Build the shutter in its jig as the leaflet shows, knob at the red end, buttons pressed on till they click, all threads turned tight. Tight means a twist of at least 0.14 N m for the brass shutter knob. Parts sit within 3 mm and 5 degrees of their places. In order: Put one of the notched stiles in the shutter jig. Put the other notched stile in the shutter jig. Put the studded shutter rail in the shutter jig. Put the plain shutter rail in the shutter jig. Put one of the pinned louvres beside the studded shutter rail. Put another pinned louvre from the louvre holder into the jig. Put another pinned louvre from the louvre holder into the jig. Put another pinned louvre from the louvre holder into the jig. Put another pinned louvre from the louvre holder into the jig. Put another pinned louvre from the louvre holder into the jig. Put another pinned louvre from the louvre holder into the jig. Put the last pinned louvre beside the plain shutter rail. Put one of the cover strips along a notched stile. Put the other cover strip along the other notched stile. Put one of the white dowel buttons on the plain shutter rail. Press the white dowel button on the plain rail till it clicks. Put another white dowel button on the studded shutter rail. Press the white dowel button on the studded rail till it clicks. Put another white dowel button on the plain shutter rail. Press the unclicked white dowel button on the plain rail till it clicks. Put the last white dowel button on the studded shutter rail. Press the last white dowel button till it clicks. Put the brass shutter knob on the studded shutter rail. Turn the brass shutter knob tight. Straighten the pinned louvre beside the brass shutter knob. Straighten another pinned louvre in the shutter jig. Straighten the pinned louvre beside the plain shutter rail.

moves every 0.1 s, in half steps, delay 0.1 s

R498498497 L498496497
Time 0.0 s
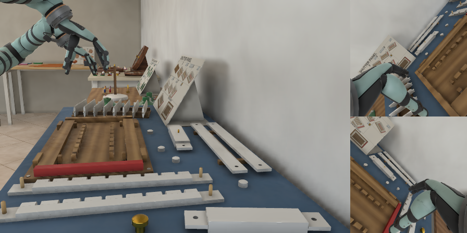C514 R445517447500600501599500513081t513490603i518589604m503590605e410482370 L412531541500600500401500487080t513510603i518411604m503410605e332516575

hold
R498500497502502503500
R496504498506502508500
R495508496509504511500
R495512496514506515500
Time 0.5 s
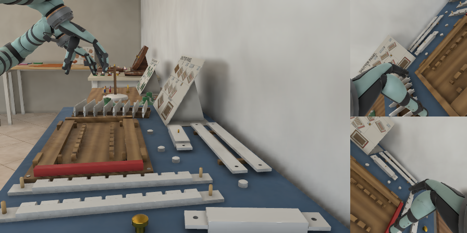C514 R444518447495600504599505511081t513490603i518589604m503590605e411483369 L412531541500600500401500487080t513510603i518411604m503410605e332516575

R492516496518508519500e509520485
R491518495520510525500e507520479
R489520496525512532500e511528479
R488518497527516535500e512532476
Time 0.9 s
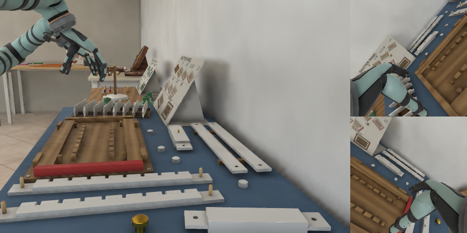C514 R442523448477595521597523506081t513490603i518589604m503590605e413488365 L412531541500600500401500487080t513510603i518411604m503410605e332516575

R485518494531520539500e512538473
R487514493533522545500e511546466
R488510491535526549500e509546465
R490506490537530555500e505548461
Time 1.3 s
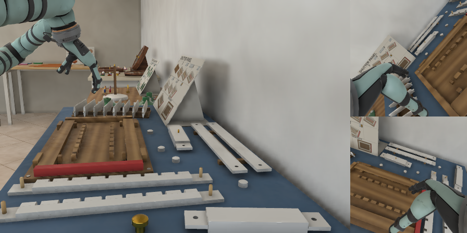C514 R439526448454574548585553499081t513490603i518589604m503590605e415497357 L412531541500600500401500487080t513510603i518411604m503410605e332516575

R493500488538534559500e502554458
R496490482541538562500e497550457
R504484476543542568500e492552453
R515476471542544574500e485556448
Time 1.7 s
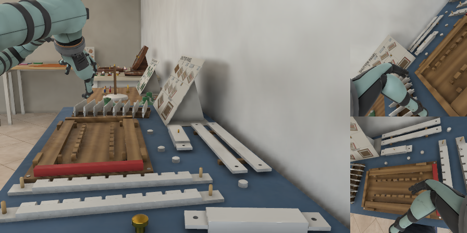C514 R438523445448529580550587501081t513490603i518589604m503590605e414508347 L412531541500600500401500487080t513510603i518411604m503410605e331516575

R525472460544548580500e481556449
R536470449545550584500e471550447
R548466435544550590500e468548449
R558466422546552591500
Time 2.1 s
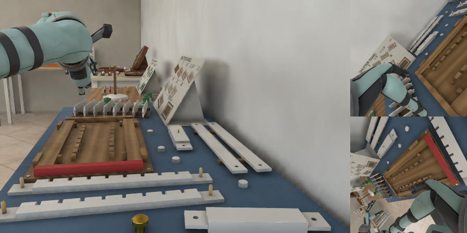C514 R448515435482474595492596525081t513490603i518589604m503590605e407519334 L412531541500600500401500487080t513510603i518411604m503410605e331516575

R568470412548552594500 L497498500
R575466404551550592500
R578466399556550588500
R579464400558552581500
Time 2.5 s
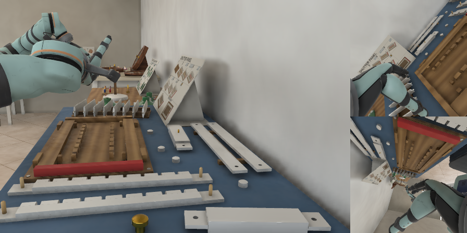C514 R467508413547450573453556568081t513490603i518589604m503590605e397525324 L412531541500600500401500487080t513510603i518411604m503410605e332517575

R585464404561554575500
R585470411558556569500
R580486420552554563500
R568506434544552560500
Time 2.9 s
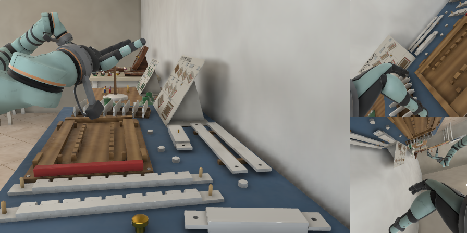C514 R487503392591468524473498596081t513490603i518589604m503590605e392527320 L412531541500600500401500487080t513510603i518411604m503410605e332517575

R558526455529550553500
R550548479509546544500e533536523
R545562513483542531500e552554541
R543566552453538511500e573570568
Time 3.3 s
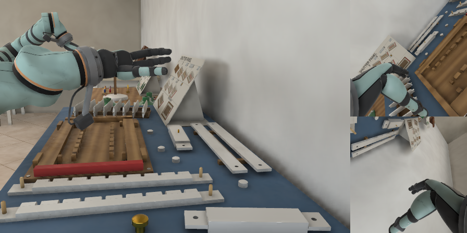C514 R500515385599499488512487599081t513490603i518589604m503590605e398534325 L412531541500600500401500487080t513510603i518411604m503410605e331516575

R540546593425534488500e590572600
R526514624409532474500e595564629
R501480644403532467500e587554650
R470450653403536464500e572540667
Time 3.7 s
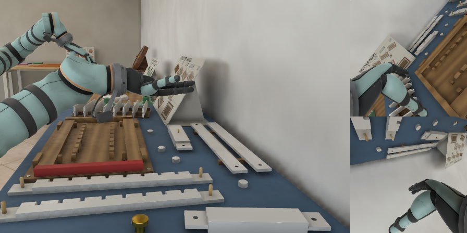C514 R506520408592471472539543582081t513490603i518589604m503590605e416548350 L413531541500600500401500487080t513510603i518411604m503410605e332516575

R438426658408540463500e553526679
R402406655413544464500e531512686
R365394648419548464500e509502691
R330386633429556467500e487490688
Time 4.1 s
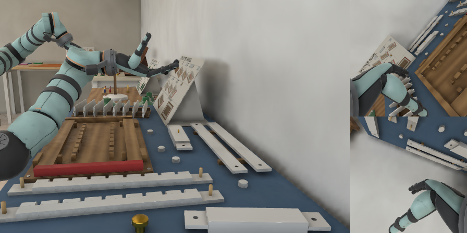C514 R487501441571433477571566525081t513490603i518589604m503590605e423552389 L412531541500600500401500487080t513510603i518411604m503410605e331516575

R304380594449566474500e464480685
R336388501497574487500e452474656
R442432390556568497500
R548496318593554499500
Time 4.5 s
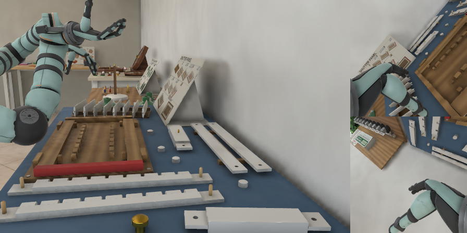C514 R458481440549429449576563485081t513490603i518589604m503590605e416548419 L412531542500600500401500487080t513510603i518411604m503410605e332516575

R596546291602548494500
R594580292598548489500
R574602305593552486500
R552620323586558484500
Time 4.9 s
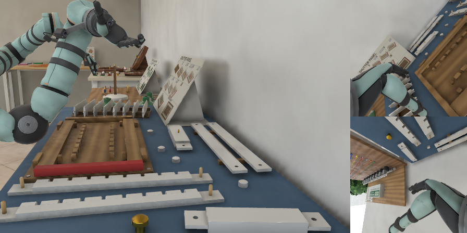C514 R477500393516486402578562503081t513490603i518589604m503590605e419548414 L413531541500600500401500487080t513510603i518411604m503410605e332516575

R532636339579560484500
R518642357573562486500
R503638376565560492500
R488624400558550500500e510488477
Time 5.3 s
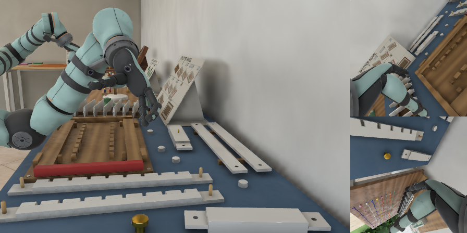C514 R480534362470540413584555496081t513490603i518589604m503590605e421549407 L412531541500600500401500487080t513510603i518411604m503410605e331516575

R479596425553536509500e511474484
R473566450549518518500e513460487
R473540468547498522500e514448492
R476522483547480522500e511438494
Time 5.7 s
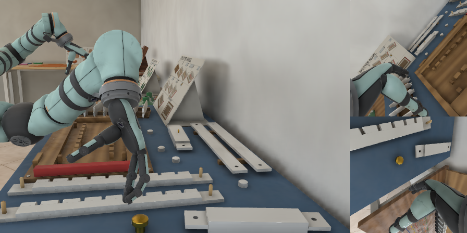C514 R475552350451563439576565507081t513490603i518589604m503590605e424541404 L412531541500600500401500487080t513510603i518411604m503410605e331517575

R479512499549468520500e509434495
R483508511546460517500e506436495
R487506523544456511500e502440499
R493504533543454507500e499440498
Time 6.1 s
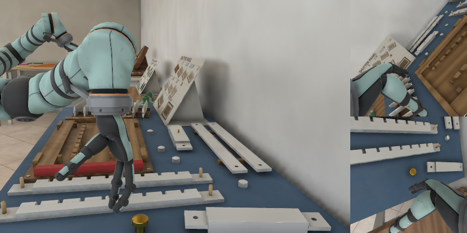C514 R472555353458577451558564550081t513490603i518589604m503590605e425527404 L412531541500600500401500487080t513510603i518411604m503410605e331517575

R495502539544454504500e496444495
R497500545541454501500e495450494
R498498550538454496500e495454496
R499494551536456495500e492456496
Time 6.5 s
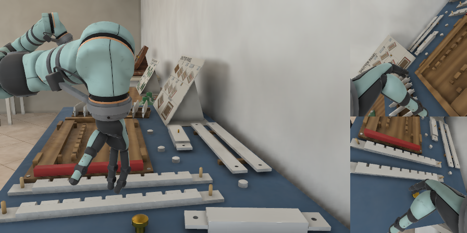C514 R472556364473590465533543584081t513490603i518589604m503590605e423515404 L412531541500600500401500487080t513510603i518411604m503410605e331516575

R498492552534460494500e494460495
R499488551529462492500e493468498
R500486548528464491500e492470496
R498486547525468490500e495472494
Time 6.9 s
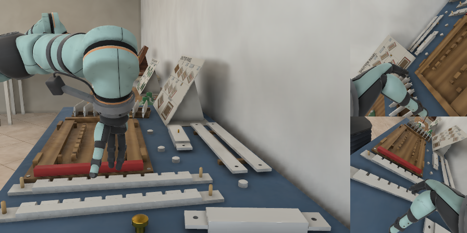C514 R473555376487597481507520598081t513490603i518589604m503590605e422507404 L412531541500600500401500487080t513510603i518411604m503410605e331517575

R498484542523472490500e495478496
R497484538518474491500e496484498
R497486532517478492500e498486494
R498488527514482495500e497486492
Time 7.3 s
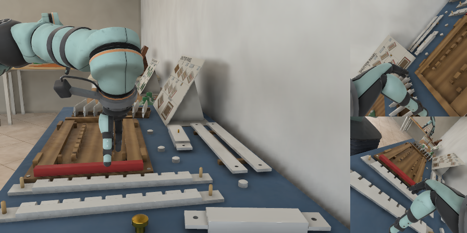C514 R473552386497600494487505599081t513490603i518589604m503590605e420502405 L412531541500600500401500487080t513510603i518411604m503410605e331516575

R496490518509486495500
R497490512506492495500
R496494508505496496500
hold
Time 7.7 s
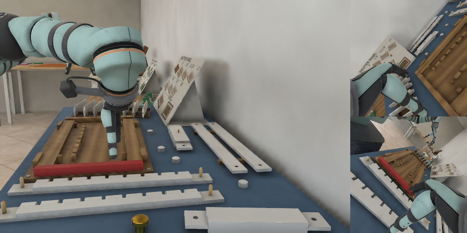C514 R473551390500600499480501598081t513490603i518589604m503590605e419500405 L412531541500600500401500487080t513510603i518411604m503410605e331517575

hold
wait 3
R496496495
hold
hold
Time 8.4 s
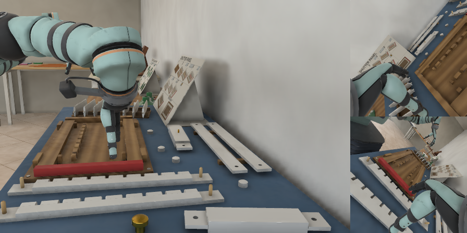C514 R473551390500600500480500598081t513490603i518589604m503590605e419500405 L412531541500600500401500487080t513510603i518411604m503410605e331517575

R496518498t500501501i500499501m500498500
R496540498t500507501i500493501m500493500
R498558497t500511501i500488501m500488500
R499568498t500513501i500490500m500488500
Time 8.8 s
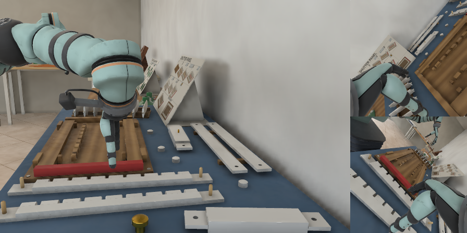C514 R472559390500600500480500598074t513496604i518582607m503583605e420505407 L412531541500600500401500487080t513510603i518411604m503410605e331516575

R499560498t500506500i500494499m500494500
R497542500t500505500i500500499m500495500
R496520498t500501500m500499500
Rt500511500i500494500m500496500
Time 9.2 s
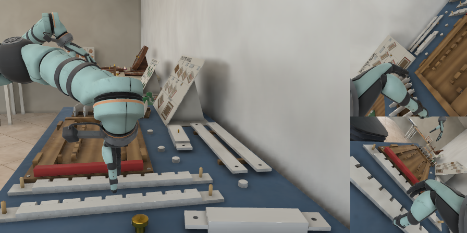C514 R472569390500600500480500598060t513503605i518576605m504576605e422512408 L412531541500600500401500487080t513510603i518411604m503410605e331517575

Rt500502500i500498500m500498500
R499496498501498502500t500508500i500496500m500497500
Rt500497500i500501500m500499500
Rt500497500
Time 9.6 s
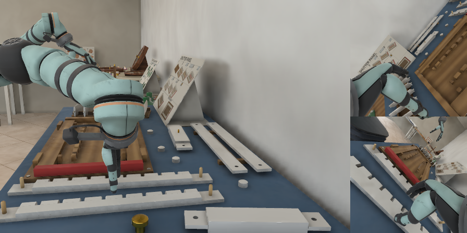C514 R472569390499600500479500598051t513509605i518573605m504573605e422512407 L412531541500600500401500487080t513510603i518411604m503410605e331517575

R496502498m500501500
R496520498
R496538498500500497500
R498546497
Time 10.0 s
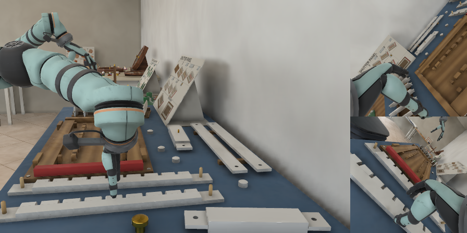C514 R472574390500600500479500598055t513506605i518574606m504574605e422515408 L412531541500600500401500487080t513510603i518411604m503410605e331517575

R499540498
R499522498
R496506498
R496498498
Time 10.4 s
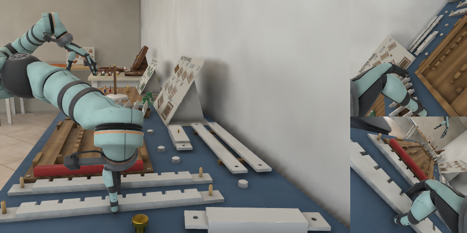C514 R472580389500600500479500598056t513506605i518574606m504574605e423519408 L412531541500600500401500487080t513510603i518411604m503410605e331517575

hold
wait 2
Rt500512500i500487500m500487500
hold
hold
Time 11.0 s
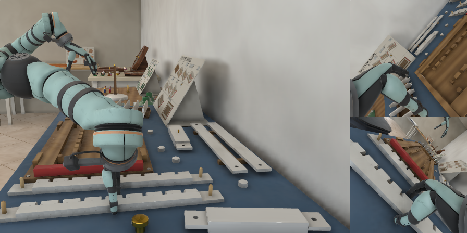C514 R472580389500600500479500598045t513510605i518568606m504568606e423519408 L412531541500600500401500487080t513510603i518411604m503410605e331517575

hold
Rt500507499i500495499m500495499
Rt499508499i500493499m500494499
Ri500492498m500492498
Rt498508499i500491498m500491498
Ri500491497m500491497
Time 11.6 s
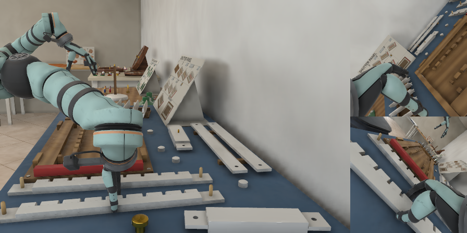C514 R472580390500600500479500598036t512512605i518561605m503561605e423519408 L412531541500600500401500487080t513510603i518411604m503410605e331517575

hold
hold
Rt501506500i500502501m500501501
Rt500501500i500501501m500501501
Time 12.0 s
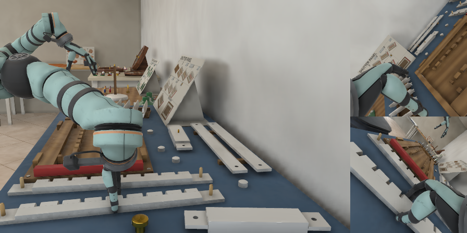C514 R472580390500600500479500598036t511511605i518559604m503559605e423519408 L412531541500600500401500487080t513510603i518411604m503410605e331517575

Rt501500500i500502500m500502500
Rt500498500i500501500m500501500
Rt500498500i500502500m500502500
R499492498t500497500i500503500m500503500
R499474498t500493499i500510500m500511499
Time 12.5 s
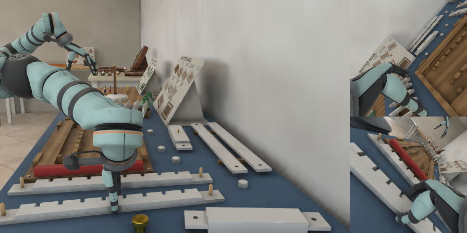C514 R472579390500600500479500598042t511509605i518563605m503563606e423519408 L412531541500600500401500487080t513510603i518411604m503410605e331517575

R496450498t501495499i500510500
R496426498t501497500m500508500
R498414497t501500500i500504500
R498426497
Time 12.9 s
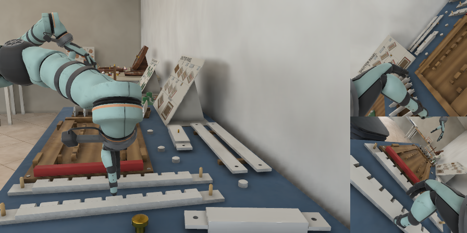C514 R472565390501600500479500598056t512504605i518572605m503573605e421509408 L412531541500600500401500487080t513510603i518411604m503410605e331517575

R498446497
R499470498
hold
hold
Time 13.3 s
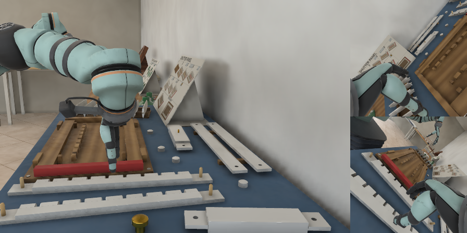C514 R472558390500600500479500598056t512505604i518573605m503573605e420505407 L412531541500600500401500487080t513510603i518411604m503410605e331516575

hold
hold
R498498494500502500500
R501500484500510500500
R506504472500518500500
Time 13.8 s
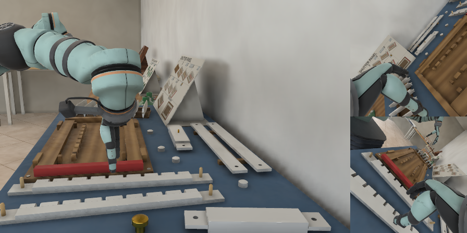C514 R472558388500600500483500598056t512505604i518573605m503573605e420505406 L412531541500600500401500487080t513510603i518411604m503410605e331517575

R511504459499526498500e514526482
R514504443499534496500e515540483
R516502432497542492500e516546482
R518498422495546491500e516548478
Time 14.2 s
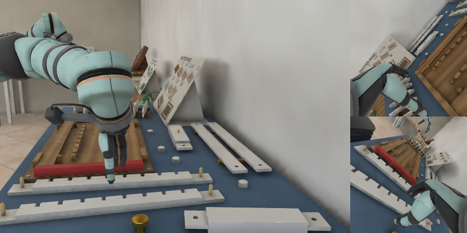C514 R476560377503600498508502600056t513505604i518573605m503573605e423511403 L412531541500600500401500487080t513510603i518411604m503410605e331517575

R522490417495548486500e516554472
R522482412492550481500e515564471
R522470414492546476500e511568469
R523458426489540473500e507574467
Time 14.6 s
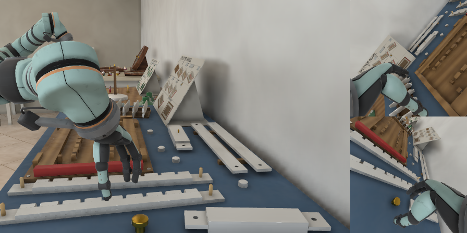C514 R482556358514599490544503590056t513505604i518573605m503573605e426524396 L412531541500600500401500487080t513510603i518411604m503410605e331517575

R522450447487532470500e504580466
R522444476485520468500e499586466
R523446510485506468500e495588464
R526436543485488468500e491574456
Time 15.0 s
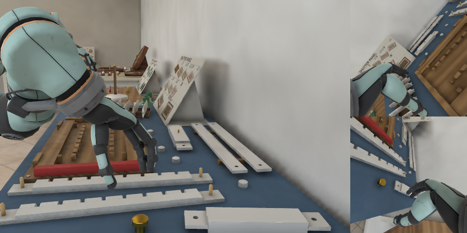C514 R488544351533591476559501581056t513505604i518573605m503573605e426541390 L412531541500600500401500487080t513510603i518411604m503410605e331516575

R532404567483468462500e495536441
R528388582481454462500e496504430
R514410596480446475500e496490427
R499452602481444489500e493488427
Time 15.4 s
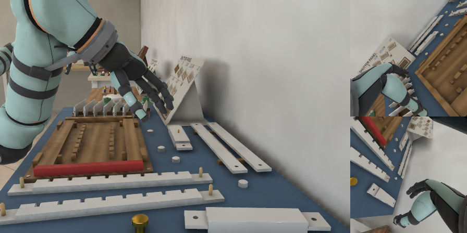C514 R495523369560577477532503595056t513505604i518573605m503573605e425544376 L412531541500600500401500487080t513510603i518411604m503410605e331516575

R487494597485448504500e490488432
R477530584491452517500e486488437
R468556566495458529500e486488443
R460572544498466537500e487488447
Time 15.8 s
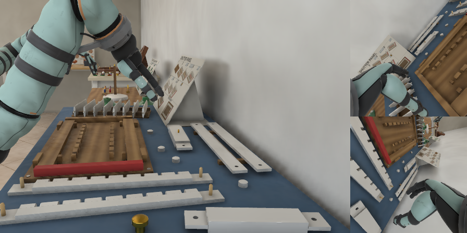C514 R491529389556582491496514599056t513505604i518573605m503573605e423541362 L412531541500600500401500487080t513510603i518411604m503410605e331516575

R456578524500476543500e485490451
R456578509503484546500e484490457
R458570498504490545500e485490464
R460560488506496541500e483492468
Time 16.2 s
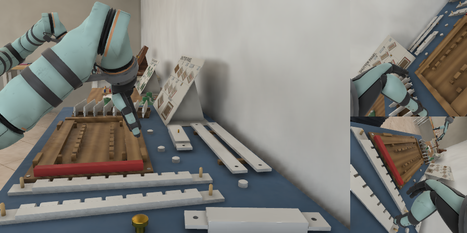C514 R480547393527596497478509597056t513505604i518573605m503573605e419539351 L412531541500600500401500487080t513510603i518411604m503410605e332517575

R465550484504500535500e486492475
R469538483503502530500e488494481
R476528486503504523500e493496488
R484518489502504516500e497498492
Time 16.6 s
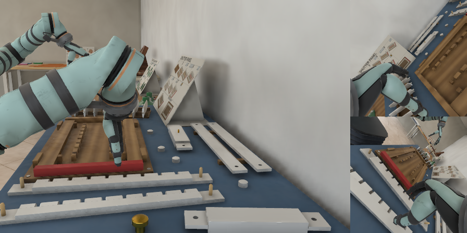C514 R473557390504600499478502598056t513505604i518573605m503573605e416538346 L412531541500600500401500487080t513510603i518411604m503410605e331516575

R491506495e499498498
R496500498501500502500
R497496500
hold
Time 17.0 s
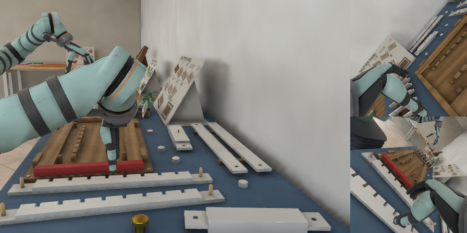C514 R472558389500600500479500598056t513505604i518573605m503573605e415538345 L412531541500600500401500487080t513510603i518411604m503410605e331516575

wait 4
R498496501
hold
hold
R497520500
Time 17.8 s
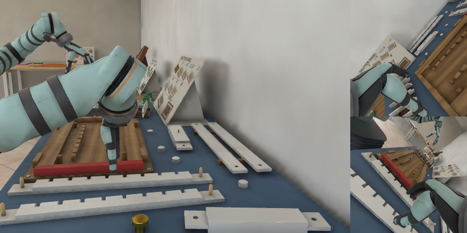C514 R472558390500600500479500598056t513505604i518573605m503573605e415538345 L412531541500600500401500487080t513510603i518411604m503410605e331516575

R496544498501502502500
R496550498
R497542500
R497524500
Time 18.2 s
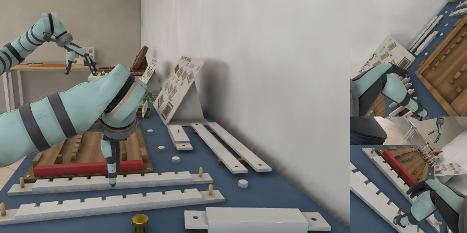C514 R472567390499600500480500598056t513505604i518573605m503573605e414544345 L412531541500600500401500487080t513510603i518411604m503410605e331516575

hold
hold
hold
R501518494500496500500
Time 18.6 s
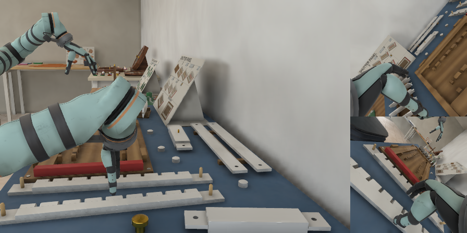C514 R472569390499600500480500598056t513505604i518573605m503573605e414545344 L412531541500600500401500487080t513510603i518411604m503410605e331516575

R502540493499494498500
R502544496
R500538497
R497520500
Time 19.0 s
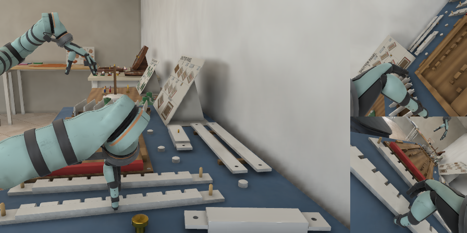C514 R473579389500600500477500597056t513505604i518573605m503573605e413549346 L412531541500600500401500487080t513510603i518411604m503410605e331516575

R497504500
hold
hold
Rt500507500i500494500m500494500
Rt500513500i500488500m500488500
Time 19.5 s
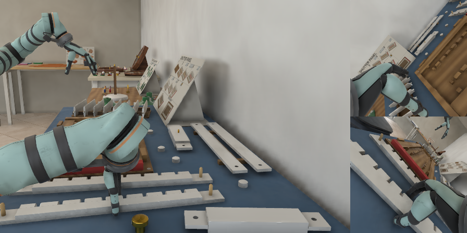C514 R473580389500600500477500597054t513506604i518572605m503572605e413550346 L412531541500600500401500487080t513510603i518411604m503410605e331516575

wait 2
Rt500507499i500496500m500496499
Rt500510499i499494500m501494499
Rt501513498i499492500m501493498
Rt501516497i499490499m501491498
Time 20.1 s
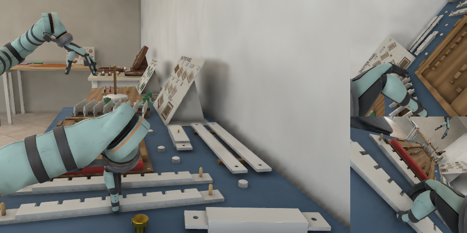C514 R473580389500600500477500597035t513514605i517562606m504562605e413550346 L412531541500600500401500487080t513510603i518411604m503410605e331516575

Rt502519497i499489499m500490498
Rt502522496i500489498m500489498
Rt502524495i500489497m500489497
hold
R497492500
R497470500
R496444501
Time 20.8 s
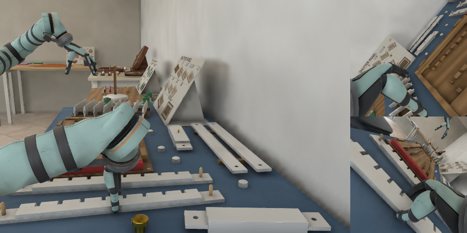C514 R473579389500600500477500597034t513515605i518562606m504562606e414548345 L412531541500600500401500487080t513510603i518411604m503410605e331516575

R489420511500506500500
R480410526500514500500
R467430546500524500500
R457460562503532500500
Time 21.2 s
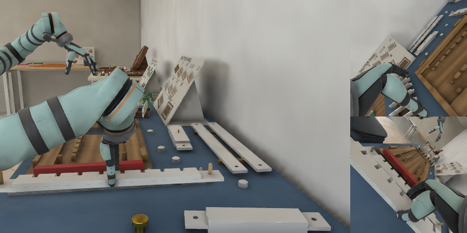C514 R470562393500600499485501599034t513515605i518562606m504562606e413541342 L412531541500600500401500487080t513510603i518411604m503410605e331516575

R452482568503534500500
R452494568501534502500
R451498571501536502500
R451498571502536499500e501510502
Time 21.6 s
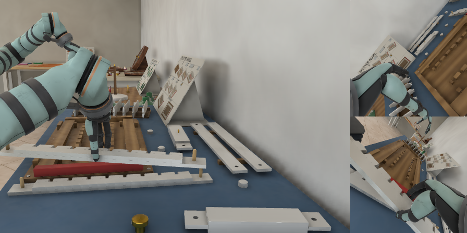C514 R460559408500600499511501599034t513515605i518562606m504562606e411542339 L412531541500600500401500487080t513510603i518411604m503410605e331516575

R450496569502536499500e506506508
R450498569501536502500
R451496571501536502500
R450496569503536500500
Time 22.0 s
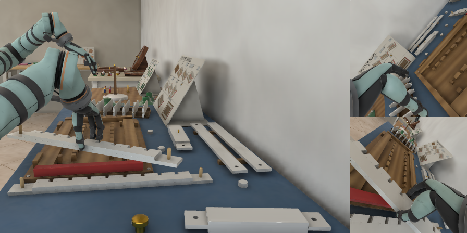C514 R449559424500600499538501592034t513515605i518562606m504562606e413541342 L412531541500600500401500487080t513510603i518411604m503410605e332516575

R450496569503536500500
R450498569500536500500
R451496571500534500500e536482566
R453494570501536502500
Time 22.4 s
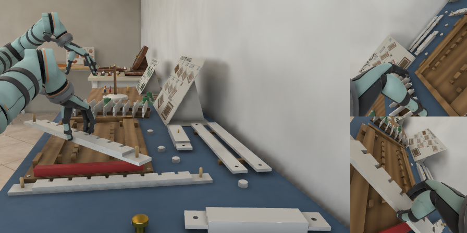C514 R439560440500600499562500578034t513515605i518562606m504562606e420536353 L412531541500600500401500487080t513510603i518411604m503410605e331516575

R452496568501536502500
R452496568502536499500
R452496568502536499500
R452496568501536502500
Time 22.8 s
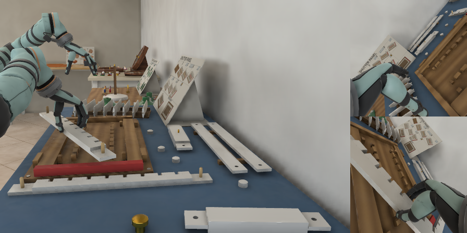C514 R429560456500600499581500558034t513515605i518562606m504562606e426526373 L412531541500600500401500487080t513510603i518411604m503410605e331516575

R450496567501536502500
R450498567500536500500e494448609
R450510567502536499500
R455524563503534500500
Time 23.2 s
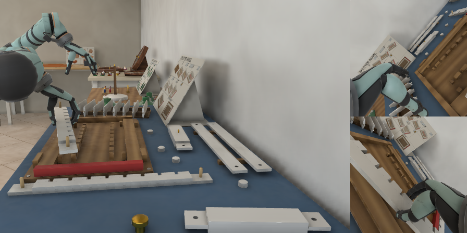C514 R418560471500600499594501534034t513515605i518562606m504562606e425513398 L412531541500600500401500487080t513510603i518411604m503410605e332516575

R471534541503522500500
R485538517503510500500
R494524502
R498506497500500500500
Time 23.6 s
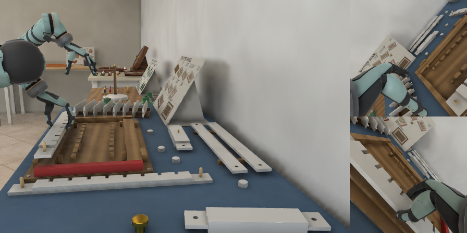C514 R413568480500600500598500520034t513515605i518562606m504562606e422514408 L412531541500600500401500487080t513510603i518411604m503410605e332516575

R498498497500500500500
hold
hold
R499500498497498500500
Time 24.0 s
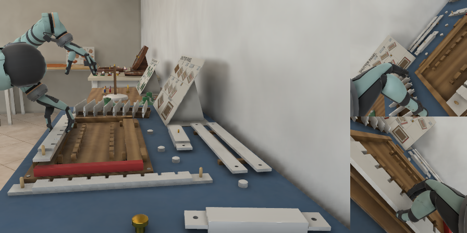C514 R413569479500600500598500520034t513515605i518562606m504562606e422514408 L412531541500600500401500487080t513510603i518411604m503410605e332516575

R500504497497496500500
R500502497497496500500
hold
hold
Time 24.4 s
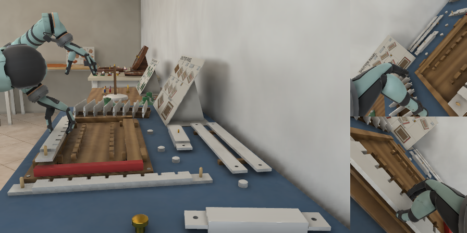C514 R413570479500600498597501522034t513515605i518562606m504562606e422515409 L412531541500600500401500487080t513510603i518411604m503410605e332516575

hold
R498498497503500500500
R498502497
R498506497503500500500
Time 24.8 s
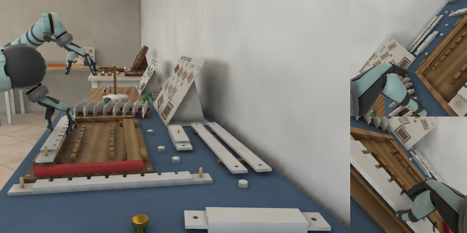C514 R413570479500600499597501522034t513515605i518562606m504562606e422515408 L412531541500600500401500487080t513510603i518411604m503410605e332516575

R498506497
R499506498e503518500
R499506498e501518502
R498504497
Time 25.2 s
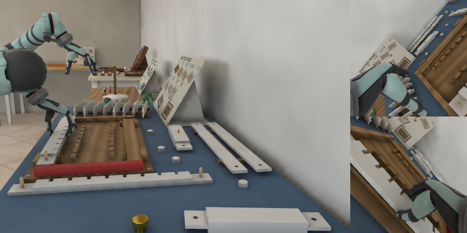C514 R413573479499600500597501522034t513515605i518562606m504561606e423518408 L412531541500600500401500487080t513510603i518411604m503410605e332516575

hold
hold
R499498498
hold
Le508508501
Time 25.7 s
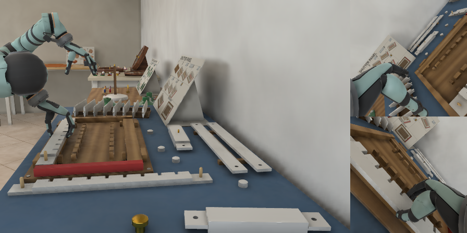C514 R413573479499600500597501522034t513515605i518562606m504561606e423518408 L412531541500600500401500487080t513510603i518411604m503410605e331516575

Le516522505
Le522528506
Le526532505
Le534542504
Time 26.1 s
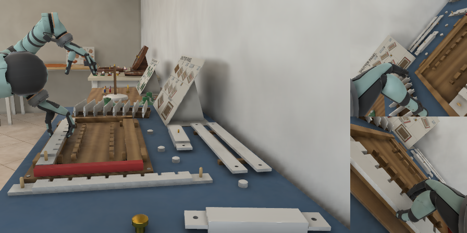C514 R413573479499600500597501522034t513515605i518562606m504561606e423518408 L412531541500600500401500487080t513510603i518411604m503410605e336522576

Re502506499 Le540546502
Le528534501
hold
hold
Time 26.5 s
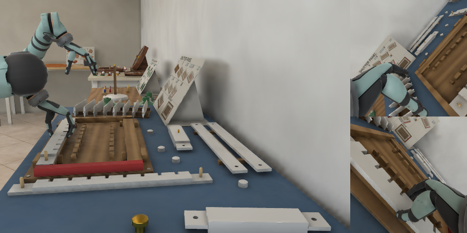C514 R413573479499600500597501522034t513515605i518562606m504561606e423518408 L412531541500600500401500487080t513510603i518411604m503410605e341529576

Rt499503500i500499500m500500499 Lt500498501i500502501m500502500
Rt500501500m500499500 Lt500493501i500507501m500508500
Rt500499500i500501500m500499500 Lt500489501i500511501m500512500
Rm500501500 Lt500488500i500512500m500512500
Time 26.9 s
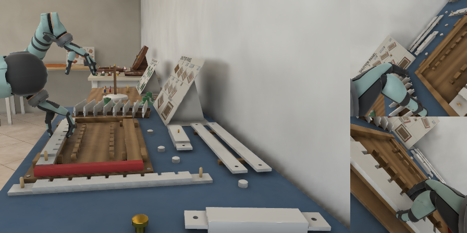C514 R413573479499600500597501522037t513513605i518563606m504563606e423518408 L412531541500600500401500487078t513506604i518416605m503415605e341528576

Rt500499500i500502500 Lt500496501i500501500m500501500
Rt500499500i500502500m500503500 Lt500484500i500509500m500505500
Rt500496500i500505500m500505500 Lt500497500i500503500
Rt500492499i500509499m500510499 Lt500488499i500508500
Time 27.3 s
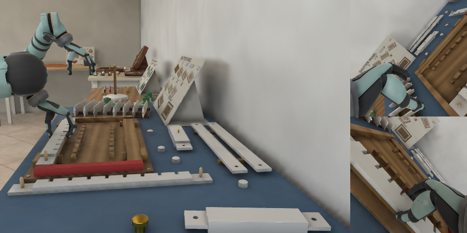C514 R413573479499600500597501522040t513512605i518565606m503564606e423518408 L412531541500600500401500487056t513493605i518425606m504423605e341528576

Lt500504499i500499500m500501500
Ri500505500 Lm500501500
Rt499499500m500502500
hold
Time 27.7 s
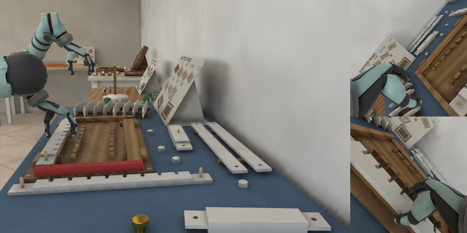C514 R413573479499600500597501522056t513505604i518573605m503573605e423518408 L412531541500600500401500487054t513493604i518427606m504426605e341528576

R499494498
R499472498
R499444496 L498496494
R501424479 L501500472500510500500
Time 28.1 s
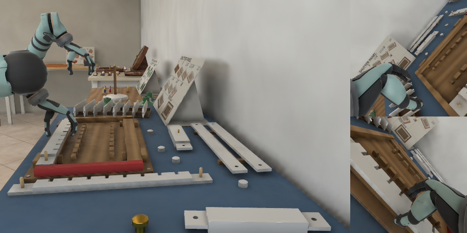C514 R413569479499600500597501522056t513505605i518573606m503574605e422514407 L412531541500600500401500487056t513495604i518426606m504426605e341528576

R508416458e502450453 L504504444500520500500e525494496
R516432429500498500500e508468425 L510508416500528500500e542492492
R524456408e509484401 L514510398500534500500e563494489
R529470397498498501500e508500390 L515510389499538498500e579506481
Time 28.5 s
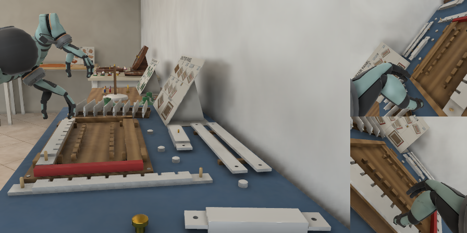C514 R416554468500600500597500523056t513505605i518573606m503574605e423505391 L414533527500600501400500503056t513495604i518426606m504426605e350525575

R527478395498498501500e502512385 L514512388499538498500e594520475
R526480396500496500500e492516382 L514512391499538498500e603528463
R526480396e479520379 L514510391498538501500e606528453
R526480394497498500500e471524381 L512512389498538501500e603528443
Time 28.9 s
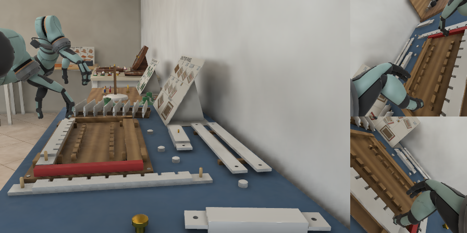C514 R422549446500600501597500526056t513505605i518573606m503574605e422508365 L418537504500600501405500531056t513495604i518426606m504426605e371529568

R526480394497498500500 L514512388499538498500e598530434
R527480395 L514512391499538498500e592534426
R527480395500498500500 L514512391499538498500e584534419
R526480396500496500500 L514512391497538500500e574536412
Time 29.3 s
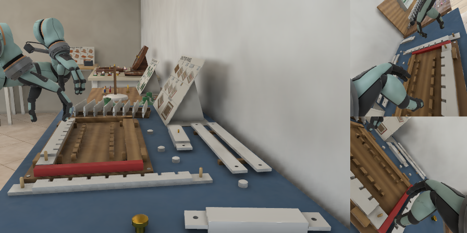C514 R429545422500600500596500527056t513505605i518573606m503574605e410513339 L422540479500600501418500557056t513495604i518426606m504426605e391535552

R526480396 L514512391497538500500e564538407
R526480396500498500500 L512512392499538498500e556538403
R527480398 L512512395499538498500e548538399
R527480398497498500500 L515512395497538500500e539536396
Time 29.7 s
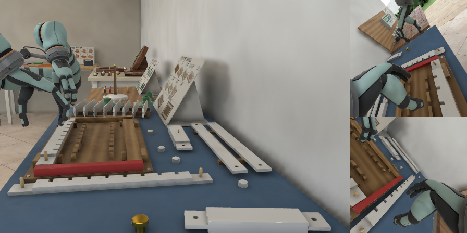C514 R435542399500600501596500529056t513505605i518573606m503574605e388513320 L425543455500600501438499579056t513495604i518426606m504426605e404541531

R525480399497496500500 L515514395497538500500e527532395
R525478399499496498500 L515512395499538498500e519528394
R525478402 L513512393499538498500e512522392
R520482418499498498500 L513514396497536500500
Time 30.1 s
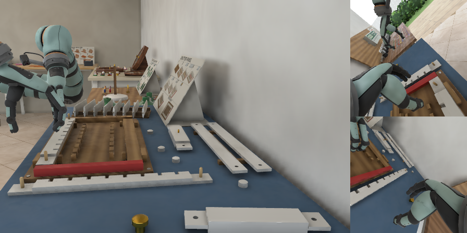C514 R441538376500600500595500532056t513505605i518573606m503574605e367503315 L429546431500600501464499593056t513495604i518426606m504426605e410545507

R516486439 L515514395497536500500e502492408
R508492468 L516512397499538498500e502464418
L515512399498536497500e499452420
L512510417496528498500e492466425
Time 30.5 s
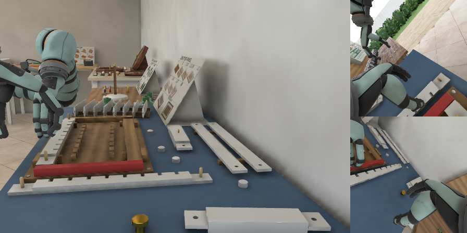C514 R445536365500600500595500532056t512505605i518573606m503574605e362500316 L432550407500600502492498600056t513495604i518426606m504426605e410539488

L509506440496522498500e488480436
L504502466497512500500e491492459
R497496502
hold
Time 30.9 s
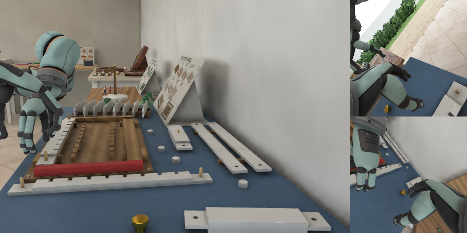C514 R445536365500600500595500532056t512505605i518573606m503574605e362501316 L434552395500600501506499600056t513495604i518426606m504426605e408536478

hold
hold
hold
L497496502
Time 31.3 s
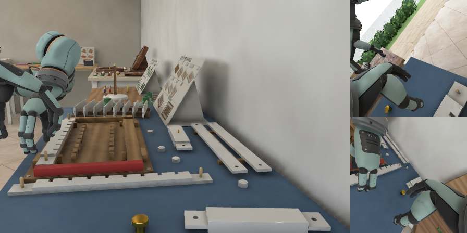C514 R445536365500600500595500532056t512505605i518573606m503574605e362501316 L434552396500600500506500600056t513495604i518426606m504426605e408536479

L495494504
hold
hold
L500496503
hold
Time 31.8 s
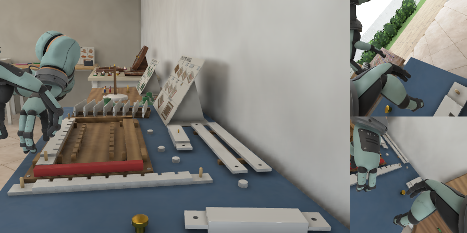C514 R445536365500600500595500532056t512505605i518573606m503574605e362501316 L434551396500600500506500600056t513495604i518426606m504426605e408536479

L497496502 B502498503
B510492515
B523484532
B534476546
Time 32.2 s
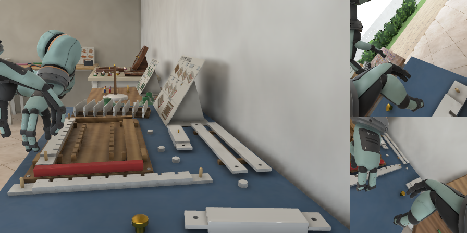C514 R449535367501600500594499535056t512505605i518573606m503574605e374501315 L437550398501600500502500600056t513495604i518426606m504426605e411536480

B540472554
B540473555
B535476547
B524483533
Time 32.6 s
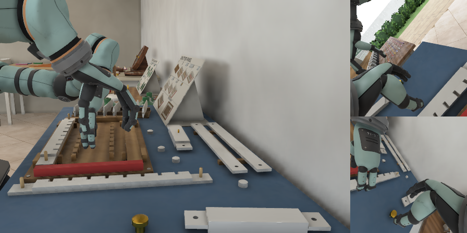C514 R481537380499600500587501550056t512505605i518573606m503574605e411501317 L464552409499600500486500599056t513495604i518426606m504426605e422536487

B510493515
hold
hold
hold
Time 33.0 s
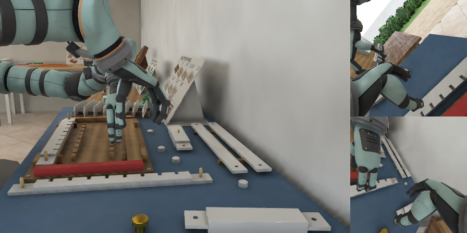C514 R485535386501600500584500554056t512505605i518573606m503574605e416500318 L468551413500600500482500598056t513495604i518426606m504426605e424536488

hold
hold
hold
hold
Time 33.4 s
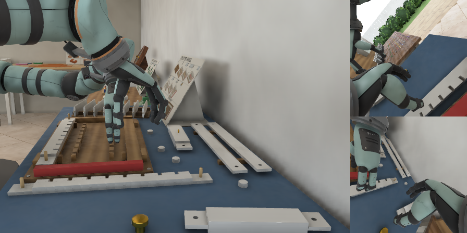C514 R486536385500600500585500553056t512505605i518573606m503574605e417501318 L469552413500600500482500598056t513495604i518426606m504426605e424536488

hold
hold
L500518503
L501540504
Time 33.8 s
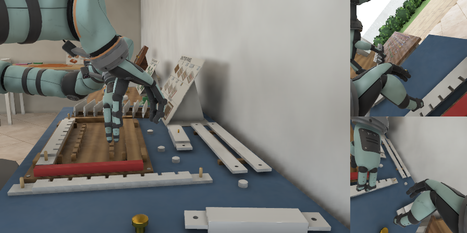C514 R485536385500600500585500553056t512505605i518573606m503574605e417501318 L468552413500600500482500598056t513495604i518426606m504426605e424537488

L499556506
L498566504
L497556502
L496540501
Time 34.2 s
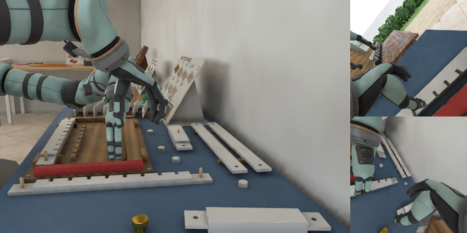C514 R486536385500600500585500553056t512505605i518573606m503574605e417501318 L469565414500600500482500598056t513495604i518426606m504426605e422546489

L496520501
hold
hold
hold
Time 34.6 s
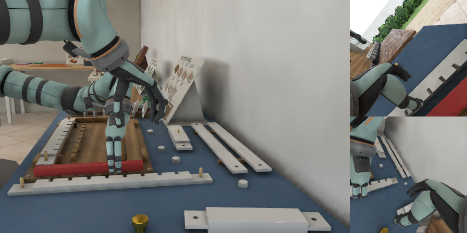C514 R486536385500600500585500553056t512505605i518573606m503574605e417501318 L469569414500600500482500598056t513495604i518426606m504426605e422548490

L498518501
L498538501500502500500
L497542502
L497536502
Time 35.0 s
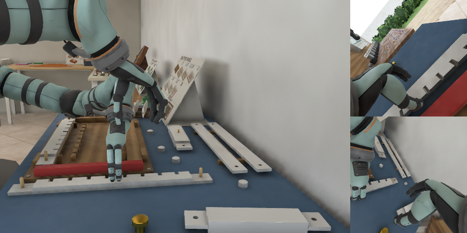C514 R486536385500600500585500553056t512505605i518573606m503574605e417501318 L469577414500600500483500599056t513495604i518426606m504426605e421552489

L497520502
hold
L497498500
hold
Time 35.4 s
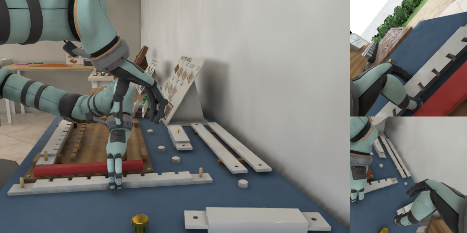C514 R486536385500600500585500553056t512505605i518573606m503574605e417501318 L469580414500600500483500599055t513495604i518426606m504426605e420554489

Lt500491500i500506500m500506500
Lt500488500i500513500m500513500
hold
hold
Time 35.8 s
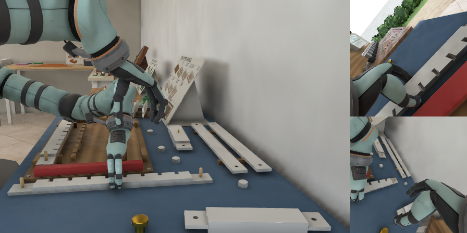C514 R486536385500600500585500553056t512505605i518573606m503574605e417501318 L469580414500600500483500599037t513486604i518436606m504436605e420554489

Lt500493500i500504499m500504500
Lt500489500i500506499m500505499
Lt500485499i500507498m500507498
Lt500482498i500509498m500508498
Lt501480496i500510498m500510497
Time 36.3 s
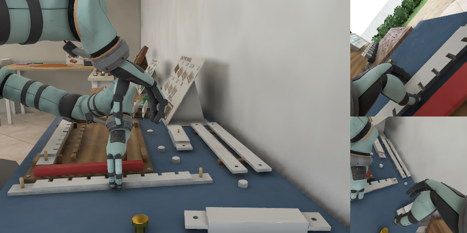C514 R486536385500600500585500553056t512505605i518573606m503574605e417501318 L469580414500600500483500599035t512485605i518437605m503437606e420554489

Li500511498m500511497
hold
hold
L497472502
L496442505500498500500
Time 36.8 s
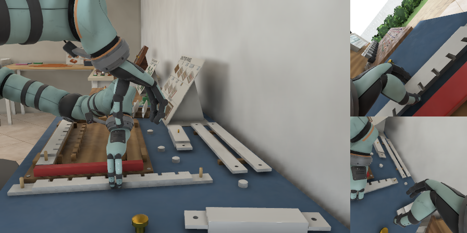C514 R486536385500600500585500553056t512505605i518573606m503574605e417501318 L469577414500600500483500599035t512485605i518438605m503438606e420553489

L497420515500492500500
L497410525500486500500
L495428539500476500500
L496456554500468500500
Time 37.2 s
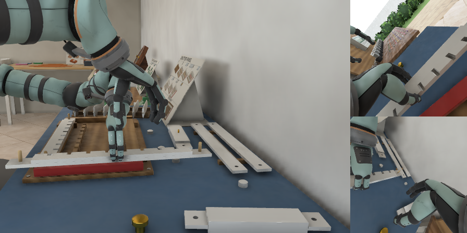C514 R486536385500600500585500553056t512505605i518573606m503574605e417501318 L469561419500600500472500596035t512485605i518438605m503438606e423544495

L497480561500466500500
L497492561500464500500
L495498559498464501500
L495496559500466503500
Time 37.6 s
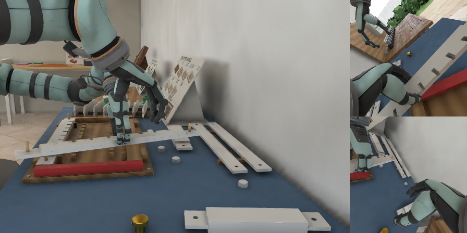C514 R486536385500600500585500553056t512505605i518573606m503574605e417501318 L468559432500600500447500585035t513485605i518438605m503438606e421544509

L494496558501466502500
L495496559500466500500
L495496559500466500500
L495496559501464502500
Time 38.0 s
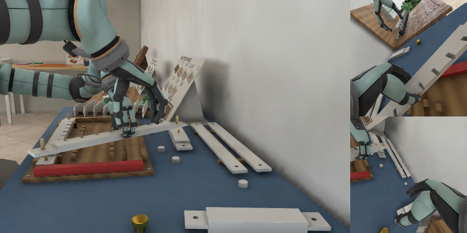C514 R486536385500600500585500553056t512505605i518573606m503574605e417500318 L468559445500600499426500567035t513485605i518438605m503438606e417543521

L495498559501464502500
L497496558501466502500
L497496558501466502500
L495496559500464500500
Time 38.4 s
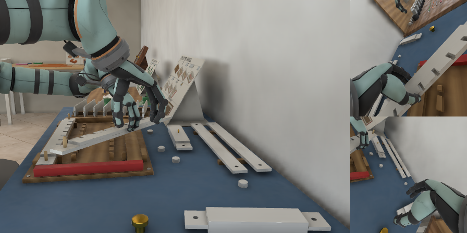C514 R486536385500600500585500553056t512505605i518573606m503574605e417500318 L467559458499600500411499545035t513485605i518438605m503438606e413540530

L495496559500464500500
L495496559503466500500
L495496559503466500500
L497496558501466502500
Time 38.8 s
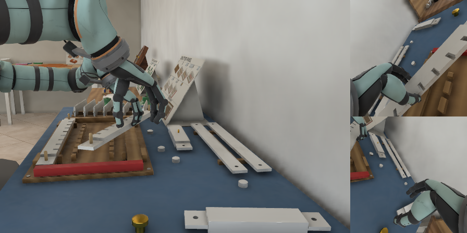C514 R486536385500600500585500553056t512505605i518573606m503574605e417500318 L467559472499600500402499519035t513485605i518438605m503438606e408537538

L497496558500464500500
L495500559500464500500
L495512559501466502500
L497524555501468502500
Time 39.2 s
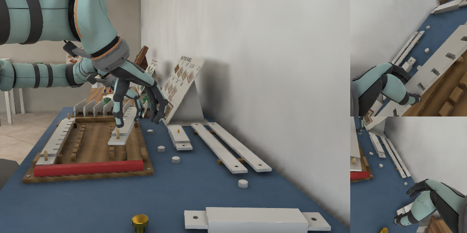C514 R486536385500600500585500553056t512505605i518573606m503574605e417500318 L467561484498600499400498492035t513485605i518438605m503438606e403534544

L497536538501478502500
L496540518500490500500
L496524505502496499500
hold
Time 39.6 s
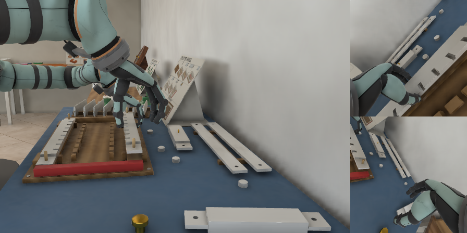C514 R486536385500600500585500553056t512505605i518573606m503574605e417500318 L466569490498600500402498481035t513485605i518438605m503438606e401537546

hold
hold
L498496501
L500500503
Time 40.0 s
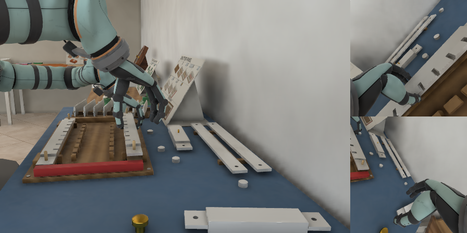C514 R486536385500600500585500553056t512505605i518573606m503574605e417500318 L466568490498600500402498481035t513485605i518438605m503438606e401537546

L498504501501502502500
L498506501
L498506501503500500500
L498506501
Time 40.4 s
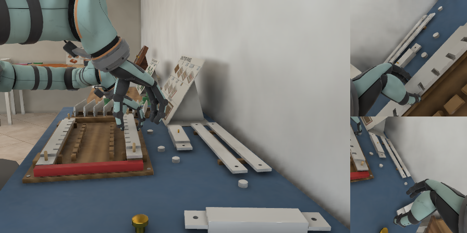C514 R486536385500600500585500553056t512505605i518573606m503574605e417500318 L467570490497600501402498482035t513485605i518438605m503438606e401538545

L497506500
L496508501
L497506502
L498502501
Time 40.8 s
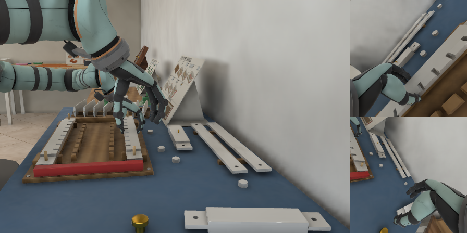C514 R486536385500600500585500553056t512505605i518573606m503574605e417500318 L467573490497600502402498482035t513485605i518438605m503438606e401539545

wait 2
Lt500498499i500501500m500501500
Lt500499500
Lt501500500i500499500m500499500
Lt500500501i500499500m500499500
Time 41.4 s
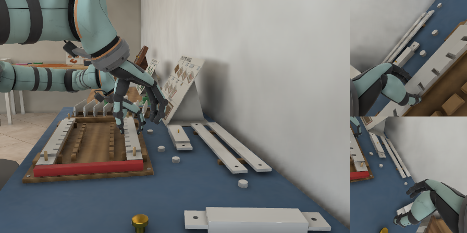C514 R486536385500600500585500553056t512505605i518573606m503574605e417500318 L467573490497600502402498482038t513488606i518437605m503437606e401540545

Lt500501500i500498500m500498500
Lt500501500i500497500m500497500
Lt500505499i500494500m500495500
Lt500509499i500490500m500490500
Lt500511499i500487500m500488499
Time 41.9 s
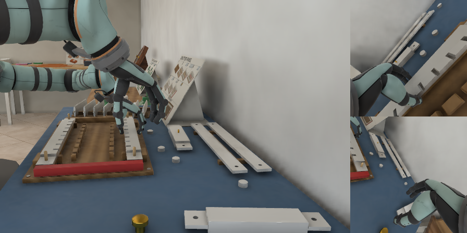C514 R486536385500600500585500553056t512505605i518573606m503574605e417500318 L467573490497600502402498482048t513492605i518431606m503431606e401540545

Lt500508499i499491500
Li499496500
Lt500501500
hold
hold
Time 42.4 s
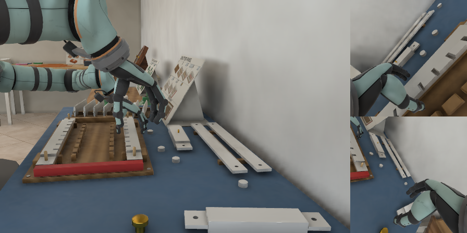C514 R486536385500600500585500553056t512505605i518573606m503574605e417500318 L467573490497600502402498482064t513499605i517422606m503422605e401540545

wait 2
L496492501
L496470501e503492498
L501446502
L525436509
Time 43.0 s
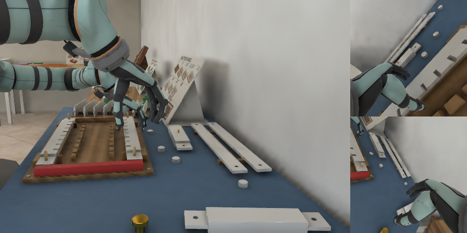C514 R486536385500600500585500553056t512505605i518573606m503574605e417500318 L467567490497600502402498482064t513499605i517422606m503422605e402537545

L552436518499502498500
L574456523
L591480528499502498500
L596494532499504496500
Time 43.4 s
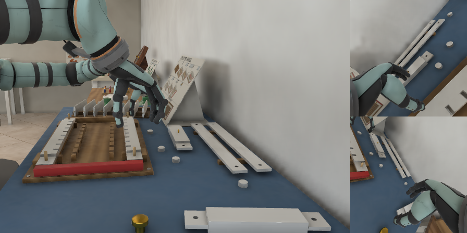C514 R486536385500600500585500553056t512505605i518573606m503574605e417500318 L483558495497600501402497483064t513499605i517422606m503422605e407533539

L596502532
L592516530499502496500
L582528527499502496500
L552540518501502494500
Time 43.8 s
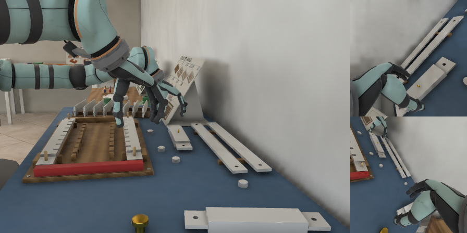C514 R486536385500600500585500553056t512505605i518573606m503574605e417500318 L504562501498600499401498485064t513499605i517422606m503422605e415534528

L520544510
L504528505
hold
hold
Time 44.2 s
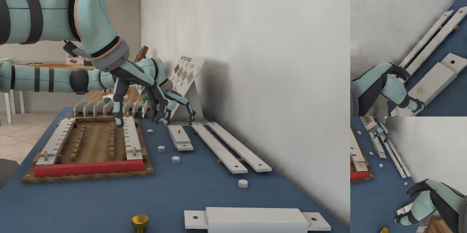C514 R486536385500600500585500553056t512505605i518573606m503574605e416500318 L507568502500600500401500486064t513499605i517422606m503422605e415538526

hold
hold
L504498489
L511496479
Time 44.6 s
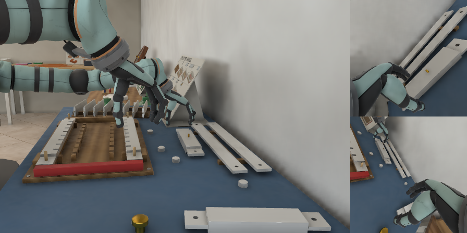C514 R486536385500600500585500553056t512505605i518573606m503574605e416500318 L508568501500600500401500486064t513499605i517422606m503422605e416538525

L513496475
L511498479
L506496488
hold
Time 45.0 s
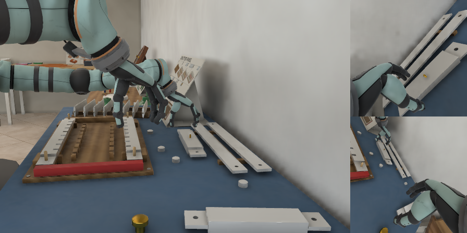C514 R486536385500600500585500553056t512505605i518573606m503574605e416500318 L511568497500600500401500486064t513499605i517422606m503422605e418536520

hold
hold
hold
L508498484
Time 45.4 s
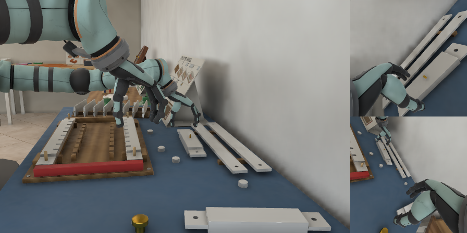C514 R486536385500600500585500553056t512505605i518573606m503574605e417500318 L511568497500600500401500486064t513499605i517422606m503422605e418536520

L518498468
L522496463
L517496466
L508496481
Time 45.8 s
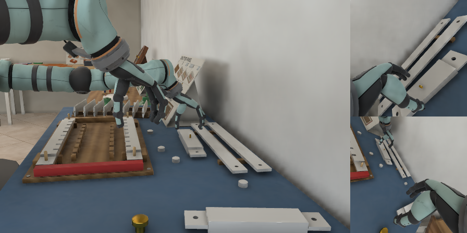C514 R486536385500600500585500553056t512505605i518573606m503574605e416500318 L516568489500600500401500486064t513499605i517422606m503422605e422534509

hold
hold
hold
hold
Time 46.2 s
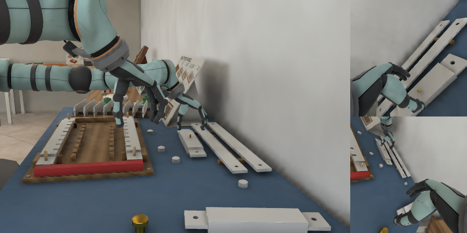C514 R486536385500600500585500553056t512505605i518573606m503574605e417500318 L516568489500600500401500486064t513499605i517422606m503422605e422533508

hold
L494496499
hold
hold
L496516501
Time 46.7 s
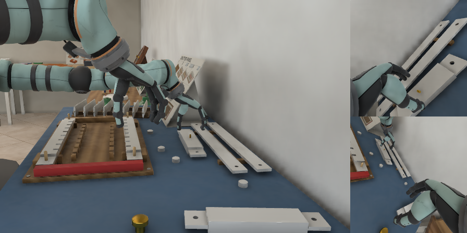C514 R486536385500600500585500553056t512505605i518573606m503574605e417500318 L516568488500600500401500486064t513499605i517422606m503422605e422534508

L496536501
L496542501
L494536502
L494520502
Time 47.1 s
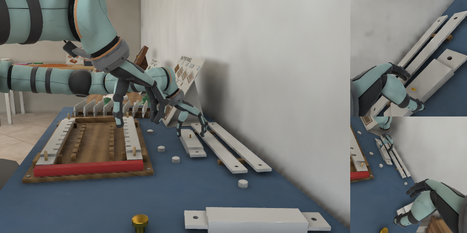C514 R486536385500600500585500553056t512505605i518573606m503574605e417500318 L516576488500600500401500486064t513499605i517422606m503422605e422538508

hold
hold
hold
Lt500494500i500506500m500506501
Lt500486500i500513500m500503500
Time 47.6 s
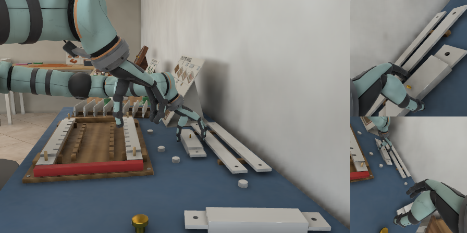C514 R486536385500600500585500553056t512505605i518573606m503574605e417500318 L516578489500600500401500486064t513499605i517422606m503422605e422539508

Lt500486500m500512500
hold
Lt500492499i500505499
Lt501488498i501508499m501506500
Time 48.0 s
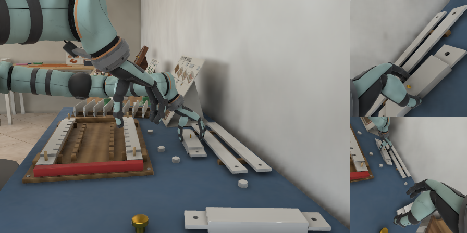C514 R486536385500600500585500553056t512505605i518573606m503574605e417500318 L516578489500600500401500486044t513489605i517432606m503432605e422539508

Lt500488498i501511498m501508499
Li500513498m501511499
Lt499488498i499515497m500513497
Lt498486498i499515497m500514497
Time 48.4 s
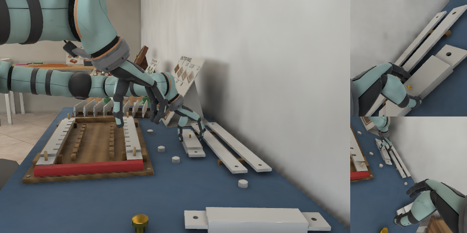C514 R486536385500600500585500553056t512505605i518573606m503574605e416500318 L516578489500600500401500486043t512491604i518436605m504436606e422539508

hold
hold
Le502488496
L494496499500502500500e504476499
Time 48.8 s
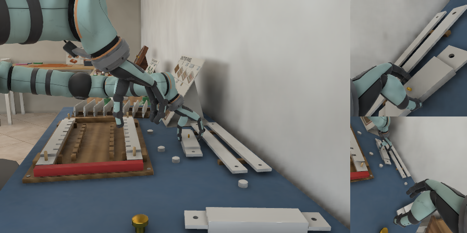C514 R486536385500600500585500553056t512505605i518573606m503574605e416500318 L516578488500600500401500486043t510494604i518439605m504438605e422538508

Le504470499
Le504468499
Le505468496
Le504470492
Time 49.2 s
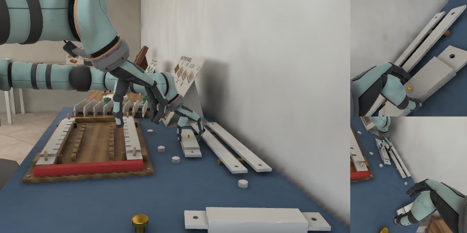C514 R486536385500600500585500553056t512505605i518573606m503574605e417500318 L516578488500600500401500487043t510494604i518439605m504438605e422531510

Le504472489
hold
hold
hold
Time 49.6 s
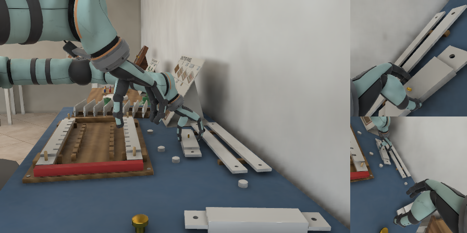C514 R486536385500600500585500553056t512505605i518573606m503574605e417500318 L516578488500600500401500487043t510494604i518439605m504438605e422526509

L496470501
L493442501
L484420492500506500500e495456506
L472412481500514500500
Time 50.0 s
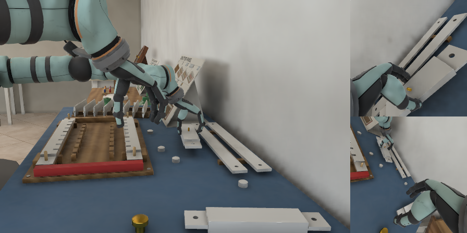C514 R486536385500600500585500553056t512505605i518573606m503574605e416500318 L515568488500600500401500488043t510494604i518439605m504438605e421520511

L457432470500524500500
L445462462500532500500
L441484457498536501500
L442494454498536501500
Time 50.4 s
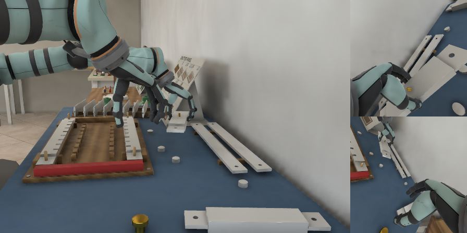C514 R486536385500600500585500553056t512505605i518573606m503574605e417501318 L505558479500600500401500510043t510494604i518439605m504438605e417514520

L440496453500536500500
L439498454501538502500
L440498455500538503500
L440496455498536501500e494500512
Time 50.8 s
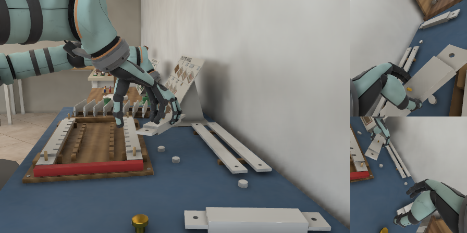C514 R486536385500600500585500553056t512505605i518573606m503574605e416501318 L492558469500600501407500538043t510494604i518439605m504438605e414514526

L442496454498536501500
L442498454498536501500
L442500454498536501500
L442496454498536501500
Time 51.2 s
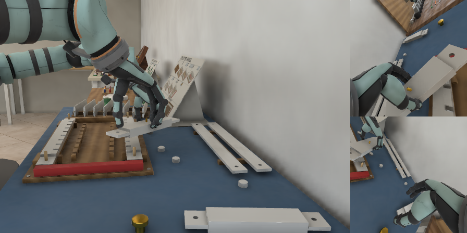C514 R486536385500600500585500553056t512505605i518573606m503574605e417500318 L480559459500600501421500561043t510494604i518439605m504438605e413514529

L442496454501536502500
L440496455501536502500
L440498455498536501500
L442498454498536501500
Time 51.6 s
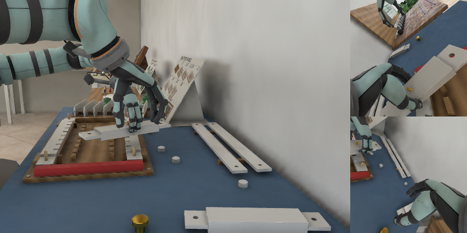C514 R486536385500600500585500553056t512505605i518573606m503574605e417500318 L468558449500600501440499580043t510494604i518439605m504438605e414516528

L443496456500536500500
L443496456500536500500
L443500456498536501500
L445504459498534501500
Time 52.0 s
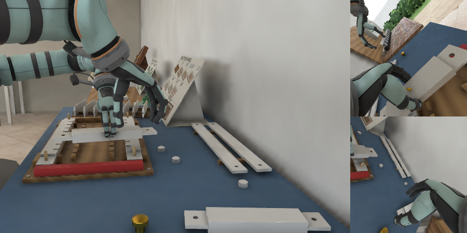C514 R486536385500600500585500553056t512505605i518573606m503574605e417500318 L456559439500600501465499594043t510494604i518439605m504438605e416519525

L457512468501526502500
L472518481500516500500
L485512491498508501500
L493502498
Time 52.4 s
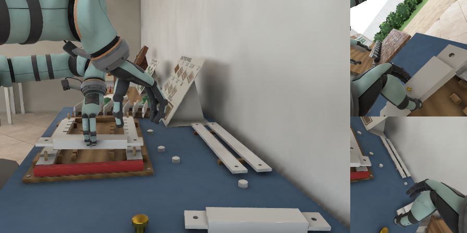C514 R486536385500600500585500553056t512505605i518573606m503574605e417500318 L449562433500600501478499598043t510494604i518439605m504438605e417522523

hold
hold
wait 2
L500498503
hold
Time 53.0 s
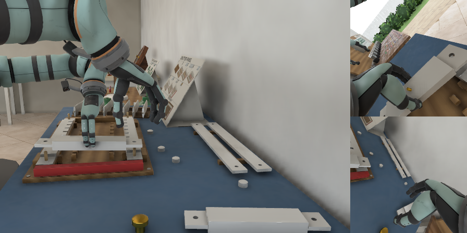C514 R486536385500600500585500553056t512505605i518573606m503574605e417500318 L449563433500600501478499598043t510494604i518439605m504438605e417522523

hold
hold
L496498501500498497500
L496502501502496496500
L496502501502494496500
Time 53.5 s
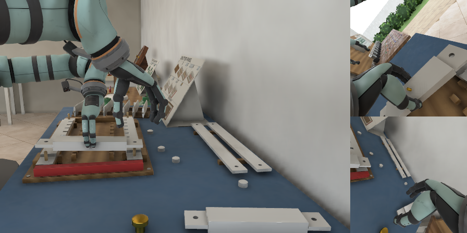C514 R486536385500600500585500553056t512505605i518573606m503574605e417500318 L449563433501600501477499597043t510494604i518439605m504438605e417522523

L496502501502496496500
hold
L497498500
L497496500
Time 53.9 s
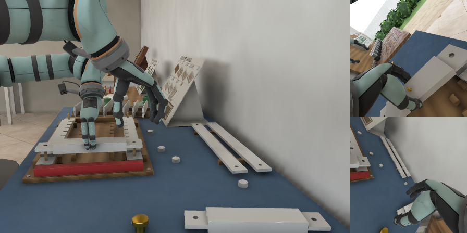C514 R486536385500600500585500553056t512505605i518573606m503574605e417500318 L449564433503600502475498597043t510494604i518439605m504438605e417522523

hold
hold
L498500501500498500500
L497506500
L496508501
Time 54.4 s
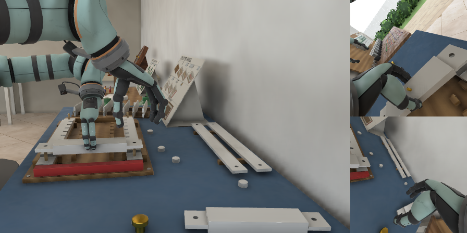C514 R486536385500600500585500553056t512505605i518573606m503574605e417500318 L449565433502600502474498597043t510494604i518439605m504438605e417522523

L496506501
L498506501
L498508501
L496508501
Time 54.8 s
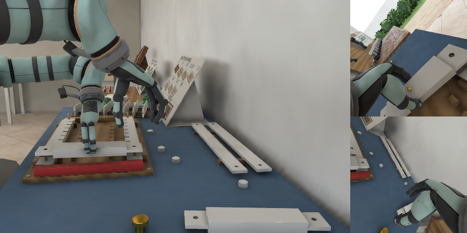C514 R486536385500600500585500553056t512505605i518573606m503574605e417500318 L449567433502600502474498597043t510494604i518439605m504438605e417524523

L496506501
hold
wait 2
L498498501
L498502501
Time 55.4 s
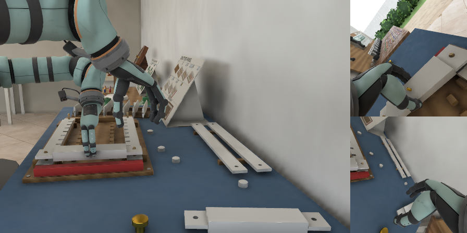C514 R486536385500600500585500553056t512505605i518573606m503574605e417500318 L449569433502600502474498597043t510494604i518439605m504438605e417525523

L497504500499500498500
L496506501
L496506501
L498506501
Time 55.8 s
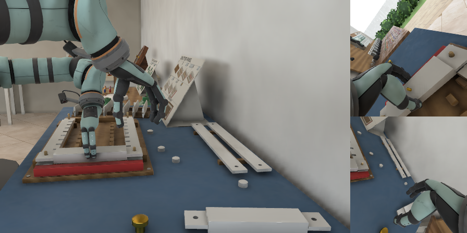C514 R486536385500600500585500553056t512505605i518573606m503574605e417500318 L449571433503600502474499597043t510494604i518439605m504438605e417526523

L498504501
hold
hold
R513504497500492497500t500497500i500504500m500503500 Lt503487500i500497501m500498500
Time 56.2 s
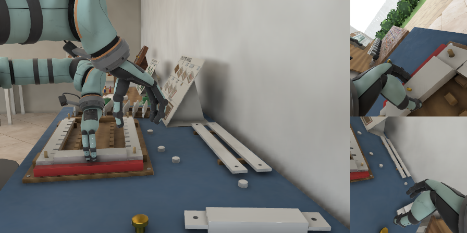C514 R486536385500600500585500553056t512505605i518573606m503574605e417500318 L449572433503600502474499597043t510494604i518439605m504438605e417527523

R532510495499482493500t500496500m500504500 Lt501495500i500499500m500499500
R547518492498474491500 Lt500501500
R555522490499468488500 Lt499503500m500501500
R560524489499466488500 Lt499503500i500500499m500501500
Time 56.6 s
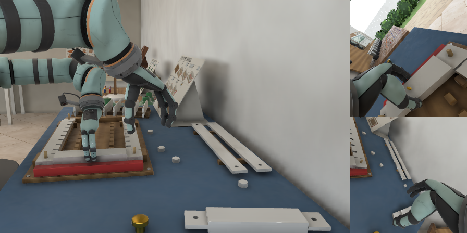C514 R494539384505600500575497566063t512502605i518577606m503577605e422504319 L449572433503600502474499597046t510495604i518437605m504436606e417527523

R560522489496466488500 L496494501t500503500i500499500m500499500
R560522489495466486500 L496472501t500505500i500492501m500493500
R558522490495466486500 L496444505500498500500t502508500i500486501m500486500
R558522490495466486500 L492426522500492500500t502504500
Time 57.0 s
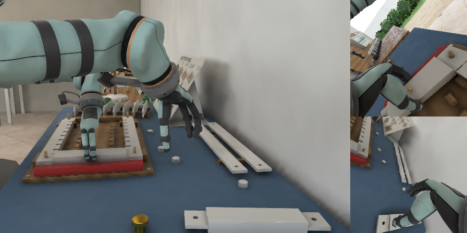C514 R509545381513599500554493584064t512501605i518577606m503578605e432513322 L449568433503600502474499597054t510499604i518433605m504433606e417523523

R560522489495466486500 L486422544500486500500t502500500
R561522491493468488500 L481438570500478500500t502496500
R561522491490468487500 L479462590500470500500e444460574
R559522492490468487500 L476476600498466501500
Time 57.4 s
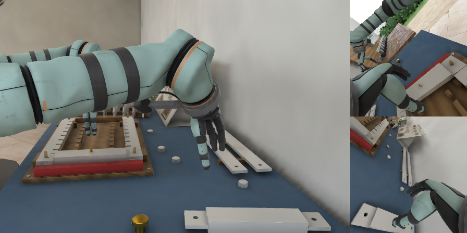C514 R523551378522598501530492595064t512501605i518577606m503578605e444523330 L446554445503600502461499592065t512500604i518423605m504422606e408512536

R558524490490468487500 L475480601498464501500
R558536490489468486500 L475482601498464501500
R553550489490472487500 L475482601500464503500
R532554495491482492500 L473482602501464502500
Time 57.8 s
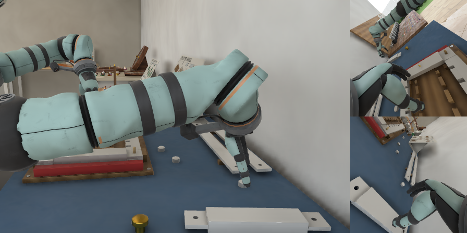C514 R537559376530595501505497600064t512501605i518577606m503578605e456531344 L441550467503600501438501578064t513499604i518423605m504422606e390507552

R510546500 L473482602500466500500
R499524498498498497500 L475482601498466501500
R496504498499500498500 L475482601500464503500
L476482602501464502500
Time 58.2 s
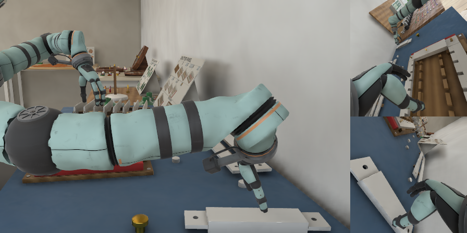C514 R540568375533595501499500600064t512501605i518577606m503578605e457534347 L436546489502600501419501559064t513499604i518423605m504422606e368505561

L476482602501464502500
L474482604501464502500
L476482602500464500500
L475482601500464500500
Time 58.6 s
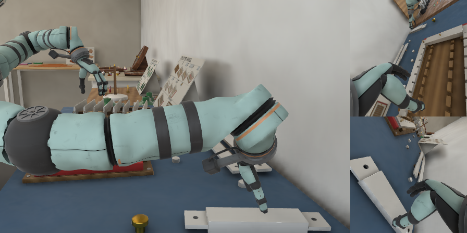C514 R541568375533595500499500600064t512501605i518577606m503578605e457534347 L431543511501600501406501535064t513499604i518423605m504422606e347505563

L475482601500466503500
L476482600501466502500
L476482600501464502500
L476480600501464502500
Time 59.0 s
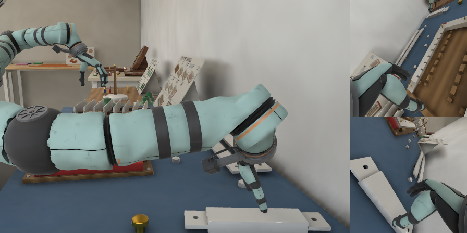C514 R540568375533595500500500600064t512501605i518577606m503578605e457534347 L426539533501600500400501509064t513499604i518423605m504422606e332505562

L477482597501466502500
L480486579500472500500
L485488555500480500500
L492492529503490500500
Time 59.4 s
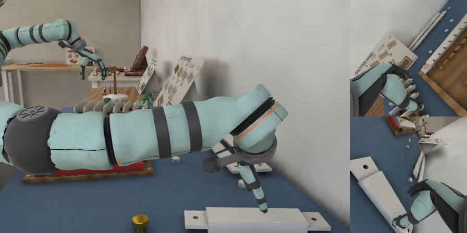C514 R540568375533595500500500600064t512501605i518577606m503578605e457534347 L421536552500600499401500486064t513499604i518423605m504422606e325504559

L497496510503496500500
hold
hold
hold
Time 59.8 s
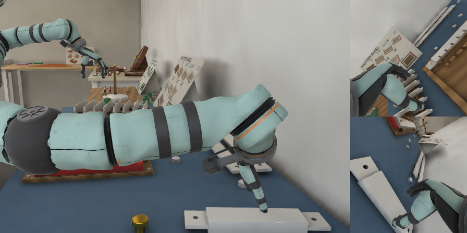C514 R540568375533595500500500600064t512501605i518577606m503578605e457534347 L421536555500600500402500482064t513499604i518423605m504422606e325504559

hold
R496496501
L498498497
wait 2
L497496500
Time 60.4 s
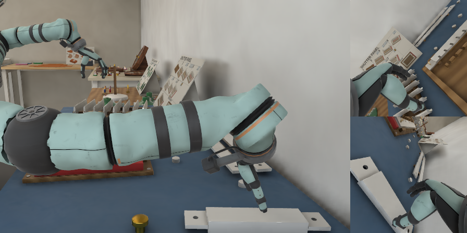C514 R540568376533595500500500600064t512501605i518577606m503578605e457534347 L421536554500600501402500483064t513499604i518423605m504422606e325504559

hold
R497508500
R494528499
R494540499
R496542498
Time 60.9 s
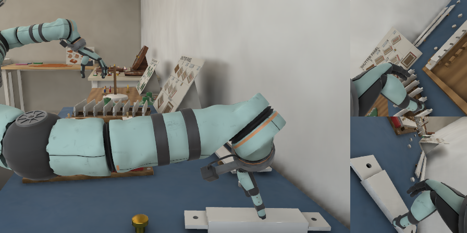C514 R540574376533595500500500600064t512501605i518577606m503578605e457537346 L421536554500600500402500483064t513499604i518423605m504422606e325504559

R496530498
R496510498
hold
R497496500
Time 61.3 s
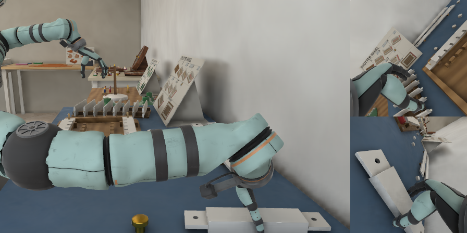C514 R540578375533595500500500600064t512501605i518577606m503578605e456539346 L421536554500600500402500483064t513499604i518423605m504422606e325504559

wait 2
Rt500512500i500487500m500487500
Rt500514500
hold
Rt500509500
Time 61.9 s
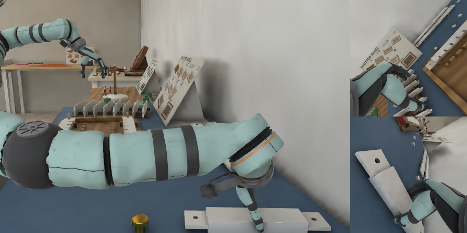C514 R540578375533595500500500600045t512510605i518567606m503567605e456539346 L421536554500600500402500483064t513499604i518423605m504422606e325504559

Rt501513498i500494499m500494499
Rt500514498i500492498m500492499
Rt499513498i500489498m500489499
Ri499487498m500488498
Ri499486498m501487497
Rt499515498i499486498m501487496
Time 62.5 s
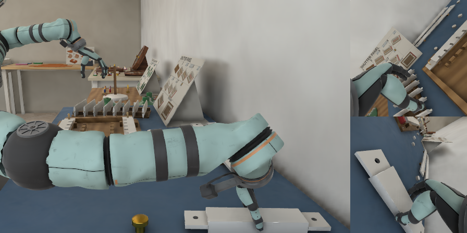C514 R540578375533595500500500600043t512509605i518564605m503564606e456539346 L421536554500600500402500483064t513499604i518423605m504422606e325504559

hold
hold
R496470501e505482504
R494440505e503468500
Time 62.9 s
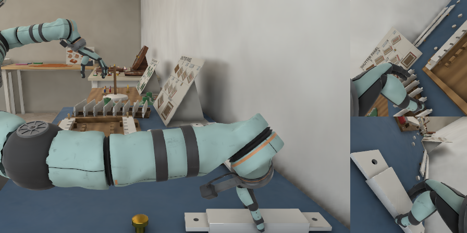C514 R540578375532595500500500600043t511506604i517561605m504562605e456537346 L421536554500600501402500483064t513499604i518423605m504422606e325504559

R484418518
R471414535500498500500
R457436556
R447462575500498500500
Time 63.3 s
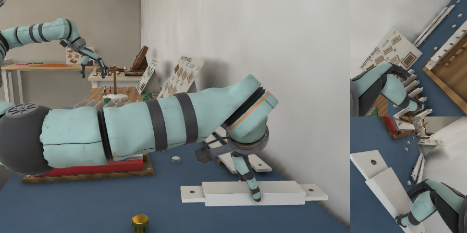C514 R536561381533594500499500600043t511506604i517561605m504561605e454530342 L421535554500600501402500483064t513499604i518423605m504422606e325504559

R441482584501496502500
R438494586503496500500
R438498586e495496494
R437496585501496502500e502492503
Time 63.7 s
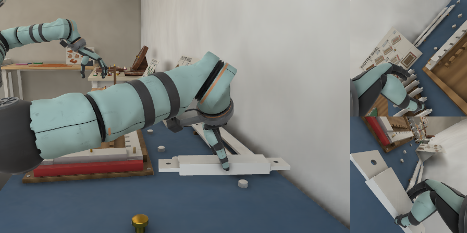C514 R523559400533594500497500600043t511506604i517561605m504561605e452529338 L421536554500600500402500483064t513499604i518423605m504422606e325504559

R436496588
R438498586500496500500
R438496586
R438496586503496500500
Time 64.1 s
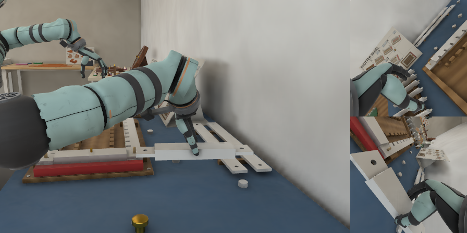C514 R510559419533594501495501600043t511506604i517561605m504561605e454528341 L421536555500600501402500483064t513499604i518423605m504422606e325505559

R440496585
R440496585500496500500
R438496584
R438496584501498502500
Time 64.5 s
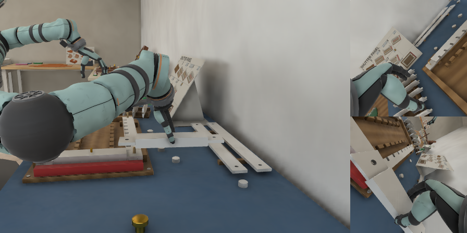C514 R497559438533594502493501600043t511506604i517561605m504561605e459529350 L421536554500600501402500482064t513499604i518423605m504422606e325505559

R438496584501496502500
R438496584
R438496584502496499500
R438496584
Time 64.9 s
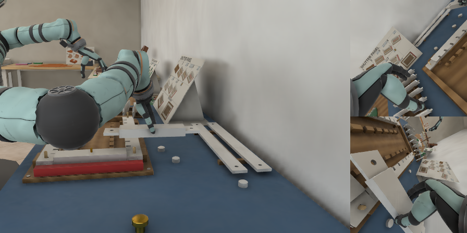C514 R484559457532595502491501600043t511506604i517561605m504561605e464529364 L421536555500600501402500482064t513499604i518423605m504422606e325505559

R438496584500498500500
R440496582500496500500
R440496582
R440496582
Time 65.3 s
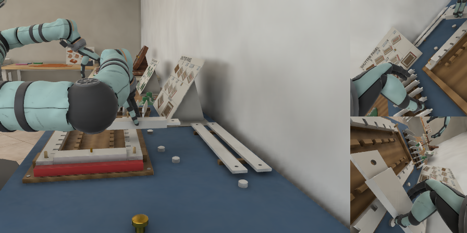C514 R470559477532595503488501599043t511506604i517561605m504561605e466527383 L421536555500600500402500482064t513499604i518423605m504422606e325505559

R438496584502496499500
R440496582
R440496582
R440496582503496500500
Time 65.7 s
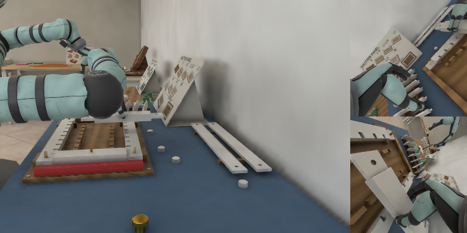C514 R457559496533594503487501599043t511506604i517561605m504561605e463525404 L421536555500600500402500482064t513499604i518423605m504422606e325505559

R441496581
R441496581500498500500
R440494582500496500500
R440496582
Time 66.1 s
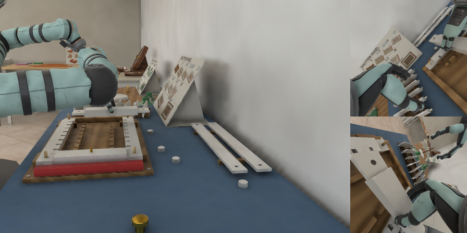C514 R444559515532595503485502599043t511506604i517561605m504561605e454524424 L421536555500600500402500482064t513499604i518423605m504422606e325505559

R441498581503498500500
R445502576503496500500
R457510556
R474518535
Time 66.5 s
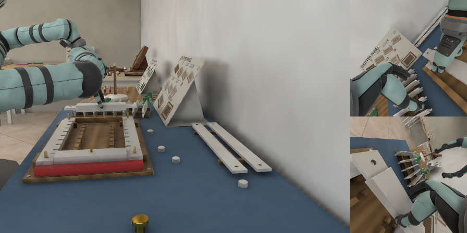C514 R431560533531595504482501598043t511506604i517561605m504561605e441524439 L421536555500600500402500482064t513499604i518423605m504422606e326505560

R489512516
R498500501502500499500
hold
R499496496
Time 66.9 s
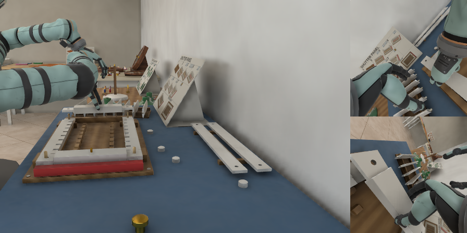C514 R429562536532595505482501598043t511506604i517561605m504561605e439525441 L421536555500600500402500483064t513499604i518423605m504422606e326505560

hold
R499500496
R499504496501502502500
R499506496502504503500
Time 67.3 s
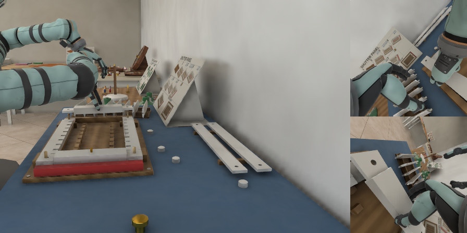C514 R429563536532595505483500599043t511506604i517561605m504561605e440526441 L421536555500600500402500482064t513499604i518423605m504422606e325505560

R499506496
R499506496501502502500
R499506496
R498506497
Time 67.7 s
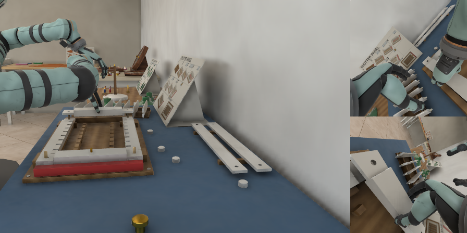C514 R429566536530595505485499599043t511506604i517561605m504561605e440528440 L421536555500600500402500483064t513499604i518423605m504422606e325505560

R498506497
R499506496
R499506496
R498506497
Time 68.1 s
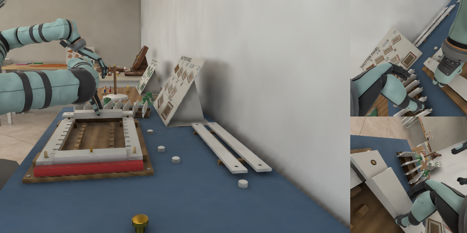C514 R429568536530595505485499599043t511506604i517561605m504561605e440529440 L421536555500600500402500483064t513499604i518423605m504422606e325505560

hold
hold
hold
hold
R500496497
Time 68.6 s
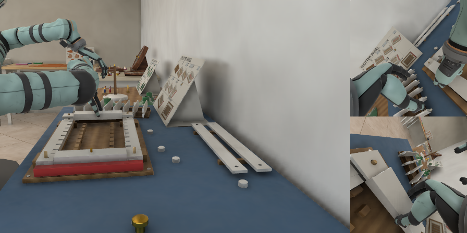C514 R429569536530595505485499599043t511506604i517561605m504561605e440529440 L421536555500600500402500483064t513499604i518423605m504422606e325505560

R501496494
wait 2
R499496496
R499498496
R499500498
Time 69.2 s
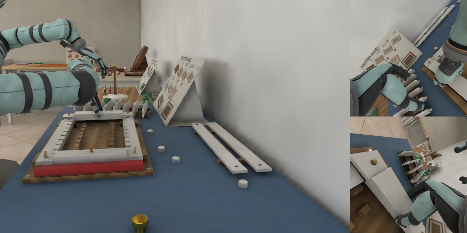C514 R429569536530595505485499599043t511506604i517561605m504561605e441530440 L421536555500600500402500483064t513499604i518423605m504422606e325505560

R499504498
R498506497
R498506497
R498504497
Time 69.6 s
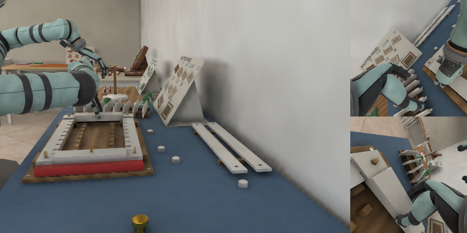C514 R429571536530595505485499599043t511506604i517561605m504561605e440531440 L421536555500600500402500483064t513499604i518423605m504422606e326505560

R499500496
R499498496
hold
hold
Rt502510500i500502500m500502500 L519506511500502500500t500494500i499505500m500505500
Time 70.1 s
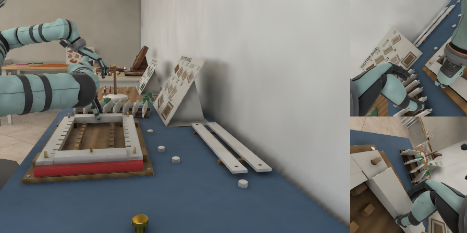C514 R429572536530595505485499599043t510506604i517561605m504561605e440531440 L421536555500600500402500483064t513499604i518423605m504422606e325505560

Rt500501500i500501500m500501500 L540516525500504500500t500488500i499510500m500510500
Rt500499500 L558524539500506500500t500487500i500512500m500512500
Rt500497500i500499500m500499500 L569528550502508499500t500488500i500512500m500512500
Rt500497500i500501500m500501500 L573532552502508499500t500489500i500512500m500513500e572510515
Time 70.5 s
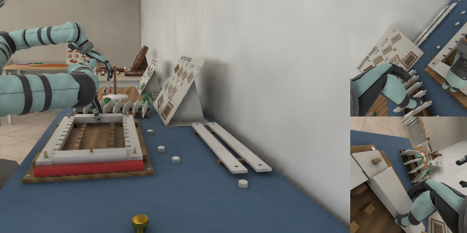C514 R429572536530595505485499599046t511505604i517563605m504564605e440531440 L431540562499600500401499486043t513488604i518433605m504432606e337507563

R499492498t500497500i500502500m500502500 L573532552502506499500t500499500i500502500m500502499e577510511
R498470497t500493500i500511500m500511500 L575530553502506499500t501487497i500509498m500505498
R499446493500502500500t501493500i500513500m500513500 L573532552502508499500t500499500i500503500m500503500
R506428475501506502500t502496500i500511500 L575534551502508499500t500497500
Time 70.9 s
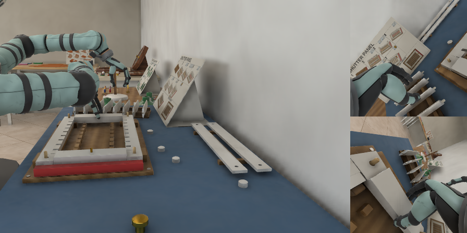C514 R429568536530595505485499599057t511499604i517569606m504569605e440528440 L447548574499600499400499492024t513479604i518443605m504440605e354510565

R516422452502510503500t502501500e534456466 L576534552503506498500t500496500i500503500m500501500
R526440429504514505500t501504500e550464443 L575534551503506498500t502480494i500513496m500506498
R534464410505518506500e559480426 L568536546503506498500t500499500i500502500m500502500
R535478402503520508500 L546538530502504499500t499505502i500496501m500500501
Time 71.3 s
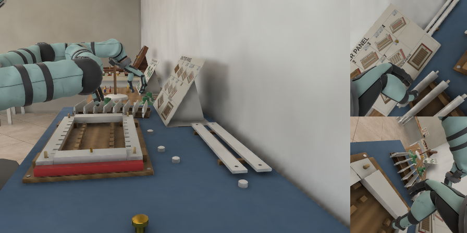C514 R434554524528596506493496600065t512499604i517577605m504577605e451520428 L464556586499600499400499498008t514469602i518451603m504445604e375518562

R535482399503520508500t500501500 L521536514502502499500
R534484400503520508500 L504518505t499506501
R535484402502522506500 L497504500t500502500
R537484401501522507500 L498496497
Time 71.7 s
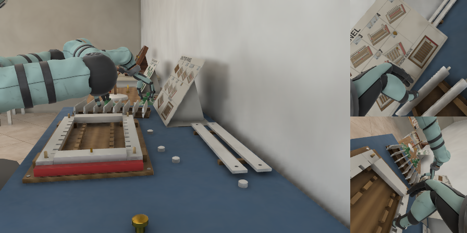C514 R442551503524597505509492599064t513501604i517577605m504577605e461517408 L469563590500600500400500499021t512477605i518444605m504444606e379522561

R537486401502522509500
R537486401503522508500
R537486401501520507500
R537486401501520507500
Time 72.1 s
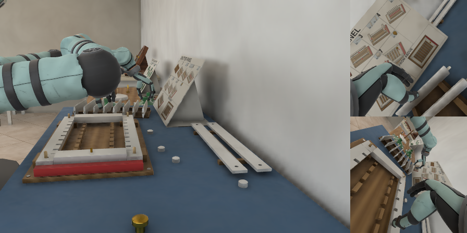C514 R450548482520598505525490596064t513501604i517577605m504577605e465515387 L469563590500600500400500499021t513478604i518444605m504444606e380522560

R537484401501522507500
R537484401501522507500
R537484401501522507500
R537486401501522507500
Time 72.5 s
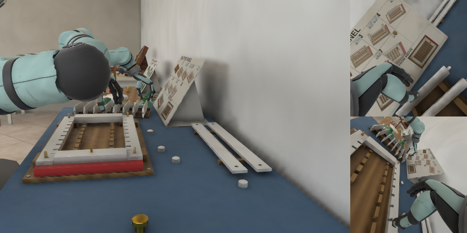C514 R458545460516599503541490591064t513501604i517577605m504577605e462512364 L469563590500600500400500499021t513478604i518444605m504444606e380522560

R537486401501522507500
R537486401501522507500
R535484402501522507500
R535484402499522506500
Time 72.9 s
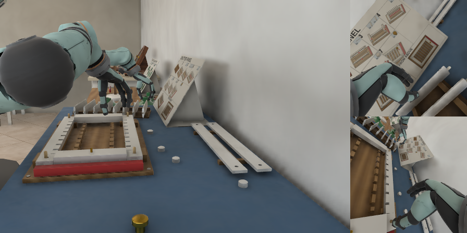C514 R466542439511599502556492583064t513501604i517577605m504577605e451510342 L469563590500600500400500499021t513478604i518444605m504444606e380522560

R538484402499522506500
R538486402501522507500
R535486402499520506500
R535484402499522506500
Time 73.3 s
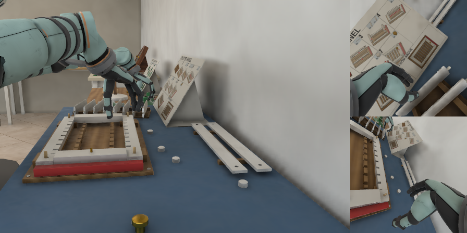C514 R475540417506600502569494572064t513501604i517577605m504577605e436508326 L469563590500600500400500499021t513478604i518444605m504444606e380522560

R536484403499522506500
R537484405499522506500
R533486409498520504500
R527488424498516504500
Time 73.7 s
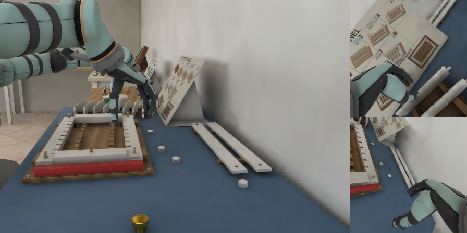C514 R483537396502600501580497560064t513501604i517577605m504577605e422504319 L469563590500600500400500499021t513478604i518444605m504444606e380522560

R519490447498512504500
R509494473498508501500
hold
hold
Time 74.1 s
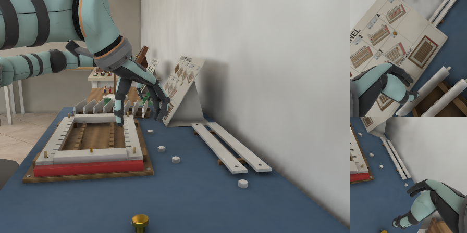C514 R487536386500600500584500554064t513501604i517577605m504577605e419503318 L469563590500600500400500499021t513478604i518444605m504444606e380522560

R497496500
L496500498t500497500i500503500m500503500
L496516498t500495500i500505500m500506500
L496532501t500495500i500505500
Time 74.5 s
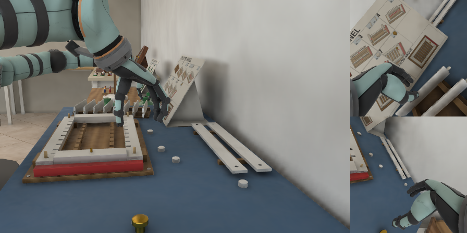C514 R486535386500600500584500554064t513501604i517577605m504577605e419503318 L469564590500600500400500499019t513477604i518445605m504445606e379523561

L497536500t500496500i500505500m500506500
L497528500t500496500i500505500m500506500
L496514498t500496500i500506500m500506500
Lt500496500i500506500m500506500
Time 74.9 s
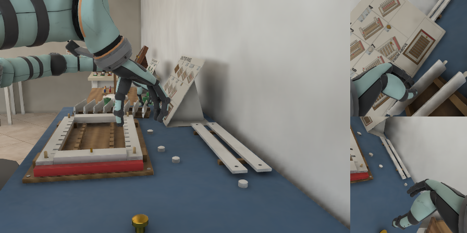C514 R487535386500600500584500554064t513501604i517577605m504577605e419503318 L469571590500600500400500499007t513471604i518451606m504452606e379526561

Lt500501500i500506500m500501499
Lt500496499i500502499m500502499
R499498498 L499498498t501493498i500502498m500502498
Lt501491498i500503498m500504499
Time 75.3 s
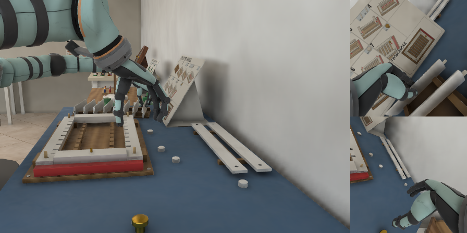C514 R486535386500600500584500554064t513501604i517577605m504577605e419503318 L469572590500600500400500499005t512472605i518455606m504454606e379526561

hold
hold
L497468500i499504499
L496438495500502500500e505470494
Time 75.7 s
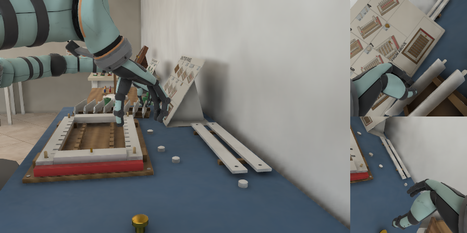C514 R487535386500600500584500554064t513501604i517577605m504577605e419503318 L469571590500600500400500499004t513471605i518454606m504454606e379525561

L493424475500508500500
L490426452500514500500
L485452423500520500500
L482480402500526500500
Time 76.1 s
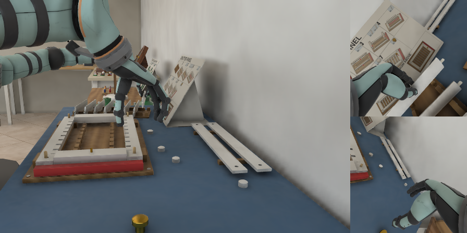C514 R486535386500600500584500554064t513501604i517577605m504577605e419503318 L468556583500600500400500507004t513471605i518454606m504455606e375517562

L480494394500530500500
L481496391500532500500
L480498389498532501500e488492501
L480498389498532501500e497494500
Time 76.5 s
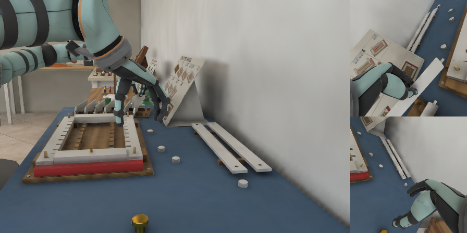C514 R487535386500600500584500554064t513501604i517577605m504577605e419503318 L464555559500600502404500529004t513471605i518454606m504455606e369515563

L480498389498530501500e506496498
L481498391498530501500e512498496
L481496391497532500500e521500494
L480498389497532500500e527502492
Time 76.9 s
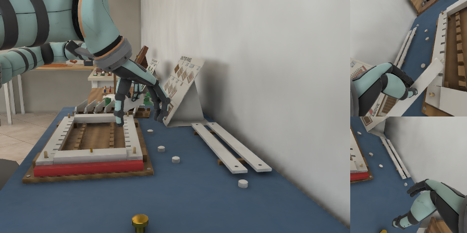C514 R487535386500600500584500554064t513501604i517577605m504577605e419503318 L460555535500600502413499550004t513471605i518454606m504455606e370514563

L480500389498530501500e533504490
L481496391498530501500e536500487
L481498391498532501500
L482498392500532500500
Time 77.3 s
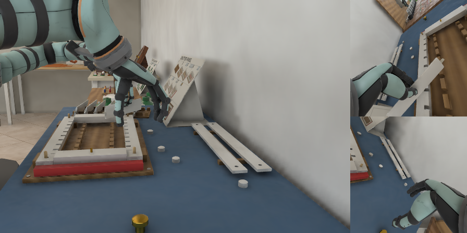C514 R486536386500600500584500554064t513501604i517577605m504577605e419504318 L456555511500600501427499569004t513471605i518454606m504455606e377514560

L482496392500530500500
L479496392498530501500
L479496392498530501500
L480498394500530500500
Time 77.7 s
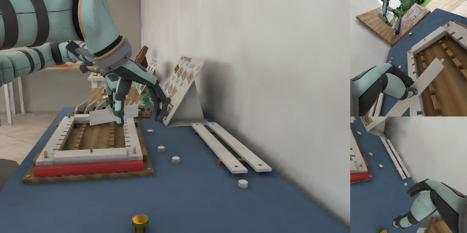C514 R487536386500600500584500554064t513501604i517577605m504577605e419503318 L453555487500600502446498584004t513471605i518454606m504455606e389514554

L480498394500530500500e563502454
L480498394497530500500e562498446
L480500394497530500500
L480504399498528501500
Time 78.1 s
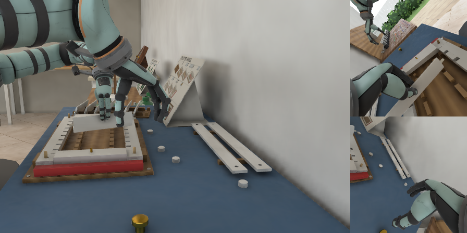C514 R487536386500600500584500554064t513501604i517577605m504577605e419504318 L449556463500600502467498594004t513471605i518454606m504455606e403514542

L485516425500522500500t499493498i500505498m500503499
L488526456499514498500
L494516482
L496502498
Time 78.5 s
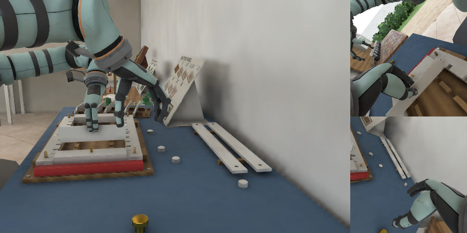C514 R487536386500600500584500554064t513501604i517577605m504577605e419504318 L447560448500600502481498598003t512471605i518455606m503454607e410517535

hold
hold
hold
hold
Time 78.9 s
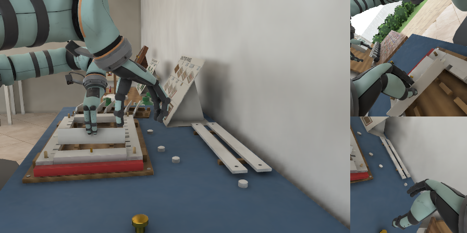C514 R487536386500600500584500554064t513501604i517577605m504577605e419504318 L446560448500600502480498598003t512471605i518455606m503454607e410517535

hold
L498498504
hold
hold
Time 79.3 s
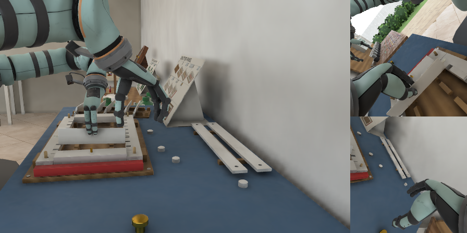C514 R487536386500600500584500554064t513501604i517577605m504577605e419504318 L447560448500600502480499598003t512471605i518455606m503454607e410517535

L497496500
hold
L497498500
L496502501498502497500
L496504501496502495500
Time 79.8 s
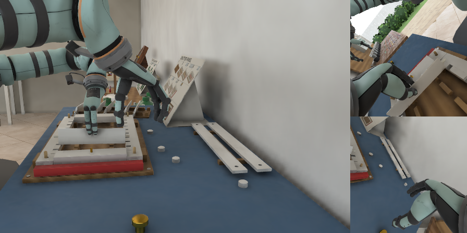C514 R487536386500600500584500554064t513501604i517577605m504577605e419504318 L447561448501600501481499598003t512471605i518455606m503454607e410517535

L496504501496500495500
L496508501498500497500
L498516501t501493498i499504499m500504498
L497522500499502498500
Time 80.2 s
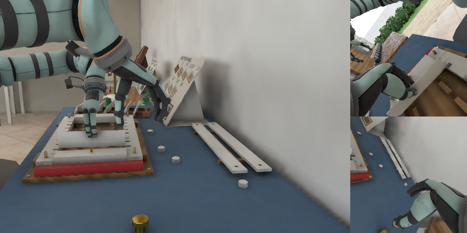C514 R487536386500600500584500554064t513501604i517577605m504577605e419504318 L447563448503600499481501598004t512471605i518454606m503454607e409520536

L497524500
L497522502
L497518502
L497512500
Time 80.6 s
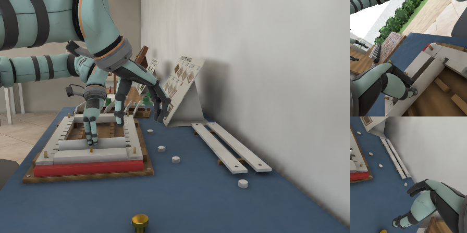C514 R487536386500600500584500554064t513501604i517577605m504577605e419504318 L446569448504600499482502598004t512471605i517454606m503455606e409524537

L497504500
hold
hold
Lt500496499i500502499m500502499
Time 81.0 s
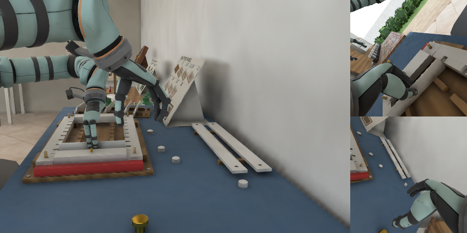C514 R487536386500600500584500554064t513501604i517577605m504577605e419504318 L446570448504600499482502598004t512471605i517455606m503455606e409524536

Lt501500500i500501500m500501500
Lt500501500i500499500m500499500
Lt500502500i500498500m500498500
Lt500502500i500497500m500497500
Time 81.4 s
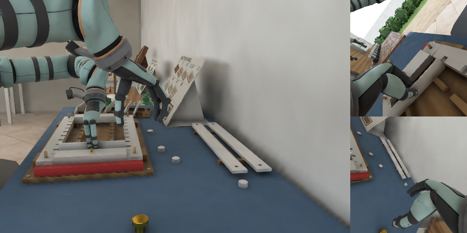C514 R487536386500600500584500554064t513501604i517577605m504577605e419504318 L446570448504600499482502598006t512473605i517454606m503454606e409524536

Lt500503500i500497500m500497500
Lt500507499i500491499m500490499
Lt500506499i500491499
Lt500503499
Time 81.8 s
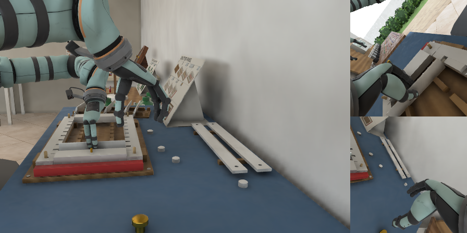C514 R487536386500600500584500554064t513501604i517577605m504577605e419504318 L446570448504600499482502598019t512478605i517447605m503446606e409524537

Li500497500
hold
hold
L497482502
L498456504502498499500
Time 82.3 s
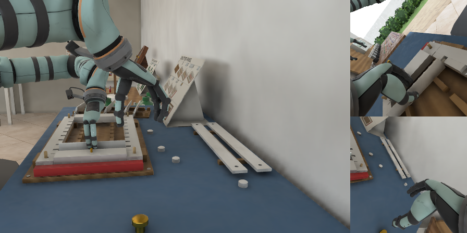C514 R487536386500600500584500554064t513501604i517577605m504577605e419504318 L446569448504600499482502598023t512479604i517443605m503443605e409523537

L498444524500492500500
L503448559500484500500
L505464588498476501500
L506482602498472501500
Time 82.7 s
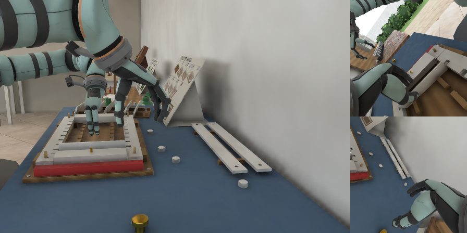C514 R487536386500600500584500554064t513501604i517577605m504577605e419504318 L447559457504600499473502596023t512479604i517443605m503443605e402517544

L507494606500470500500
L508498605501470502500e434492549
L508498605500472503500
L507496603500472503500
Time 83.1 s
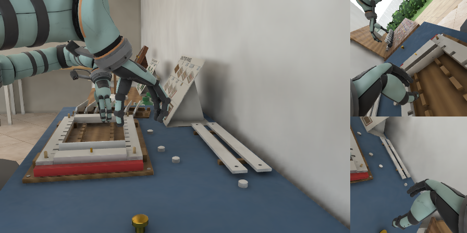C514 R487535386500600500584500554064t513501604i517577605m504577605e419503318 L449558480503600499452502588023t512479604i517443605m503443605e386516556

L505498605501470502500
L507498603500470500500
L508498605500470500500
L508498605501470502500
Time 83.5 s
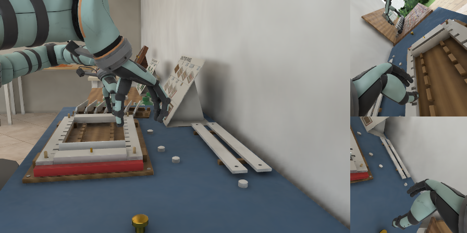C514 R487536386500600500584500554064t513501604i517577605m504577605e419503318 L451558504503600499433503575023t512479604i517443605m503443605e373516562

L507496603501470502500
L507496603501470502500
L507498603501472502500e472496507
L507498603500472500500e480492503
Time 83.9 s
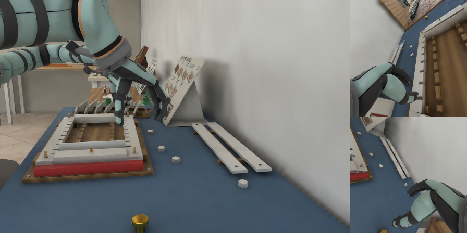C514 R487535386500600500584500554064t513501604i517577605m504577605e419503318 L453558527501600499418502557023t512479604i517443605m503443605e364515565

L507496603502470499500e480498503
L507496603503470500500
L508498605501470502500
L508498605501470502500
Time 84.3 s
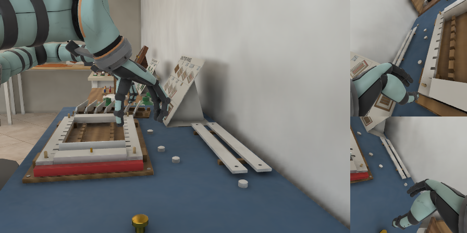C514 R486535386500600500584500554064t513501604i517577605m504577605e419503318 L455558551501600499407501538023t512479604i517443605m503443605e361515565

L509498602503470500500
L507496601503470500500
L507498601502470499500
L509502602502470499500
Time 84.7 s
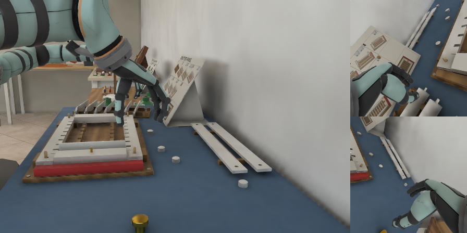C514 R487535386500600500584500554064t513501604i517577605m504577605e419503318 L457558574500600499401500515023t512479604i517443605m503443605e363517565

L507512583503476500500
L504524550503486500500e525510496
L503524523503492500500
hold
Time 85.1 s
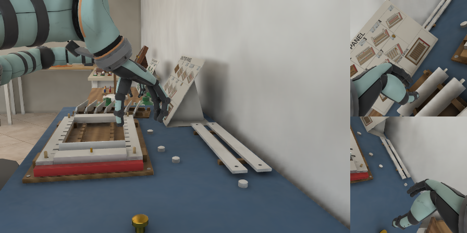C514 R487536386500600500584500554064t513501604i517577605m504577605e419503318 L458562590500600500400500500023t512479604i517443605m503443605e367519564

L499500498
L498496497500500500500
hold
L499498498
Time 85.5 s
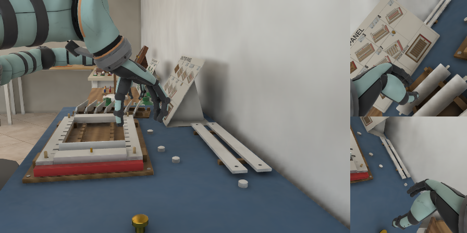C514 R486535386500600500584500554064t513501604i517577605m504577605e419503318 L458563590500600500400500499023t512479604i517443605m503443605e367519564

L503506498t500496500i500505500m500505500
L509520495
L508528497i500505500m500506500
L503528498499500498500t500497501i500505500m500506500
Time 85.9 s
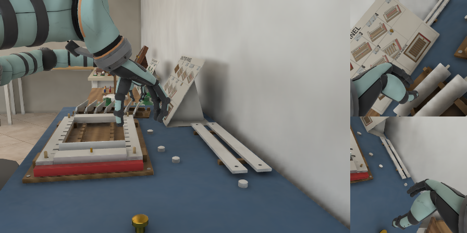C514 R487535386500600500584500554064t513501604i517577605m504577605e419503318 L460567590499600500400499499015t512475604i517448605m503448606e369521564

L496524498t500497501i500505500m500506500
L487516500t500496500i500505500m500506500
L486506498t500494500i500505500m500506500
Lt500494500i500505500m500506500
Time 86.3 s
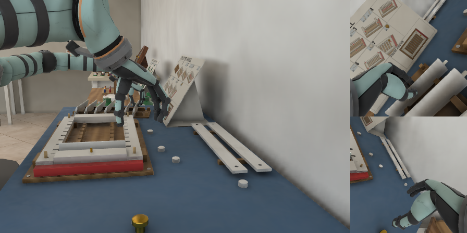C514 R486535386500600500584500554064t513501604i517577605m504577605e419503318 L458572590500600500400500499006t512472605i517453606m503454606e367523565

Lt500498500i500502500m500502499
Lt501495498i500503499m501503498
Lt501494497i500502498
Lt501491497i500505498m501505498
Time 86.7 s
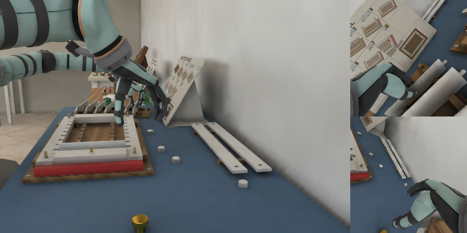C514 R487536386500600500584500554064t513501604i517577605m504577605e419503318 L458572590500600500400500499004t513472605i518455606m503455606e367523565

Li500505499
hold
hold
hold
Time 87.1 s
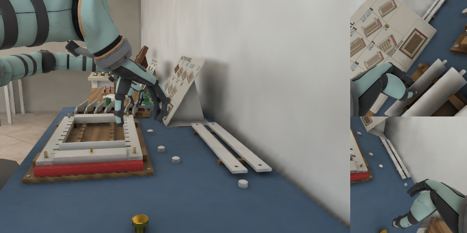C514 R487535386500600500584500554064t513501604i517577605m504577605e419503318 L458572590500600500400500499004t513472605i518455606m504455606e367523565

hold
hold
L498496497
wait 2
L496468498
L495438494500502500500
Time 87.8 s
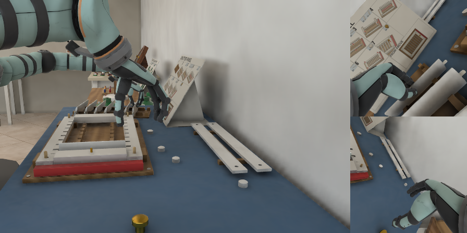C514 R487536386500600500584500554064t513501604i517577605m504577605e419504318 L458569590500600500400500499004t513472605i518455606m504455606e367522565

L495426474500508500500
L493428449500514500500
L489452425500522500500
L488480400500530500500e480482500
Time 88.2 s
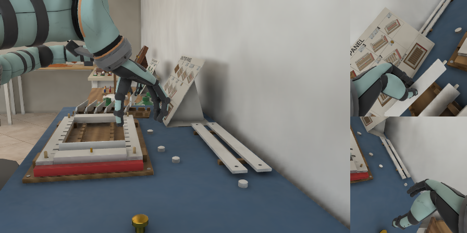C514 R486535386500600500584500554064t513501604i517577605m504577605e419503318 L457556579500600500401500510004t513472605i518455606m504456606e363516565

L486494391499534498500
L485496390497534500500
L485500390498534501500
L487498389497534500500
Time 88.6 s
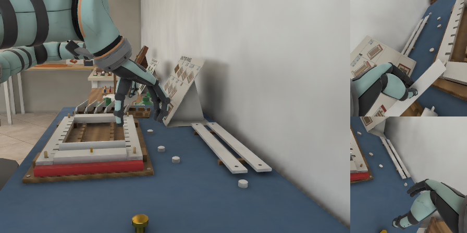C514 R486535386500600500584500554064t513501604i517577605m504577605e419503318 L455555555501600500406501535004t513472605i518455606m504456606e360514565

L487498389497534500500
L486498387499534498500
L486498387499534498500
L487498389497534500500e535500493
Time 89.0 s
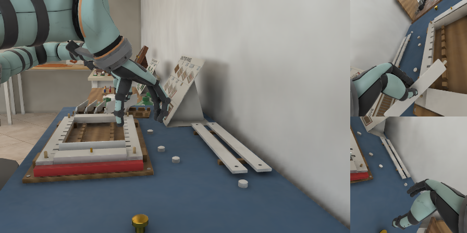C514 R487535386500600500584500554064t513501604i517577605m504577605e419503318 L452555531502600500418501557004t513472605i518455606m504456606e363515565

L487498389497534500500
L487498389498532501500
L485498390498532501500t502492498
L485498390499534498500
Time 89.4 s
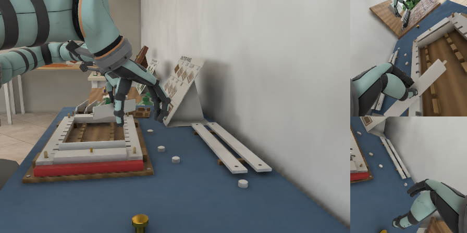C514 R487535386500600500584500554064t513501604i517577605m504577605e419504318 L449556506501600499435501576004t513472605i518455606m504456606e372515562

L485496390499534498500
L485496390497534500500e565500470
L486498391497532500500e569504464
L485498393499532498500e572506456
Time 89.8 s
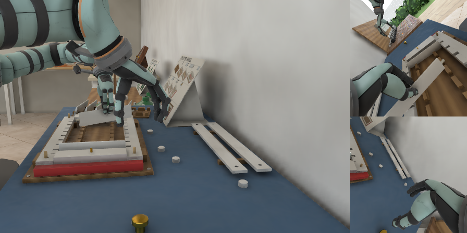C514 R487535386500600500584500554064t513501604i517577605m504577605e419503318 L447555482501600498456502590003t514472605i518455606m504456606e387515556

L485500393499532498500
L486504397499530498500
L488518423499524498500
L493524455499514498500
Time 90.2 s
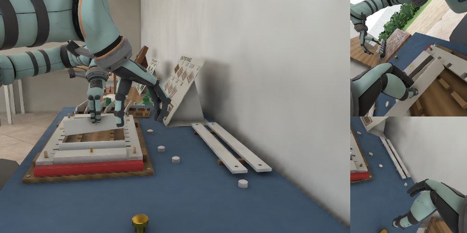C514 R487536386500600500584500554064t513501604i517577605m504577605e419503318 L445558460501600498477502597003t514472605i518455606m504456606e401517545

L494516482497506500500t500492498i499505498m500503499
hold
hold
hold
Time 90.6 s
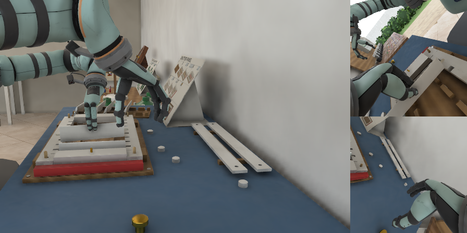C514 R487535386500600500584500554064t513501604i517577605m504577605e419503318 L444560458501600497480503598003t514472605i517455606m504456606e403519544

hold
hold
L498498501
L500498503
hold
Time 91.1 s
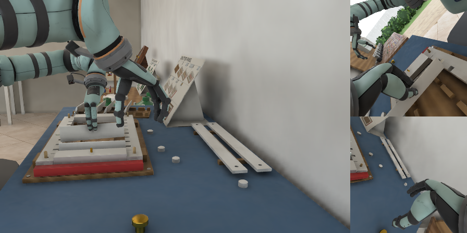C514 R487536386500600500584500554064t513501604i517577605m504577605e419503318 L444560458501600497480503598003t514472605i517455606m504456606e403519544

hold
hold
L496498501499502498500
L497500502499504498500t499492498
L497500502497504500500
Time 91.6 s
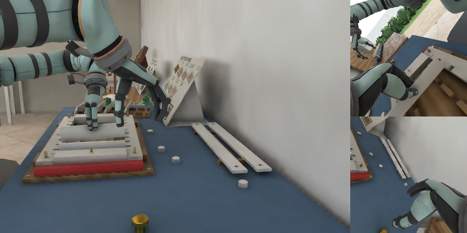C514 R487536386500600500584500554064t513501604i517577605m504577605e419503318 L444561458502600497481504598003t514472605i517455606m504456606e402520544

L498500501497506500500
L498500501497506500500
L496502501497504500500
L496502501499504498500
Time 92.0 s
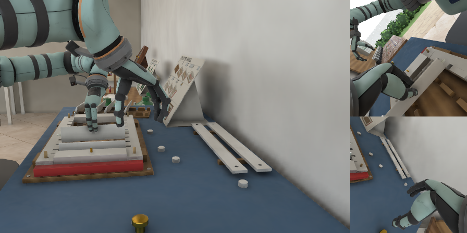C514 R487536386500600500584500554064t513501604i517577605m504577605e419503318 L444561458502600494485506599003t513472605i517455606m504456606e402522544

L497500502499504498500
L498500501497504500500
L498504501497504500500
L497512502
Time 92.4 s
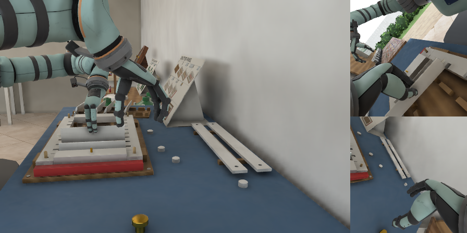C514 R487536386500600500584500554064t513501604i517577605m504577605e419503318 L444562458502600493488507599003t513472605i517455606m504456606e403524545

L497520502499502498500
L497522500
L497520500500500500500
L498518501
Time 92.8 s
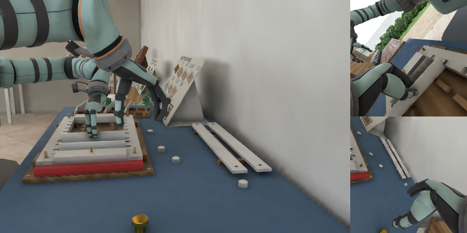C514 R487536386500600500584500554064t513501604i517577605m504577605e419503318 L444567458502600492489508599003t513472605i517455606m504456606e403528545

L498516501
L496508501
L496500501
hold
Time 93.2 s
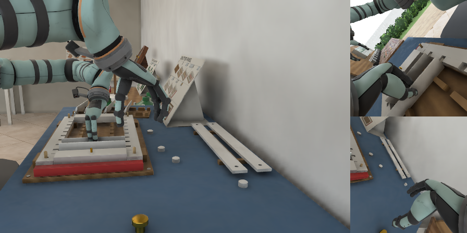C514 R487536386500600500584500554064t513501604i517577605m504577605e419503318 L444570458502600492489508599003t513472605i517455606m504456606e402529545

hold
Lt500496499i500502499m500502499
Lt499500500i500501500m500501500
Lt500501500i500499500m500499500
Lt500502500i500498500m500498500
Lt500502500i500497500m500497500
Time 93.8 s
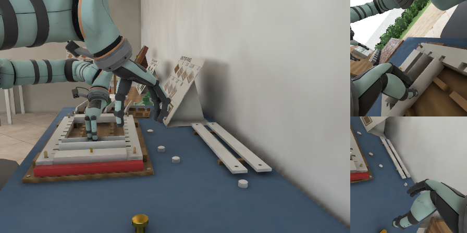C514 R487536386500600500584500554064t513501604i517577605m504577605e419503318 L444570458502600492489508599007t512474605i517454606m504455606e402529545

Lt500503500i500497500m500497500
Lt500507499i500491499m500489499
Lt500505499i500491499
Lt500502499
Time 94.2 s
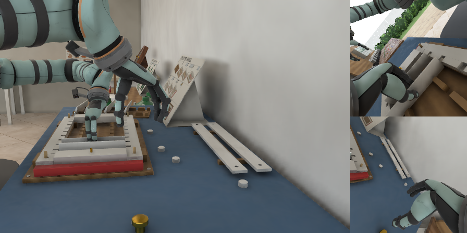C514 R487536386500600500584500554064t513501604i517577605m504577605e419503318 L444570458502600492489508599019t512479605i517447605m504446606e402529545

hold
hold
hold
L498482501
L497456502
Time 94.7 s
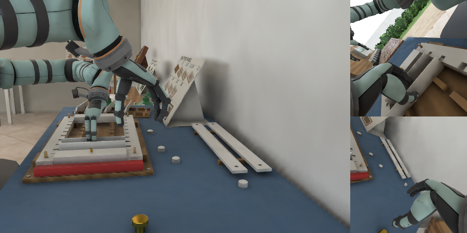C514 R487536386500600500584500554064t513501604i517577605m504577605e419503318 L444570458502600492489508599023t512479604i517443605m504443605e403529545

L498444524500492500500
L501446560501480502500
L500460588500472503500
L500482601500468503500e429482552
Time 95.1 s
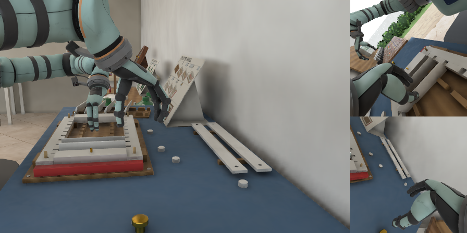C514 R487536386500600500584500554064t513501604i517577605m504577605e419503318 L445559467502600493479507598023t512479604i517443605m504443605e394522552

L504494606502468503500e429484545
L504498606502468503500e431490538
L503498604502466503500e433492532
L502498607502466503500e432490527
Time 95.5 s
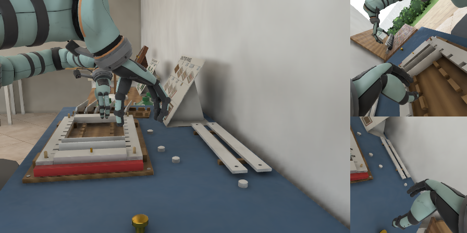C514 R487536386500600500584500554064t513501604i517577605m504577605e419504318 L446558490502600494455506589023t512479604i517443605m504443605e378519561

L504496606501466502500
L503498604502466503500
L504498606504466502500
L504498606503466500500
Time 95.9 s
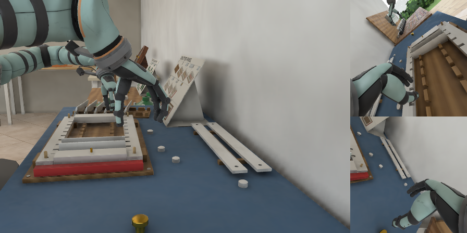C514 R486535386500600500584500554064t513501604i517577605m504577605e419503318 L447558514501600495433504574023t512479604i517443605m504443605e364517565

L503496604501466502500
L503496604502466503500
L503498604504466502500
L503498604503466500500
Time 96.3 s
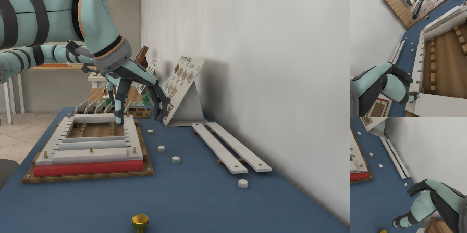C514 R486535386500600500584500554064t513501604i517577605m504577605e419503318 L448558538501600496416502554023t512479604i517443605m504443605e356516566

L503496604503466500500
L504498603504466502500
L504498606504466502500e506500498
L503498604503466500500e509496498
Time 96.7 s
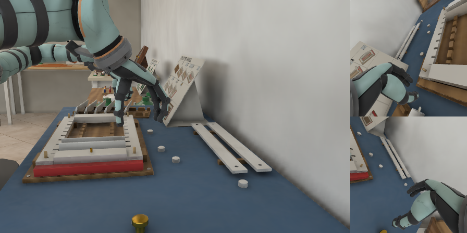C514 R486535386500600500584500554064t513501604i517577605m504577605e419504318 L449558562500600498405501531023t512479604i517443605m504443605e354516566

L504498603503466500500
L504500603503466500500
L502512584504472499500
L502526552504482499500
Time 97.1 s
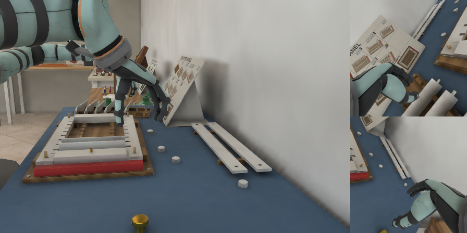C514 R486535386500600500584500554064t513501604i517577605m504577605e419504318 L449559585500600499400500506023t512479604i517443605m504443605e357517566

L501524524503492500500
L501510507
hold
hold
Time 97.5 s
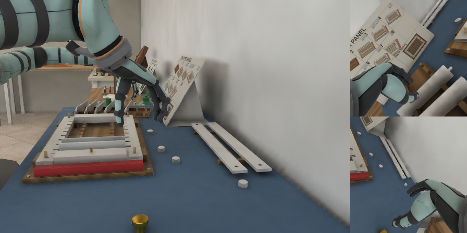C514 R487535386500600500584500554064t513501604i517577605m504577605e419504318 L450563590500600500400500500023t512479604i517443605m504443605e358518566

hold
hold
L499496496
hold
hold
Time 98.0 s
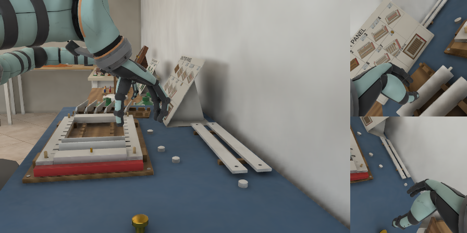C514 R487535386500600500584500554064t513501604i517577605m504577605e419504318 L450563590500600500400500500023t512479604i517443605m504443605e358518566

hold
L498514497t500496500i500504500m500505500
L498528497
L497530500t500496500i500504500m500505500
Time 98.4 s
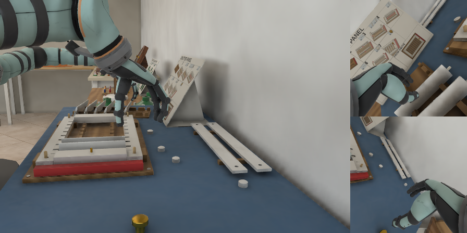C514 R486535386500600500584500554064t513501604i517577605m504577605e419504318 L450566589500600500400500500017t512476604i517446605m504446605e358519566

L494526499500498500500t500496500i500504500m500506500
L489518499i500504500m500505500
L484510499t500497500i500504500m500506499
L489502499t500496500i500504500m500506499
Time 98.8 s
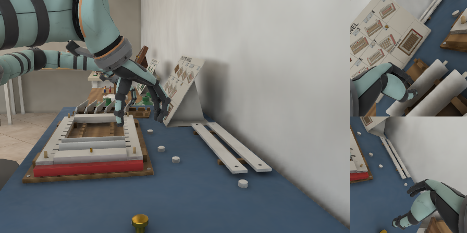C514 R487535386500600500584500554064t513501604i517577605m504577605e419504318 L448572590500600500400500499008t512472604i517450605m504452605e356520567

Li500504500m500505500
Lt500501500i500505500m500499500
Li500505500
Lt500499500m500501499
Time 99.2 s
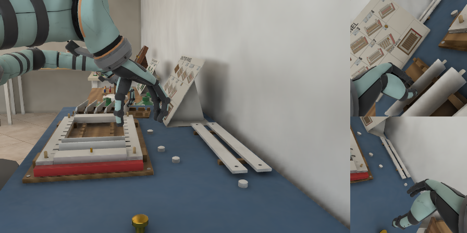C514 R487535386500600500584500554064t513501604i517577605m504577605e419504318 L448572590500600500400500499006t512473605i517454606m504453605e356520567

Lt501493498i500501499m500504499
Lt501492498
hold
Li500503499
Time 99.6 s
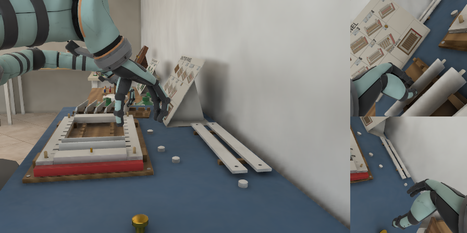C514 R486535386500600500584500554064t513501604i517577605m504577605e419504318 L448572590500600500400500499004t513471604i518454605m503455606e356520567

hold
L499492498t500495499
L499472498
L498446497500502500500
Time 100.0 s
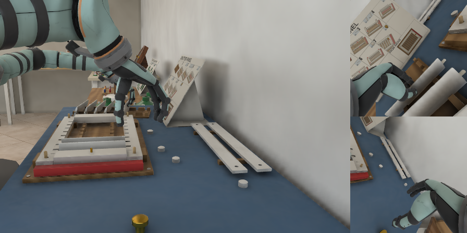C514 R487535386500600500584500554064t513501604i517577605m504577605e419504318 L448569590500600500400500499004t513472604i518454605m503455606e356520567

L496428482500506500500
L496424462500512500500
L494448434500520500500
L493478409500530500500
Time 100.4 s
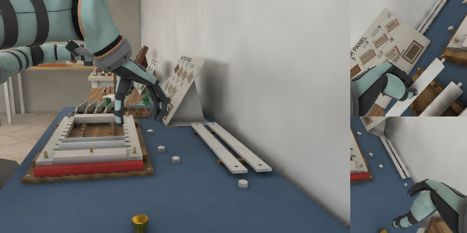C514 R486535386500600500584500554064t513501604i517577605m504577605e419503318 L447556581500600501400500509004t513472605i518454605m503455606e354515566

L494492398500534500500e493490498
L493498397500534500500
L493498397498534501500
L493498397498534501500
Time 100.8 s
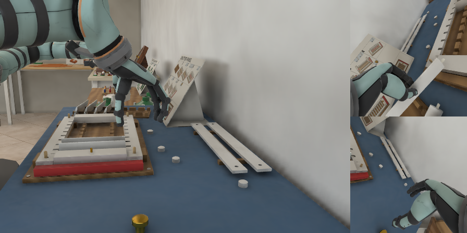C514 R486535386500600500584500554064t513501604i517577605m504577605e419503318 L446555559500600501406499534004t513472605i518454605m503455606e352514566

L495498395498536501500
L495498395497536500500
L492498395499534498500
L492496395500534500500
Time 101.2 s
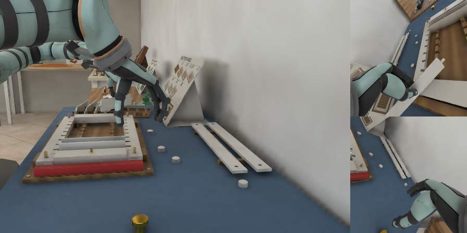C514 R487536386500600500584500554064t513501604i517577605m504577605e419503318 L445555536500600502418499557004t513472605i518454605m503455606e356514566

L495498395498534501500e545502496
L494498398498534501500e549502492
L493496397498536501500e555508490
L493498397498534501500e559508487
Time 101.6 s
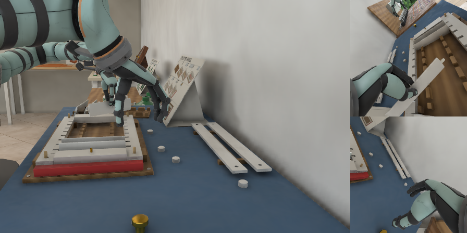C514 R487535386500600500584500554064t513501604i517577605m504577605e419503318 L444555513500600502436499577004t513472605i518454605m503455606e366515564

L491498398500534500500
L491496398500534500500
L494496398500534500500
L493498399498534501500
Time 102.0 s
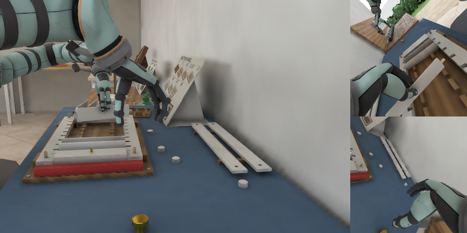C514 R487535386500600500584500554064t513501604i517577605m504577605e419504318 L443555490500600503458498591004t513472605i518454605m503455606e381516559

L493500399498534501500
L493506407499532498500m500504499
L494518431499522498500
L494524459498512501500
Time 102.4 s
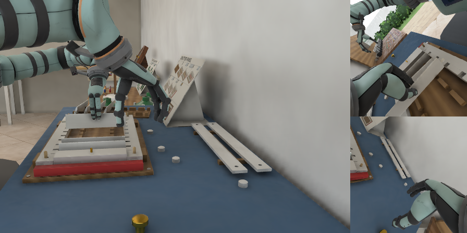C514 R487536386500600500584500554064t513501604i517577605m504577605e419504318 L443558471500600502480498598004t513472605i518454605m503455606e396519550

L495516484498506501500
L496502498499502498500
hold
hold
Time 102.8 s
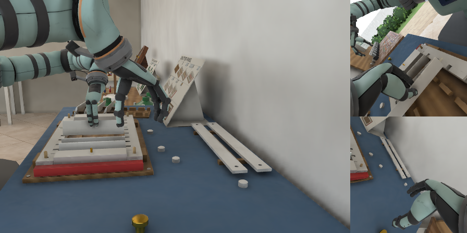C514 R487535386500600500584500554064t513501604i517577605m504577605e419504318 L442560468500600502482498598004t513472605i518454605m503456606e397520549

L498498501
hold
hold
L498498504
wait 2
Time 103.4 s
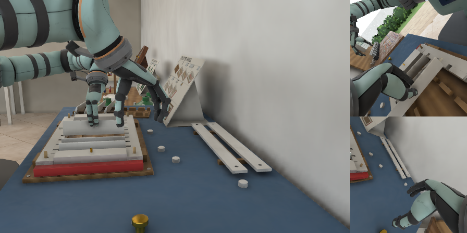C514 R487536386500600500584500554064t513501604i517577605m504577605e419504318 L442560469500600502482498598004t513472605i518454605m503456606e397521549

hold
L496500501499502498500
L496502501498504497500
L496502501498504497500
L496500501498504497500e498502501
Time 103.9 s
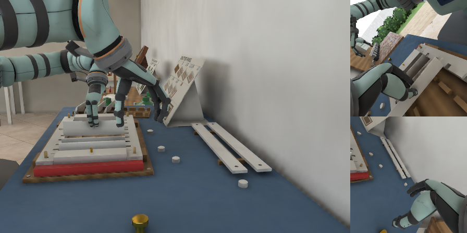C514 R487536386500600500584500554064t513501604i517577605m504577605e419504318 L442561469501600501484499599004t513472605i518454605m503456606e397522550

L497500500498504497500
L497502500498504497500
L497502500498504497500
L497502502499504496500
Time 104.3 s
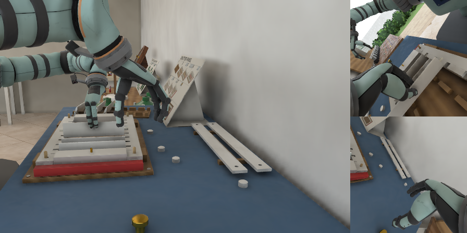C514 R487536386500600500584500554064t513501604i517577605m504577605e419504318 L442562468504600499487502599004t513472605i518454605m503456606e396523550

L497512502
L496520501
L497522500
L497522500
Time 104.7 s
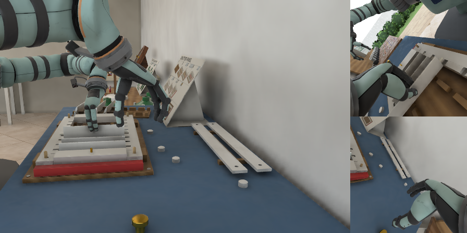C514 R487536386500600500584500554064t513501604i517577605m504577605e419504318 L442566469505600499489502599004t513472605i518454605m503456606e396525551

L497520500
L498516501
L497508502
hold
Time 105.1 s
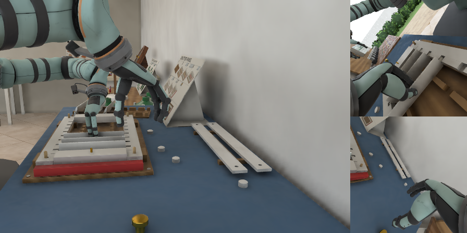C514 R487536386500600500584500554064t513501604i517577605m504577605e419504318 L442570468505600499489502599004t513472605i518454605m503456606e396528551

hold
Lt500496499i500502499m500502498
Lt500499500i500501500m500501500
Lt500501500i500499500m500499500
Lt500501500i500499500m500499500
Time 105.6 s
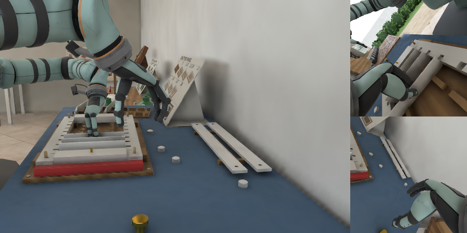C514 R487536386500600500584500554064t513501604i517577605m504577605e419504318 L442570469505600499489502599005t513473605i518454606m503455606e396528551

Lt500502500i500498500m500498500
Lt500502500i500497500m500497500
Lt500505500i500493500m500493500
Lt500506500i500491500m500489500
Lt500503500m500491500
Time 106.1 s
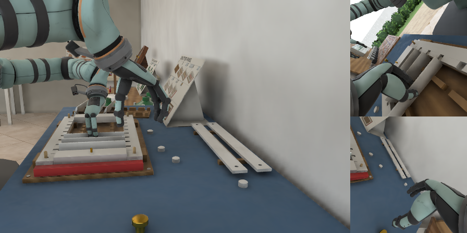C514 R487536386500600500584500554064t513501604i517577605m504577605e419504318 L442570469505600499489502599014t512476605i518449605m503450606e396528551

hold
hold
hold
L498494501
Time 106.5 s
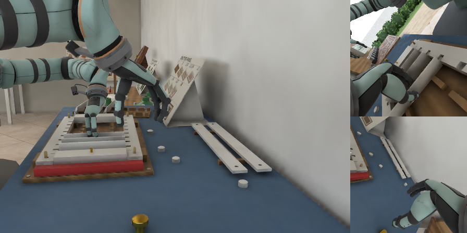C514 R487536386500600500584500554064t513501604i517577605m504577605e419504318 L442570469505600499489502599022t512478605i518443606m503443606e396528551

L498470501
L497446510500498500500
L496442541498486501500
L496452576498472501500
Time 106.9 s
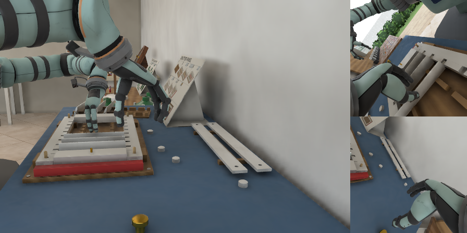C514 R487536386500600500584500554064t513501604i517577605m504577605e419504318 L442561472505600499484502599023t512478605i518443606m503443606e393523553

L495472598498466501500
L495490608498464501500
L496498609500464503500
L497500606500464503500e424486526
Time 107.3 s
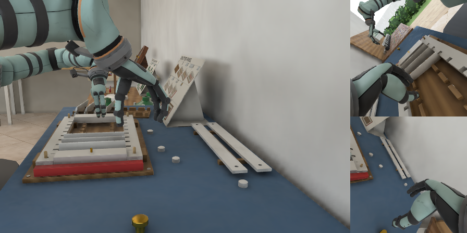C514 R486535386500600500584500554064t513501604i517577605m504577605e419504318 L441558495504600498458503591023t512478605i518443606m503443606e374520562

L495498605500462503500e426482519
L497496606500462503500
L497496606501462502500
L497498606501464502500
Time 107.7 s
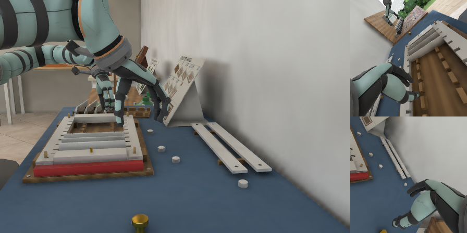C514 R486535386500600500584500554064t513501604i517577605m504577605e419503318 L441558519503600499434503575023t512478605i518443606m503443606e358516566

L497498606501464502500
L497498606501462502500
L497498606501462502500
L495498605501464502500
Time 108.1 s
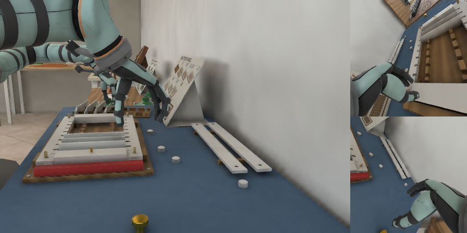C514 R487535386500600500584500554064t513501604i517577605m504577605e419504318 L440558543502600499415502553023t512478605i518443606m503443606e348514566

L495496605501464502500
L497498606501462502500
L498498605501462502500
L497498604501462502500
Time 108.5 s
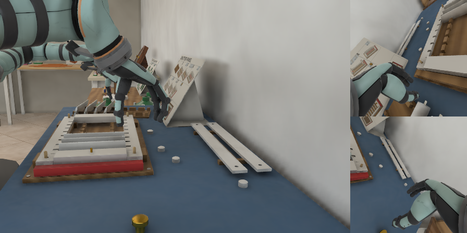C514 R486535386500600500584500554064t513501604i517577605m504577605e419504318 L440558567501600499404501527023t512478605i518443606m503443606e345514566

L497500604503464500500e510500500
L498504598503466500500
L498516570503474500500
L499528538503486500500
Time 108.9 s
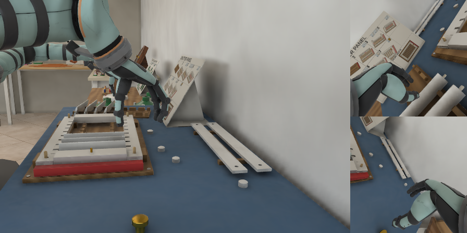C514 R487535386500600500584500554064t513501604i517577605m504577605e419504318 L439560588500600500400500502023t512478605i518443606m503443606e347515566

L499520516502494499500
hold
hold
hold
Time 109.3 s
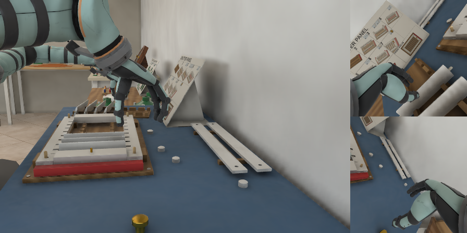C514 R486535386500600500584500554064t513501604i517577605m504577605e419504318 L439563590500600500400500499023t512478605i518443606m503443606e347516566

hold
hold
L499496496
L498494494
hold
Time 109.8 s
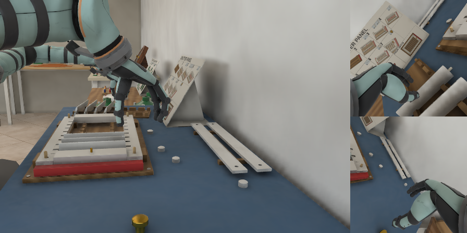C514 R487535386500600500584500554064t513501604i517577605m504577605e419504318 L439563589500600500400500500023t512478605i518443606m503443606e347516566

L499496498
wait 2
L499512498t500493500i500506500m500506500
L497528500
L497532500t500493500i500506500m500506500
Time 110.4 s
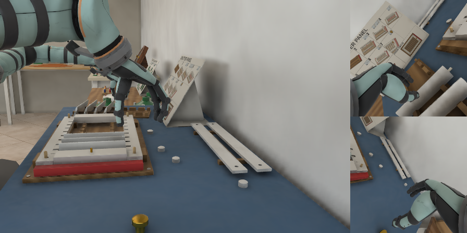C514 R486535386500600500584500554064t513501604i517577605m504577605e419504318 L439565589500600500400500500017t512476605i518446606m503445606e347517566

L494526499t500494499i500506499m500507499
L489518499t500494500i500506500m500507500
L486510498t500495500i500506500m500506500
L489504499t500500499i500502500m501501500
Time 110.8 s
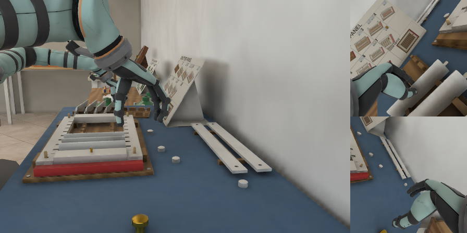C514 R487535386500600500584500554064t513501604i517577605m504577605e419504318 L438571590501600500400501500004t512469605i518452606m503452606e346517567

Lt501496498i499502498m501502498
Lt501494497
L499496498t501493498i500503499m500503499
hold
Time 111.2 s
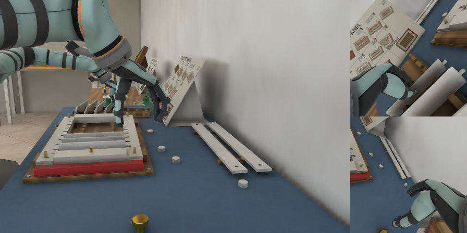C514 R487535386500600500584500554064t513501604i517577605m504577605e419504318 L437572590500600500400500500003t513469604i517453605m504453605e346517567

hold
hold
hold
L499470498
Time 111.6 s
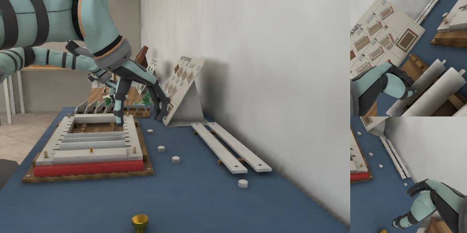C514 R486535386500600500584500554064t513501604i517577605m504577605e419504318 L437572589500600500400500500003t513469604i518453606m503453606e346517567

L499442496
L498426478498506501500
L498426458498516501500
L500450432500526500500
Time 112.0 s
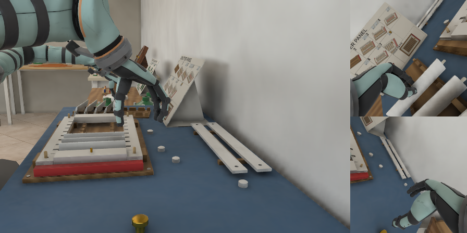C514 R486535386500600500584500554064t513501604i517577605m504577605e419504318 L437559586500600500400500503003t513469604i518453606m503453606e345514566

L502478408500532500500
L501492398499536498500
L500498396499538498500
L499498397497538500500
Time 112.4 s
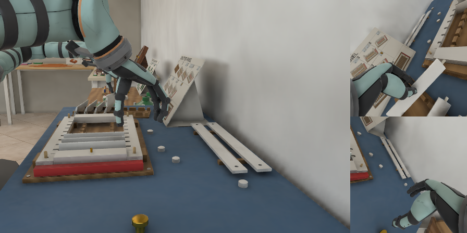C514 R487535386500600500584500554064t513501604i517577605m504577605e419504318 L438555567501600500404501528003t513469604i518453606m503453606e344513566

L500498396497536500500e516498501
L502498395499536498500
L500498396497538500500
L500498396497538500500
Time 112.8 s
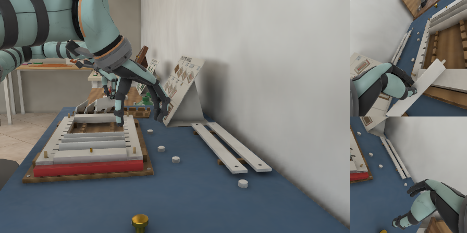C514 R486535386500600500584500554064t513501604i517577605m504577605e419504318 L438555544501600500415501553003t513469604i518453606m503453606e348513566

L501498398499536498500
L501498398499536498500
L500498396497538500500
L500496396497538500500
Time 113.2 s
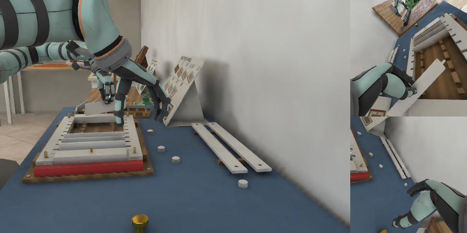C514 R487535386500600500584500554064t513501604i517577605m504577605e419504318 L439555521501600499434502575003t513469604i518453606m503453606e358516566

L499498397499536498500e567508488
L500498399499536498500
L500498399499536498500
L500500399499536498500
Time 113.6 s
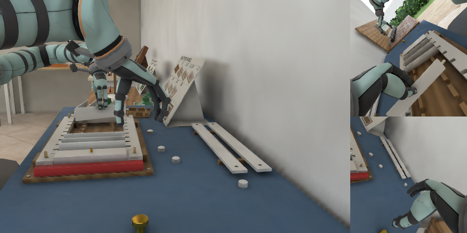C514 R487535386500600500584500554064t513501604i517577605m504577605e419503318 L440555498501600498458502591003t513469604i518453606m503453606e374518562

L499504404499534498500
L499516430499526498500
L498524458499516498500
L498516481
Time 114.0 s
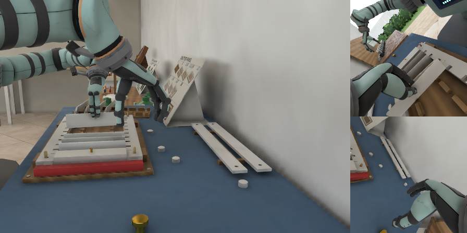C514 R487536386500600500584500554064t513501604i517577605m504577605e419503318 L440558480501600498479502598003t513469604i518453606m503453606e387522556

hold
L496498501499500498500
hold
hold
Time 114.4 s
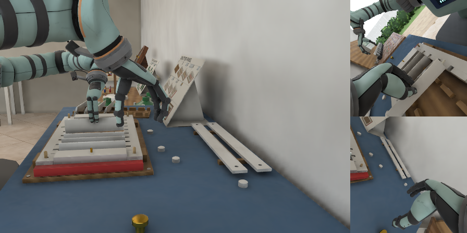C514 R487535386500600500584500554064t513501604i517577605m504577605e419503318 L440560478502600497481503598003t513469604i518453606m503453606e388523556

L500498503497500500500
L498500504496502498500
L497502502495502496500
L497502502493502498500
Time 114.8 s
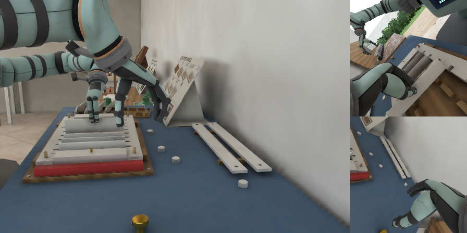C514 R487536386500600500584500554064t513501604i517577605m504577605e419503318 L440561479503600495482505598003t513469604i518453606m503453606e387524557

L497500502494502499500
L497502502496502498500t500495499i499504499m500504498
L497510502
L497520500497502500500
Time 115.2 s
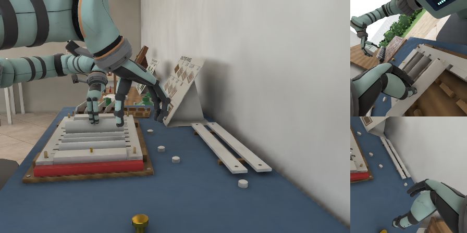C514 R487536386500600500584500554064t513501604i517577605m504577605e419503318 L440562479504600491483509598003t513469605i518453606m503454606e386526558

L497524500
L498522501
L497520500
L497518500
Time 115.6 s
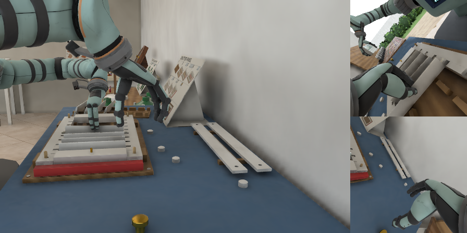C514 R487536386500600500584500554064t513501604i517577605m504577605e419503318 L440567479504599490484510598003t513470605i517454606m503454605e386530558

L497510500m500502499
hold
hold
hold
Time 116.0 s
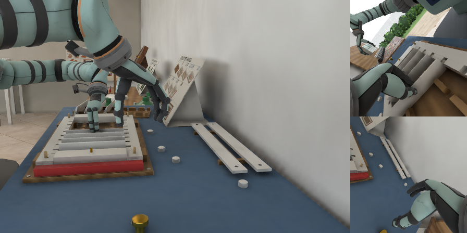C514 R486535386500600500584500554064t513501604i517577605m504577605e419503318 L440569479504599490484510598003t512470605i517454606m503454605e386531558

L498498501
hold
hold
hold
hold
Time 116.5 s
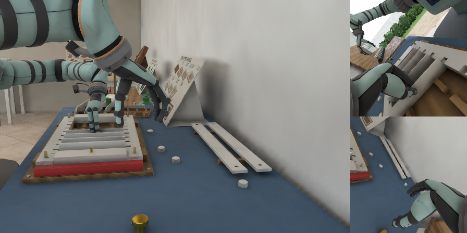C514 R487536386500600500584500554064t513501604i517577605m504577605e419503318 L440569479504599490484510598003t512470605i517454606m503454606e386531558

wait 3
Lt500496499i500502499m500501500
Lt500499500i500501500
L497500500t500501500i500499500m500499500
Lt500502500i500499500m500499500
Lt500502500i500498500m500498500
L498498501t500502500i500497500m500497500
Lt500505500i500493500m500493500
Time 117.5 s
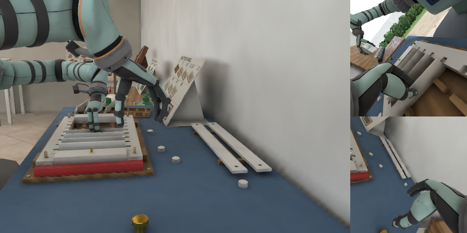C514 R487536386500600500584500554064t513501604i517577605m504577605e419503318 L440570479504599490484510598008t512472605i517452606m503452606e386531558

Lt500506500i500491500m500491500
Li500493500
hold
hold
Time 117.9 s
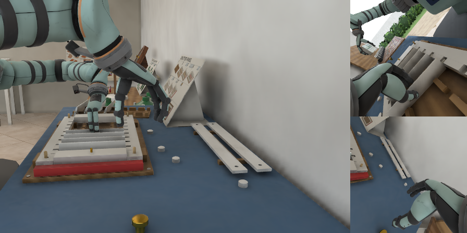C514 R487536386500600500584500554064t513501604i517577605m504577605e419503318 L440570479504599490484510598022t512478605i517443606m503443606e386531558

hold
Lt501500499
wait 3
L497492500
L497468502500498500500
L497448512500494500500
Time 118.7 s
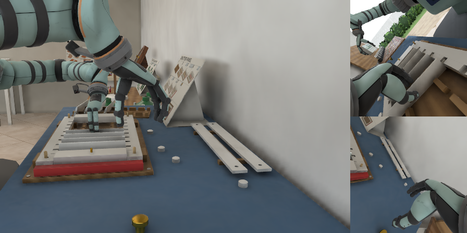C514 R487536386500600500584500554064t513501604i517577605m504577605e419503318 L440568479504599490484510598022t513478604i517443606m503443606e385529558

L494448545501484502500
L491460576502474503500
L487478594501468504500
L487492597501464504500
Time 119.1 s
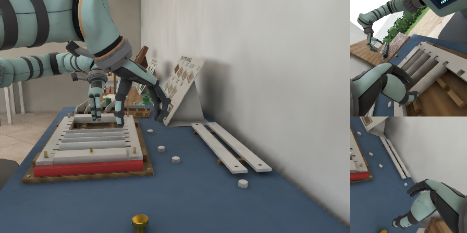C514 R487536386500600500584500554064t513501604i517577605m504577605e419503318 L439559491504600492469509595022t513478604i517443606m503443606e373523563

L489498597501464504500
L489498597502464503500
L489498597502466503500
L488498595502466503500
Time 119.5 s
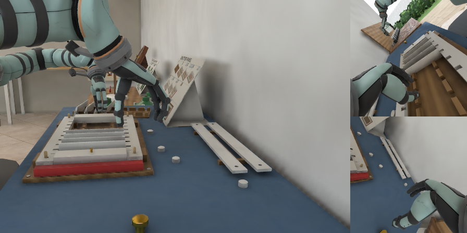C514 R487535386500600500584500554064t513501604i517577605m504577605e419503318 L437559513503600493444507582022t513478604i517443606m503443606e356519566

L488498595502464503500
L489496597502464503500
L491496596502464503500
L490498594502464503500
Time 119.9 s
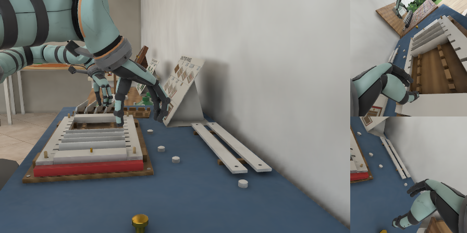C514 R486535386500600500584500554064t513501604i517577605m504577605e419503318 L434558535502600495423505564022t513478604i517443606m503443606e344515566

L488498595502464503500
L489498597504466502500
L489498597504466502500
L490498594504464502500
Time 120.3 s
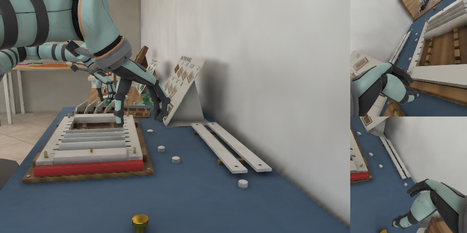C514 R486535386500600500584500554064t513501604i517577605m504577605e419503318 L432559557502600497409503541022t513478604i517443606m503443606e338512565

L490498594504464502500
L488498595504464502500
L490500594504464502500
L491506586504468502500
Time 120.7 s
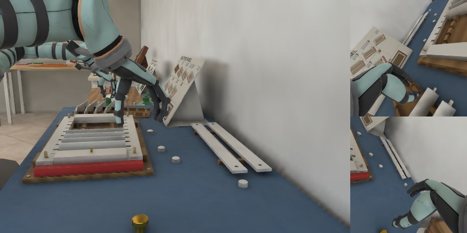C514 R486535386500600500584500554064t513501604i517577605m504577605e419503318 L430559578500600499401501514022t513478604i517443606m503443606e337512565

L493520559503478500500e512504503
L496526531503488500500
L499514511503494500500
hold
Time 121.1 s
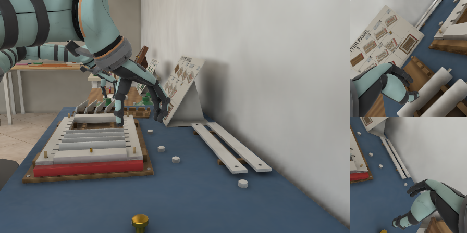C514 R487535386500600500584500554064t513501604i517577605m504577605e419504318 L429563590500600500400500500022t513478604i517443606m503443606e338513565

L498498497
hold
L499502498t500498500i500505499m501504499
L499514498t500496500i500507499m501506499
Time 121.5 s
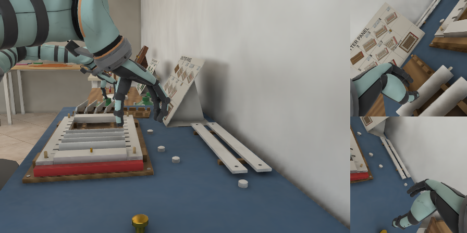C514 R486535386500600500584500554064t513501604i517577605m504577605e419504318 L429564590500600501400500499022t513478604i517443606m503443606e338513565

L498526497499502498500i500506500m500506500
L498528497t500496500i500504500m500505500
L495524496t500497500i500504500m500505500
L489516499t500497500i500505500m500505500
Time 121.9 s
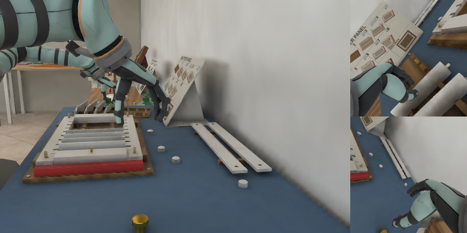C514 R486535386500600500584500554064t513501604i517577605m504577605e419504318 L429570590500600500400500500011t513474604i517450605m503450605e338514565

L486508498t500497500i500505500m500505500
L489502499t500496500i500505500m500505500
Lt499500500m500501500
Lt500496499i500503499m500501499
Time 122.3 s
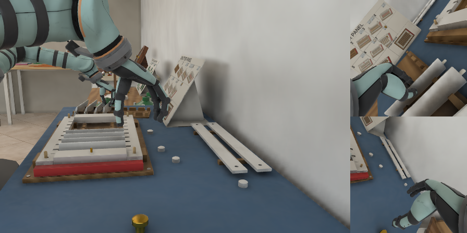C514 R486535386500600500584500554064t513501604i517577605m504577605e419504318 L427572590500600500400500500005t513472605i518454606m503454606e337514565

hold
Lt501493498i500503499m500503499
L499496498
hold
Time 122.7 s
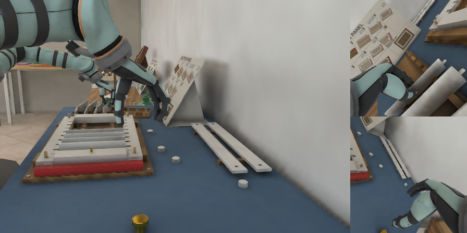C514 R487535386500600500584500554064t513501604i517577605m504577605e419504318 L427572590500600500400500500004t513471604i518454606m503454605e337514565

Li500504499
hold
hold
L499470498
L499442496
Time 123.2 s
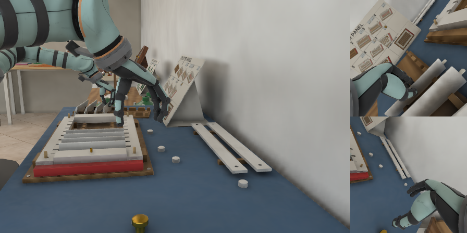C514 R486535386500600500584500554064t513501604i517577605m504577605e419504318 L427571590500600500400500500004t513471604i518455606m503455606e336513565

L500426480500506500500
L502426460500516500500
L504450436500526500500
L509478417500532500500
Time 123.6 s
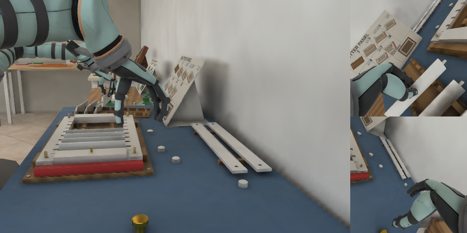C514 R486535386500600500584500554064t513501604i517577605m504577605e419504318 L427556583500600500400500508004t513471604i518455606m503455606e335510564

L510494409500536500500
L509498407498538501500
L508498405497538500500
L508496405497536500500
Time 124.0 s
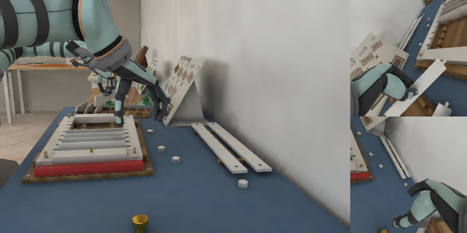C514 R487535386500600500584500554064t513501604i517577605m504577605e419504318 L430555564500600500406500535004t513471604i518455606m503455606e337511564

L509498407498536501500
L510498406499538498500
L508498405499538498500e542510505
L508496405497536500500
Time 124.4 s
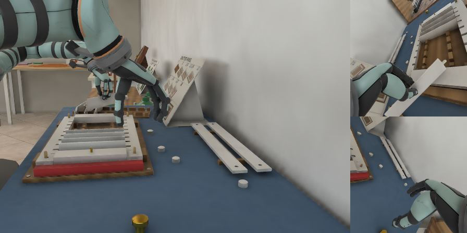C514 R487535386500600500584500554064t513501604i517577605m504577605e419504318 L432556543500600500420500560004t513471604i518455606m503455606e343513566

L509496407497536500500
L507498408500536500500
L509498407500536500500
L510498409499536498500
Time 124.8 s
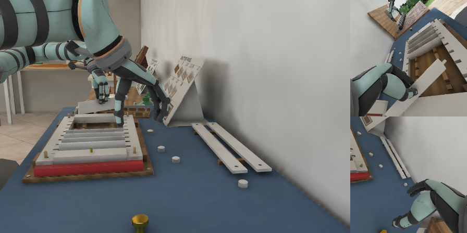C514 R487535386500600500584500554064t513501604i517577605m504577605e419503318 L434556522500600500440500580004t513471604i518455606m503455606e356517566

L508496410499536498500
L507498408497536500500i499505498
L507500408497536500500e581512477
L506504414500534500500e579514474
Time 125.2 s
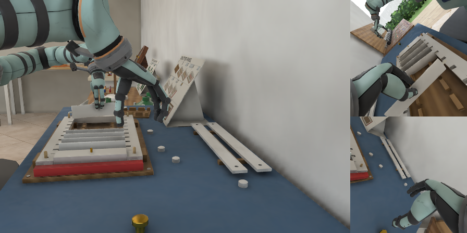C514 R487536386500600500584500554064t513501604i517577605m504577605e419503318 L437556502500600499464501593004t513471604i518455606m503455606e372520563

L504516434500526500500e561520478
L502526460499516498500
L499516483499508498500
hold
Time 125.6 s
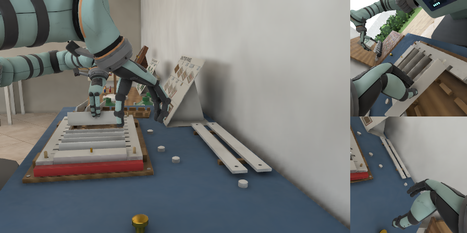C514 R487536386500600500584500554064t513501604i517577605m504577605e419503318 L438560489500600499481501598004t513472604i518455606m503455606e382524560

hold
hold
hold
hold
hold
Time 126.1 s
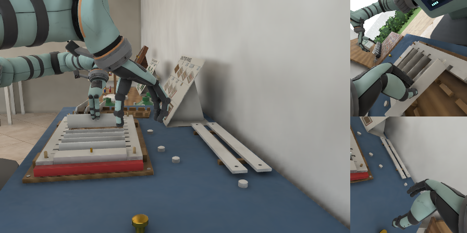C514 R487536386500600500584500554064t513501604i517577605m504577605e419503318 L438560489500600499481501598004t513472604i518455606m503455606e381524560

L497498502
hold
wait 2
L498498501497500500500
L498500501494502499500
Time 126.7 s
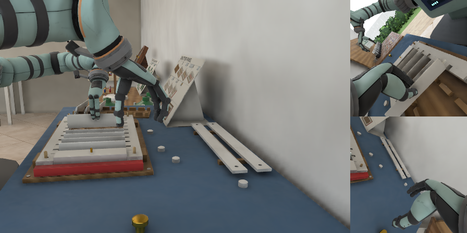C514 R487536386500600500584500554064t513501604i517577605m504577605e419503318 L438560489500600499481501598004t513472604i518455606m503455606e381524560

L496502501493502498500
L496504501
L497502502494500499500
L498504501494502499500
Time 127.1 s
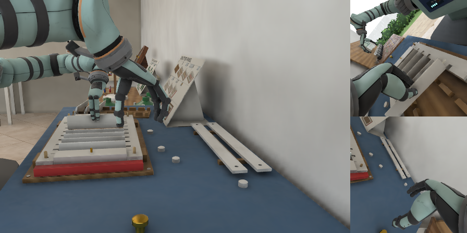C514 R487535386500600500584500554064t513501604i517577605m504577605e419503318 L438562489501600495482505598004t513472604i518455606m503455606e380526561

L497512500496502498500
L497520500
L497522500
L497522500
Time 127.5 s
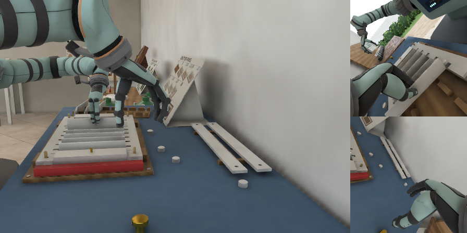C514 R487536386500600500584500554064t513501604i517577605m504577605e419503318 L438565489502600492483508598004t513472604i518455606m503455606e379529561

L497520500
L498518501
hold
hold
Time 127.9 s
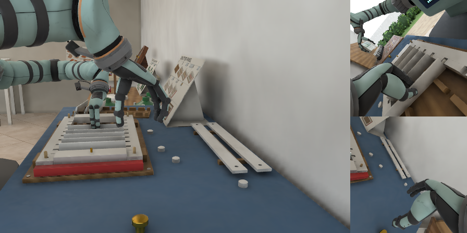C514 R487536386500600500584500554064t513501604i517577605m504577605e419503318 L438570489502600492483508598004t513472604i518455606m503455606e379532561

L497498500
hold
hold
hold
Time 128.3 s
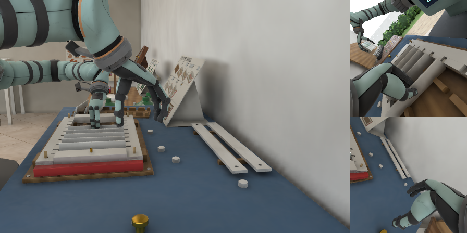C514 R487536386500600500584500554064t513501604i517577605m504577605e419503318 L438570489502600492483508598004t513472604i518455606m503455606e379532561

Lt500497499i500502499m500501499
Lt499500500i500501500m500501500
Lt500501500i500499500m500499500
Lt500502500i500498500m500498500
Lt500502500i500497500m500497500
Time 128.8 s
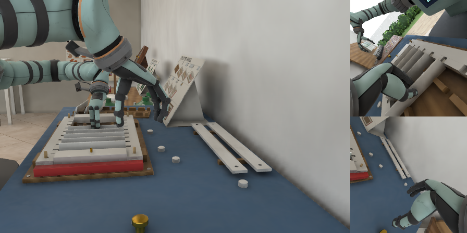C514 R487536386500600500584500554064t513501604i517577605m504577605e419503318 L438570489502600492483508598006t513473605i518454606m503454606e379532561

Lt500503500i500497500m500496500
Lt500507500i500489500m500490500
Lt500505500i500491500
Lt500502500
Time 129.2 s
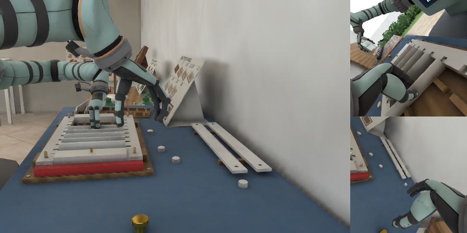C514 R487536386500600500584500554064t513501604i517577605m504577605e419503318 L438570489502600492483508598017t513478605i518448606m503448606e379532561

hold
hold
hold
L498482501
L497454502
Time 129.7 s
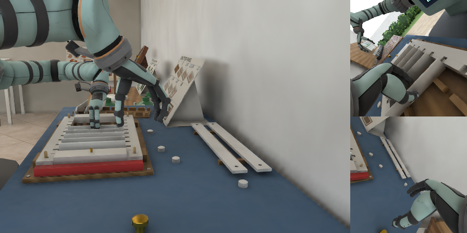C514 R487536386500600500584500554064t513501604i517577605m504577605e419503318 L438570489502600492483508598022t513478605i518443606m503443606e379531561

L496440518501490502500
L496444546501476502500
L494458568501468502500
L493476576501464504500
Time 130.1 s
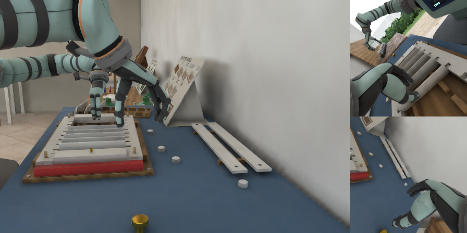C514 R487536386500600500584500554064t513501604i517577605m504577605e419503318 L438558496502600493471507596022t513478605i518443606m503443606e371524564

L496488579502462503500
L496492576502462503500
L495492575502464503500
L495490578502464503500
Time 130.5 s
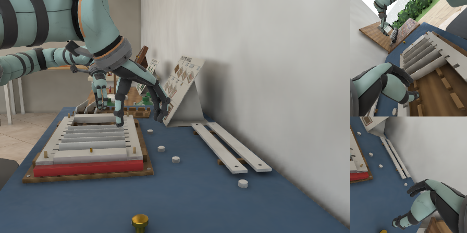C514 R487535386500600500584500554064t513501604i517577605m504577605e419503318 L437556514501600495445505583022t513478605i518443606m503443606e358519566

L495490578503462500500
L495492575503462500500
L495490575504464502500
L496490576502462503500
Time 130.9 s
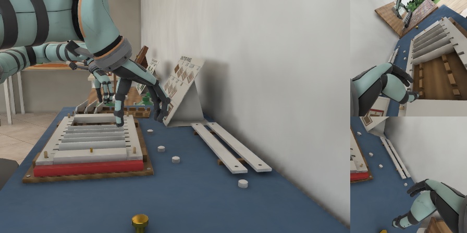C514 R486535386500600500584500554064t513501604i517577605m504577605e419503318 L436555531501600496424503564022t513478605i518443606m503443606e348515566

L496492576501462502500
L495492578503464500500
L493490576504464502500
L494490573504462502500
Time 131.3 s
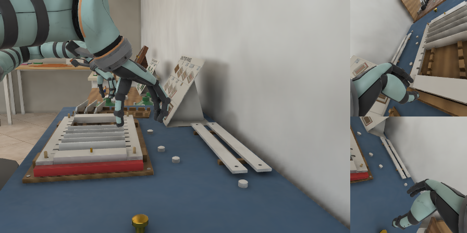C514 R487535386500600500584500554064t513501604i517577605m504577605e419503318 L435553548500600498408501540022t513478605i518443606m503443606e342512565

L496492566503466500500
L497492551503474500500
L497494532503484500500
hold
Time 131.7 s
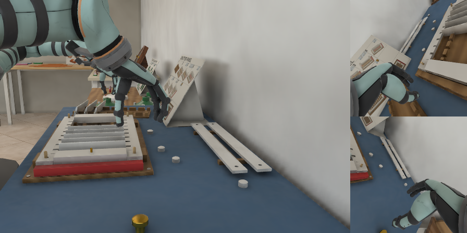C514 R486535386500600500584500554064t513501604i517577605m504577605e419503318 L435552562500600499402500518022t513478605i518443606m503443606e339511565

L498496501502498499500
hold
hold
hold
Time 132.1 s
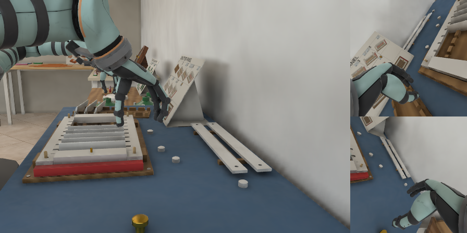C514 R486535386500600500584500554064t513501604i517577605m504577605e419503318 L435552563500600500401500516022t513478605i518443606m503443606e339511565

hold
L498498497
hold
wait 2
B502502505
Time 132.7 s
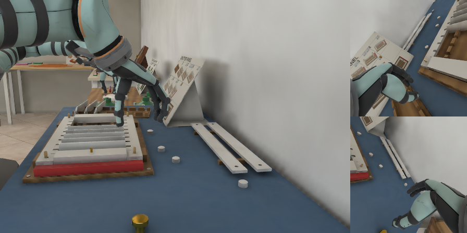C514 R486535386500600500584500554064t513501604i517577605m504577605e419503318 L435552562500600500401500516022t513478605i518443606m503443606e339511565

B509508519
B516515536
B521519547
L500506510 B521519548
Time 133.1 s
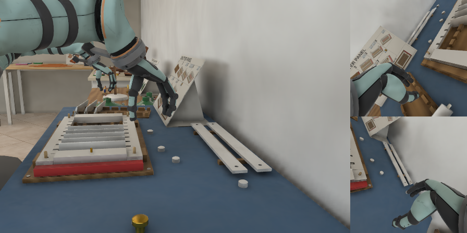C514 R494536407500600500579500562064t513501604i517577605m504577605e434503333 L425552578500600500400500507022t513478605i518443606m503443606e330511571

B518516539
B510509522
hold
hold
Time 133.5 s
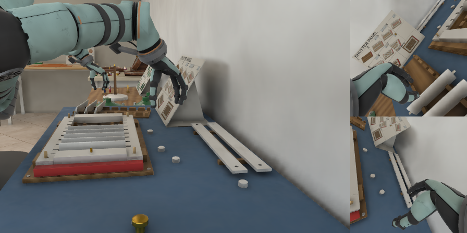C514 R497535427501600500574500568064t513501604i517577605m504577605e442503346 L416553591500600500400500499022t513478605i518443606m503443606e321511575

hold
hold
hold
hold
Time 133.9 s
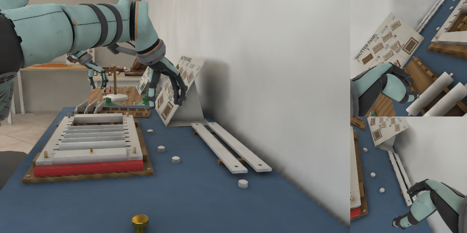C514 R498536425500600500574500568064t513501604i517577605m504577605e443503346 L416552590500600500400500499022t513478605i518443606m503443606e322511576

hold
hold
hold
L500502500
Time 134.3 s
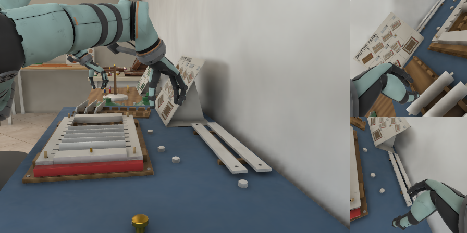C514 R497535425500600500574499568064t513501604i517577605m504577605e443503346 L416552589500600500400500499022t513478605i518443606m503443606e321511575

L507522499
L512540499
L507546499
L503542498
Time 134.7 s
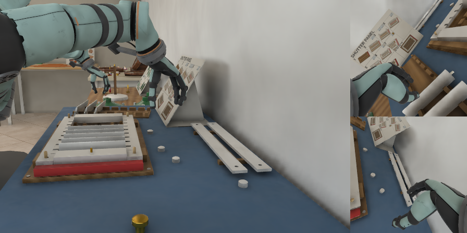C514 R497536425500600500574500568064t513501604i517577605m504577605e443503346 L418560590500600500400500499022t513478605i518443606m503443606e323513577

L500524497
hold
hold
hold
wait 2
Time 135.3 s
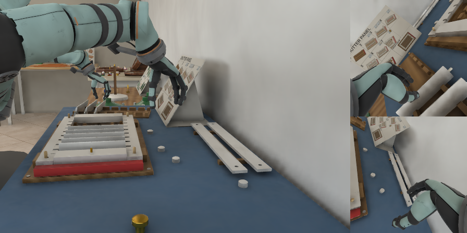C514 R497535425500600500574500568064t513501604i517577605m504577605e443503346 L418563590500600500400500499022t513478605i518443606m503443606e323514577

L497496500
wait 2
L497514500t500496500i500505500m500504500
L497528500500502500500t500494500i500507500m500506500
L497530500i500507500
L497526500t500495500i500508500m500506500
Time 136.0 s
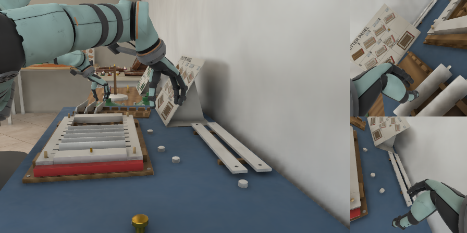C514 R497535425500600500574500568064t513501604i517577605m504577605e443503346 L418567590500600500400500500014t513475605i518448606m503447606e324516577

L490520497t500495500i500507500m500506500
L486510498t500495500i500508499m500506500
L489502499t500495500i500505499m500506500
L494500499t500497499i500505498m500501499
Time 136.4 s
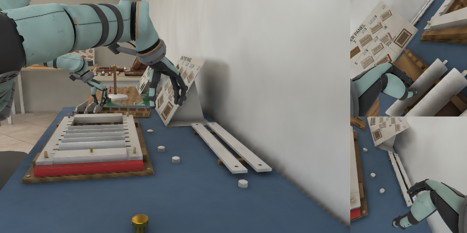C514 R497535425500600500574500568064t513501604i517577605m504577605e443503346 L416571590500600500400500500005t513471605i518454607m503453606e322516577

Lt500494498i499506498m500501499
hold
hold
hold
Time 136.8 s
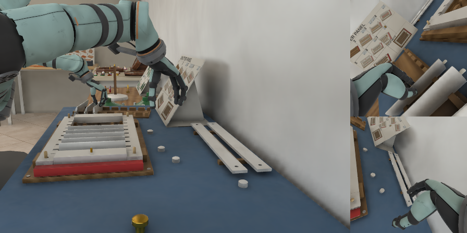C514 R497535425500600500574500568064t513501604i517577605m504577605e443503346 L416572590500600500400500500004t513471605i518455606m503454606e322516577

hold
L499468498
L499440496
L501428482500506500500
L506426465500516500500
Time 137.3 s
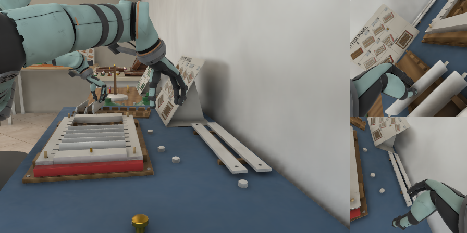C514 R497535425500600500574500568064t513501604i517577605m504577605e443503346 L416564589500600500400500501004t512471605i518455606m503454606e322513576

L511450443500526500500
L517480424500532500500
L516494416500536500500
L515496415500538500500
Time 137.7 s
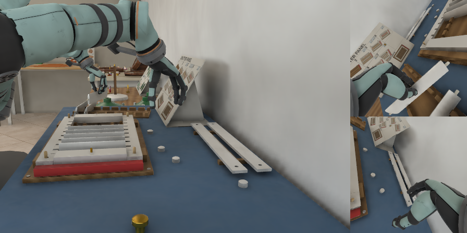C514 R497535425500600500574500568064t513501604i517577605m504577605e443503346 L420555575500600501402500521004t512471605i518455606m503454606e325514577

L516498414500538500500
L516498416497536500500e540512509
L516498416497536500500
L516496416500536500500
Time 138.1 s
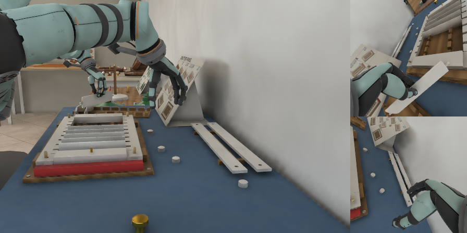C514 R497535425500600500574500568064t513501604i517577605m504577605e443503346 L423556557500600500412500548004t512471605i518455606m503454606e333516579

L516496416500536500500
L516496416499536498500
L516498416499536498500t502494498i500504499
L516498416498536501500
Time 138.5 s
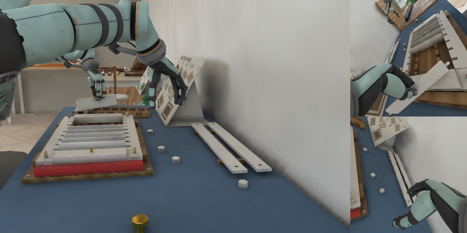C514 R497535425500600500574500568064t513501604i517577605m504577605e443503346 L428555538500600501429500570004t512471605i518455606m503454606e347521580

L516496416498536501500
L516496416499536498500
L516496416499536498500
L515498418500536500500
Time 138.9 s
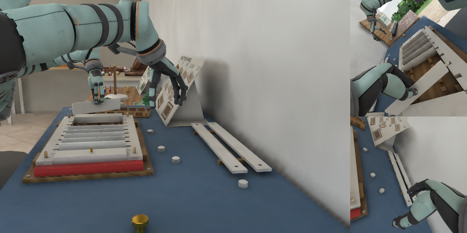C514 R497536425500600500574500568064t513501604i517577605m504577605e443503346 L432555520500600500451500587004t513471605i518455606m503454606e364524578

L515502418500536500500
L514506421499534498500
L510516441497526500500
L505524464497516500500
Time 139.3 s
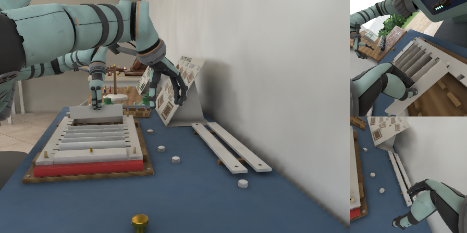C514 R498536425500600500574500568064t513501604i517577605m504577605e443503346 L436557502500600500476500597004t513471605i518455606m503454606e380528571

L501516484499508498500
hold
hold
hold
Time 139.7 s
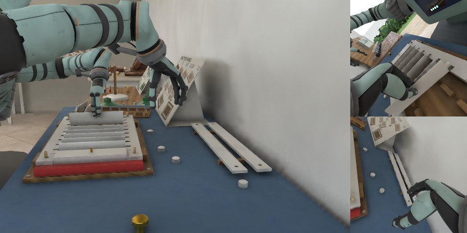C514 R497535425500600500574500568064t513501604i517577605m504577605e443503346 L436560499500600500482500598004t513471605i518455606m503454606e382530570

hold
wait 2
L497498502
hold
hold
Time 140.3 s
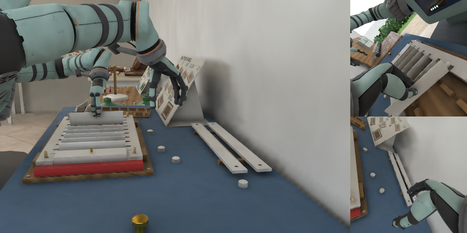C514 R497536425500600500574500568064t513501604i517577605m504577605e443503346 L437560499500600500481500598004t513471605i518455606m503454606e382530570

hold
L496498501499498498500
L496498501497498500500
L497498502494498499500
L497498502494496499500
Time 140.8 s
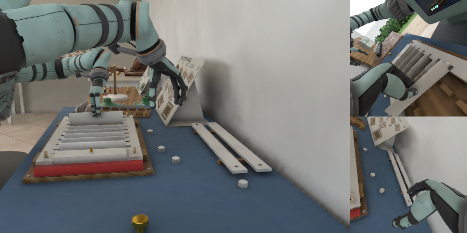C514 R497536425500600500574500568064t513501604i517577605m504577605e443503346 L436561499500600497480503598004t513471605i518455606m503454606e381531571

L497500502494496499500
L497500502494498499500
L497500502494498499500
Le495500504
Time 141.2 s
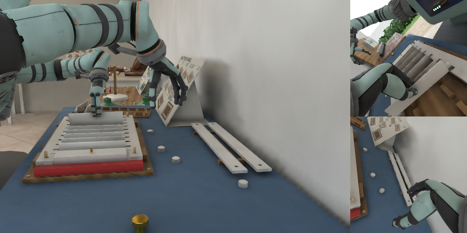C514 R497536425500600500574500568064t513501604i517577605m504577605e443503346 L436561499501600493478507597004t513471605i518455606m503454606e379533572

L496498501497498500500
L496498501494496499500
L497500502494496499500
L497502502494498499500
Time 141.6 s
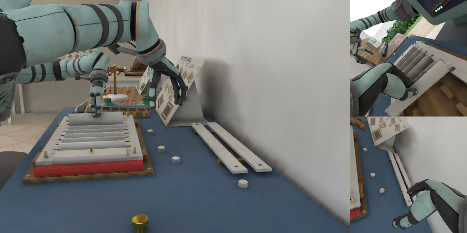C514 R497536425500600500574500568064t513501604i517577605m504577605e443503346 L436562500501599490475510596004t513471605i518455606m503454606e377533573

L496510501
L497520500
L497524500
L497522500
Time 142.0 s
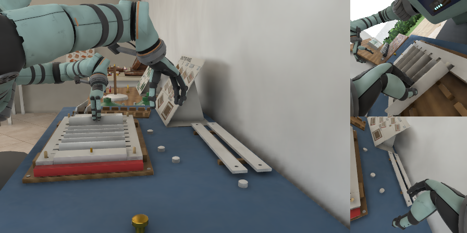C514 R497536425500600500574500568064t513501604i517577605m504577605e443503346 L436566500501599489475511596004t513471605i518455606m503454606e376536573

L497518500
L498516501
hold
L497500500
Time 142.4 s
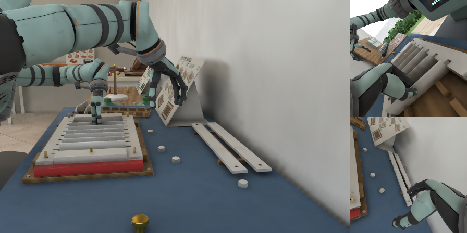C514 R497536425500600500574500568064t513501604i517577605m504577605e443503346 L436570500501599488475512596004t513471605i518455606m503454606e376539573

hold
hold
Lt501495499i500503499
Lt500498500i500501500m500501500
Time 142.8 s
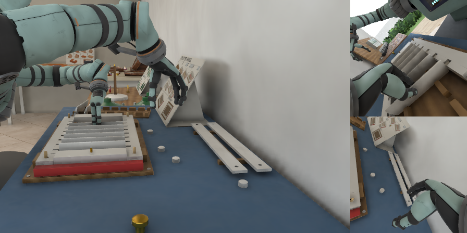C514 R497536425500600500574500568064t513501604i517577605m504577605e443503346 L436570500502599489475511596004t513471605i518455606m503454606e376539573

Lt500501500i500499500m500499500
Lt500501500m500498500
Lt500502500i500497501m500497500
Lt500502500i500494501m500497500
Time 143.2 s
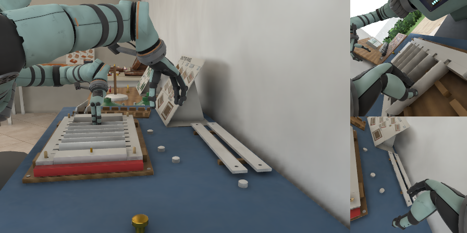C514 R497536425500600500574500568064t513501604i517577605m504577605e443503346 L436570499502599489475511596007t512474605i518456606m503452606e376539573

Lt500505499i500490500m500494500
Lt500507500i500487499m500492500
Lt500504500i500490499
Lt500501500i500494499
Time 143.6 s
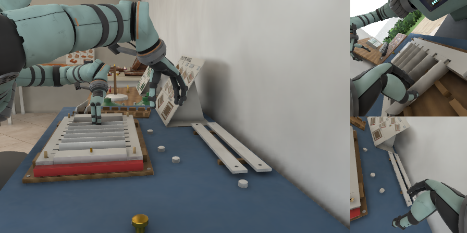C514 R497536425500600500574500568064t513501604i517577605m504577605e443503346 L436570500502599489475511596022t512479605i518444606m503445606e376539573

hold
Li500501499
L498494501
L497470502
L495446509500496500500
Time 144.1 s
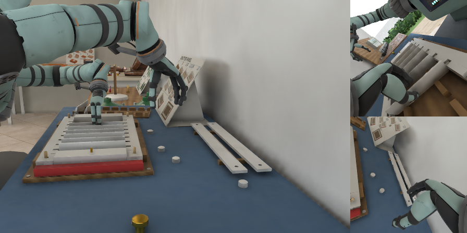C514 R497536425500600500574500568064t513501604i517577605m504577605e443503346 L436569500501599489475511596022t512478605i518444605m503443606e376537573

L485444537501484502500
L476456567502472503500
L471474583502466503500
L469490587502464503500
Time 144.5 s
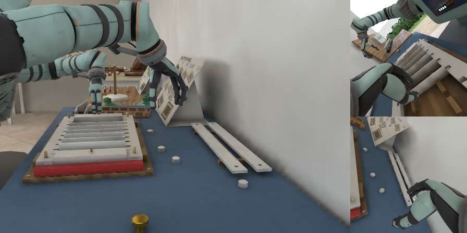C514 R498536425500600500574500568064t513501604i517577605m504577605e443503346 L433558510502600490461510591022t512478605i518444605m503443606e364529578

L469498587504464505500
L474498586502464506500
L472498585504462505500
L471498586504462502500
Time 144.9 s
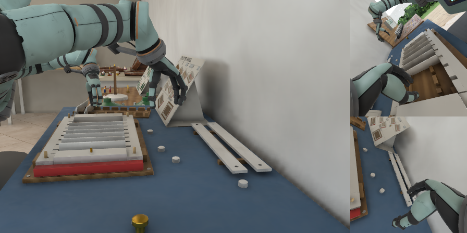C514 R497535425500600500574500568064t513501604i517577605m504577605e443503346 L427558530501600492436507577022t512478605i518444605m503443606e344524581

L471498586502464503500
L471498586504464505500
L472496585505464504500
L472496585504464502500
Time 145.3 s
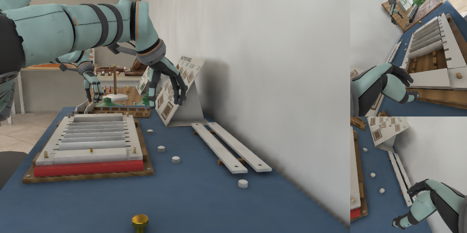C514 R497535425500600500574500568064t513501604i517577605m504577605e443503346 L420558549501600495417503556022t512478605i518444605m503443606e329518579

L472498585504464502500
L471498586504462502500
L471498586504462502500
L472498585504464502500
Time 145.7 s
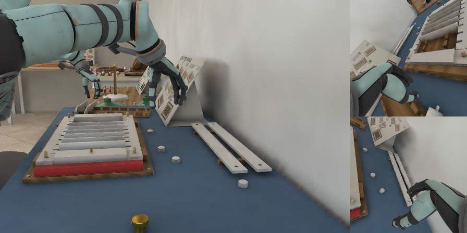C514 R497535425500600500574500568064t513501604i517577605m504577605e443503346 L414558569501600497405501530022t512478605i518444605m503443606e319512575

L472500585504464502500
L474504581504466502500
L479518557503474500500
L486528531503486500500
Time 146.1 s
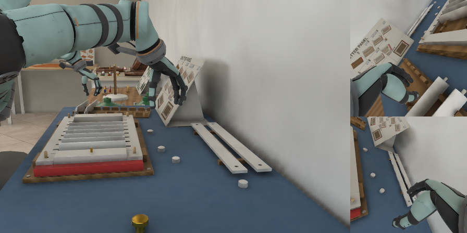C514 R497535425500600500574500568064t513501604i517577605m504577605e443503346 L409559587500600499400500504022t512478605i518444605m503443606e315509572

L493518513503494500500
hold
L499498498
hold
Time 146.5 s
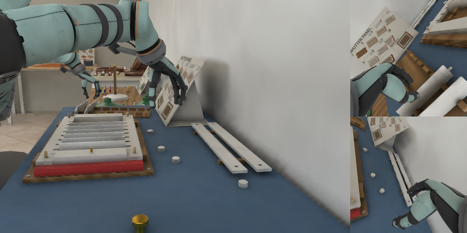C514 R497535425500600500574500568064t513501604i517577605m504577605e443503346 L408563590500600500400500500022t512478605i518444605m503443606e315509572

hold
hold
L499496496
hold
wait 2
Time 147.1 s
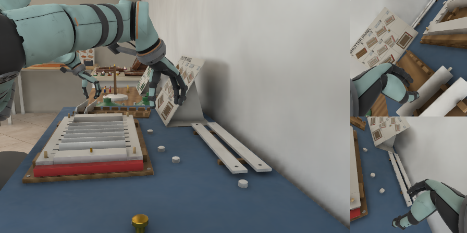C514 R497535425500600500574500568064t513501604i517577605m504577605e443503346 L408563589500600500400500500022t512478605i518444605m503443606e315509572

L499512498t500494500i500504501m500506500
L499528498
L497532500i500505500m500506499
L494526499t500495499i500507499m500507499
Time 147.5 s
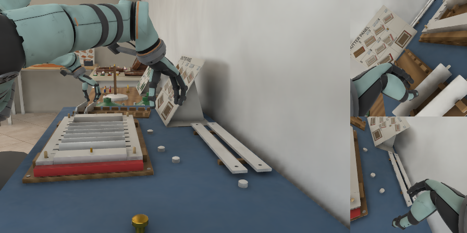C514 R497535425500600500574500568064t513501604i517577605m504577605e443503346 L408568589500600500400500500013t513473605i518447606m503449606e315510573

L489518499t500495500i500507500m500506500
L486510498m500505500
L490504497t500496500i500505500
Lt500498499i500503499
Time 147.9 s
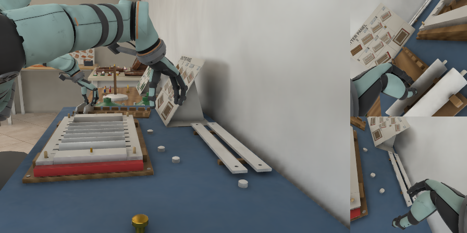C514 R497535425500600500574500568064t513501604i517577605m504577605e443503346 L406571589500600500400500500004t512470605i518453606m503453606e314510572

L497498500t501495498i500504498m501503498
hold
Lm500502499
Li499502499
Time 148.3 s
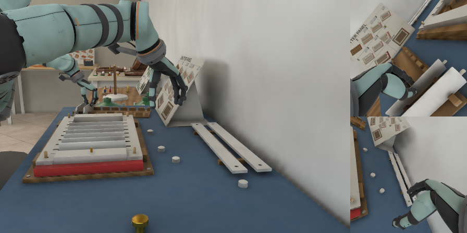C514 R497535425500600500574500568064t513501604i517577605m504577605e443503346 L406572589500600500400500500004t513470605i518454605m504454605e314510572

hold
hold
L499470498
L500442497
L503426485500506500500
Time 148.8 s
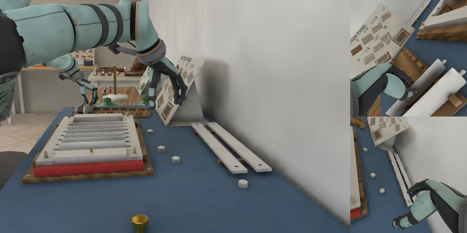C514 R497535425500600500574500568064t513501604i517577605m504577605e443503346 L406568589500600500400500500004t513470604i517454605m503454605e313508572

L508426468499516498500
L515450448499526498500
L521480433500532500500
L525494428500536500500
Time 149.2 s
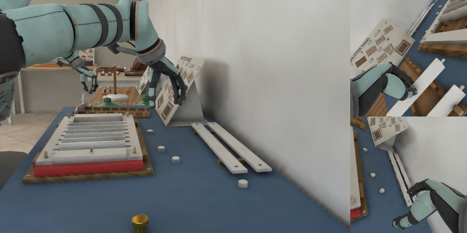C514 R497535425500600500574500568064t513501604i517577605m504577605e443503346 L409555581500600500401500514004t513470604i517454605m503454605e315508572

L523496426499538498500e532520518
L523496426499536498500e538520519
L523496426497536500500e543522520
L523498426497536500500e549530520
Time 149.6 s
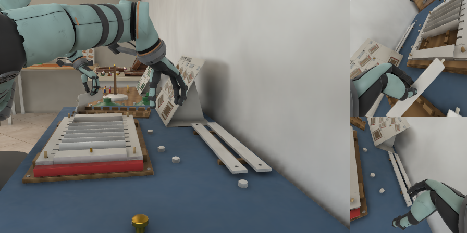C514 R497535425500600500574500568064t513501604i517577605m504577605e443503346 L415555565500600500409500541004t513470604i517454605m503454605e322513576

L523498426499536498500e555530518
L525498428499536498500
L523496426499536498500
L523496426499536498500
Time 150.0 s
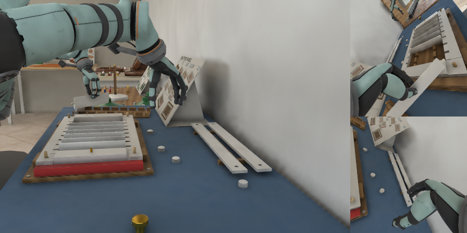C514 R497535425500600500574500568064t513501604i517577605m504577605e443503346 L420555548500600499424501565004t513470604i517454605m503454605e335519580

L523496426499536498500
L523498426499536498500
L522498427499536498500
L522498427500536500500
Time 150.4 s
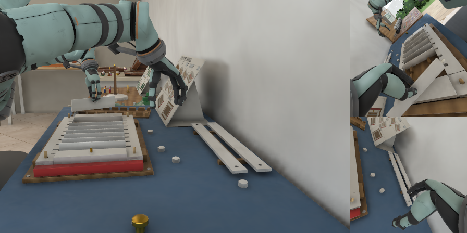C514 R497536425500600500574500568064t513501604i517577605m504577605e443503346 L426555532501600499445502584004t513470604i517454605m503454605e351524580

L523498426500536500500
L523500426499536498500
L520506431499534498500
L516516449499526498500
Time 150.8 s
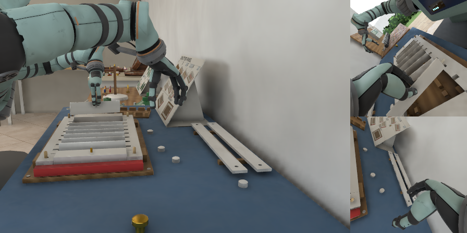C514 R497536425500600500574500568064t513501604i517577605m504577605e443503346 L432556516500600498470502595004t513470604i517454605m503454605e369528576

L508524468499516498500
L502516486t499495498
L498502497
L497496500499500498500
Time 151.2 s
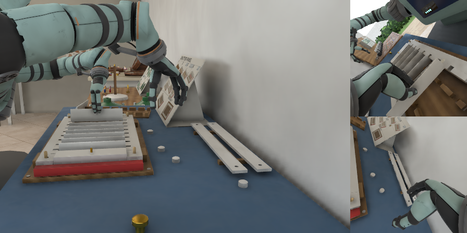C514 R498536425500600500574500568064t513501604i517577605m504577605e443503346 L434560509501600498480502598004t512470604i517453605m503454605e374531574

hold
hold
L497500502497500500500
L497502502496502498500
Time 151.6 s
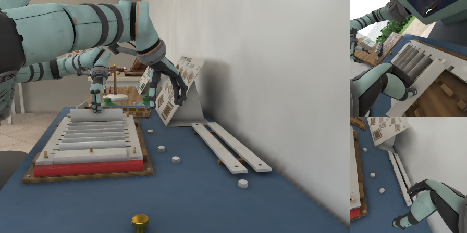C514 R497536425500600500574500568064t513501604i517577605m504577605e443503346 L434560509501600497481503598004t512470604i517454605m503454605e373532575

L497502502495502496500
L497502502495502496500
L497502502496504498500
L496502501496504498500
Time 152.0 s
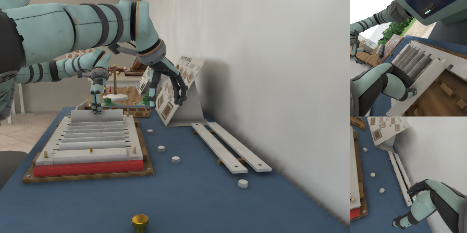C514 R497536425500600500574500568064t513501604i517577605m504577605e443503346 L434561510503600493482507598004t512470604i517454605m503454605e372534575

L496510501
L496518501499500498500
L497522500
L498524501
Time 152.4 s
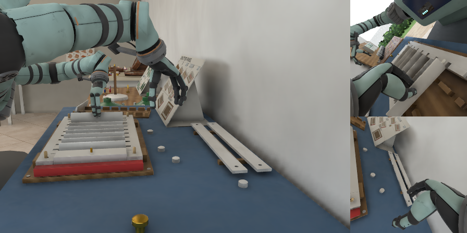C514 R497536425500600500574500568064t513501604i517577605m504577605e443503346 L434565510504600492484509598004t512470604i517454605m503454605e371537575

L498522501
L497518500
hold
L497500500
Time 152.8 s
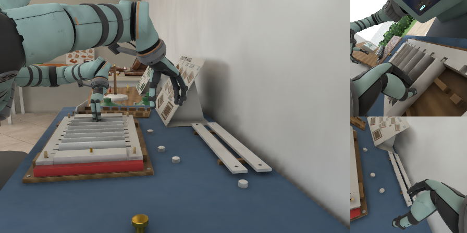C514 R497536425500600500574500568064t513501604i517577605m504577605e443503346 L434570510504600492484509598004t512470604i517454605m503454605e371540575

hold
hold
Lt501497499i500502499
Lt500499500i500501500m500501500
Lt500501500i500499500m500499500
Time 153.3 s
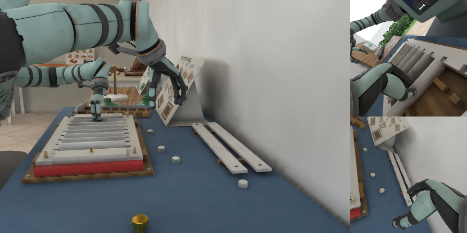C514 R497536425500600500574500568064t513501604i517577605m504577605e443503346 L434570510504600492484509598004t512470604i517453605m503454606e371540575

Lt500501500i500498500m500498500
Lt500502500i500498500m500498500
Lt500502500i500497500m500497500
Lt500506500i500493500m500493500
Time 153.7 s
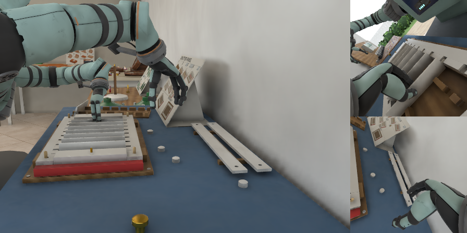C514 R497536425500600500574500568064t513501604i517577605m504577605e443503346 L434570510504600492484509598008t512472604i517451605m503451606e371540575

Li500492500m500492500
Lt501504500i500494500
hold
L497492500
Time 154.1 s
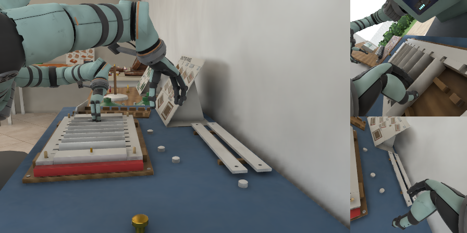C514 R497536425500600500574500568064t513501604i517577605m504577605e443503346 L434570510504600492484509598021t512477604i518444605m503444606e371540575

L497470500
L495448506500496500500
L485446529501484502500
L473454554500474503500
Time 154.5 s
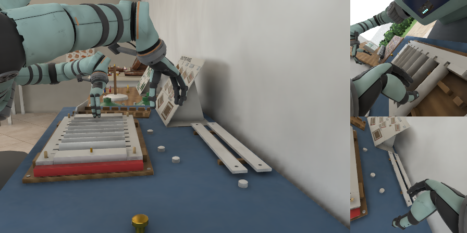C514 R498536425500600500574500568064t513501604i517577605m504577605e443503346 L433561513504600492478508597021t513477604i518444605m503444606e368534577

L466472567500468503500e424466523
L464490571501464504500
L466498570501464504500
L467498569501466504500
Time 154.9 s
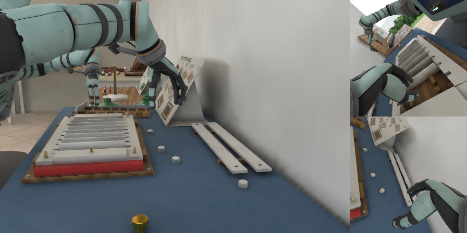C514 R497535425500600500574500568064t513501604i517577605m504577605e443503346 L426558528503600493453508588021t513477604i518444605m503444606e350528581

L467498569502466503500
L467498569502464503500
L466498570501464504500
L467498569502464503500
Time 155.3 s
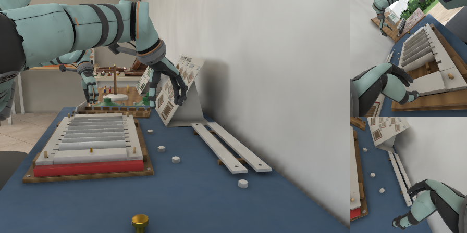C514 R497535425500600500574500568064t513501604i517577605m504577605e443503346 L418558544502600495431506572021t513477604i518444605m503444606e332521580

L467498569502464503500
L467496569502466503500
L467496569502466503500
L466498567502464503500
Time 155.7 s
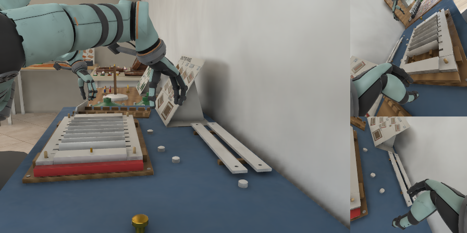C514 R497535425500600500574500568064t513501604i517577605m504577605e443503346 L411558559501600497414503551021t513477604i518444605m503444606e319512575

L466498567501464502500
L466498570503464500500
L466498570504464502500
L466498567502466503500
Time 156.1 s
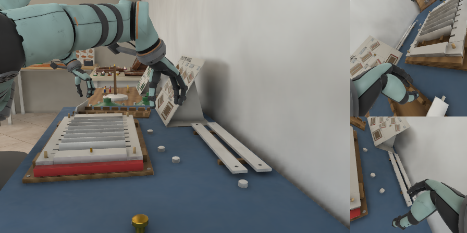C514 R497535425500600500574500568064t513501604i517577605m504577605e443503346 L404558575501600498403502525021t513477604i518444605m503444606e311504569

L466500567502466503500
L469506565504466502500
L477518546503476500500
L486526524502486499500
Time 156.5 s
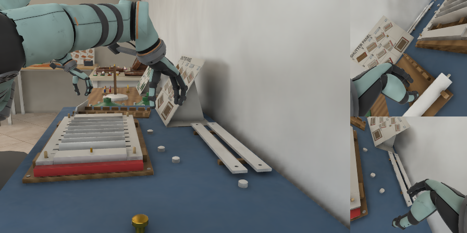C514 R497535425500600500574500568064t513501604i517577605m504577605e443503346 L398560588500600500400500502021t513477604i518444605m503444606e308500565

L493518511
hold
hold
hold
L498512497t500496500i500505500m501506499
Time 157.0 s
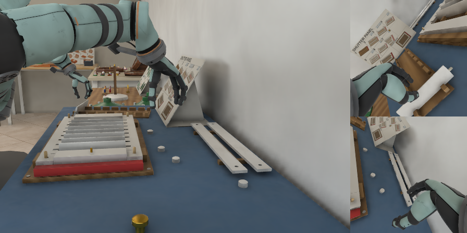C514 R497535425500600500574500568064t513501604i517577605m504577605e443503346 L397563590500600500400500499021t513477604i518444605m503444606e308500566

L499528498
L499532498i500505500m500506500
L496528498t500497500i500505500m500505500
L489518499t500497500i500505500m500504500
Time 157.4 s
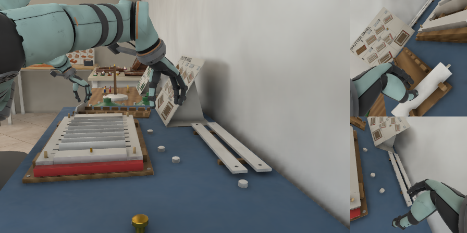C514 R497535425500600500574500568064t513501604i517577605m504577605e443503346 L397569589500600500400500500012t513474604i517449605m503450605e309502567

L483508498t500497500i500505500m500505500
L489502499t500497500i500506500m500505500
Lt500496500i500506500m500503500
Lt500498499i500502499m500501499
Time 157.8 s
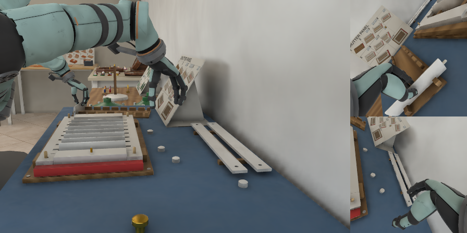C514 R497535425500600500574500568064t513501604i517577605m504577605e443503346 L395571589501600500400501500005t513472604i518454606m503454606e309501566

Lt500495498i500502498
Lm500501499
Lt500493498i500504498m500504499
Lt500493499
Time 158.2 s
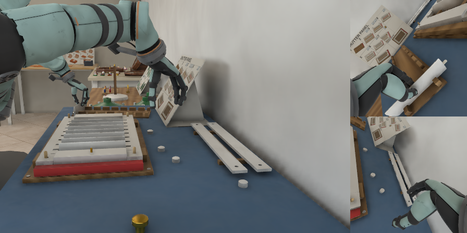C514 R497535425500600500574500568064t513501604i517577605m504577605e443503346 L395572589500600500400500500004t513471604i518454605m503454605e309501566

hold
hold
hold
L498470497
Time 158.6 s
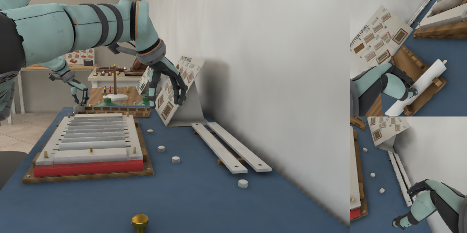C514 R497535425500600500574500568064t513501604i517577605m504577605e443503346 L395572589500600500400500500004t513471605i518455606m503455606e309501566

L499442496
L505426486500508500500
L512426473500516500500
L521450456500524500500
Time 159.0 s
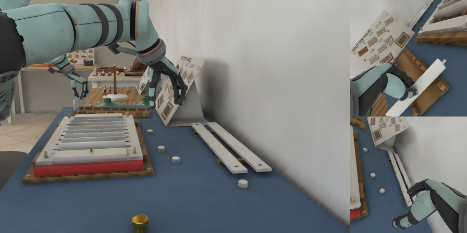C514 R497535425500600500574500568064t513501604i517577605m504577605e443503346 L396559587500600500400500504004t513471605i518455606m503455606e307498564

L527480441498532501500
L531494435497536500500
L532496437499538498500
L531498435499538498500
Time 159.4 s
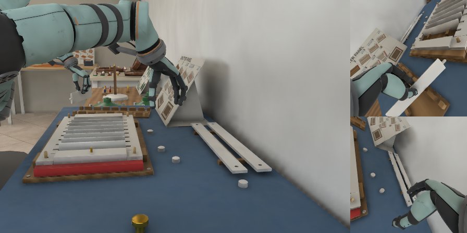C514 R497536425500600500574500568064t513501604i517577605m504577605e443503346 L403555575500600500404500528004t513471605i518455606m503455606e311504569

L532498434499536498500
L532496434499536498500
L531496435497536500500e555544531
L531496435499536498500e559542527
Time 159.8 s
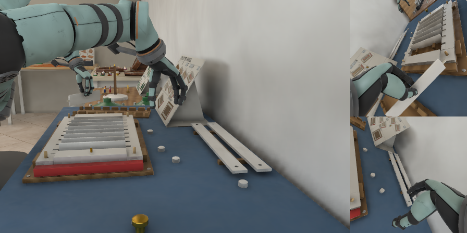C514 R497535425500600500574500568064t513501604i517577605m504577605e443503346 L410555560500600499416501554004t513471605i518455606m503455606e321513576

L531498435499536498500e567542524
L531498435499536498500e569538520
L531496435499536498500
L531496435499536498500
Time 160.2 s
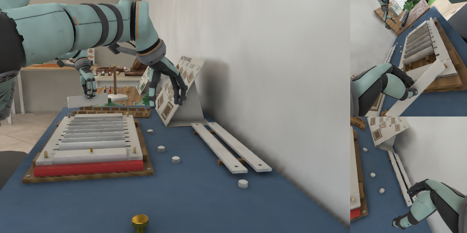C514 R497536425500600500574500568064t513501604i517577605m504577605e443503346 L418555546501600499434501575004t513471605i518455606m503455606e336521580

L532498437499536498500
L532498437499536498500t501493498
L531498435499536498500
L531500435499536498500
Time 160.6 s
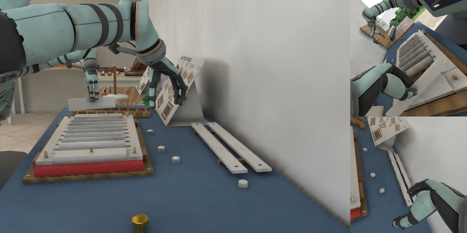C514 R497535425500600500574500568064t513501604i517577605m504577605e443503346 L426555532501600498458502591004t513471605i518455606m503455606e354527580

L529506439499534498500
L520516454499524498500
L511522471499516498500
L503516488499508498500
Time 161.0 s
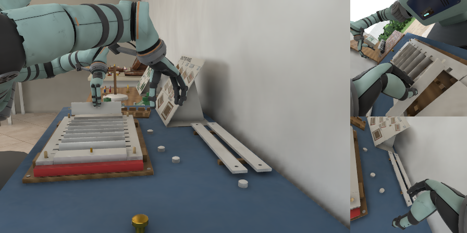C514 R498536425500600500574500568064t513501604i517577605m504577605e443503346 L432558520500600497479503598004t513471605i518455606m503455606e367532577

hold
L497498500
hold
hold
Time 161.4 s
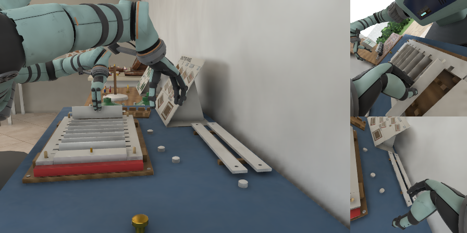C514 R497535425500600500574500568064t513501604i517577605m504577605e443503346 L432560519501600497481503598004t513471605i518455606m503455606e367533577

L498502501502502499500
L497506502500504497500
L496508501500504497500
L496510501
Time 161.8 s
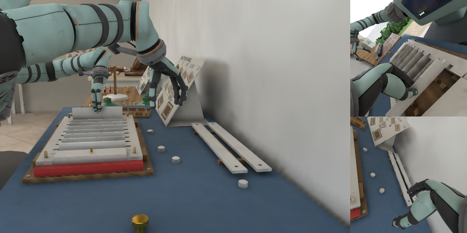C514 R497536425500600500574500568064t513501604i517577605m504577605e443503346 L432562520502600497483503599004t513471605i518455606m503455606e367534577

L497516500502502499500
L497520500
L497520500
L497520500
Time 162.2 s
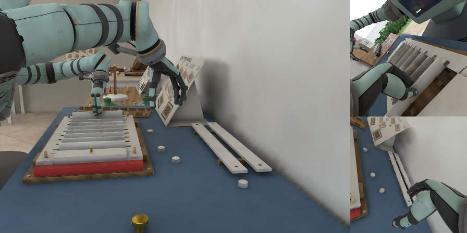C514 R497536425500600500574500568064t513501604i517577605m504577605e443503346 L432566520502600498484503599004t513471605i518455606m503455606e367537577

L497518500
L497514500
L497506500
hold
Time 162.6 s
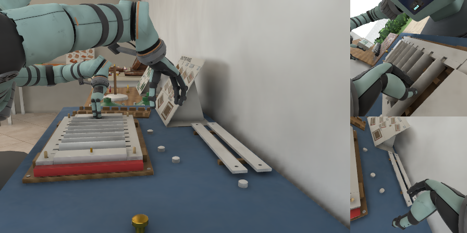C514 R497535425500600500574500568064t513501604i517577605m504577605e443503346 L432570520502600498484503599004t513471605i518455606m503455606e366539577

hold
R512504521500506500500t500505500i500496500m500495500 Lt500497499i500502499m500501499
R526514546500512500500 L497494500t500499500i500501500m500501500
R539524566500518500500t500504500i500498500m500499500 L498472501t500501500i500499500m500499500
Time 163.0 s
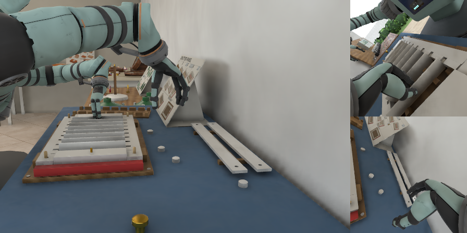C514 R500537430500600500577500564058t513504604i517574605m504574605e449505350 L432570520502600498484503599004t513472605i518454606m503455606e366539577

R546528578500522500500t501516500i500490500m500495500 L498446504500496500500t500502500i500498500m500498500
R548528584500522497500t500505500i500497500m500498500 L489430516500486500500t500502500i500497500m500497500
R548528584500522497500t501514499i500490500m500494500 L482430529500474500500t500504500i500493500m500493500
R546526586500522497500t499493500i500504500m500501500 L477448538498468501500t500507500i500490500m500490500
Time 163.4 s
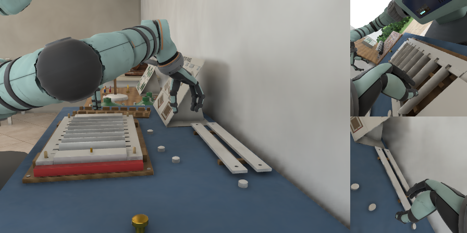C514 R512544448499600500586501550044t513513605i517568606m504571605e466513366 L430556523503600498473502596010t513474605i518451606m503451606e362530579

R548528584500524497500 L476468541498466501500t500505500
R549528586500524497500 L479480544500464503500t500502500
R551530585500522497500 L478484543500464503500
R550532583500522497500 L476482541500464500500
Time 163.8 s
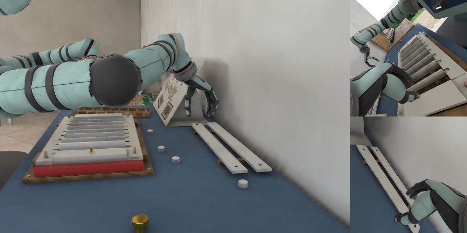C514 R523552466499600500594501535053t512506605i517572606m504572605e476519388 L426551533502600498448502585022t513478605i518443606m503443606e349524581

R547536580500522497500e518516611 L476482541500464500500
R541550569500520497500e508524598 L476484541500464503500
R533562555500516497500 L478482540500464503500
R519562531 L478482540500464500500
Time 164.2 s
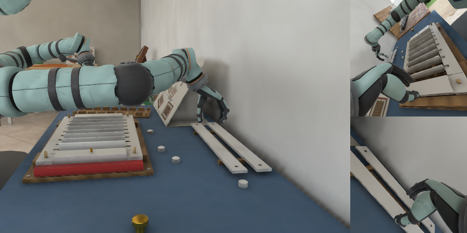C514 R533563482499600499598501520054t512506605i517572606m504572605e479524409 L421548543501600498426502568022t513478605i518443606m503443606e336518580

R507552509500504497500 L478482540500464500500
R502528499 L478482540501464502500
R499506498502500499500 L478482540501464502500
L478482540501464502500
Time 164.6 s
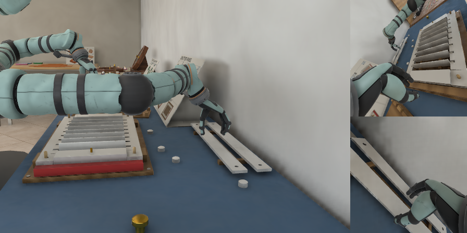C514 R534571484500600499598500518054t512506605i517572606m504572605e479528412 L416545552501600499410502544022t513478605i518443606m503443606e324512577

L478484540501464502500
L478484540501462502500
L479482542500462500500
L479482542500464500500
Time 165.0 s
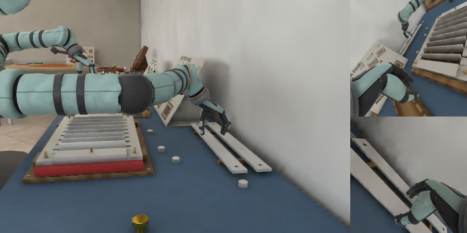C514 R534571484500600500598500518054t512506605i517572606m504572605e479528412 L412541562501600499401501517022t513478605i518443606m503443606e316506572

R498496497 L478484540501464502500
L478482540501464502500
L478482540501464502500
L478482540501464502500
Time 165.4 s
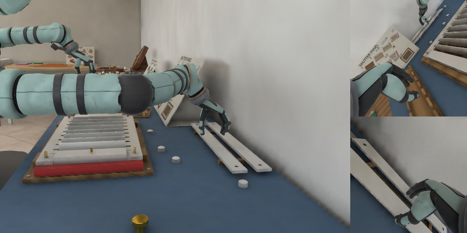C514 R534571484500600500598500518054t512506605i517572606m504572605e479528411 L407538571500600499401500489022t513478605i518443606m503443606e310502568

L478484537503466500500
L483486531503472500500
L487488523500480500500
L493492511500490500500
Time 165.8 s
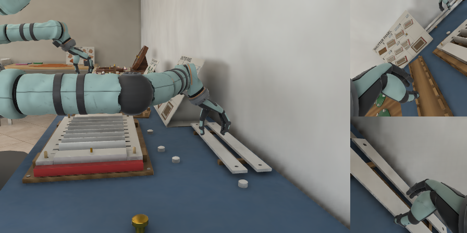C514 R534571484500600500598500518054t512506605i517572606m504572605e479528411 L403536579500600500405500468022t513478605i518443606m503443606e308500566

hold
hold
hold
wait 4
R499514498
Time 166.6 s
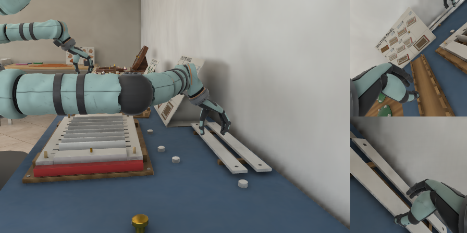C514 R534571484500600500598500518054t512506605i517572606m504572605e479528411 L403536579500600500406500467022t513478605i518443606m503443606e308500566

R500530497
R502532496
R499526496
R498516497
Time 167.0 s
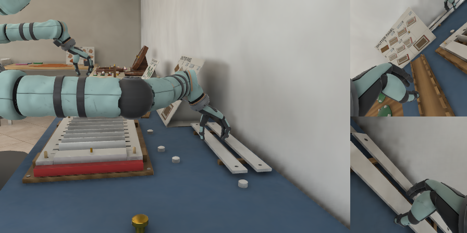C514 R534577484500600499598500518054t512506605i517572606m504572605e479532411 L403536579500600500406500467022t513478605i518443606m503443606e308500566

hold
hold
hold
Rt501512500i500489500m500489500
hold
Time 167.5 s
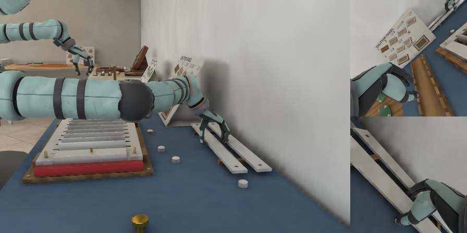C514 R534578484500600499598500518054t512506605i517572606m504572605e479532412 L403536579500600500406500467022t513478605i518443606m503443606e308500566

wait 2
Rt500507498i501495499m499495499
Rt499508499i501493499m499493499
Rt498508499i501491498m499491499
Ri500490498m499490498
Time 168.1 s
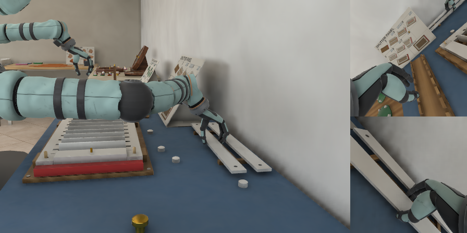C514 R534578484500600499598500518036t513513605i518562605m503562606e479532412 L403536579500600500406500467022t513478605i518443606m503443606e308500566

Rt498509499i499490498m500491498
Rm501493497
hold
hold
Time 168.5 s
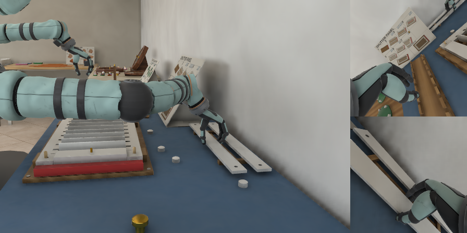C514 R534578484500600499598500518035t511510605i518558605m503559605e479532412 L403536579500600500406500467022t513478605i518443606m503443606e308500566

R498468497
R494440495
R472426487
R447422478
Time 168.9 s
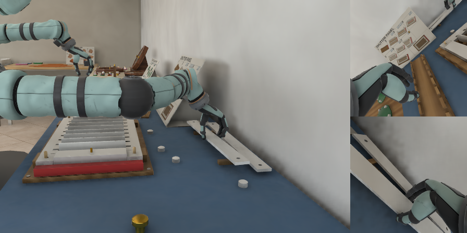C514 R533570483500600500598500518035t510510605i518558605m503559605e479527409 L403536579500600500406500467022t513478605i518443606m503443606e308500565

R423444469e499462453
R406472464e497468447
R398490470
R395496483
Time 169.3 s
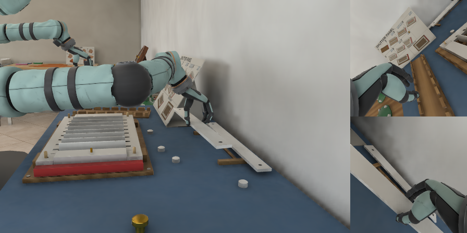C514 R515561477501600500598499518036t510510605i518558605m503559605e478520398 L403536579500600500406500467022t513478605i518443606m503443606e308500566

R392498498
R391498514
R395498528
R400498540500502503500
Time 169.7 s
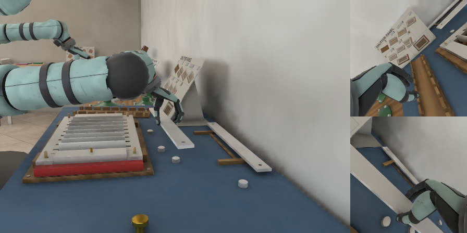C514 R492561478501600500598499518036t510510605i518558605m503559605e478515401 L403536579500600500406500467022t513478605i518443606m503443606e308500566

R403498545
R408502544
R429508535
R453514521
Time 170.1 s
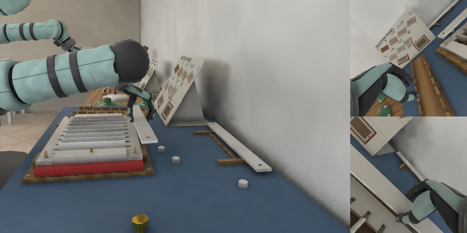C514 R472562488500600500598500518036t510510605i518558605m503559605e476510416 L403536579500600500406500467022t513478605i518443606m503443606e308500566

R476508508
L499496496
hold
hold
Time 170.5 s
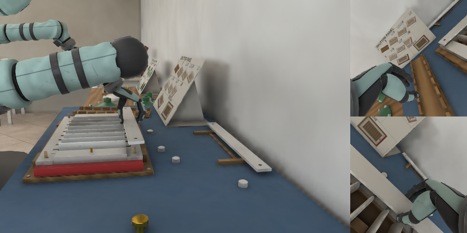C514 R467564490500600500598500518036t510510605i518558605m503559605e475510419 L403536579500600500406500467022t513478605i518443606m503443606e308500566

R500504497501502502500
R502510499502506503500
hold
hold
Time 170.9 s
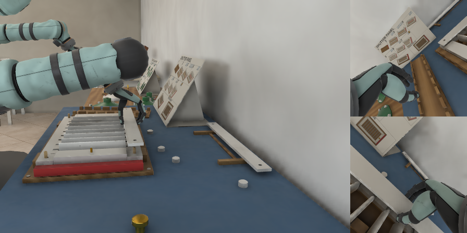C514 R468565491498600501599501515036t510510605i518558605m503559605e476511419 L403536579500600500406500467022t513478605i518443606m503443606e308500565

R499496496
hold
hold
R500500497503500500500
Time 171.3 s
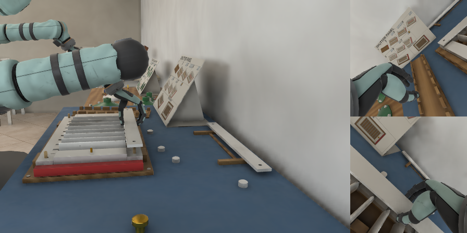C514 R468565490498600501599501515036t510510605i518558605m503559605e476511419 L403536579500600500406500467022t513478605i518443606m503443606e308500565

R500504497
R500506497501500502500
R499508498
R499508498
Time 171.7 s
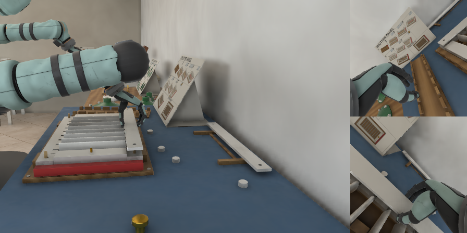C514 R468567491498600502599502515036t510510605i518558605m503559605e476512419 L403536579500600500406500467022t513478605i518443606m503443606e308500566

R500508497
R499508496
R498506497
R499506498
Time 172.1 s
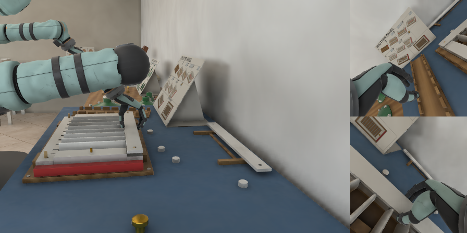C514 R468570490498600502599502515036t510510605i518558605m503559605e476514419 L403536579500600500406500467022t513478605i518443606m503443606e308500565

R499508498
hold
hold
hold
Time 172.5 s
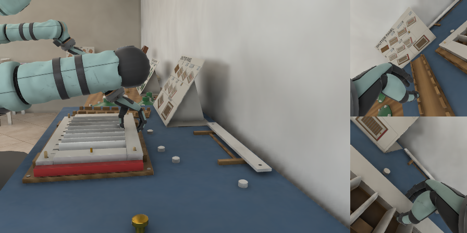C514 R468571491498600502599502515035t510510605i518558605m503559605e476515419 L403536579500600500406500467022t513478605i518443606m503443606e308500565

hold
Rt502508500i500502501m500502501
Rt501502500i500501500m500501500
Rt500499500
Rt499498500i500500499
Rt500497500i500501500m500501500
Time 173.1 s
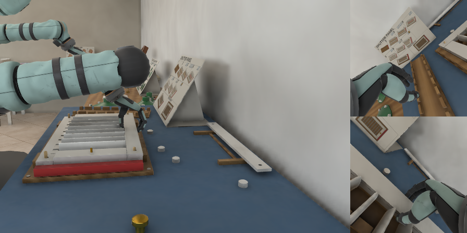C514 R468571491498600502599502515039t510509605i518560605m503560605e476515419 L403536579500600500406500467022t513478605i518443606m503443606e308500566

R499492496t500497500i500502500m500502500
R499468496t501495499i500508500m500508500
R506444498i500511500m500511500
R539438498t502498499i500510500e500486480
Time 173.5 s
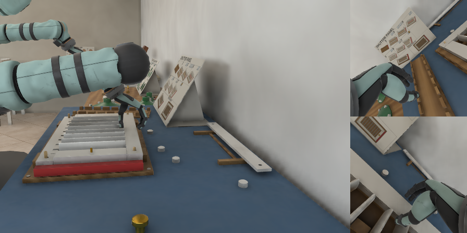C514 R469565491498600502599502515050t511505604i518566605m503567605e476511418 L403536579500600500406500467022t513478605i518443606m503443606e308500565

R575448495t502501500e507510467
R598470492e508522468
R608488492499498498500e509532473
R608496492
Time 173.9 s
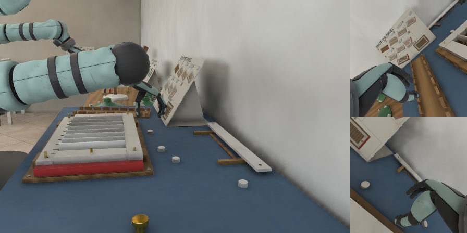C514 R489558490497600501599503516054t512505604i518572605m503572605e477514411 L403536579500600500406500467022t513478605i518443606m503443606e308500566

R608498492500498497500
R608498492
R608498492
R609498494501498494500
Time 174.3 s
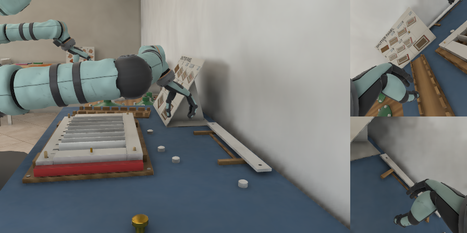C514 R513558488497600501599503516054t512505604i518572605m503572605e478520410 L403536579500600500406500467022t513478605i518443606m503443606e308500565

R609498494
R608498495500498497500
R608504495
R600522495
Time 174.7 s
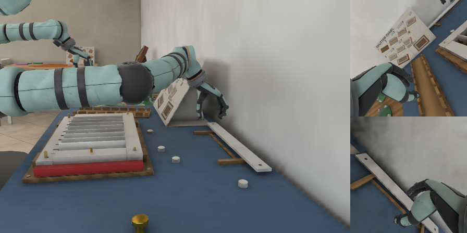C514 R538559487498600500598502518054t512506604i518572605m503572605e478524419 L403536579500600500406500467022t513478605i518443606m503443606e308500565

R586540496501498494500
R553550497
R520550497
R503530498
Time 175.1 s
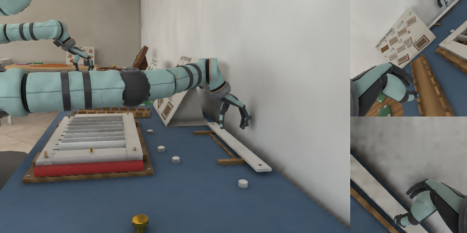C514 R551569487499600500598501519054t512506604i518572605m503572605e475529429 L403536579500600500406500467022t513478605i518443606m503443606e308500565

R498508497
hold
hold
hold
hold
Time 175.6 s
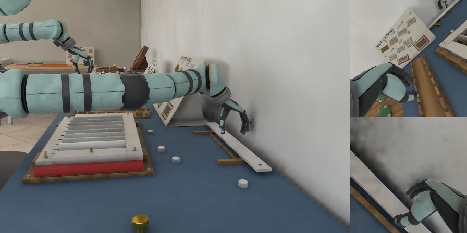C514 R551571487500600501598500519054t512506604i518572605m503572605e475530429 L403536579500600500406500467022t513478605i518443606m503443606e308500565

R495498496
hold
hold
hold
R496512495
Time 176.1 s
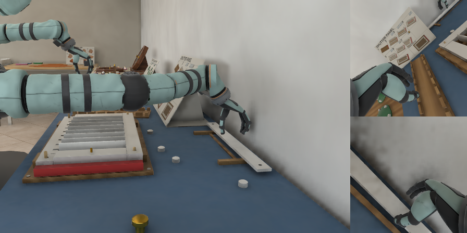C514 R551571487500600500598500519054t512506604i518572605m503572605e475530428 L403536579500600500406500467022t513478605i518443606m503443606e307500565

R495528494
R495532494500502500500
R496528495
R496516498
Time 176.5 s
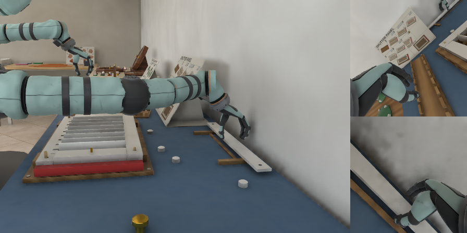C514 R550577487500600500598500518054t512506604i518572605m503572605e475533428 L403536579500600500406500467022t513478605i518443606m503443606e308500565

hold
R496496495
hold
hold
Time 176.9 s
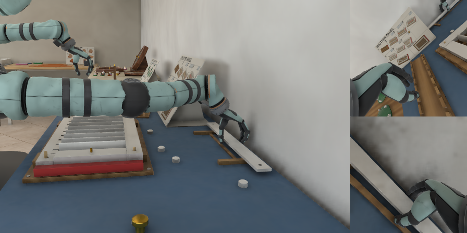C514 R550579487500600500598500518054t512506604i518572605m503572605e475534427 L403536579500600500406500467022t513478605i518443606m503443606e307500565

Rt500508500i500493500m500494500
Rt500512500i500489500m500489500
hold
hold
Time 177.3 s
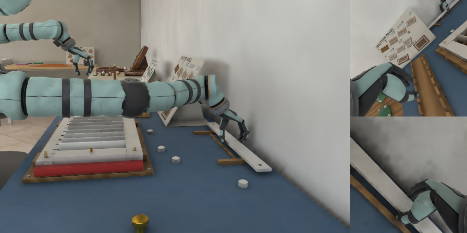C514 R550579487500600500598500518037t512514604i518564605m503564605e475534427 L403536579500600500406500467022t513478605i518443606m503443606e308500565

Rt500506500i500495500m501496500
Rt501510499i499494500m501494500
Rt501513499i499492500m501492500
Rt501517498i499491500m500491500
Rt501519497i499490499m500490498
Rt502522495i500490497m500490496
hold
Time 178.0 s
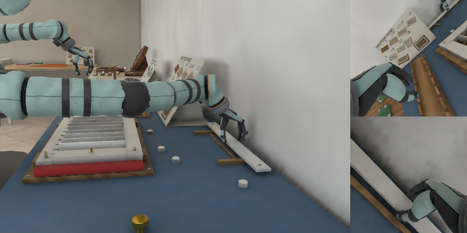C514 R550578487500600500598500518035t512514605i517562606m504562607e475534427 L403536579500600500406500467022t513478605i518443606m503443606e308500565

hold
R496470498
R492440496500496500500
R478422494500488500500e508462474
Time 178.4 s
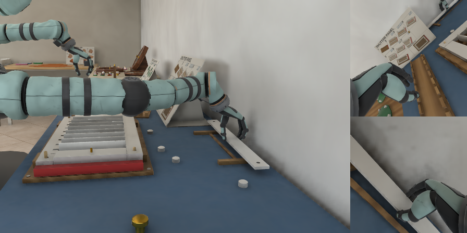C514 R550572487500600500598500519035t513515605i518562605m504562606e476531426 L403536579500600500406500467022t513478605i518443606m503443606e308500565

R463420491500478500500
R450444488500470500500
R442474487501466502500
R440492488500464503500
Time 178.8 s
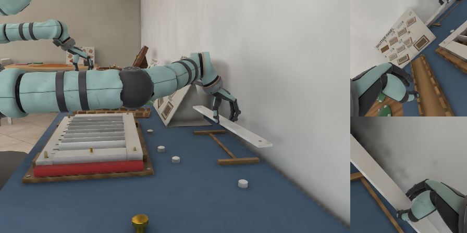C514 R540561485501600500592499539035t514515605i518562605m504562606e479526413 L403536579500600500406500467022t513478605i518443606m503443606e307500565

R440496488500462503500
R440498488501462502500
R439498490501462502500
R439498490498462501500
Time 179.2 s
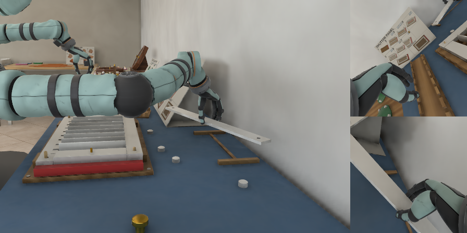C514 R527561483500600500577499563035t514515605i518562605m504562606e479528400 L403536579500600500406500467022t513478605i518443606m503443606e308500565

R439496490498462501500
R440498488500464503500
R441498490501464502500
R441498493501462502500
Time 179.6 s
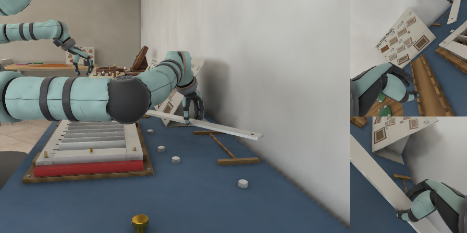C514 R514561481501600500557500582035t514515605i518562605m504562606e478529392 L403536579500600500406500467022t513478605i518443606m503443606e308500565

R441498493500462503500
R442498494500462503500
R441498495501462502500
R444496496500464500500
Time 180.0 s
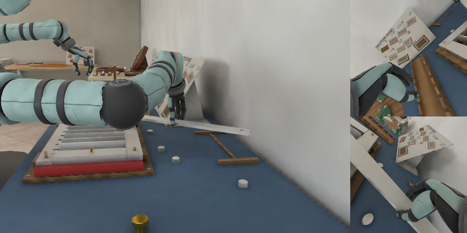C514 R501561480500600500531500595035t514515605i518562605m504562606e477530388 L403536579500600500406500467022t513478605i518443606m503443606e308500565

R444498496500464500500
R442498497500462503500
R443496499500462503500
R443498499501462502500
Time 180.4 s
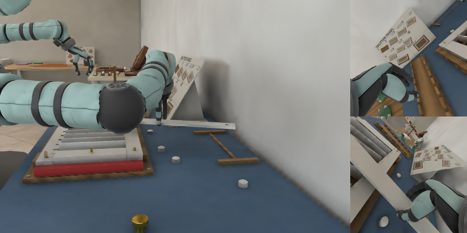C514 R489561480500600500503500600035t514515605i518562605m504562606e477531386 L403536579500600500406500467022t513478605i518443606m503443606e308500565

R443498499501462502500
R443496499500464500500
R443498499498464501500
R445498497498462501500
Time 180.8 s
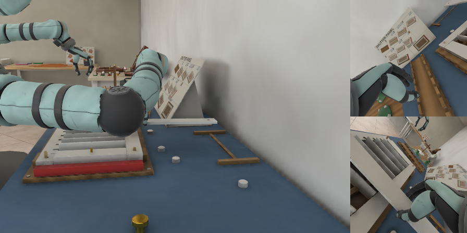C514 R476561479500600500475500597035t514515605i518562605m504562606e477533387 L403536579500600500406500467022t513478605i518443606m503443606e308500565

R443496499501462502500
R445496497501464502500
R445498497500464500500
R443496499500464500500
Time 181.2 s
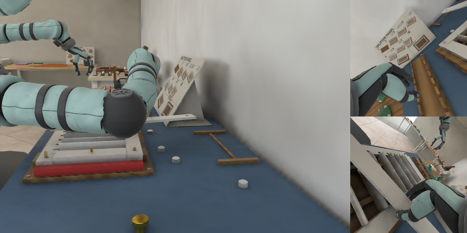C514 R464561479500600500448500586035t514515605i518562605m504562606e477535390 L403536579500600500406500467022t513478605i518443606m503443606e308500566

R445496497498464501500
R445498497498464501500
R445498497501464502500
R442496497501462502500
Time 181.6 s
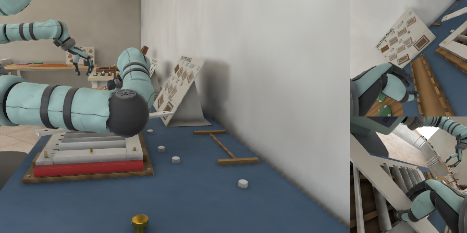C514 R452561479500600500427500568035t514515605i518562605m504562606e478536396 L403536579500600500406500467022t513478605i518443606m503443606e308500566

R445496497500462500500
R445496497500464500500
R443498499500464500500
R445498497500464500500
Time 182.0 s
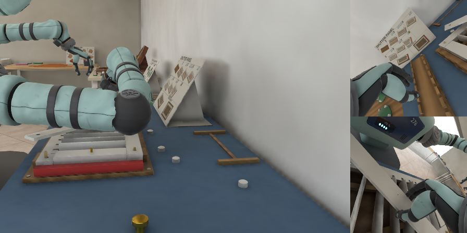C514 R439561479500600500410500544035t514515605i518562605m504562606e479537404 L403536579500600500406500467022t513478605i518443606m503443606e308500566

R445496497498464501500
R444496496498464501500
R445496497501464502500
R445498497501464502500
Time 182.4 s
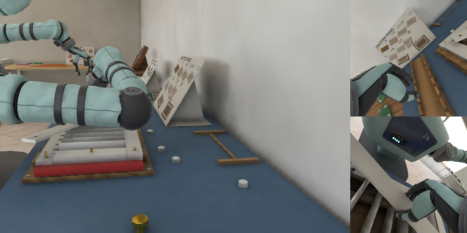C514 R427561479500600500402500517035t514515605i518562605m504562606e478537415 L403536579500600500406500467022t513478605i518443606m503443606e308500566

R444498496500464500500
R445498497500464500500
R448502498500466500500
R459508496501472502500
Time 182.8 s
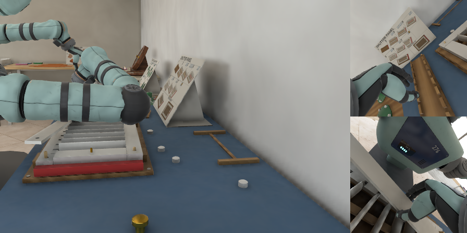C514 R415561479500600499401500490035t514515605i518562605m504562606e475537427 L403536579500600500406500467022t513478605i518443606m503443606e308500566

R472514497501482502500
R486510495500492500500
hold
hold
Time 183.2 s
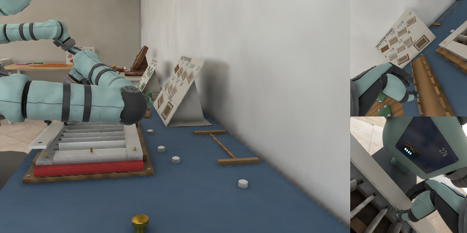C514 R411564479500600499402500481035t514515605i518562605m504562606e474539430 L403536579500600500406500467022t513478605i518443606m503443606e308500566

hold
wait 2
R502496499
hold
hold
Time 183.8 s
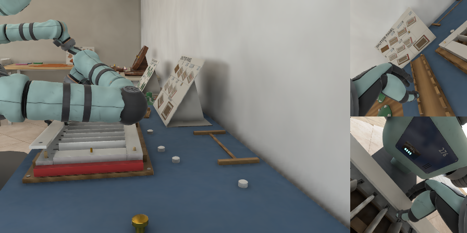C514 R412564479500600499402500481035t514515605i518562605m504562606e474539430 L403536579500600500406500467022t513478605i518443606m503443606e308500566

R500498497
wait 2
R502502496503496500500
R503506498504494502500
R503504498503496500500
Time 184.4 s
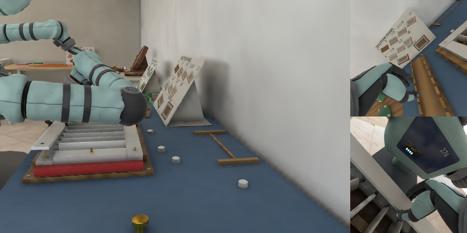C514 R412565479499600501402499479035t514515605i518562605m504562606e474540429 L403536579500600500406500467022t513478605i518443606m503443606e308500566

R500500497
hold
hold
hold
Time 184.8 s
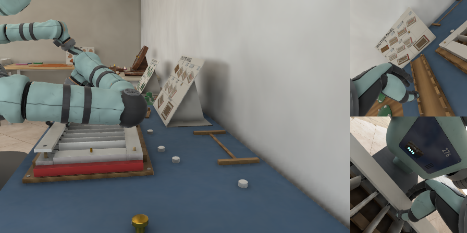C514 R413565479500600501402500478035t514515605i518562605m504562606e474540429 L403536579500600500406500467022t513478605i518443606m503443606e308500566

R498502497
R498506497
R498508497
R498508497
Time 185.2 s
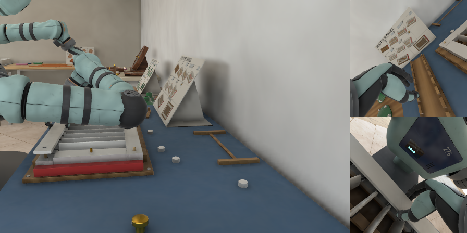C514 R412567479500600501402500478035t514515605i518562605m504562606e474542429 L403536579500600500406500467022t513478605i518443606m503443606e308500566

R499508496
R500508497
R500508497
R499508498
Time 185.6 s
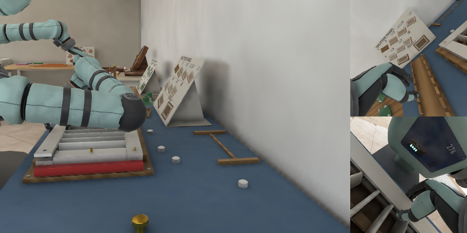C514 R412569479500600501402500478035t514515605i518562605m504562606e474543429 L403536579500600500406500467022t513478605i518443606m503443606e308500566

R499508498
hold
hold
hold
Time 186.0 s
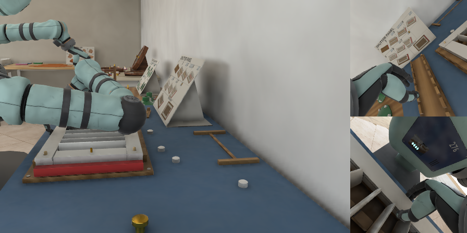C514 R412571479500600501402500478035t514515605i518562605m504562606e474544429 L403536579500600500406500467022t513478605i518443606m503443606e308500566

hold
hold
hold
hold
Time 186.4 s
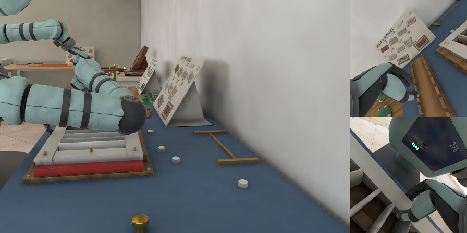C514 R412571479500600501402500478035t514515605i518562605m504562606e474544429 L403536579500600500406500467022t513478605i518443606m503443606e308500566

hold
hold
hold
hold
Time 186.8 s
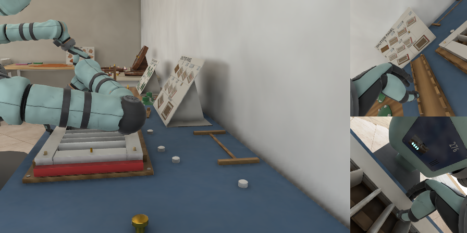C514 R412571479500600501402500478035t514515605i518562605m504562606e474544429 L403536579500600500406500467022t513478605i518443606m503443606e308500566

hold
hold
hold
Rt499502500i500499500m500499500
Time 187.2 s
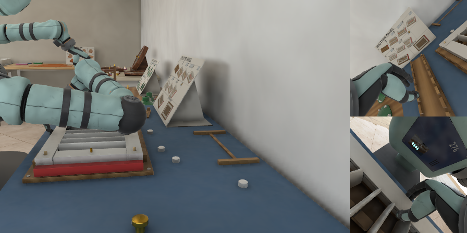C514 R412571479500600501402500478035t514515605i518562605m504562606e474544429 L403536579500600500406500467022t513478605i518443606m503443606e308500566

Rt500501500
Rt500499500i500501500m500501500
hold
Rt500499500i500502500m500502500
R500496497t500498500i500502500m500502500
R499480496t500495500i500505500m500505500
R498464497t500492499i500509500m500509499
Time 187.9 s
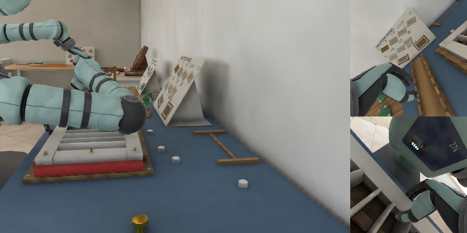C514 R412570479500600501402500478041t514511605i518565606m504565606e474543429 L403536579500600500406500467022t513478605i518443606m503443606e308500566

R499458498t499494499i500507500
R500462497t499497499
R500478497m500501500
hold
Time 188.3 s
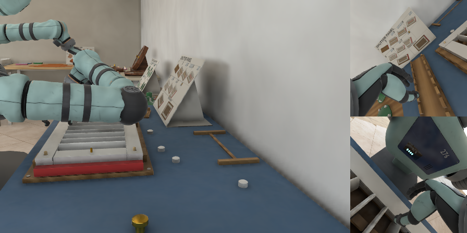C514 R412562479500600501402500478055t513505604i518572606m504573605e474538430 L403536579500600500406500467022t513478605i518443606m503443606e308500566

hold
R508484497500508500500t500504500i500498500m500497500
R515474496500518500500t500506500i500496500m500495500
R525478496501526502500m500495500
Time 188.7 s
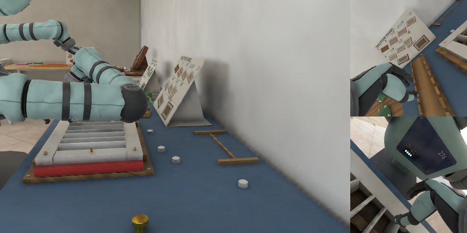C514 R414560479500600501401500483052t513507604i518572606m504571605e475536427 L403536579500600500406500467022t513478605i518443606m503443606e308500566

R532488495501532502500t500505500i500496500m500495500
R535494493500536500500t500504500i500496500m500495500
R535496493500538500500t500504500i500495500
R535498496500536500500t500508499i500494499m500497499
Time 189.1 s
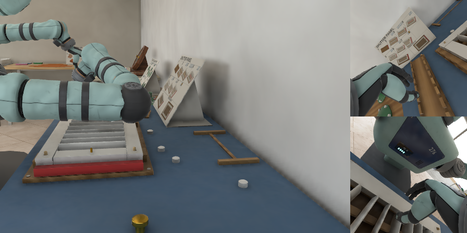C514 R421558478499600502400499508040t513513604i518567606m504565605e478535417 L403536579500600500406500467022t513478605i518443606m503443606e308500566

R533498497500536500500t500501500i500498500m500499500
R532498495500536500500t500507499i500494499m500497499
R534498494500536500500t500498500i500501500m500501500
R535496496500536500500m500501500
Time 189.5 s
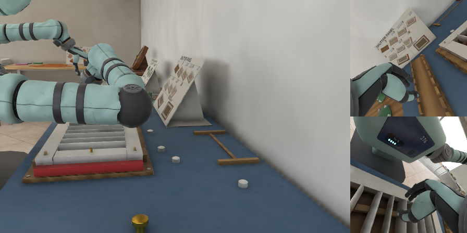C514 R428558478500600502407499536031t513518604i518561605m504562605e479535406 L403536579500600500406500467022t513478605i518443606m503443606e308500565

R534498494500536500500t500496501
R534498494500536500500
R535496496500536500500
R535496496500536500500
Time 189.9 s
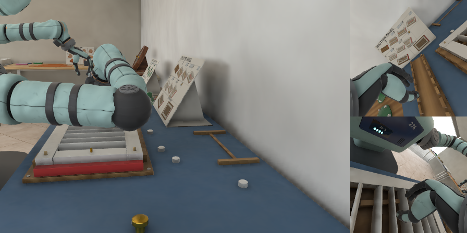C514 R436558477500600501420499560036t513515605i518564605m504564605e479533397 L403536579500600500406500467022t513478605i518443606m503443606e308500565

R534498494500538500500
R534498494500536500500
R534498494500536500500
R532498495500536500500
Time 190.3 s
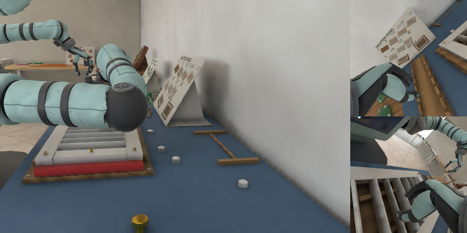C514 R444558476500600501440499580037t513515605i518564605m504564605e477531390 L403536579500600500406500467022t513478605i518443606m503443606e308500566

R533498497500536500500
R535496496500536500500e494496479
R534496494500536500500
R534498494500538500500
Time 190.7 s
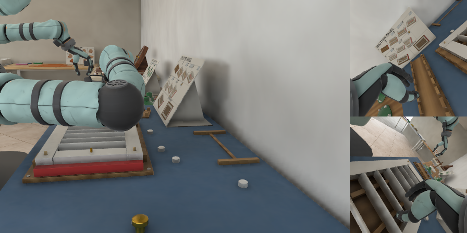C514 R452558476499600501465499594037t513515605i518564605m504564605e476529384 L403536579500600500406500467022t513478605i518443606m503443606e308500566

R532498495499536498500
R533498497499536498500
R535496496502536499500
R535496496502536499500
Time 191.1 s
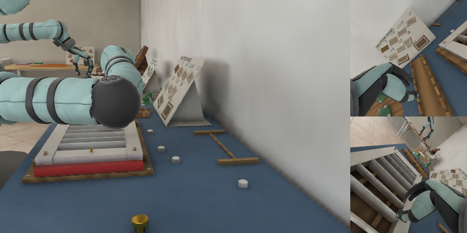C514 R460558475500600500493500600037t513515605i518564605m504564605e475526381 L403536579500600500406500467022t513478605i518443606m503443606e308500566

R532498495500536500500
R532498495500538500500
R535496496499538498500
R535496496499536498500
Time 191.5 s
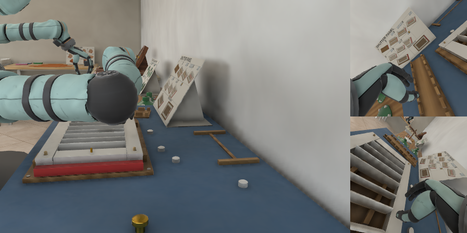C514 R468558475500600501522500598037t513515605i518564605m504564605e474524380 L403536579500600500406500467022t513478605i518443606m503443606e308500566

R534498494500536500500
R532498495500536500500
R533496497500536497500
R533498497499536498500
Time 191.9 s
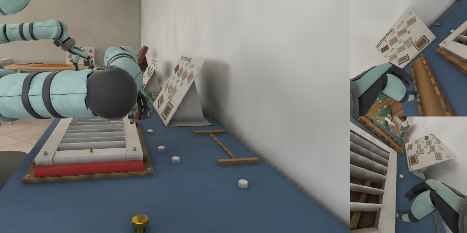C514 R476558474500600500548500588037t513515605i518564605m504564605e474522380 L403536579500600500406500467022t513478605i518443606m503443606e308500566

R532496495500536500500
R534496494500536500500
R534498494499536498500
R533502497499536498500
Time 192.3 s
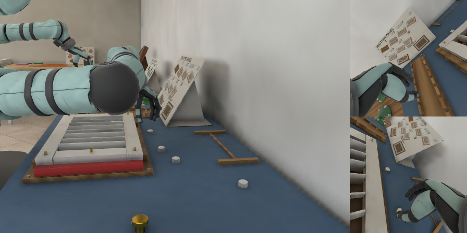C514 R484558474500600500571500571037t513515605i518564605m504564605e475520383 L403536579500600500406500467022t513478605i518443606m503443606e308500566

R533510497502536499500
R532532495502534499500
R526554495499530498500
R515560496499518498500
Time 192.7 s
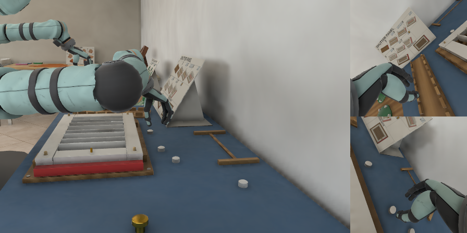C514 R491564473500600500587500550037t513515605i518564605m504564605e476523387 L403536579500600500406500467022t513478605i518443606m503443606e308500566

R506552498500508500500
R499528498
hold
hold
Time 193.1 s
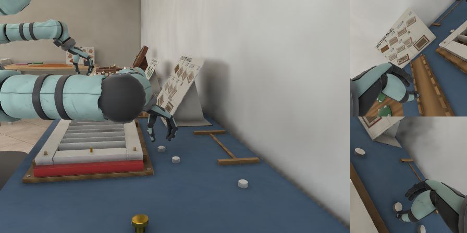C514 R493573473500600500590500544037t513515605i518564605m504564605e477526388 L403536579500600500406500467022t513478605i518443606m503443606e308500565

hold
R502512499
R503526498
R502530496
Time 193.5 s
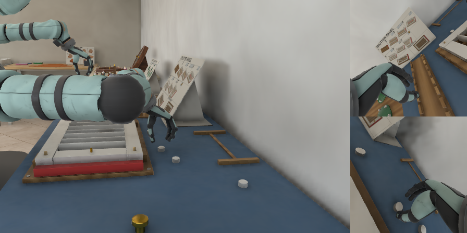C514 R493575473500600500590500544037t513515605i518564605m504564605e477528388 L403536579500600500406500467022t513478605i518443606m503443606e308500566

R500526497
R499514498
hold
hold
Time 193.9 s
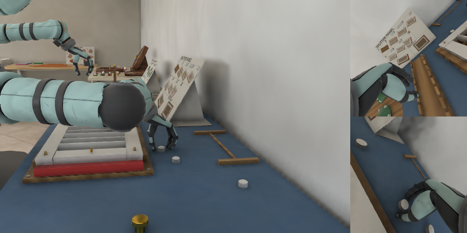C514 R493580473500600500590500544037t513515605i518564605m504564605e477531388 L403536579500600500406500467022t513478605i518443606m503443606e308500566

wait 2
Rt500507500i500494500m500494500
Rt500513500i500490501m500489501
Ri500490500m500489500
Ri500493500
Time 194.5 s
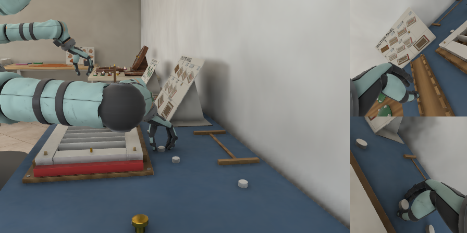C514 R493580473500600500590500544022t513522605i518557606m504557606e477531388 L403536579500600500406500467022t513478605i518443606m503443606e308500566

Ri500496499
Rt500506499i500494499m500497500
R499498498t500509497i499492498m500496499
Rt500512496i499491498m500495499
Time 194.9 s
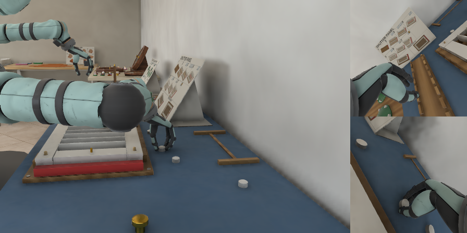C514 R493580473500600500590500544016t513525605i518553606m504553606e477531388 L403536579500600500406500467022t513478605i518443606m503443606e308500566

Rt500514495i499491498m500495498
Rt501516495
Rt501517494i500490497m500495497
hold
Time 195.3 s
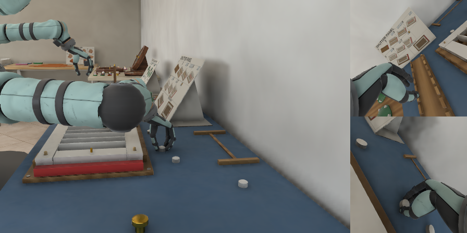C514 R493580473500600500590500544014t512526604i518553606m503553606e477531388 L403536579500600500406500467022t513478605i518443606m503443606e308500566

R499492498
R499470498
R493444501502498499500
R477424510500492500500
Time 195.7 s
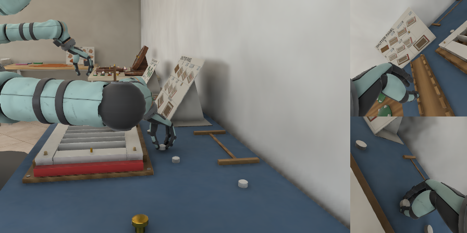C514 R493576473500600500590500544014t511527604i518553606m503553605e477527388 L403536579500600500406500467022t513478605i518443606m503443606e308500566

R458418525500486500500
R437444539500480500500
R418474548500474500500
R411490554500470500500
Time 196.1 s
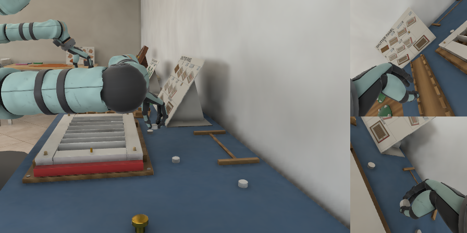C514 R482563480500600500583500555014t511527604i518553606m503554605e478522395 L403536579500600500406500467022t513478605i518443606m503443606e308500566

R409496553500470500500
R409498553500470500500
R408498554501470502500
R408498554501470502500
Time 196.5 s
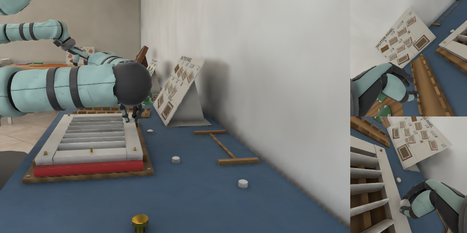C514 R462562493501600500568500573014t511527604i518553606m503554605e478522410 L403536579500600500406500467022t513478605i518443606m503443606e308500566

R409498553500470500500
R411498552500470500500
R409498553501470502500
R409498553501470502500
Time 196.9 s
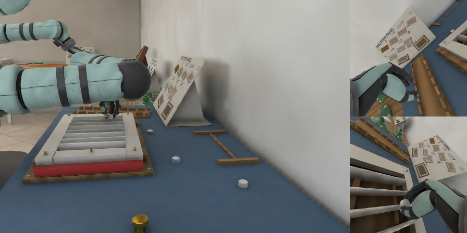C514 R442563505501600499550500587014t511527604i518553606m503554605e475522428 L403536579500600500406500467022t513478605i518443606m503443606e308500566

R409498553501470502500
R411496554503470500500e467522574
R411498554503470500500
R411498552501470502500
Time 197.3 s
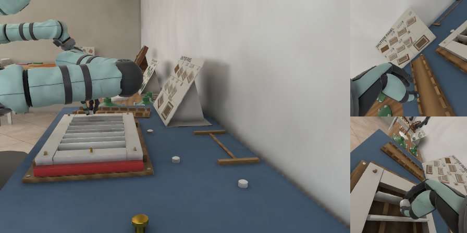C514 R422563518501600500529500596014t511527604i518553606m503554605e467525446 L403536579500600500406500467022t513478605i518443606m503443606e308500566

R414498549501470502500
R431498541503476500500
R449498529503484500500
R474496512501492502500
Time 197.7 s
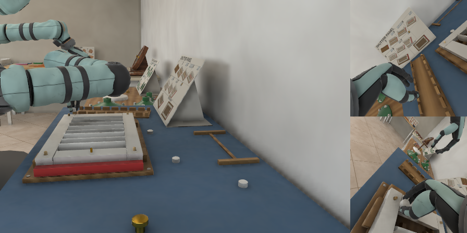C514 R405563528501600500509500600014t511527604i518553606m503554605e458526457 L403536579500600500406500467022t513478605i518443606m503443606e308500566

R494496502
hold
hold
hold
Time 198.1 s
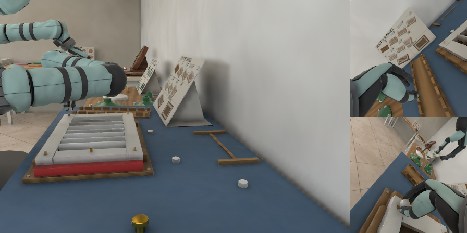C514 R403563530500600500507500600014t511527604i518553606m503554605e457527458 L403536579500600500406500467022t513478605i518443606m503443606e308500566

R498500497503500500500
R498502494504500499500
R499504493
R499504496502500499500
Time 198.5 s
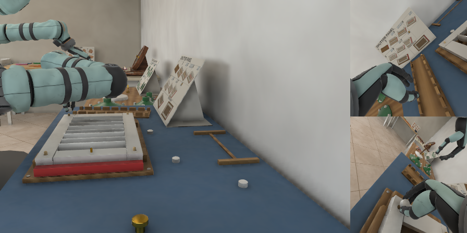C514 R402564529500600502507498600014t511527604i518553606m503554605e458528458 L403536579500600500406500467022t513478605i518443606m503443606e308500566

R498506497
R498506497
R500506497
R500506497
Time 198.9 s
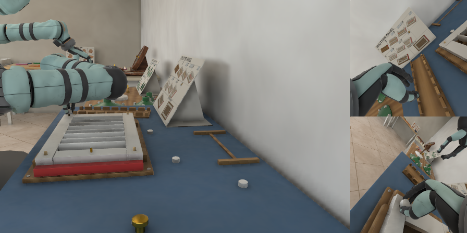C514 R402566529501600502507498600014t511527604i518553606m503554605e458529457 L403536579500600500406500467022t513478605i518443606m503443606e308500566

R499506496
R498504497
R499502498
hold
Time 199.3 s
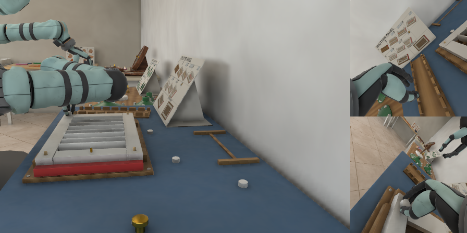C514 R402568529501600502507498600014t511527604i518552606m503554605e458530457 L403536579500600500406500467022t513478605i518443606m503443606e308500566

hold
Rt501501500i499500499m500499500
Rt501500500i499500500
Rt500500499i500501500m500501500
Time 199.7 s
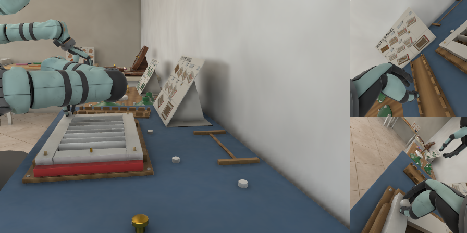C514 R402568529501600502507498600016t511525604i518554606m503554606e458530457 L403536579500600500406500467022t513478605i518443606m503443606e308500566

Rt500500499m500501500
Rt500499500i501501500m500502500
Rt500498500i500502500m500503500
Rt500495501i500507500m500506500
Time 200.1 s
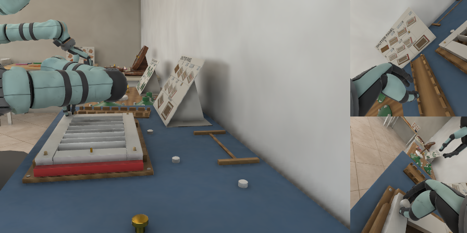C514 R402568529501600502507498600019t511524604i519555606m503556606e458530457 L403536579500600500406500467022t513478605i518443606m503443606e308500566

Rt501495500m500504499
Ri500504499
Rt501498500
Rm501500500
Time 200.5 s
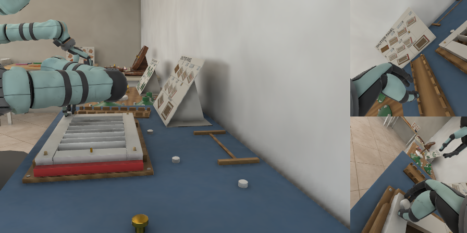C514 R402568529501600502507498600029t512519604i518560605m503560605e458530457 L403536579500600500406500467022t513478605i518443606m503443606e308500566

Ri499500500
R500494497
R500482497
R502472499497500500500
R500478500
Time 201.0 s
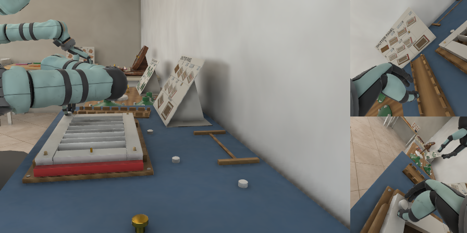C514 R403565529501600501507499600029t512519604i517560605m504560605e458528458 L403536579500600500406500467022t513478605i518443606m503443606e308500566

R499490498498500501500
hold
hold
Rt501505500i500495500m500496500
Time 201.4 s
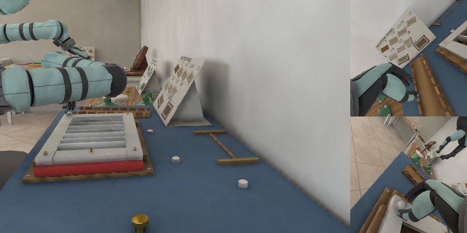C514 R403564529500600500507500600029t512519604i517560605m504560605e458527458 L403536579500600500406500467022t513478605i518443606m503443606e308500566

hold
Ri500495500m500496500
Rt500504500i500495500m500496500
Rt500503500i500495500m500496500
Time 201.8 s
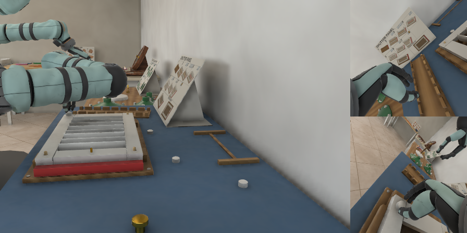C514 R403564529500600500507500600019t513524604i517555605m504555605e458527458 L403536579500600500406500467022t513478605i518443606m503443606e308500566

Rt500503500i500495500m500496500
Rt500504500i500495500m500496500
Rt500504500i500495500m500496500
Rt500504500i500495500m500496500
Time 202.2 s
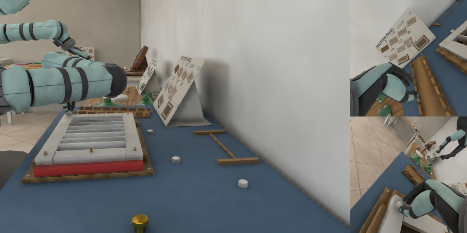C514 R403564529500600500507500600009t513528604i517549606m504550605e458527458 L403536579500600500406500467022t513478605i518443606m503443606e308500566

Rt500504500i500494500m500496500
Rt500504500i500494500m500496500
Rt500504500m500496500
R498502497t500504500m500496500
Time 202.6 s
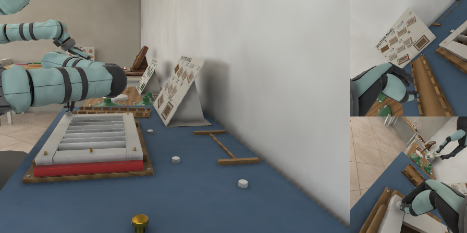C514 R403564529500600500507500600000t513532605i517543606m504546605e458527458 L403536579500600500406500467022t513478605i518443606m503443606e308500566

R498508497t499505500m500496500
R500510497t500505499i500497499m500499500
R500516497t502519492i499488495m500495498
R500518497t504529484i498480489m500491495
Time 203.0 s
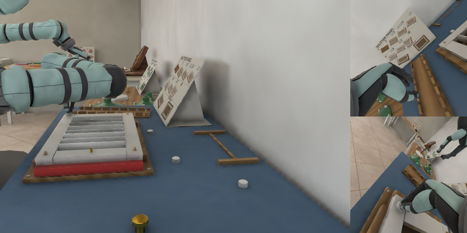C514 R402565529500600501507499600000t512533605i517541605m504542604e458528458 L403535579500600500406500467022t513478605i518443606m503443606e308500566

R500520497t503525488i498482491m500493497
Rt503518493i499487494m500498499
R503518500t503511495i499492496m501500500
R503520500t503506498i500496498m500501501
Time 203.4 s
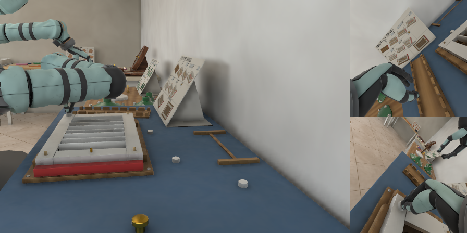C514 R402565529500600501507499600000t511536604i518537604m503540603e457528458 L403536579500600500406500467022t513478605i518443606m503443606e308500566

Rm500501501
hold
hold
hold
R502496499t503505499i499499500m500503501
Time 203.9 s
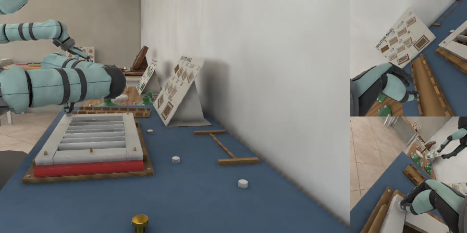C514 R402565529500600501507499600000t510534604i518537604m503540603e458529458 L403536579500600500406500467022t513478605i518443606m503443606e308500566

R503492498t502495500i500509502m500511502
R511476491t502484501i500520502m500517502
R522456476t501481500i500520501m500519501
R547460453502502499500i499517500m500514500
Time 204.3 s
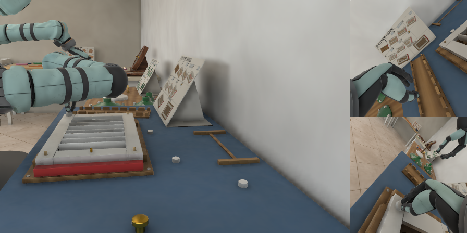C514 R404562529500600500507500600012t512527605i519549606m503553606e460525455 L403536579500600500406500467022t513478605i518443606m503443606e308500566

R572476436500504500500i499510499
R584490432498504501500
R587496432500504500500
R586498431500506500500e543520403
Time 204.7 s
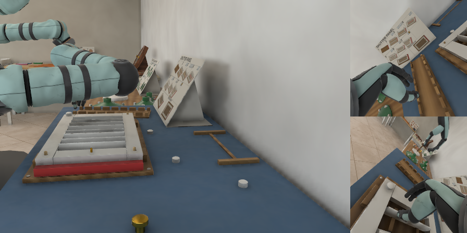C514 R420558515500600501509499600035t512516604i518563605m503563605e472525437 L403535579500600500406500467022t513478605i518443606m503443606e308500566

R584498429497506500500e537520401
R584498429497504500500e529516397
R584498429499504498500e520516396
R586498428500506500500
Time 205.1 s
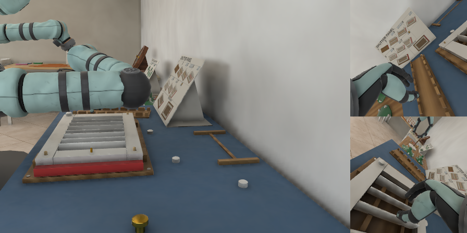C514 R439558500500600501513499599035t512515604i518563605m503563605e478528414 L403536579500600500406500467022t513478605i518443606m503443606e308500565

R587500430498506501500
R586498431497504500500
R583498431499504498500
R584498429500506500500
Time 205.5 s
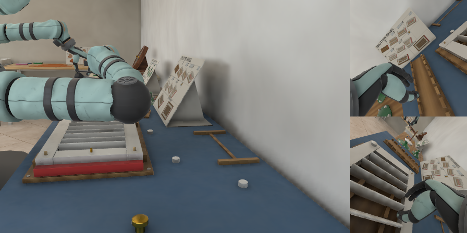C514 R458558485500600501516499599035t512515604i518563605m503563605e477530391 L403536579500600500406500467022t513478605i518443606m503443606e308500565

R586498431500506500500
R584498432499504498500
R584498432499504498500
R583498431500506500500
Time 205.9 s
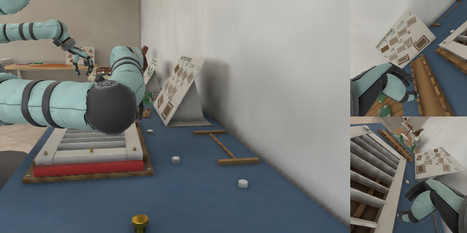C514 R477558470500600501520499598035t512515604i518563605m503563605e472528373 L403535579500600500406500467022t513478605i518443606m503443606e308500566

R583498431
R583498431497504500500
R584498432499506498500
R584498432499506498500
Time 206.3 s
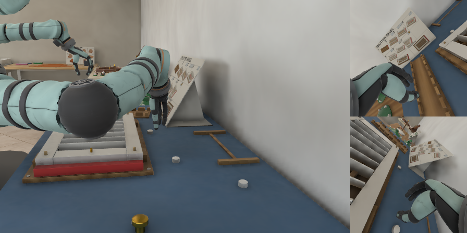C514 R496558455500600500523500597035t512515604i518563605m503563605e467526363 L403535579500600500406500467022t513478605i518443606m503443606e308500566

R583498431499504498500
R581498432499504498500
R581498432499506498500
R582500433499506498500
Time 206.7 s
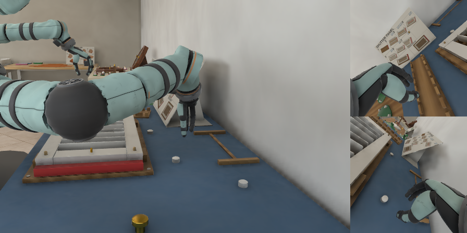C514 R515558439500600501527499596035t512515604i518563605m503563605e465527361 L403535579500600500406500467022t513478605i518443606m503443606e308500566

R584500432499504498500
R582502433499504498500
R581508435497506500500
R571530442
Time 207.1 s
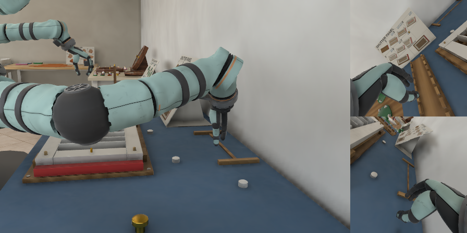C514 R534558424500600501530499595035t512515604i518563605m503563605e469530367 L403535579500600500406500467022t513478605i518443606m503443606e308500566

R557554456499504498500
R533562474
R511554491
R499530498
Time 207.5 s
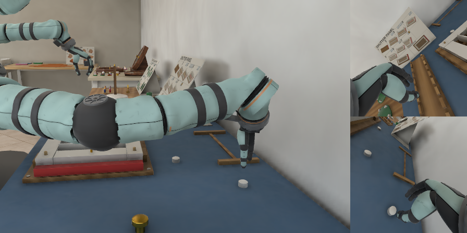C514 R545570416499600501532499595035t512515604i518563605m503563605e471536372 L403536579500600500406500467022t513478605i518443606m503443606e308500566

hold
hold
hold
hold
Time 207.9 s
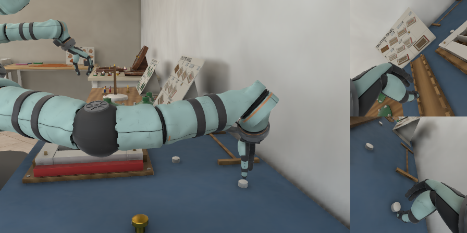C514 R545573416500600500532500595035t512515604i518563605m503563605e471536371 L403535579500600500406500467022t513478605i518443606m503443606e308500566

hold
R497496502
hold
R496496501
hold
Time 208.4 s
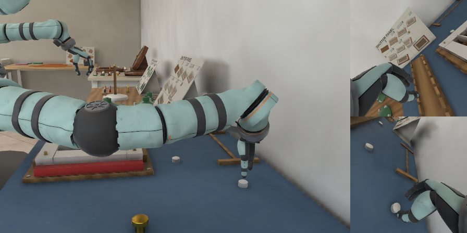C514 R545573416500600500532500595035t512515604i518563605m503563605e471536371 L403536579500600500406500467022t513478605i518443606m503443606e308500566

hold
R496512498
R493528498
R493532498
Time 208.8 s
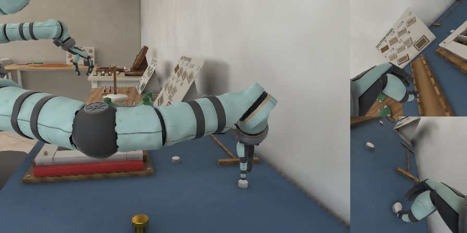C514 R544576416500600500532500595035t512515604i518563605m503563605e470538371 L403536579500600500406500467022t513478605i518443606m503443606e308500566

R496528498
R497514500
R497502500
hold
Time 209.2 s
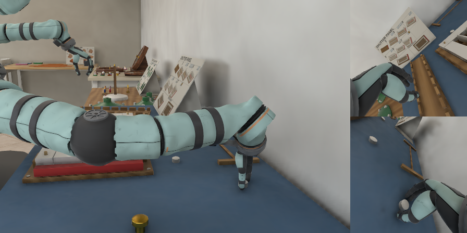C514 R544580416500600500532500595035t512515604i518563605m503563605e470540370 L403535579500600500406500467022t513478605i518443606m503443606e308500566

hold
Rt500506500i500493500m500494500
Rt500512500i500490500m500489500
Ri500490500
hold
Rt500504500
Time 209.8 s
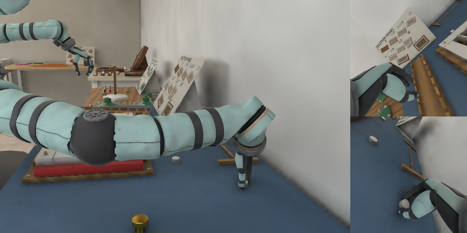C514 R544580416500600500532500595017t512524604i518554605m503554605e470540370 L403536579500600500406500467022t513478605i518443606m503443606e308500566

R497496500t501507500i500495500m500497500
Rt501510499i500494499m500496499
Rt501512498i500493499m501495499
Rt501514497i499492498m501494498
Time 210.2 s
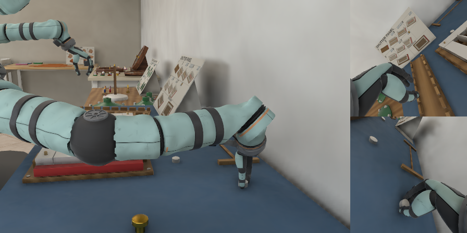C514 R544580416500600500532500595015t513525606i518553606m503553606e470540370 L403535579500600500406500467022t513478605i518443606m503443606e308500566

Rt502515495i499491497m501494497
Rt501513495i499491496m500493496
hold
R497492500
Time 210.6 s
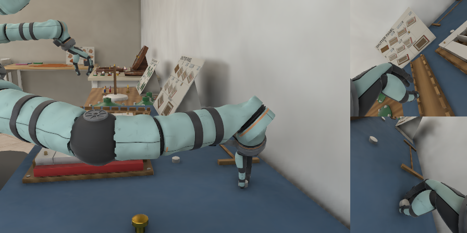C514 R544580416500600500532500595014t513526605i518552605m504552605e470540370 L403536579500600500406500467022t513478605i518443606m503443606e308500566

R497468500
R491442502
R472424507499494498500
R451420515500490500500
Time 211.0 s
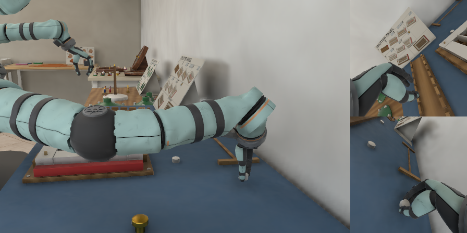C514 R543572416500600500532500595014t513525605i518552605m503552605e469535368 L403536579500600500406500467022t513478605i518443606m503443606e308500566

R427442524500484500500
R407472530500480500500
R396490533501478502500
R395498534502476503500
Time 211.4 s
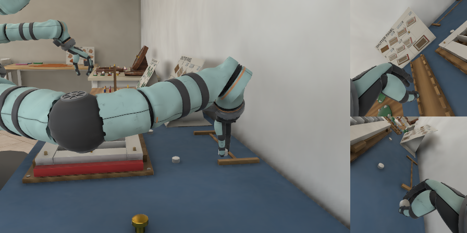C514 R526562422501600499519500598014t513525605i518552605m503552605e463529358 L403536579500600500406500467022t513478605i518443606m503443606e308500566

R397500534500476503500e476474473
R397500534500476503500
R395498534502478503500
R395498534501478502500
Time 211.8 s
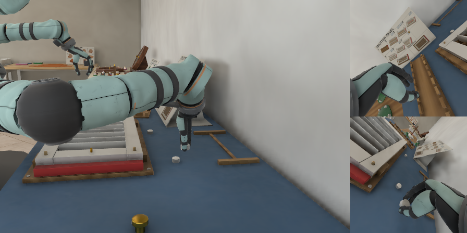C514 R503562430501600499502501600014t513525605i518552605m503552605e457523352 L403536579500600500406500467022t513478605i518443606m503443606e308500566

R397498534501476502500
R401500532501478502500
R417500527501482502500
R439500519501486502500
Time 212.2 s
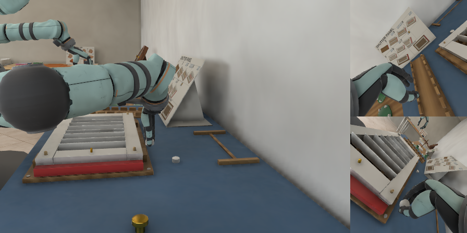C514 R482563437502600499486501599014t513525605i518552605m503552605e454519350 L403536579500600500406500467022t513478605i518443606m503443606e308500566

R467498510
hold
R496498498501498502500
hold
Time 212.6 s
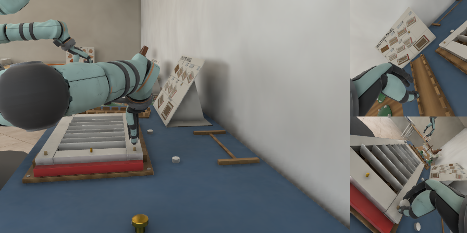C514 R476563439501600500481501598014t513525605i518552605m503552605e454519350 L403536579500600500406500467022t513478605i518443606m503443606e308500566

hold
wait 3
R500498497
hold
hold
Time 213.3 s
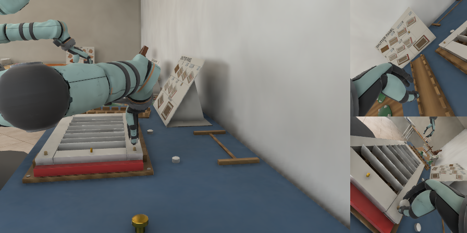C514 R476563439500600500480500598014t513525605i518552605m503552605e455520350 L403536579500600500406500467022t513478605i518443606m503443606e308500566

hold
R498498497
R498504497
R499508498
R499508498
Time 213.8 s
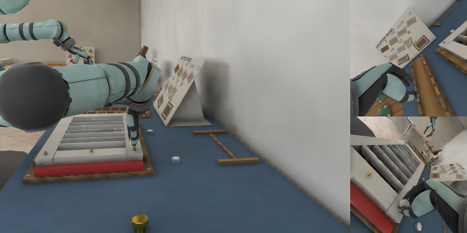C514 R476564439500600500480500598014t513525605i518552605m503552605e455520350 L403536579500600500406500467022t513478605i518443606m503443606e308500566

R499508498
R499508498
R498508497
R498508497
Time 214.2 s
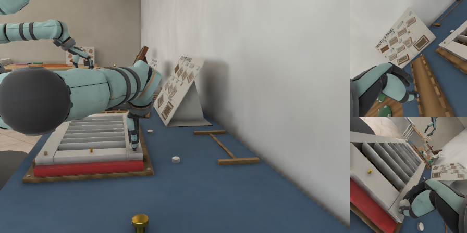C514 R476567439500600500480500598014t513525605i518552605m503552605e455521350 L403536579500600500406500467022t513478605i518443606m503443606e308500566

R499506498
hold
hold
hold
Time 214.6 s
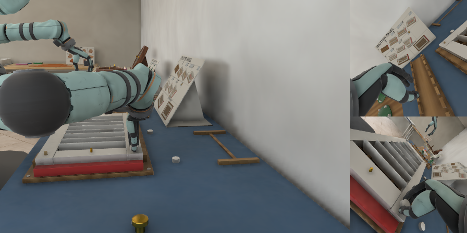C514 R476568439500600500480500598014t513525605i518552605m503552605e455522350 L403536579500600500406500467022t513478605i518443606m503443606e308500566

Rt500501500i500500501m500500501
Rt501500500i500499500m500499500
Rt500499500i500501500m500501500
Rt500499500i500501499m500501499
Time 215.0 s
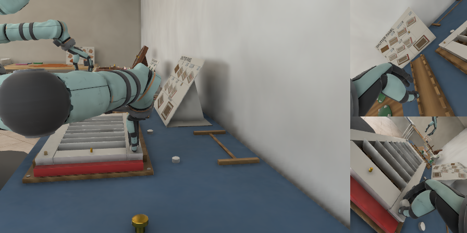C514 R476568439501600500480500598017t513523605i518553605m503553605e455522350 L403536579500600500406500467022t513478605i518443606m503443606e308500566

Rt500498499i500502499m500502499
Rt500498500i500503500m500503500
Rt500494499i500506500m500506500
Rt500496500
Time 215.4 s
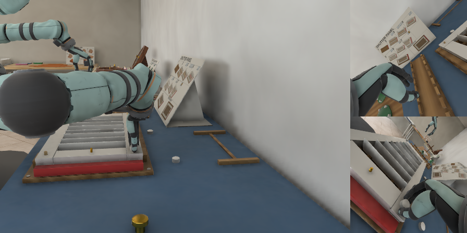C514 R476568439500600500480500598023t513521605i518556605m503556605e455522350 L403536579500600500406500467022t513478605i518443606m503443606e308500566

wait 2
Rm500501501
hold
R498488497
R498474497
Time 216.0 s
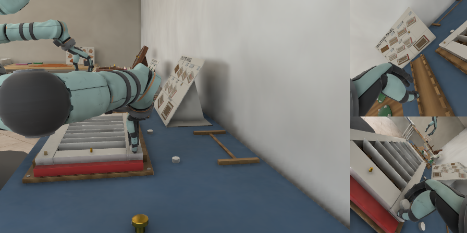C514 R476568439500600500480500598030t513518605i518560605m503560605e455521350 L403536579500600500406500467022t513478605i518443606m503443606e308500566

R499474498500502500500
hold
hold
hold
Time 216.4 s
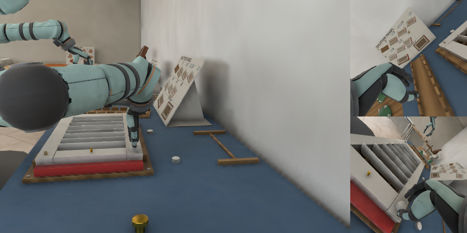C514 R476564439500600500481500598030t513518605i518560605m503560606e454520350 L403536579500600500406500467022t513478605i518443606m503443606e308500566

Rt500506500i500497501m500494500
hold
R496496498t500506500i500496501m500494500
Rt500505500i500494500m500494500
Rt500504500i500493500m500494500
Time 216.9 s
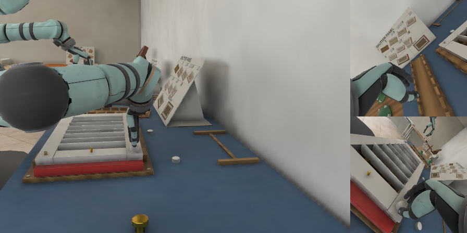C514 R476564439500600500481500598019t513524605i518557606m503554606e454519350 L403536579500600500406500467022t513478605i518443606m503443606e308500566

R499498498t500505500i500492500m500494500
Rt500505500i500493500m500494500
Rt500505500i500492500m500494500
Rt500505500i500493499m500494499
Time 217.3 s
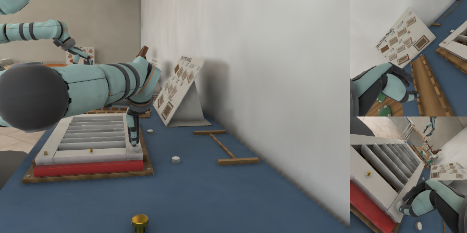C514 R476564439500600500481500598006t513529605i518548606m503547606e454520350 L403536579500600500406500467022t513478605i518443606m503443606e308500566

R499500498t500505500
R499506498t500505500
R499510498t500504499i499496499m500498500
R498514497t501516493i499489496m501494498
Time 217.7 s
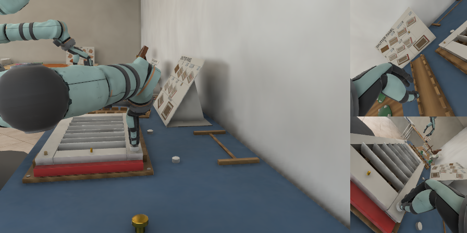C514 R476565439500600500481500598000t513533605i518542605m503542605e454520350 L403535579500600500406500467022t513478605i518443606m503443606e308500566

R499518496t502517493i499489495
R499518496t501511496i499493497m500497499
R500520497t501507498i498497499m499500500
R500520497
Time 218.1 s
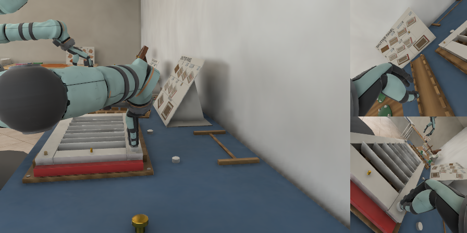C514 R476565439501600500481500598000t512534605i519539604m504539604e455520350 L403536579500600500406500467022t513478605i518443606m503443606e308500566

hold
hold
R503510498 L530504497500506500500t500504500i500497500m500496500
R503496498 L561510493500512500500t500507500i500493500m500493500
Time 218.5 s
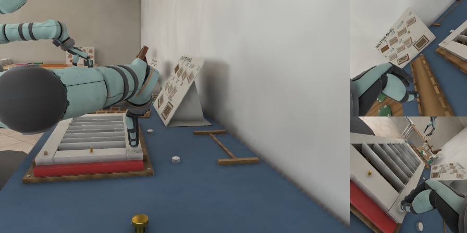C514 R476565439501600500481500598000t511534605i518539604m503539604e455521350 L403536579500600500405500468022t513478605i518443606m503443606e311502568

R503474498500502503500 L583514493500518500500
R504450495501506502500i500498499 L597516491502522499500
R509440488502518499500t502508498 L598518489502524499500
R515444481500528500500t502508497i499496498 L598520489502524499500
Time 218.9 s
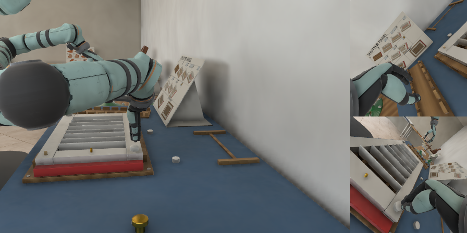C514 R477559439500600500485500599000t512534605i518541605m503540604e452515349 L423540578499600500402499482035t513485605i518436606m503436606e332516579

R518456478500534500500t502511496i499494497m501498499 L601522490502526499500
R522468480500534500500t502511496i499493497 L604522490502526499500
R522474480500534500500t502512495i499492496 L605522492502524499500
R522474480500534500500t502510497i499494498m500498499 L605522492500524497500
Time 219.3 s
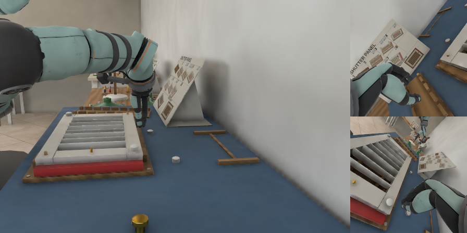C514 R482550435500600500511500599000t512536604i518541605m504540605e445502348 L446545576499600500400499501036t513485605i518436606m503436606e358526579

R520474480500534500500t501503499i499498499m499500500 L603522493502524496500
R520474480502534499500t501502499 L598520492503524498500
R520474480502534499500i500498499 L581516493502520499500
R520474480501534502500 L556512494500514497500
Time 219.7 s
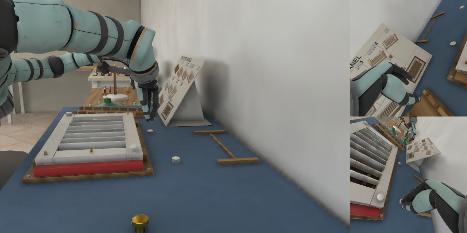C514 R488545431500600500537500593000t512535604i518542605m503540605e438493349 L469550574499600500402499520036t513485605i518436606m503436606e380529571

R520474480500534500500m501500500 L529504498502506496500
R520474480500534500500
R518474481500534500500
R518474484500532500500 L496498501
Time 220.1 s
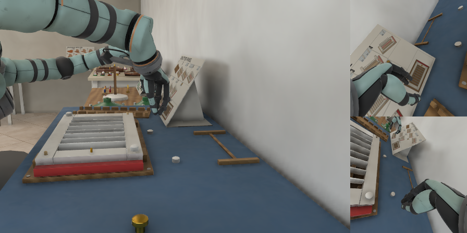C514 R493539427499600501560500580000t512535604i518542605m504541605e433486351 L475552574500600500403500524036t513485605i518436606m503436606e384530569

R515480486500526500500
R511486489499520498500t500503499e497490510
R505490494499510498500
hold
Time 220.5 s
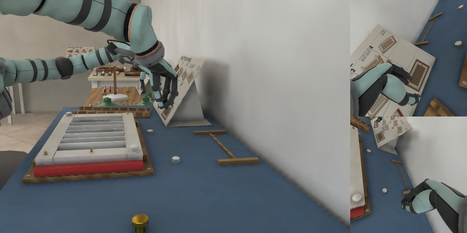C514 R496536424499600501573500568000t512535604i518542605m504541605e431483353 L475552574500600500403500524036t513485605i518436606m503436606e384530569

R496496498500500500500
hold
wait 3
L496496501
hold
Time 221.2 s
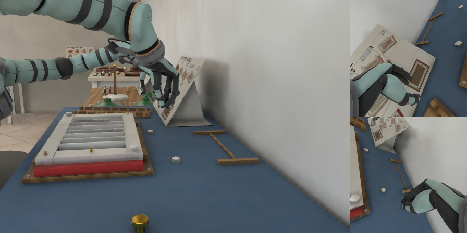C514 R496536424499600501573500568000t512535604i518542605m504541605e431483353 L475552574500600500403500524036t513485605i518436606m503436606e384530569

hold
L497498500
hold
B497500496
B489502484
B479505467
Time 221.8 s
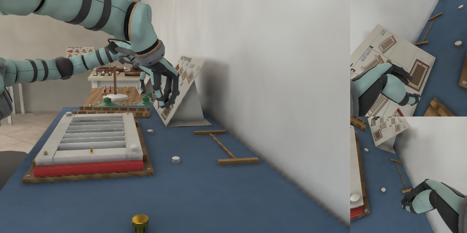C514 R496536423499600500574500567000t512535604i518542605m504541605e427483351 L476552573500600500403500525036t513485605i518436606m503436606e385530567

B469507452
B462508441
B459510436
B460510437
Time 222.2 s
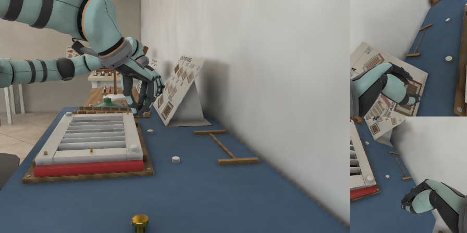C514 R476535395500600501584500555000t512535604i518542605m504541605e394483334 L480551546500600500408500540036t513485605i518436606m503436606e390530555

B463508443
B470507453
B479505467
B490502484
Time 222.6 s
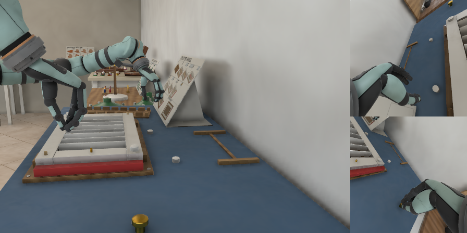C514 R452536371500600501591500540000t512535604i518542605m504541605e366483325 L480551520501600500416500554036t513485605i518436606m503436606e394530543

hold
hold
hold
hold
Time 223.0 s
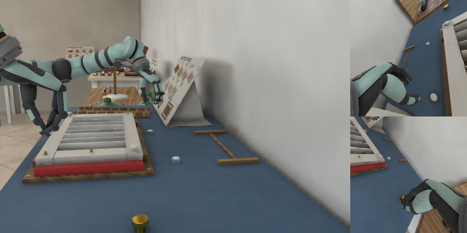C514 R451536369499600501592500539000t512535604i518542605m504541605e365483324 L482553518500600500417500555036t513485605i518436606m503436606e394530543

hold
hold
hold
hold
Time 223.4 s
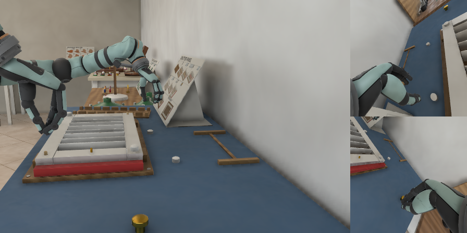C514 R450536369500600501592500539000t512535604i518542605m504541605e364483324 L480552518501600500417500555036t513485605i518436606m503436606e394530543

hold
L496520501
L494544499
L496566498
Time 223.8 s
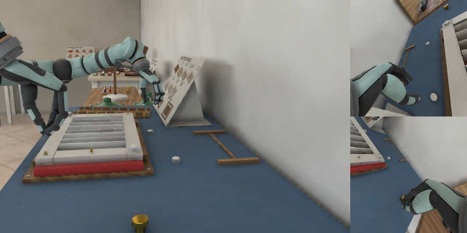C514 R450536369500600501592500539000t512535604i518542605m504541605e364483324 L481555518500600500417500555036t513485605i518436606m503436606e393533544

L497580500
L498570501500502500500
L498548501
L497522500
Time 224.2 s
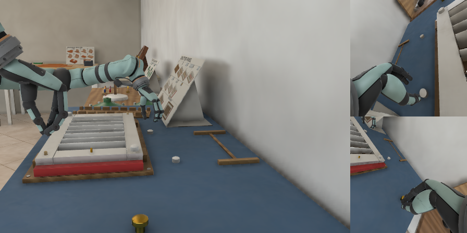C514 R450536369500600501592500539000t512535604i518542605m504541605e364483324 L481571518500600500417500556036t513485605i518436606m503436606e392541544

hold
hold
L497498500
L497500500
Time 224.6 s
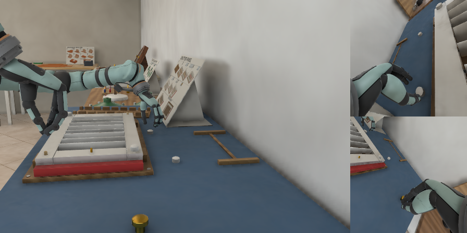C514 R450536369500600501592500539000t512535604i518542605m504541605e364483324 L481573517500600500417500556036t513485605i518436606m503436606e392541544

L497512500
L496524501
L496528501
L497526500
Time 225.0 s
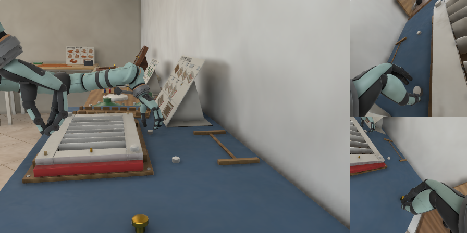C514 R450536369500600501592500539000t512535604i518542605m504541605e364483324 L480577517500600500417500556036t513485605i518436606m503436606e391544544

L497514500
hold
hold
hold
hold
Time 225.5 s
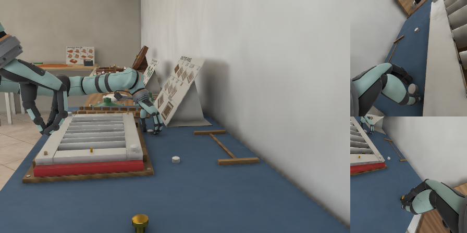C514 R450536369500600501592500539000t512535604i518542605m504541605e364483324 L480580517500600500417500556036t513485605i518436606m503436606e391545544

Lt500488500i499512500m501511500
hold
hold
Lt500495499i500504499m500504499
Lt500494499i500504499m499503499
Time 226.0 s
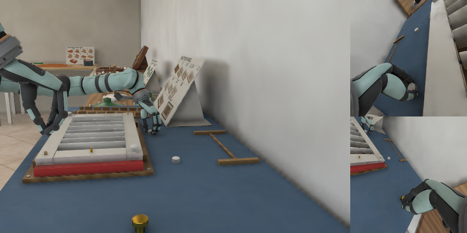C514 R450536369500600501592500539000t512535604i518542605m504541605e364483324 L481580517500600500417500556017t513476605i517446606m504446606e391545544

Lt500491497i501505498m499505498
Rt500502499 Lt500489496i501506497m499506498
Lt501487496i500506497m500507498
Lt501486495i499507497m501507497
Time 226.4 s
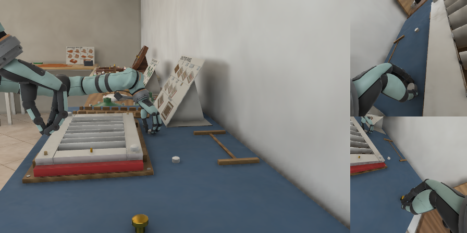C514 R450536369500600501592500539000t512535604i518542605m504541605e364483324 L481580517500600500417500556014t513474604i519448605m502447605e391545544

Lt501485495i498507498m502507497
hold
hold
L497472502t499498501i500501501m501501500
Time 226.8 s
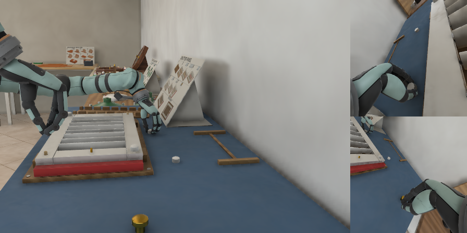C514 R450536369500600501592500539000t512535604i518542605m504541605e364483324 L480580517500600500417500556014t513473604i518447605m503447605e391545544

L494446505i500502501m500502499
Rt501503499 L481428515t499496501i500503501
L467422529t499493499i500504500m500504498
L448440548498498501500t500490498i499505499m501505498
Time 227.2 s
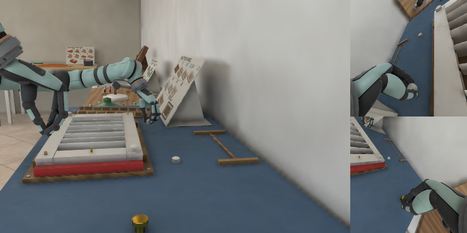C514 R450536369500600501592500539000t512535604i518542605m504541605e364483324 L477566521501600501417500556016t512475606i518447607m503447605e389539548

L434468562t501489496i499506498m501506498
L428488567
L428498567t501497498i500500498m500501500
L442500555t501495497i500498499m499502500
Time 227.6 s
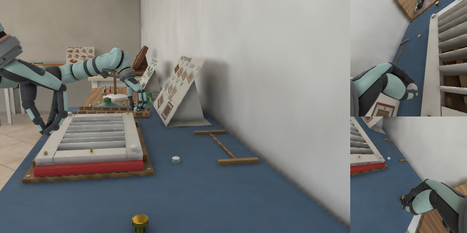C514 R450536369500600501592500539000t512535604i518542605m504541605e365483324 L462563534500600500417500555015t512475605i518447606m504447605e374537561

L458500538t501493497i500497499
L478500520t501491496i500501498m500504498
Lt501491497i499504498m501506497
Lt500491499i499508499m501507497
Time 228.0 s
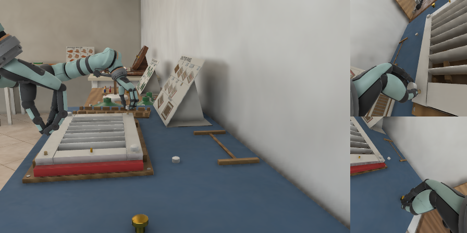C514 R450536369500600501592500539000t512535604i518542605m504541605e365483324 L457563540500600500417500555014t514472603i518445604m503446606e369537564

hold
hold
L494498499500500497500i500503500m501501500
L494500499i500504500
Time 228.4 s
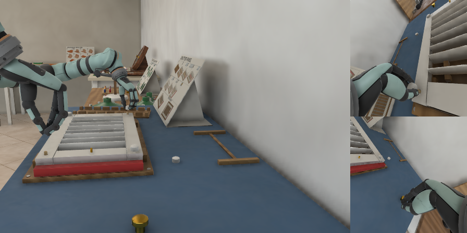C514 R450536369500600501592500539000t512535604i518542605m504541605e365483324 L457563540501600500417501555014t514473605i518446606m503447606e368537564

L496500501500500497500t499490497i500505499m502502499
L496502501500500497500t498491497i500508498m501505498
L496502501501500494500i499511496m501507497
L496500501m500510496
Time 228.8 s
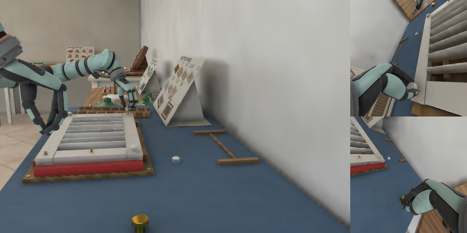C514 R450536369500600501592500539000t512535604i518542605m504541605e365483324 L456564540503600500417503555014t512473605i519447606m504445606e366538565

L496500501500500497500
L496502501500500497500
L496504501500500497500e497500502
L497504500
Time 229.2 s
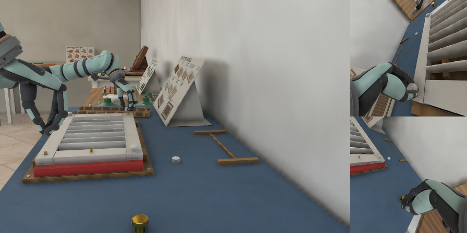C514 R450536369500600501592500539000t512535604i518542605m504541605e365483324 L456565540505600501417504555014t512475605i518449605m504448605e365538566

L497506500
L497508500
L497506500
L497510500
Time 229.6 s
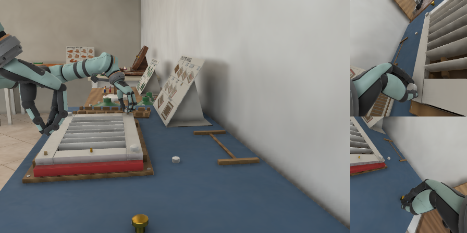C514 R450536369500600501592500539000t512535604i518542605m504541605e365483325 L456566540506600501417505555014t511475605i518449605m504448605e365539566

L498498501t503489497m500500501
Lt504489497m500499501
Lt504489497
hold
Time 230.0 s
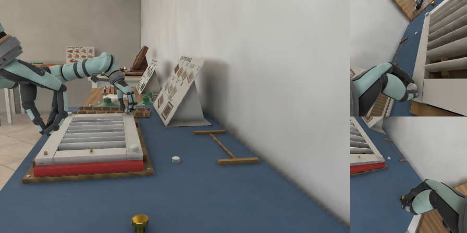C514 R450536369500600501592500539000t512535604i518542605m504541605e365483325 L456566540506600501417504555014t513475605i518449605m503446606e365539566

Lm500502499
L499498498m500503498
hold
L497492500
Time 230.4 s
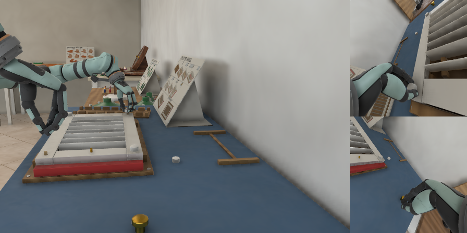C514 R450536369500600501592500539000t512535604i518542605m504541605e365483324 L456566540506600501417504555014t513475605i518449605m503447605e365539566

L497484500
L499484498
hold
hold
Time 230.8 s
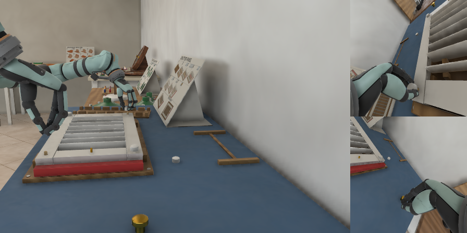C514 R450536369500600501592500539000t512535604i518542605m504541605e365483325 L456564540506600501417504555014t514475605i518449605m503447605e365538566

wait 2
L499500498498502501500
hold
L499498498500500503500
L500498497498500504500
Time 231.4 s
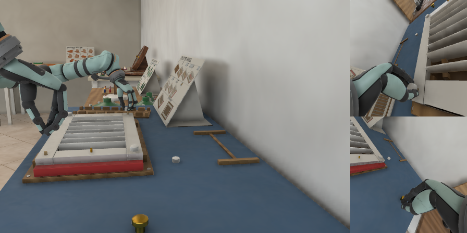C514 R450536369500600501592500539000t512535604i518542605m504541605e365483325 L456565540505600500417504556014t514475605i518449605m503447605e366538566

L500498497498500504500
L500500500
L499504498498500501500
L499506498
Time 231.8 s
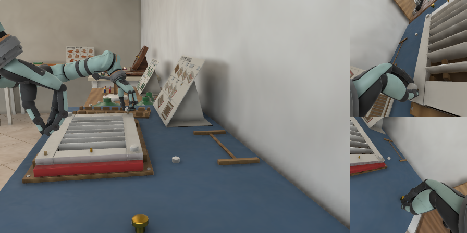C514 R450536369500600501592500539000t512535604i518542605m504541605e365483325 L456565540502600499417502556014t514475605i518449605m503447605e367538565

L497506500
L497508500
L499508498
L499504498
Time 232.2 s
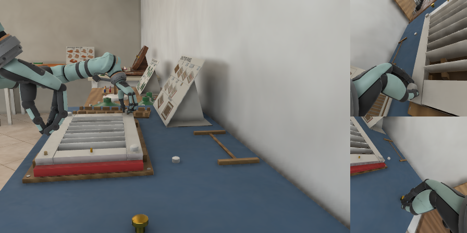C514 R450536369500600501592500539000t512535604i518542605m504541605e365483325 L456568540502600498417502556014t514475605i518449605m503447605e367539565

hold
hold
Lt500493498i500504498m500501500
Lt500499500i500501500m500501500
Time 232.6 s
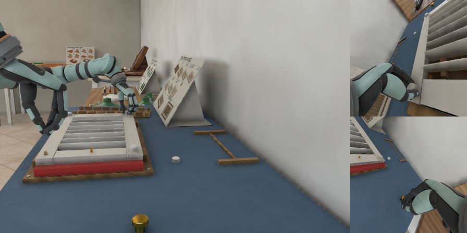C514 R450536369500600501592500539000t512535604i518542605m504541605e365483325 L456568540502600498417502556014t514475605i518449605m503447605e367539565

Lt500501500i500499500m500499500
Lt500501500i500498500m500498500
Lt500502500i500498500m500497500
Lt500502500i500497500m500497500
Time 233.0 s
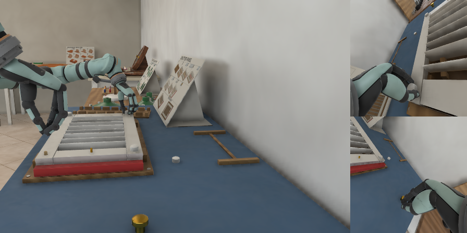C514 R450536369500600501592500539000t512535604i518542605m504541605e365483324 L456568540502600498417502556018t514477605i518446605m503445605e367539565

Lt500506499i500494500m500495500
Lt499506499
hold
Lt499501500
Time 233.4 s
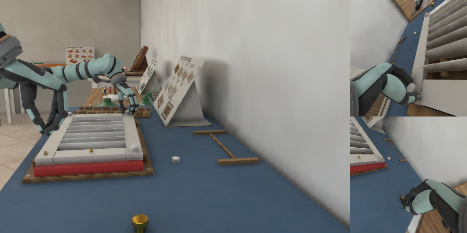C514 R450536369500600501592500539000t512535604i518542605m504541605e365483325 L456568540502600498417502556029t513483604i518441605m503441605e367539565

hold
hold
L498492501501500502500t500499500
L500478500504500502500i500499500
L502472499504500502500
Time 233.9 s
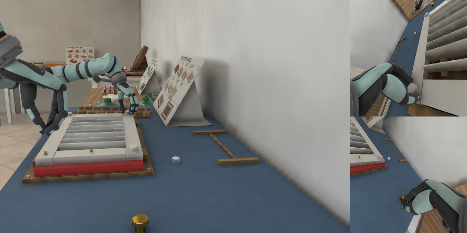C514 R450536369500600501592500539000t512535604i518542605m504541605e365483325 L456566540501600500417501556029t513482604i518440605m503440605e368538565

L500480500
hold
hold
Lt500499500m500502500
Lt500495500i500504500m500505500
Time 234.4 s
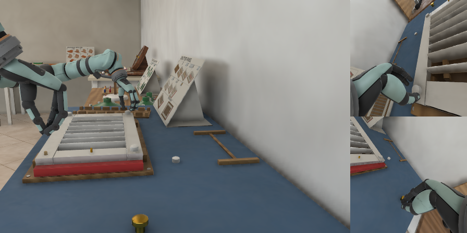C514 R450536369500600501592500539000t512535604i518542605m504541605e365483325 L457564540500600500417500556029t513482604i518440605m503441605e368537564

hold
Lt500496500m500505500
Lt500496500i500504500m500505500
Lm500505500
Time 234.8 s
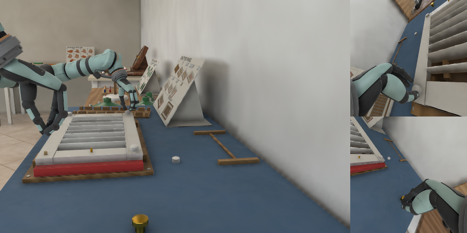C514 R450536369500600501592500539000t512535604i518542605m504541605e365483325 L457564540500600500417500556019t513477604i518444605m503447605e368537564

Lt500497500i500504500m500505500
Lt500496500i500504500m500505500
Li500504500m500505500
Lt499496500i500504500m500505500
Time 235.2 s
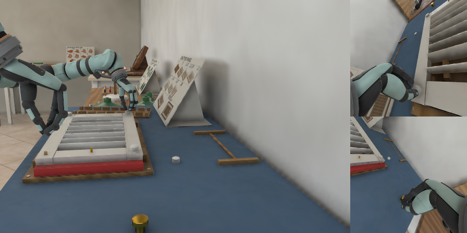C514 R450536369500600501592500539000t512535604i518542605m504541605e365483325 L457564540500600500417500556009t513473604i518449605m503453605e368537564

Lt499496500i500504500m500505500
Lt500496500i500504500m500504500
Lt500496500i500504500
L497500500t500496500i500504500
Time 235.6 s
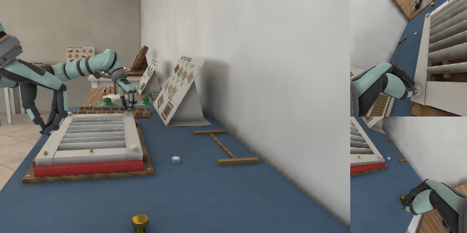C514 R450536369500600501592500539000t512535604i518542605m504541605e365483325 L457564540500600500417500556000t513468604i518453605m503458605e368537564

L497506500t500496500i500505500
L497510500t500498500i499503500m500501500
L497516500t501493497i499503498m501503499
L500518500t501493497
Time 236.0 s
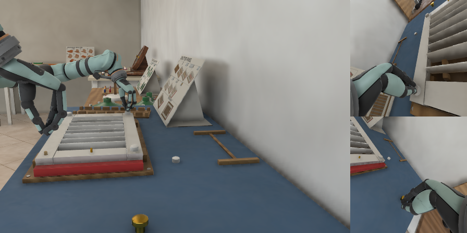C514 R450536369500600501592500539000t512535604i518542605m504541605e365483324 L456565540501600500417501556000t512467605i518456605m503460604e368538564

L501520502
L501522502
L501522502
hold
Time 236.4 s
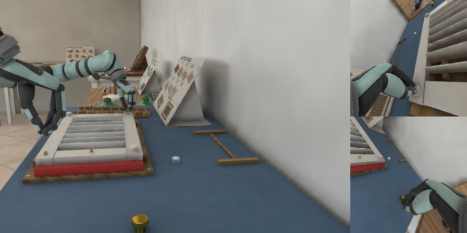C514 R450536369500600501592500539000t512535604i518542605m504541605e365483324 L456565539501600501417500556000t512468604i517456604m504461604e368538564

hold
Re502508493
Re510530477
Re514548466
Re517554466
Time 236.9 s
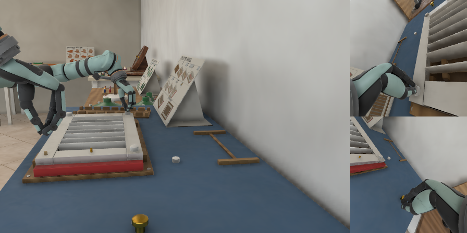C514 R450536369500600501592500539000t512535604i518542605m504541605e367489320 L456565539501600501417500556000t512468604i517456604m504461604e369538564

Re518548474
Re517540479
hold
Re506512495
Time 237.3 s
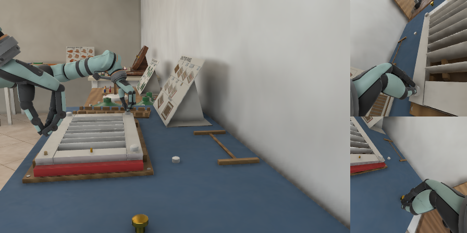C514 R450536369500600501592500539000t512535604i518542605m504541605e370497316 L456565539501600501417500556000t512468604i517456604m504461604e368538564

R501498504
hold
hold
R502498506
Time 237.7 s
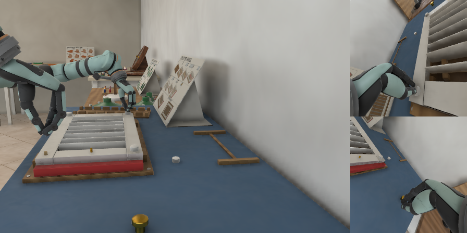C514 R450536369500600501592500539000t512535604i518542605m504541605e371499315 L456565539501600501417500556000t512468604i517456604m504461604e368538564

R516502523500498500500t500501500i500501500m500502500 L500512503
R529508543500494500500t500491501i500510502m500510501 L500500503
R541516562500492500500t500482501i501520502m500518501 L497478502498498501500
R547518577500492500500t500481500i500521500m500520500 L487452503500496500500
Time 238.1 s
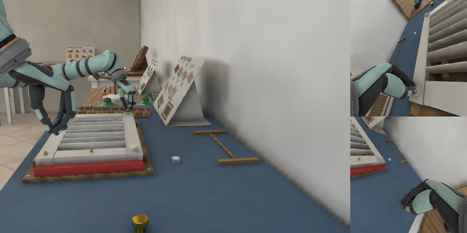C514 R455538375499600501591500541003t512531604i519547606m504546605e385511315 L457565540500600500417500556000t513466604i517457604m504461604e368537564

R548516582499492498500t501487500i499513499 L461434505500486500500i500502499
R545516584498490497500 L435430508500476500500t501493498i500503499
R545518584499490498500 L419440510497470500500t501492497i500504499
R550520583499492498500t500499500 L411452513497466500500t501491497m500502499
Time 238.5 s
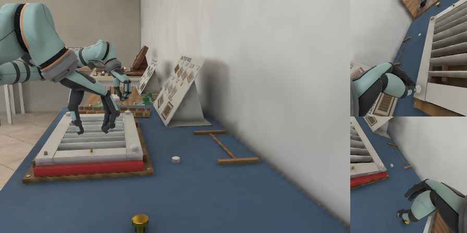C514 R466542393499600500588501548035t513516605i518563606m504563605e408525328 L447552541500600501410500544000t513465604i518457604m504460605e356527570

R552522583500492497500 L413458515498466501500t501491496i499505498
R553522581500490497500 L416458512500466503500t501490496i499506497m500503498
R551522579502490499500 L416458512500466503500t500497499i500501499m500500499
R551522579502490499500 L417458511498466501500t500499500i501500500m500499500
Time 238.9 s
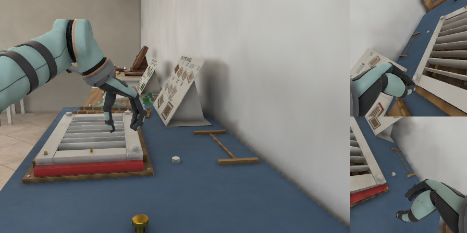C514 R478547412499600500584501554036t513515605i518563606m504563605e422531345 L429542544500600500402500519000t513464603i517457604m504460604e334511571

R551522579500490497500 L431466508498472501500t500499500
R551522579500492497500 L449474507498482501500i500501500
R554522579500492497500 L472486504498490501500m500501500
R554524579500492497500
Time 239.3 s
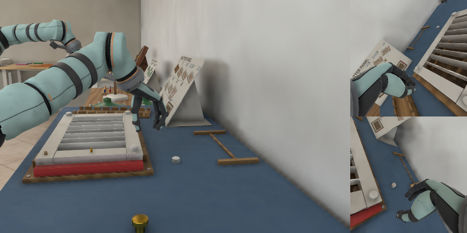C514 R490552430499600500581501559036t513515605i518563606m504563605e430534365 L416536546500600500400500501000t513465604i518456605m504459605e321498565

R553530578500492497500
R549536573500492497500
R540552558500492497500
R529568541500494497500
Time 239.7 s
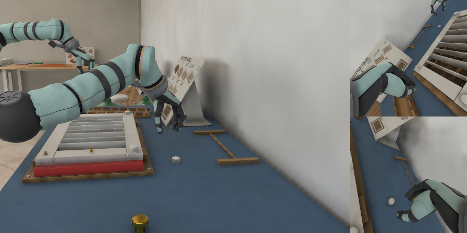C514 R501560448498600499576502565036t513515605i518563606m504563605e432534387 L415536546500600499400500500000t513465604i518456605m504459605e320498565

R518566519
R507552502
R501528494
hold
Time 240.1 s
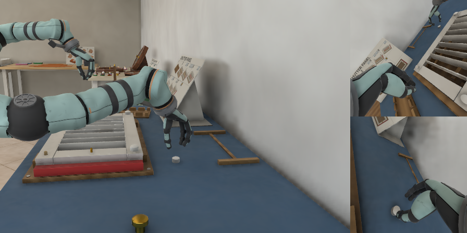C514 R504573453499600499575501566036t513515605i518563606m504563605e431539392 L415536546500600499400500500000t513465604i518456605m504459605e320498565

hold
hold
hold
hold
R498498494
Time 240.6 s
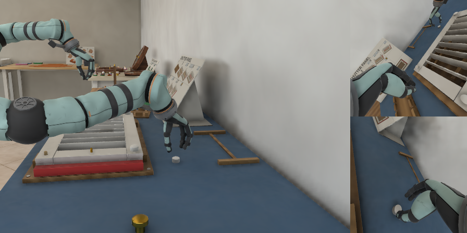C514 R504573452500600499575501566036t513515605i518563606m504563605e431539392 L415536546500600499400500500000t513465604i518456605m504459605e320498565

L498496497
hold
L498498497
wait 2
R495512494502500499500
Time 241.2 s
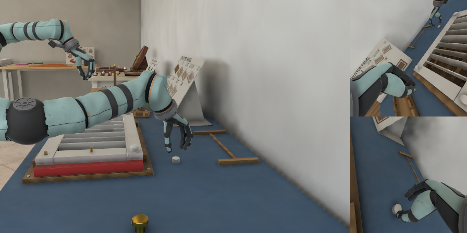C514 R505573452500600499575501566036t513515605i518563606m504563605e431539391 L415536546500600499400500500000t513465604i518456605m504459605e321498565

R494526492
R497528492
R496526495
R496514498
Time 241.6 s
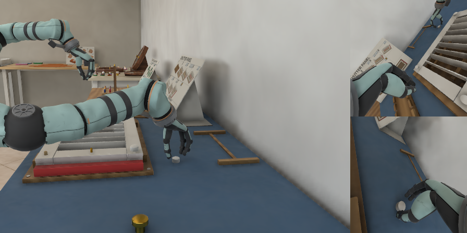C514 R504579451500600500575500566036t513515605i518563606m504563605e430543390 L415536545500600499400500500000t513465604i518456605m504459605e321498565

hold
L496496498
hold
hold
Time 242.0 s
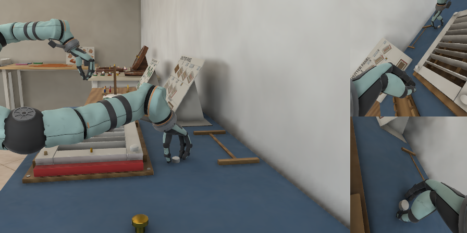C514 R504580451500600500575500566036t513515605i518563606m504563605e430543390 L415536546500600499400500500000t513465604i518456605m504459605e321498565

hold
Rt500513500i500489500m500489500
hold
hold
hold
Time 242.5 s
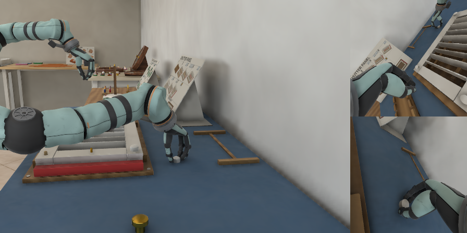C514 R504580451500600500575500566017t513524605i518555606m504554606e430543390 L415536546500600499400500500000t513465604i518456605m504459605e321498565

Rt500506499i500496499m500496500
Rt500508498i500494498m499495499
Rt500511497i500492497m499494499
Rt500513496i499492497m500494498
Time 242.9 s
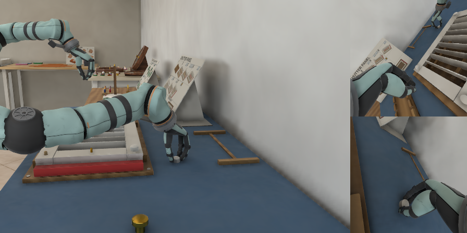C514 R504580451500600500575500566015t512525605i518553605m503552606e430543390 L415536546500600499400500500000t513465604i518456605m504459605e321498565

Rt500514495i499491496m501494497
Rt501515495m501495496
hold
hold
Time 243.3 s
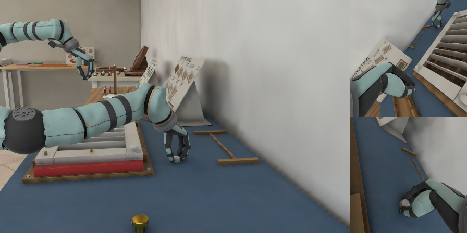C514 R504580451500600500575500566014t512525605i518553605m503552604e430543390 L415536546500600499400500500000t513465604i518456605m504459605e321498565

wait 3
R496496498
hold
hold
R496472498
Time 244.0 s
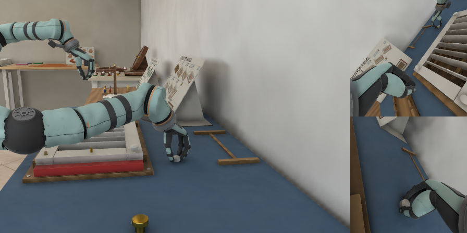C514 R504580451500600500575500566014t512525605i518553604m503552604e430543390 L415536546500600499400500500000t513465604i518456605m504459605e321498565

R492444496
R478424492500494500500
R460420488500486500500
R437442481500478500500
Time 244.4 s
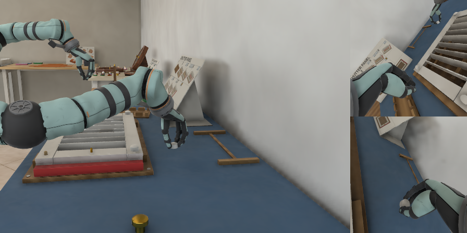C514 R500566450501600500572500570014t512525605i518553604m503552604e431539385 L415536546500600499400500500000t513465604i518456605m504459605e320498565

R416468477501470502500e496510427
R407486471501466502500
R404496471500464503500
R402498472500464503500
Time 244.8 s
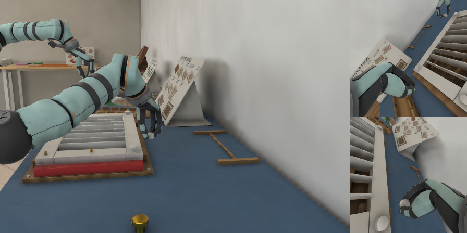C514 R481562445501600500553499585014t512525605i518553604m503552604e429542368 L415536545500600499400500500000t513465604i518456605m504459605e321499565

R402500472500464503500
R404500474500464503500
R404500474500464503500
R402500472500464503500
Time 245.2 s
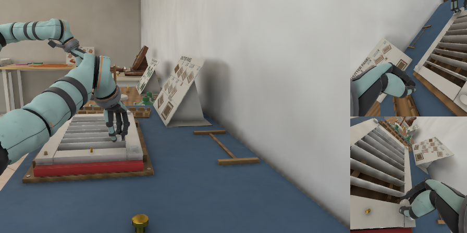C514 R460562439502600500529499596014t512525605i518553604m503552604e425545355 L415536546500600499400500500000t513465604i518456605m504459605e321499565

R402500472500464503500
R405500472500464503500
R405500472501466504500e480510468
R404498474501466504500e479510470
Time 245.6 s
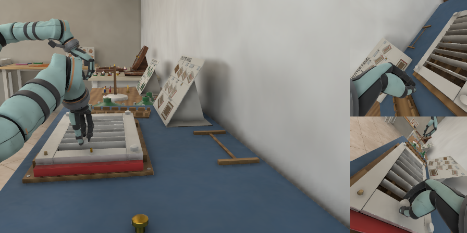C514 R439563434501600500503500600014t512525605i518553604m503552604e420546346 L415536545500600499400500500000t513465604i518456605m504459605e321499565

R408498476500466503500e483506475
R426498479498472501500
R445500485500480503500
R470498491500488503500
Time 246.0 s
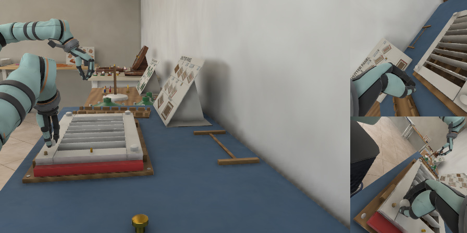C514 R423563429501600500483500598014t512525605i518553604m503552604e417546341 L415536545500600499400500500000t513465604i518456605m504459605e321499565

hold
hold
hold
R497498500
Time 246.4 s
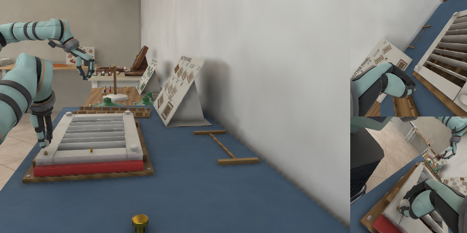C514 R422563429500600500481500598014t512525605i518553604m503552604e417546341 L415536545500600499400500500000t513465604i518456605m504459605e321499565

hold
R499500498
R500502497500500503500
R502504496498500504500
R500504497498500504500
R499504496
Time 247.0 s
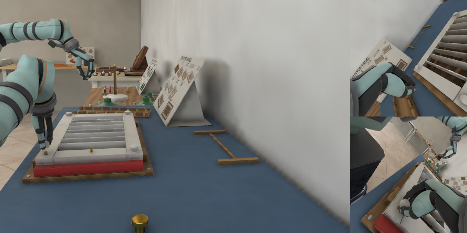C514 R422564429498600499481501598014t512525605i518553604m503552604e417547341 L415536545500600499400500500000t513465604i518456605m504459605e321499565

R499506496498500501500
R499508498
R497508500
R497508500
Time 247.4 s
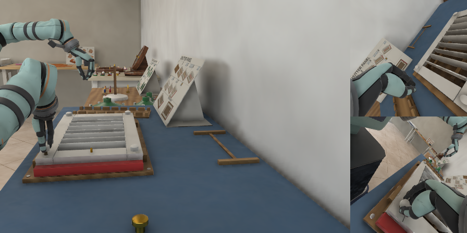C514 R422566428497600498481501598014t512525605i518553604m503552604e417548341 L415536545500600499400500500000t513465604i518456605m504459605e321499565

R499508498
Rt501503500i500500501m500501502
Rt502505500i500498502m501502503
Rt503507499i500496501m501502503
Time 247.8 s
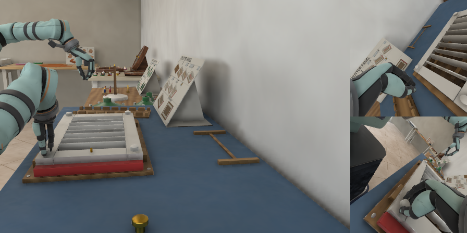C514 R422568428497600498481501598016t512525605i518554605m503553605e416549340 L415536545500600499400500500000t513465604i518456605m504459605e321499565

Rt504509499i500494500m502500502
Rt503507498i500495499m501499500
Rt500502499i500499499m500499499
Rt499499500i500501500m499500499
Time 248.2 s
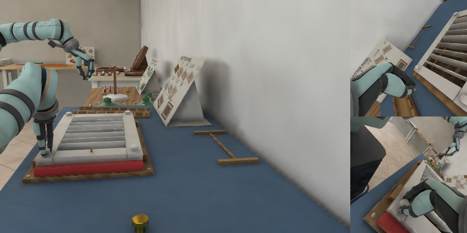C514 R422567428497600498481501598016t513525605i518554607m505554608e416549340 L415536545500600499400500500000t513465604i518456605m504459605e321499565

Rt499498500i500502500m499501499
Rt500498500i500502500m499503500
Rt500497500i500503500m500503500
Rt500495499i499506499m500506499
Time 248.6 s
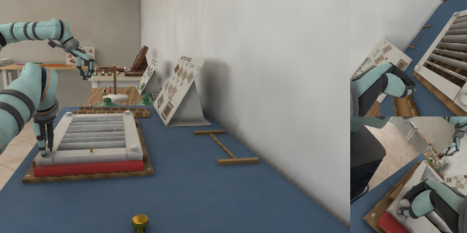C514 R422568428497600498481501598020t512523605i518556607m503556607e416549340 L415536545500600499400500500000t513465604i518456605m504459605e321499565

Rt500494499i499506499m500505499
Rt500496500i500503499m500503499
Rt500498500
Rt501500500
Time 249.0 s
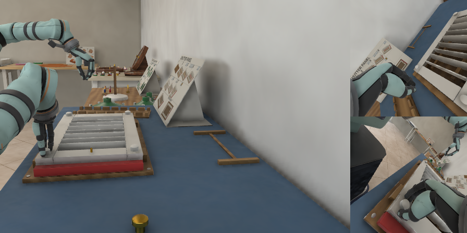C514 R422568428497600498481501598030t512518605i518561606m504561606e416549340 L415536545500600499400500500000t513465604i518456605m504459605e321499565

Ri500499500
R499496498
R497484500502500496500
R497474500505500494500
R499480498
R499492498
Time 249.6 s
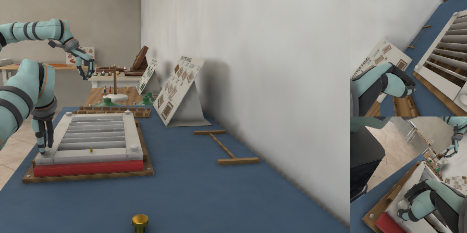C514 R422565429500600500481500598030t513518605i518560606m504561606e416547340 L415536545500600499400500500000t513465604i518456605m504459605e321499565

hold
hold
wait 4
R500498500
hold
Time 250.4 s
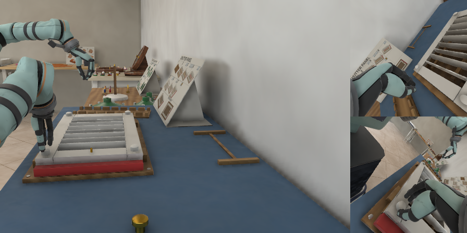C514 R422564429500600500481500598030t513518605i518560606m504561606e417547340 L415536545500600499400500500000t513465604i518456605m504459605e321499565

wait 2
Rt500505500i500494500m500494500
hold
Rt500505500i500493500m500494500
Rt500505500i500493500m500494500
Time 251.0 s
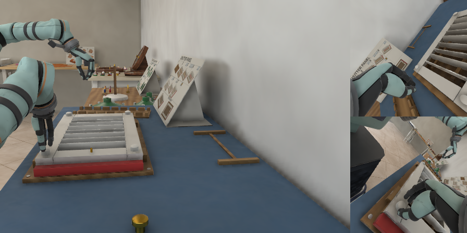C514 R422564429500600500481500598021t513522605i518555606m504556606e417547340 L415536545500600499400500500000t513465604i518456605m504459605e321499565

Rt500504500i500493500m500494500
Rt500504500i500493500m500494500
Rt500505500i500493500m500494500
Rt499505500i500493499m500494499
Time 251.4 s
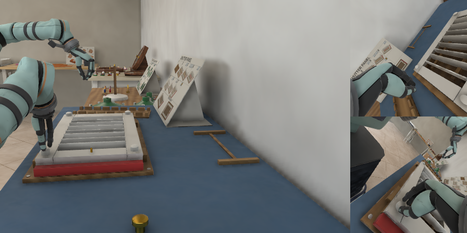C514 R422564429500600500481500598009t513526605i518548606m504549606e417547340 L415536545500600499400500500000t513465604i518456605m504459605e321499565

Rt499505500m500494499
R498500497t500505500
R498506497t500505500m500497500
R499510498t500506500
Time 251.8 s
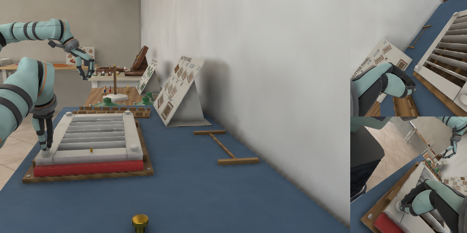C514 R422565429500600500481500598000t513532605i518542605m504543605e416547340 L415536546500600499400500500000t513465604i518456605m504459605e321499565

R499516498t501514495i499492497m500496499
R499518498t502516493i499491496m500496498
R499518498t501511495i499494498m500498499
R499520498t501508497i499497499m500501500
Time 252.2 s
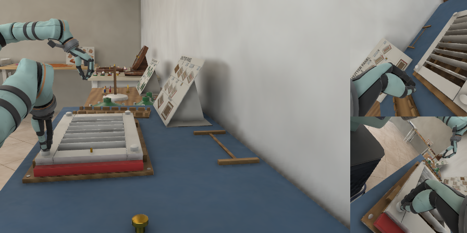C514 R422565429500600501481499598000t512533605i518539604m503540604e416548340 L415536545500600499400500500000t513465604i518456605m504459605e321499565

hold
hold
hold
R502498499500500500500t502505498i500501500m500503501
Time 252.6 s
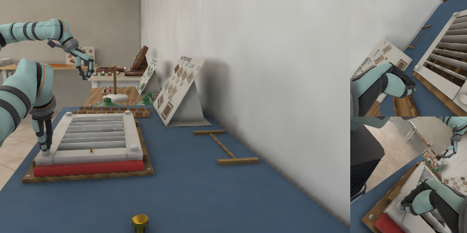C514 R422565429500600500481500598000t511532605i517539604m504540604e416548340 L415536545500600499400500500000t513465604i518456605m504459605e321499565

R503494498t502495500i501512502m500511502
R510476490500502500500t501482501i501523502m500520502
R518456478500506500500t501479501i501526501m500522502
R541462455500512500500t500483500i500520499m500515500
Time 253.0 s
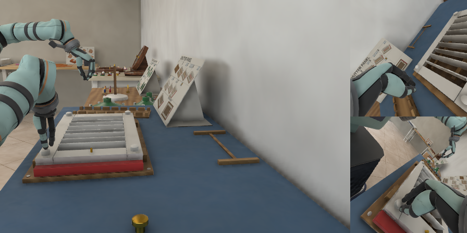C514 R425561427500600500483500599024t512520605i518556607m503558606e416544339 L416536546500600499400500500000t513465604i518456605m504459605e321499565

R566478436500516500500m500510499
R580490427500518500500i499505499
R583496425500518500500
R581500425499520498500e481500479
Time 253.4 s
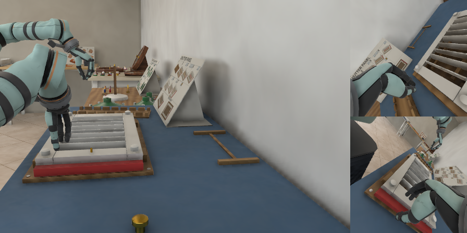C514 R442558412499600501495499600043t512512605i518567606m503567605e410540331 L415536545500600499400500500000t513465604i518456605m504459605e321499565

R579498426499520498500
R580498427499518498500
R580498427499518498500
R581500425499520498500
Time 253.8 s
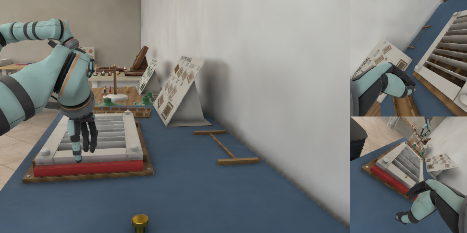C514 R460558395499600501510499600044t512511605i517568605m503567605e408539328 L415536545500600499400500500000t513465604i518456605m504459605e321499565

R581500425499520498500
R580498427499520498500
R580502427497520500500
R576518431497518500500
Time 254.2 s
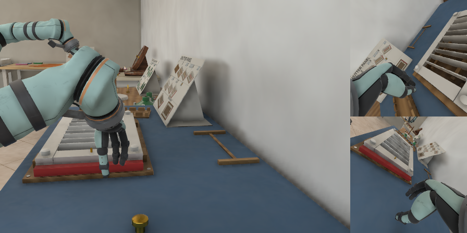C514 R478558379499600501525499597044t512511605i517568605m503567605e411538331 L415536545500600499400500500000t513465604i518456605m504459605e321499565

R567534440498516497500
R543546461498510497500
R518548484
R503530498499502498500
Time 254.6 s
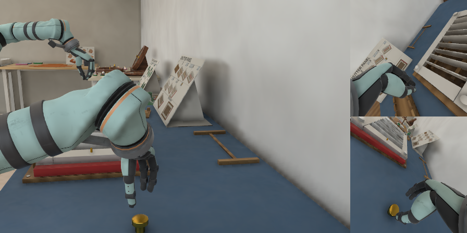C514 R488568370499600501532500595044t512511605i517568605m503567605e414542335 L415536545500600499400500500000t513465604i518456605m504459605e321499565

hold
hold
R497498500
R497502500
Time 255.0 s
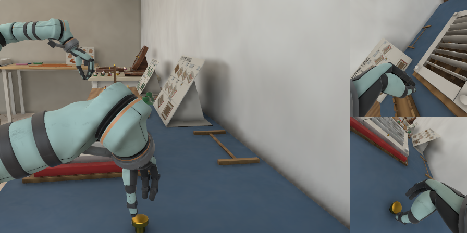C514 R488569370500600500532500595044t512511605i517568605m503567605e414542335 L415536545500600499400500500000t513465604i518456605m504459605e321499565

R496514501
R496528501
R496532501
R497528500
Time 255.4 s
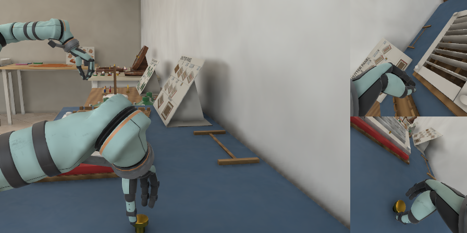C514 R488575370500600500532500595044t512511605i517568605m503567605e413545335 L415536545500600499400500500000t513465604i518456605m504459605e321499565

R497516500
hold
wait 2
Rt500512500i500489500m500489500
hold
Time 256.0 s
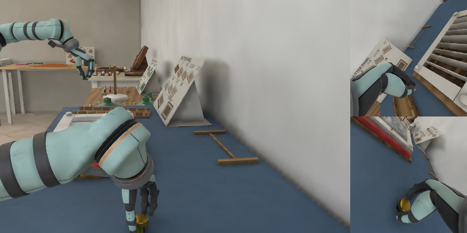C514 R488577370500600500532500595043t512511605i517568605m503567605e413546335 L415536545500600499400500500000t513465604i518456605m504459605e321499565

hold
Rt501506500
Rt501507499i501497500
Rt501509498i501495499m500498500
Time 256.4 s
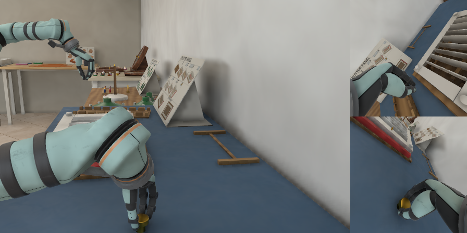C514 R488577370500600500532500595025t512521605i517558606m503558605e413546335 L415536545500600499400500500000t513465604i518456605m504459605e321499565

Rt501510497i501494499m500497500
Rt501511496i500492498m500496499
Rt501511496i499491497m500495499
Rt501512496i498490497m500494498
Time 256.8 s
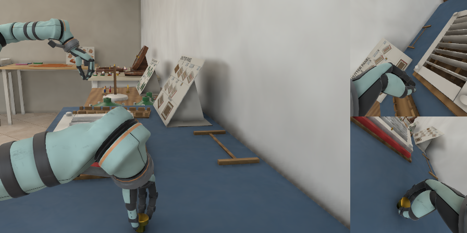C514 R488577370500600500532500595023t513523604i519558606m503558606e413546335 L415536545500600499400500500000t513465604i518456605m504459605e321499565

hold
hold
R497472500
R495446504
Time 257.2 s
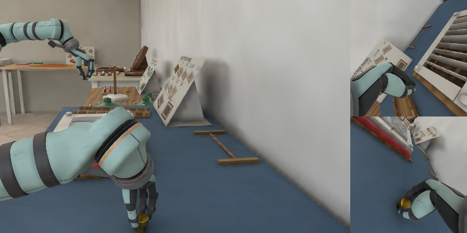C514 R488577370500600500532500595022t513522604i517557605m503556605e413545335 L415536545500600499400500500000t513465604i518456605m504459605e321499565

R487426515499498498500
R479420532499492498500
R465438553500486500500
R454464571501484502500
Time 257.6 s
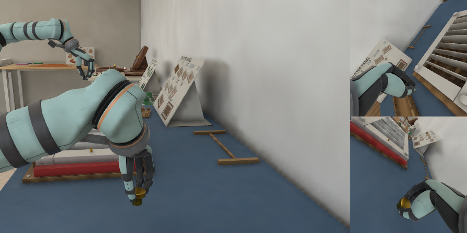C514 R485561375501600499528500596022t513522604i517557605m503556605e414539334 L415536545500600499400500500000t513465604i518456605m504459605e321499565

R450482582501482502500
R447494585501480502500
R447498585501480502500
R447498585502480499500
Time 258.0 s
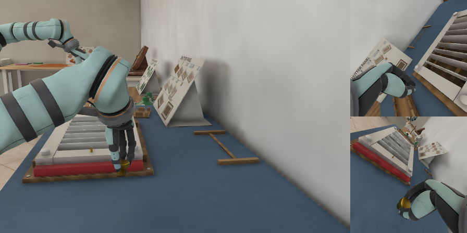C514 R474559393500600499515501599022t513522604i517557605m503556605e415540336 L415536545500600499400500500000t513465604i518456605m504459605e321499565

R447498585502478499500
R445500586501478502500
R447498585501480502500
R448498583501480502500
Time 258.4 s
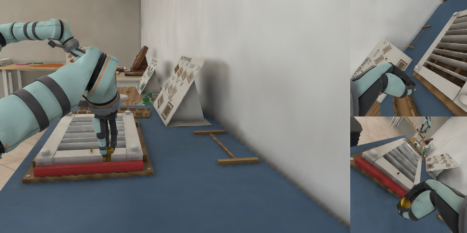C514 R462559412501600499499501600022t513522604i517557605m503556605e419542342 L415536545500600499400500500000t513465604i518456605m504459605e321499565

R448498583501480502500
R450498579502482499500
R458498563502486499500
R469498545501490502500e513512536
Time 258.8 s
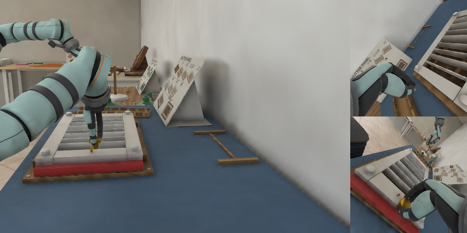C514 R452559430501600499485501599022t513522604i517557605m503556605e424543351 L415536546500600499400500500000t513465604i518456605m504459605e321499565

R483498521501494502500
R495496504
hold
hold
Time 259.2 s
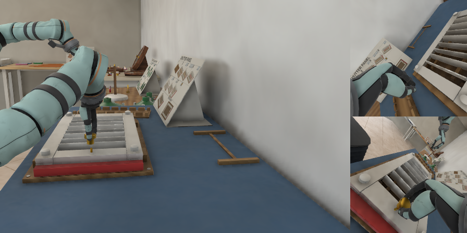C514 R449559434500600499481501598022t513522604i517557605m503556605e425544354 L415536545500600499400500500000t513465604i518456605m504459605e321498565

R499502498
R500506497
R499506496
R499506496
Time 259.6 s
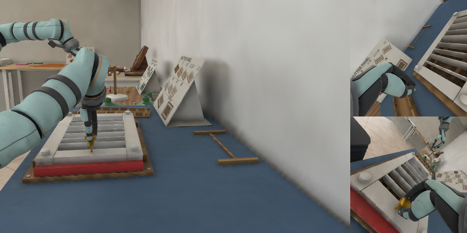C514 R449561434500600500481500598022t513522604i517557605m503556605e424545354 L415536546500600499400500500000t513465604i518456605m504459605e321498565

hold
hold
R499498498
hold
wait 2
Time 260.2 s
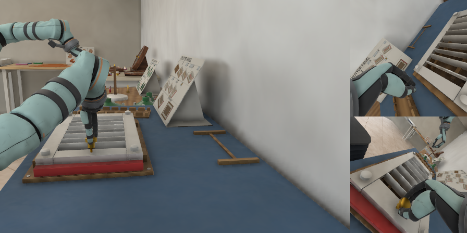C514 R450562434500600500481500598022t513522604i517557605m503556605e424545353 L415536545500600499400500500000t513465604i518456605m504459605e321498565

R498498497
R498500497
R499504498
R497504500
R497504500
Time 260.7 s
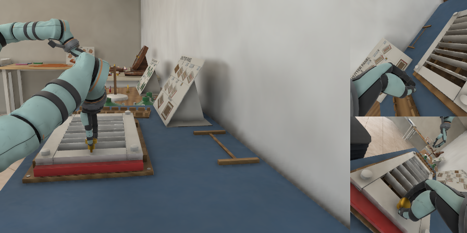C514 R449563434500600500481500598022t513522604i517557605m503556605e424546353 L415536545500600499400500500000t513465604i518456605m504459605e321498565

R499504498
R499504498
hold
hold
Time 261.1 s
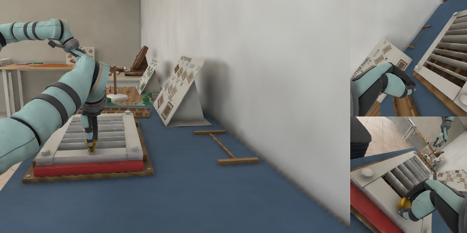C514 R449564434500600500481500598022t513521604i517557605m503556605e424547353 L415536545500600499400500500000t513465604i518456605m504459605e321498565

R497498500502506499500t500501500i500499500m500499500
R497496502502516499500t500506499i500497499m500498499
R496496501500530500500t501511498i500494499m501497499
R497496500501548502500t502515497m501496499
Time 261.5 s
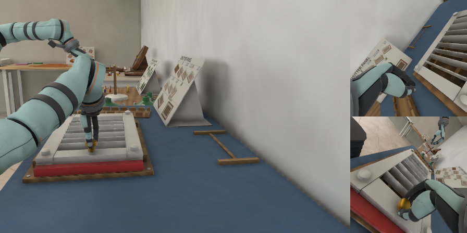C514 R449564434501600500494500600023t511520604i518556605m503556605e423547351 L415536545500600499400500500000t513465604i518456605m504459605e321499565

R497496500500570500500i500494499
R497498500500590500500e493482478
R497498500500598500500
R497498500500598500500t504513497
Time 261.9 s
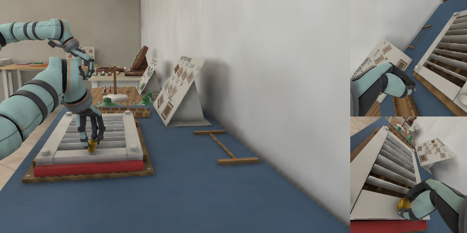C514 R449564434500600500554500584022t511521604i518556605m504556605e422542346 L415536545500600499400500500000t513465604i518456605m504459605e321499565

R497498500500598500500e518460526
R497498500500600500500
R497498500500600500500
R497498500499600498500
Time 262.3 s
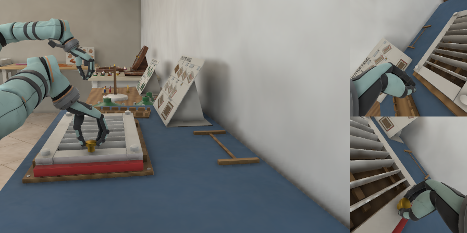C514 R449564434500600501597500524023t512521604i518557605m504556606e426531354 L415536545500600499400500500000t513465604i518456605m504459605e321498565

R497498500497600500500
R497498500497596500500
R496498501497582500500e497390581
R493498501498568501500e469352590 Le505506504
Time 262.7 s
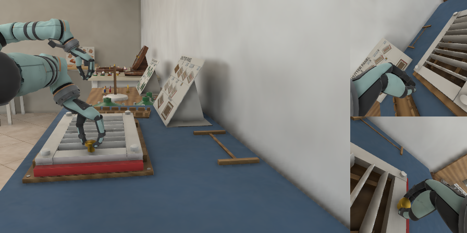C514 R449564435500600500590500455022t512522604i518557605m504557606e429509371 L415536545500600499400500500000t513465604i518456605m504459605e321499565

R496498498498564501500t505511497i499491498m500494498e441336609
R498498497498576501500e415352642
R499496496500590500500e410398654
R503492498500566497500t500510497i499489497e438454606
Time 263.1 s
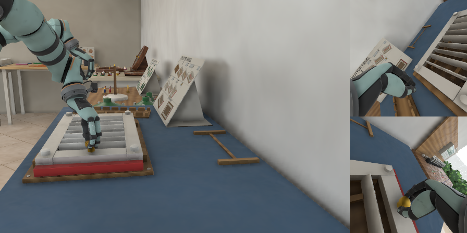C514 R449564435499600499551500414022t516522604i518558606m503556605e412478399 L415536546500600499400500500000t513465604i518456605m504459605e321498565

R503492498500526497500e478490543
Re496500511
hold
Ri499492498m500496499
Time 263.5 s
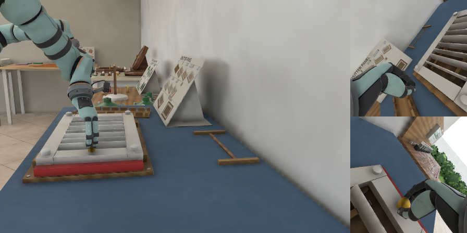C514 R449564434500600500540500408022t514521604i518557605m503555605e409476404 L416536545500600499400500500000t513465604i518456605m504459605e321499565

R497496500500490500500t500506499i500496499m500498499
R497496500500476500500t500499500i500501500m500501500
R498496497500450500500
R498496497500416500500t499498500i500501500m500502500
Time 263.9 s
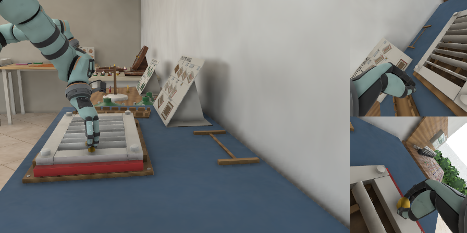C514 R449564435500600499558500419025t515520604i518559605m503557605e409475400 L415536546500600499400500500000t513465604i518456605m504459605e321498565

R498498497501398502500t499498500i500502500m500502500
R498498497501394502500t500497500i500503500m500504500
R499498498500392500500t499494500i500507500m500508500
R497498500500392500500
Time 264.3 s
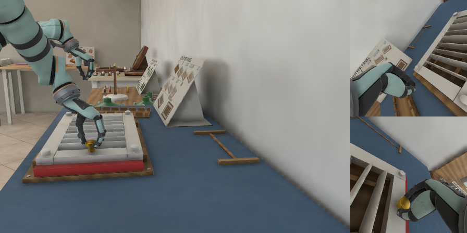C514 R449564434500600499599500486032t514517604i518562606m503561605e414478377 L415536545500600499400500500000t513465604i518456605m504459605e321499565

R499498498501392502500i500504500
R500498497501392502500t499498500i500501500
R499498496503398500500
R499498496503404500500
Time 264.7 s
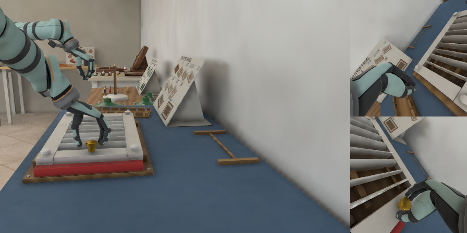C514 R449564434500600499578501562040t513513604i518566606m503566605e415489354 L415536545500600499400500500000t513465604i518456605m504459605e321499565

R502498499501408502500e508556458
R503498500501408502500e521582466
R502500499501404502500
R500498500502398503500
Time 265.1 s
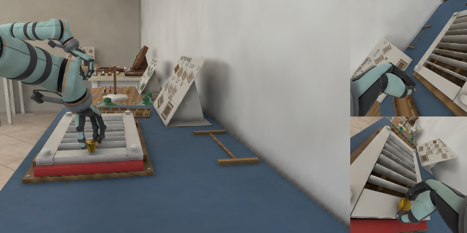C514 R449564434501600498518501598040t513513604i518566606m503566605e418504346 L415536546500600499400500500000t513465604i518456605m504459605e321499565

R498498501502394503500
R496498501501392502500
R496498501501398502500e539554566
R498496501500438500500
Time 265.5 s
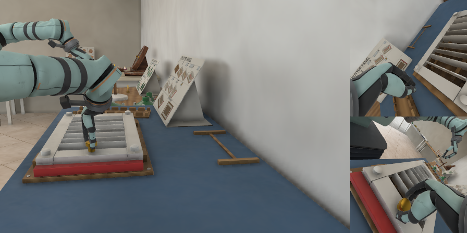C514 R449564434500600500442500581040t513513604i518566606m503566605e426517356 L415536545500600499400500500000t513465604i518456605m504459605e321498565

R499498498500480500500
hold
hold
R499498498499502498500t500503500i500497500m500497500
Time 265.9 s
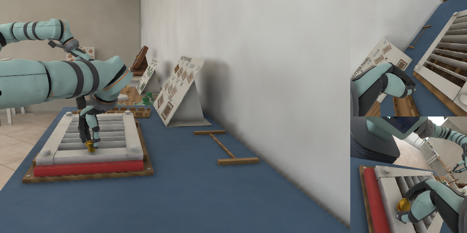C514 R449564434499600500434499576040t513513604i518566606m503566605e427518358 L415536545500600499400500500000t513465604i518456605m504459605e321498565

R500498500499504498500t500505500i500495500m500495500
R497498500500506500500t500505500i500494500m500495500
R498498497500506500500t500504500i500494500m500495500
R498496497500506500500t500504500i500494500m500495500
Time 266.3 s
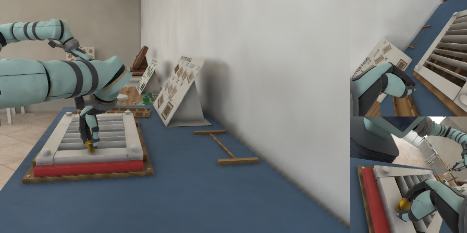C514 R449564434500600500437500578030t513518604i518560606m503560605e427518357 L415536546500600499400500500000t513465604i518456605m504459605e321498565

R497496500500510500500t500499500i500494500m500495500
R497498500502522499500t500498500i500494500m500494500
R499498498502536499500i500494500m500494500
R498498497500566500500i500499500m500494500
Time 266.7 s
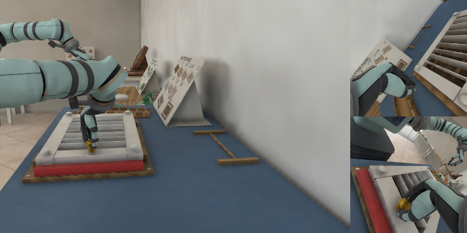C514 R449564435500600500451500587026t513516605i518555606m503554606e425517354 L415536546500600499400500500000t513465604i518456605m504459605e321498565

R499498496500592500500t500503500i499497499m500499499
R499498496500602500500t501509499i499495498m500499499
R499498496500604500500t501513498i499491498m501497498
R498496497502604499500t501513497i499491497m501494497
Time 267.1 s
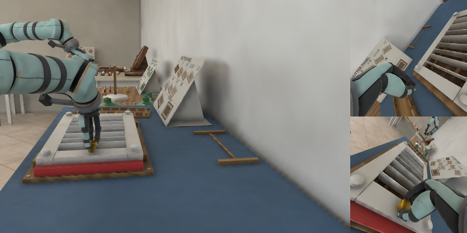C514 R449564435500600499523501597023t512519604i518554606m503555606e419508345 L415536546500600499400500500000t513465604i518456605m504459605e321498565

R498496497502602499500t501511498
R498498497500602500500i500490497m500493497
R498496497499604498500t502510498
R499496496499606498500
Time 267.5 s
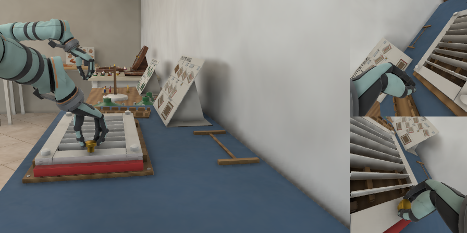C514 R449564435499600500585501552022t512519604i518553606m503555605e418498352 L415536546500600499400500500000t513465604i518456605m504459605e321498565

R498496497499606498500e514450596
R498496497499606498500
R498496497499606498500
R496496498498606497500
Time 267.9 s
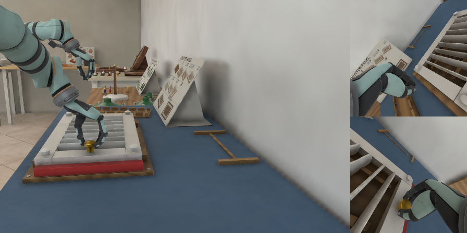C514 R450564434499600501597502475022t512519604i519553606m503555605e420487373 L416536546500600499400500500000t513465604i518456605m504459605e321499565

R495496496496606498500
R495496496497606500500e469464623
R494496499497602500500e444458637
R496494501499566498500e453474600
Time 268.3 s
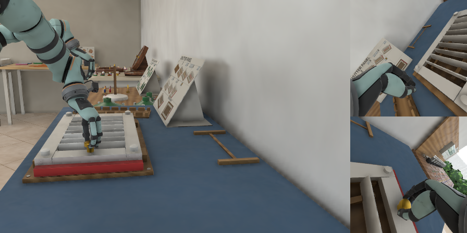C514 R450564434499600500550500413022t513519604i519554606m503555605e412477399 L416536545500600499400500500000t513465604i518456605m504459605e321498565

R496494501500524497500
R496494498
hold
Rt502509498i498492497m500495498
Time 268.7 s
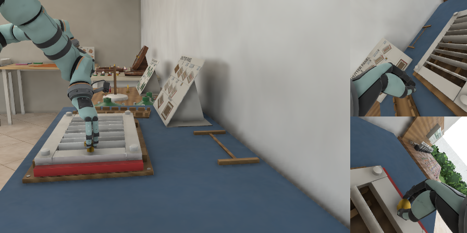C514 R450564434500600500541500409022t513519604i519553606m503554605e409476404 L415536545500600499400500500000t513465604i518456605m504459605e321499565

R496496501500490500500t501504499i499496499m500498499
R496496501500474500500t499500500i500501500m500501500
R496496498500446500500t499499500i501501500m500501500
R498496497498414501500t499498500i501501500m500502500
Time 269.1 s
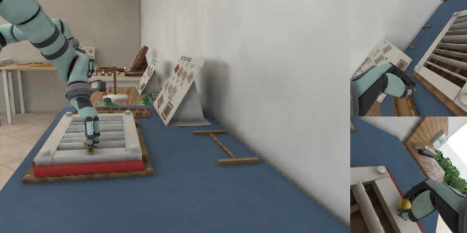C514 R449564435500600500560500420025t513518604i519556606m503556605e409475399 L415536546500600499400500500000t513465604i518456605m504459605e321499565

R498498497498396501500t500497500i500501500m500502500
R498498497501392502500t500496500i500503500m500504500
R499498498501392502500t500493500i499512499m500509500
R499498498501392502500t500496500i499512499
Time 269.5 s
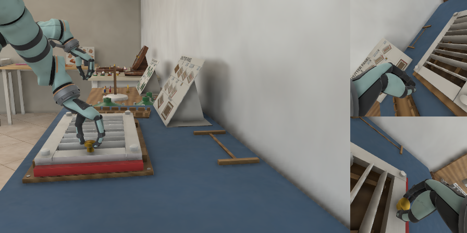C514 R449564435499600499599501488033t513514604i519560606m503560605e414479376 L415536546500600499400500500000t513465604i518456605m504459605e321499565

R499498498503394500500t500499500i499507499
R499496498502392499500i499501500m501502500
R499498496500398500500
R499498496501406502500
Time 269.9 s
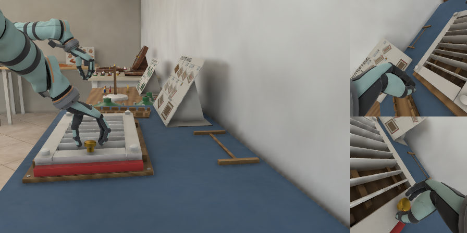C514 R449564434500600498577501564041t513513604i518567605m503566605e415490353 L415536545500600499400500500000t513465604i518456605m504459605e321499565

R502498499501408502500i500499500e508554458
R503498500501406502500e521578468
R502498499501402502500
R500498497502398503500
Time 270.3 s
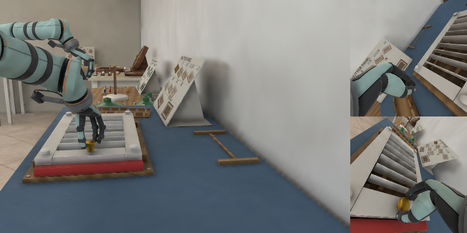C514 R449564434501600498515502599040t513513604i518566605m504566605e418504347 L415536545500600499400500500000t513465604i518456605m504459605e321499565

R498496501502394503500
R497498502501392502500
R497498502503402500500e538550565
R497498500503442500500
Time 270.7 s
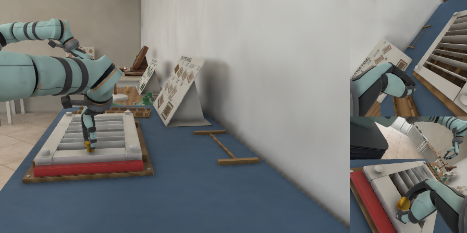C514 R449564435500600501441500580040t513513604i518566605m504566605e426517356 L415536546500600499400500500000t513465604i518456605m504459605e321499565

R499498498500482500500
hold
hold
R498498497499502498500t500503500i500496500m500496500
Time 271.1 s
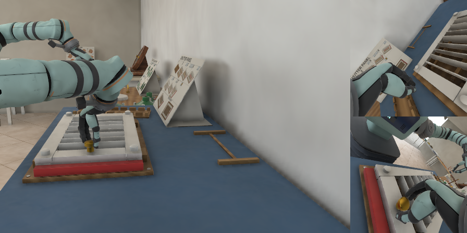C514 R449564434500600501434499575040t513513604i518566605m504566605e427518358 L415536545500600499400500500000t513465604i518456605m504459605e321498565

R499498498499504498500t500505500i500495500m500495500e502514499
R499498498500506500500i500495500m500495500e503516500
R499498498500506500500t500504500i500494500m500495500e500514497
R496496498500506500500t500504500i500494500m500495500
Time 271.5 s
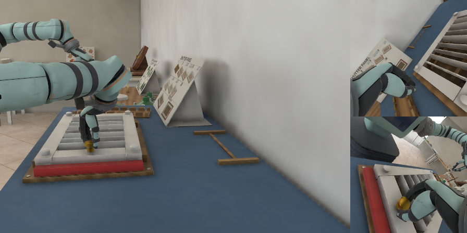C514 R449564434500600500437500578030t513518604i518560606m504560605e427520357 L415536546500600499400500500000t513465604i518456605m504459605e321499565

R496496498500510500500t500504500i500494500m500495500
R499496498500522500500t500504500i500499500m500494500
R499498498500538500500t500499500m500494500
R498498497500566500500t500501500i500498500m500499500
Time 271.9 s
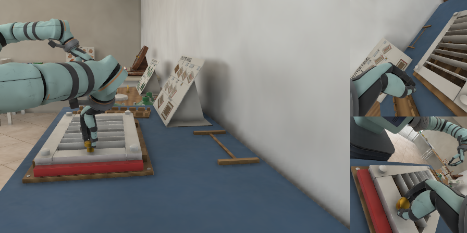C514 R449564435500600500452500588024t513519605i518558606m504555606e425519353 L415536546500600499400500500000t513465604i518456605m504459605e321499565

R499498496500592500500t501506499i499493499m500499499
R499498496502602499500t501512497i499491498m500498498e469454461
R498498497502604499500t502515496i499490497m500496498
R496496498500604500500
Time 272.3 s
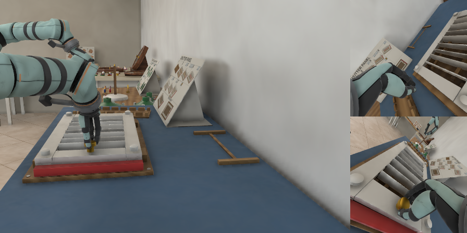C514 R449564434500600499524501597022t511520604i518556606m504555605e419510345 L415536545500600499400500500000t513465604i518456605m504459605e321499565

R497496500500604500500t503513497
R497496500502606499500i500490497
R497496500502606499500
R497496500499606498500
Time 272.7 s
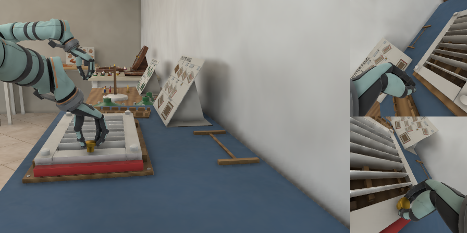C514 R449564434499600500586501551022t511521604i518556606m504555605e419500351 L415536545500600499400500500000t513465604i518456605m504459605e321499565

R497496500499606498500
R498496501499606498500e506438612
R498496501499606498500
R499494498498606497500t505513497
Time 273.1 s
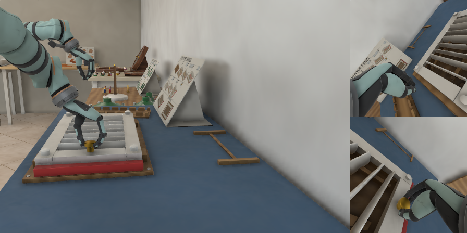C514 R449564434499600502596502473022t511521604i518556605m504555605e420488373 L415536545500600499400500500000t513465604i518456605m504459605e321499565

R500494500496606498500
R497496500496606501500e461454632
R497496500497598500500e438450639
R500492500500562497500e454472594
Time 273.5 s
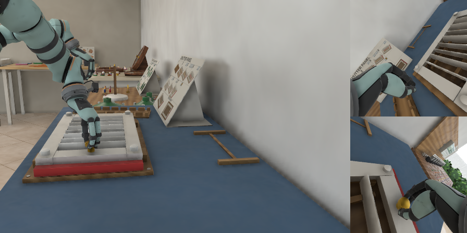C514 R449564434498600500549501413022t512521604i518556605m504554605e411477400 L415536546500600499400500500000t513465604i518456605m504459605e321499565

R500492500500522497500
R500494497
hold
hold
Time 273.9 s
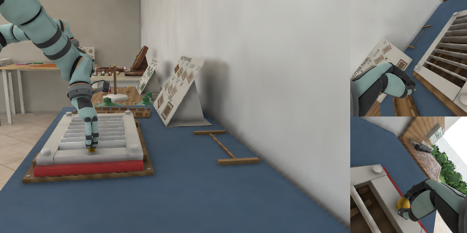C514 R449564434499600500541501409022t512521604i518556606m504554605e409476404 L415536545500600499400500500000t513465604i518456605m504459605e321499565

R499494498500486500500t502506499i499495499m500498500
R500496497500466500500t500499500i500499500m500499500
R500496497500436500500i500501500m500501500
R498496497500408500500t499499500i500502500m500502500
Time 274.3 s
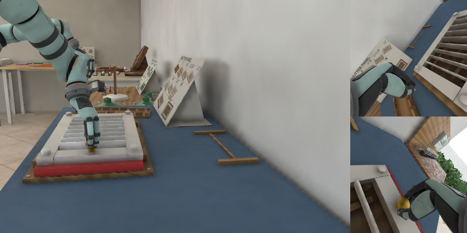C514 R449564434499600500564500423024t513519605i518557606m503554605e410475398 L415536546500600499400500500000t513465604i518456605m504459605e321499565

R498498497500394500500t499499500i500502500m500503500
R499498498500392500500t500497500i500503500m500503500
R499498498501392502500t500493500i500508500m500509500
R498498497501394502500t500495500i500507499
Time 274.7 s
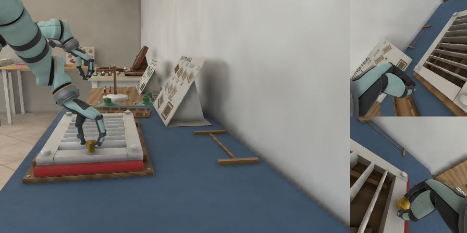C514 R449564435499600499600501495031t512516605i518562606m503559606e414479374 L415536546500600499400500500000t513465604i518456605m504459605e321499565

R498498497503394500500i500504500m500507500
R499500498503394500500i500501500
R500500497501400502500
R500498497501406502500
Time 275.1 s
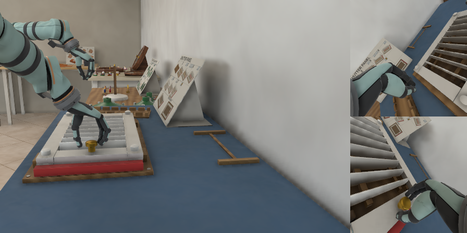C514 R449564434499600499573501568040t512513605i518566606m503566606e415491353 L415536545500600499400500500000t513465604i518456605m504459605e321499565

R500496500503408500500e511564459
R502498499503408500500e524588469
R503500498501402502500
R500498500501396502500
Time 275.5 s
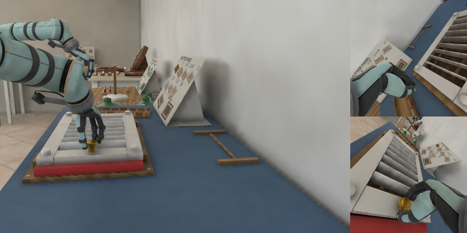C514 R450564434501600499510501600040t512513605i518566606m503566606e419506347 L415536545500600499400500500000t513465604i518456605m504459605e321499565

R496498501501392502500
R496496501501392502500
R498496501501412502500e534550560
R498498501500456500500
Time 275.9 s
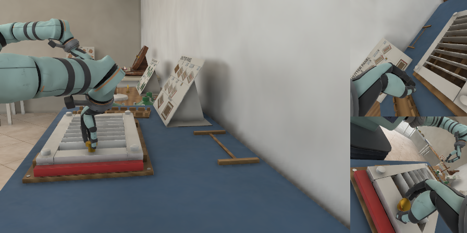C514 R449564434500600500438500578040t512513605i518566606m503566606e427518357 L415536546500600499400500500000t513465604i518456605m504459605e321499565

hold
hold
R498498497500500500500
hold
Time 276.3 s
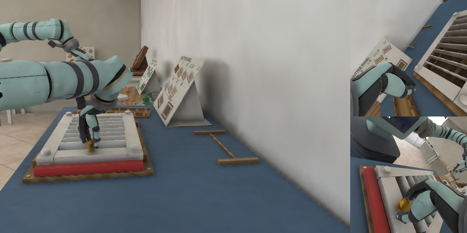C514 R449564434500600500434500575040t512513605i518566606m503566606e427519358 L415536545500600499400500500000t513465604i518456605m504459605e321499565

hold
R499498498500502500500t500506500i500494500m500494500
R498496497500504500500
R498496497499506498500i500494500
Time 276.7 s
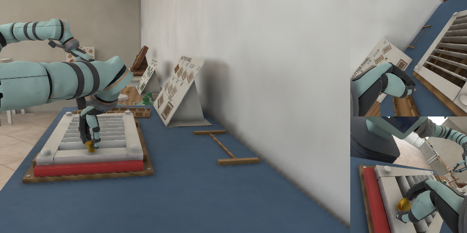C514 R449564434500600500435500576033t512517605i518562606m503562606e427519358 L415536546500600499400500500000t513465604i518456605m504459605e321499565

R498498497499506498500t500505500i500493500m500494500
R499498498500506500500t500504500i500493500m500494500
R497498500501510502500t500504500i500493500m500494500
R497498500500522500500t500501499i499497499m500499499
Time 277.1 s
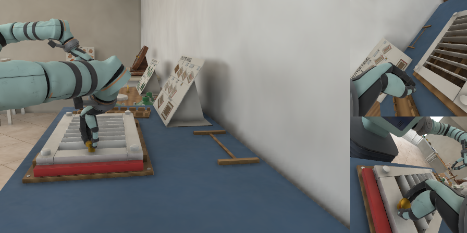C514 R449564435500600500440500580024t512519605i518556606m503556606e427518357 L415536546500600499400500500000t513465604i518456605m504459605e321499565

R498498497500536500500t501507498i499495498m500499499
R499498496500566500500t502512497i499493497m500498498
R500498497500592500500t502514497i499491498m500496499
R499496496500602497500e466452456
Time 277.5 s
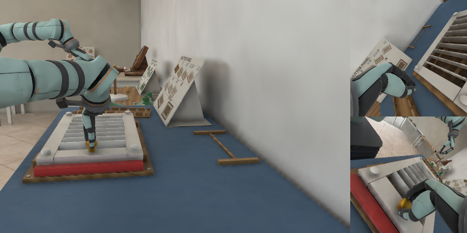C514 R449564434499600499484501599023t512521604i518556606m503557605e422515348 L415536546500600499400500500000t513465604i518456605m504459605e321499565

R499496496500604497500i499490498
R499498498502604499500t502511497m500495498
R499498498503602500500i500490497
R498498497500602500500
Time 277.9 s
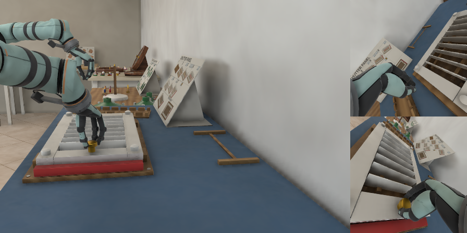C514 R449564434499600500559501581022t512521604i518556606m503557605e417503346 L415536546500600499400500500000t513465604i518456605m504459605e321499565

R498496497499604498500
R498496497499606498500e515452575
R498496497499606498500
R499496498499606498500
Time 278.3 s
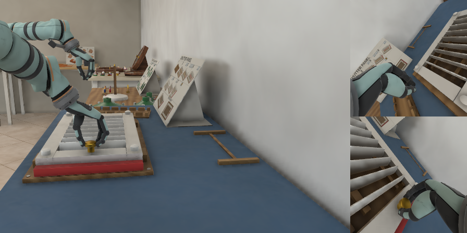C514 R449564434499600501599501515022t512521604i519556606m503556605e420493361 L415536546500600499400500500000t513465604i518456605m504459605e321499565

R500496497499606498500
R499496496496606498500
R498496497496606498500
R498496497497604500500e466460623
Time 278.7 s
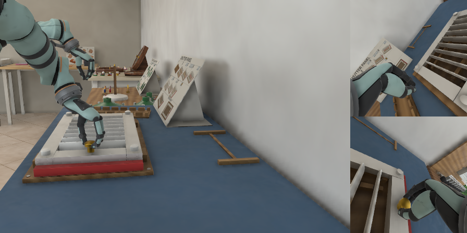C514 R449564434500600501579501439022t512521604i519556606m503556605e418483385 L415536546500600499400500500000t513465604i518456605m504459605e321499565

R498496497498600501500e443456635
R499494498499566498500e454472597
hold
hold
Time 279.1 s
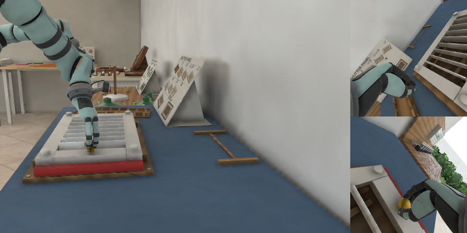C514 R449564435500600500541500409022t512521604i519556606m503556605e409476404 L415536546500600499400500500000t513465604i518456605m504459605e321498565

R498494497500500500500
R498494497
Rt502511498i499492498m501497500
R497496500500488500500t501505499i499496499m500499500
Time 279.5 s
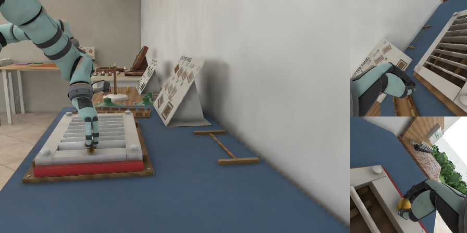C514 R449564434500600500540500409022t512521604i519556606m503556605e409476404 L415536546500600499400500500000t513465604i518456605m504459605e321498565

R497496500500474500500t500499500i500501500m500500499
R498496497500446500500m500501500
R499498496500416500500t499498500i500502500m500502500
R499498496500398500500t499498500i500502500m500503500
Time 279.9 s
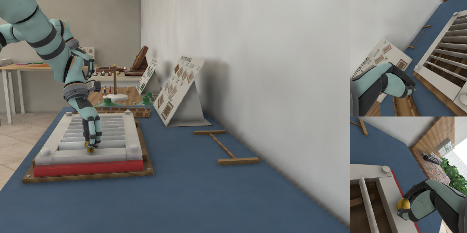C514 R449564435500600500574500432026t513518604i519557606m503557605e410475395 L415536546500600499400500500000t513465604i518456605m504459605e321498565

R498498497501394502500t499497500i500504500m500504500
R498500497501394502500t500493500i500508500m500507500
R498500497501394502500t500495500m500506500
R496498498501394502500t500497500m500505500
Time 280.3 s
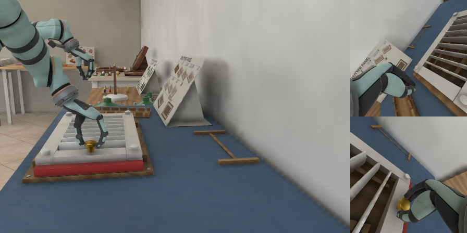C514 R449564435499600499600501507038t512513604i519564606m503563605e415481370 L415536545500600499400500500000t513465604i518456605m504459605e321499565

R498498497503394500500i499502499
R499498496503396500500
R500498497501402502500
R500498500501406502500e508556458
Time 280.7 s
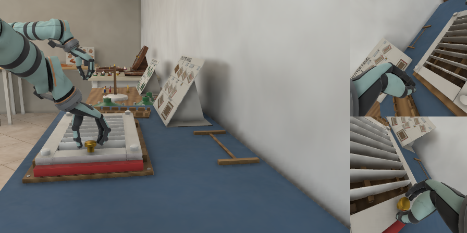C514 R449564434499600499566502576041t512513604i518566605m503566605e415492351 L415536545500600499400500500000t513465604i518456605m504459605e321498565

R500498500503406500500e521584466
R502498499501404502500
R500498497501398502500
R497498500502394503500
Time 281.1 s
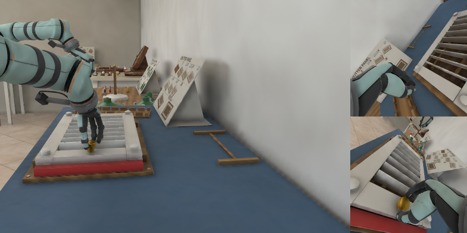C514 R450564434500600498497502600041t512513604i518566605m503566605e420508348 L415536545500600499400500500000t513465604i518456605m504459605e321498565

R497498500502394503500
R498498501503406500500
R498498501502446499500e522528541
hold
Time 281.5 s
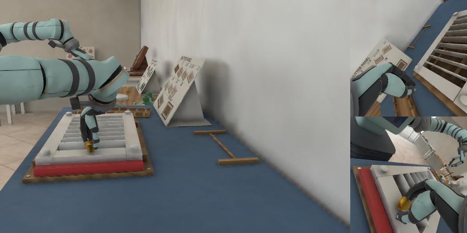C514 R450564435500600500438500578041t512513604i518566605m503566605e426517357 L416536546500600499400500500000t513465604i518456605m504459605e321498565

hold
hold
hold
R497498500500502500500t500502500i500499500m500499500
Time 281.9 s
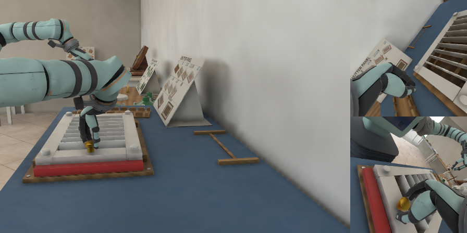C514 R449564434500600500437500578041t512513604i518566605m503566605e427517357 L415536545500600499400500500000t513465604i518456605m504459605e321498565

R497498500500504500500t500506500i500495500m500495500e502514499
R498496497500506500500e503516500
R498496497500506500500m500495500e502514499
R498498497500506500500t500504500i500496500m500495500
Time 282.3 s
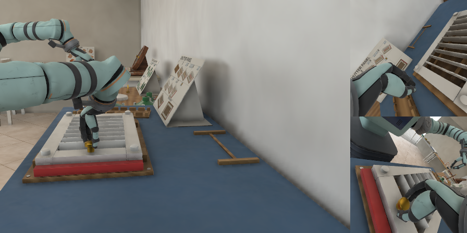C514 R449564434500600500440500580031t512518604i518562605m503561605e426519356 L415536546500600499400500500000t513465604i518456605m504459605e321498565

R499498498500510500500t500504500i500496500m500495500
R499496498500520500500t500504500m500495500
R499498498500538500500t500504500i500496500m500495500
R498498497500566500500t500499500i500501500m500495500
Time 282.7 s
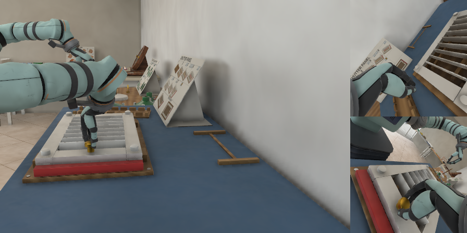C514 R449564435500600499455501589024t512520605i518558605m503556605e425519353 L415536546500600499400500500000t513465604i518456605m504459605e321498565

R498498497500592500500t501503499i500499500m501500500
R498496497502602499500t502508498i500496499m501499499e468452459
R498496497502604499500t502514496i500493498m500498498
R496496498502602499500t502513497m500496498
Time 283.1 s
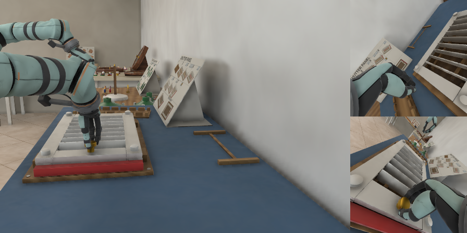C514 R449564434499600499527501596023t512521604i518558605m504556605e419509345 L415536545500600499400500500000t513465604i518456605m504459605e321499565

R497496500502602499500i499493498m500495498
R497496500500602500500t503511498
R497496500499604498500
R500496500499606498500t504511498
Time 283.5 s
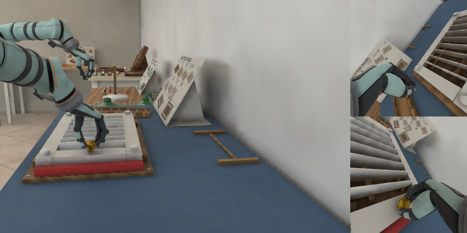C514 R449564434499600500587501549022t511522604i518558605m503556605e419500351 L415536545500600499400500500000t513465604i518456605m504459605e321499565

R500494500499606498500
R500496500499606498500e504436616
R500496500498606497500
R499494498498606497500
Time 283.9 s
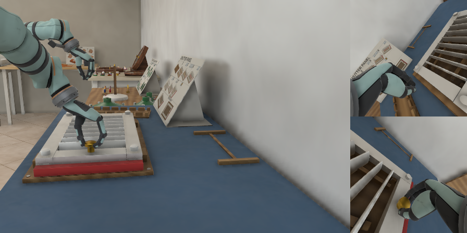C514 R449564434499600501596501471022t512522604i517558605m503555605e420487374 L415536545500600499400500500000t513465604i518456605m504459605e321499565

R499494498498606497500
R498496497497606500500e458454634
R499496496497602500500e437452643
R502492499498566497500e451474599
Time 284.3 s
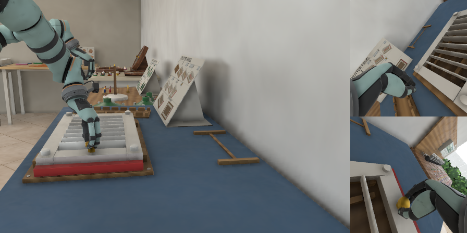C514 R449565434499600500546501411022t513522605i517558605m503555605e411477401 L415536546500600499400500500000t513465604i518456605m504459605e321499565

R502492499500522497500e482496539
hold
hold
hold
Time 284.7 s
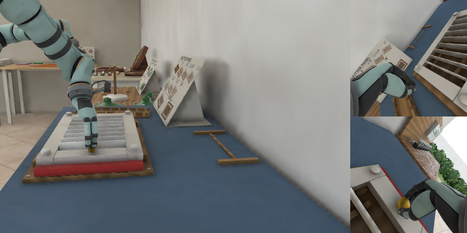C514 R449564434500600501537501407022t512522605i517558605m503555605e408476406 L415536545500600499400500500000t513465604i518456605m504459605e321499565

R500496500499484498500t501507498i500496499m500498499
R499496498500466500500t500501500i500499500m500499500
R500496497498440501500t500499500i500501500m500501500
R500496497498414501500t500498500i500501500m500502500
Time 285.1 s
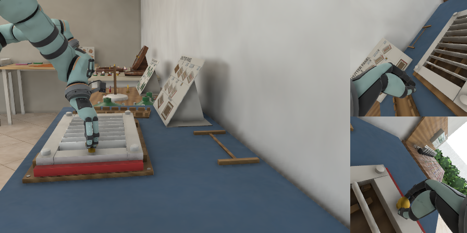C514 R449564434500600500559500420024t513520605i517558605m503555605e408474401 L415536546500600499400500500000t513465604i518456605m504459605e321499565

R498498497500404500500t500498500i500502500m500503500
R496498498500404500500t500498500i500503500m500503500
R497498500501404502500t500493500i500508500m500508500
R499498498501402502500
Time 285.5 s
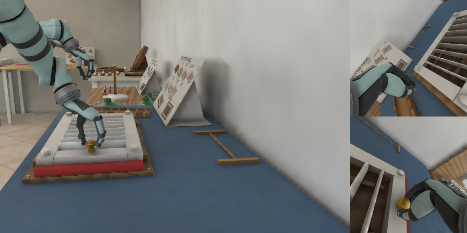C514 R449564435499600500598500481031t513517605i517562605m503560605e413476380 L415536546500600499400500500000t513465604i518456605m504459605e321499565

R499498498503402500500m500506500
R498498497503404500500t500498499i500501500
R498498497500404500500i500499500
R500496497500404500500
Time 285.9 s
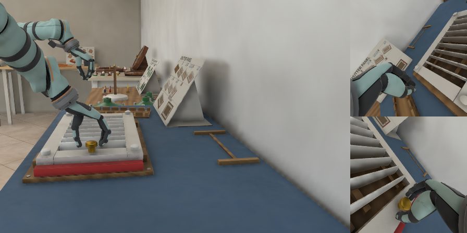C514 R449564434500600499585501553041t513513604i517567605m503565605e415487357 L415536545500600499400500500000t513465604i518456605m504459605e321499565

R500496497501408502500
R500498500503412500500e512562457
R501498502503410500500e525588463
R502498499502406503500
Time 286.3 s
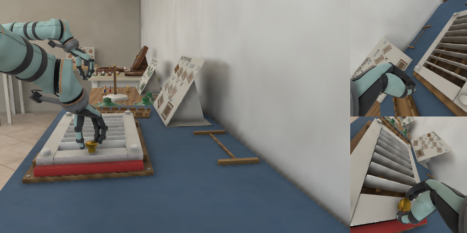C514 R449564434501600499531501595041t513513604i517566605m503565605e417499347 L415536546500600499400500500000t513465604i518456605m504459605e321499565

R500498497501402504500
R497498500501402502500
R496498501501402502500
R497496502500406500500e538558562
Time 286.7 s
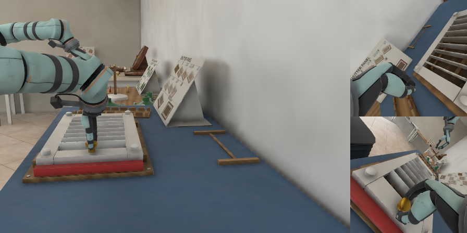C514 R449564434500600500458500591041t513513604i517566605m503566605e424513353 L415536545500600499400500500000t513465604i518456605m504459605e321499565

R498498501500436500500
R499500498500476500500
hold
hold
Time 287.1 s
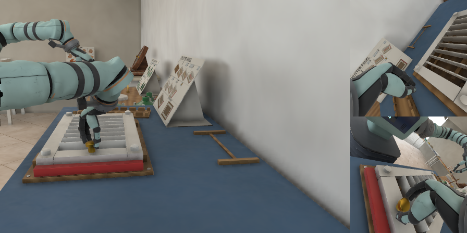C514 R449564434500600500434500575041t513513604i517566605m503566605e427518358 L415536546500600499400500500000t513465604i518456605m504459605e321498565

R498496497500502500500t500502500i500499500m500499500
R499498498500504500500t500505500i500496500m500495500
R499498498500506500500
R499498498500506500500i500496500m500496500
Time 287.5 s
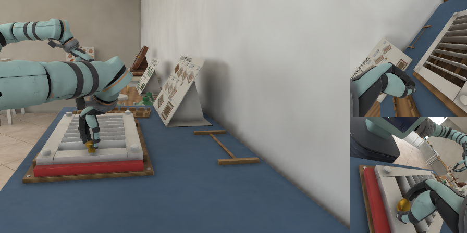C514 R449564434500600500436500577034t513516604i517563605m503562605e427518358 L415536546500600499400500500000t513465604i518456605m504459605e321498565

R499496498500506500500t500503500i500496500m500496500
R499496498500510500500t500503500m500496500
R496498498500522500500i500496500m500496500
R496498498500538500500t500503500i500496500m500496500
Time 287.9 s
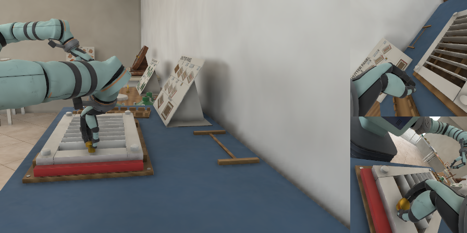C514 R449564434499600500444500583028t512518604i517559605m503557605e426518356 L415536546500600499400500500000t513465604i518456605m504459605e321498565

R498498497500566500500t500499500m500496500
R498498497499592498500i500496500m500496500
R498496497500602497500t501501500i501500500m501500500
R498496497502604499500t501507499i500497499m500499499
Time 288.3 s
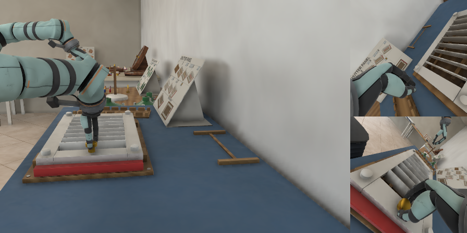C514 R449564434500600499504501600026t512518604i518556605m503556606e420511346 L415536546500600499400500500000t513465604i518456605m504459605e321498565

R499498496502602499500t501512498i500495498m500497498
R499498498502600499500t501511498i499494498m500495498
R499496498500602500500t501510498i499493498m500493498
R500496497500604500500
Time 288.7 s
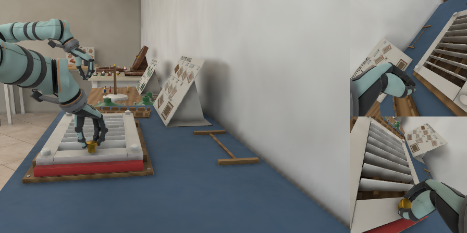C514 R449564435499600500573501568023t513522604i518556605m503557605e418501348 L415536546500600499400500500000t513465604i518456605m504459605e321499565

R499496496499606498500
R499496496498606497500e514446596
R499496496498606497500t500509498m501494498
R499496496498606497500
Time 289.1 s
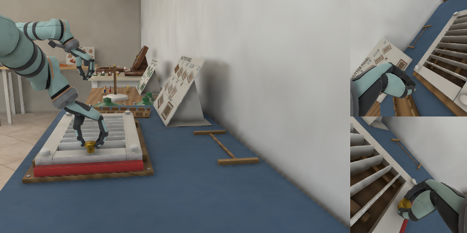C514 R449564435499600501600501495022t513521604i517556605m503556605e420490367 L415536546500600499400500500000t513465604i518456605m504459605e321499565

R499496496499606498500
R499496496497606500500
R496496495496606501500e465460628
R495496496497600500500e441454639
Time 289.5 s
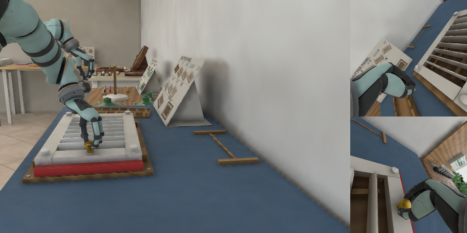C514 R449565434499600500565501424023t513521604i518556605m504556605e415480392 L415536546500600499400500500000t513465604i518456605m504459605e321499565

R497494500500564497500e452472598
R497494500500524497500
R498494497
hold
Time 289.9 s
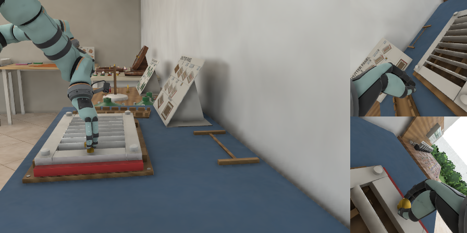C514 R449564434500600500540500408023t513521604i517556605m504557605e409476404 L415536546500600499400500500000t513465604i518456605m504459605e321499565

R498496497500496500500t500508498i500495499m500495498
R496496498500484500500t500503500i500498500m500498500
R496496498500470500500t500499500i500501500m500501500
R498496497500440500500i500501500m500502500
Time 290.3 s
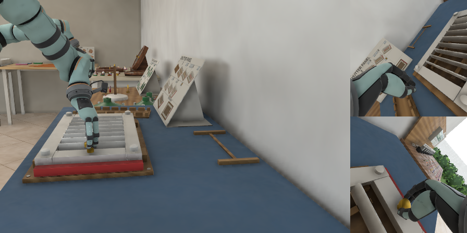C514 R449564435500600500551500414024t514520604i518557605m503557606e409476402 L415536546500600499400500500000t513465604i518456605m504459605e321499565

R499498496500408500500t499498500i500502500m500502500
R498498497500394500500t499498500i500502500m500503500
R498498497500392500500t499495500i500505500m500506500
R499500498501392502500t500494500i500506500m500507500
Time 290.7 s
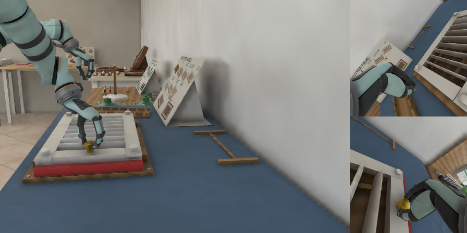C514 R449564434500600500596500472030t513517604i518559605m503560606e413476382 L415536546500600499400500500000t513465604i518456605m504459605e321499565

R499498498501392502500t500496500i500506500
R498498497501392502500
R498498497500392500500
R499498496503398500500
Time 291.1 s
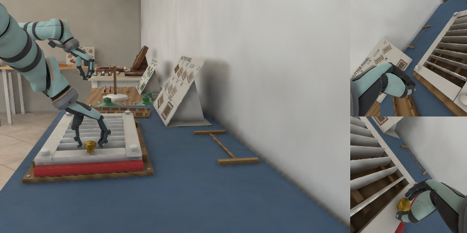C514 R449564434500600499586501552039t513513604i518565605m503566606e415488357 L415536545500600499400500500000t513465604i518456605m504459605e321499565

R500498497503406500500
R500498500501410502500e512558463
R503498500501410502500e524584469
R502498499501406502500
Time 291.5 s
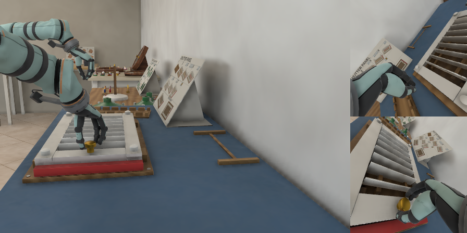C514 R449564434500600498531502595040t513513604i518565605m503566606e417500347 L415536546500600499400500500000t513465604i518456605m504459605e321499565

R500498497501398502500
R497496500504392502500
R496496501504392502500
R496496501501406502500e538552565
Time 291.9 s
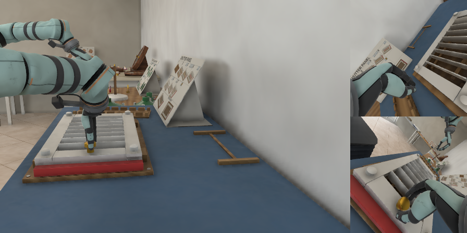C514 R449564434500600500454500589040t513513604i518565605m503566606e425514353 L415536545500600499400500500000t513465604i518456605m504459605e321499565

R498498501500446500500
R499500498
hold
hold
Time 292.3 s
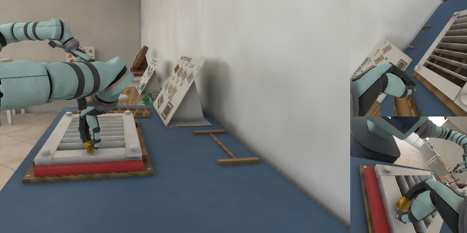C514 R449564434500600500434499575040t513513604i518565605m503566606e427518358 L415536546500600499400500500000t513465604i518456605m504459605e321498565

hold
R499498498500502500500t500502500i500499500m500498499
R499498498500504500500t500506500i500495500m500494499
R499496498499506498500m500495500
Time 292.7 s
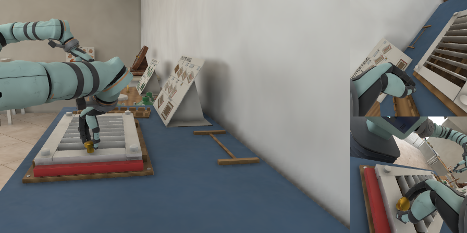C514 R449564434499600500435500576036t513515604i518564605m503564605e427518358 L415536546500600499400500500000t513465604i518456605m504459605e321499565

R499496498499506498500t500505500m500495500
R498498497500506500500t500504500i500496500m500496500
R496498498500510500500t500504500i500496500m500495500
R497498500500522500500m500495500
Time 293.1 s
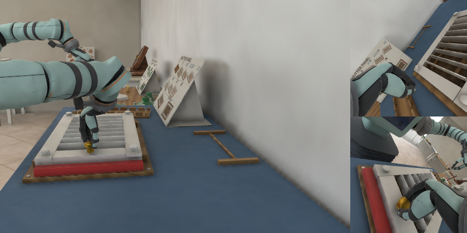C514 R449564434500600499440500580026t513520605i518559605m503558605e426518357 L415536546500600499400500500000t513465604i518456605m504459605e321499565

R499498498500536500500t500499500i500496500m500495500
R498498497500566500500i500501500m500495500
R498498497500592500500t501502500i499500500m500500499
R498496497502602499500t501508499i500498500m500500499
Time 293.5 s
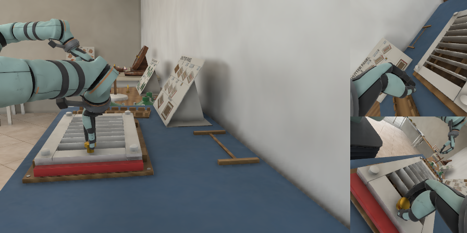C514 R449564434499600499484501599025t512518605i518558605m503554605e422514348 L415536546500600499400500500000t513465604i518456605m504459605e321499565

R498496497502604499500t502513497i500494499m500499499
R497496500502602499500t502514496i500492498m500496499e479438499
R496496501502602499500
R496496501500602500500t503512497i499491498m500495499
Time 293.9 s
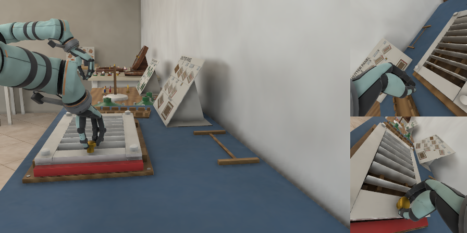C514 R449565434499600500558501581022t511522604i518558605m503555605e417502346 L415536545500600499400500500000t513465604i518456605m504459605e321499565

R497496500499604498500
R498496501499606498500
R498496501499606498500e515448597
R498496501499606498500
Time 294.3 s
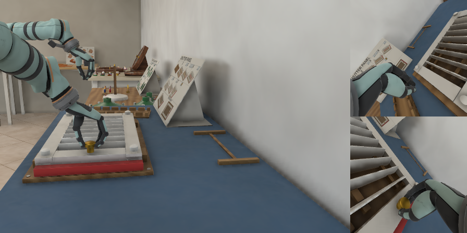C514 R449565434498600501599502515022t511521604i517557605m503554605e419492361 L415536545500600499400500500000t513465604i518456605m504459605e321499565

R500496500498606497500
R500494500496606498500
R500494500497606500500
R499496498497606500500e469466620
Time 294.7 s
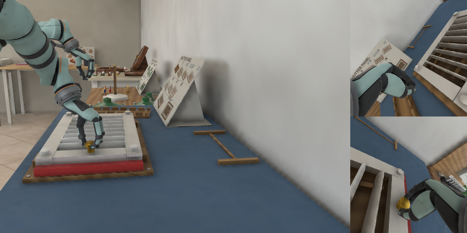C514 R449565434499600501579501439022t511521604i517557605m503554605e418483385 L415536546500600499400500500000t513465604i518456605m504459605e321499565

R498496497497602500500e446460636
R500492500499566498500e454472597
R502492499499524496500
hold
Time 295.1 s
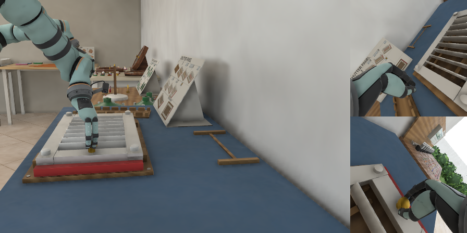C514 R449565435500600500541500409022t512521604i517557606m503554605e409476404 L415536546500600499400500500000t513465604i518456605m504459605e321499565

hold
R499494498
R500494500500492500500t502507499i500496499m500498499
R499496498500480500500t500501500i500499500m500499500
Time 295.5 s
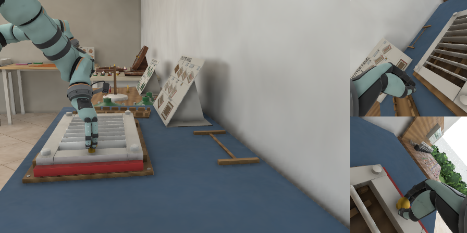C514 R449565434500600500543500410022t512521604i517557606m503554605e409476404 L415536546500600499400500500000t513465604i518456605m504459605e321499565

R499496498500456500500t500499500i500501500m500501500
R499496498500422500500t499498500i500501500m500502500
R499498498501400502500t500498500i500502500m500503500
R499500498501394502500t500497500i500503500m500503500
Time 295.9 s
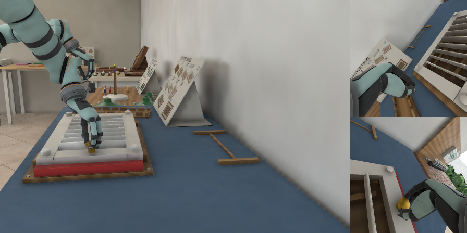C514 R449564434499600500583500444026t512519605i517559606m503556606e411475391 L415536546500600499400500500000t513465604i518456605m504459605e321498565

R498498497500414500500t500493500i500508500m500510500
R498496497502458499500t500495500m501509500
R497496500502490499500i500504500
R498498501t501499500
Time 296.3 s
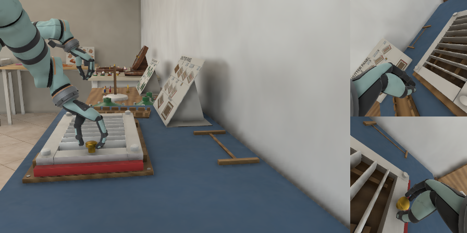C514 R449564434500600500598500481040t512514605i517566606m503565606e414478379 L415536545500600499400500500000t513465604i518456605m504459605e321498565

hold
Rt501507500i500494500m500494500
Rt500506500
Ri500494500
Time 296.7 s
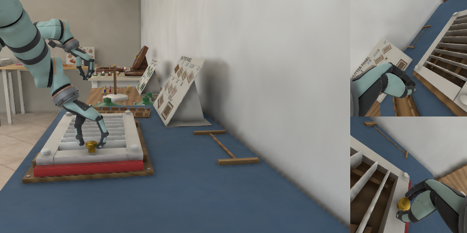C514 R449565435500600500598500480032t513518605i517562606m504562606e414478379 L415536546500600499400500500000t513465604i518456605m504459605e321499565

Rt500505500i500493500m500494500
Rt500504500i500493500m500494500
Rt500504500i500498500m500494500
Rt500501500i500496499m500499499
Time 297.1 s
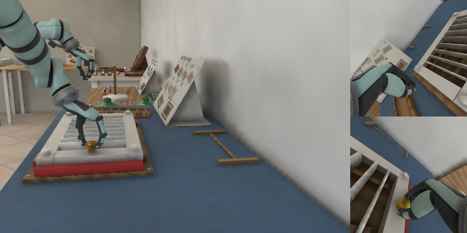C514 R449565434500600500598500480023t513521605i518557606m503556605e414478379 L415536546500600499400500500000t513465604i518456605m504459605e321498565

Rt501510497i500490497m500497498
Rt502520494i500484495m500494497
Rt503528490i499480493m500491497
R498496497500508500500i499480493
R498496497500524500500
R499496498500536500500t503526490i499480493
R499496498500542500500
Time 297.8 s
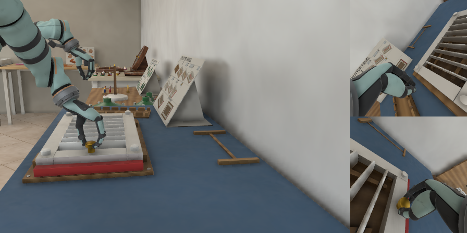C514 R449564434500600500595500468021t512522604i519556606m503555605e413476384 L415536546500600499400500500000t513465604i518456605m504459605e321498565

R499498498500542500500
R499496498500538500500
R498496497500536500500
R498496497500534500500
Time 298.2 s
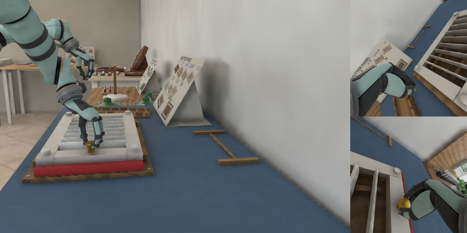C514 R449565434499600500581501441021t511522604i519556606m503555605e411475393 L415536546500600499400500500000t513465604i518456605m504459605e321499565

R499496498500524500500
hold
R498496497502502499500t506526490m501492497
hold
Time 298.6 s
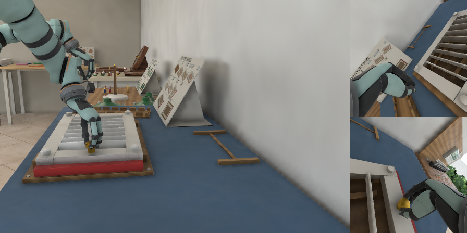C514 R449565435499600500571501430021t511522604i519556606m503555605e410475396 L415536546500600499400500500000t513465604i518456605m504459605e321498565

hold
hold
Rt503522493i498484495m500494498
Rt501509498i499494498m500498499
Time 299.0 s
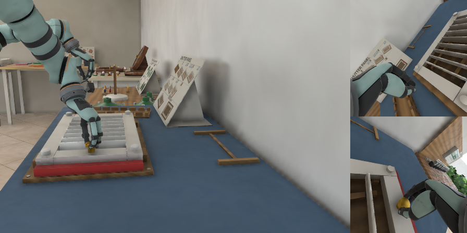C514 R449565434500600501571501430021t513522605i519556606m503555605e410475396 L415536546500600499400500500000t513465604i518456605m504459605e321498565

Rt500499500i500501500m500501500
Rt500499500m500501500
Rt500498500i501501500m500502500
R499498498t500498500i500502500m500502500
Rt500495500i500505500m500505500
Rt500494500i499506500m500507500
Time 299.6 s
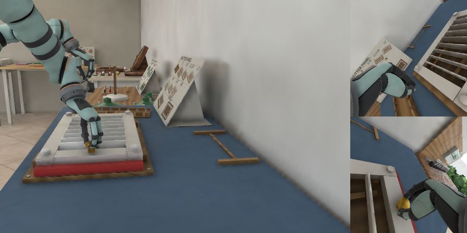C514 R449565435500600501571501430027t512519605i519559606m503558605e410475396 L415536546500600499400500500000t513465604i518456605m504459605e321498565

Rt500496500i499504500m500505500
hold
hold
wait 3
R499496496499486498500t500498500i500501500m500502500
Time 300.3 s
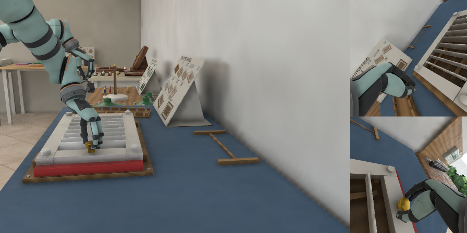C514 R449565435500600501571501430037t512515605i518564606m503563605e410475396 L415536546500600499400500500000t513465604i518456605m504459605e321499565

R499498496497468500500
R498498497500442500500m500502500
R498498497500418500500e524522410
R498498497500408500500
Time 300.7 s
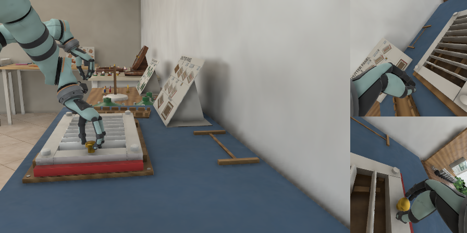C514 R449564434500600499591500458040t512513605i518565606m503565605e413476383 L415536546500600499400500500000t513465604i518456605m504459605e321499565

R499498496501406502500
R499498498501404502500
R499498498501406502500
R498498497501406502500e497544418
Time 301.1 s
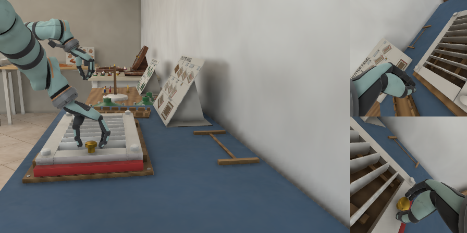C514 R449565434500600499596500529040t512513605i518565606m503565605e416486360 L415536545500600499400500500000t513465604i518456605m504459605e321499565

R498498497503406500500
R499498498503408500500
R500498500503412500500e509554463
R502498499501412502500
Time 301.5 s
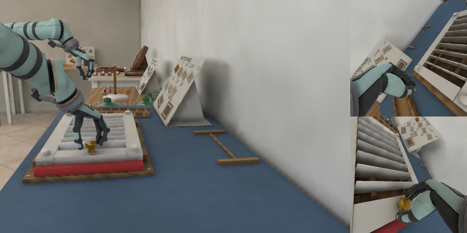C514 R449565434501600499554501584040t512513605i518565606m503565605e415495348 L415536545500600499400500500000t513465604i518456605m504459605e321498565

R502498499501408502500
R498496501501406502500
R497498500501404502500
R497498500501404502500
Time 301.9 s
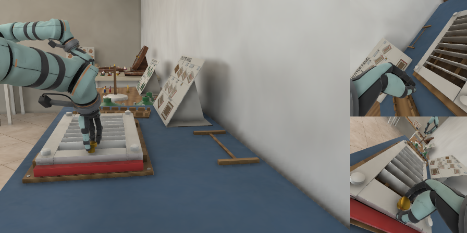C514 R450565434500600499487501599040t512513605i518565606m503565605e422510350 L415536545500600499400500500000t513465604i518456605m504459605e321498565

R497496502501408502500e537562555
R497496502503438500500
R499500498500476500500
hold
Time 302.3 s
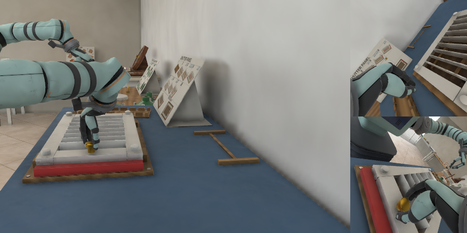C514 R450565434500600501437499577040t512513605i518565606m503565605e427518357 L416536546500600499400500500000t513465604i518456605m504459605e321499565

hold
hold
hold
R499498498500502500500t501506500i500494500m500495500
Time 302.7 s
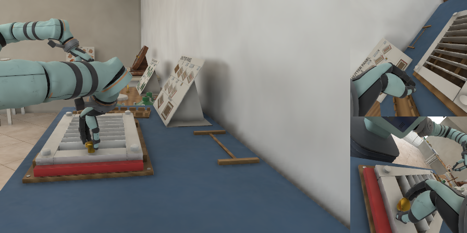C514 R449565434500600500436500577040t512513605i518565606m503565605e427518357 L415536545500600499400500500000t513465604i518456605m504459605e321499565

R499496498500504500500i500493500
R498496497500506500500i500493500m500495500
R496498498500506500500t500505500i500493500m500495500
R499498498502506499500t500505500i500493500m500495500
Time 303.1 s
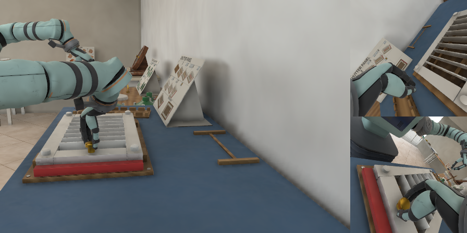C514 R449564434500600500439500579029t513518605i518558606m503560605e426518357 L415536546500600499400500500000t513465604i518456605m504459605e321499565

R499498498502510499500t500502500i500498499m500495500
R498498497500522500500t500500499m500495500
R499498498500538500500m500495500
R500498497500566500500t500505499i500495499m500499499
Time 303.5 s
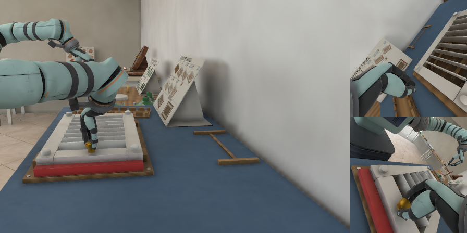C514 R449565434500600500450500587025t513519605i518557606m503556606e425517353 L415536546500600499400500500000t513465604i518456605m504459605e321499565

R499496496500592500500t501511499i500492499m500498499
R496496495500602500500t501515497i499489498m501497498
R498498497500604500500t502515497i499489497
R498498497500602500500t503513497m500495498
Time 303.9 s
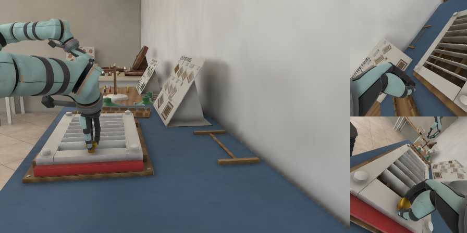C514 R450565434500600499517501599023t511521605i518556606m503556606e418507345 L415536545500600499400500500000t513465604i518456605m504459605e321499565

R496498498500600500500m500495498
R496498498500602500500t504513497
R498496497500606497500
R499496498500606497500e515452582
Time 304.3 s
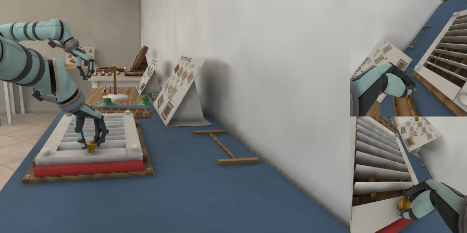C514 R449565434499600500581501558022t511521605i518556606m503556605e418498352 L415536546500600499400500500000t513465604i518456605m504459605e321499565

R499496498499606498500
R499496498497606500500
R499496498496606498500
R499496498498606497500
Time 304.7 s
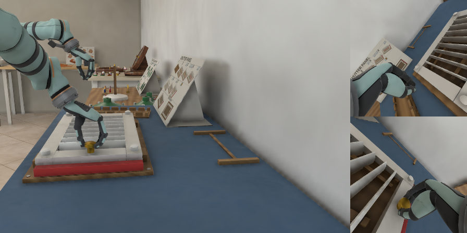C514 R449565434499600501598502482022t512521605i518556606m503555605e419486374 L415536546500600499400500500000t513465604i518456605m504459605e321499565

R499496498498606497500
R498496497497606500500e466466623
R499496496497602500500e445462634
R500494497499566498500e455476596
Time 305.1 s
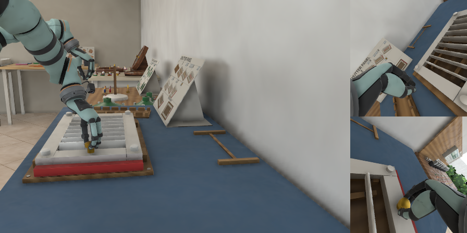C514 R449565434499600500555501417022t512520605i518556606m503555605e411478401 L415536546500600499400500500000t513465604i518456605m504459605e321499565

hold
hold
R499496496500500500500
hold
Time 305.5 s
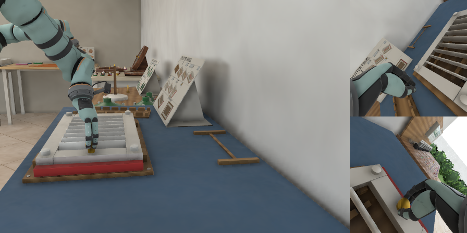C514 R449565434499600500538500408022t512520605i518556606m503555605e409476405 L415536545500600499400500500000t513465604i518456605m504459605e321499565

R497496500499498498500t503511497i499492498m500497499
R497496500499486498500t501504499i500497499m500499499
R497496500500470500500t500499500i500501500m500501500
R498496497500442500500t499499500i500501500
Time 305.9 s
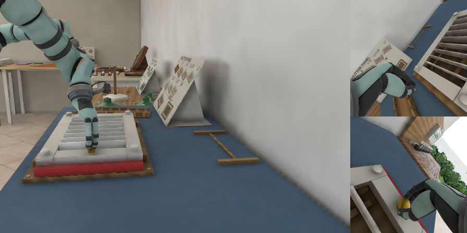C514 R449565434500600499545499411024t513520605i518557606m503555605e409476403 L415536546500600499400500500000t513465604i518456605m504459605e321498565

R498496497500414500500t499498500i500501500m500502500
R499498498501402502500t499498500i500502500m500503500
R499500498501400502500t500495500i500506500m500506500
R499498498500398500500t500494500i500509499m500508500
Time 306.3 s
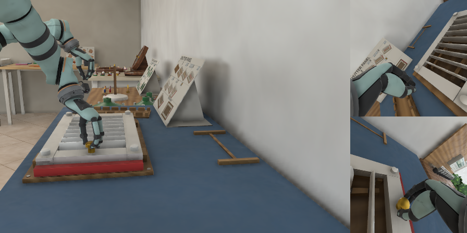C514 R449565434500600499590500456028t512517605i518559606m503558605e412476385 L415536546500600499400500500000t513465604i518456605m504459605e321499565

R498498497502402499500i500507499m500507500
R498498497503438500500t500498500i500503500
hold
R499496498500496500500
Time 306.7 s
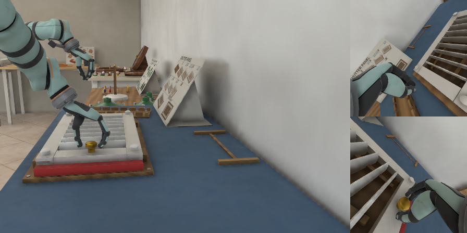C514 R449565434500600500599500512041t512513605i518566605m503565605e415481369 L415536545500600499400500500000t513465604i518456605m504459605e321498565

hold
R499498498
hold
hold
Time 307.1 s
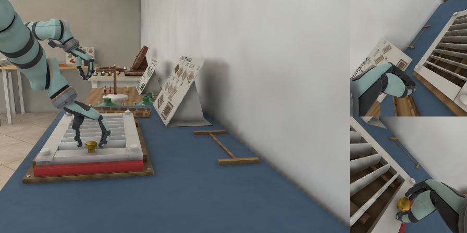C514 R449565435500600500599500513040t512513605i518566606m503565605e415481368 L415536546500600499400500500000t513465604i518456605m504459605e321499565

hold
R498498497
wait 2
R499498498500504500500t500504500i500497500m500498501
R499498498500506500500t500507500i500494500m500495501
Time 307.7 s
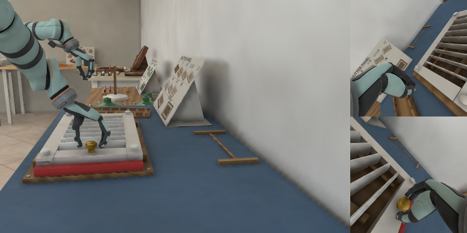C514 R449565434500600500599500512040t512513605i518566606m503565605e415481369 L415536546500600499400500500000t513465604i518456605m504459605e321498565

R499496498500504500500m500495500
R498496497502504499500t500506500i500494500m500494500
R498498497502506499500t500505500i500493500m500494500
R500498497500510500500t500505500i500493500m500495500
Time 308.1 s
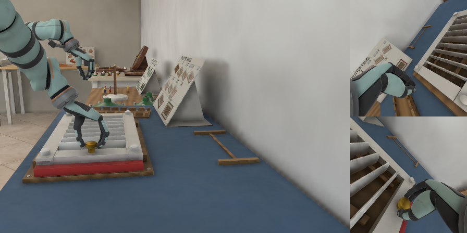C514 R449565434500600500600500508027t512520605i518559606m503559606e415481370 L415536546500600499400500500000t513465604i518456605m504459605e321498565

R500496497500522500500t500500499i500499500m500494500
R498498497500536500500i499500499m500494499
R498498497500556500500t501503499i499498499m500499499
R499496498500574500500t501508499i499491498m500499499
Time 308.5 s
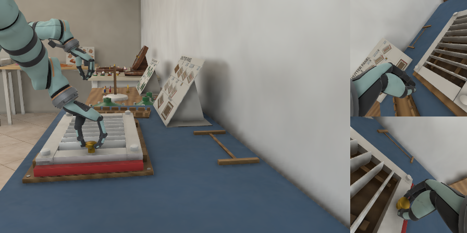C514 R450565434500600500599500486024t512519604i518558606m503554606e414478379 L415536546500600499400500500000t513465604i518456605m504459605e321499565

R497496500499580498500t502513498i500489498m500499499
R497496500499582498500t503516497i500488498m500497499
R500496500500582500500
R500496500500576500500i499489497
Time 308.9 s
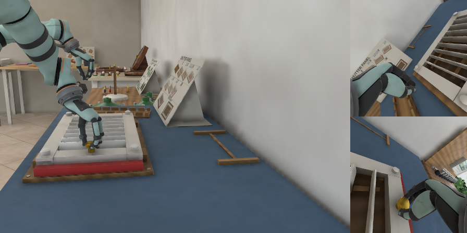C514 R449565434500600500573500432021t510521605i518556606m503554605e410475397 L415536546500600499400500500000t513465604i518456605m504459605e321499565

R499496498500546497500
R499498498502516499500t506514496
hold
R500496497500500500500
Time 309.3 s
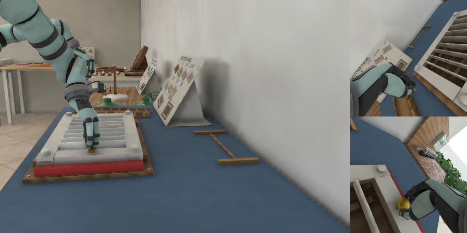C514 R449565434500600500550500414021t510521605i518556606m503553605e409475402 L415536546500600499400500500000t513465604i518456605m504459605e321499565

R502496499500498500500t504511498i499491498
R502496499500486500500t501504500i500497500m500499500
R502496499500468500500t499500500i500501500m500501500
R500498497500442500500t500499500i500501500m500502500
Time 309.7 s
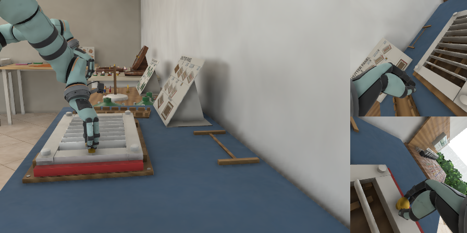C514 R449565434500600500557500418022t510520605i518557607m503553605e409475400 L415536546500600499400500500000t513465604i518456605m504459605e321499565

R499498498501420502500t500499500i500502500m500503500
R498498497501410502500t500498500i500503500m500503500
R498498497500414500500t500495499i500507499m500506500
R496498498500448500500t501493499i500509499m500509500
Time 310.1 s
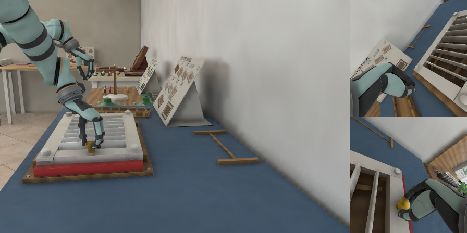C514 R449565434500600500594500465027t510518605i518559606m503557605e413476382 L415536546500600499400500500000t513465604i518456605m504459605e321499565

R497496500t502495500i500506499
Rm501505500
Rt502500500
R498498497502500499500t501505500i500497500m501497500
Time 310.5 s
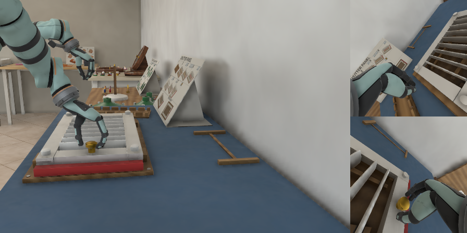C514 R449565435500600500598500479041t512512605i518566605m503565605e413477380 L415536546500600499400500500000t513465604i518456605m504459605e321498565

R499498496t501507500i500495500m500495500
Rt501505500
Rt500505500i500495500m500496500
Rt500504500i500495500m500496500
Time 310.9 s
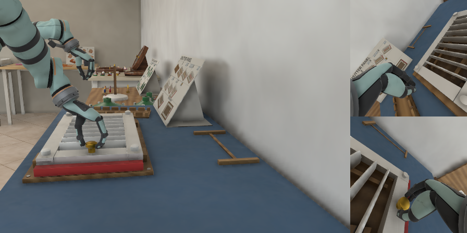C514 R449565434500600500598500479031t513518605i518562605m504561605e413477380 L415536545500600499400500500000t513465604i518456605m504459605e321499565

Rt500504500i500495500m500496500
Rt500499500i500495500m500496500
Ri499500500m500496500
Rm500495500
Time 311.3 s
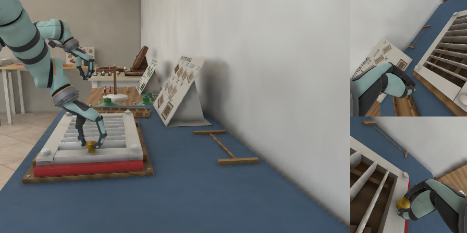C514 R450565434500600500598500479026t513519605i518558606m504555605e413477380 L415536546500600499400500500000t513465604i518456605m504459605e321499565

Rt500502500i500498500m500501500
Rt501511498i500491498m500498499
Rt501517496i500488497m500496498
R498498497500502500500t502518495i499487496m500494498
R499498498500518500500t502518495i499487496m500494498
R499498498500534500500t502519495i499486496m500494498
R499496498500540500500t502519494
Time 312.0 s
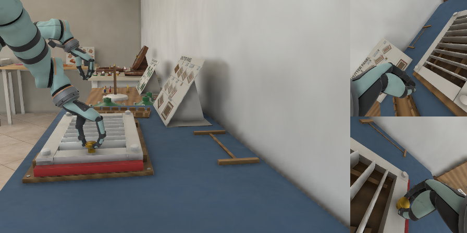C514 R450565434500600500595500470021t512521604i518557605m503554605e412476384 L415536545500600499400500500000t513465604i518456605m504459605e321499565

R499496498500542500500
R499498498500540500500t503521493i499484495m501494498
R498496497500536500500t504519494i499486496m501495498
R498496497500534500500
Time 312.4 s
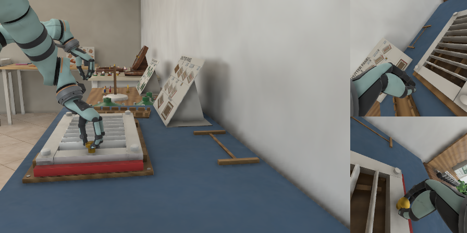C514 R449565434500600500582500442021t511522604i518556605m503554605e410474393 L415536546500600499400500500000t513465604i518456605m504459605e321499565

R499498498500530500500
R499496498500518500500
Rt503521493i499484495m500494498
Rt503519494i499485495
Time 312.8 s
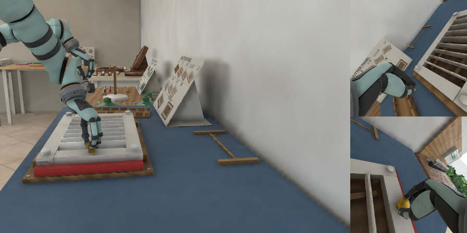C514 R449565434500600500570500429021t512522604i518557606m504554605e410474397 L415536546500600499400500500000t513465604i518456605m504459605e321499565

hold
hold
Rm501495498
hold
hold
R499496498
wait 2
Rt502510498i500493498m500497499
Rt500499500i500499500m500499500
Ri500501500m500501500
Rt500499500i500502500m500502500
Rt500499500i500502500m500503500
Rt500498500i500503500m500503500
Rt501494500i500506500m500508500
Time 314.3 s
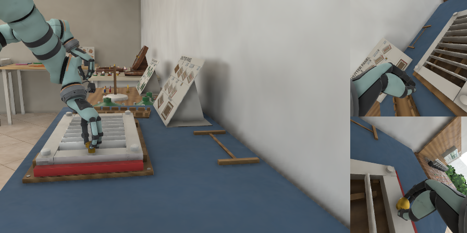C514 R449565435500600500570500429027t511519605i518559606m503557605e410474397 L415536546500600499400500500000t513465604i518456605m504459605e321499565

Rt501496500i500504500m500506500
hold
hold
Rm500501500
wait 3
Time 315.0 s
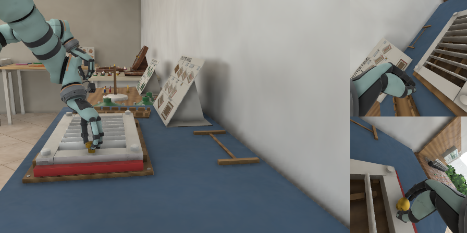C514 R449565434500600500570500429036t512515605i518563606m503564605e410474397 L415536546500600499400500500000t513465604i518456605m504459605e321499565

R498498497500486497500t500498500i500502500m500502500
R498498497500468497500
R498498497500450500500e517510446
R498498497501434502500
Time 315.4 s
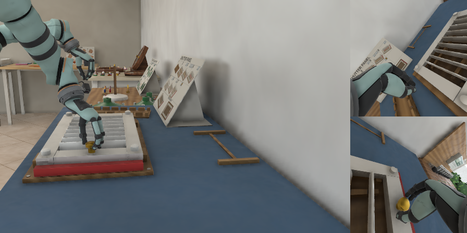C514 R449565434501600500585499447039t512513605i518565606m503565605e411475391 L415536546500600499400500500000t513465604i518456605m504459605e321499565

R499498496501428502500
R499496498500428500500
R497498500500428500500
R499498498503432500500
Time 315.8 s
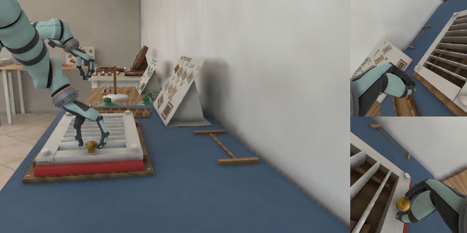C514 R449565434500600500600500500040t512513605i518565606m503566605e415480372 L415536546500600499400500500000t513465604i518456605m504459605e321499565

R499498496503458500500
hold
R497496500500498500500
hold
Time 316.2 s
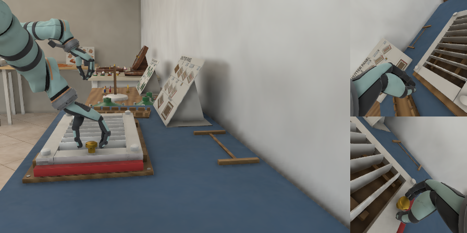C514 R449565434500600500598500519040t512513605i518565606m503566605e415483365 L415536545500600499400500500000t513465604i518456605m504459605e321499565

hold
R499498498500504500500t501504500i500496500m500497500
R500498497500506500500t501506500i500494500m500495500
Ri500493500m500495500
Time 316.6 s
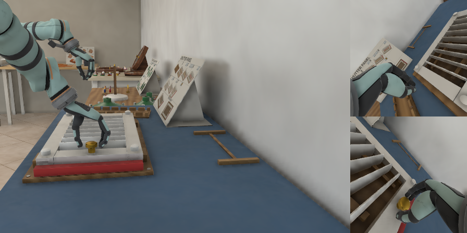C514 R449565434500600500599500517035t513516605i518562606m503563605e415483366 L415536546500600499400500500000t513465604i518456605m504459605e321499565

R499498498500504500500t500505500i500493500m500495500
R498498497500508500500t500504500i500493500m500495500
R498496497502510499500t500504500i500498499m500495500
R496496498502520499500t500499500m500495500
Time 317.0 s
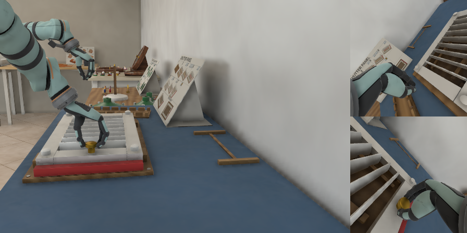C514 R450565434501600501599499512025t513520605i518558606m503557605e415482368 L415536546500600499400500500000t513465604i518456605m504459605e321499565

R498498497500536500500t500499500m500495500
R499498498500562500500t500503499i500497499m500499499e492472577
R497498500500584500500t501509498i500494499
R497496500500592500500t501513497i500492498m500498498
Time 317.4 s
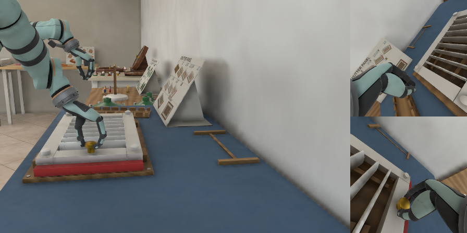C514 R449565434500600501595500468024t512520604i518557605m503555605e413477383 L415536545500600499400500500000t513465604i518456605m504459605e321499565

R499496498500594500500t502514497i499491498m500496499
R500496497499594498500
R499496498499588498500
R499496498500554500500t503513497
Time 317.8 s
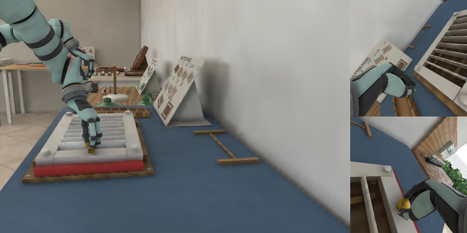C514 R449565434501600500551500414022t511521604i518557605m503555605e409475402 L415536546500600499400500500000t513465604i518456605m504459605e321499565

hold
R498496497
hold
R498496497500498500500t503509498i500493498m500498499
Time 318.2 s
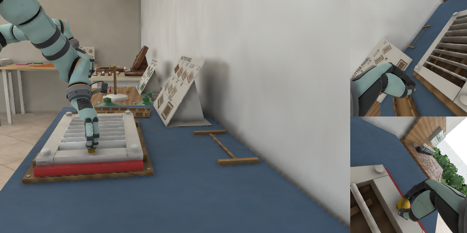C514 R449565434500600500545500411022t511521604i518557605m503555605e409476404 L415536545500600499400500500000t513465604i518456605m504459605e321499565

R499496498500486500500t501503500i500498500m500499500
R499496498500468500500t500499500i500501500m500501500
R498496497500436500500i500501500m500502500
R498498497500408500500t499498500i500502500m500502500
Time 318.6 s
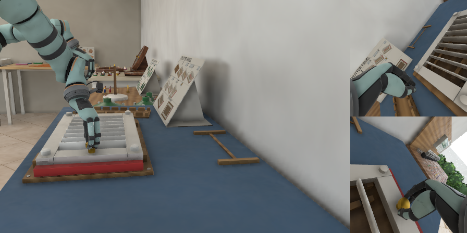C514 R449565434500600500567500426025t512519605i518558605m503556605e409475398 L415536546500600499400500500000t513465604i518456605m504459605e321499565

R498498497501396502500t499498500i500502500m500503500e527516395
R498498497501402502500t500494500i500506500m500507500
R499498498502440499500i500508500m500508500
R499498498502480499500i500506500
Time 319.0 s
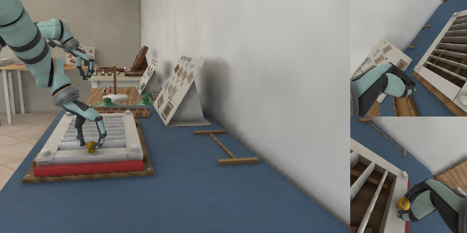C514 R449565434500600500598500482035t512515605i518564606m503562605e414478378 L415536545500600499400500500000t513465604i518456605m504459605e321499565

R497496500500496500500t501498500i500502500
hold
Rm501501500
Rt500504500i500497500m501497500
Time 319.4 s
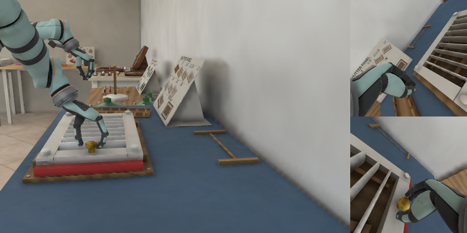C514 R449565434500600500599500484040t512513605i518566606m503565605e414478377 L415536546500600499400500500000t513465604i518456605m504459605e321499565

Rt500506500i500494500m500495500
R499498498m500495500
Rt500505500i500494500m500495500
Rt500505500i500494500m500495500
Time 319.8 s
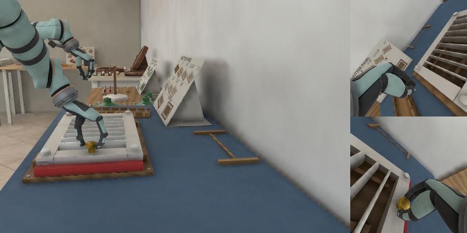C514 R449565434500600500599500484029t512519605i518560606m503560605e414478377 L415536546500600499400500500000t513465604i518456605m504459605e321499565

Ri500494500m500495500
Rt500505500i500499500m500495500
Rt500500499m500495500
Rt501510498i499491498m500497499
Rt502519494i499484495m500495497
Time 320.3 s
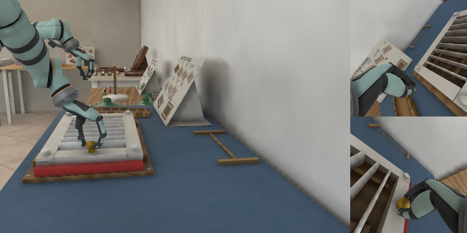C514 R449565434500600500599500484024t512521605i518558606m503556606e414478377 L415536546500600499400500500000t513465604i518456605m504459605e321499565

R499498498500504500500t502521494i499484495m500495497
R499498498500518500500m500494497
R498496497500534500500
R498496497500540500500
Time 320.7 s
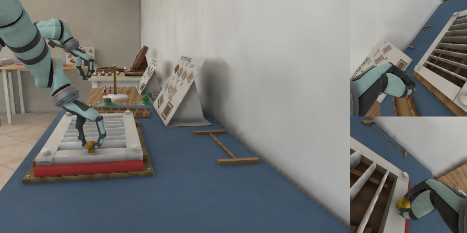C514 R449565434500600500596500471021t511522604i518557606m503555605e413477382 L415536546500600499400500500000t513465604i518456605m504459605e321499565

R499498498500540500500
R499496498502540499500t506521493i499485495
R498496497500538497500t507524492i499483495m501493498
R498496497499534498500t509527490i499482494
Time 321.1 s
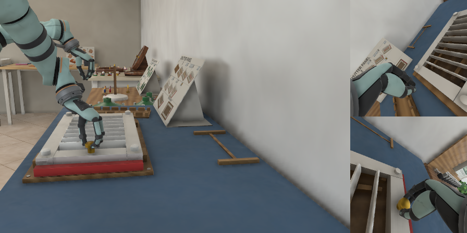C514 R449565435501600501583500444020t508522604i519556605m503555605e411475391 L415536546500600499400500500000t513465604i518456605m504459605e321499565

R499496496500530500500t509528489i498481493m501492497
R499496496500518500500t510527489
R499496498500506500500t511527489
hold
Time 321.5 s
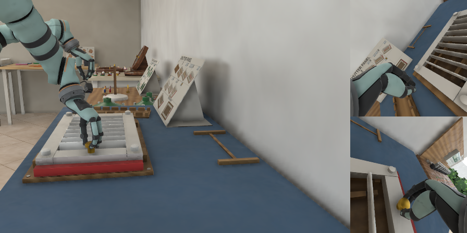C514 R449565435500600500574500433020t507523604i519555606m504555605e410475395 L415536546500600499400500500000t513465604i518456605m504459605e321499565

hold
Rt510521493i498486495m500494498
Rt503507499i499495499m500498500
Rt500499500i500501500m500501500
Rt500499500i500501500m500501500
R498498497t500499500i500502500m500502500
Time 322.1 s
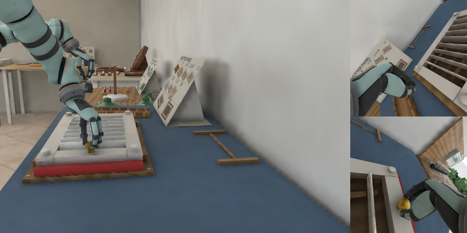C514 R449565434500600500574500433024t507521604i519557606m503557605e410475395 L415536546500600499400500500000t513465604i518456605m504459605e321499565

Rt501498500i500502500m500502500
Rt502495500i500505500m500506500
Rt504493500i499506499m500506500
Rt504495500
Rt503498500i499502500
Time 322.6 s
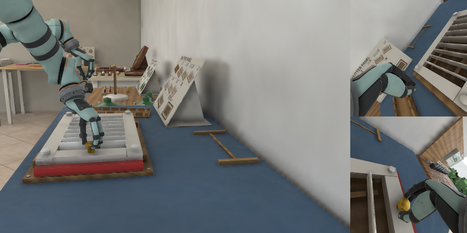C514 R449565434500600500574500433036t510515604i518563605m503563605e410475395 L415536546500600499400500500000t513465604i518456605m504459605e321499565

Rt502500500
hold
hold
R499498498500460500500
R498498497500420500500t501500500
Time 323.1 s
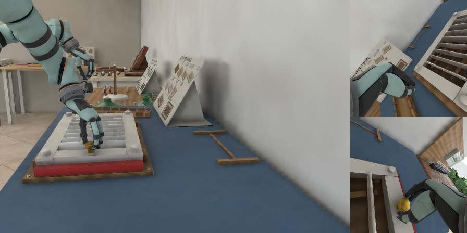C514 R449565435500600500582500442036t512515604i518564606m503563605e411475392 L415536546500600499400500500000t513465604i518456605m504459605e321499565

R498498494500408500500
R499498496500408500500
R499498498501408502500
R497498500501406502500
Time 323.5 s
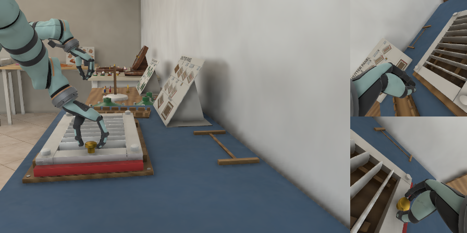C514 R449565434500600500600500509036t513515604i518564606m503563605e415481369 L415536545500600499400500500000t513465604i518456605m504459605e321499565

R499498498500406500500
R499498496500408500500
R499498496501412502500
R499496498503414500500
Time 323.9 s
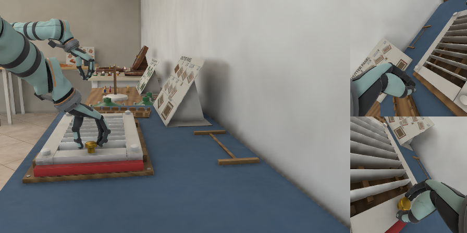C514 R449565434500600499570501571036t513515604i518564606m503563605e415490352 L415536545500600499400500500000t513465604i518456605m504459605e321499565

R500496500503414500500e513558467
R502498499501412502500
R502498499501410502500
R497496500501410502500
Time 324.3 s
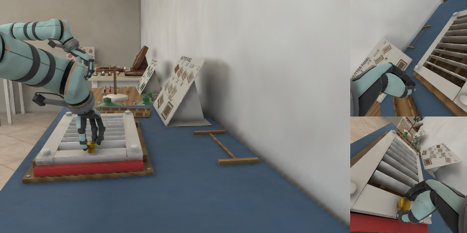C514 R450565434500600499510501599036t513515604i518564606m503563605e418504347 L415536545500600499400500500000t513465604i518456605m504459605e321499565

R496498495503434500500
R500498487502472499500
R499496483
R501496482
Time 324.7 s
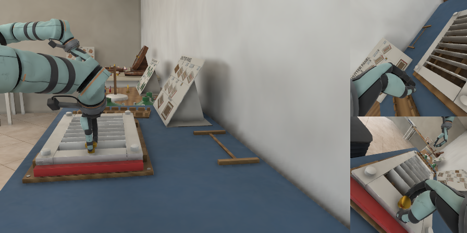C514 R450565432501600500480500598037t513515604i518565606m503564605e420510347 L415536546500600499400500500000t513465604i518456605m504459605e321499565

R502498483
R502498486i500497499
R501500489i499494499
Rm501495499
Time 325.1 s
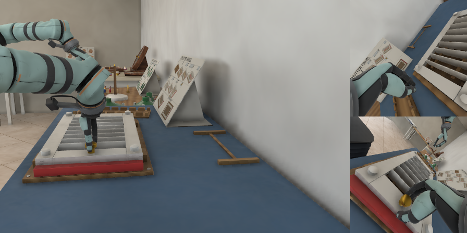C514 R450564431501600500480500598041t513515604i518569606m503568606e420510346 L415536546500600499400500500000t513465604i518456605m504459605e321499565

R499500498i499491499m501494499
R496500505i499490499m501493499
R496498511i499490499m500493499
R495498514i500491499m500495499
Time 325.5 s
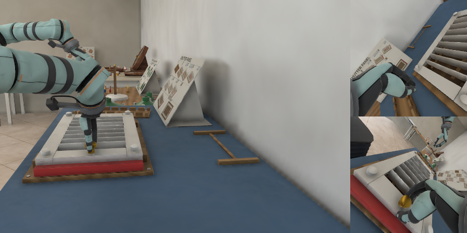C514 R450565432501600500480500598036t513514604i517563605m504563605e421510347 L415536545500600499400500500000t513465604i518456605m504459605e321499565

R497498510i500494499m500497499
R498498504500500500500m500501500
Ri500499500m500503501
Ri500501500
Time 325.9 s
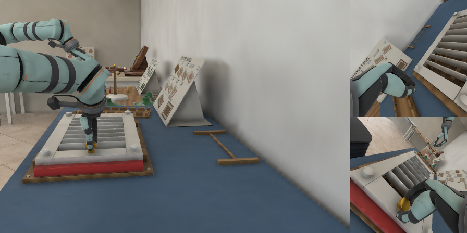C514 R449565434500600500481500598033t513515604i518558604m504561605e421510349 L415536545500600499400500500000t513465604i518456605m504459605e321499565

Ri500502500m500503500
R497496500500490500500t500498500i500506501m500503500e505500509
R497496502501476502500i500506501e511508517
R497496502501454502500
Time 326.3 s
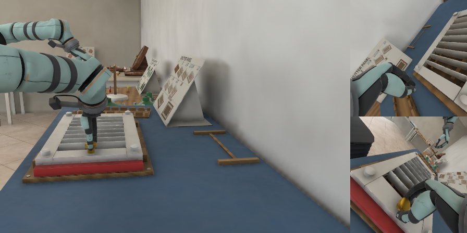C514 R449564434500600500472500596038t513514604i518563605m504565605e422510350 L415536545500600499400500500000t513465604i518456605m504459605e321499565

R498498501500432500500e530554542
R500498500500444500500i500501500
R499500498500476500500
hold
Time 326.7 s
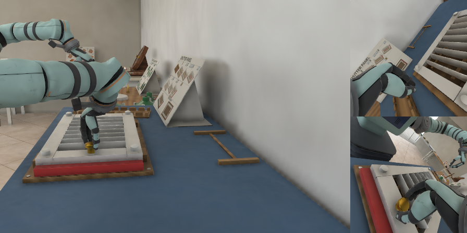C514 R450565435500600500440499580040t513513604i518565605m504565605e426517357 L416536546500600499400500500000t513465604i518456605m504459605e321499565

hold
R498496497t500501500i500499500m500499500
Rt500505500i500495500m500495500
hold
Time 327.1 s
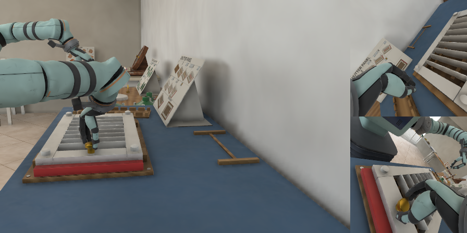C514 R449565434500600500440500580038t513514604i518564605m504564605e426517357 L415536545500600499400500500000t513465604i518456605m504459605e321499565

Ri500495500m500495500
Rt500504500i500495500m500495500
Ri500495500m500495500
Rt500499500i500494500m500495500
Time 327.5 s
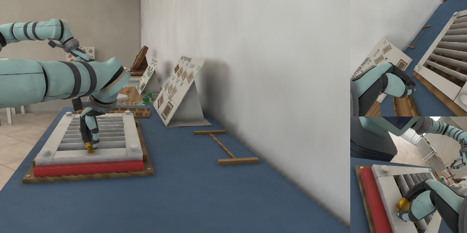C514 R449565434500600500440500580028t513518604i518558605m504558605e426517357 L415536545500600499400500500000t513465604i518456605m504459605e321499565

Ri500494500m500495500
Ri500499500m500495500
Rm500495500
Rm500495500
Rt501507499i500493498m500498499
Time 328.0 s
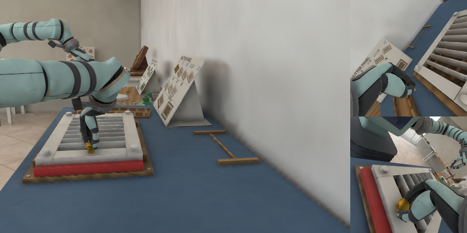C514 R449565435500600500440500580025t513516604i518556606m503552606e426517357 L415536546500600499400500500000t513465604i518456605m504459605e321499565

Rt501515497i500488497m500496497
Rt501518496i499487496m500495497
Rt501519496i499487496m500494497
R498498497500512500500
R499498498500530500500
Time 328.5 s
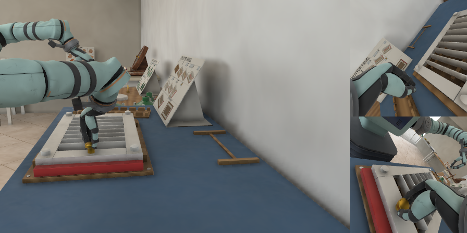C514 R449565434500600500443500582021t512519604i518554605m503551605e426517356 L415536546500600499400500500000t513465604i518456605m504459605e321499565

R499498498500540500500
R498498497500542500500t504520494i499486495m501494497
R498498497500540500500t507523493i499484494m501492497
R500498497500538500500t509525492i499483493m501491496
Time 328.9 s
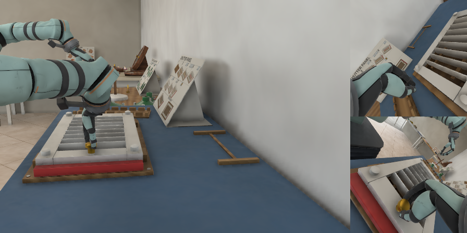C514 R449565434500600500470500595020t507519604i518552605m504552605e423515350 L415536546500600499400500500000t513465604i518456605m504459605e321499565

R500498497500536500500t511525492m500490496
R498498497502532499500t512525492
R498498497502522499500t513525492
R498498497500510500500
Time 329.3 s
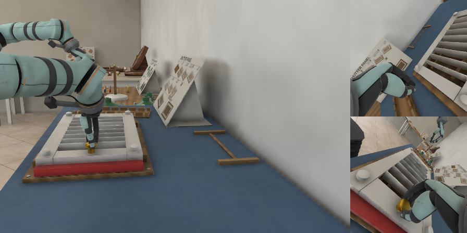C514 R449565435500600501492499600019t505520603i520552605m503552605e421513347 L415536546500600499400500500000t513465604i518456605m504459605e321499565

Rt515525492i497483493
hold
Rt513523493i497484493m501492496
Rt507510498i498493498m500496499
Rt499500500i499500500m500501500
Rt500499500i500501500
Rt501498500i500502500m500502500
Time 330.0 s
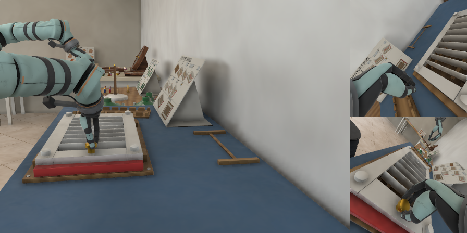C514 R449565434500600500493500600022t504519603i521553605m503554605e421512347 L415536546500600499400500500000t513465604i518456605m504459605e321499565

Rt501498500i500502500m500502500
Rt501496500i500504500m500504500
Rt504494501i500510500m500510500
Rt506496501i498509500
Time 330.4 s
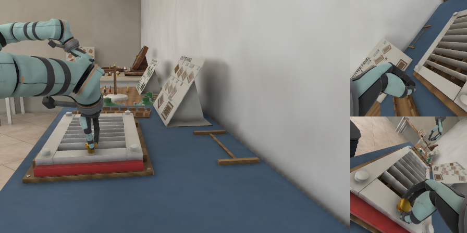C514 R449565434500600500494500600030t506515604i521558605m503558605e421512347 L415536545500600499400500500000t513465604i518456605m504459605e321499565

Rt506499501m500506500
Ri498502500
hold
Rt501501500
Rt501501500i499500500
hold
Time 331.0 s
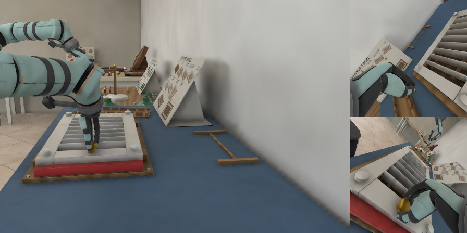C514 R449565434500600500494500600037t512515605i518564605m503564605e421512347 L415536545500600499400500500000t513465604i518456605m504459605e321499565

hold
R499496498500490500500
R499496498500476500500
R499498493500478500500
R500498487
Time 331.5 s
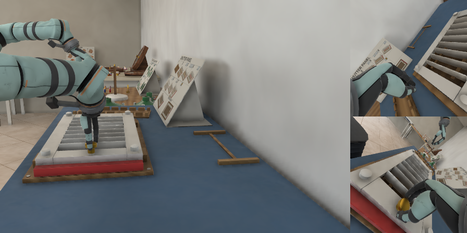C514 R450565434500600500481500598037t512515605i518564605m503564605e422514348 L415536546500600499400500500000t513465604i518456605m504459605e321499565

R501498482
R501498482
R501498484i500499500
R500498487i500497500m501498500
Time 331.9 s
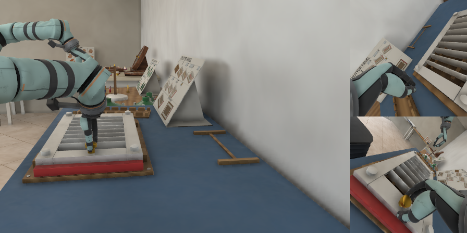C514 R450565431500600500481500598040t512515605i518568606m503567606e421515346 L415536546500600499400500500000t513465604i518456605m504459605e321499565

R501498489i500494500
R500498490i500493499m501495499
R498498497i500491499m500494499
R496500505i500490499m500493499
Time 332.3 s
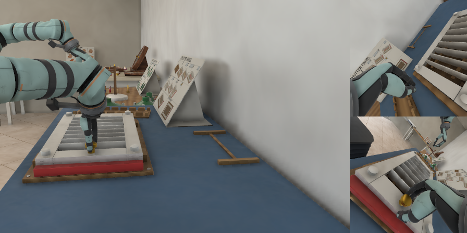C514 R450564431500600500481500598040t512515605i518568606m503567606e421515345 L415536546500600499400500500000t513465604i518456605m504459605e321499565

R496498511i500490499m500493499
R495498514i499492499m501495499
R496498511
Rm500501500
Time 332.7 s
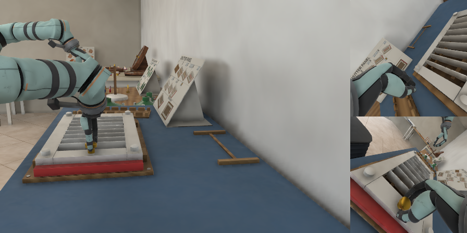C514 R449565433500600500481500598032t512515605i518559605m504560605e422515348 L415536545500600499400500500000t513465604i518456605m504459605e321499565

R497496500i500500499m500503501
Ri500503501
Rt500501500i500502501m499500500
Rt500502500i500502501m500499500
hold
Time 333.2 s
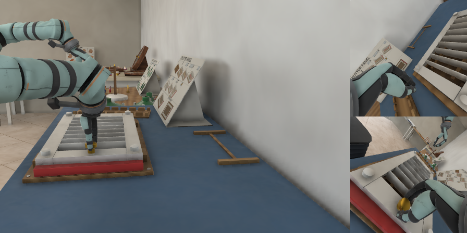C514 R449565434500600500481500598033t512516605i517561605m503562605e422515348 L415536545500600499400500500000t513465604i518456605m504459605e321499565

R495486506
R490470520
R481478548e515482539
R469502575
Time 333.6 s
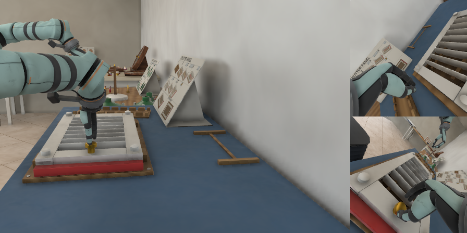C514 R447561439500600500481500598032t512517605i517561605m504562605e423512352 L415536545500600499400500500000t513465604i518456605m504459605e321499565

R474526561
R487544528
R495534506502498499500
hold
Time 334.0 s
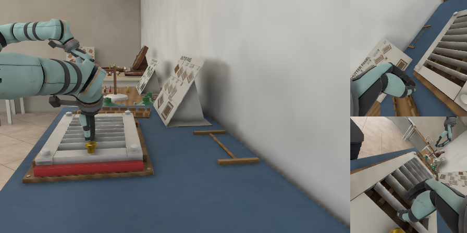C514 R444568448500600500480500598032t512517605i517561605m504562605e426515358 L415536546500600499400500500000t513465604i518456605m504459605e321499565

R498498497
hold
Rt500503500i500498500m500498500
Rt500512500i501494500m499493501
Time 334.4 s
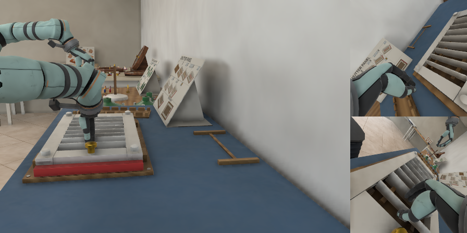C514 R444569448500600500480500598031t512517605i517561605m504561605e426515358 L415536546500600499400500500000t513465604i518456605m504459605e321499565

Rt500512500i501494501
Rt500512500i501494501m500493501
Ri500494500m500491499
Ri500493500
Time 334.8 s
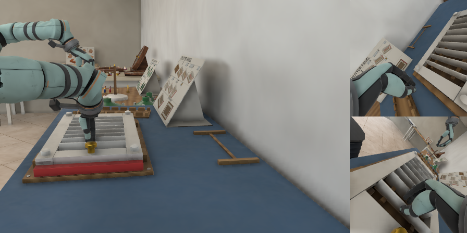C514 R444569448500600500480500598011t512530605i518554606m503553607e426515358 L415536546500600499400500500000t513465604i518456605m504459605e321499565

Ri499493499m500495499
hold
hold
Rt501502499i500497499
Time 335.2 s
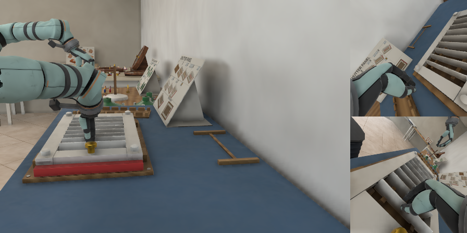C514 R444569448500600500480500598005t512531605i518548606m503548606e426515358 L415536546500600499400500500000t513465604i518456605m504459605e321499565

Rt501503498i500496499
Ri500495499
Rt501504498
Ri500495498
Rt501506499
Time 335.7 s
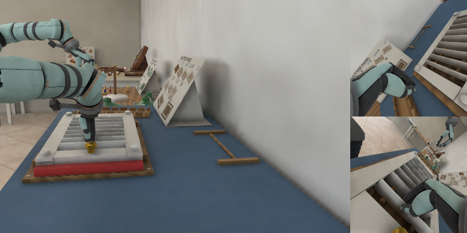C514 R444569448500600500480500598004t513531604i518547606m503548606e426515358 L415536546500600499400500500000t513465604i518456605m504459605e321499565

R498496497t500507499i500498499
hold
hold
R498498497500502500500
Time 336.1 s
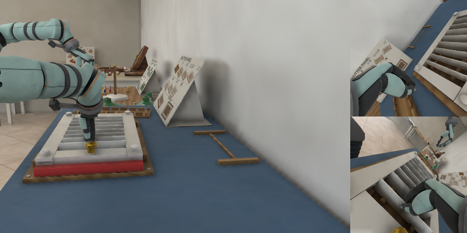C514 R444568448500600500480500598003t513533604i518548606m503548606e426515358 L415536546500600499400500500000t513465604i518456605m504459605e321499565

hold
hold
Rt500499500i499499499
Ri500499500
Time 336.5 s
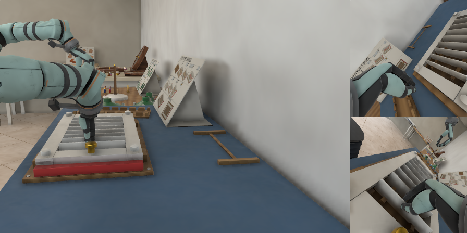C514 R444569448500600500481500598003t513533604i518548606m503549606e426515357 L415536546500600499400500500000t513465604i518456605m504459605e321499565

R499496498t500500499i501500500m500501500
Rt500500499i500501500
Rt500499500i500502500m500503500
Rt500498500i500503500m500503500
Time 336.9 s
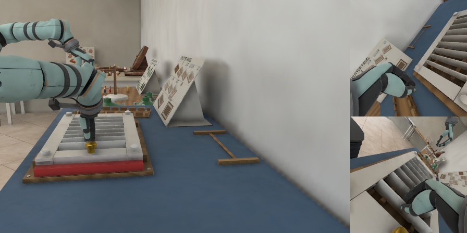C514 R444568448500600500481500598005t513532604i518549606m503550606e426515358 L415536546500600499400500500000t513465604i518456605m504459605e321499565

Rt500496500i500504500m500504500
Rt500492501i500507500m500507500
Rm500505500
Rt500494500
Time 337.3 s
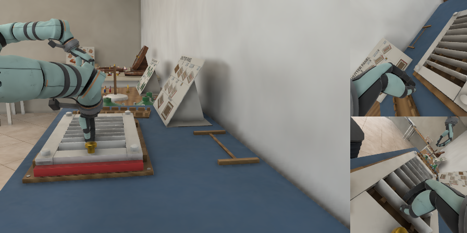C514 R444568448500600500481500598016t513526605i518554606m503555606e426515358 L415536546500600499400500500000t513465604i518456605m504459605e321499565

hold
hold
hold
hold
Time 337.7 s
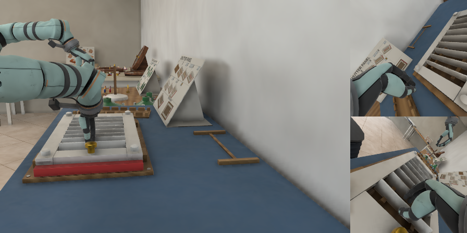C514 R444568448500600500481500598022t513522604i518557606m503557606e426515358 L415536546500600499400500500000t513465604i518456605m504459605e321499565

hold
R497486502
R496472508
R492474529
R487490555
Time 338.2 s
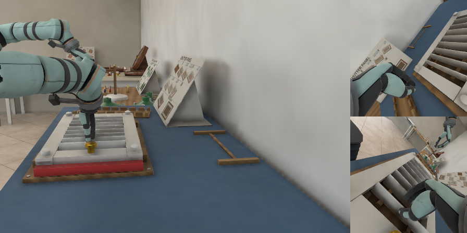C514 R443565451500600500481500598023t513522604i518557606m503557606e427513360 L415536545500600499400500500000t513465604i518456605m504459605e321499565

R488508550
R494524525
R496520505
R498506497
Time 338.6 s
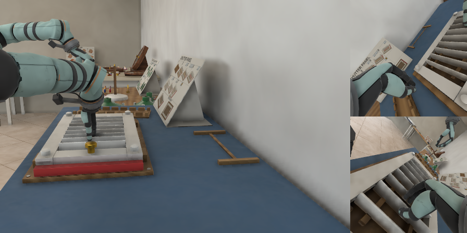C514 R442569458500600500481500598023t513522604i518557606m503557606e429515367 L415536546500600499400500500000t513465604i518456605m504459605e321499565

hold
hold
hold
hold
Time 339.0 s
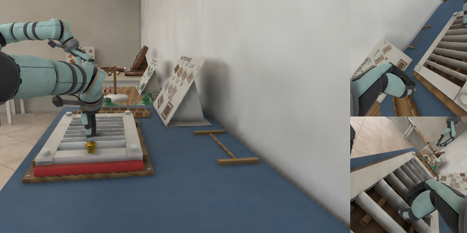C514 R442569458500600500481500598023t513522604i518557606m503557606e429515367 L415536546500600499400500500000t513465604i518456605m504459605e321499565

R499482493e497488500
R501468482
R505476458
R509494440500498500500
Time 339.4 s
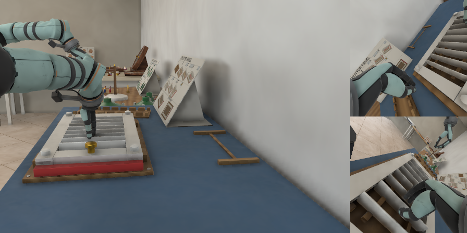C514 R443565454500600500481500598023t513522604i518557606m503557606e427512363 L415536546500600499400500500000t513465604i518456605m504459605e321498565

R507514454
R502526480
R501516494
R499502498
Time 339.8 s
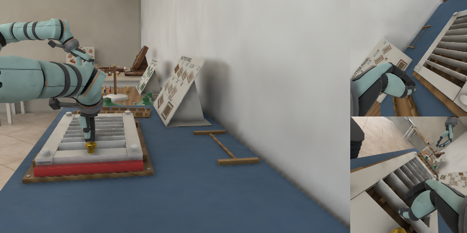C514 R444569448500600500480500598023t513522604i518557606m503557606e426515358 L415536545500600499400500500000t513465604i518456605m504459605e321499565

hold
R496498498
Rt500507500i499494499m500494499
Rt500510500i500494500m500492500
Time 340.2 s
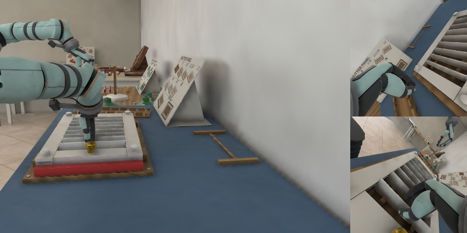C514 R444569448500600500480500598021t513523604i518556606m503556606e426515358 L415536545500600499400500500000t513465604i518456605m504459605e321498565

Ri500494500m500492499
Ri500494500
hold
Rm500499500
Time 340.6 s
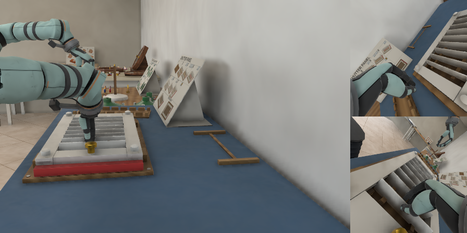C514 R444569448500600500480500598005t513531604i518549606m503549605e426515358 L415536546500600499400500500000t513465604i518456605m504459605e321498565

Rt500502500
Rt500503500i500497499
Rt500504500i500496499
Rt501504499i499495498
Ri499494498
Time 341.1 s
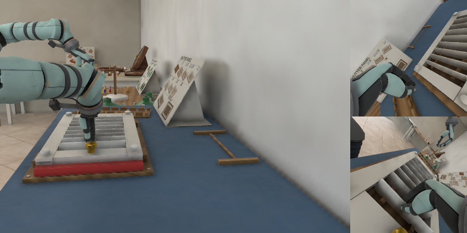C514 R444569448500600500480500598004t512531605i518547606m503548605e426515358 L415536546500600499400500500000t513465604i518456605m504459605e321498565

Rt501505498
hold
hold
R499496496
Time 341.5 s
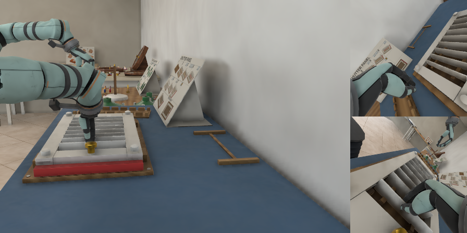C514 R444569448500600500480500598003t513532605i517547605m503548605e426515358 L415536546500600499400500500000t513465604i518456605m504459605e321498565

hold
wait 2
Rt500501500i501500500
Rt501500500i500499500
Rt500499500i500501500m500501500
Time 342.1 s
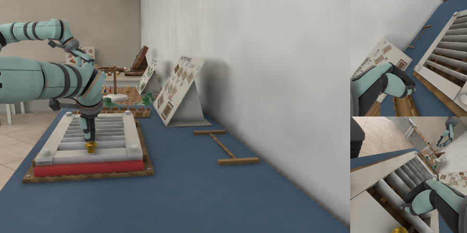C514 R444569448500600500480500598004t513531605i518547605m503548605e426515358 L415536546500600499400500500000t513465604i518456605m504459605e321498565

R499494498t500499500i499501500m500502500
R497480502t500498500i500503500m500503500
R494470512t500497500i500503500m500504500
R489478539t500492500i500508500m500508500
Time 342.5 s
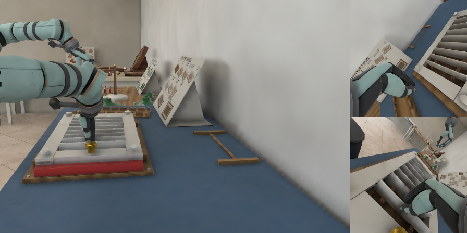C514 R444566449500600500480500598008t513529605i517549606m503550605e426514359 L415536545500600499400500500000t513465604i518456605m504459605e321498565

R485494559m500506500e515492555
R489514544
R495524516502502499500
R498516501
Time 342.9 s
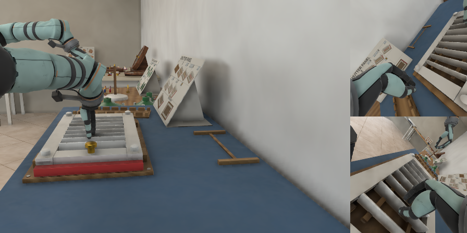C514 R442567458500600500480500598021t513522605i517556606m503557605e429514367 L415536546500600499400500500000t513465604i518456605m504459605e321499565

R498504497
hold
hold
hold
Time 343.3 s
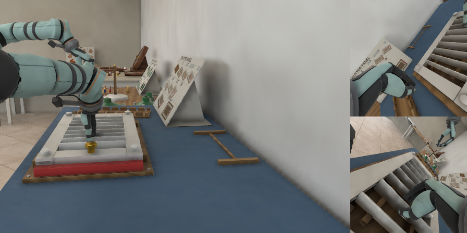C514 R442569458500600500481500598022t513522605i517556606m503557605e429514367 L415536545500600499400500500000t513465604i518456605m504459605e321498565

hold
Rt500510499i501494500m500493500
hold
Ri500494500m500493500
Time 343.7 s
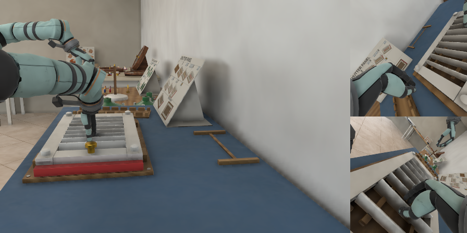C514 R442569458500600500481500598012t513528604i518552606m503552605e429514367 L415536546500600499400500500000t513465604i518456605m504459605e321498565

Rt500504500i500494500m500496500
hold
hold
Rt500502500i500498499
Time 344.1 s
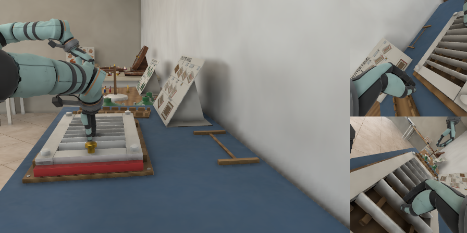C514 R442569458500600500481500598005t513531605i518548606m503549605e429514367 L415536546500600499400500500000t513465604i518456605m504459605e321498565

Ri499497498
Rt500504500
Rt500504499i499496498
Rt501505499
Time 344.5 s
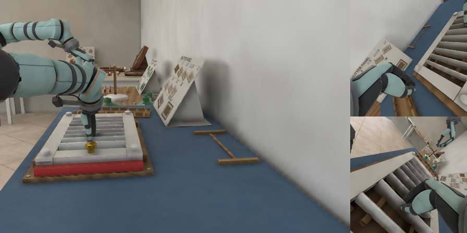C514 R442569458500600500481500598004t512532605i517547605m503548605e429514367 L415536546500600499400500500000t513465604i518456605m504459605e321498565

Rt501505498i500496499
hold
R499496496
hold
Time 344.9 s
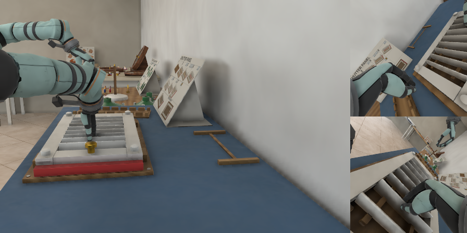C514 R442569458500600500481500598003t513532605i518547605m503549605e429514366 L415536546500600499400500500000t513465604i518456605m504459605e321498565

hold
hold
Rt500499500i500499500
Rt500500501i500499500
Rt500499500i500501500m500501500
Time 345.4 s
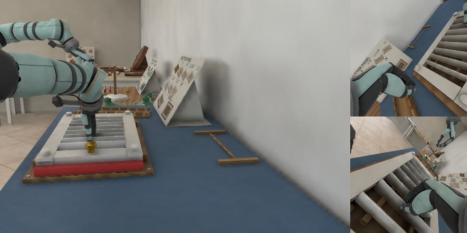C514 R442568458500600500481500598005t513531605i518547606m503549605e429514366 L415536546500600499400500500000t513465604i518456605m504459605e321498565

R499494498t500499500i500502500m500502500
R497482502t500498499i500503500m500503500
R494470512t500497500i500503500m500504500
R489478539t500492500i500508500m500508500
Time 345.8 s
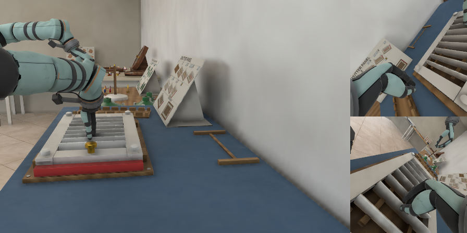C514 R442565459500600500481500598009t513529605i518550605m503551605e429513367 L415536546500600499400500500000t513465604i518456605m504459605e321498565

R487494558500498500500m500506500
R490514543i500505500
R494524518
R497516502
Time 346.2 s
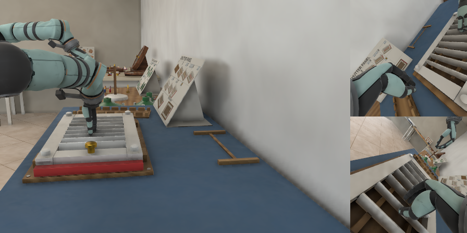C514 R440568469500600500480500598022t512523605i518557605m503557605e430514376 L415536546500600499400500500000t513465604i518456605m504459605e321499565

hold
R498498497
hold
hold
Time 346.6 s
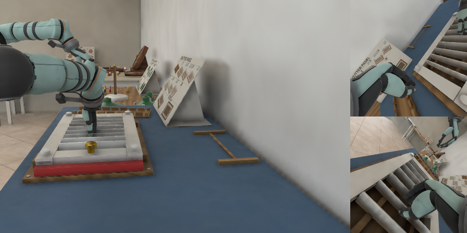C514 R440569469500600500480500598022t513522605i518557605m503557605e430515376 L415536546500600499400500500000t513465604i518456605m504459605e321498565

hold
Rt500509499i500494500m500493500
hold
Rt500508500i500494500m500492500
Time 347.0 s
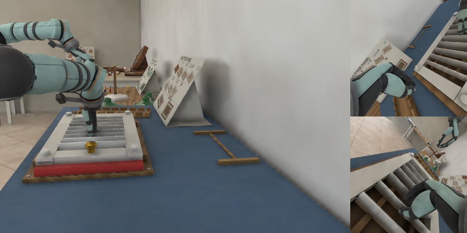C514 R440569469500600500480500598012t513528604i518553606m503553606e430515376 L415536546500600499400500500000t513465604i518456605m504459605e321498565

Ri500494500
hold
hold
Rt500502500
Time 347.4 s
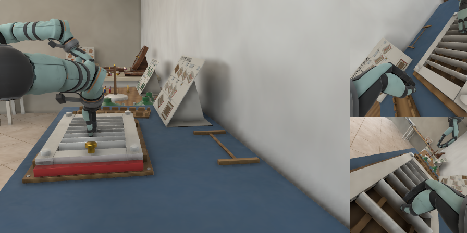C514 R440569469500600500480500598005t513531605i518548606m503548606e430515376 L415536546500600499400500500000t513465604i518456605m504459605e321498565

Rt500503499i500497499
Rt501504498i500496498
Rt501505498
Ri499496498
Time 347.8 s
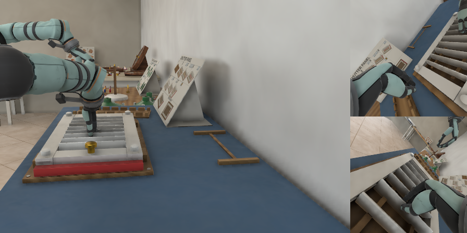C514 R440569469500600500480500598004t513531604i518547605m503548606e430515376 L415536546500600499400500500000t513465604i518456605m504459605e321498565

hold
Rt500505499i499495499
R499496496
hold
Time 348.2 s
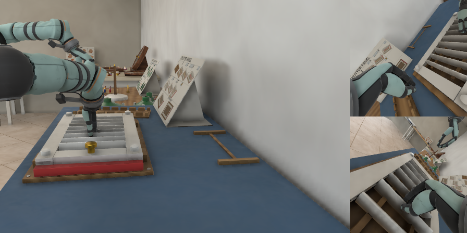C514 R440569469500600500480500598003t512532604i517547606m503548606e430515376 L415536546500600499400500500000t513465604i518456605m504459605e321498565

R499496496
hold
hold
Rt501500500i501500500
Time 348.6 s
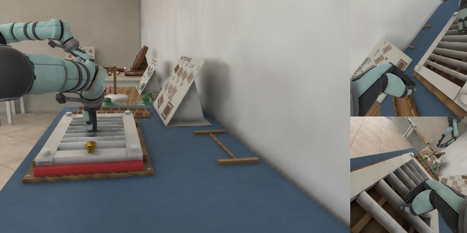C514 R440568468500600500480500598005t513531605i518548606m503548606e430515376 L415536546500600499400500500000t513465604i518456605m504459605e321498565

Rt501500500i501500500
Rt500499500i500501500m500501500
R496494498i499501500m500502500
R497480502t500498500i499502500m500503500
R495470514t500497500i499503500m500503500
R489478539t500493500i500507500m500506500e500486543
R486494557t500493500i500508500m500506500
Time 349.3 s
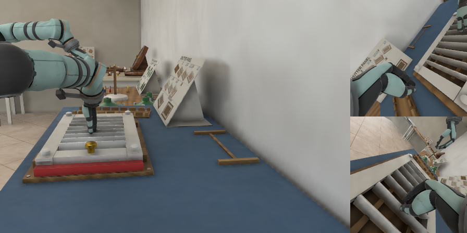C514 R440565471500600500480500598010t513529605i517550606m503551606e430512380 L415536545500600499400500500000t513465604i518456605m504459605e321498565

R490514543i501506500
R495524516
R496516501
R498504497
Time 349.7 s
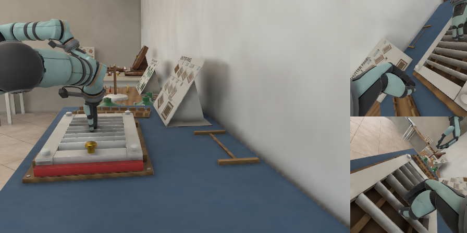C514 R438568479500600500480500598022t513523605i518557606m503557606e431514386 L415536546500600499400500500000t513465604i518456605m504459605e321499565

hold
hold
Rt500508500i500494500m501494500
Rt500509500m501492500
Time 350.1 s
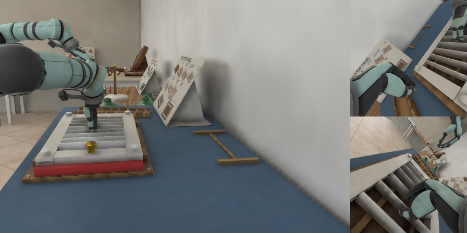C514 R438569479500600500480500598022t513523605i518557606m503557606e431514386 L415536546500600499400500500000t513465604i518456605m504459605e321499565

Ri500494500m500492500
Ri500494499
hold
hold
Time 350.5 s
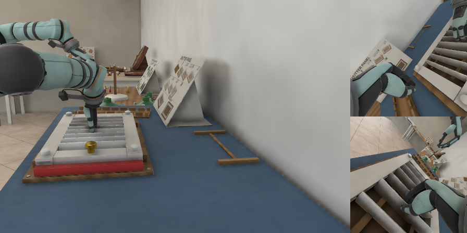C514 R438569479500600500480500598006t513531605i518549606m503549606e431514386 L415536546500600499400500500000t513465604i518456605m504459605e321499565

Rt500502499i500498500
Rt500503499i500497500
Rt500504499i500496500
Rt500505498i500495499
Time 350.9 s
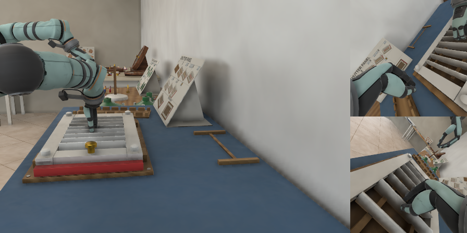C514 R438569479500600500480500598004t513531605i518548606m503548606e431514386 L415536546500600499400500500000t513465604i518456605m504459605e321499565

hold
Rt501505498i499495498
Ri499497498
R499496496t501506499i498499499
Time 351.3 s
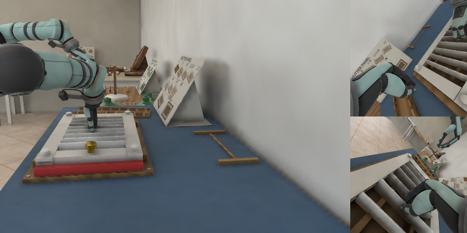C514 R438569479500600500480500598003t513532604i518547606m503548606e431514386 L415536546500600499400500500000t513465604i518456605m504459605e321499565

hold
hold
R498496497
hold
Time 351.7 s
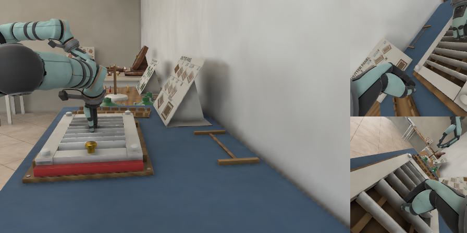C514 R438569479500600500480500598003t513533604i516548606m503549606e431514385 L415536546500600499400500500000t513465604i518456605m504459605e321499565

hold
Rt500499500i501499500
hold
Ri500501500m500501500
R499494498m500502500
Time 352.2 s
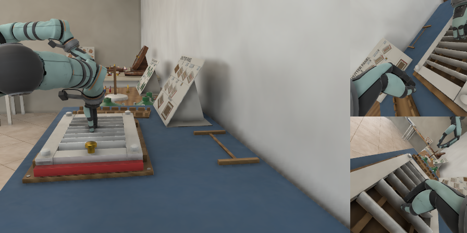C514 R438568479500600500480500598005t513531605i517548606m503549606e431514385 L415536546500600499400500500000t513465604i518456605m504459605e321499565

R497482502t500499500i499503500m500503500
R494470512t500498500i499503500m500503500
R489478539500502500500t500493500i500506500m500506500
R487494558t500491500i501506500m500506500
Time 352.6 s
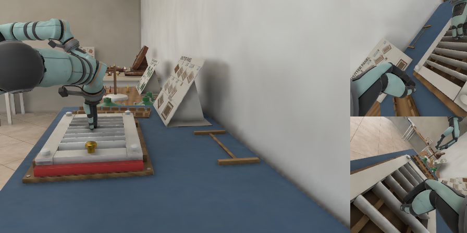C514 R438565481500600500481500598009t512530605i516551606m503552606e430512390 L415536545500600499400500500000t513465604i518456605m504459605e321499565

R490514543
R494524518
R497516500e501506507
R498504494502500499500i501500499m500500499e500500503
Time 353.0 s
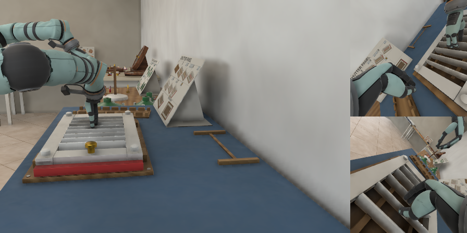C514 R436568489500600500481500598022t512522605i517557606m503557606e430514396 L415536546500600499400500500000t513465604i518456605m504459605e321499565

hold
R497496500
R499494498
R499480493
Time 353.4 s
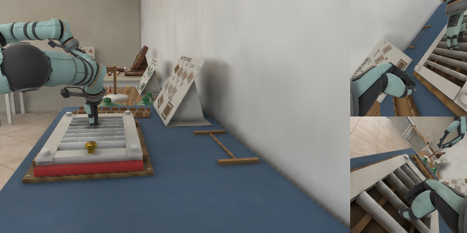C514 R436569489500600500481500598022t512522605i518556605m503557605e429514396 L415536546500600499400500500000t513465604i518456605m504459605e321498565

R501470482
R505478458
R509492440
R507512454
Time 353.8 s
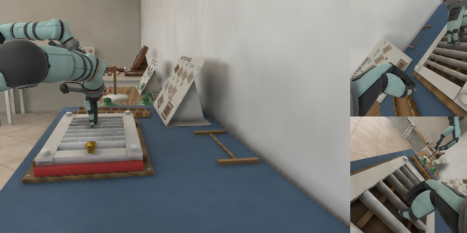C514 R437565483500600500481500598022t512522605i518556605m503557605e430512388 L415536546500600499400500500000t513465604i518456605m504459605e321498565

R504524479
R501516494
hold
R496498498
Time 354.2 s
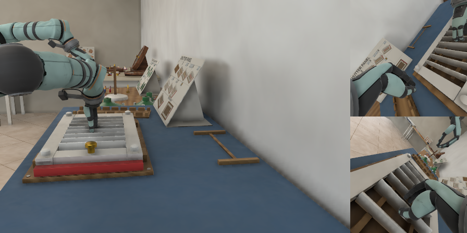C514 R438569479500600500481500598022t512522605i518556605m503557605e431514386 L415536546500600499400500500000t513465604i518456605m504459605e321498565

hold
hold
hold
Rt500510500i500494500m500493501
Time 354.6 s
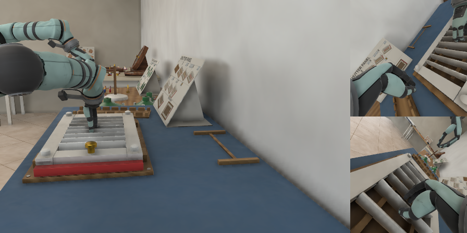C514 R438569479500600500481500598022t512522605i518556605m503557605e431514386 L415536546500600499400500500000t513465604i518456605m504459605e321498565

hold
Ri500494500m500493500
Ri500494500m500495499
Ri500495500
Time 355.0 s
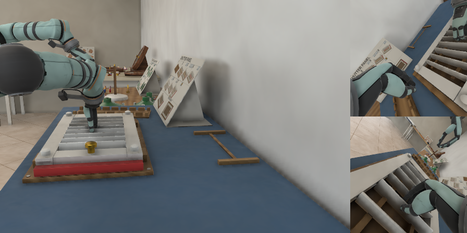C514 R438569479500600500481500598006t512531605i518550605m503549606e431514386 L415536546500600499400500500000t513465604i518456605m504459605e321498565

Ri500497500
Ri500498500
Rt501503499i499497500
Ri499496500
Rt501504498
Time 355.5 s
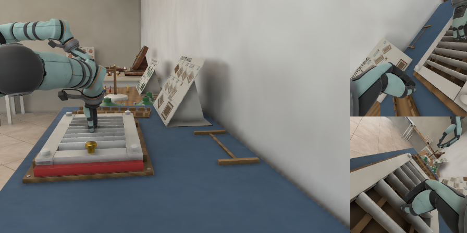C514 R438569479500600500481500598004t513531605i518547606m503548605e431514386 L415536546500600499400500500000t513465604i518456605m504459605e321498565

Rt501505498i500495498
Ri500498499
hold
R499496496
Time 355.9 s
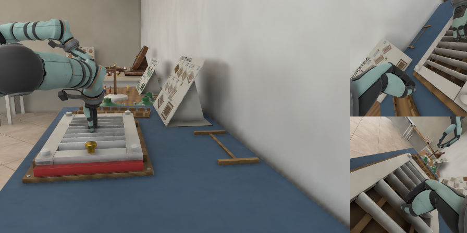C514 R438569479500600500481500598003t513532604i517547606m503548605e431514386 L415536546500600499400500500000t513465604i518456605m504459605e321499565

hold
R499496496
hold
hold
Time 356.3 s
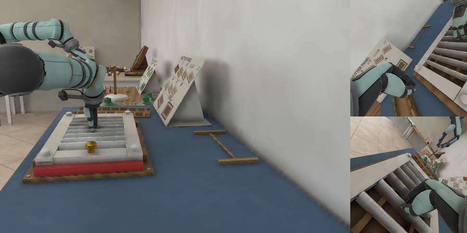C514 R438569479500600500481500598003t513532604i517548606m503548605e431514385 L415536546500600499400500500000t513465604i518456605m504459605e321498565

Rt500500501i500499499
Rt500500501i500499500
Rt500499500i500501500m500501500
R497494500m500502500
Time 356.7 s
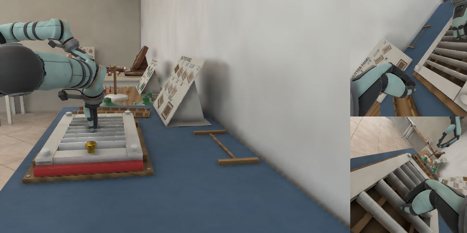C514 R438568479500600500481500598005t513531605i517548606m503548605e431514385 L415536546500600499400500500000t513465604i518456605m504459605e321498565

R497480502t500498499i500502500m500503500
R494470512t500497499i500503500m500503500
R489478539t500493500i500508500m500506500e495488542
R487494558t500493500i500508499m500506500
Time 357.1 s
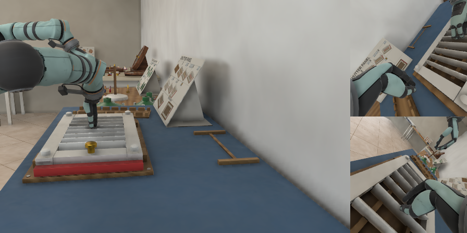C514 R437564483500600500481500598011t513528604i517551606m503552605e430512390 L415536545500600499400500500000t513465604i518456605m504459605e321498565

R490514543i500506499
R495524516
R496516501
hold
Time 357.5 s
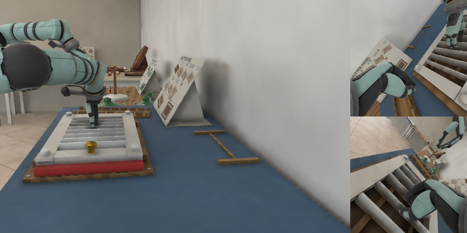C514 R436568489500600500481500598021t513523604i518557605m503557605e430514396 L415536546500600499400500500000t513465604i518456605m504459605e321499565

Ri500499500
hold
Rt500505500i500494500m501493500
Rt500509500i501494500
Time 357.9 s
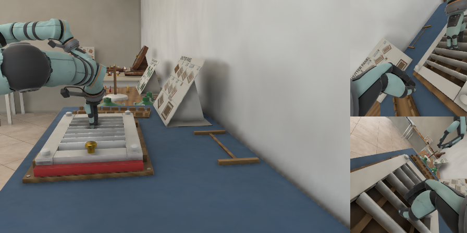C514 R436569489500600500481500598020t513523604i518556605m503556605e430514396 L415536546500600499400500500000t513465604i518456605m504459605e321499565

Ri500494500m500492500
Ri500494500
Ri500495500
Rm500499500
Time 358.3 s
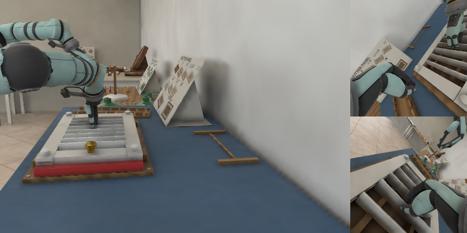C514 R436569489500600500481500598005t513531604i518548605m503548605e430514396 L415536546500600499400500500000t513465604i518456605m504459605e321499565

Rt500502501
Ri500498500
Rt500504500i499497500
Rt500505499
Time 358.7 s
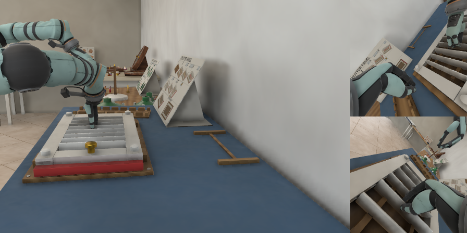C514 R436568489500600500481500598004t513531605i518547606m503548606e430514396 L415536546500600499400500500000t513465604i518456605m504459605e321499565

Rt500505498i499496499
Ri499497499
Rt500502498i500500499
hold
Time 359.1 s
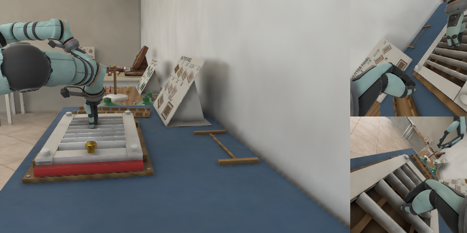C514 R436568489500600500481500598003t512532605i517547606m503548606e430514396 L415536546500600499400500500000t513465604i518456605m504459605e321499565

R499496496
Rt500500501i501498500
R499496496t501500501i501497499
Rt501501501i501496499m501499499
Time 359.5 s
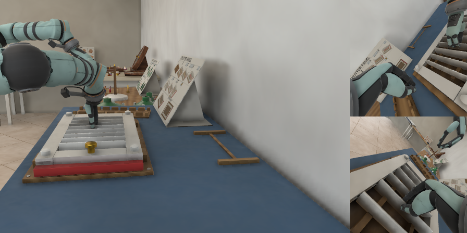C514 R436568489500600500481500598004t512531605i518547606m503548606e430514395 L415536546500600499400500500000t513465604i518456605m504459605e321499565

Rt501502500i500495498m500499499
Rt501504500
Rt501503499i499497499
Rt500501499i500499500
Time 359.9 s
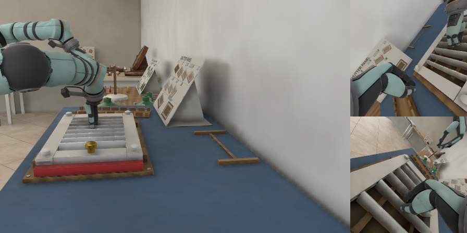C514 R436568489500600500481500598003t513530606i518546605m503547605e430514395 L415536546500600499400500500000t513465604i518456605m504459605e321499565

Rt500499499i500501500m500501500
Rt500498500i500502500m500502500
R497494500t500498500i500503500m501503500
R498480504t500497500i500503500m501504500
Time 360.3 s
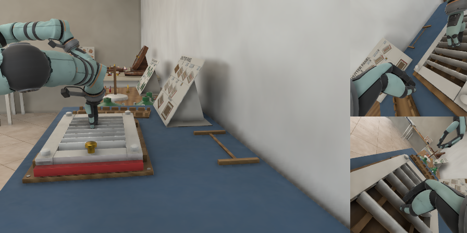C514 R436568489500600500481500598007t513529605i518548605m503549605e430514395 L415536546500600499400500500000t513465604i518456605m504459605e321499565

R495470514t500494500i500506500m500506501
R488478537t500493500i500508500m500508501
R486494557m499505500
R490514543t500497499
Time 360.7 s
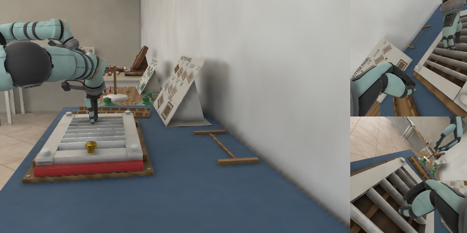C514 R434565497500600500481500598021t513522605i518555605m504556605e428513403 L415536546500600499400500500000t513465604i518456605m504459605e321498565

R495524516t500499499i499501500
R498516501
hold
hold
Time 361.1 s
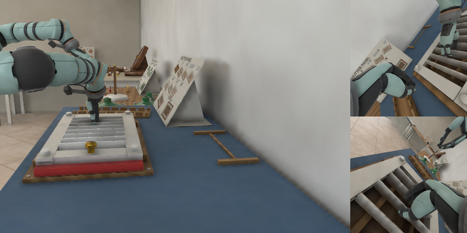C514 R434569499500600500481500598022t513522604i518556605m503557605e427516406 L415536545500600499400500500000t513465604i518456605m504459605e321499565

hold
hold
R498498497
R498490494e498494501
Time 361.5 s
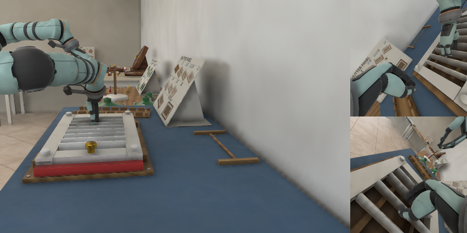C514 R434569500500600500481500598022t513521604i517556605m503557605e427516406 L415536546500600499400500500000t513465604i518456605m504459605e321499565

R500472490e499484498
R503470472e504486479
R507486444e512494450
R509504443e513504455
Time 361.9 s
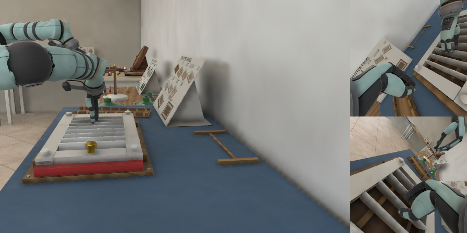C514 R435565493500600500481500598022t513521604i517556605m503557605e428512399 L415536546500600499400500500000t513465604i518456605m504459605e321498565

R504522466e508516478
R501522489
hold
hold
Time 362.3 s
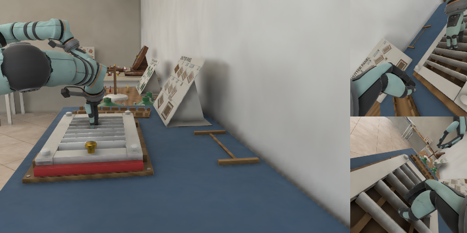C514 R436569489500600500481500598022t513521604i517556605m503557605e430514396 L415536546500600499400500500000t513465604i518456605m504459605e321499565

hold
hold
Rt500510500i501494500m500493501
hold
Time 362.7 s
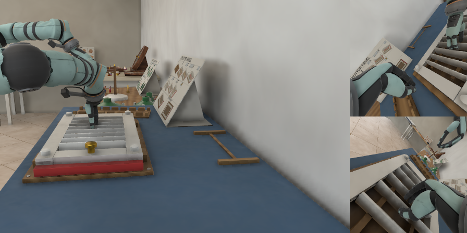C514 R436569489500600500481500598020t513523604i518555605m503556605e430514396 L415536546500600499400500500000t513465604i518456605m504459605e321499565

Rt500509500i500494500m500493500
Ri499494500m500496500
hold
Ri500497500m500499500
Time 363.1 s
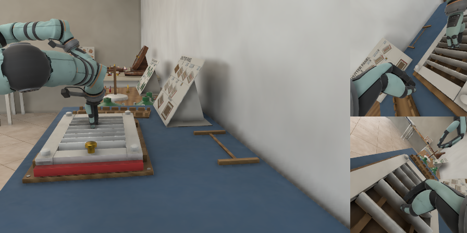C514 R436569489500600500481500598005t513531605i518548606m503549606e430514396 L415536546500600499400500500000t513465604i518456605m504459605e321499565

Rt500502500i500498500
Rt500503499i500497499
Rt500504500i500496499
R498498497t500505499i500496498
Ri500496498
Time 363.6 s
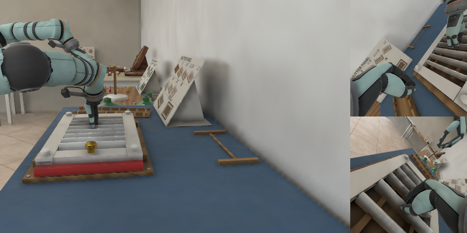C514 R436569489500600500481500598004t513531605i518547606m503548606e430514396 L415536546500600499400500500000t513465604i518456605m504459605e321499565

Rt500506498i500496498
hold
R499498498500498500500
R498496497
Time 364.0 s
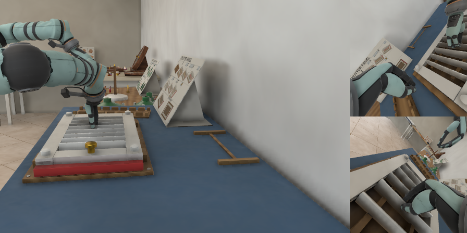C514 R436569489500600500481500598003t513532605i518547605m503549606e430514396 L415536546500600499400500500000t513465604i518456605m504459605e321499565

hold
R499496496
R499496496
hold
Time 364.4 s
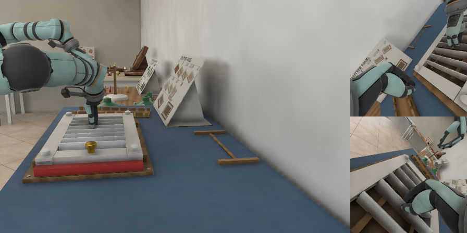C514 R436569489500600500480500598003t513532605i518547605m503549606e430514395 L415536546500600499400500500000t513465604i518456605m504459605e321499565

hold
Rt500499500i500499500
Rt499500500i500499500
Rt500499500i500501500m500501500
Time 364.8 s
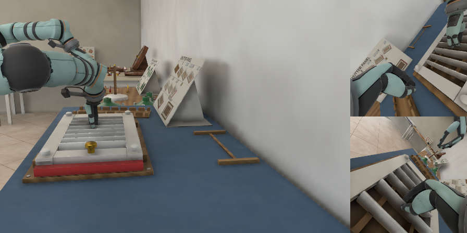C514 R436569489500600500480500598004t513531605i518548605m503549606e430514395 L415536546500600499400500500000t513465604i518456605m504459605e321499565

R498494497t500499500i500502500m500502500
R497480502t500498500i500503500m500503500
R495470514t500497500i500503500m500504500
R489478539t500492500i500508500m500508500
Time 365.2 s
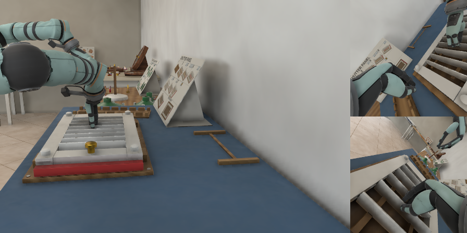C514 R436566490500600500480500598008t512530605i518550605m503551606e429513397 L415536546500600499400500500000t513465604i518456605m504459605e321499565

R484494558i500506500m500506500
R489514544
R495524516
R497516500i499501500
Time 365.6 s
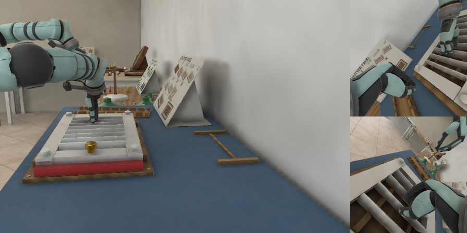C514 R434567500500600500480500598021t512523605i518556605m503557606e427515406 L415536546500600499400500500000t513465604i518456605m504459605e321499565

hold
hold
R499496498
Rt500508500i500494500m500494500
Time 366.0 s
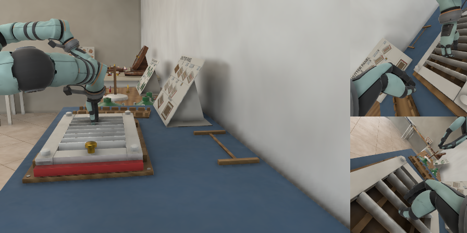C514 R434569499500600500480500598022t512522605i517557605m503557606e427516406 L415536545500600499400500500000t513465604i518456605m504459605e321499565

Rt500510500i501494500m500492500
Ri501494500m500492500
Ri500494500
hold
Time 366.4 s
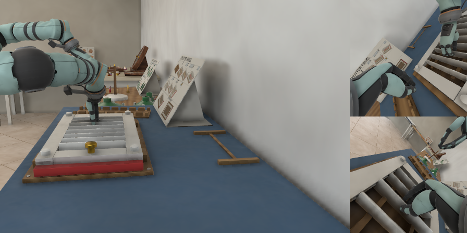C514 R434569500500600500480500598007t512531605i518551606m503550606e427516406 L415536546500600499400500500000t513465604i518456605m504459605e321499565

hold
Rt501501499i500497499m501499499
Rt501502498i500496498
Rt501500498i500495498
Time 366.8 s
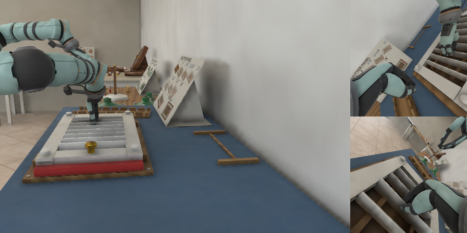C514 R434569500500600500480500598004t512531605i518548606m503548605e427516406 L415536546500600499400500500000t513465604i518456605m504459605e321499565

Rt501502498i499495498
Rt501504499
Rt501507499i499497499
hold
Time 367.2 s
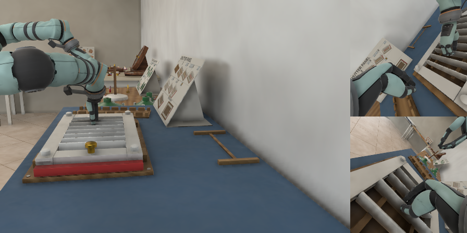C514 R434569500500600500480500598004t513530604i517546605m504548605e427516406 L415536546500600499400500500000t513465604i518456605m504459605e321499565

hold
hold
R499496496500502500500
hold
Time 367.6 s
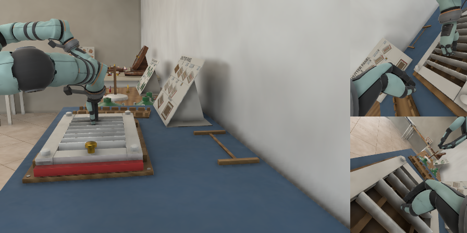C514 R434569499500600500480500598003t513532604i517547605m504548605e427516406 L415536546500600499400500500000t513465604i518456605m504459605e321499565

hold
hold
Rt500500501i501500500
Rt500499500i500499500
Ri500501500m500501500
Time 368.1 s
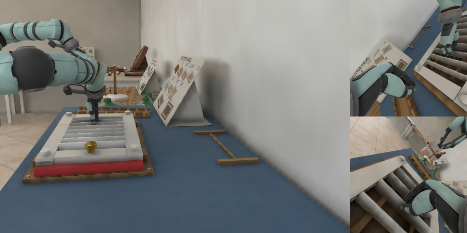C514 R434569499500600500481500598004t513531605i518547605m504548605e427516406 L415536546500600499400500500000t513465604i518456605m504459605e321499565

R499494498t500499499i499502500m500502500
R497480502t500498500i500503500m500503500
R494468512t500497500i500503500m500504500e492486519
R488478537t500493500i500507500m500507500e483494544
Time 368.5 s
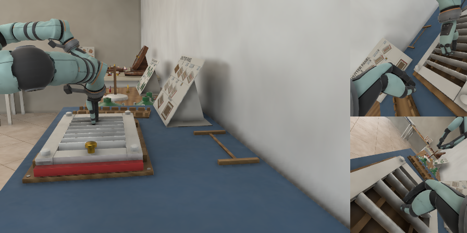C514 R434566500500600500481500598008t513529604i517549605m504550605e427514407 L415536546500600499400500500000t513465604i518456605m504459605e321499565

R484496558t500493500e476512564
R489514544i500505500e482522549
R495524516e494524522
R498516501e498516507
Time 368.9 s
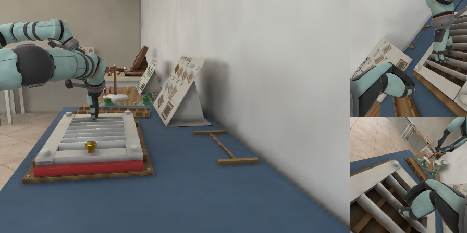C514 R432567510500600500481500598021t513523604i517556605m504556605e423516416 L415536546500600499400500500000t513465604i518456605m504459605e321499565

hold
hold
hold
hold
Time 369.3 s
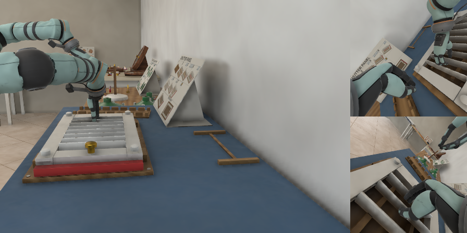C514 R432568510500600500481500598022t513522604i517556605m504557605e423517417 L415536545500600499400500500000t513465604i518456605m504459605e321499565

hold
Rt500510500i501494500m499493501
hold
Ri501494500m500492500
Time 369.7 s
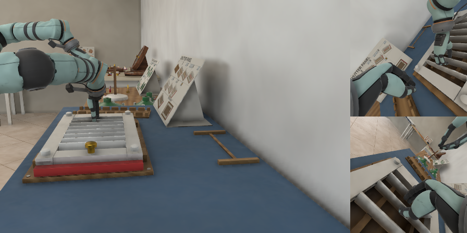C514 R432569510500600500481500598012t513528605i518552606m503552606e423517417 L415536546500600499400500500000t513465604i518456605m504459605e321499565

Ri500494500
Rt500501500
Rt500502500
hold
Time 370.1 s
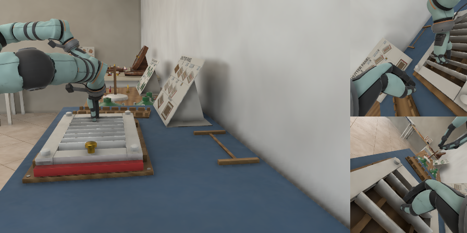C514 R432568510500600500481500598004t513531605i518548606m504548605e423517417 L415536546500600499400500500000t513465604i518456605m504459605e321499565

R498498497t500503499i499497499
Rt501504499
Rt501504498i499496498
Rt501504498
Ri500496498m499499500
hold
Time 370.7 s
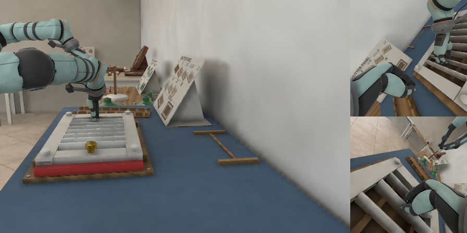C514 R432569510500600500481500598003t513532604i517547605m504548605e423517417 L415536546500600499400500500000t513465604i518456605m504459605e321499565

R499496496
hold
hold
hold
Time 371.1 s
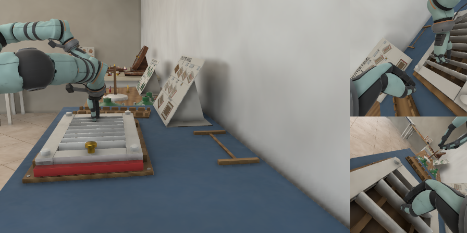C514 R432569510500600500481500598004t513531604i518547605m503548606e423517416 L415536546500600499400500500000t513465604i518456605m504459605e321499565

Rt500500501i500500501
Rt499500500i499500500
Rt500499500i500501500m500501500
R498494497t500499499i500502499m500502500
R497480502t500498500m500503500
R494468512t500497500i500503500m500504500
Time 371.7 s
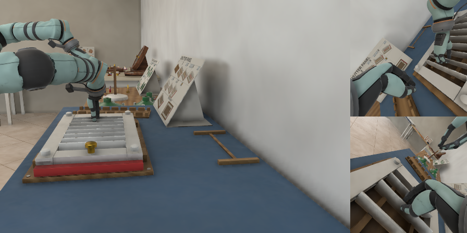C514 R432567510500600500481500598007t512530604i517549605m503549606e423516417 L415536546500600499400500500000t513465604i518456605m504459605e321499565

R490476536t500493500i500507500m500508500
R486494557502498499500
R488514543i500505500
R494526518m501501500
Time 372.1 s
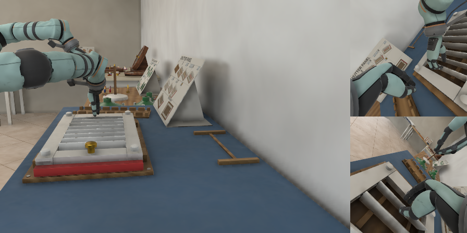C514 R430566520500600500480500598020t512524604i517555605m503557606e417519427 L415536546500600499400500500000t513465604i518456605m504459605e321499565

R498516501
hold
hold
hold
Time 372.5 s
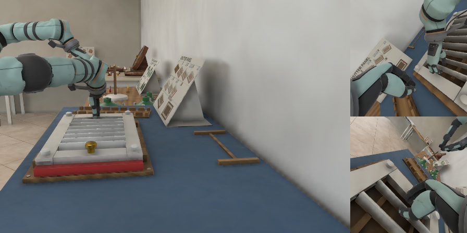C514 R430568520500600501480499598021t512523604i517556605m504557606e417520427 L415536545500600499400500500000t513465604i518456605m504459605e321499565

hold
Rt501499501
Rt501509500i501494500m500492500
hold
Rt500508500i500494500m500493500
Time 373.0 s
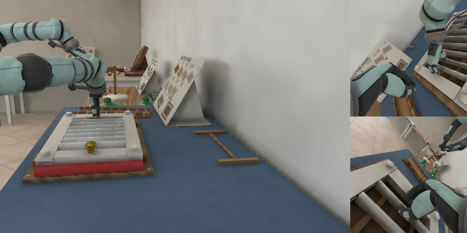C514 R430568520500600501480500598015t513526605i518553605m504553606e417520427 L415536546500600499400500500000t513465604i518456605m504459605e321499565

Ri500494500
hold
Ri500497500
Rt500502500
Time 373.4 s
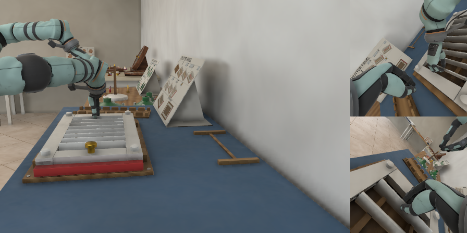C514 R430568520500600501480500598005t513531605i518547605m504549606e417520427 L415536546500600499400500500000t513465604i518456605m504459605e321499565

R498498497t500503499i499498500
Rt500504499i499497500
Rt500505499
Rt500504498i499496499
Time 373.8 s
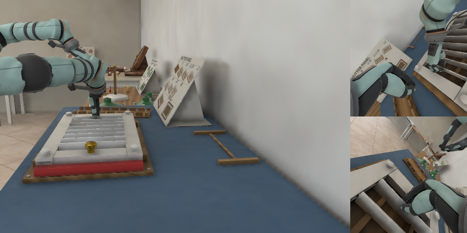C514 R430568520500600501480499598004t513532605i517547606m504548606e417520427 L415536546500600499400500500000t513465604i518456605m504459605e321499565

Rt500504498
hold
hold
R498496494
hold
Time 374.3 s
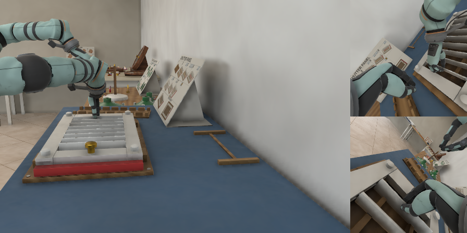C514 R430569520500600501480500598003t512532604i517547606m504548606e417520427 L415536546500600499400500500000t513465604i518456605m504459605e321499565

hold
hold
hold
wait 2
R496498495
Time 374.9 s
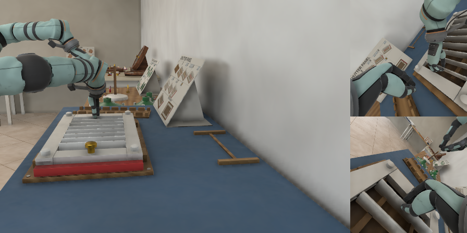C514 R430568520500600501480499598003t512532604i517547606m504548606e417520427 L415536546500600499400500500000t513465604i518456605m504459605e321499565

hold
hold
hold
Rt500500501i501500500
Rt500501500i500499500
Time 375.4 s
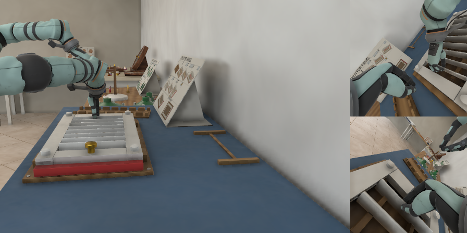C514 R430569520500600501480499598003t512532604i517547606m504549606e417520427 L415536546500600499400500500000t513465604i518456605m504459605e321499565

R498496497t500499500i500501500m500501500
R498494497t500499499i499502500m500502500
R498480497t500497500i499502500m500503500
R498466497t500497500i500503500m500504500
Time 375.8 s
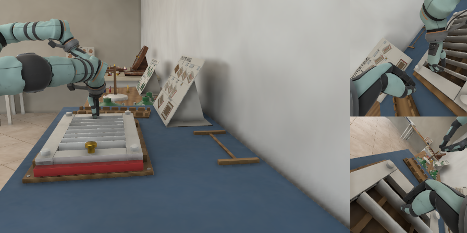C514 R430567520500600501480499598007t512530604i516549606m504550606e417519427 L415536546500600499400500500000t513465604i518456605m504459605e321499565

R498464497t500492500i500509499m500507500
R498468497i501508499e492482506
R498478497t501495500i501505499e494488505
hold
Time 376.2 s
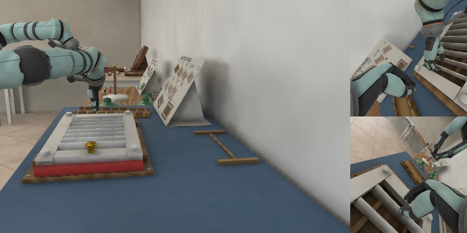C514 R430561520500600501480499598021t512523604i517557605m504557606e417515427 L415536546500600499400500500000t513465604i518456605m504459605e321498565

hold
hold
R501478479500506500500t500497500i500503500m500502499 L498494497
R502460458500512500500t500491500i500508500m500508499 L495492496503500500500t500508501i500492502m499491502
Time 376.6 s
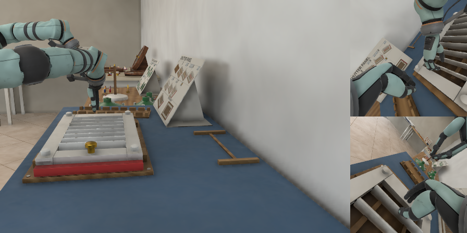C514 R430559518500600500482500598022t513522604i517557605m504557605e418514425 L415536546500600499400500500000t513465604i518456605m504459605e321499565

R506460429500518500500t500486500i500513500m500513500 Lt500524503i501478503m499478503
R511470403500524500500t500482500i500517500m500517500e532444404 Lt500535501i500468501m500463501
R512478392500526503500t500482500i500517500m500517500e523444396 Lt500530499i499473499m500470499
R511482390500526503500e513448399 L498496497i499482498
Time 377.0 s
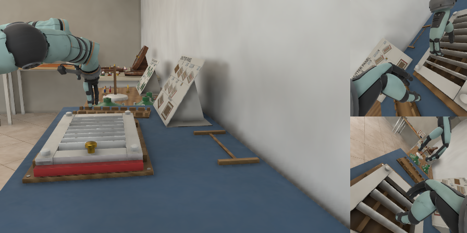C514 R432553500500600501499499600057t513505604i517575605m503574605e424501404 L415536545500600500400500500054t513494606i518427607m503428607e321499565

R512484392498528501500e499450402 Lm500492498
R512484392498528501500e492456405
R512484392498528501500e486464407
R514482391498528501500e477464409
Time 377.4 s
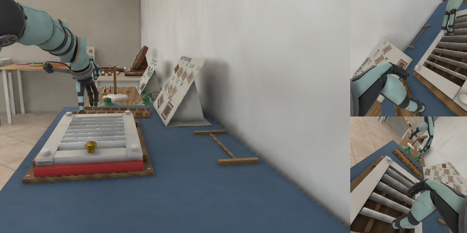C514 R435550476500600501520499598070t513498604i517580605m503580605e422490382 L415536545500600500400500500069t513502604i518419606m503420605e321499565

R514484391498528501500
R512482392497526500500
R512482392497526500500
R514484391498528501500
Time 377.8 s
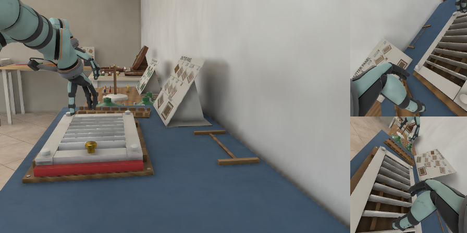C514 R438547453500600501540499592070t513498604i517580605m503581605e415485361 L415536545500600500400500500069t513502604i518419606m503420605e321499565

R513484393498528501500e456496418
R513484393497528500500e451500421
R513482393498528501500e451512421
R514482391498528501500e448520424
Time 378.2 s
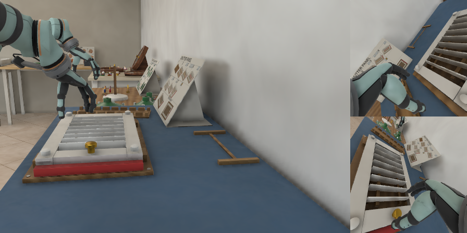C514 R441544430500600501558499581070t513498604i517580605m503581605e404486341 L415536545500600500400500500069t513502604i518419606m503420605e321499565

R514484391497528500500
R514484391497528500500
R515482392498528501500
R515484392498528501500
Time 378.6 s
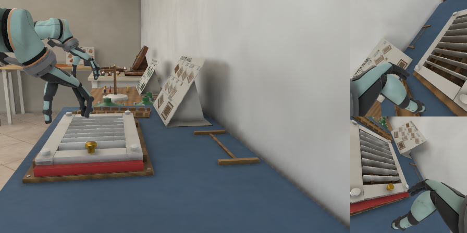C514 R445540406500600501574499567070t513498604i517580605m503581605e391493325 L415536545500600500400500500069t513502604i518419606m503420605e321499565

R515484392497528500500
R514482391497528500500
R512482392497528500500
R513484396498528501500
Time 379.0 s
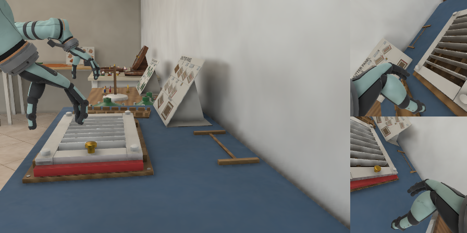C514 R448537382501600501586499550070t513498604i517580605m503581605e379504315 L415536545500600500400500500069t513502604i518419606m503420605e321499565

R512486415498524501500
R509490437497516500500
R503492465497508500500
hold
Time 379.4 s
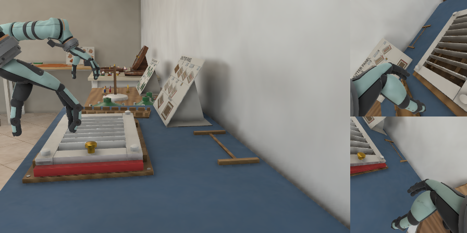C514 R450536368500600501592499539070t513498604i517580605m503581605e373508312 L415536545500600500400500500069t513502604i518419606m503420605e321499565

hold
hold
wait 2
R498498501
R500496503
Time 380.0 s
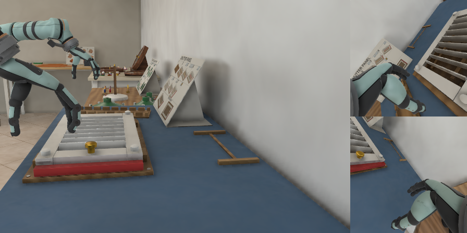C514 R450536368500600500592500539070t513498604i517580605m503581605e373508312 L415536545500600500400500500069t513502604i518419606m503420605e321499565

hold
hold
hold
hold
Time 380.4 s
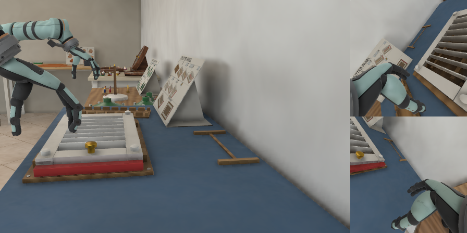C514 R450536369500600500592500539070t513498604i517580605m503581605e374508312 L415536545499600500400499500069t513502604i518419606m503420605e321499565

hold
hold
hold
hold
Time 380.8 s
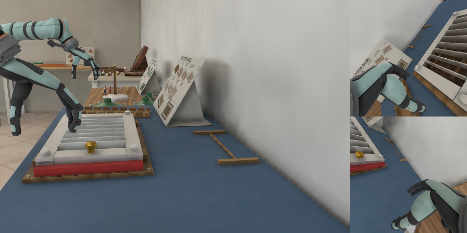C514 R450536369500600500592500539070t513498604i517580605m503581605e374508312 L415536545500600500400500500069t513502604i518419606m503420605e321499565

hold
hold
hold
hold
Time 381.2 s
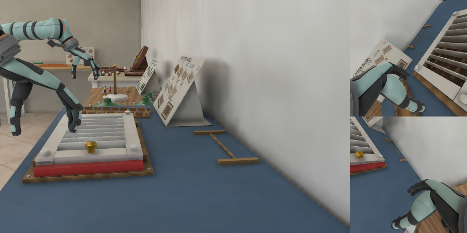C514 R450536369500600500592500539070t513498604i517580605m503581605e374508312 L415536545500600500400500500069t513502604i518419606m503420605e321499565

done
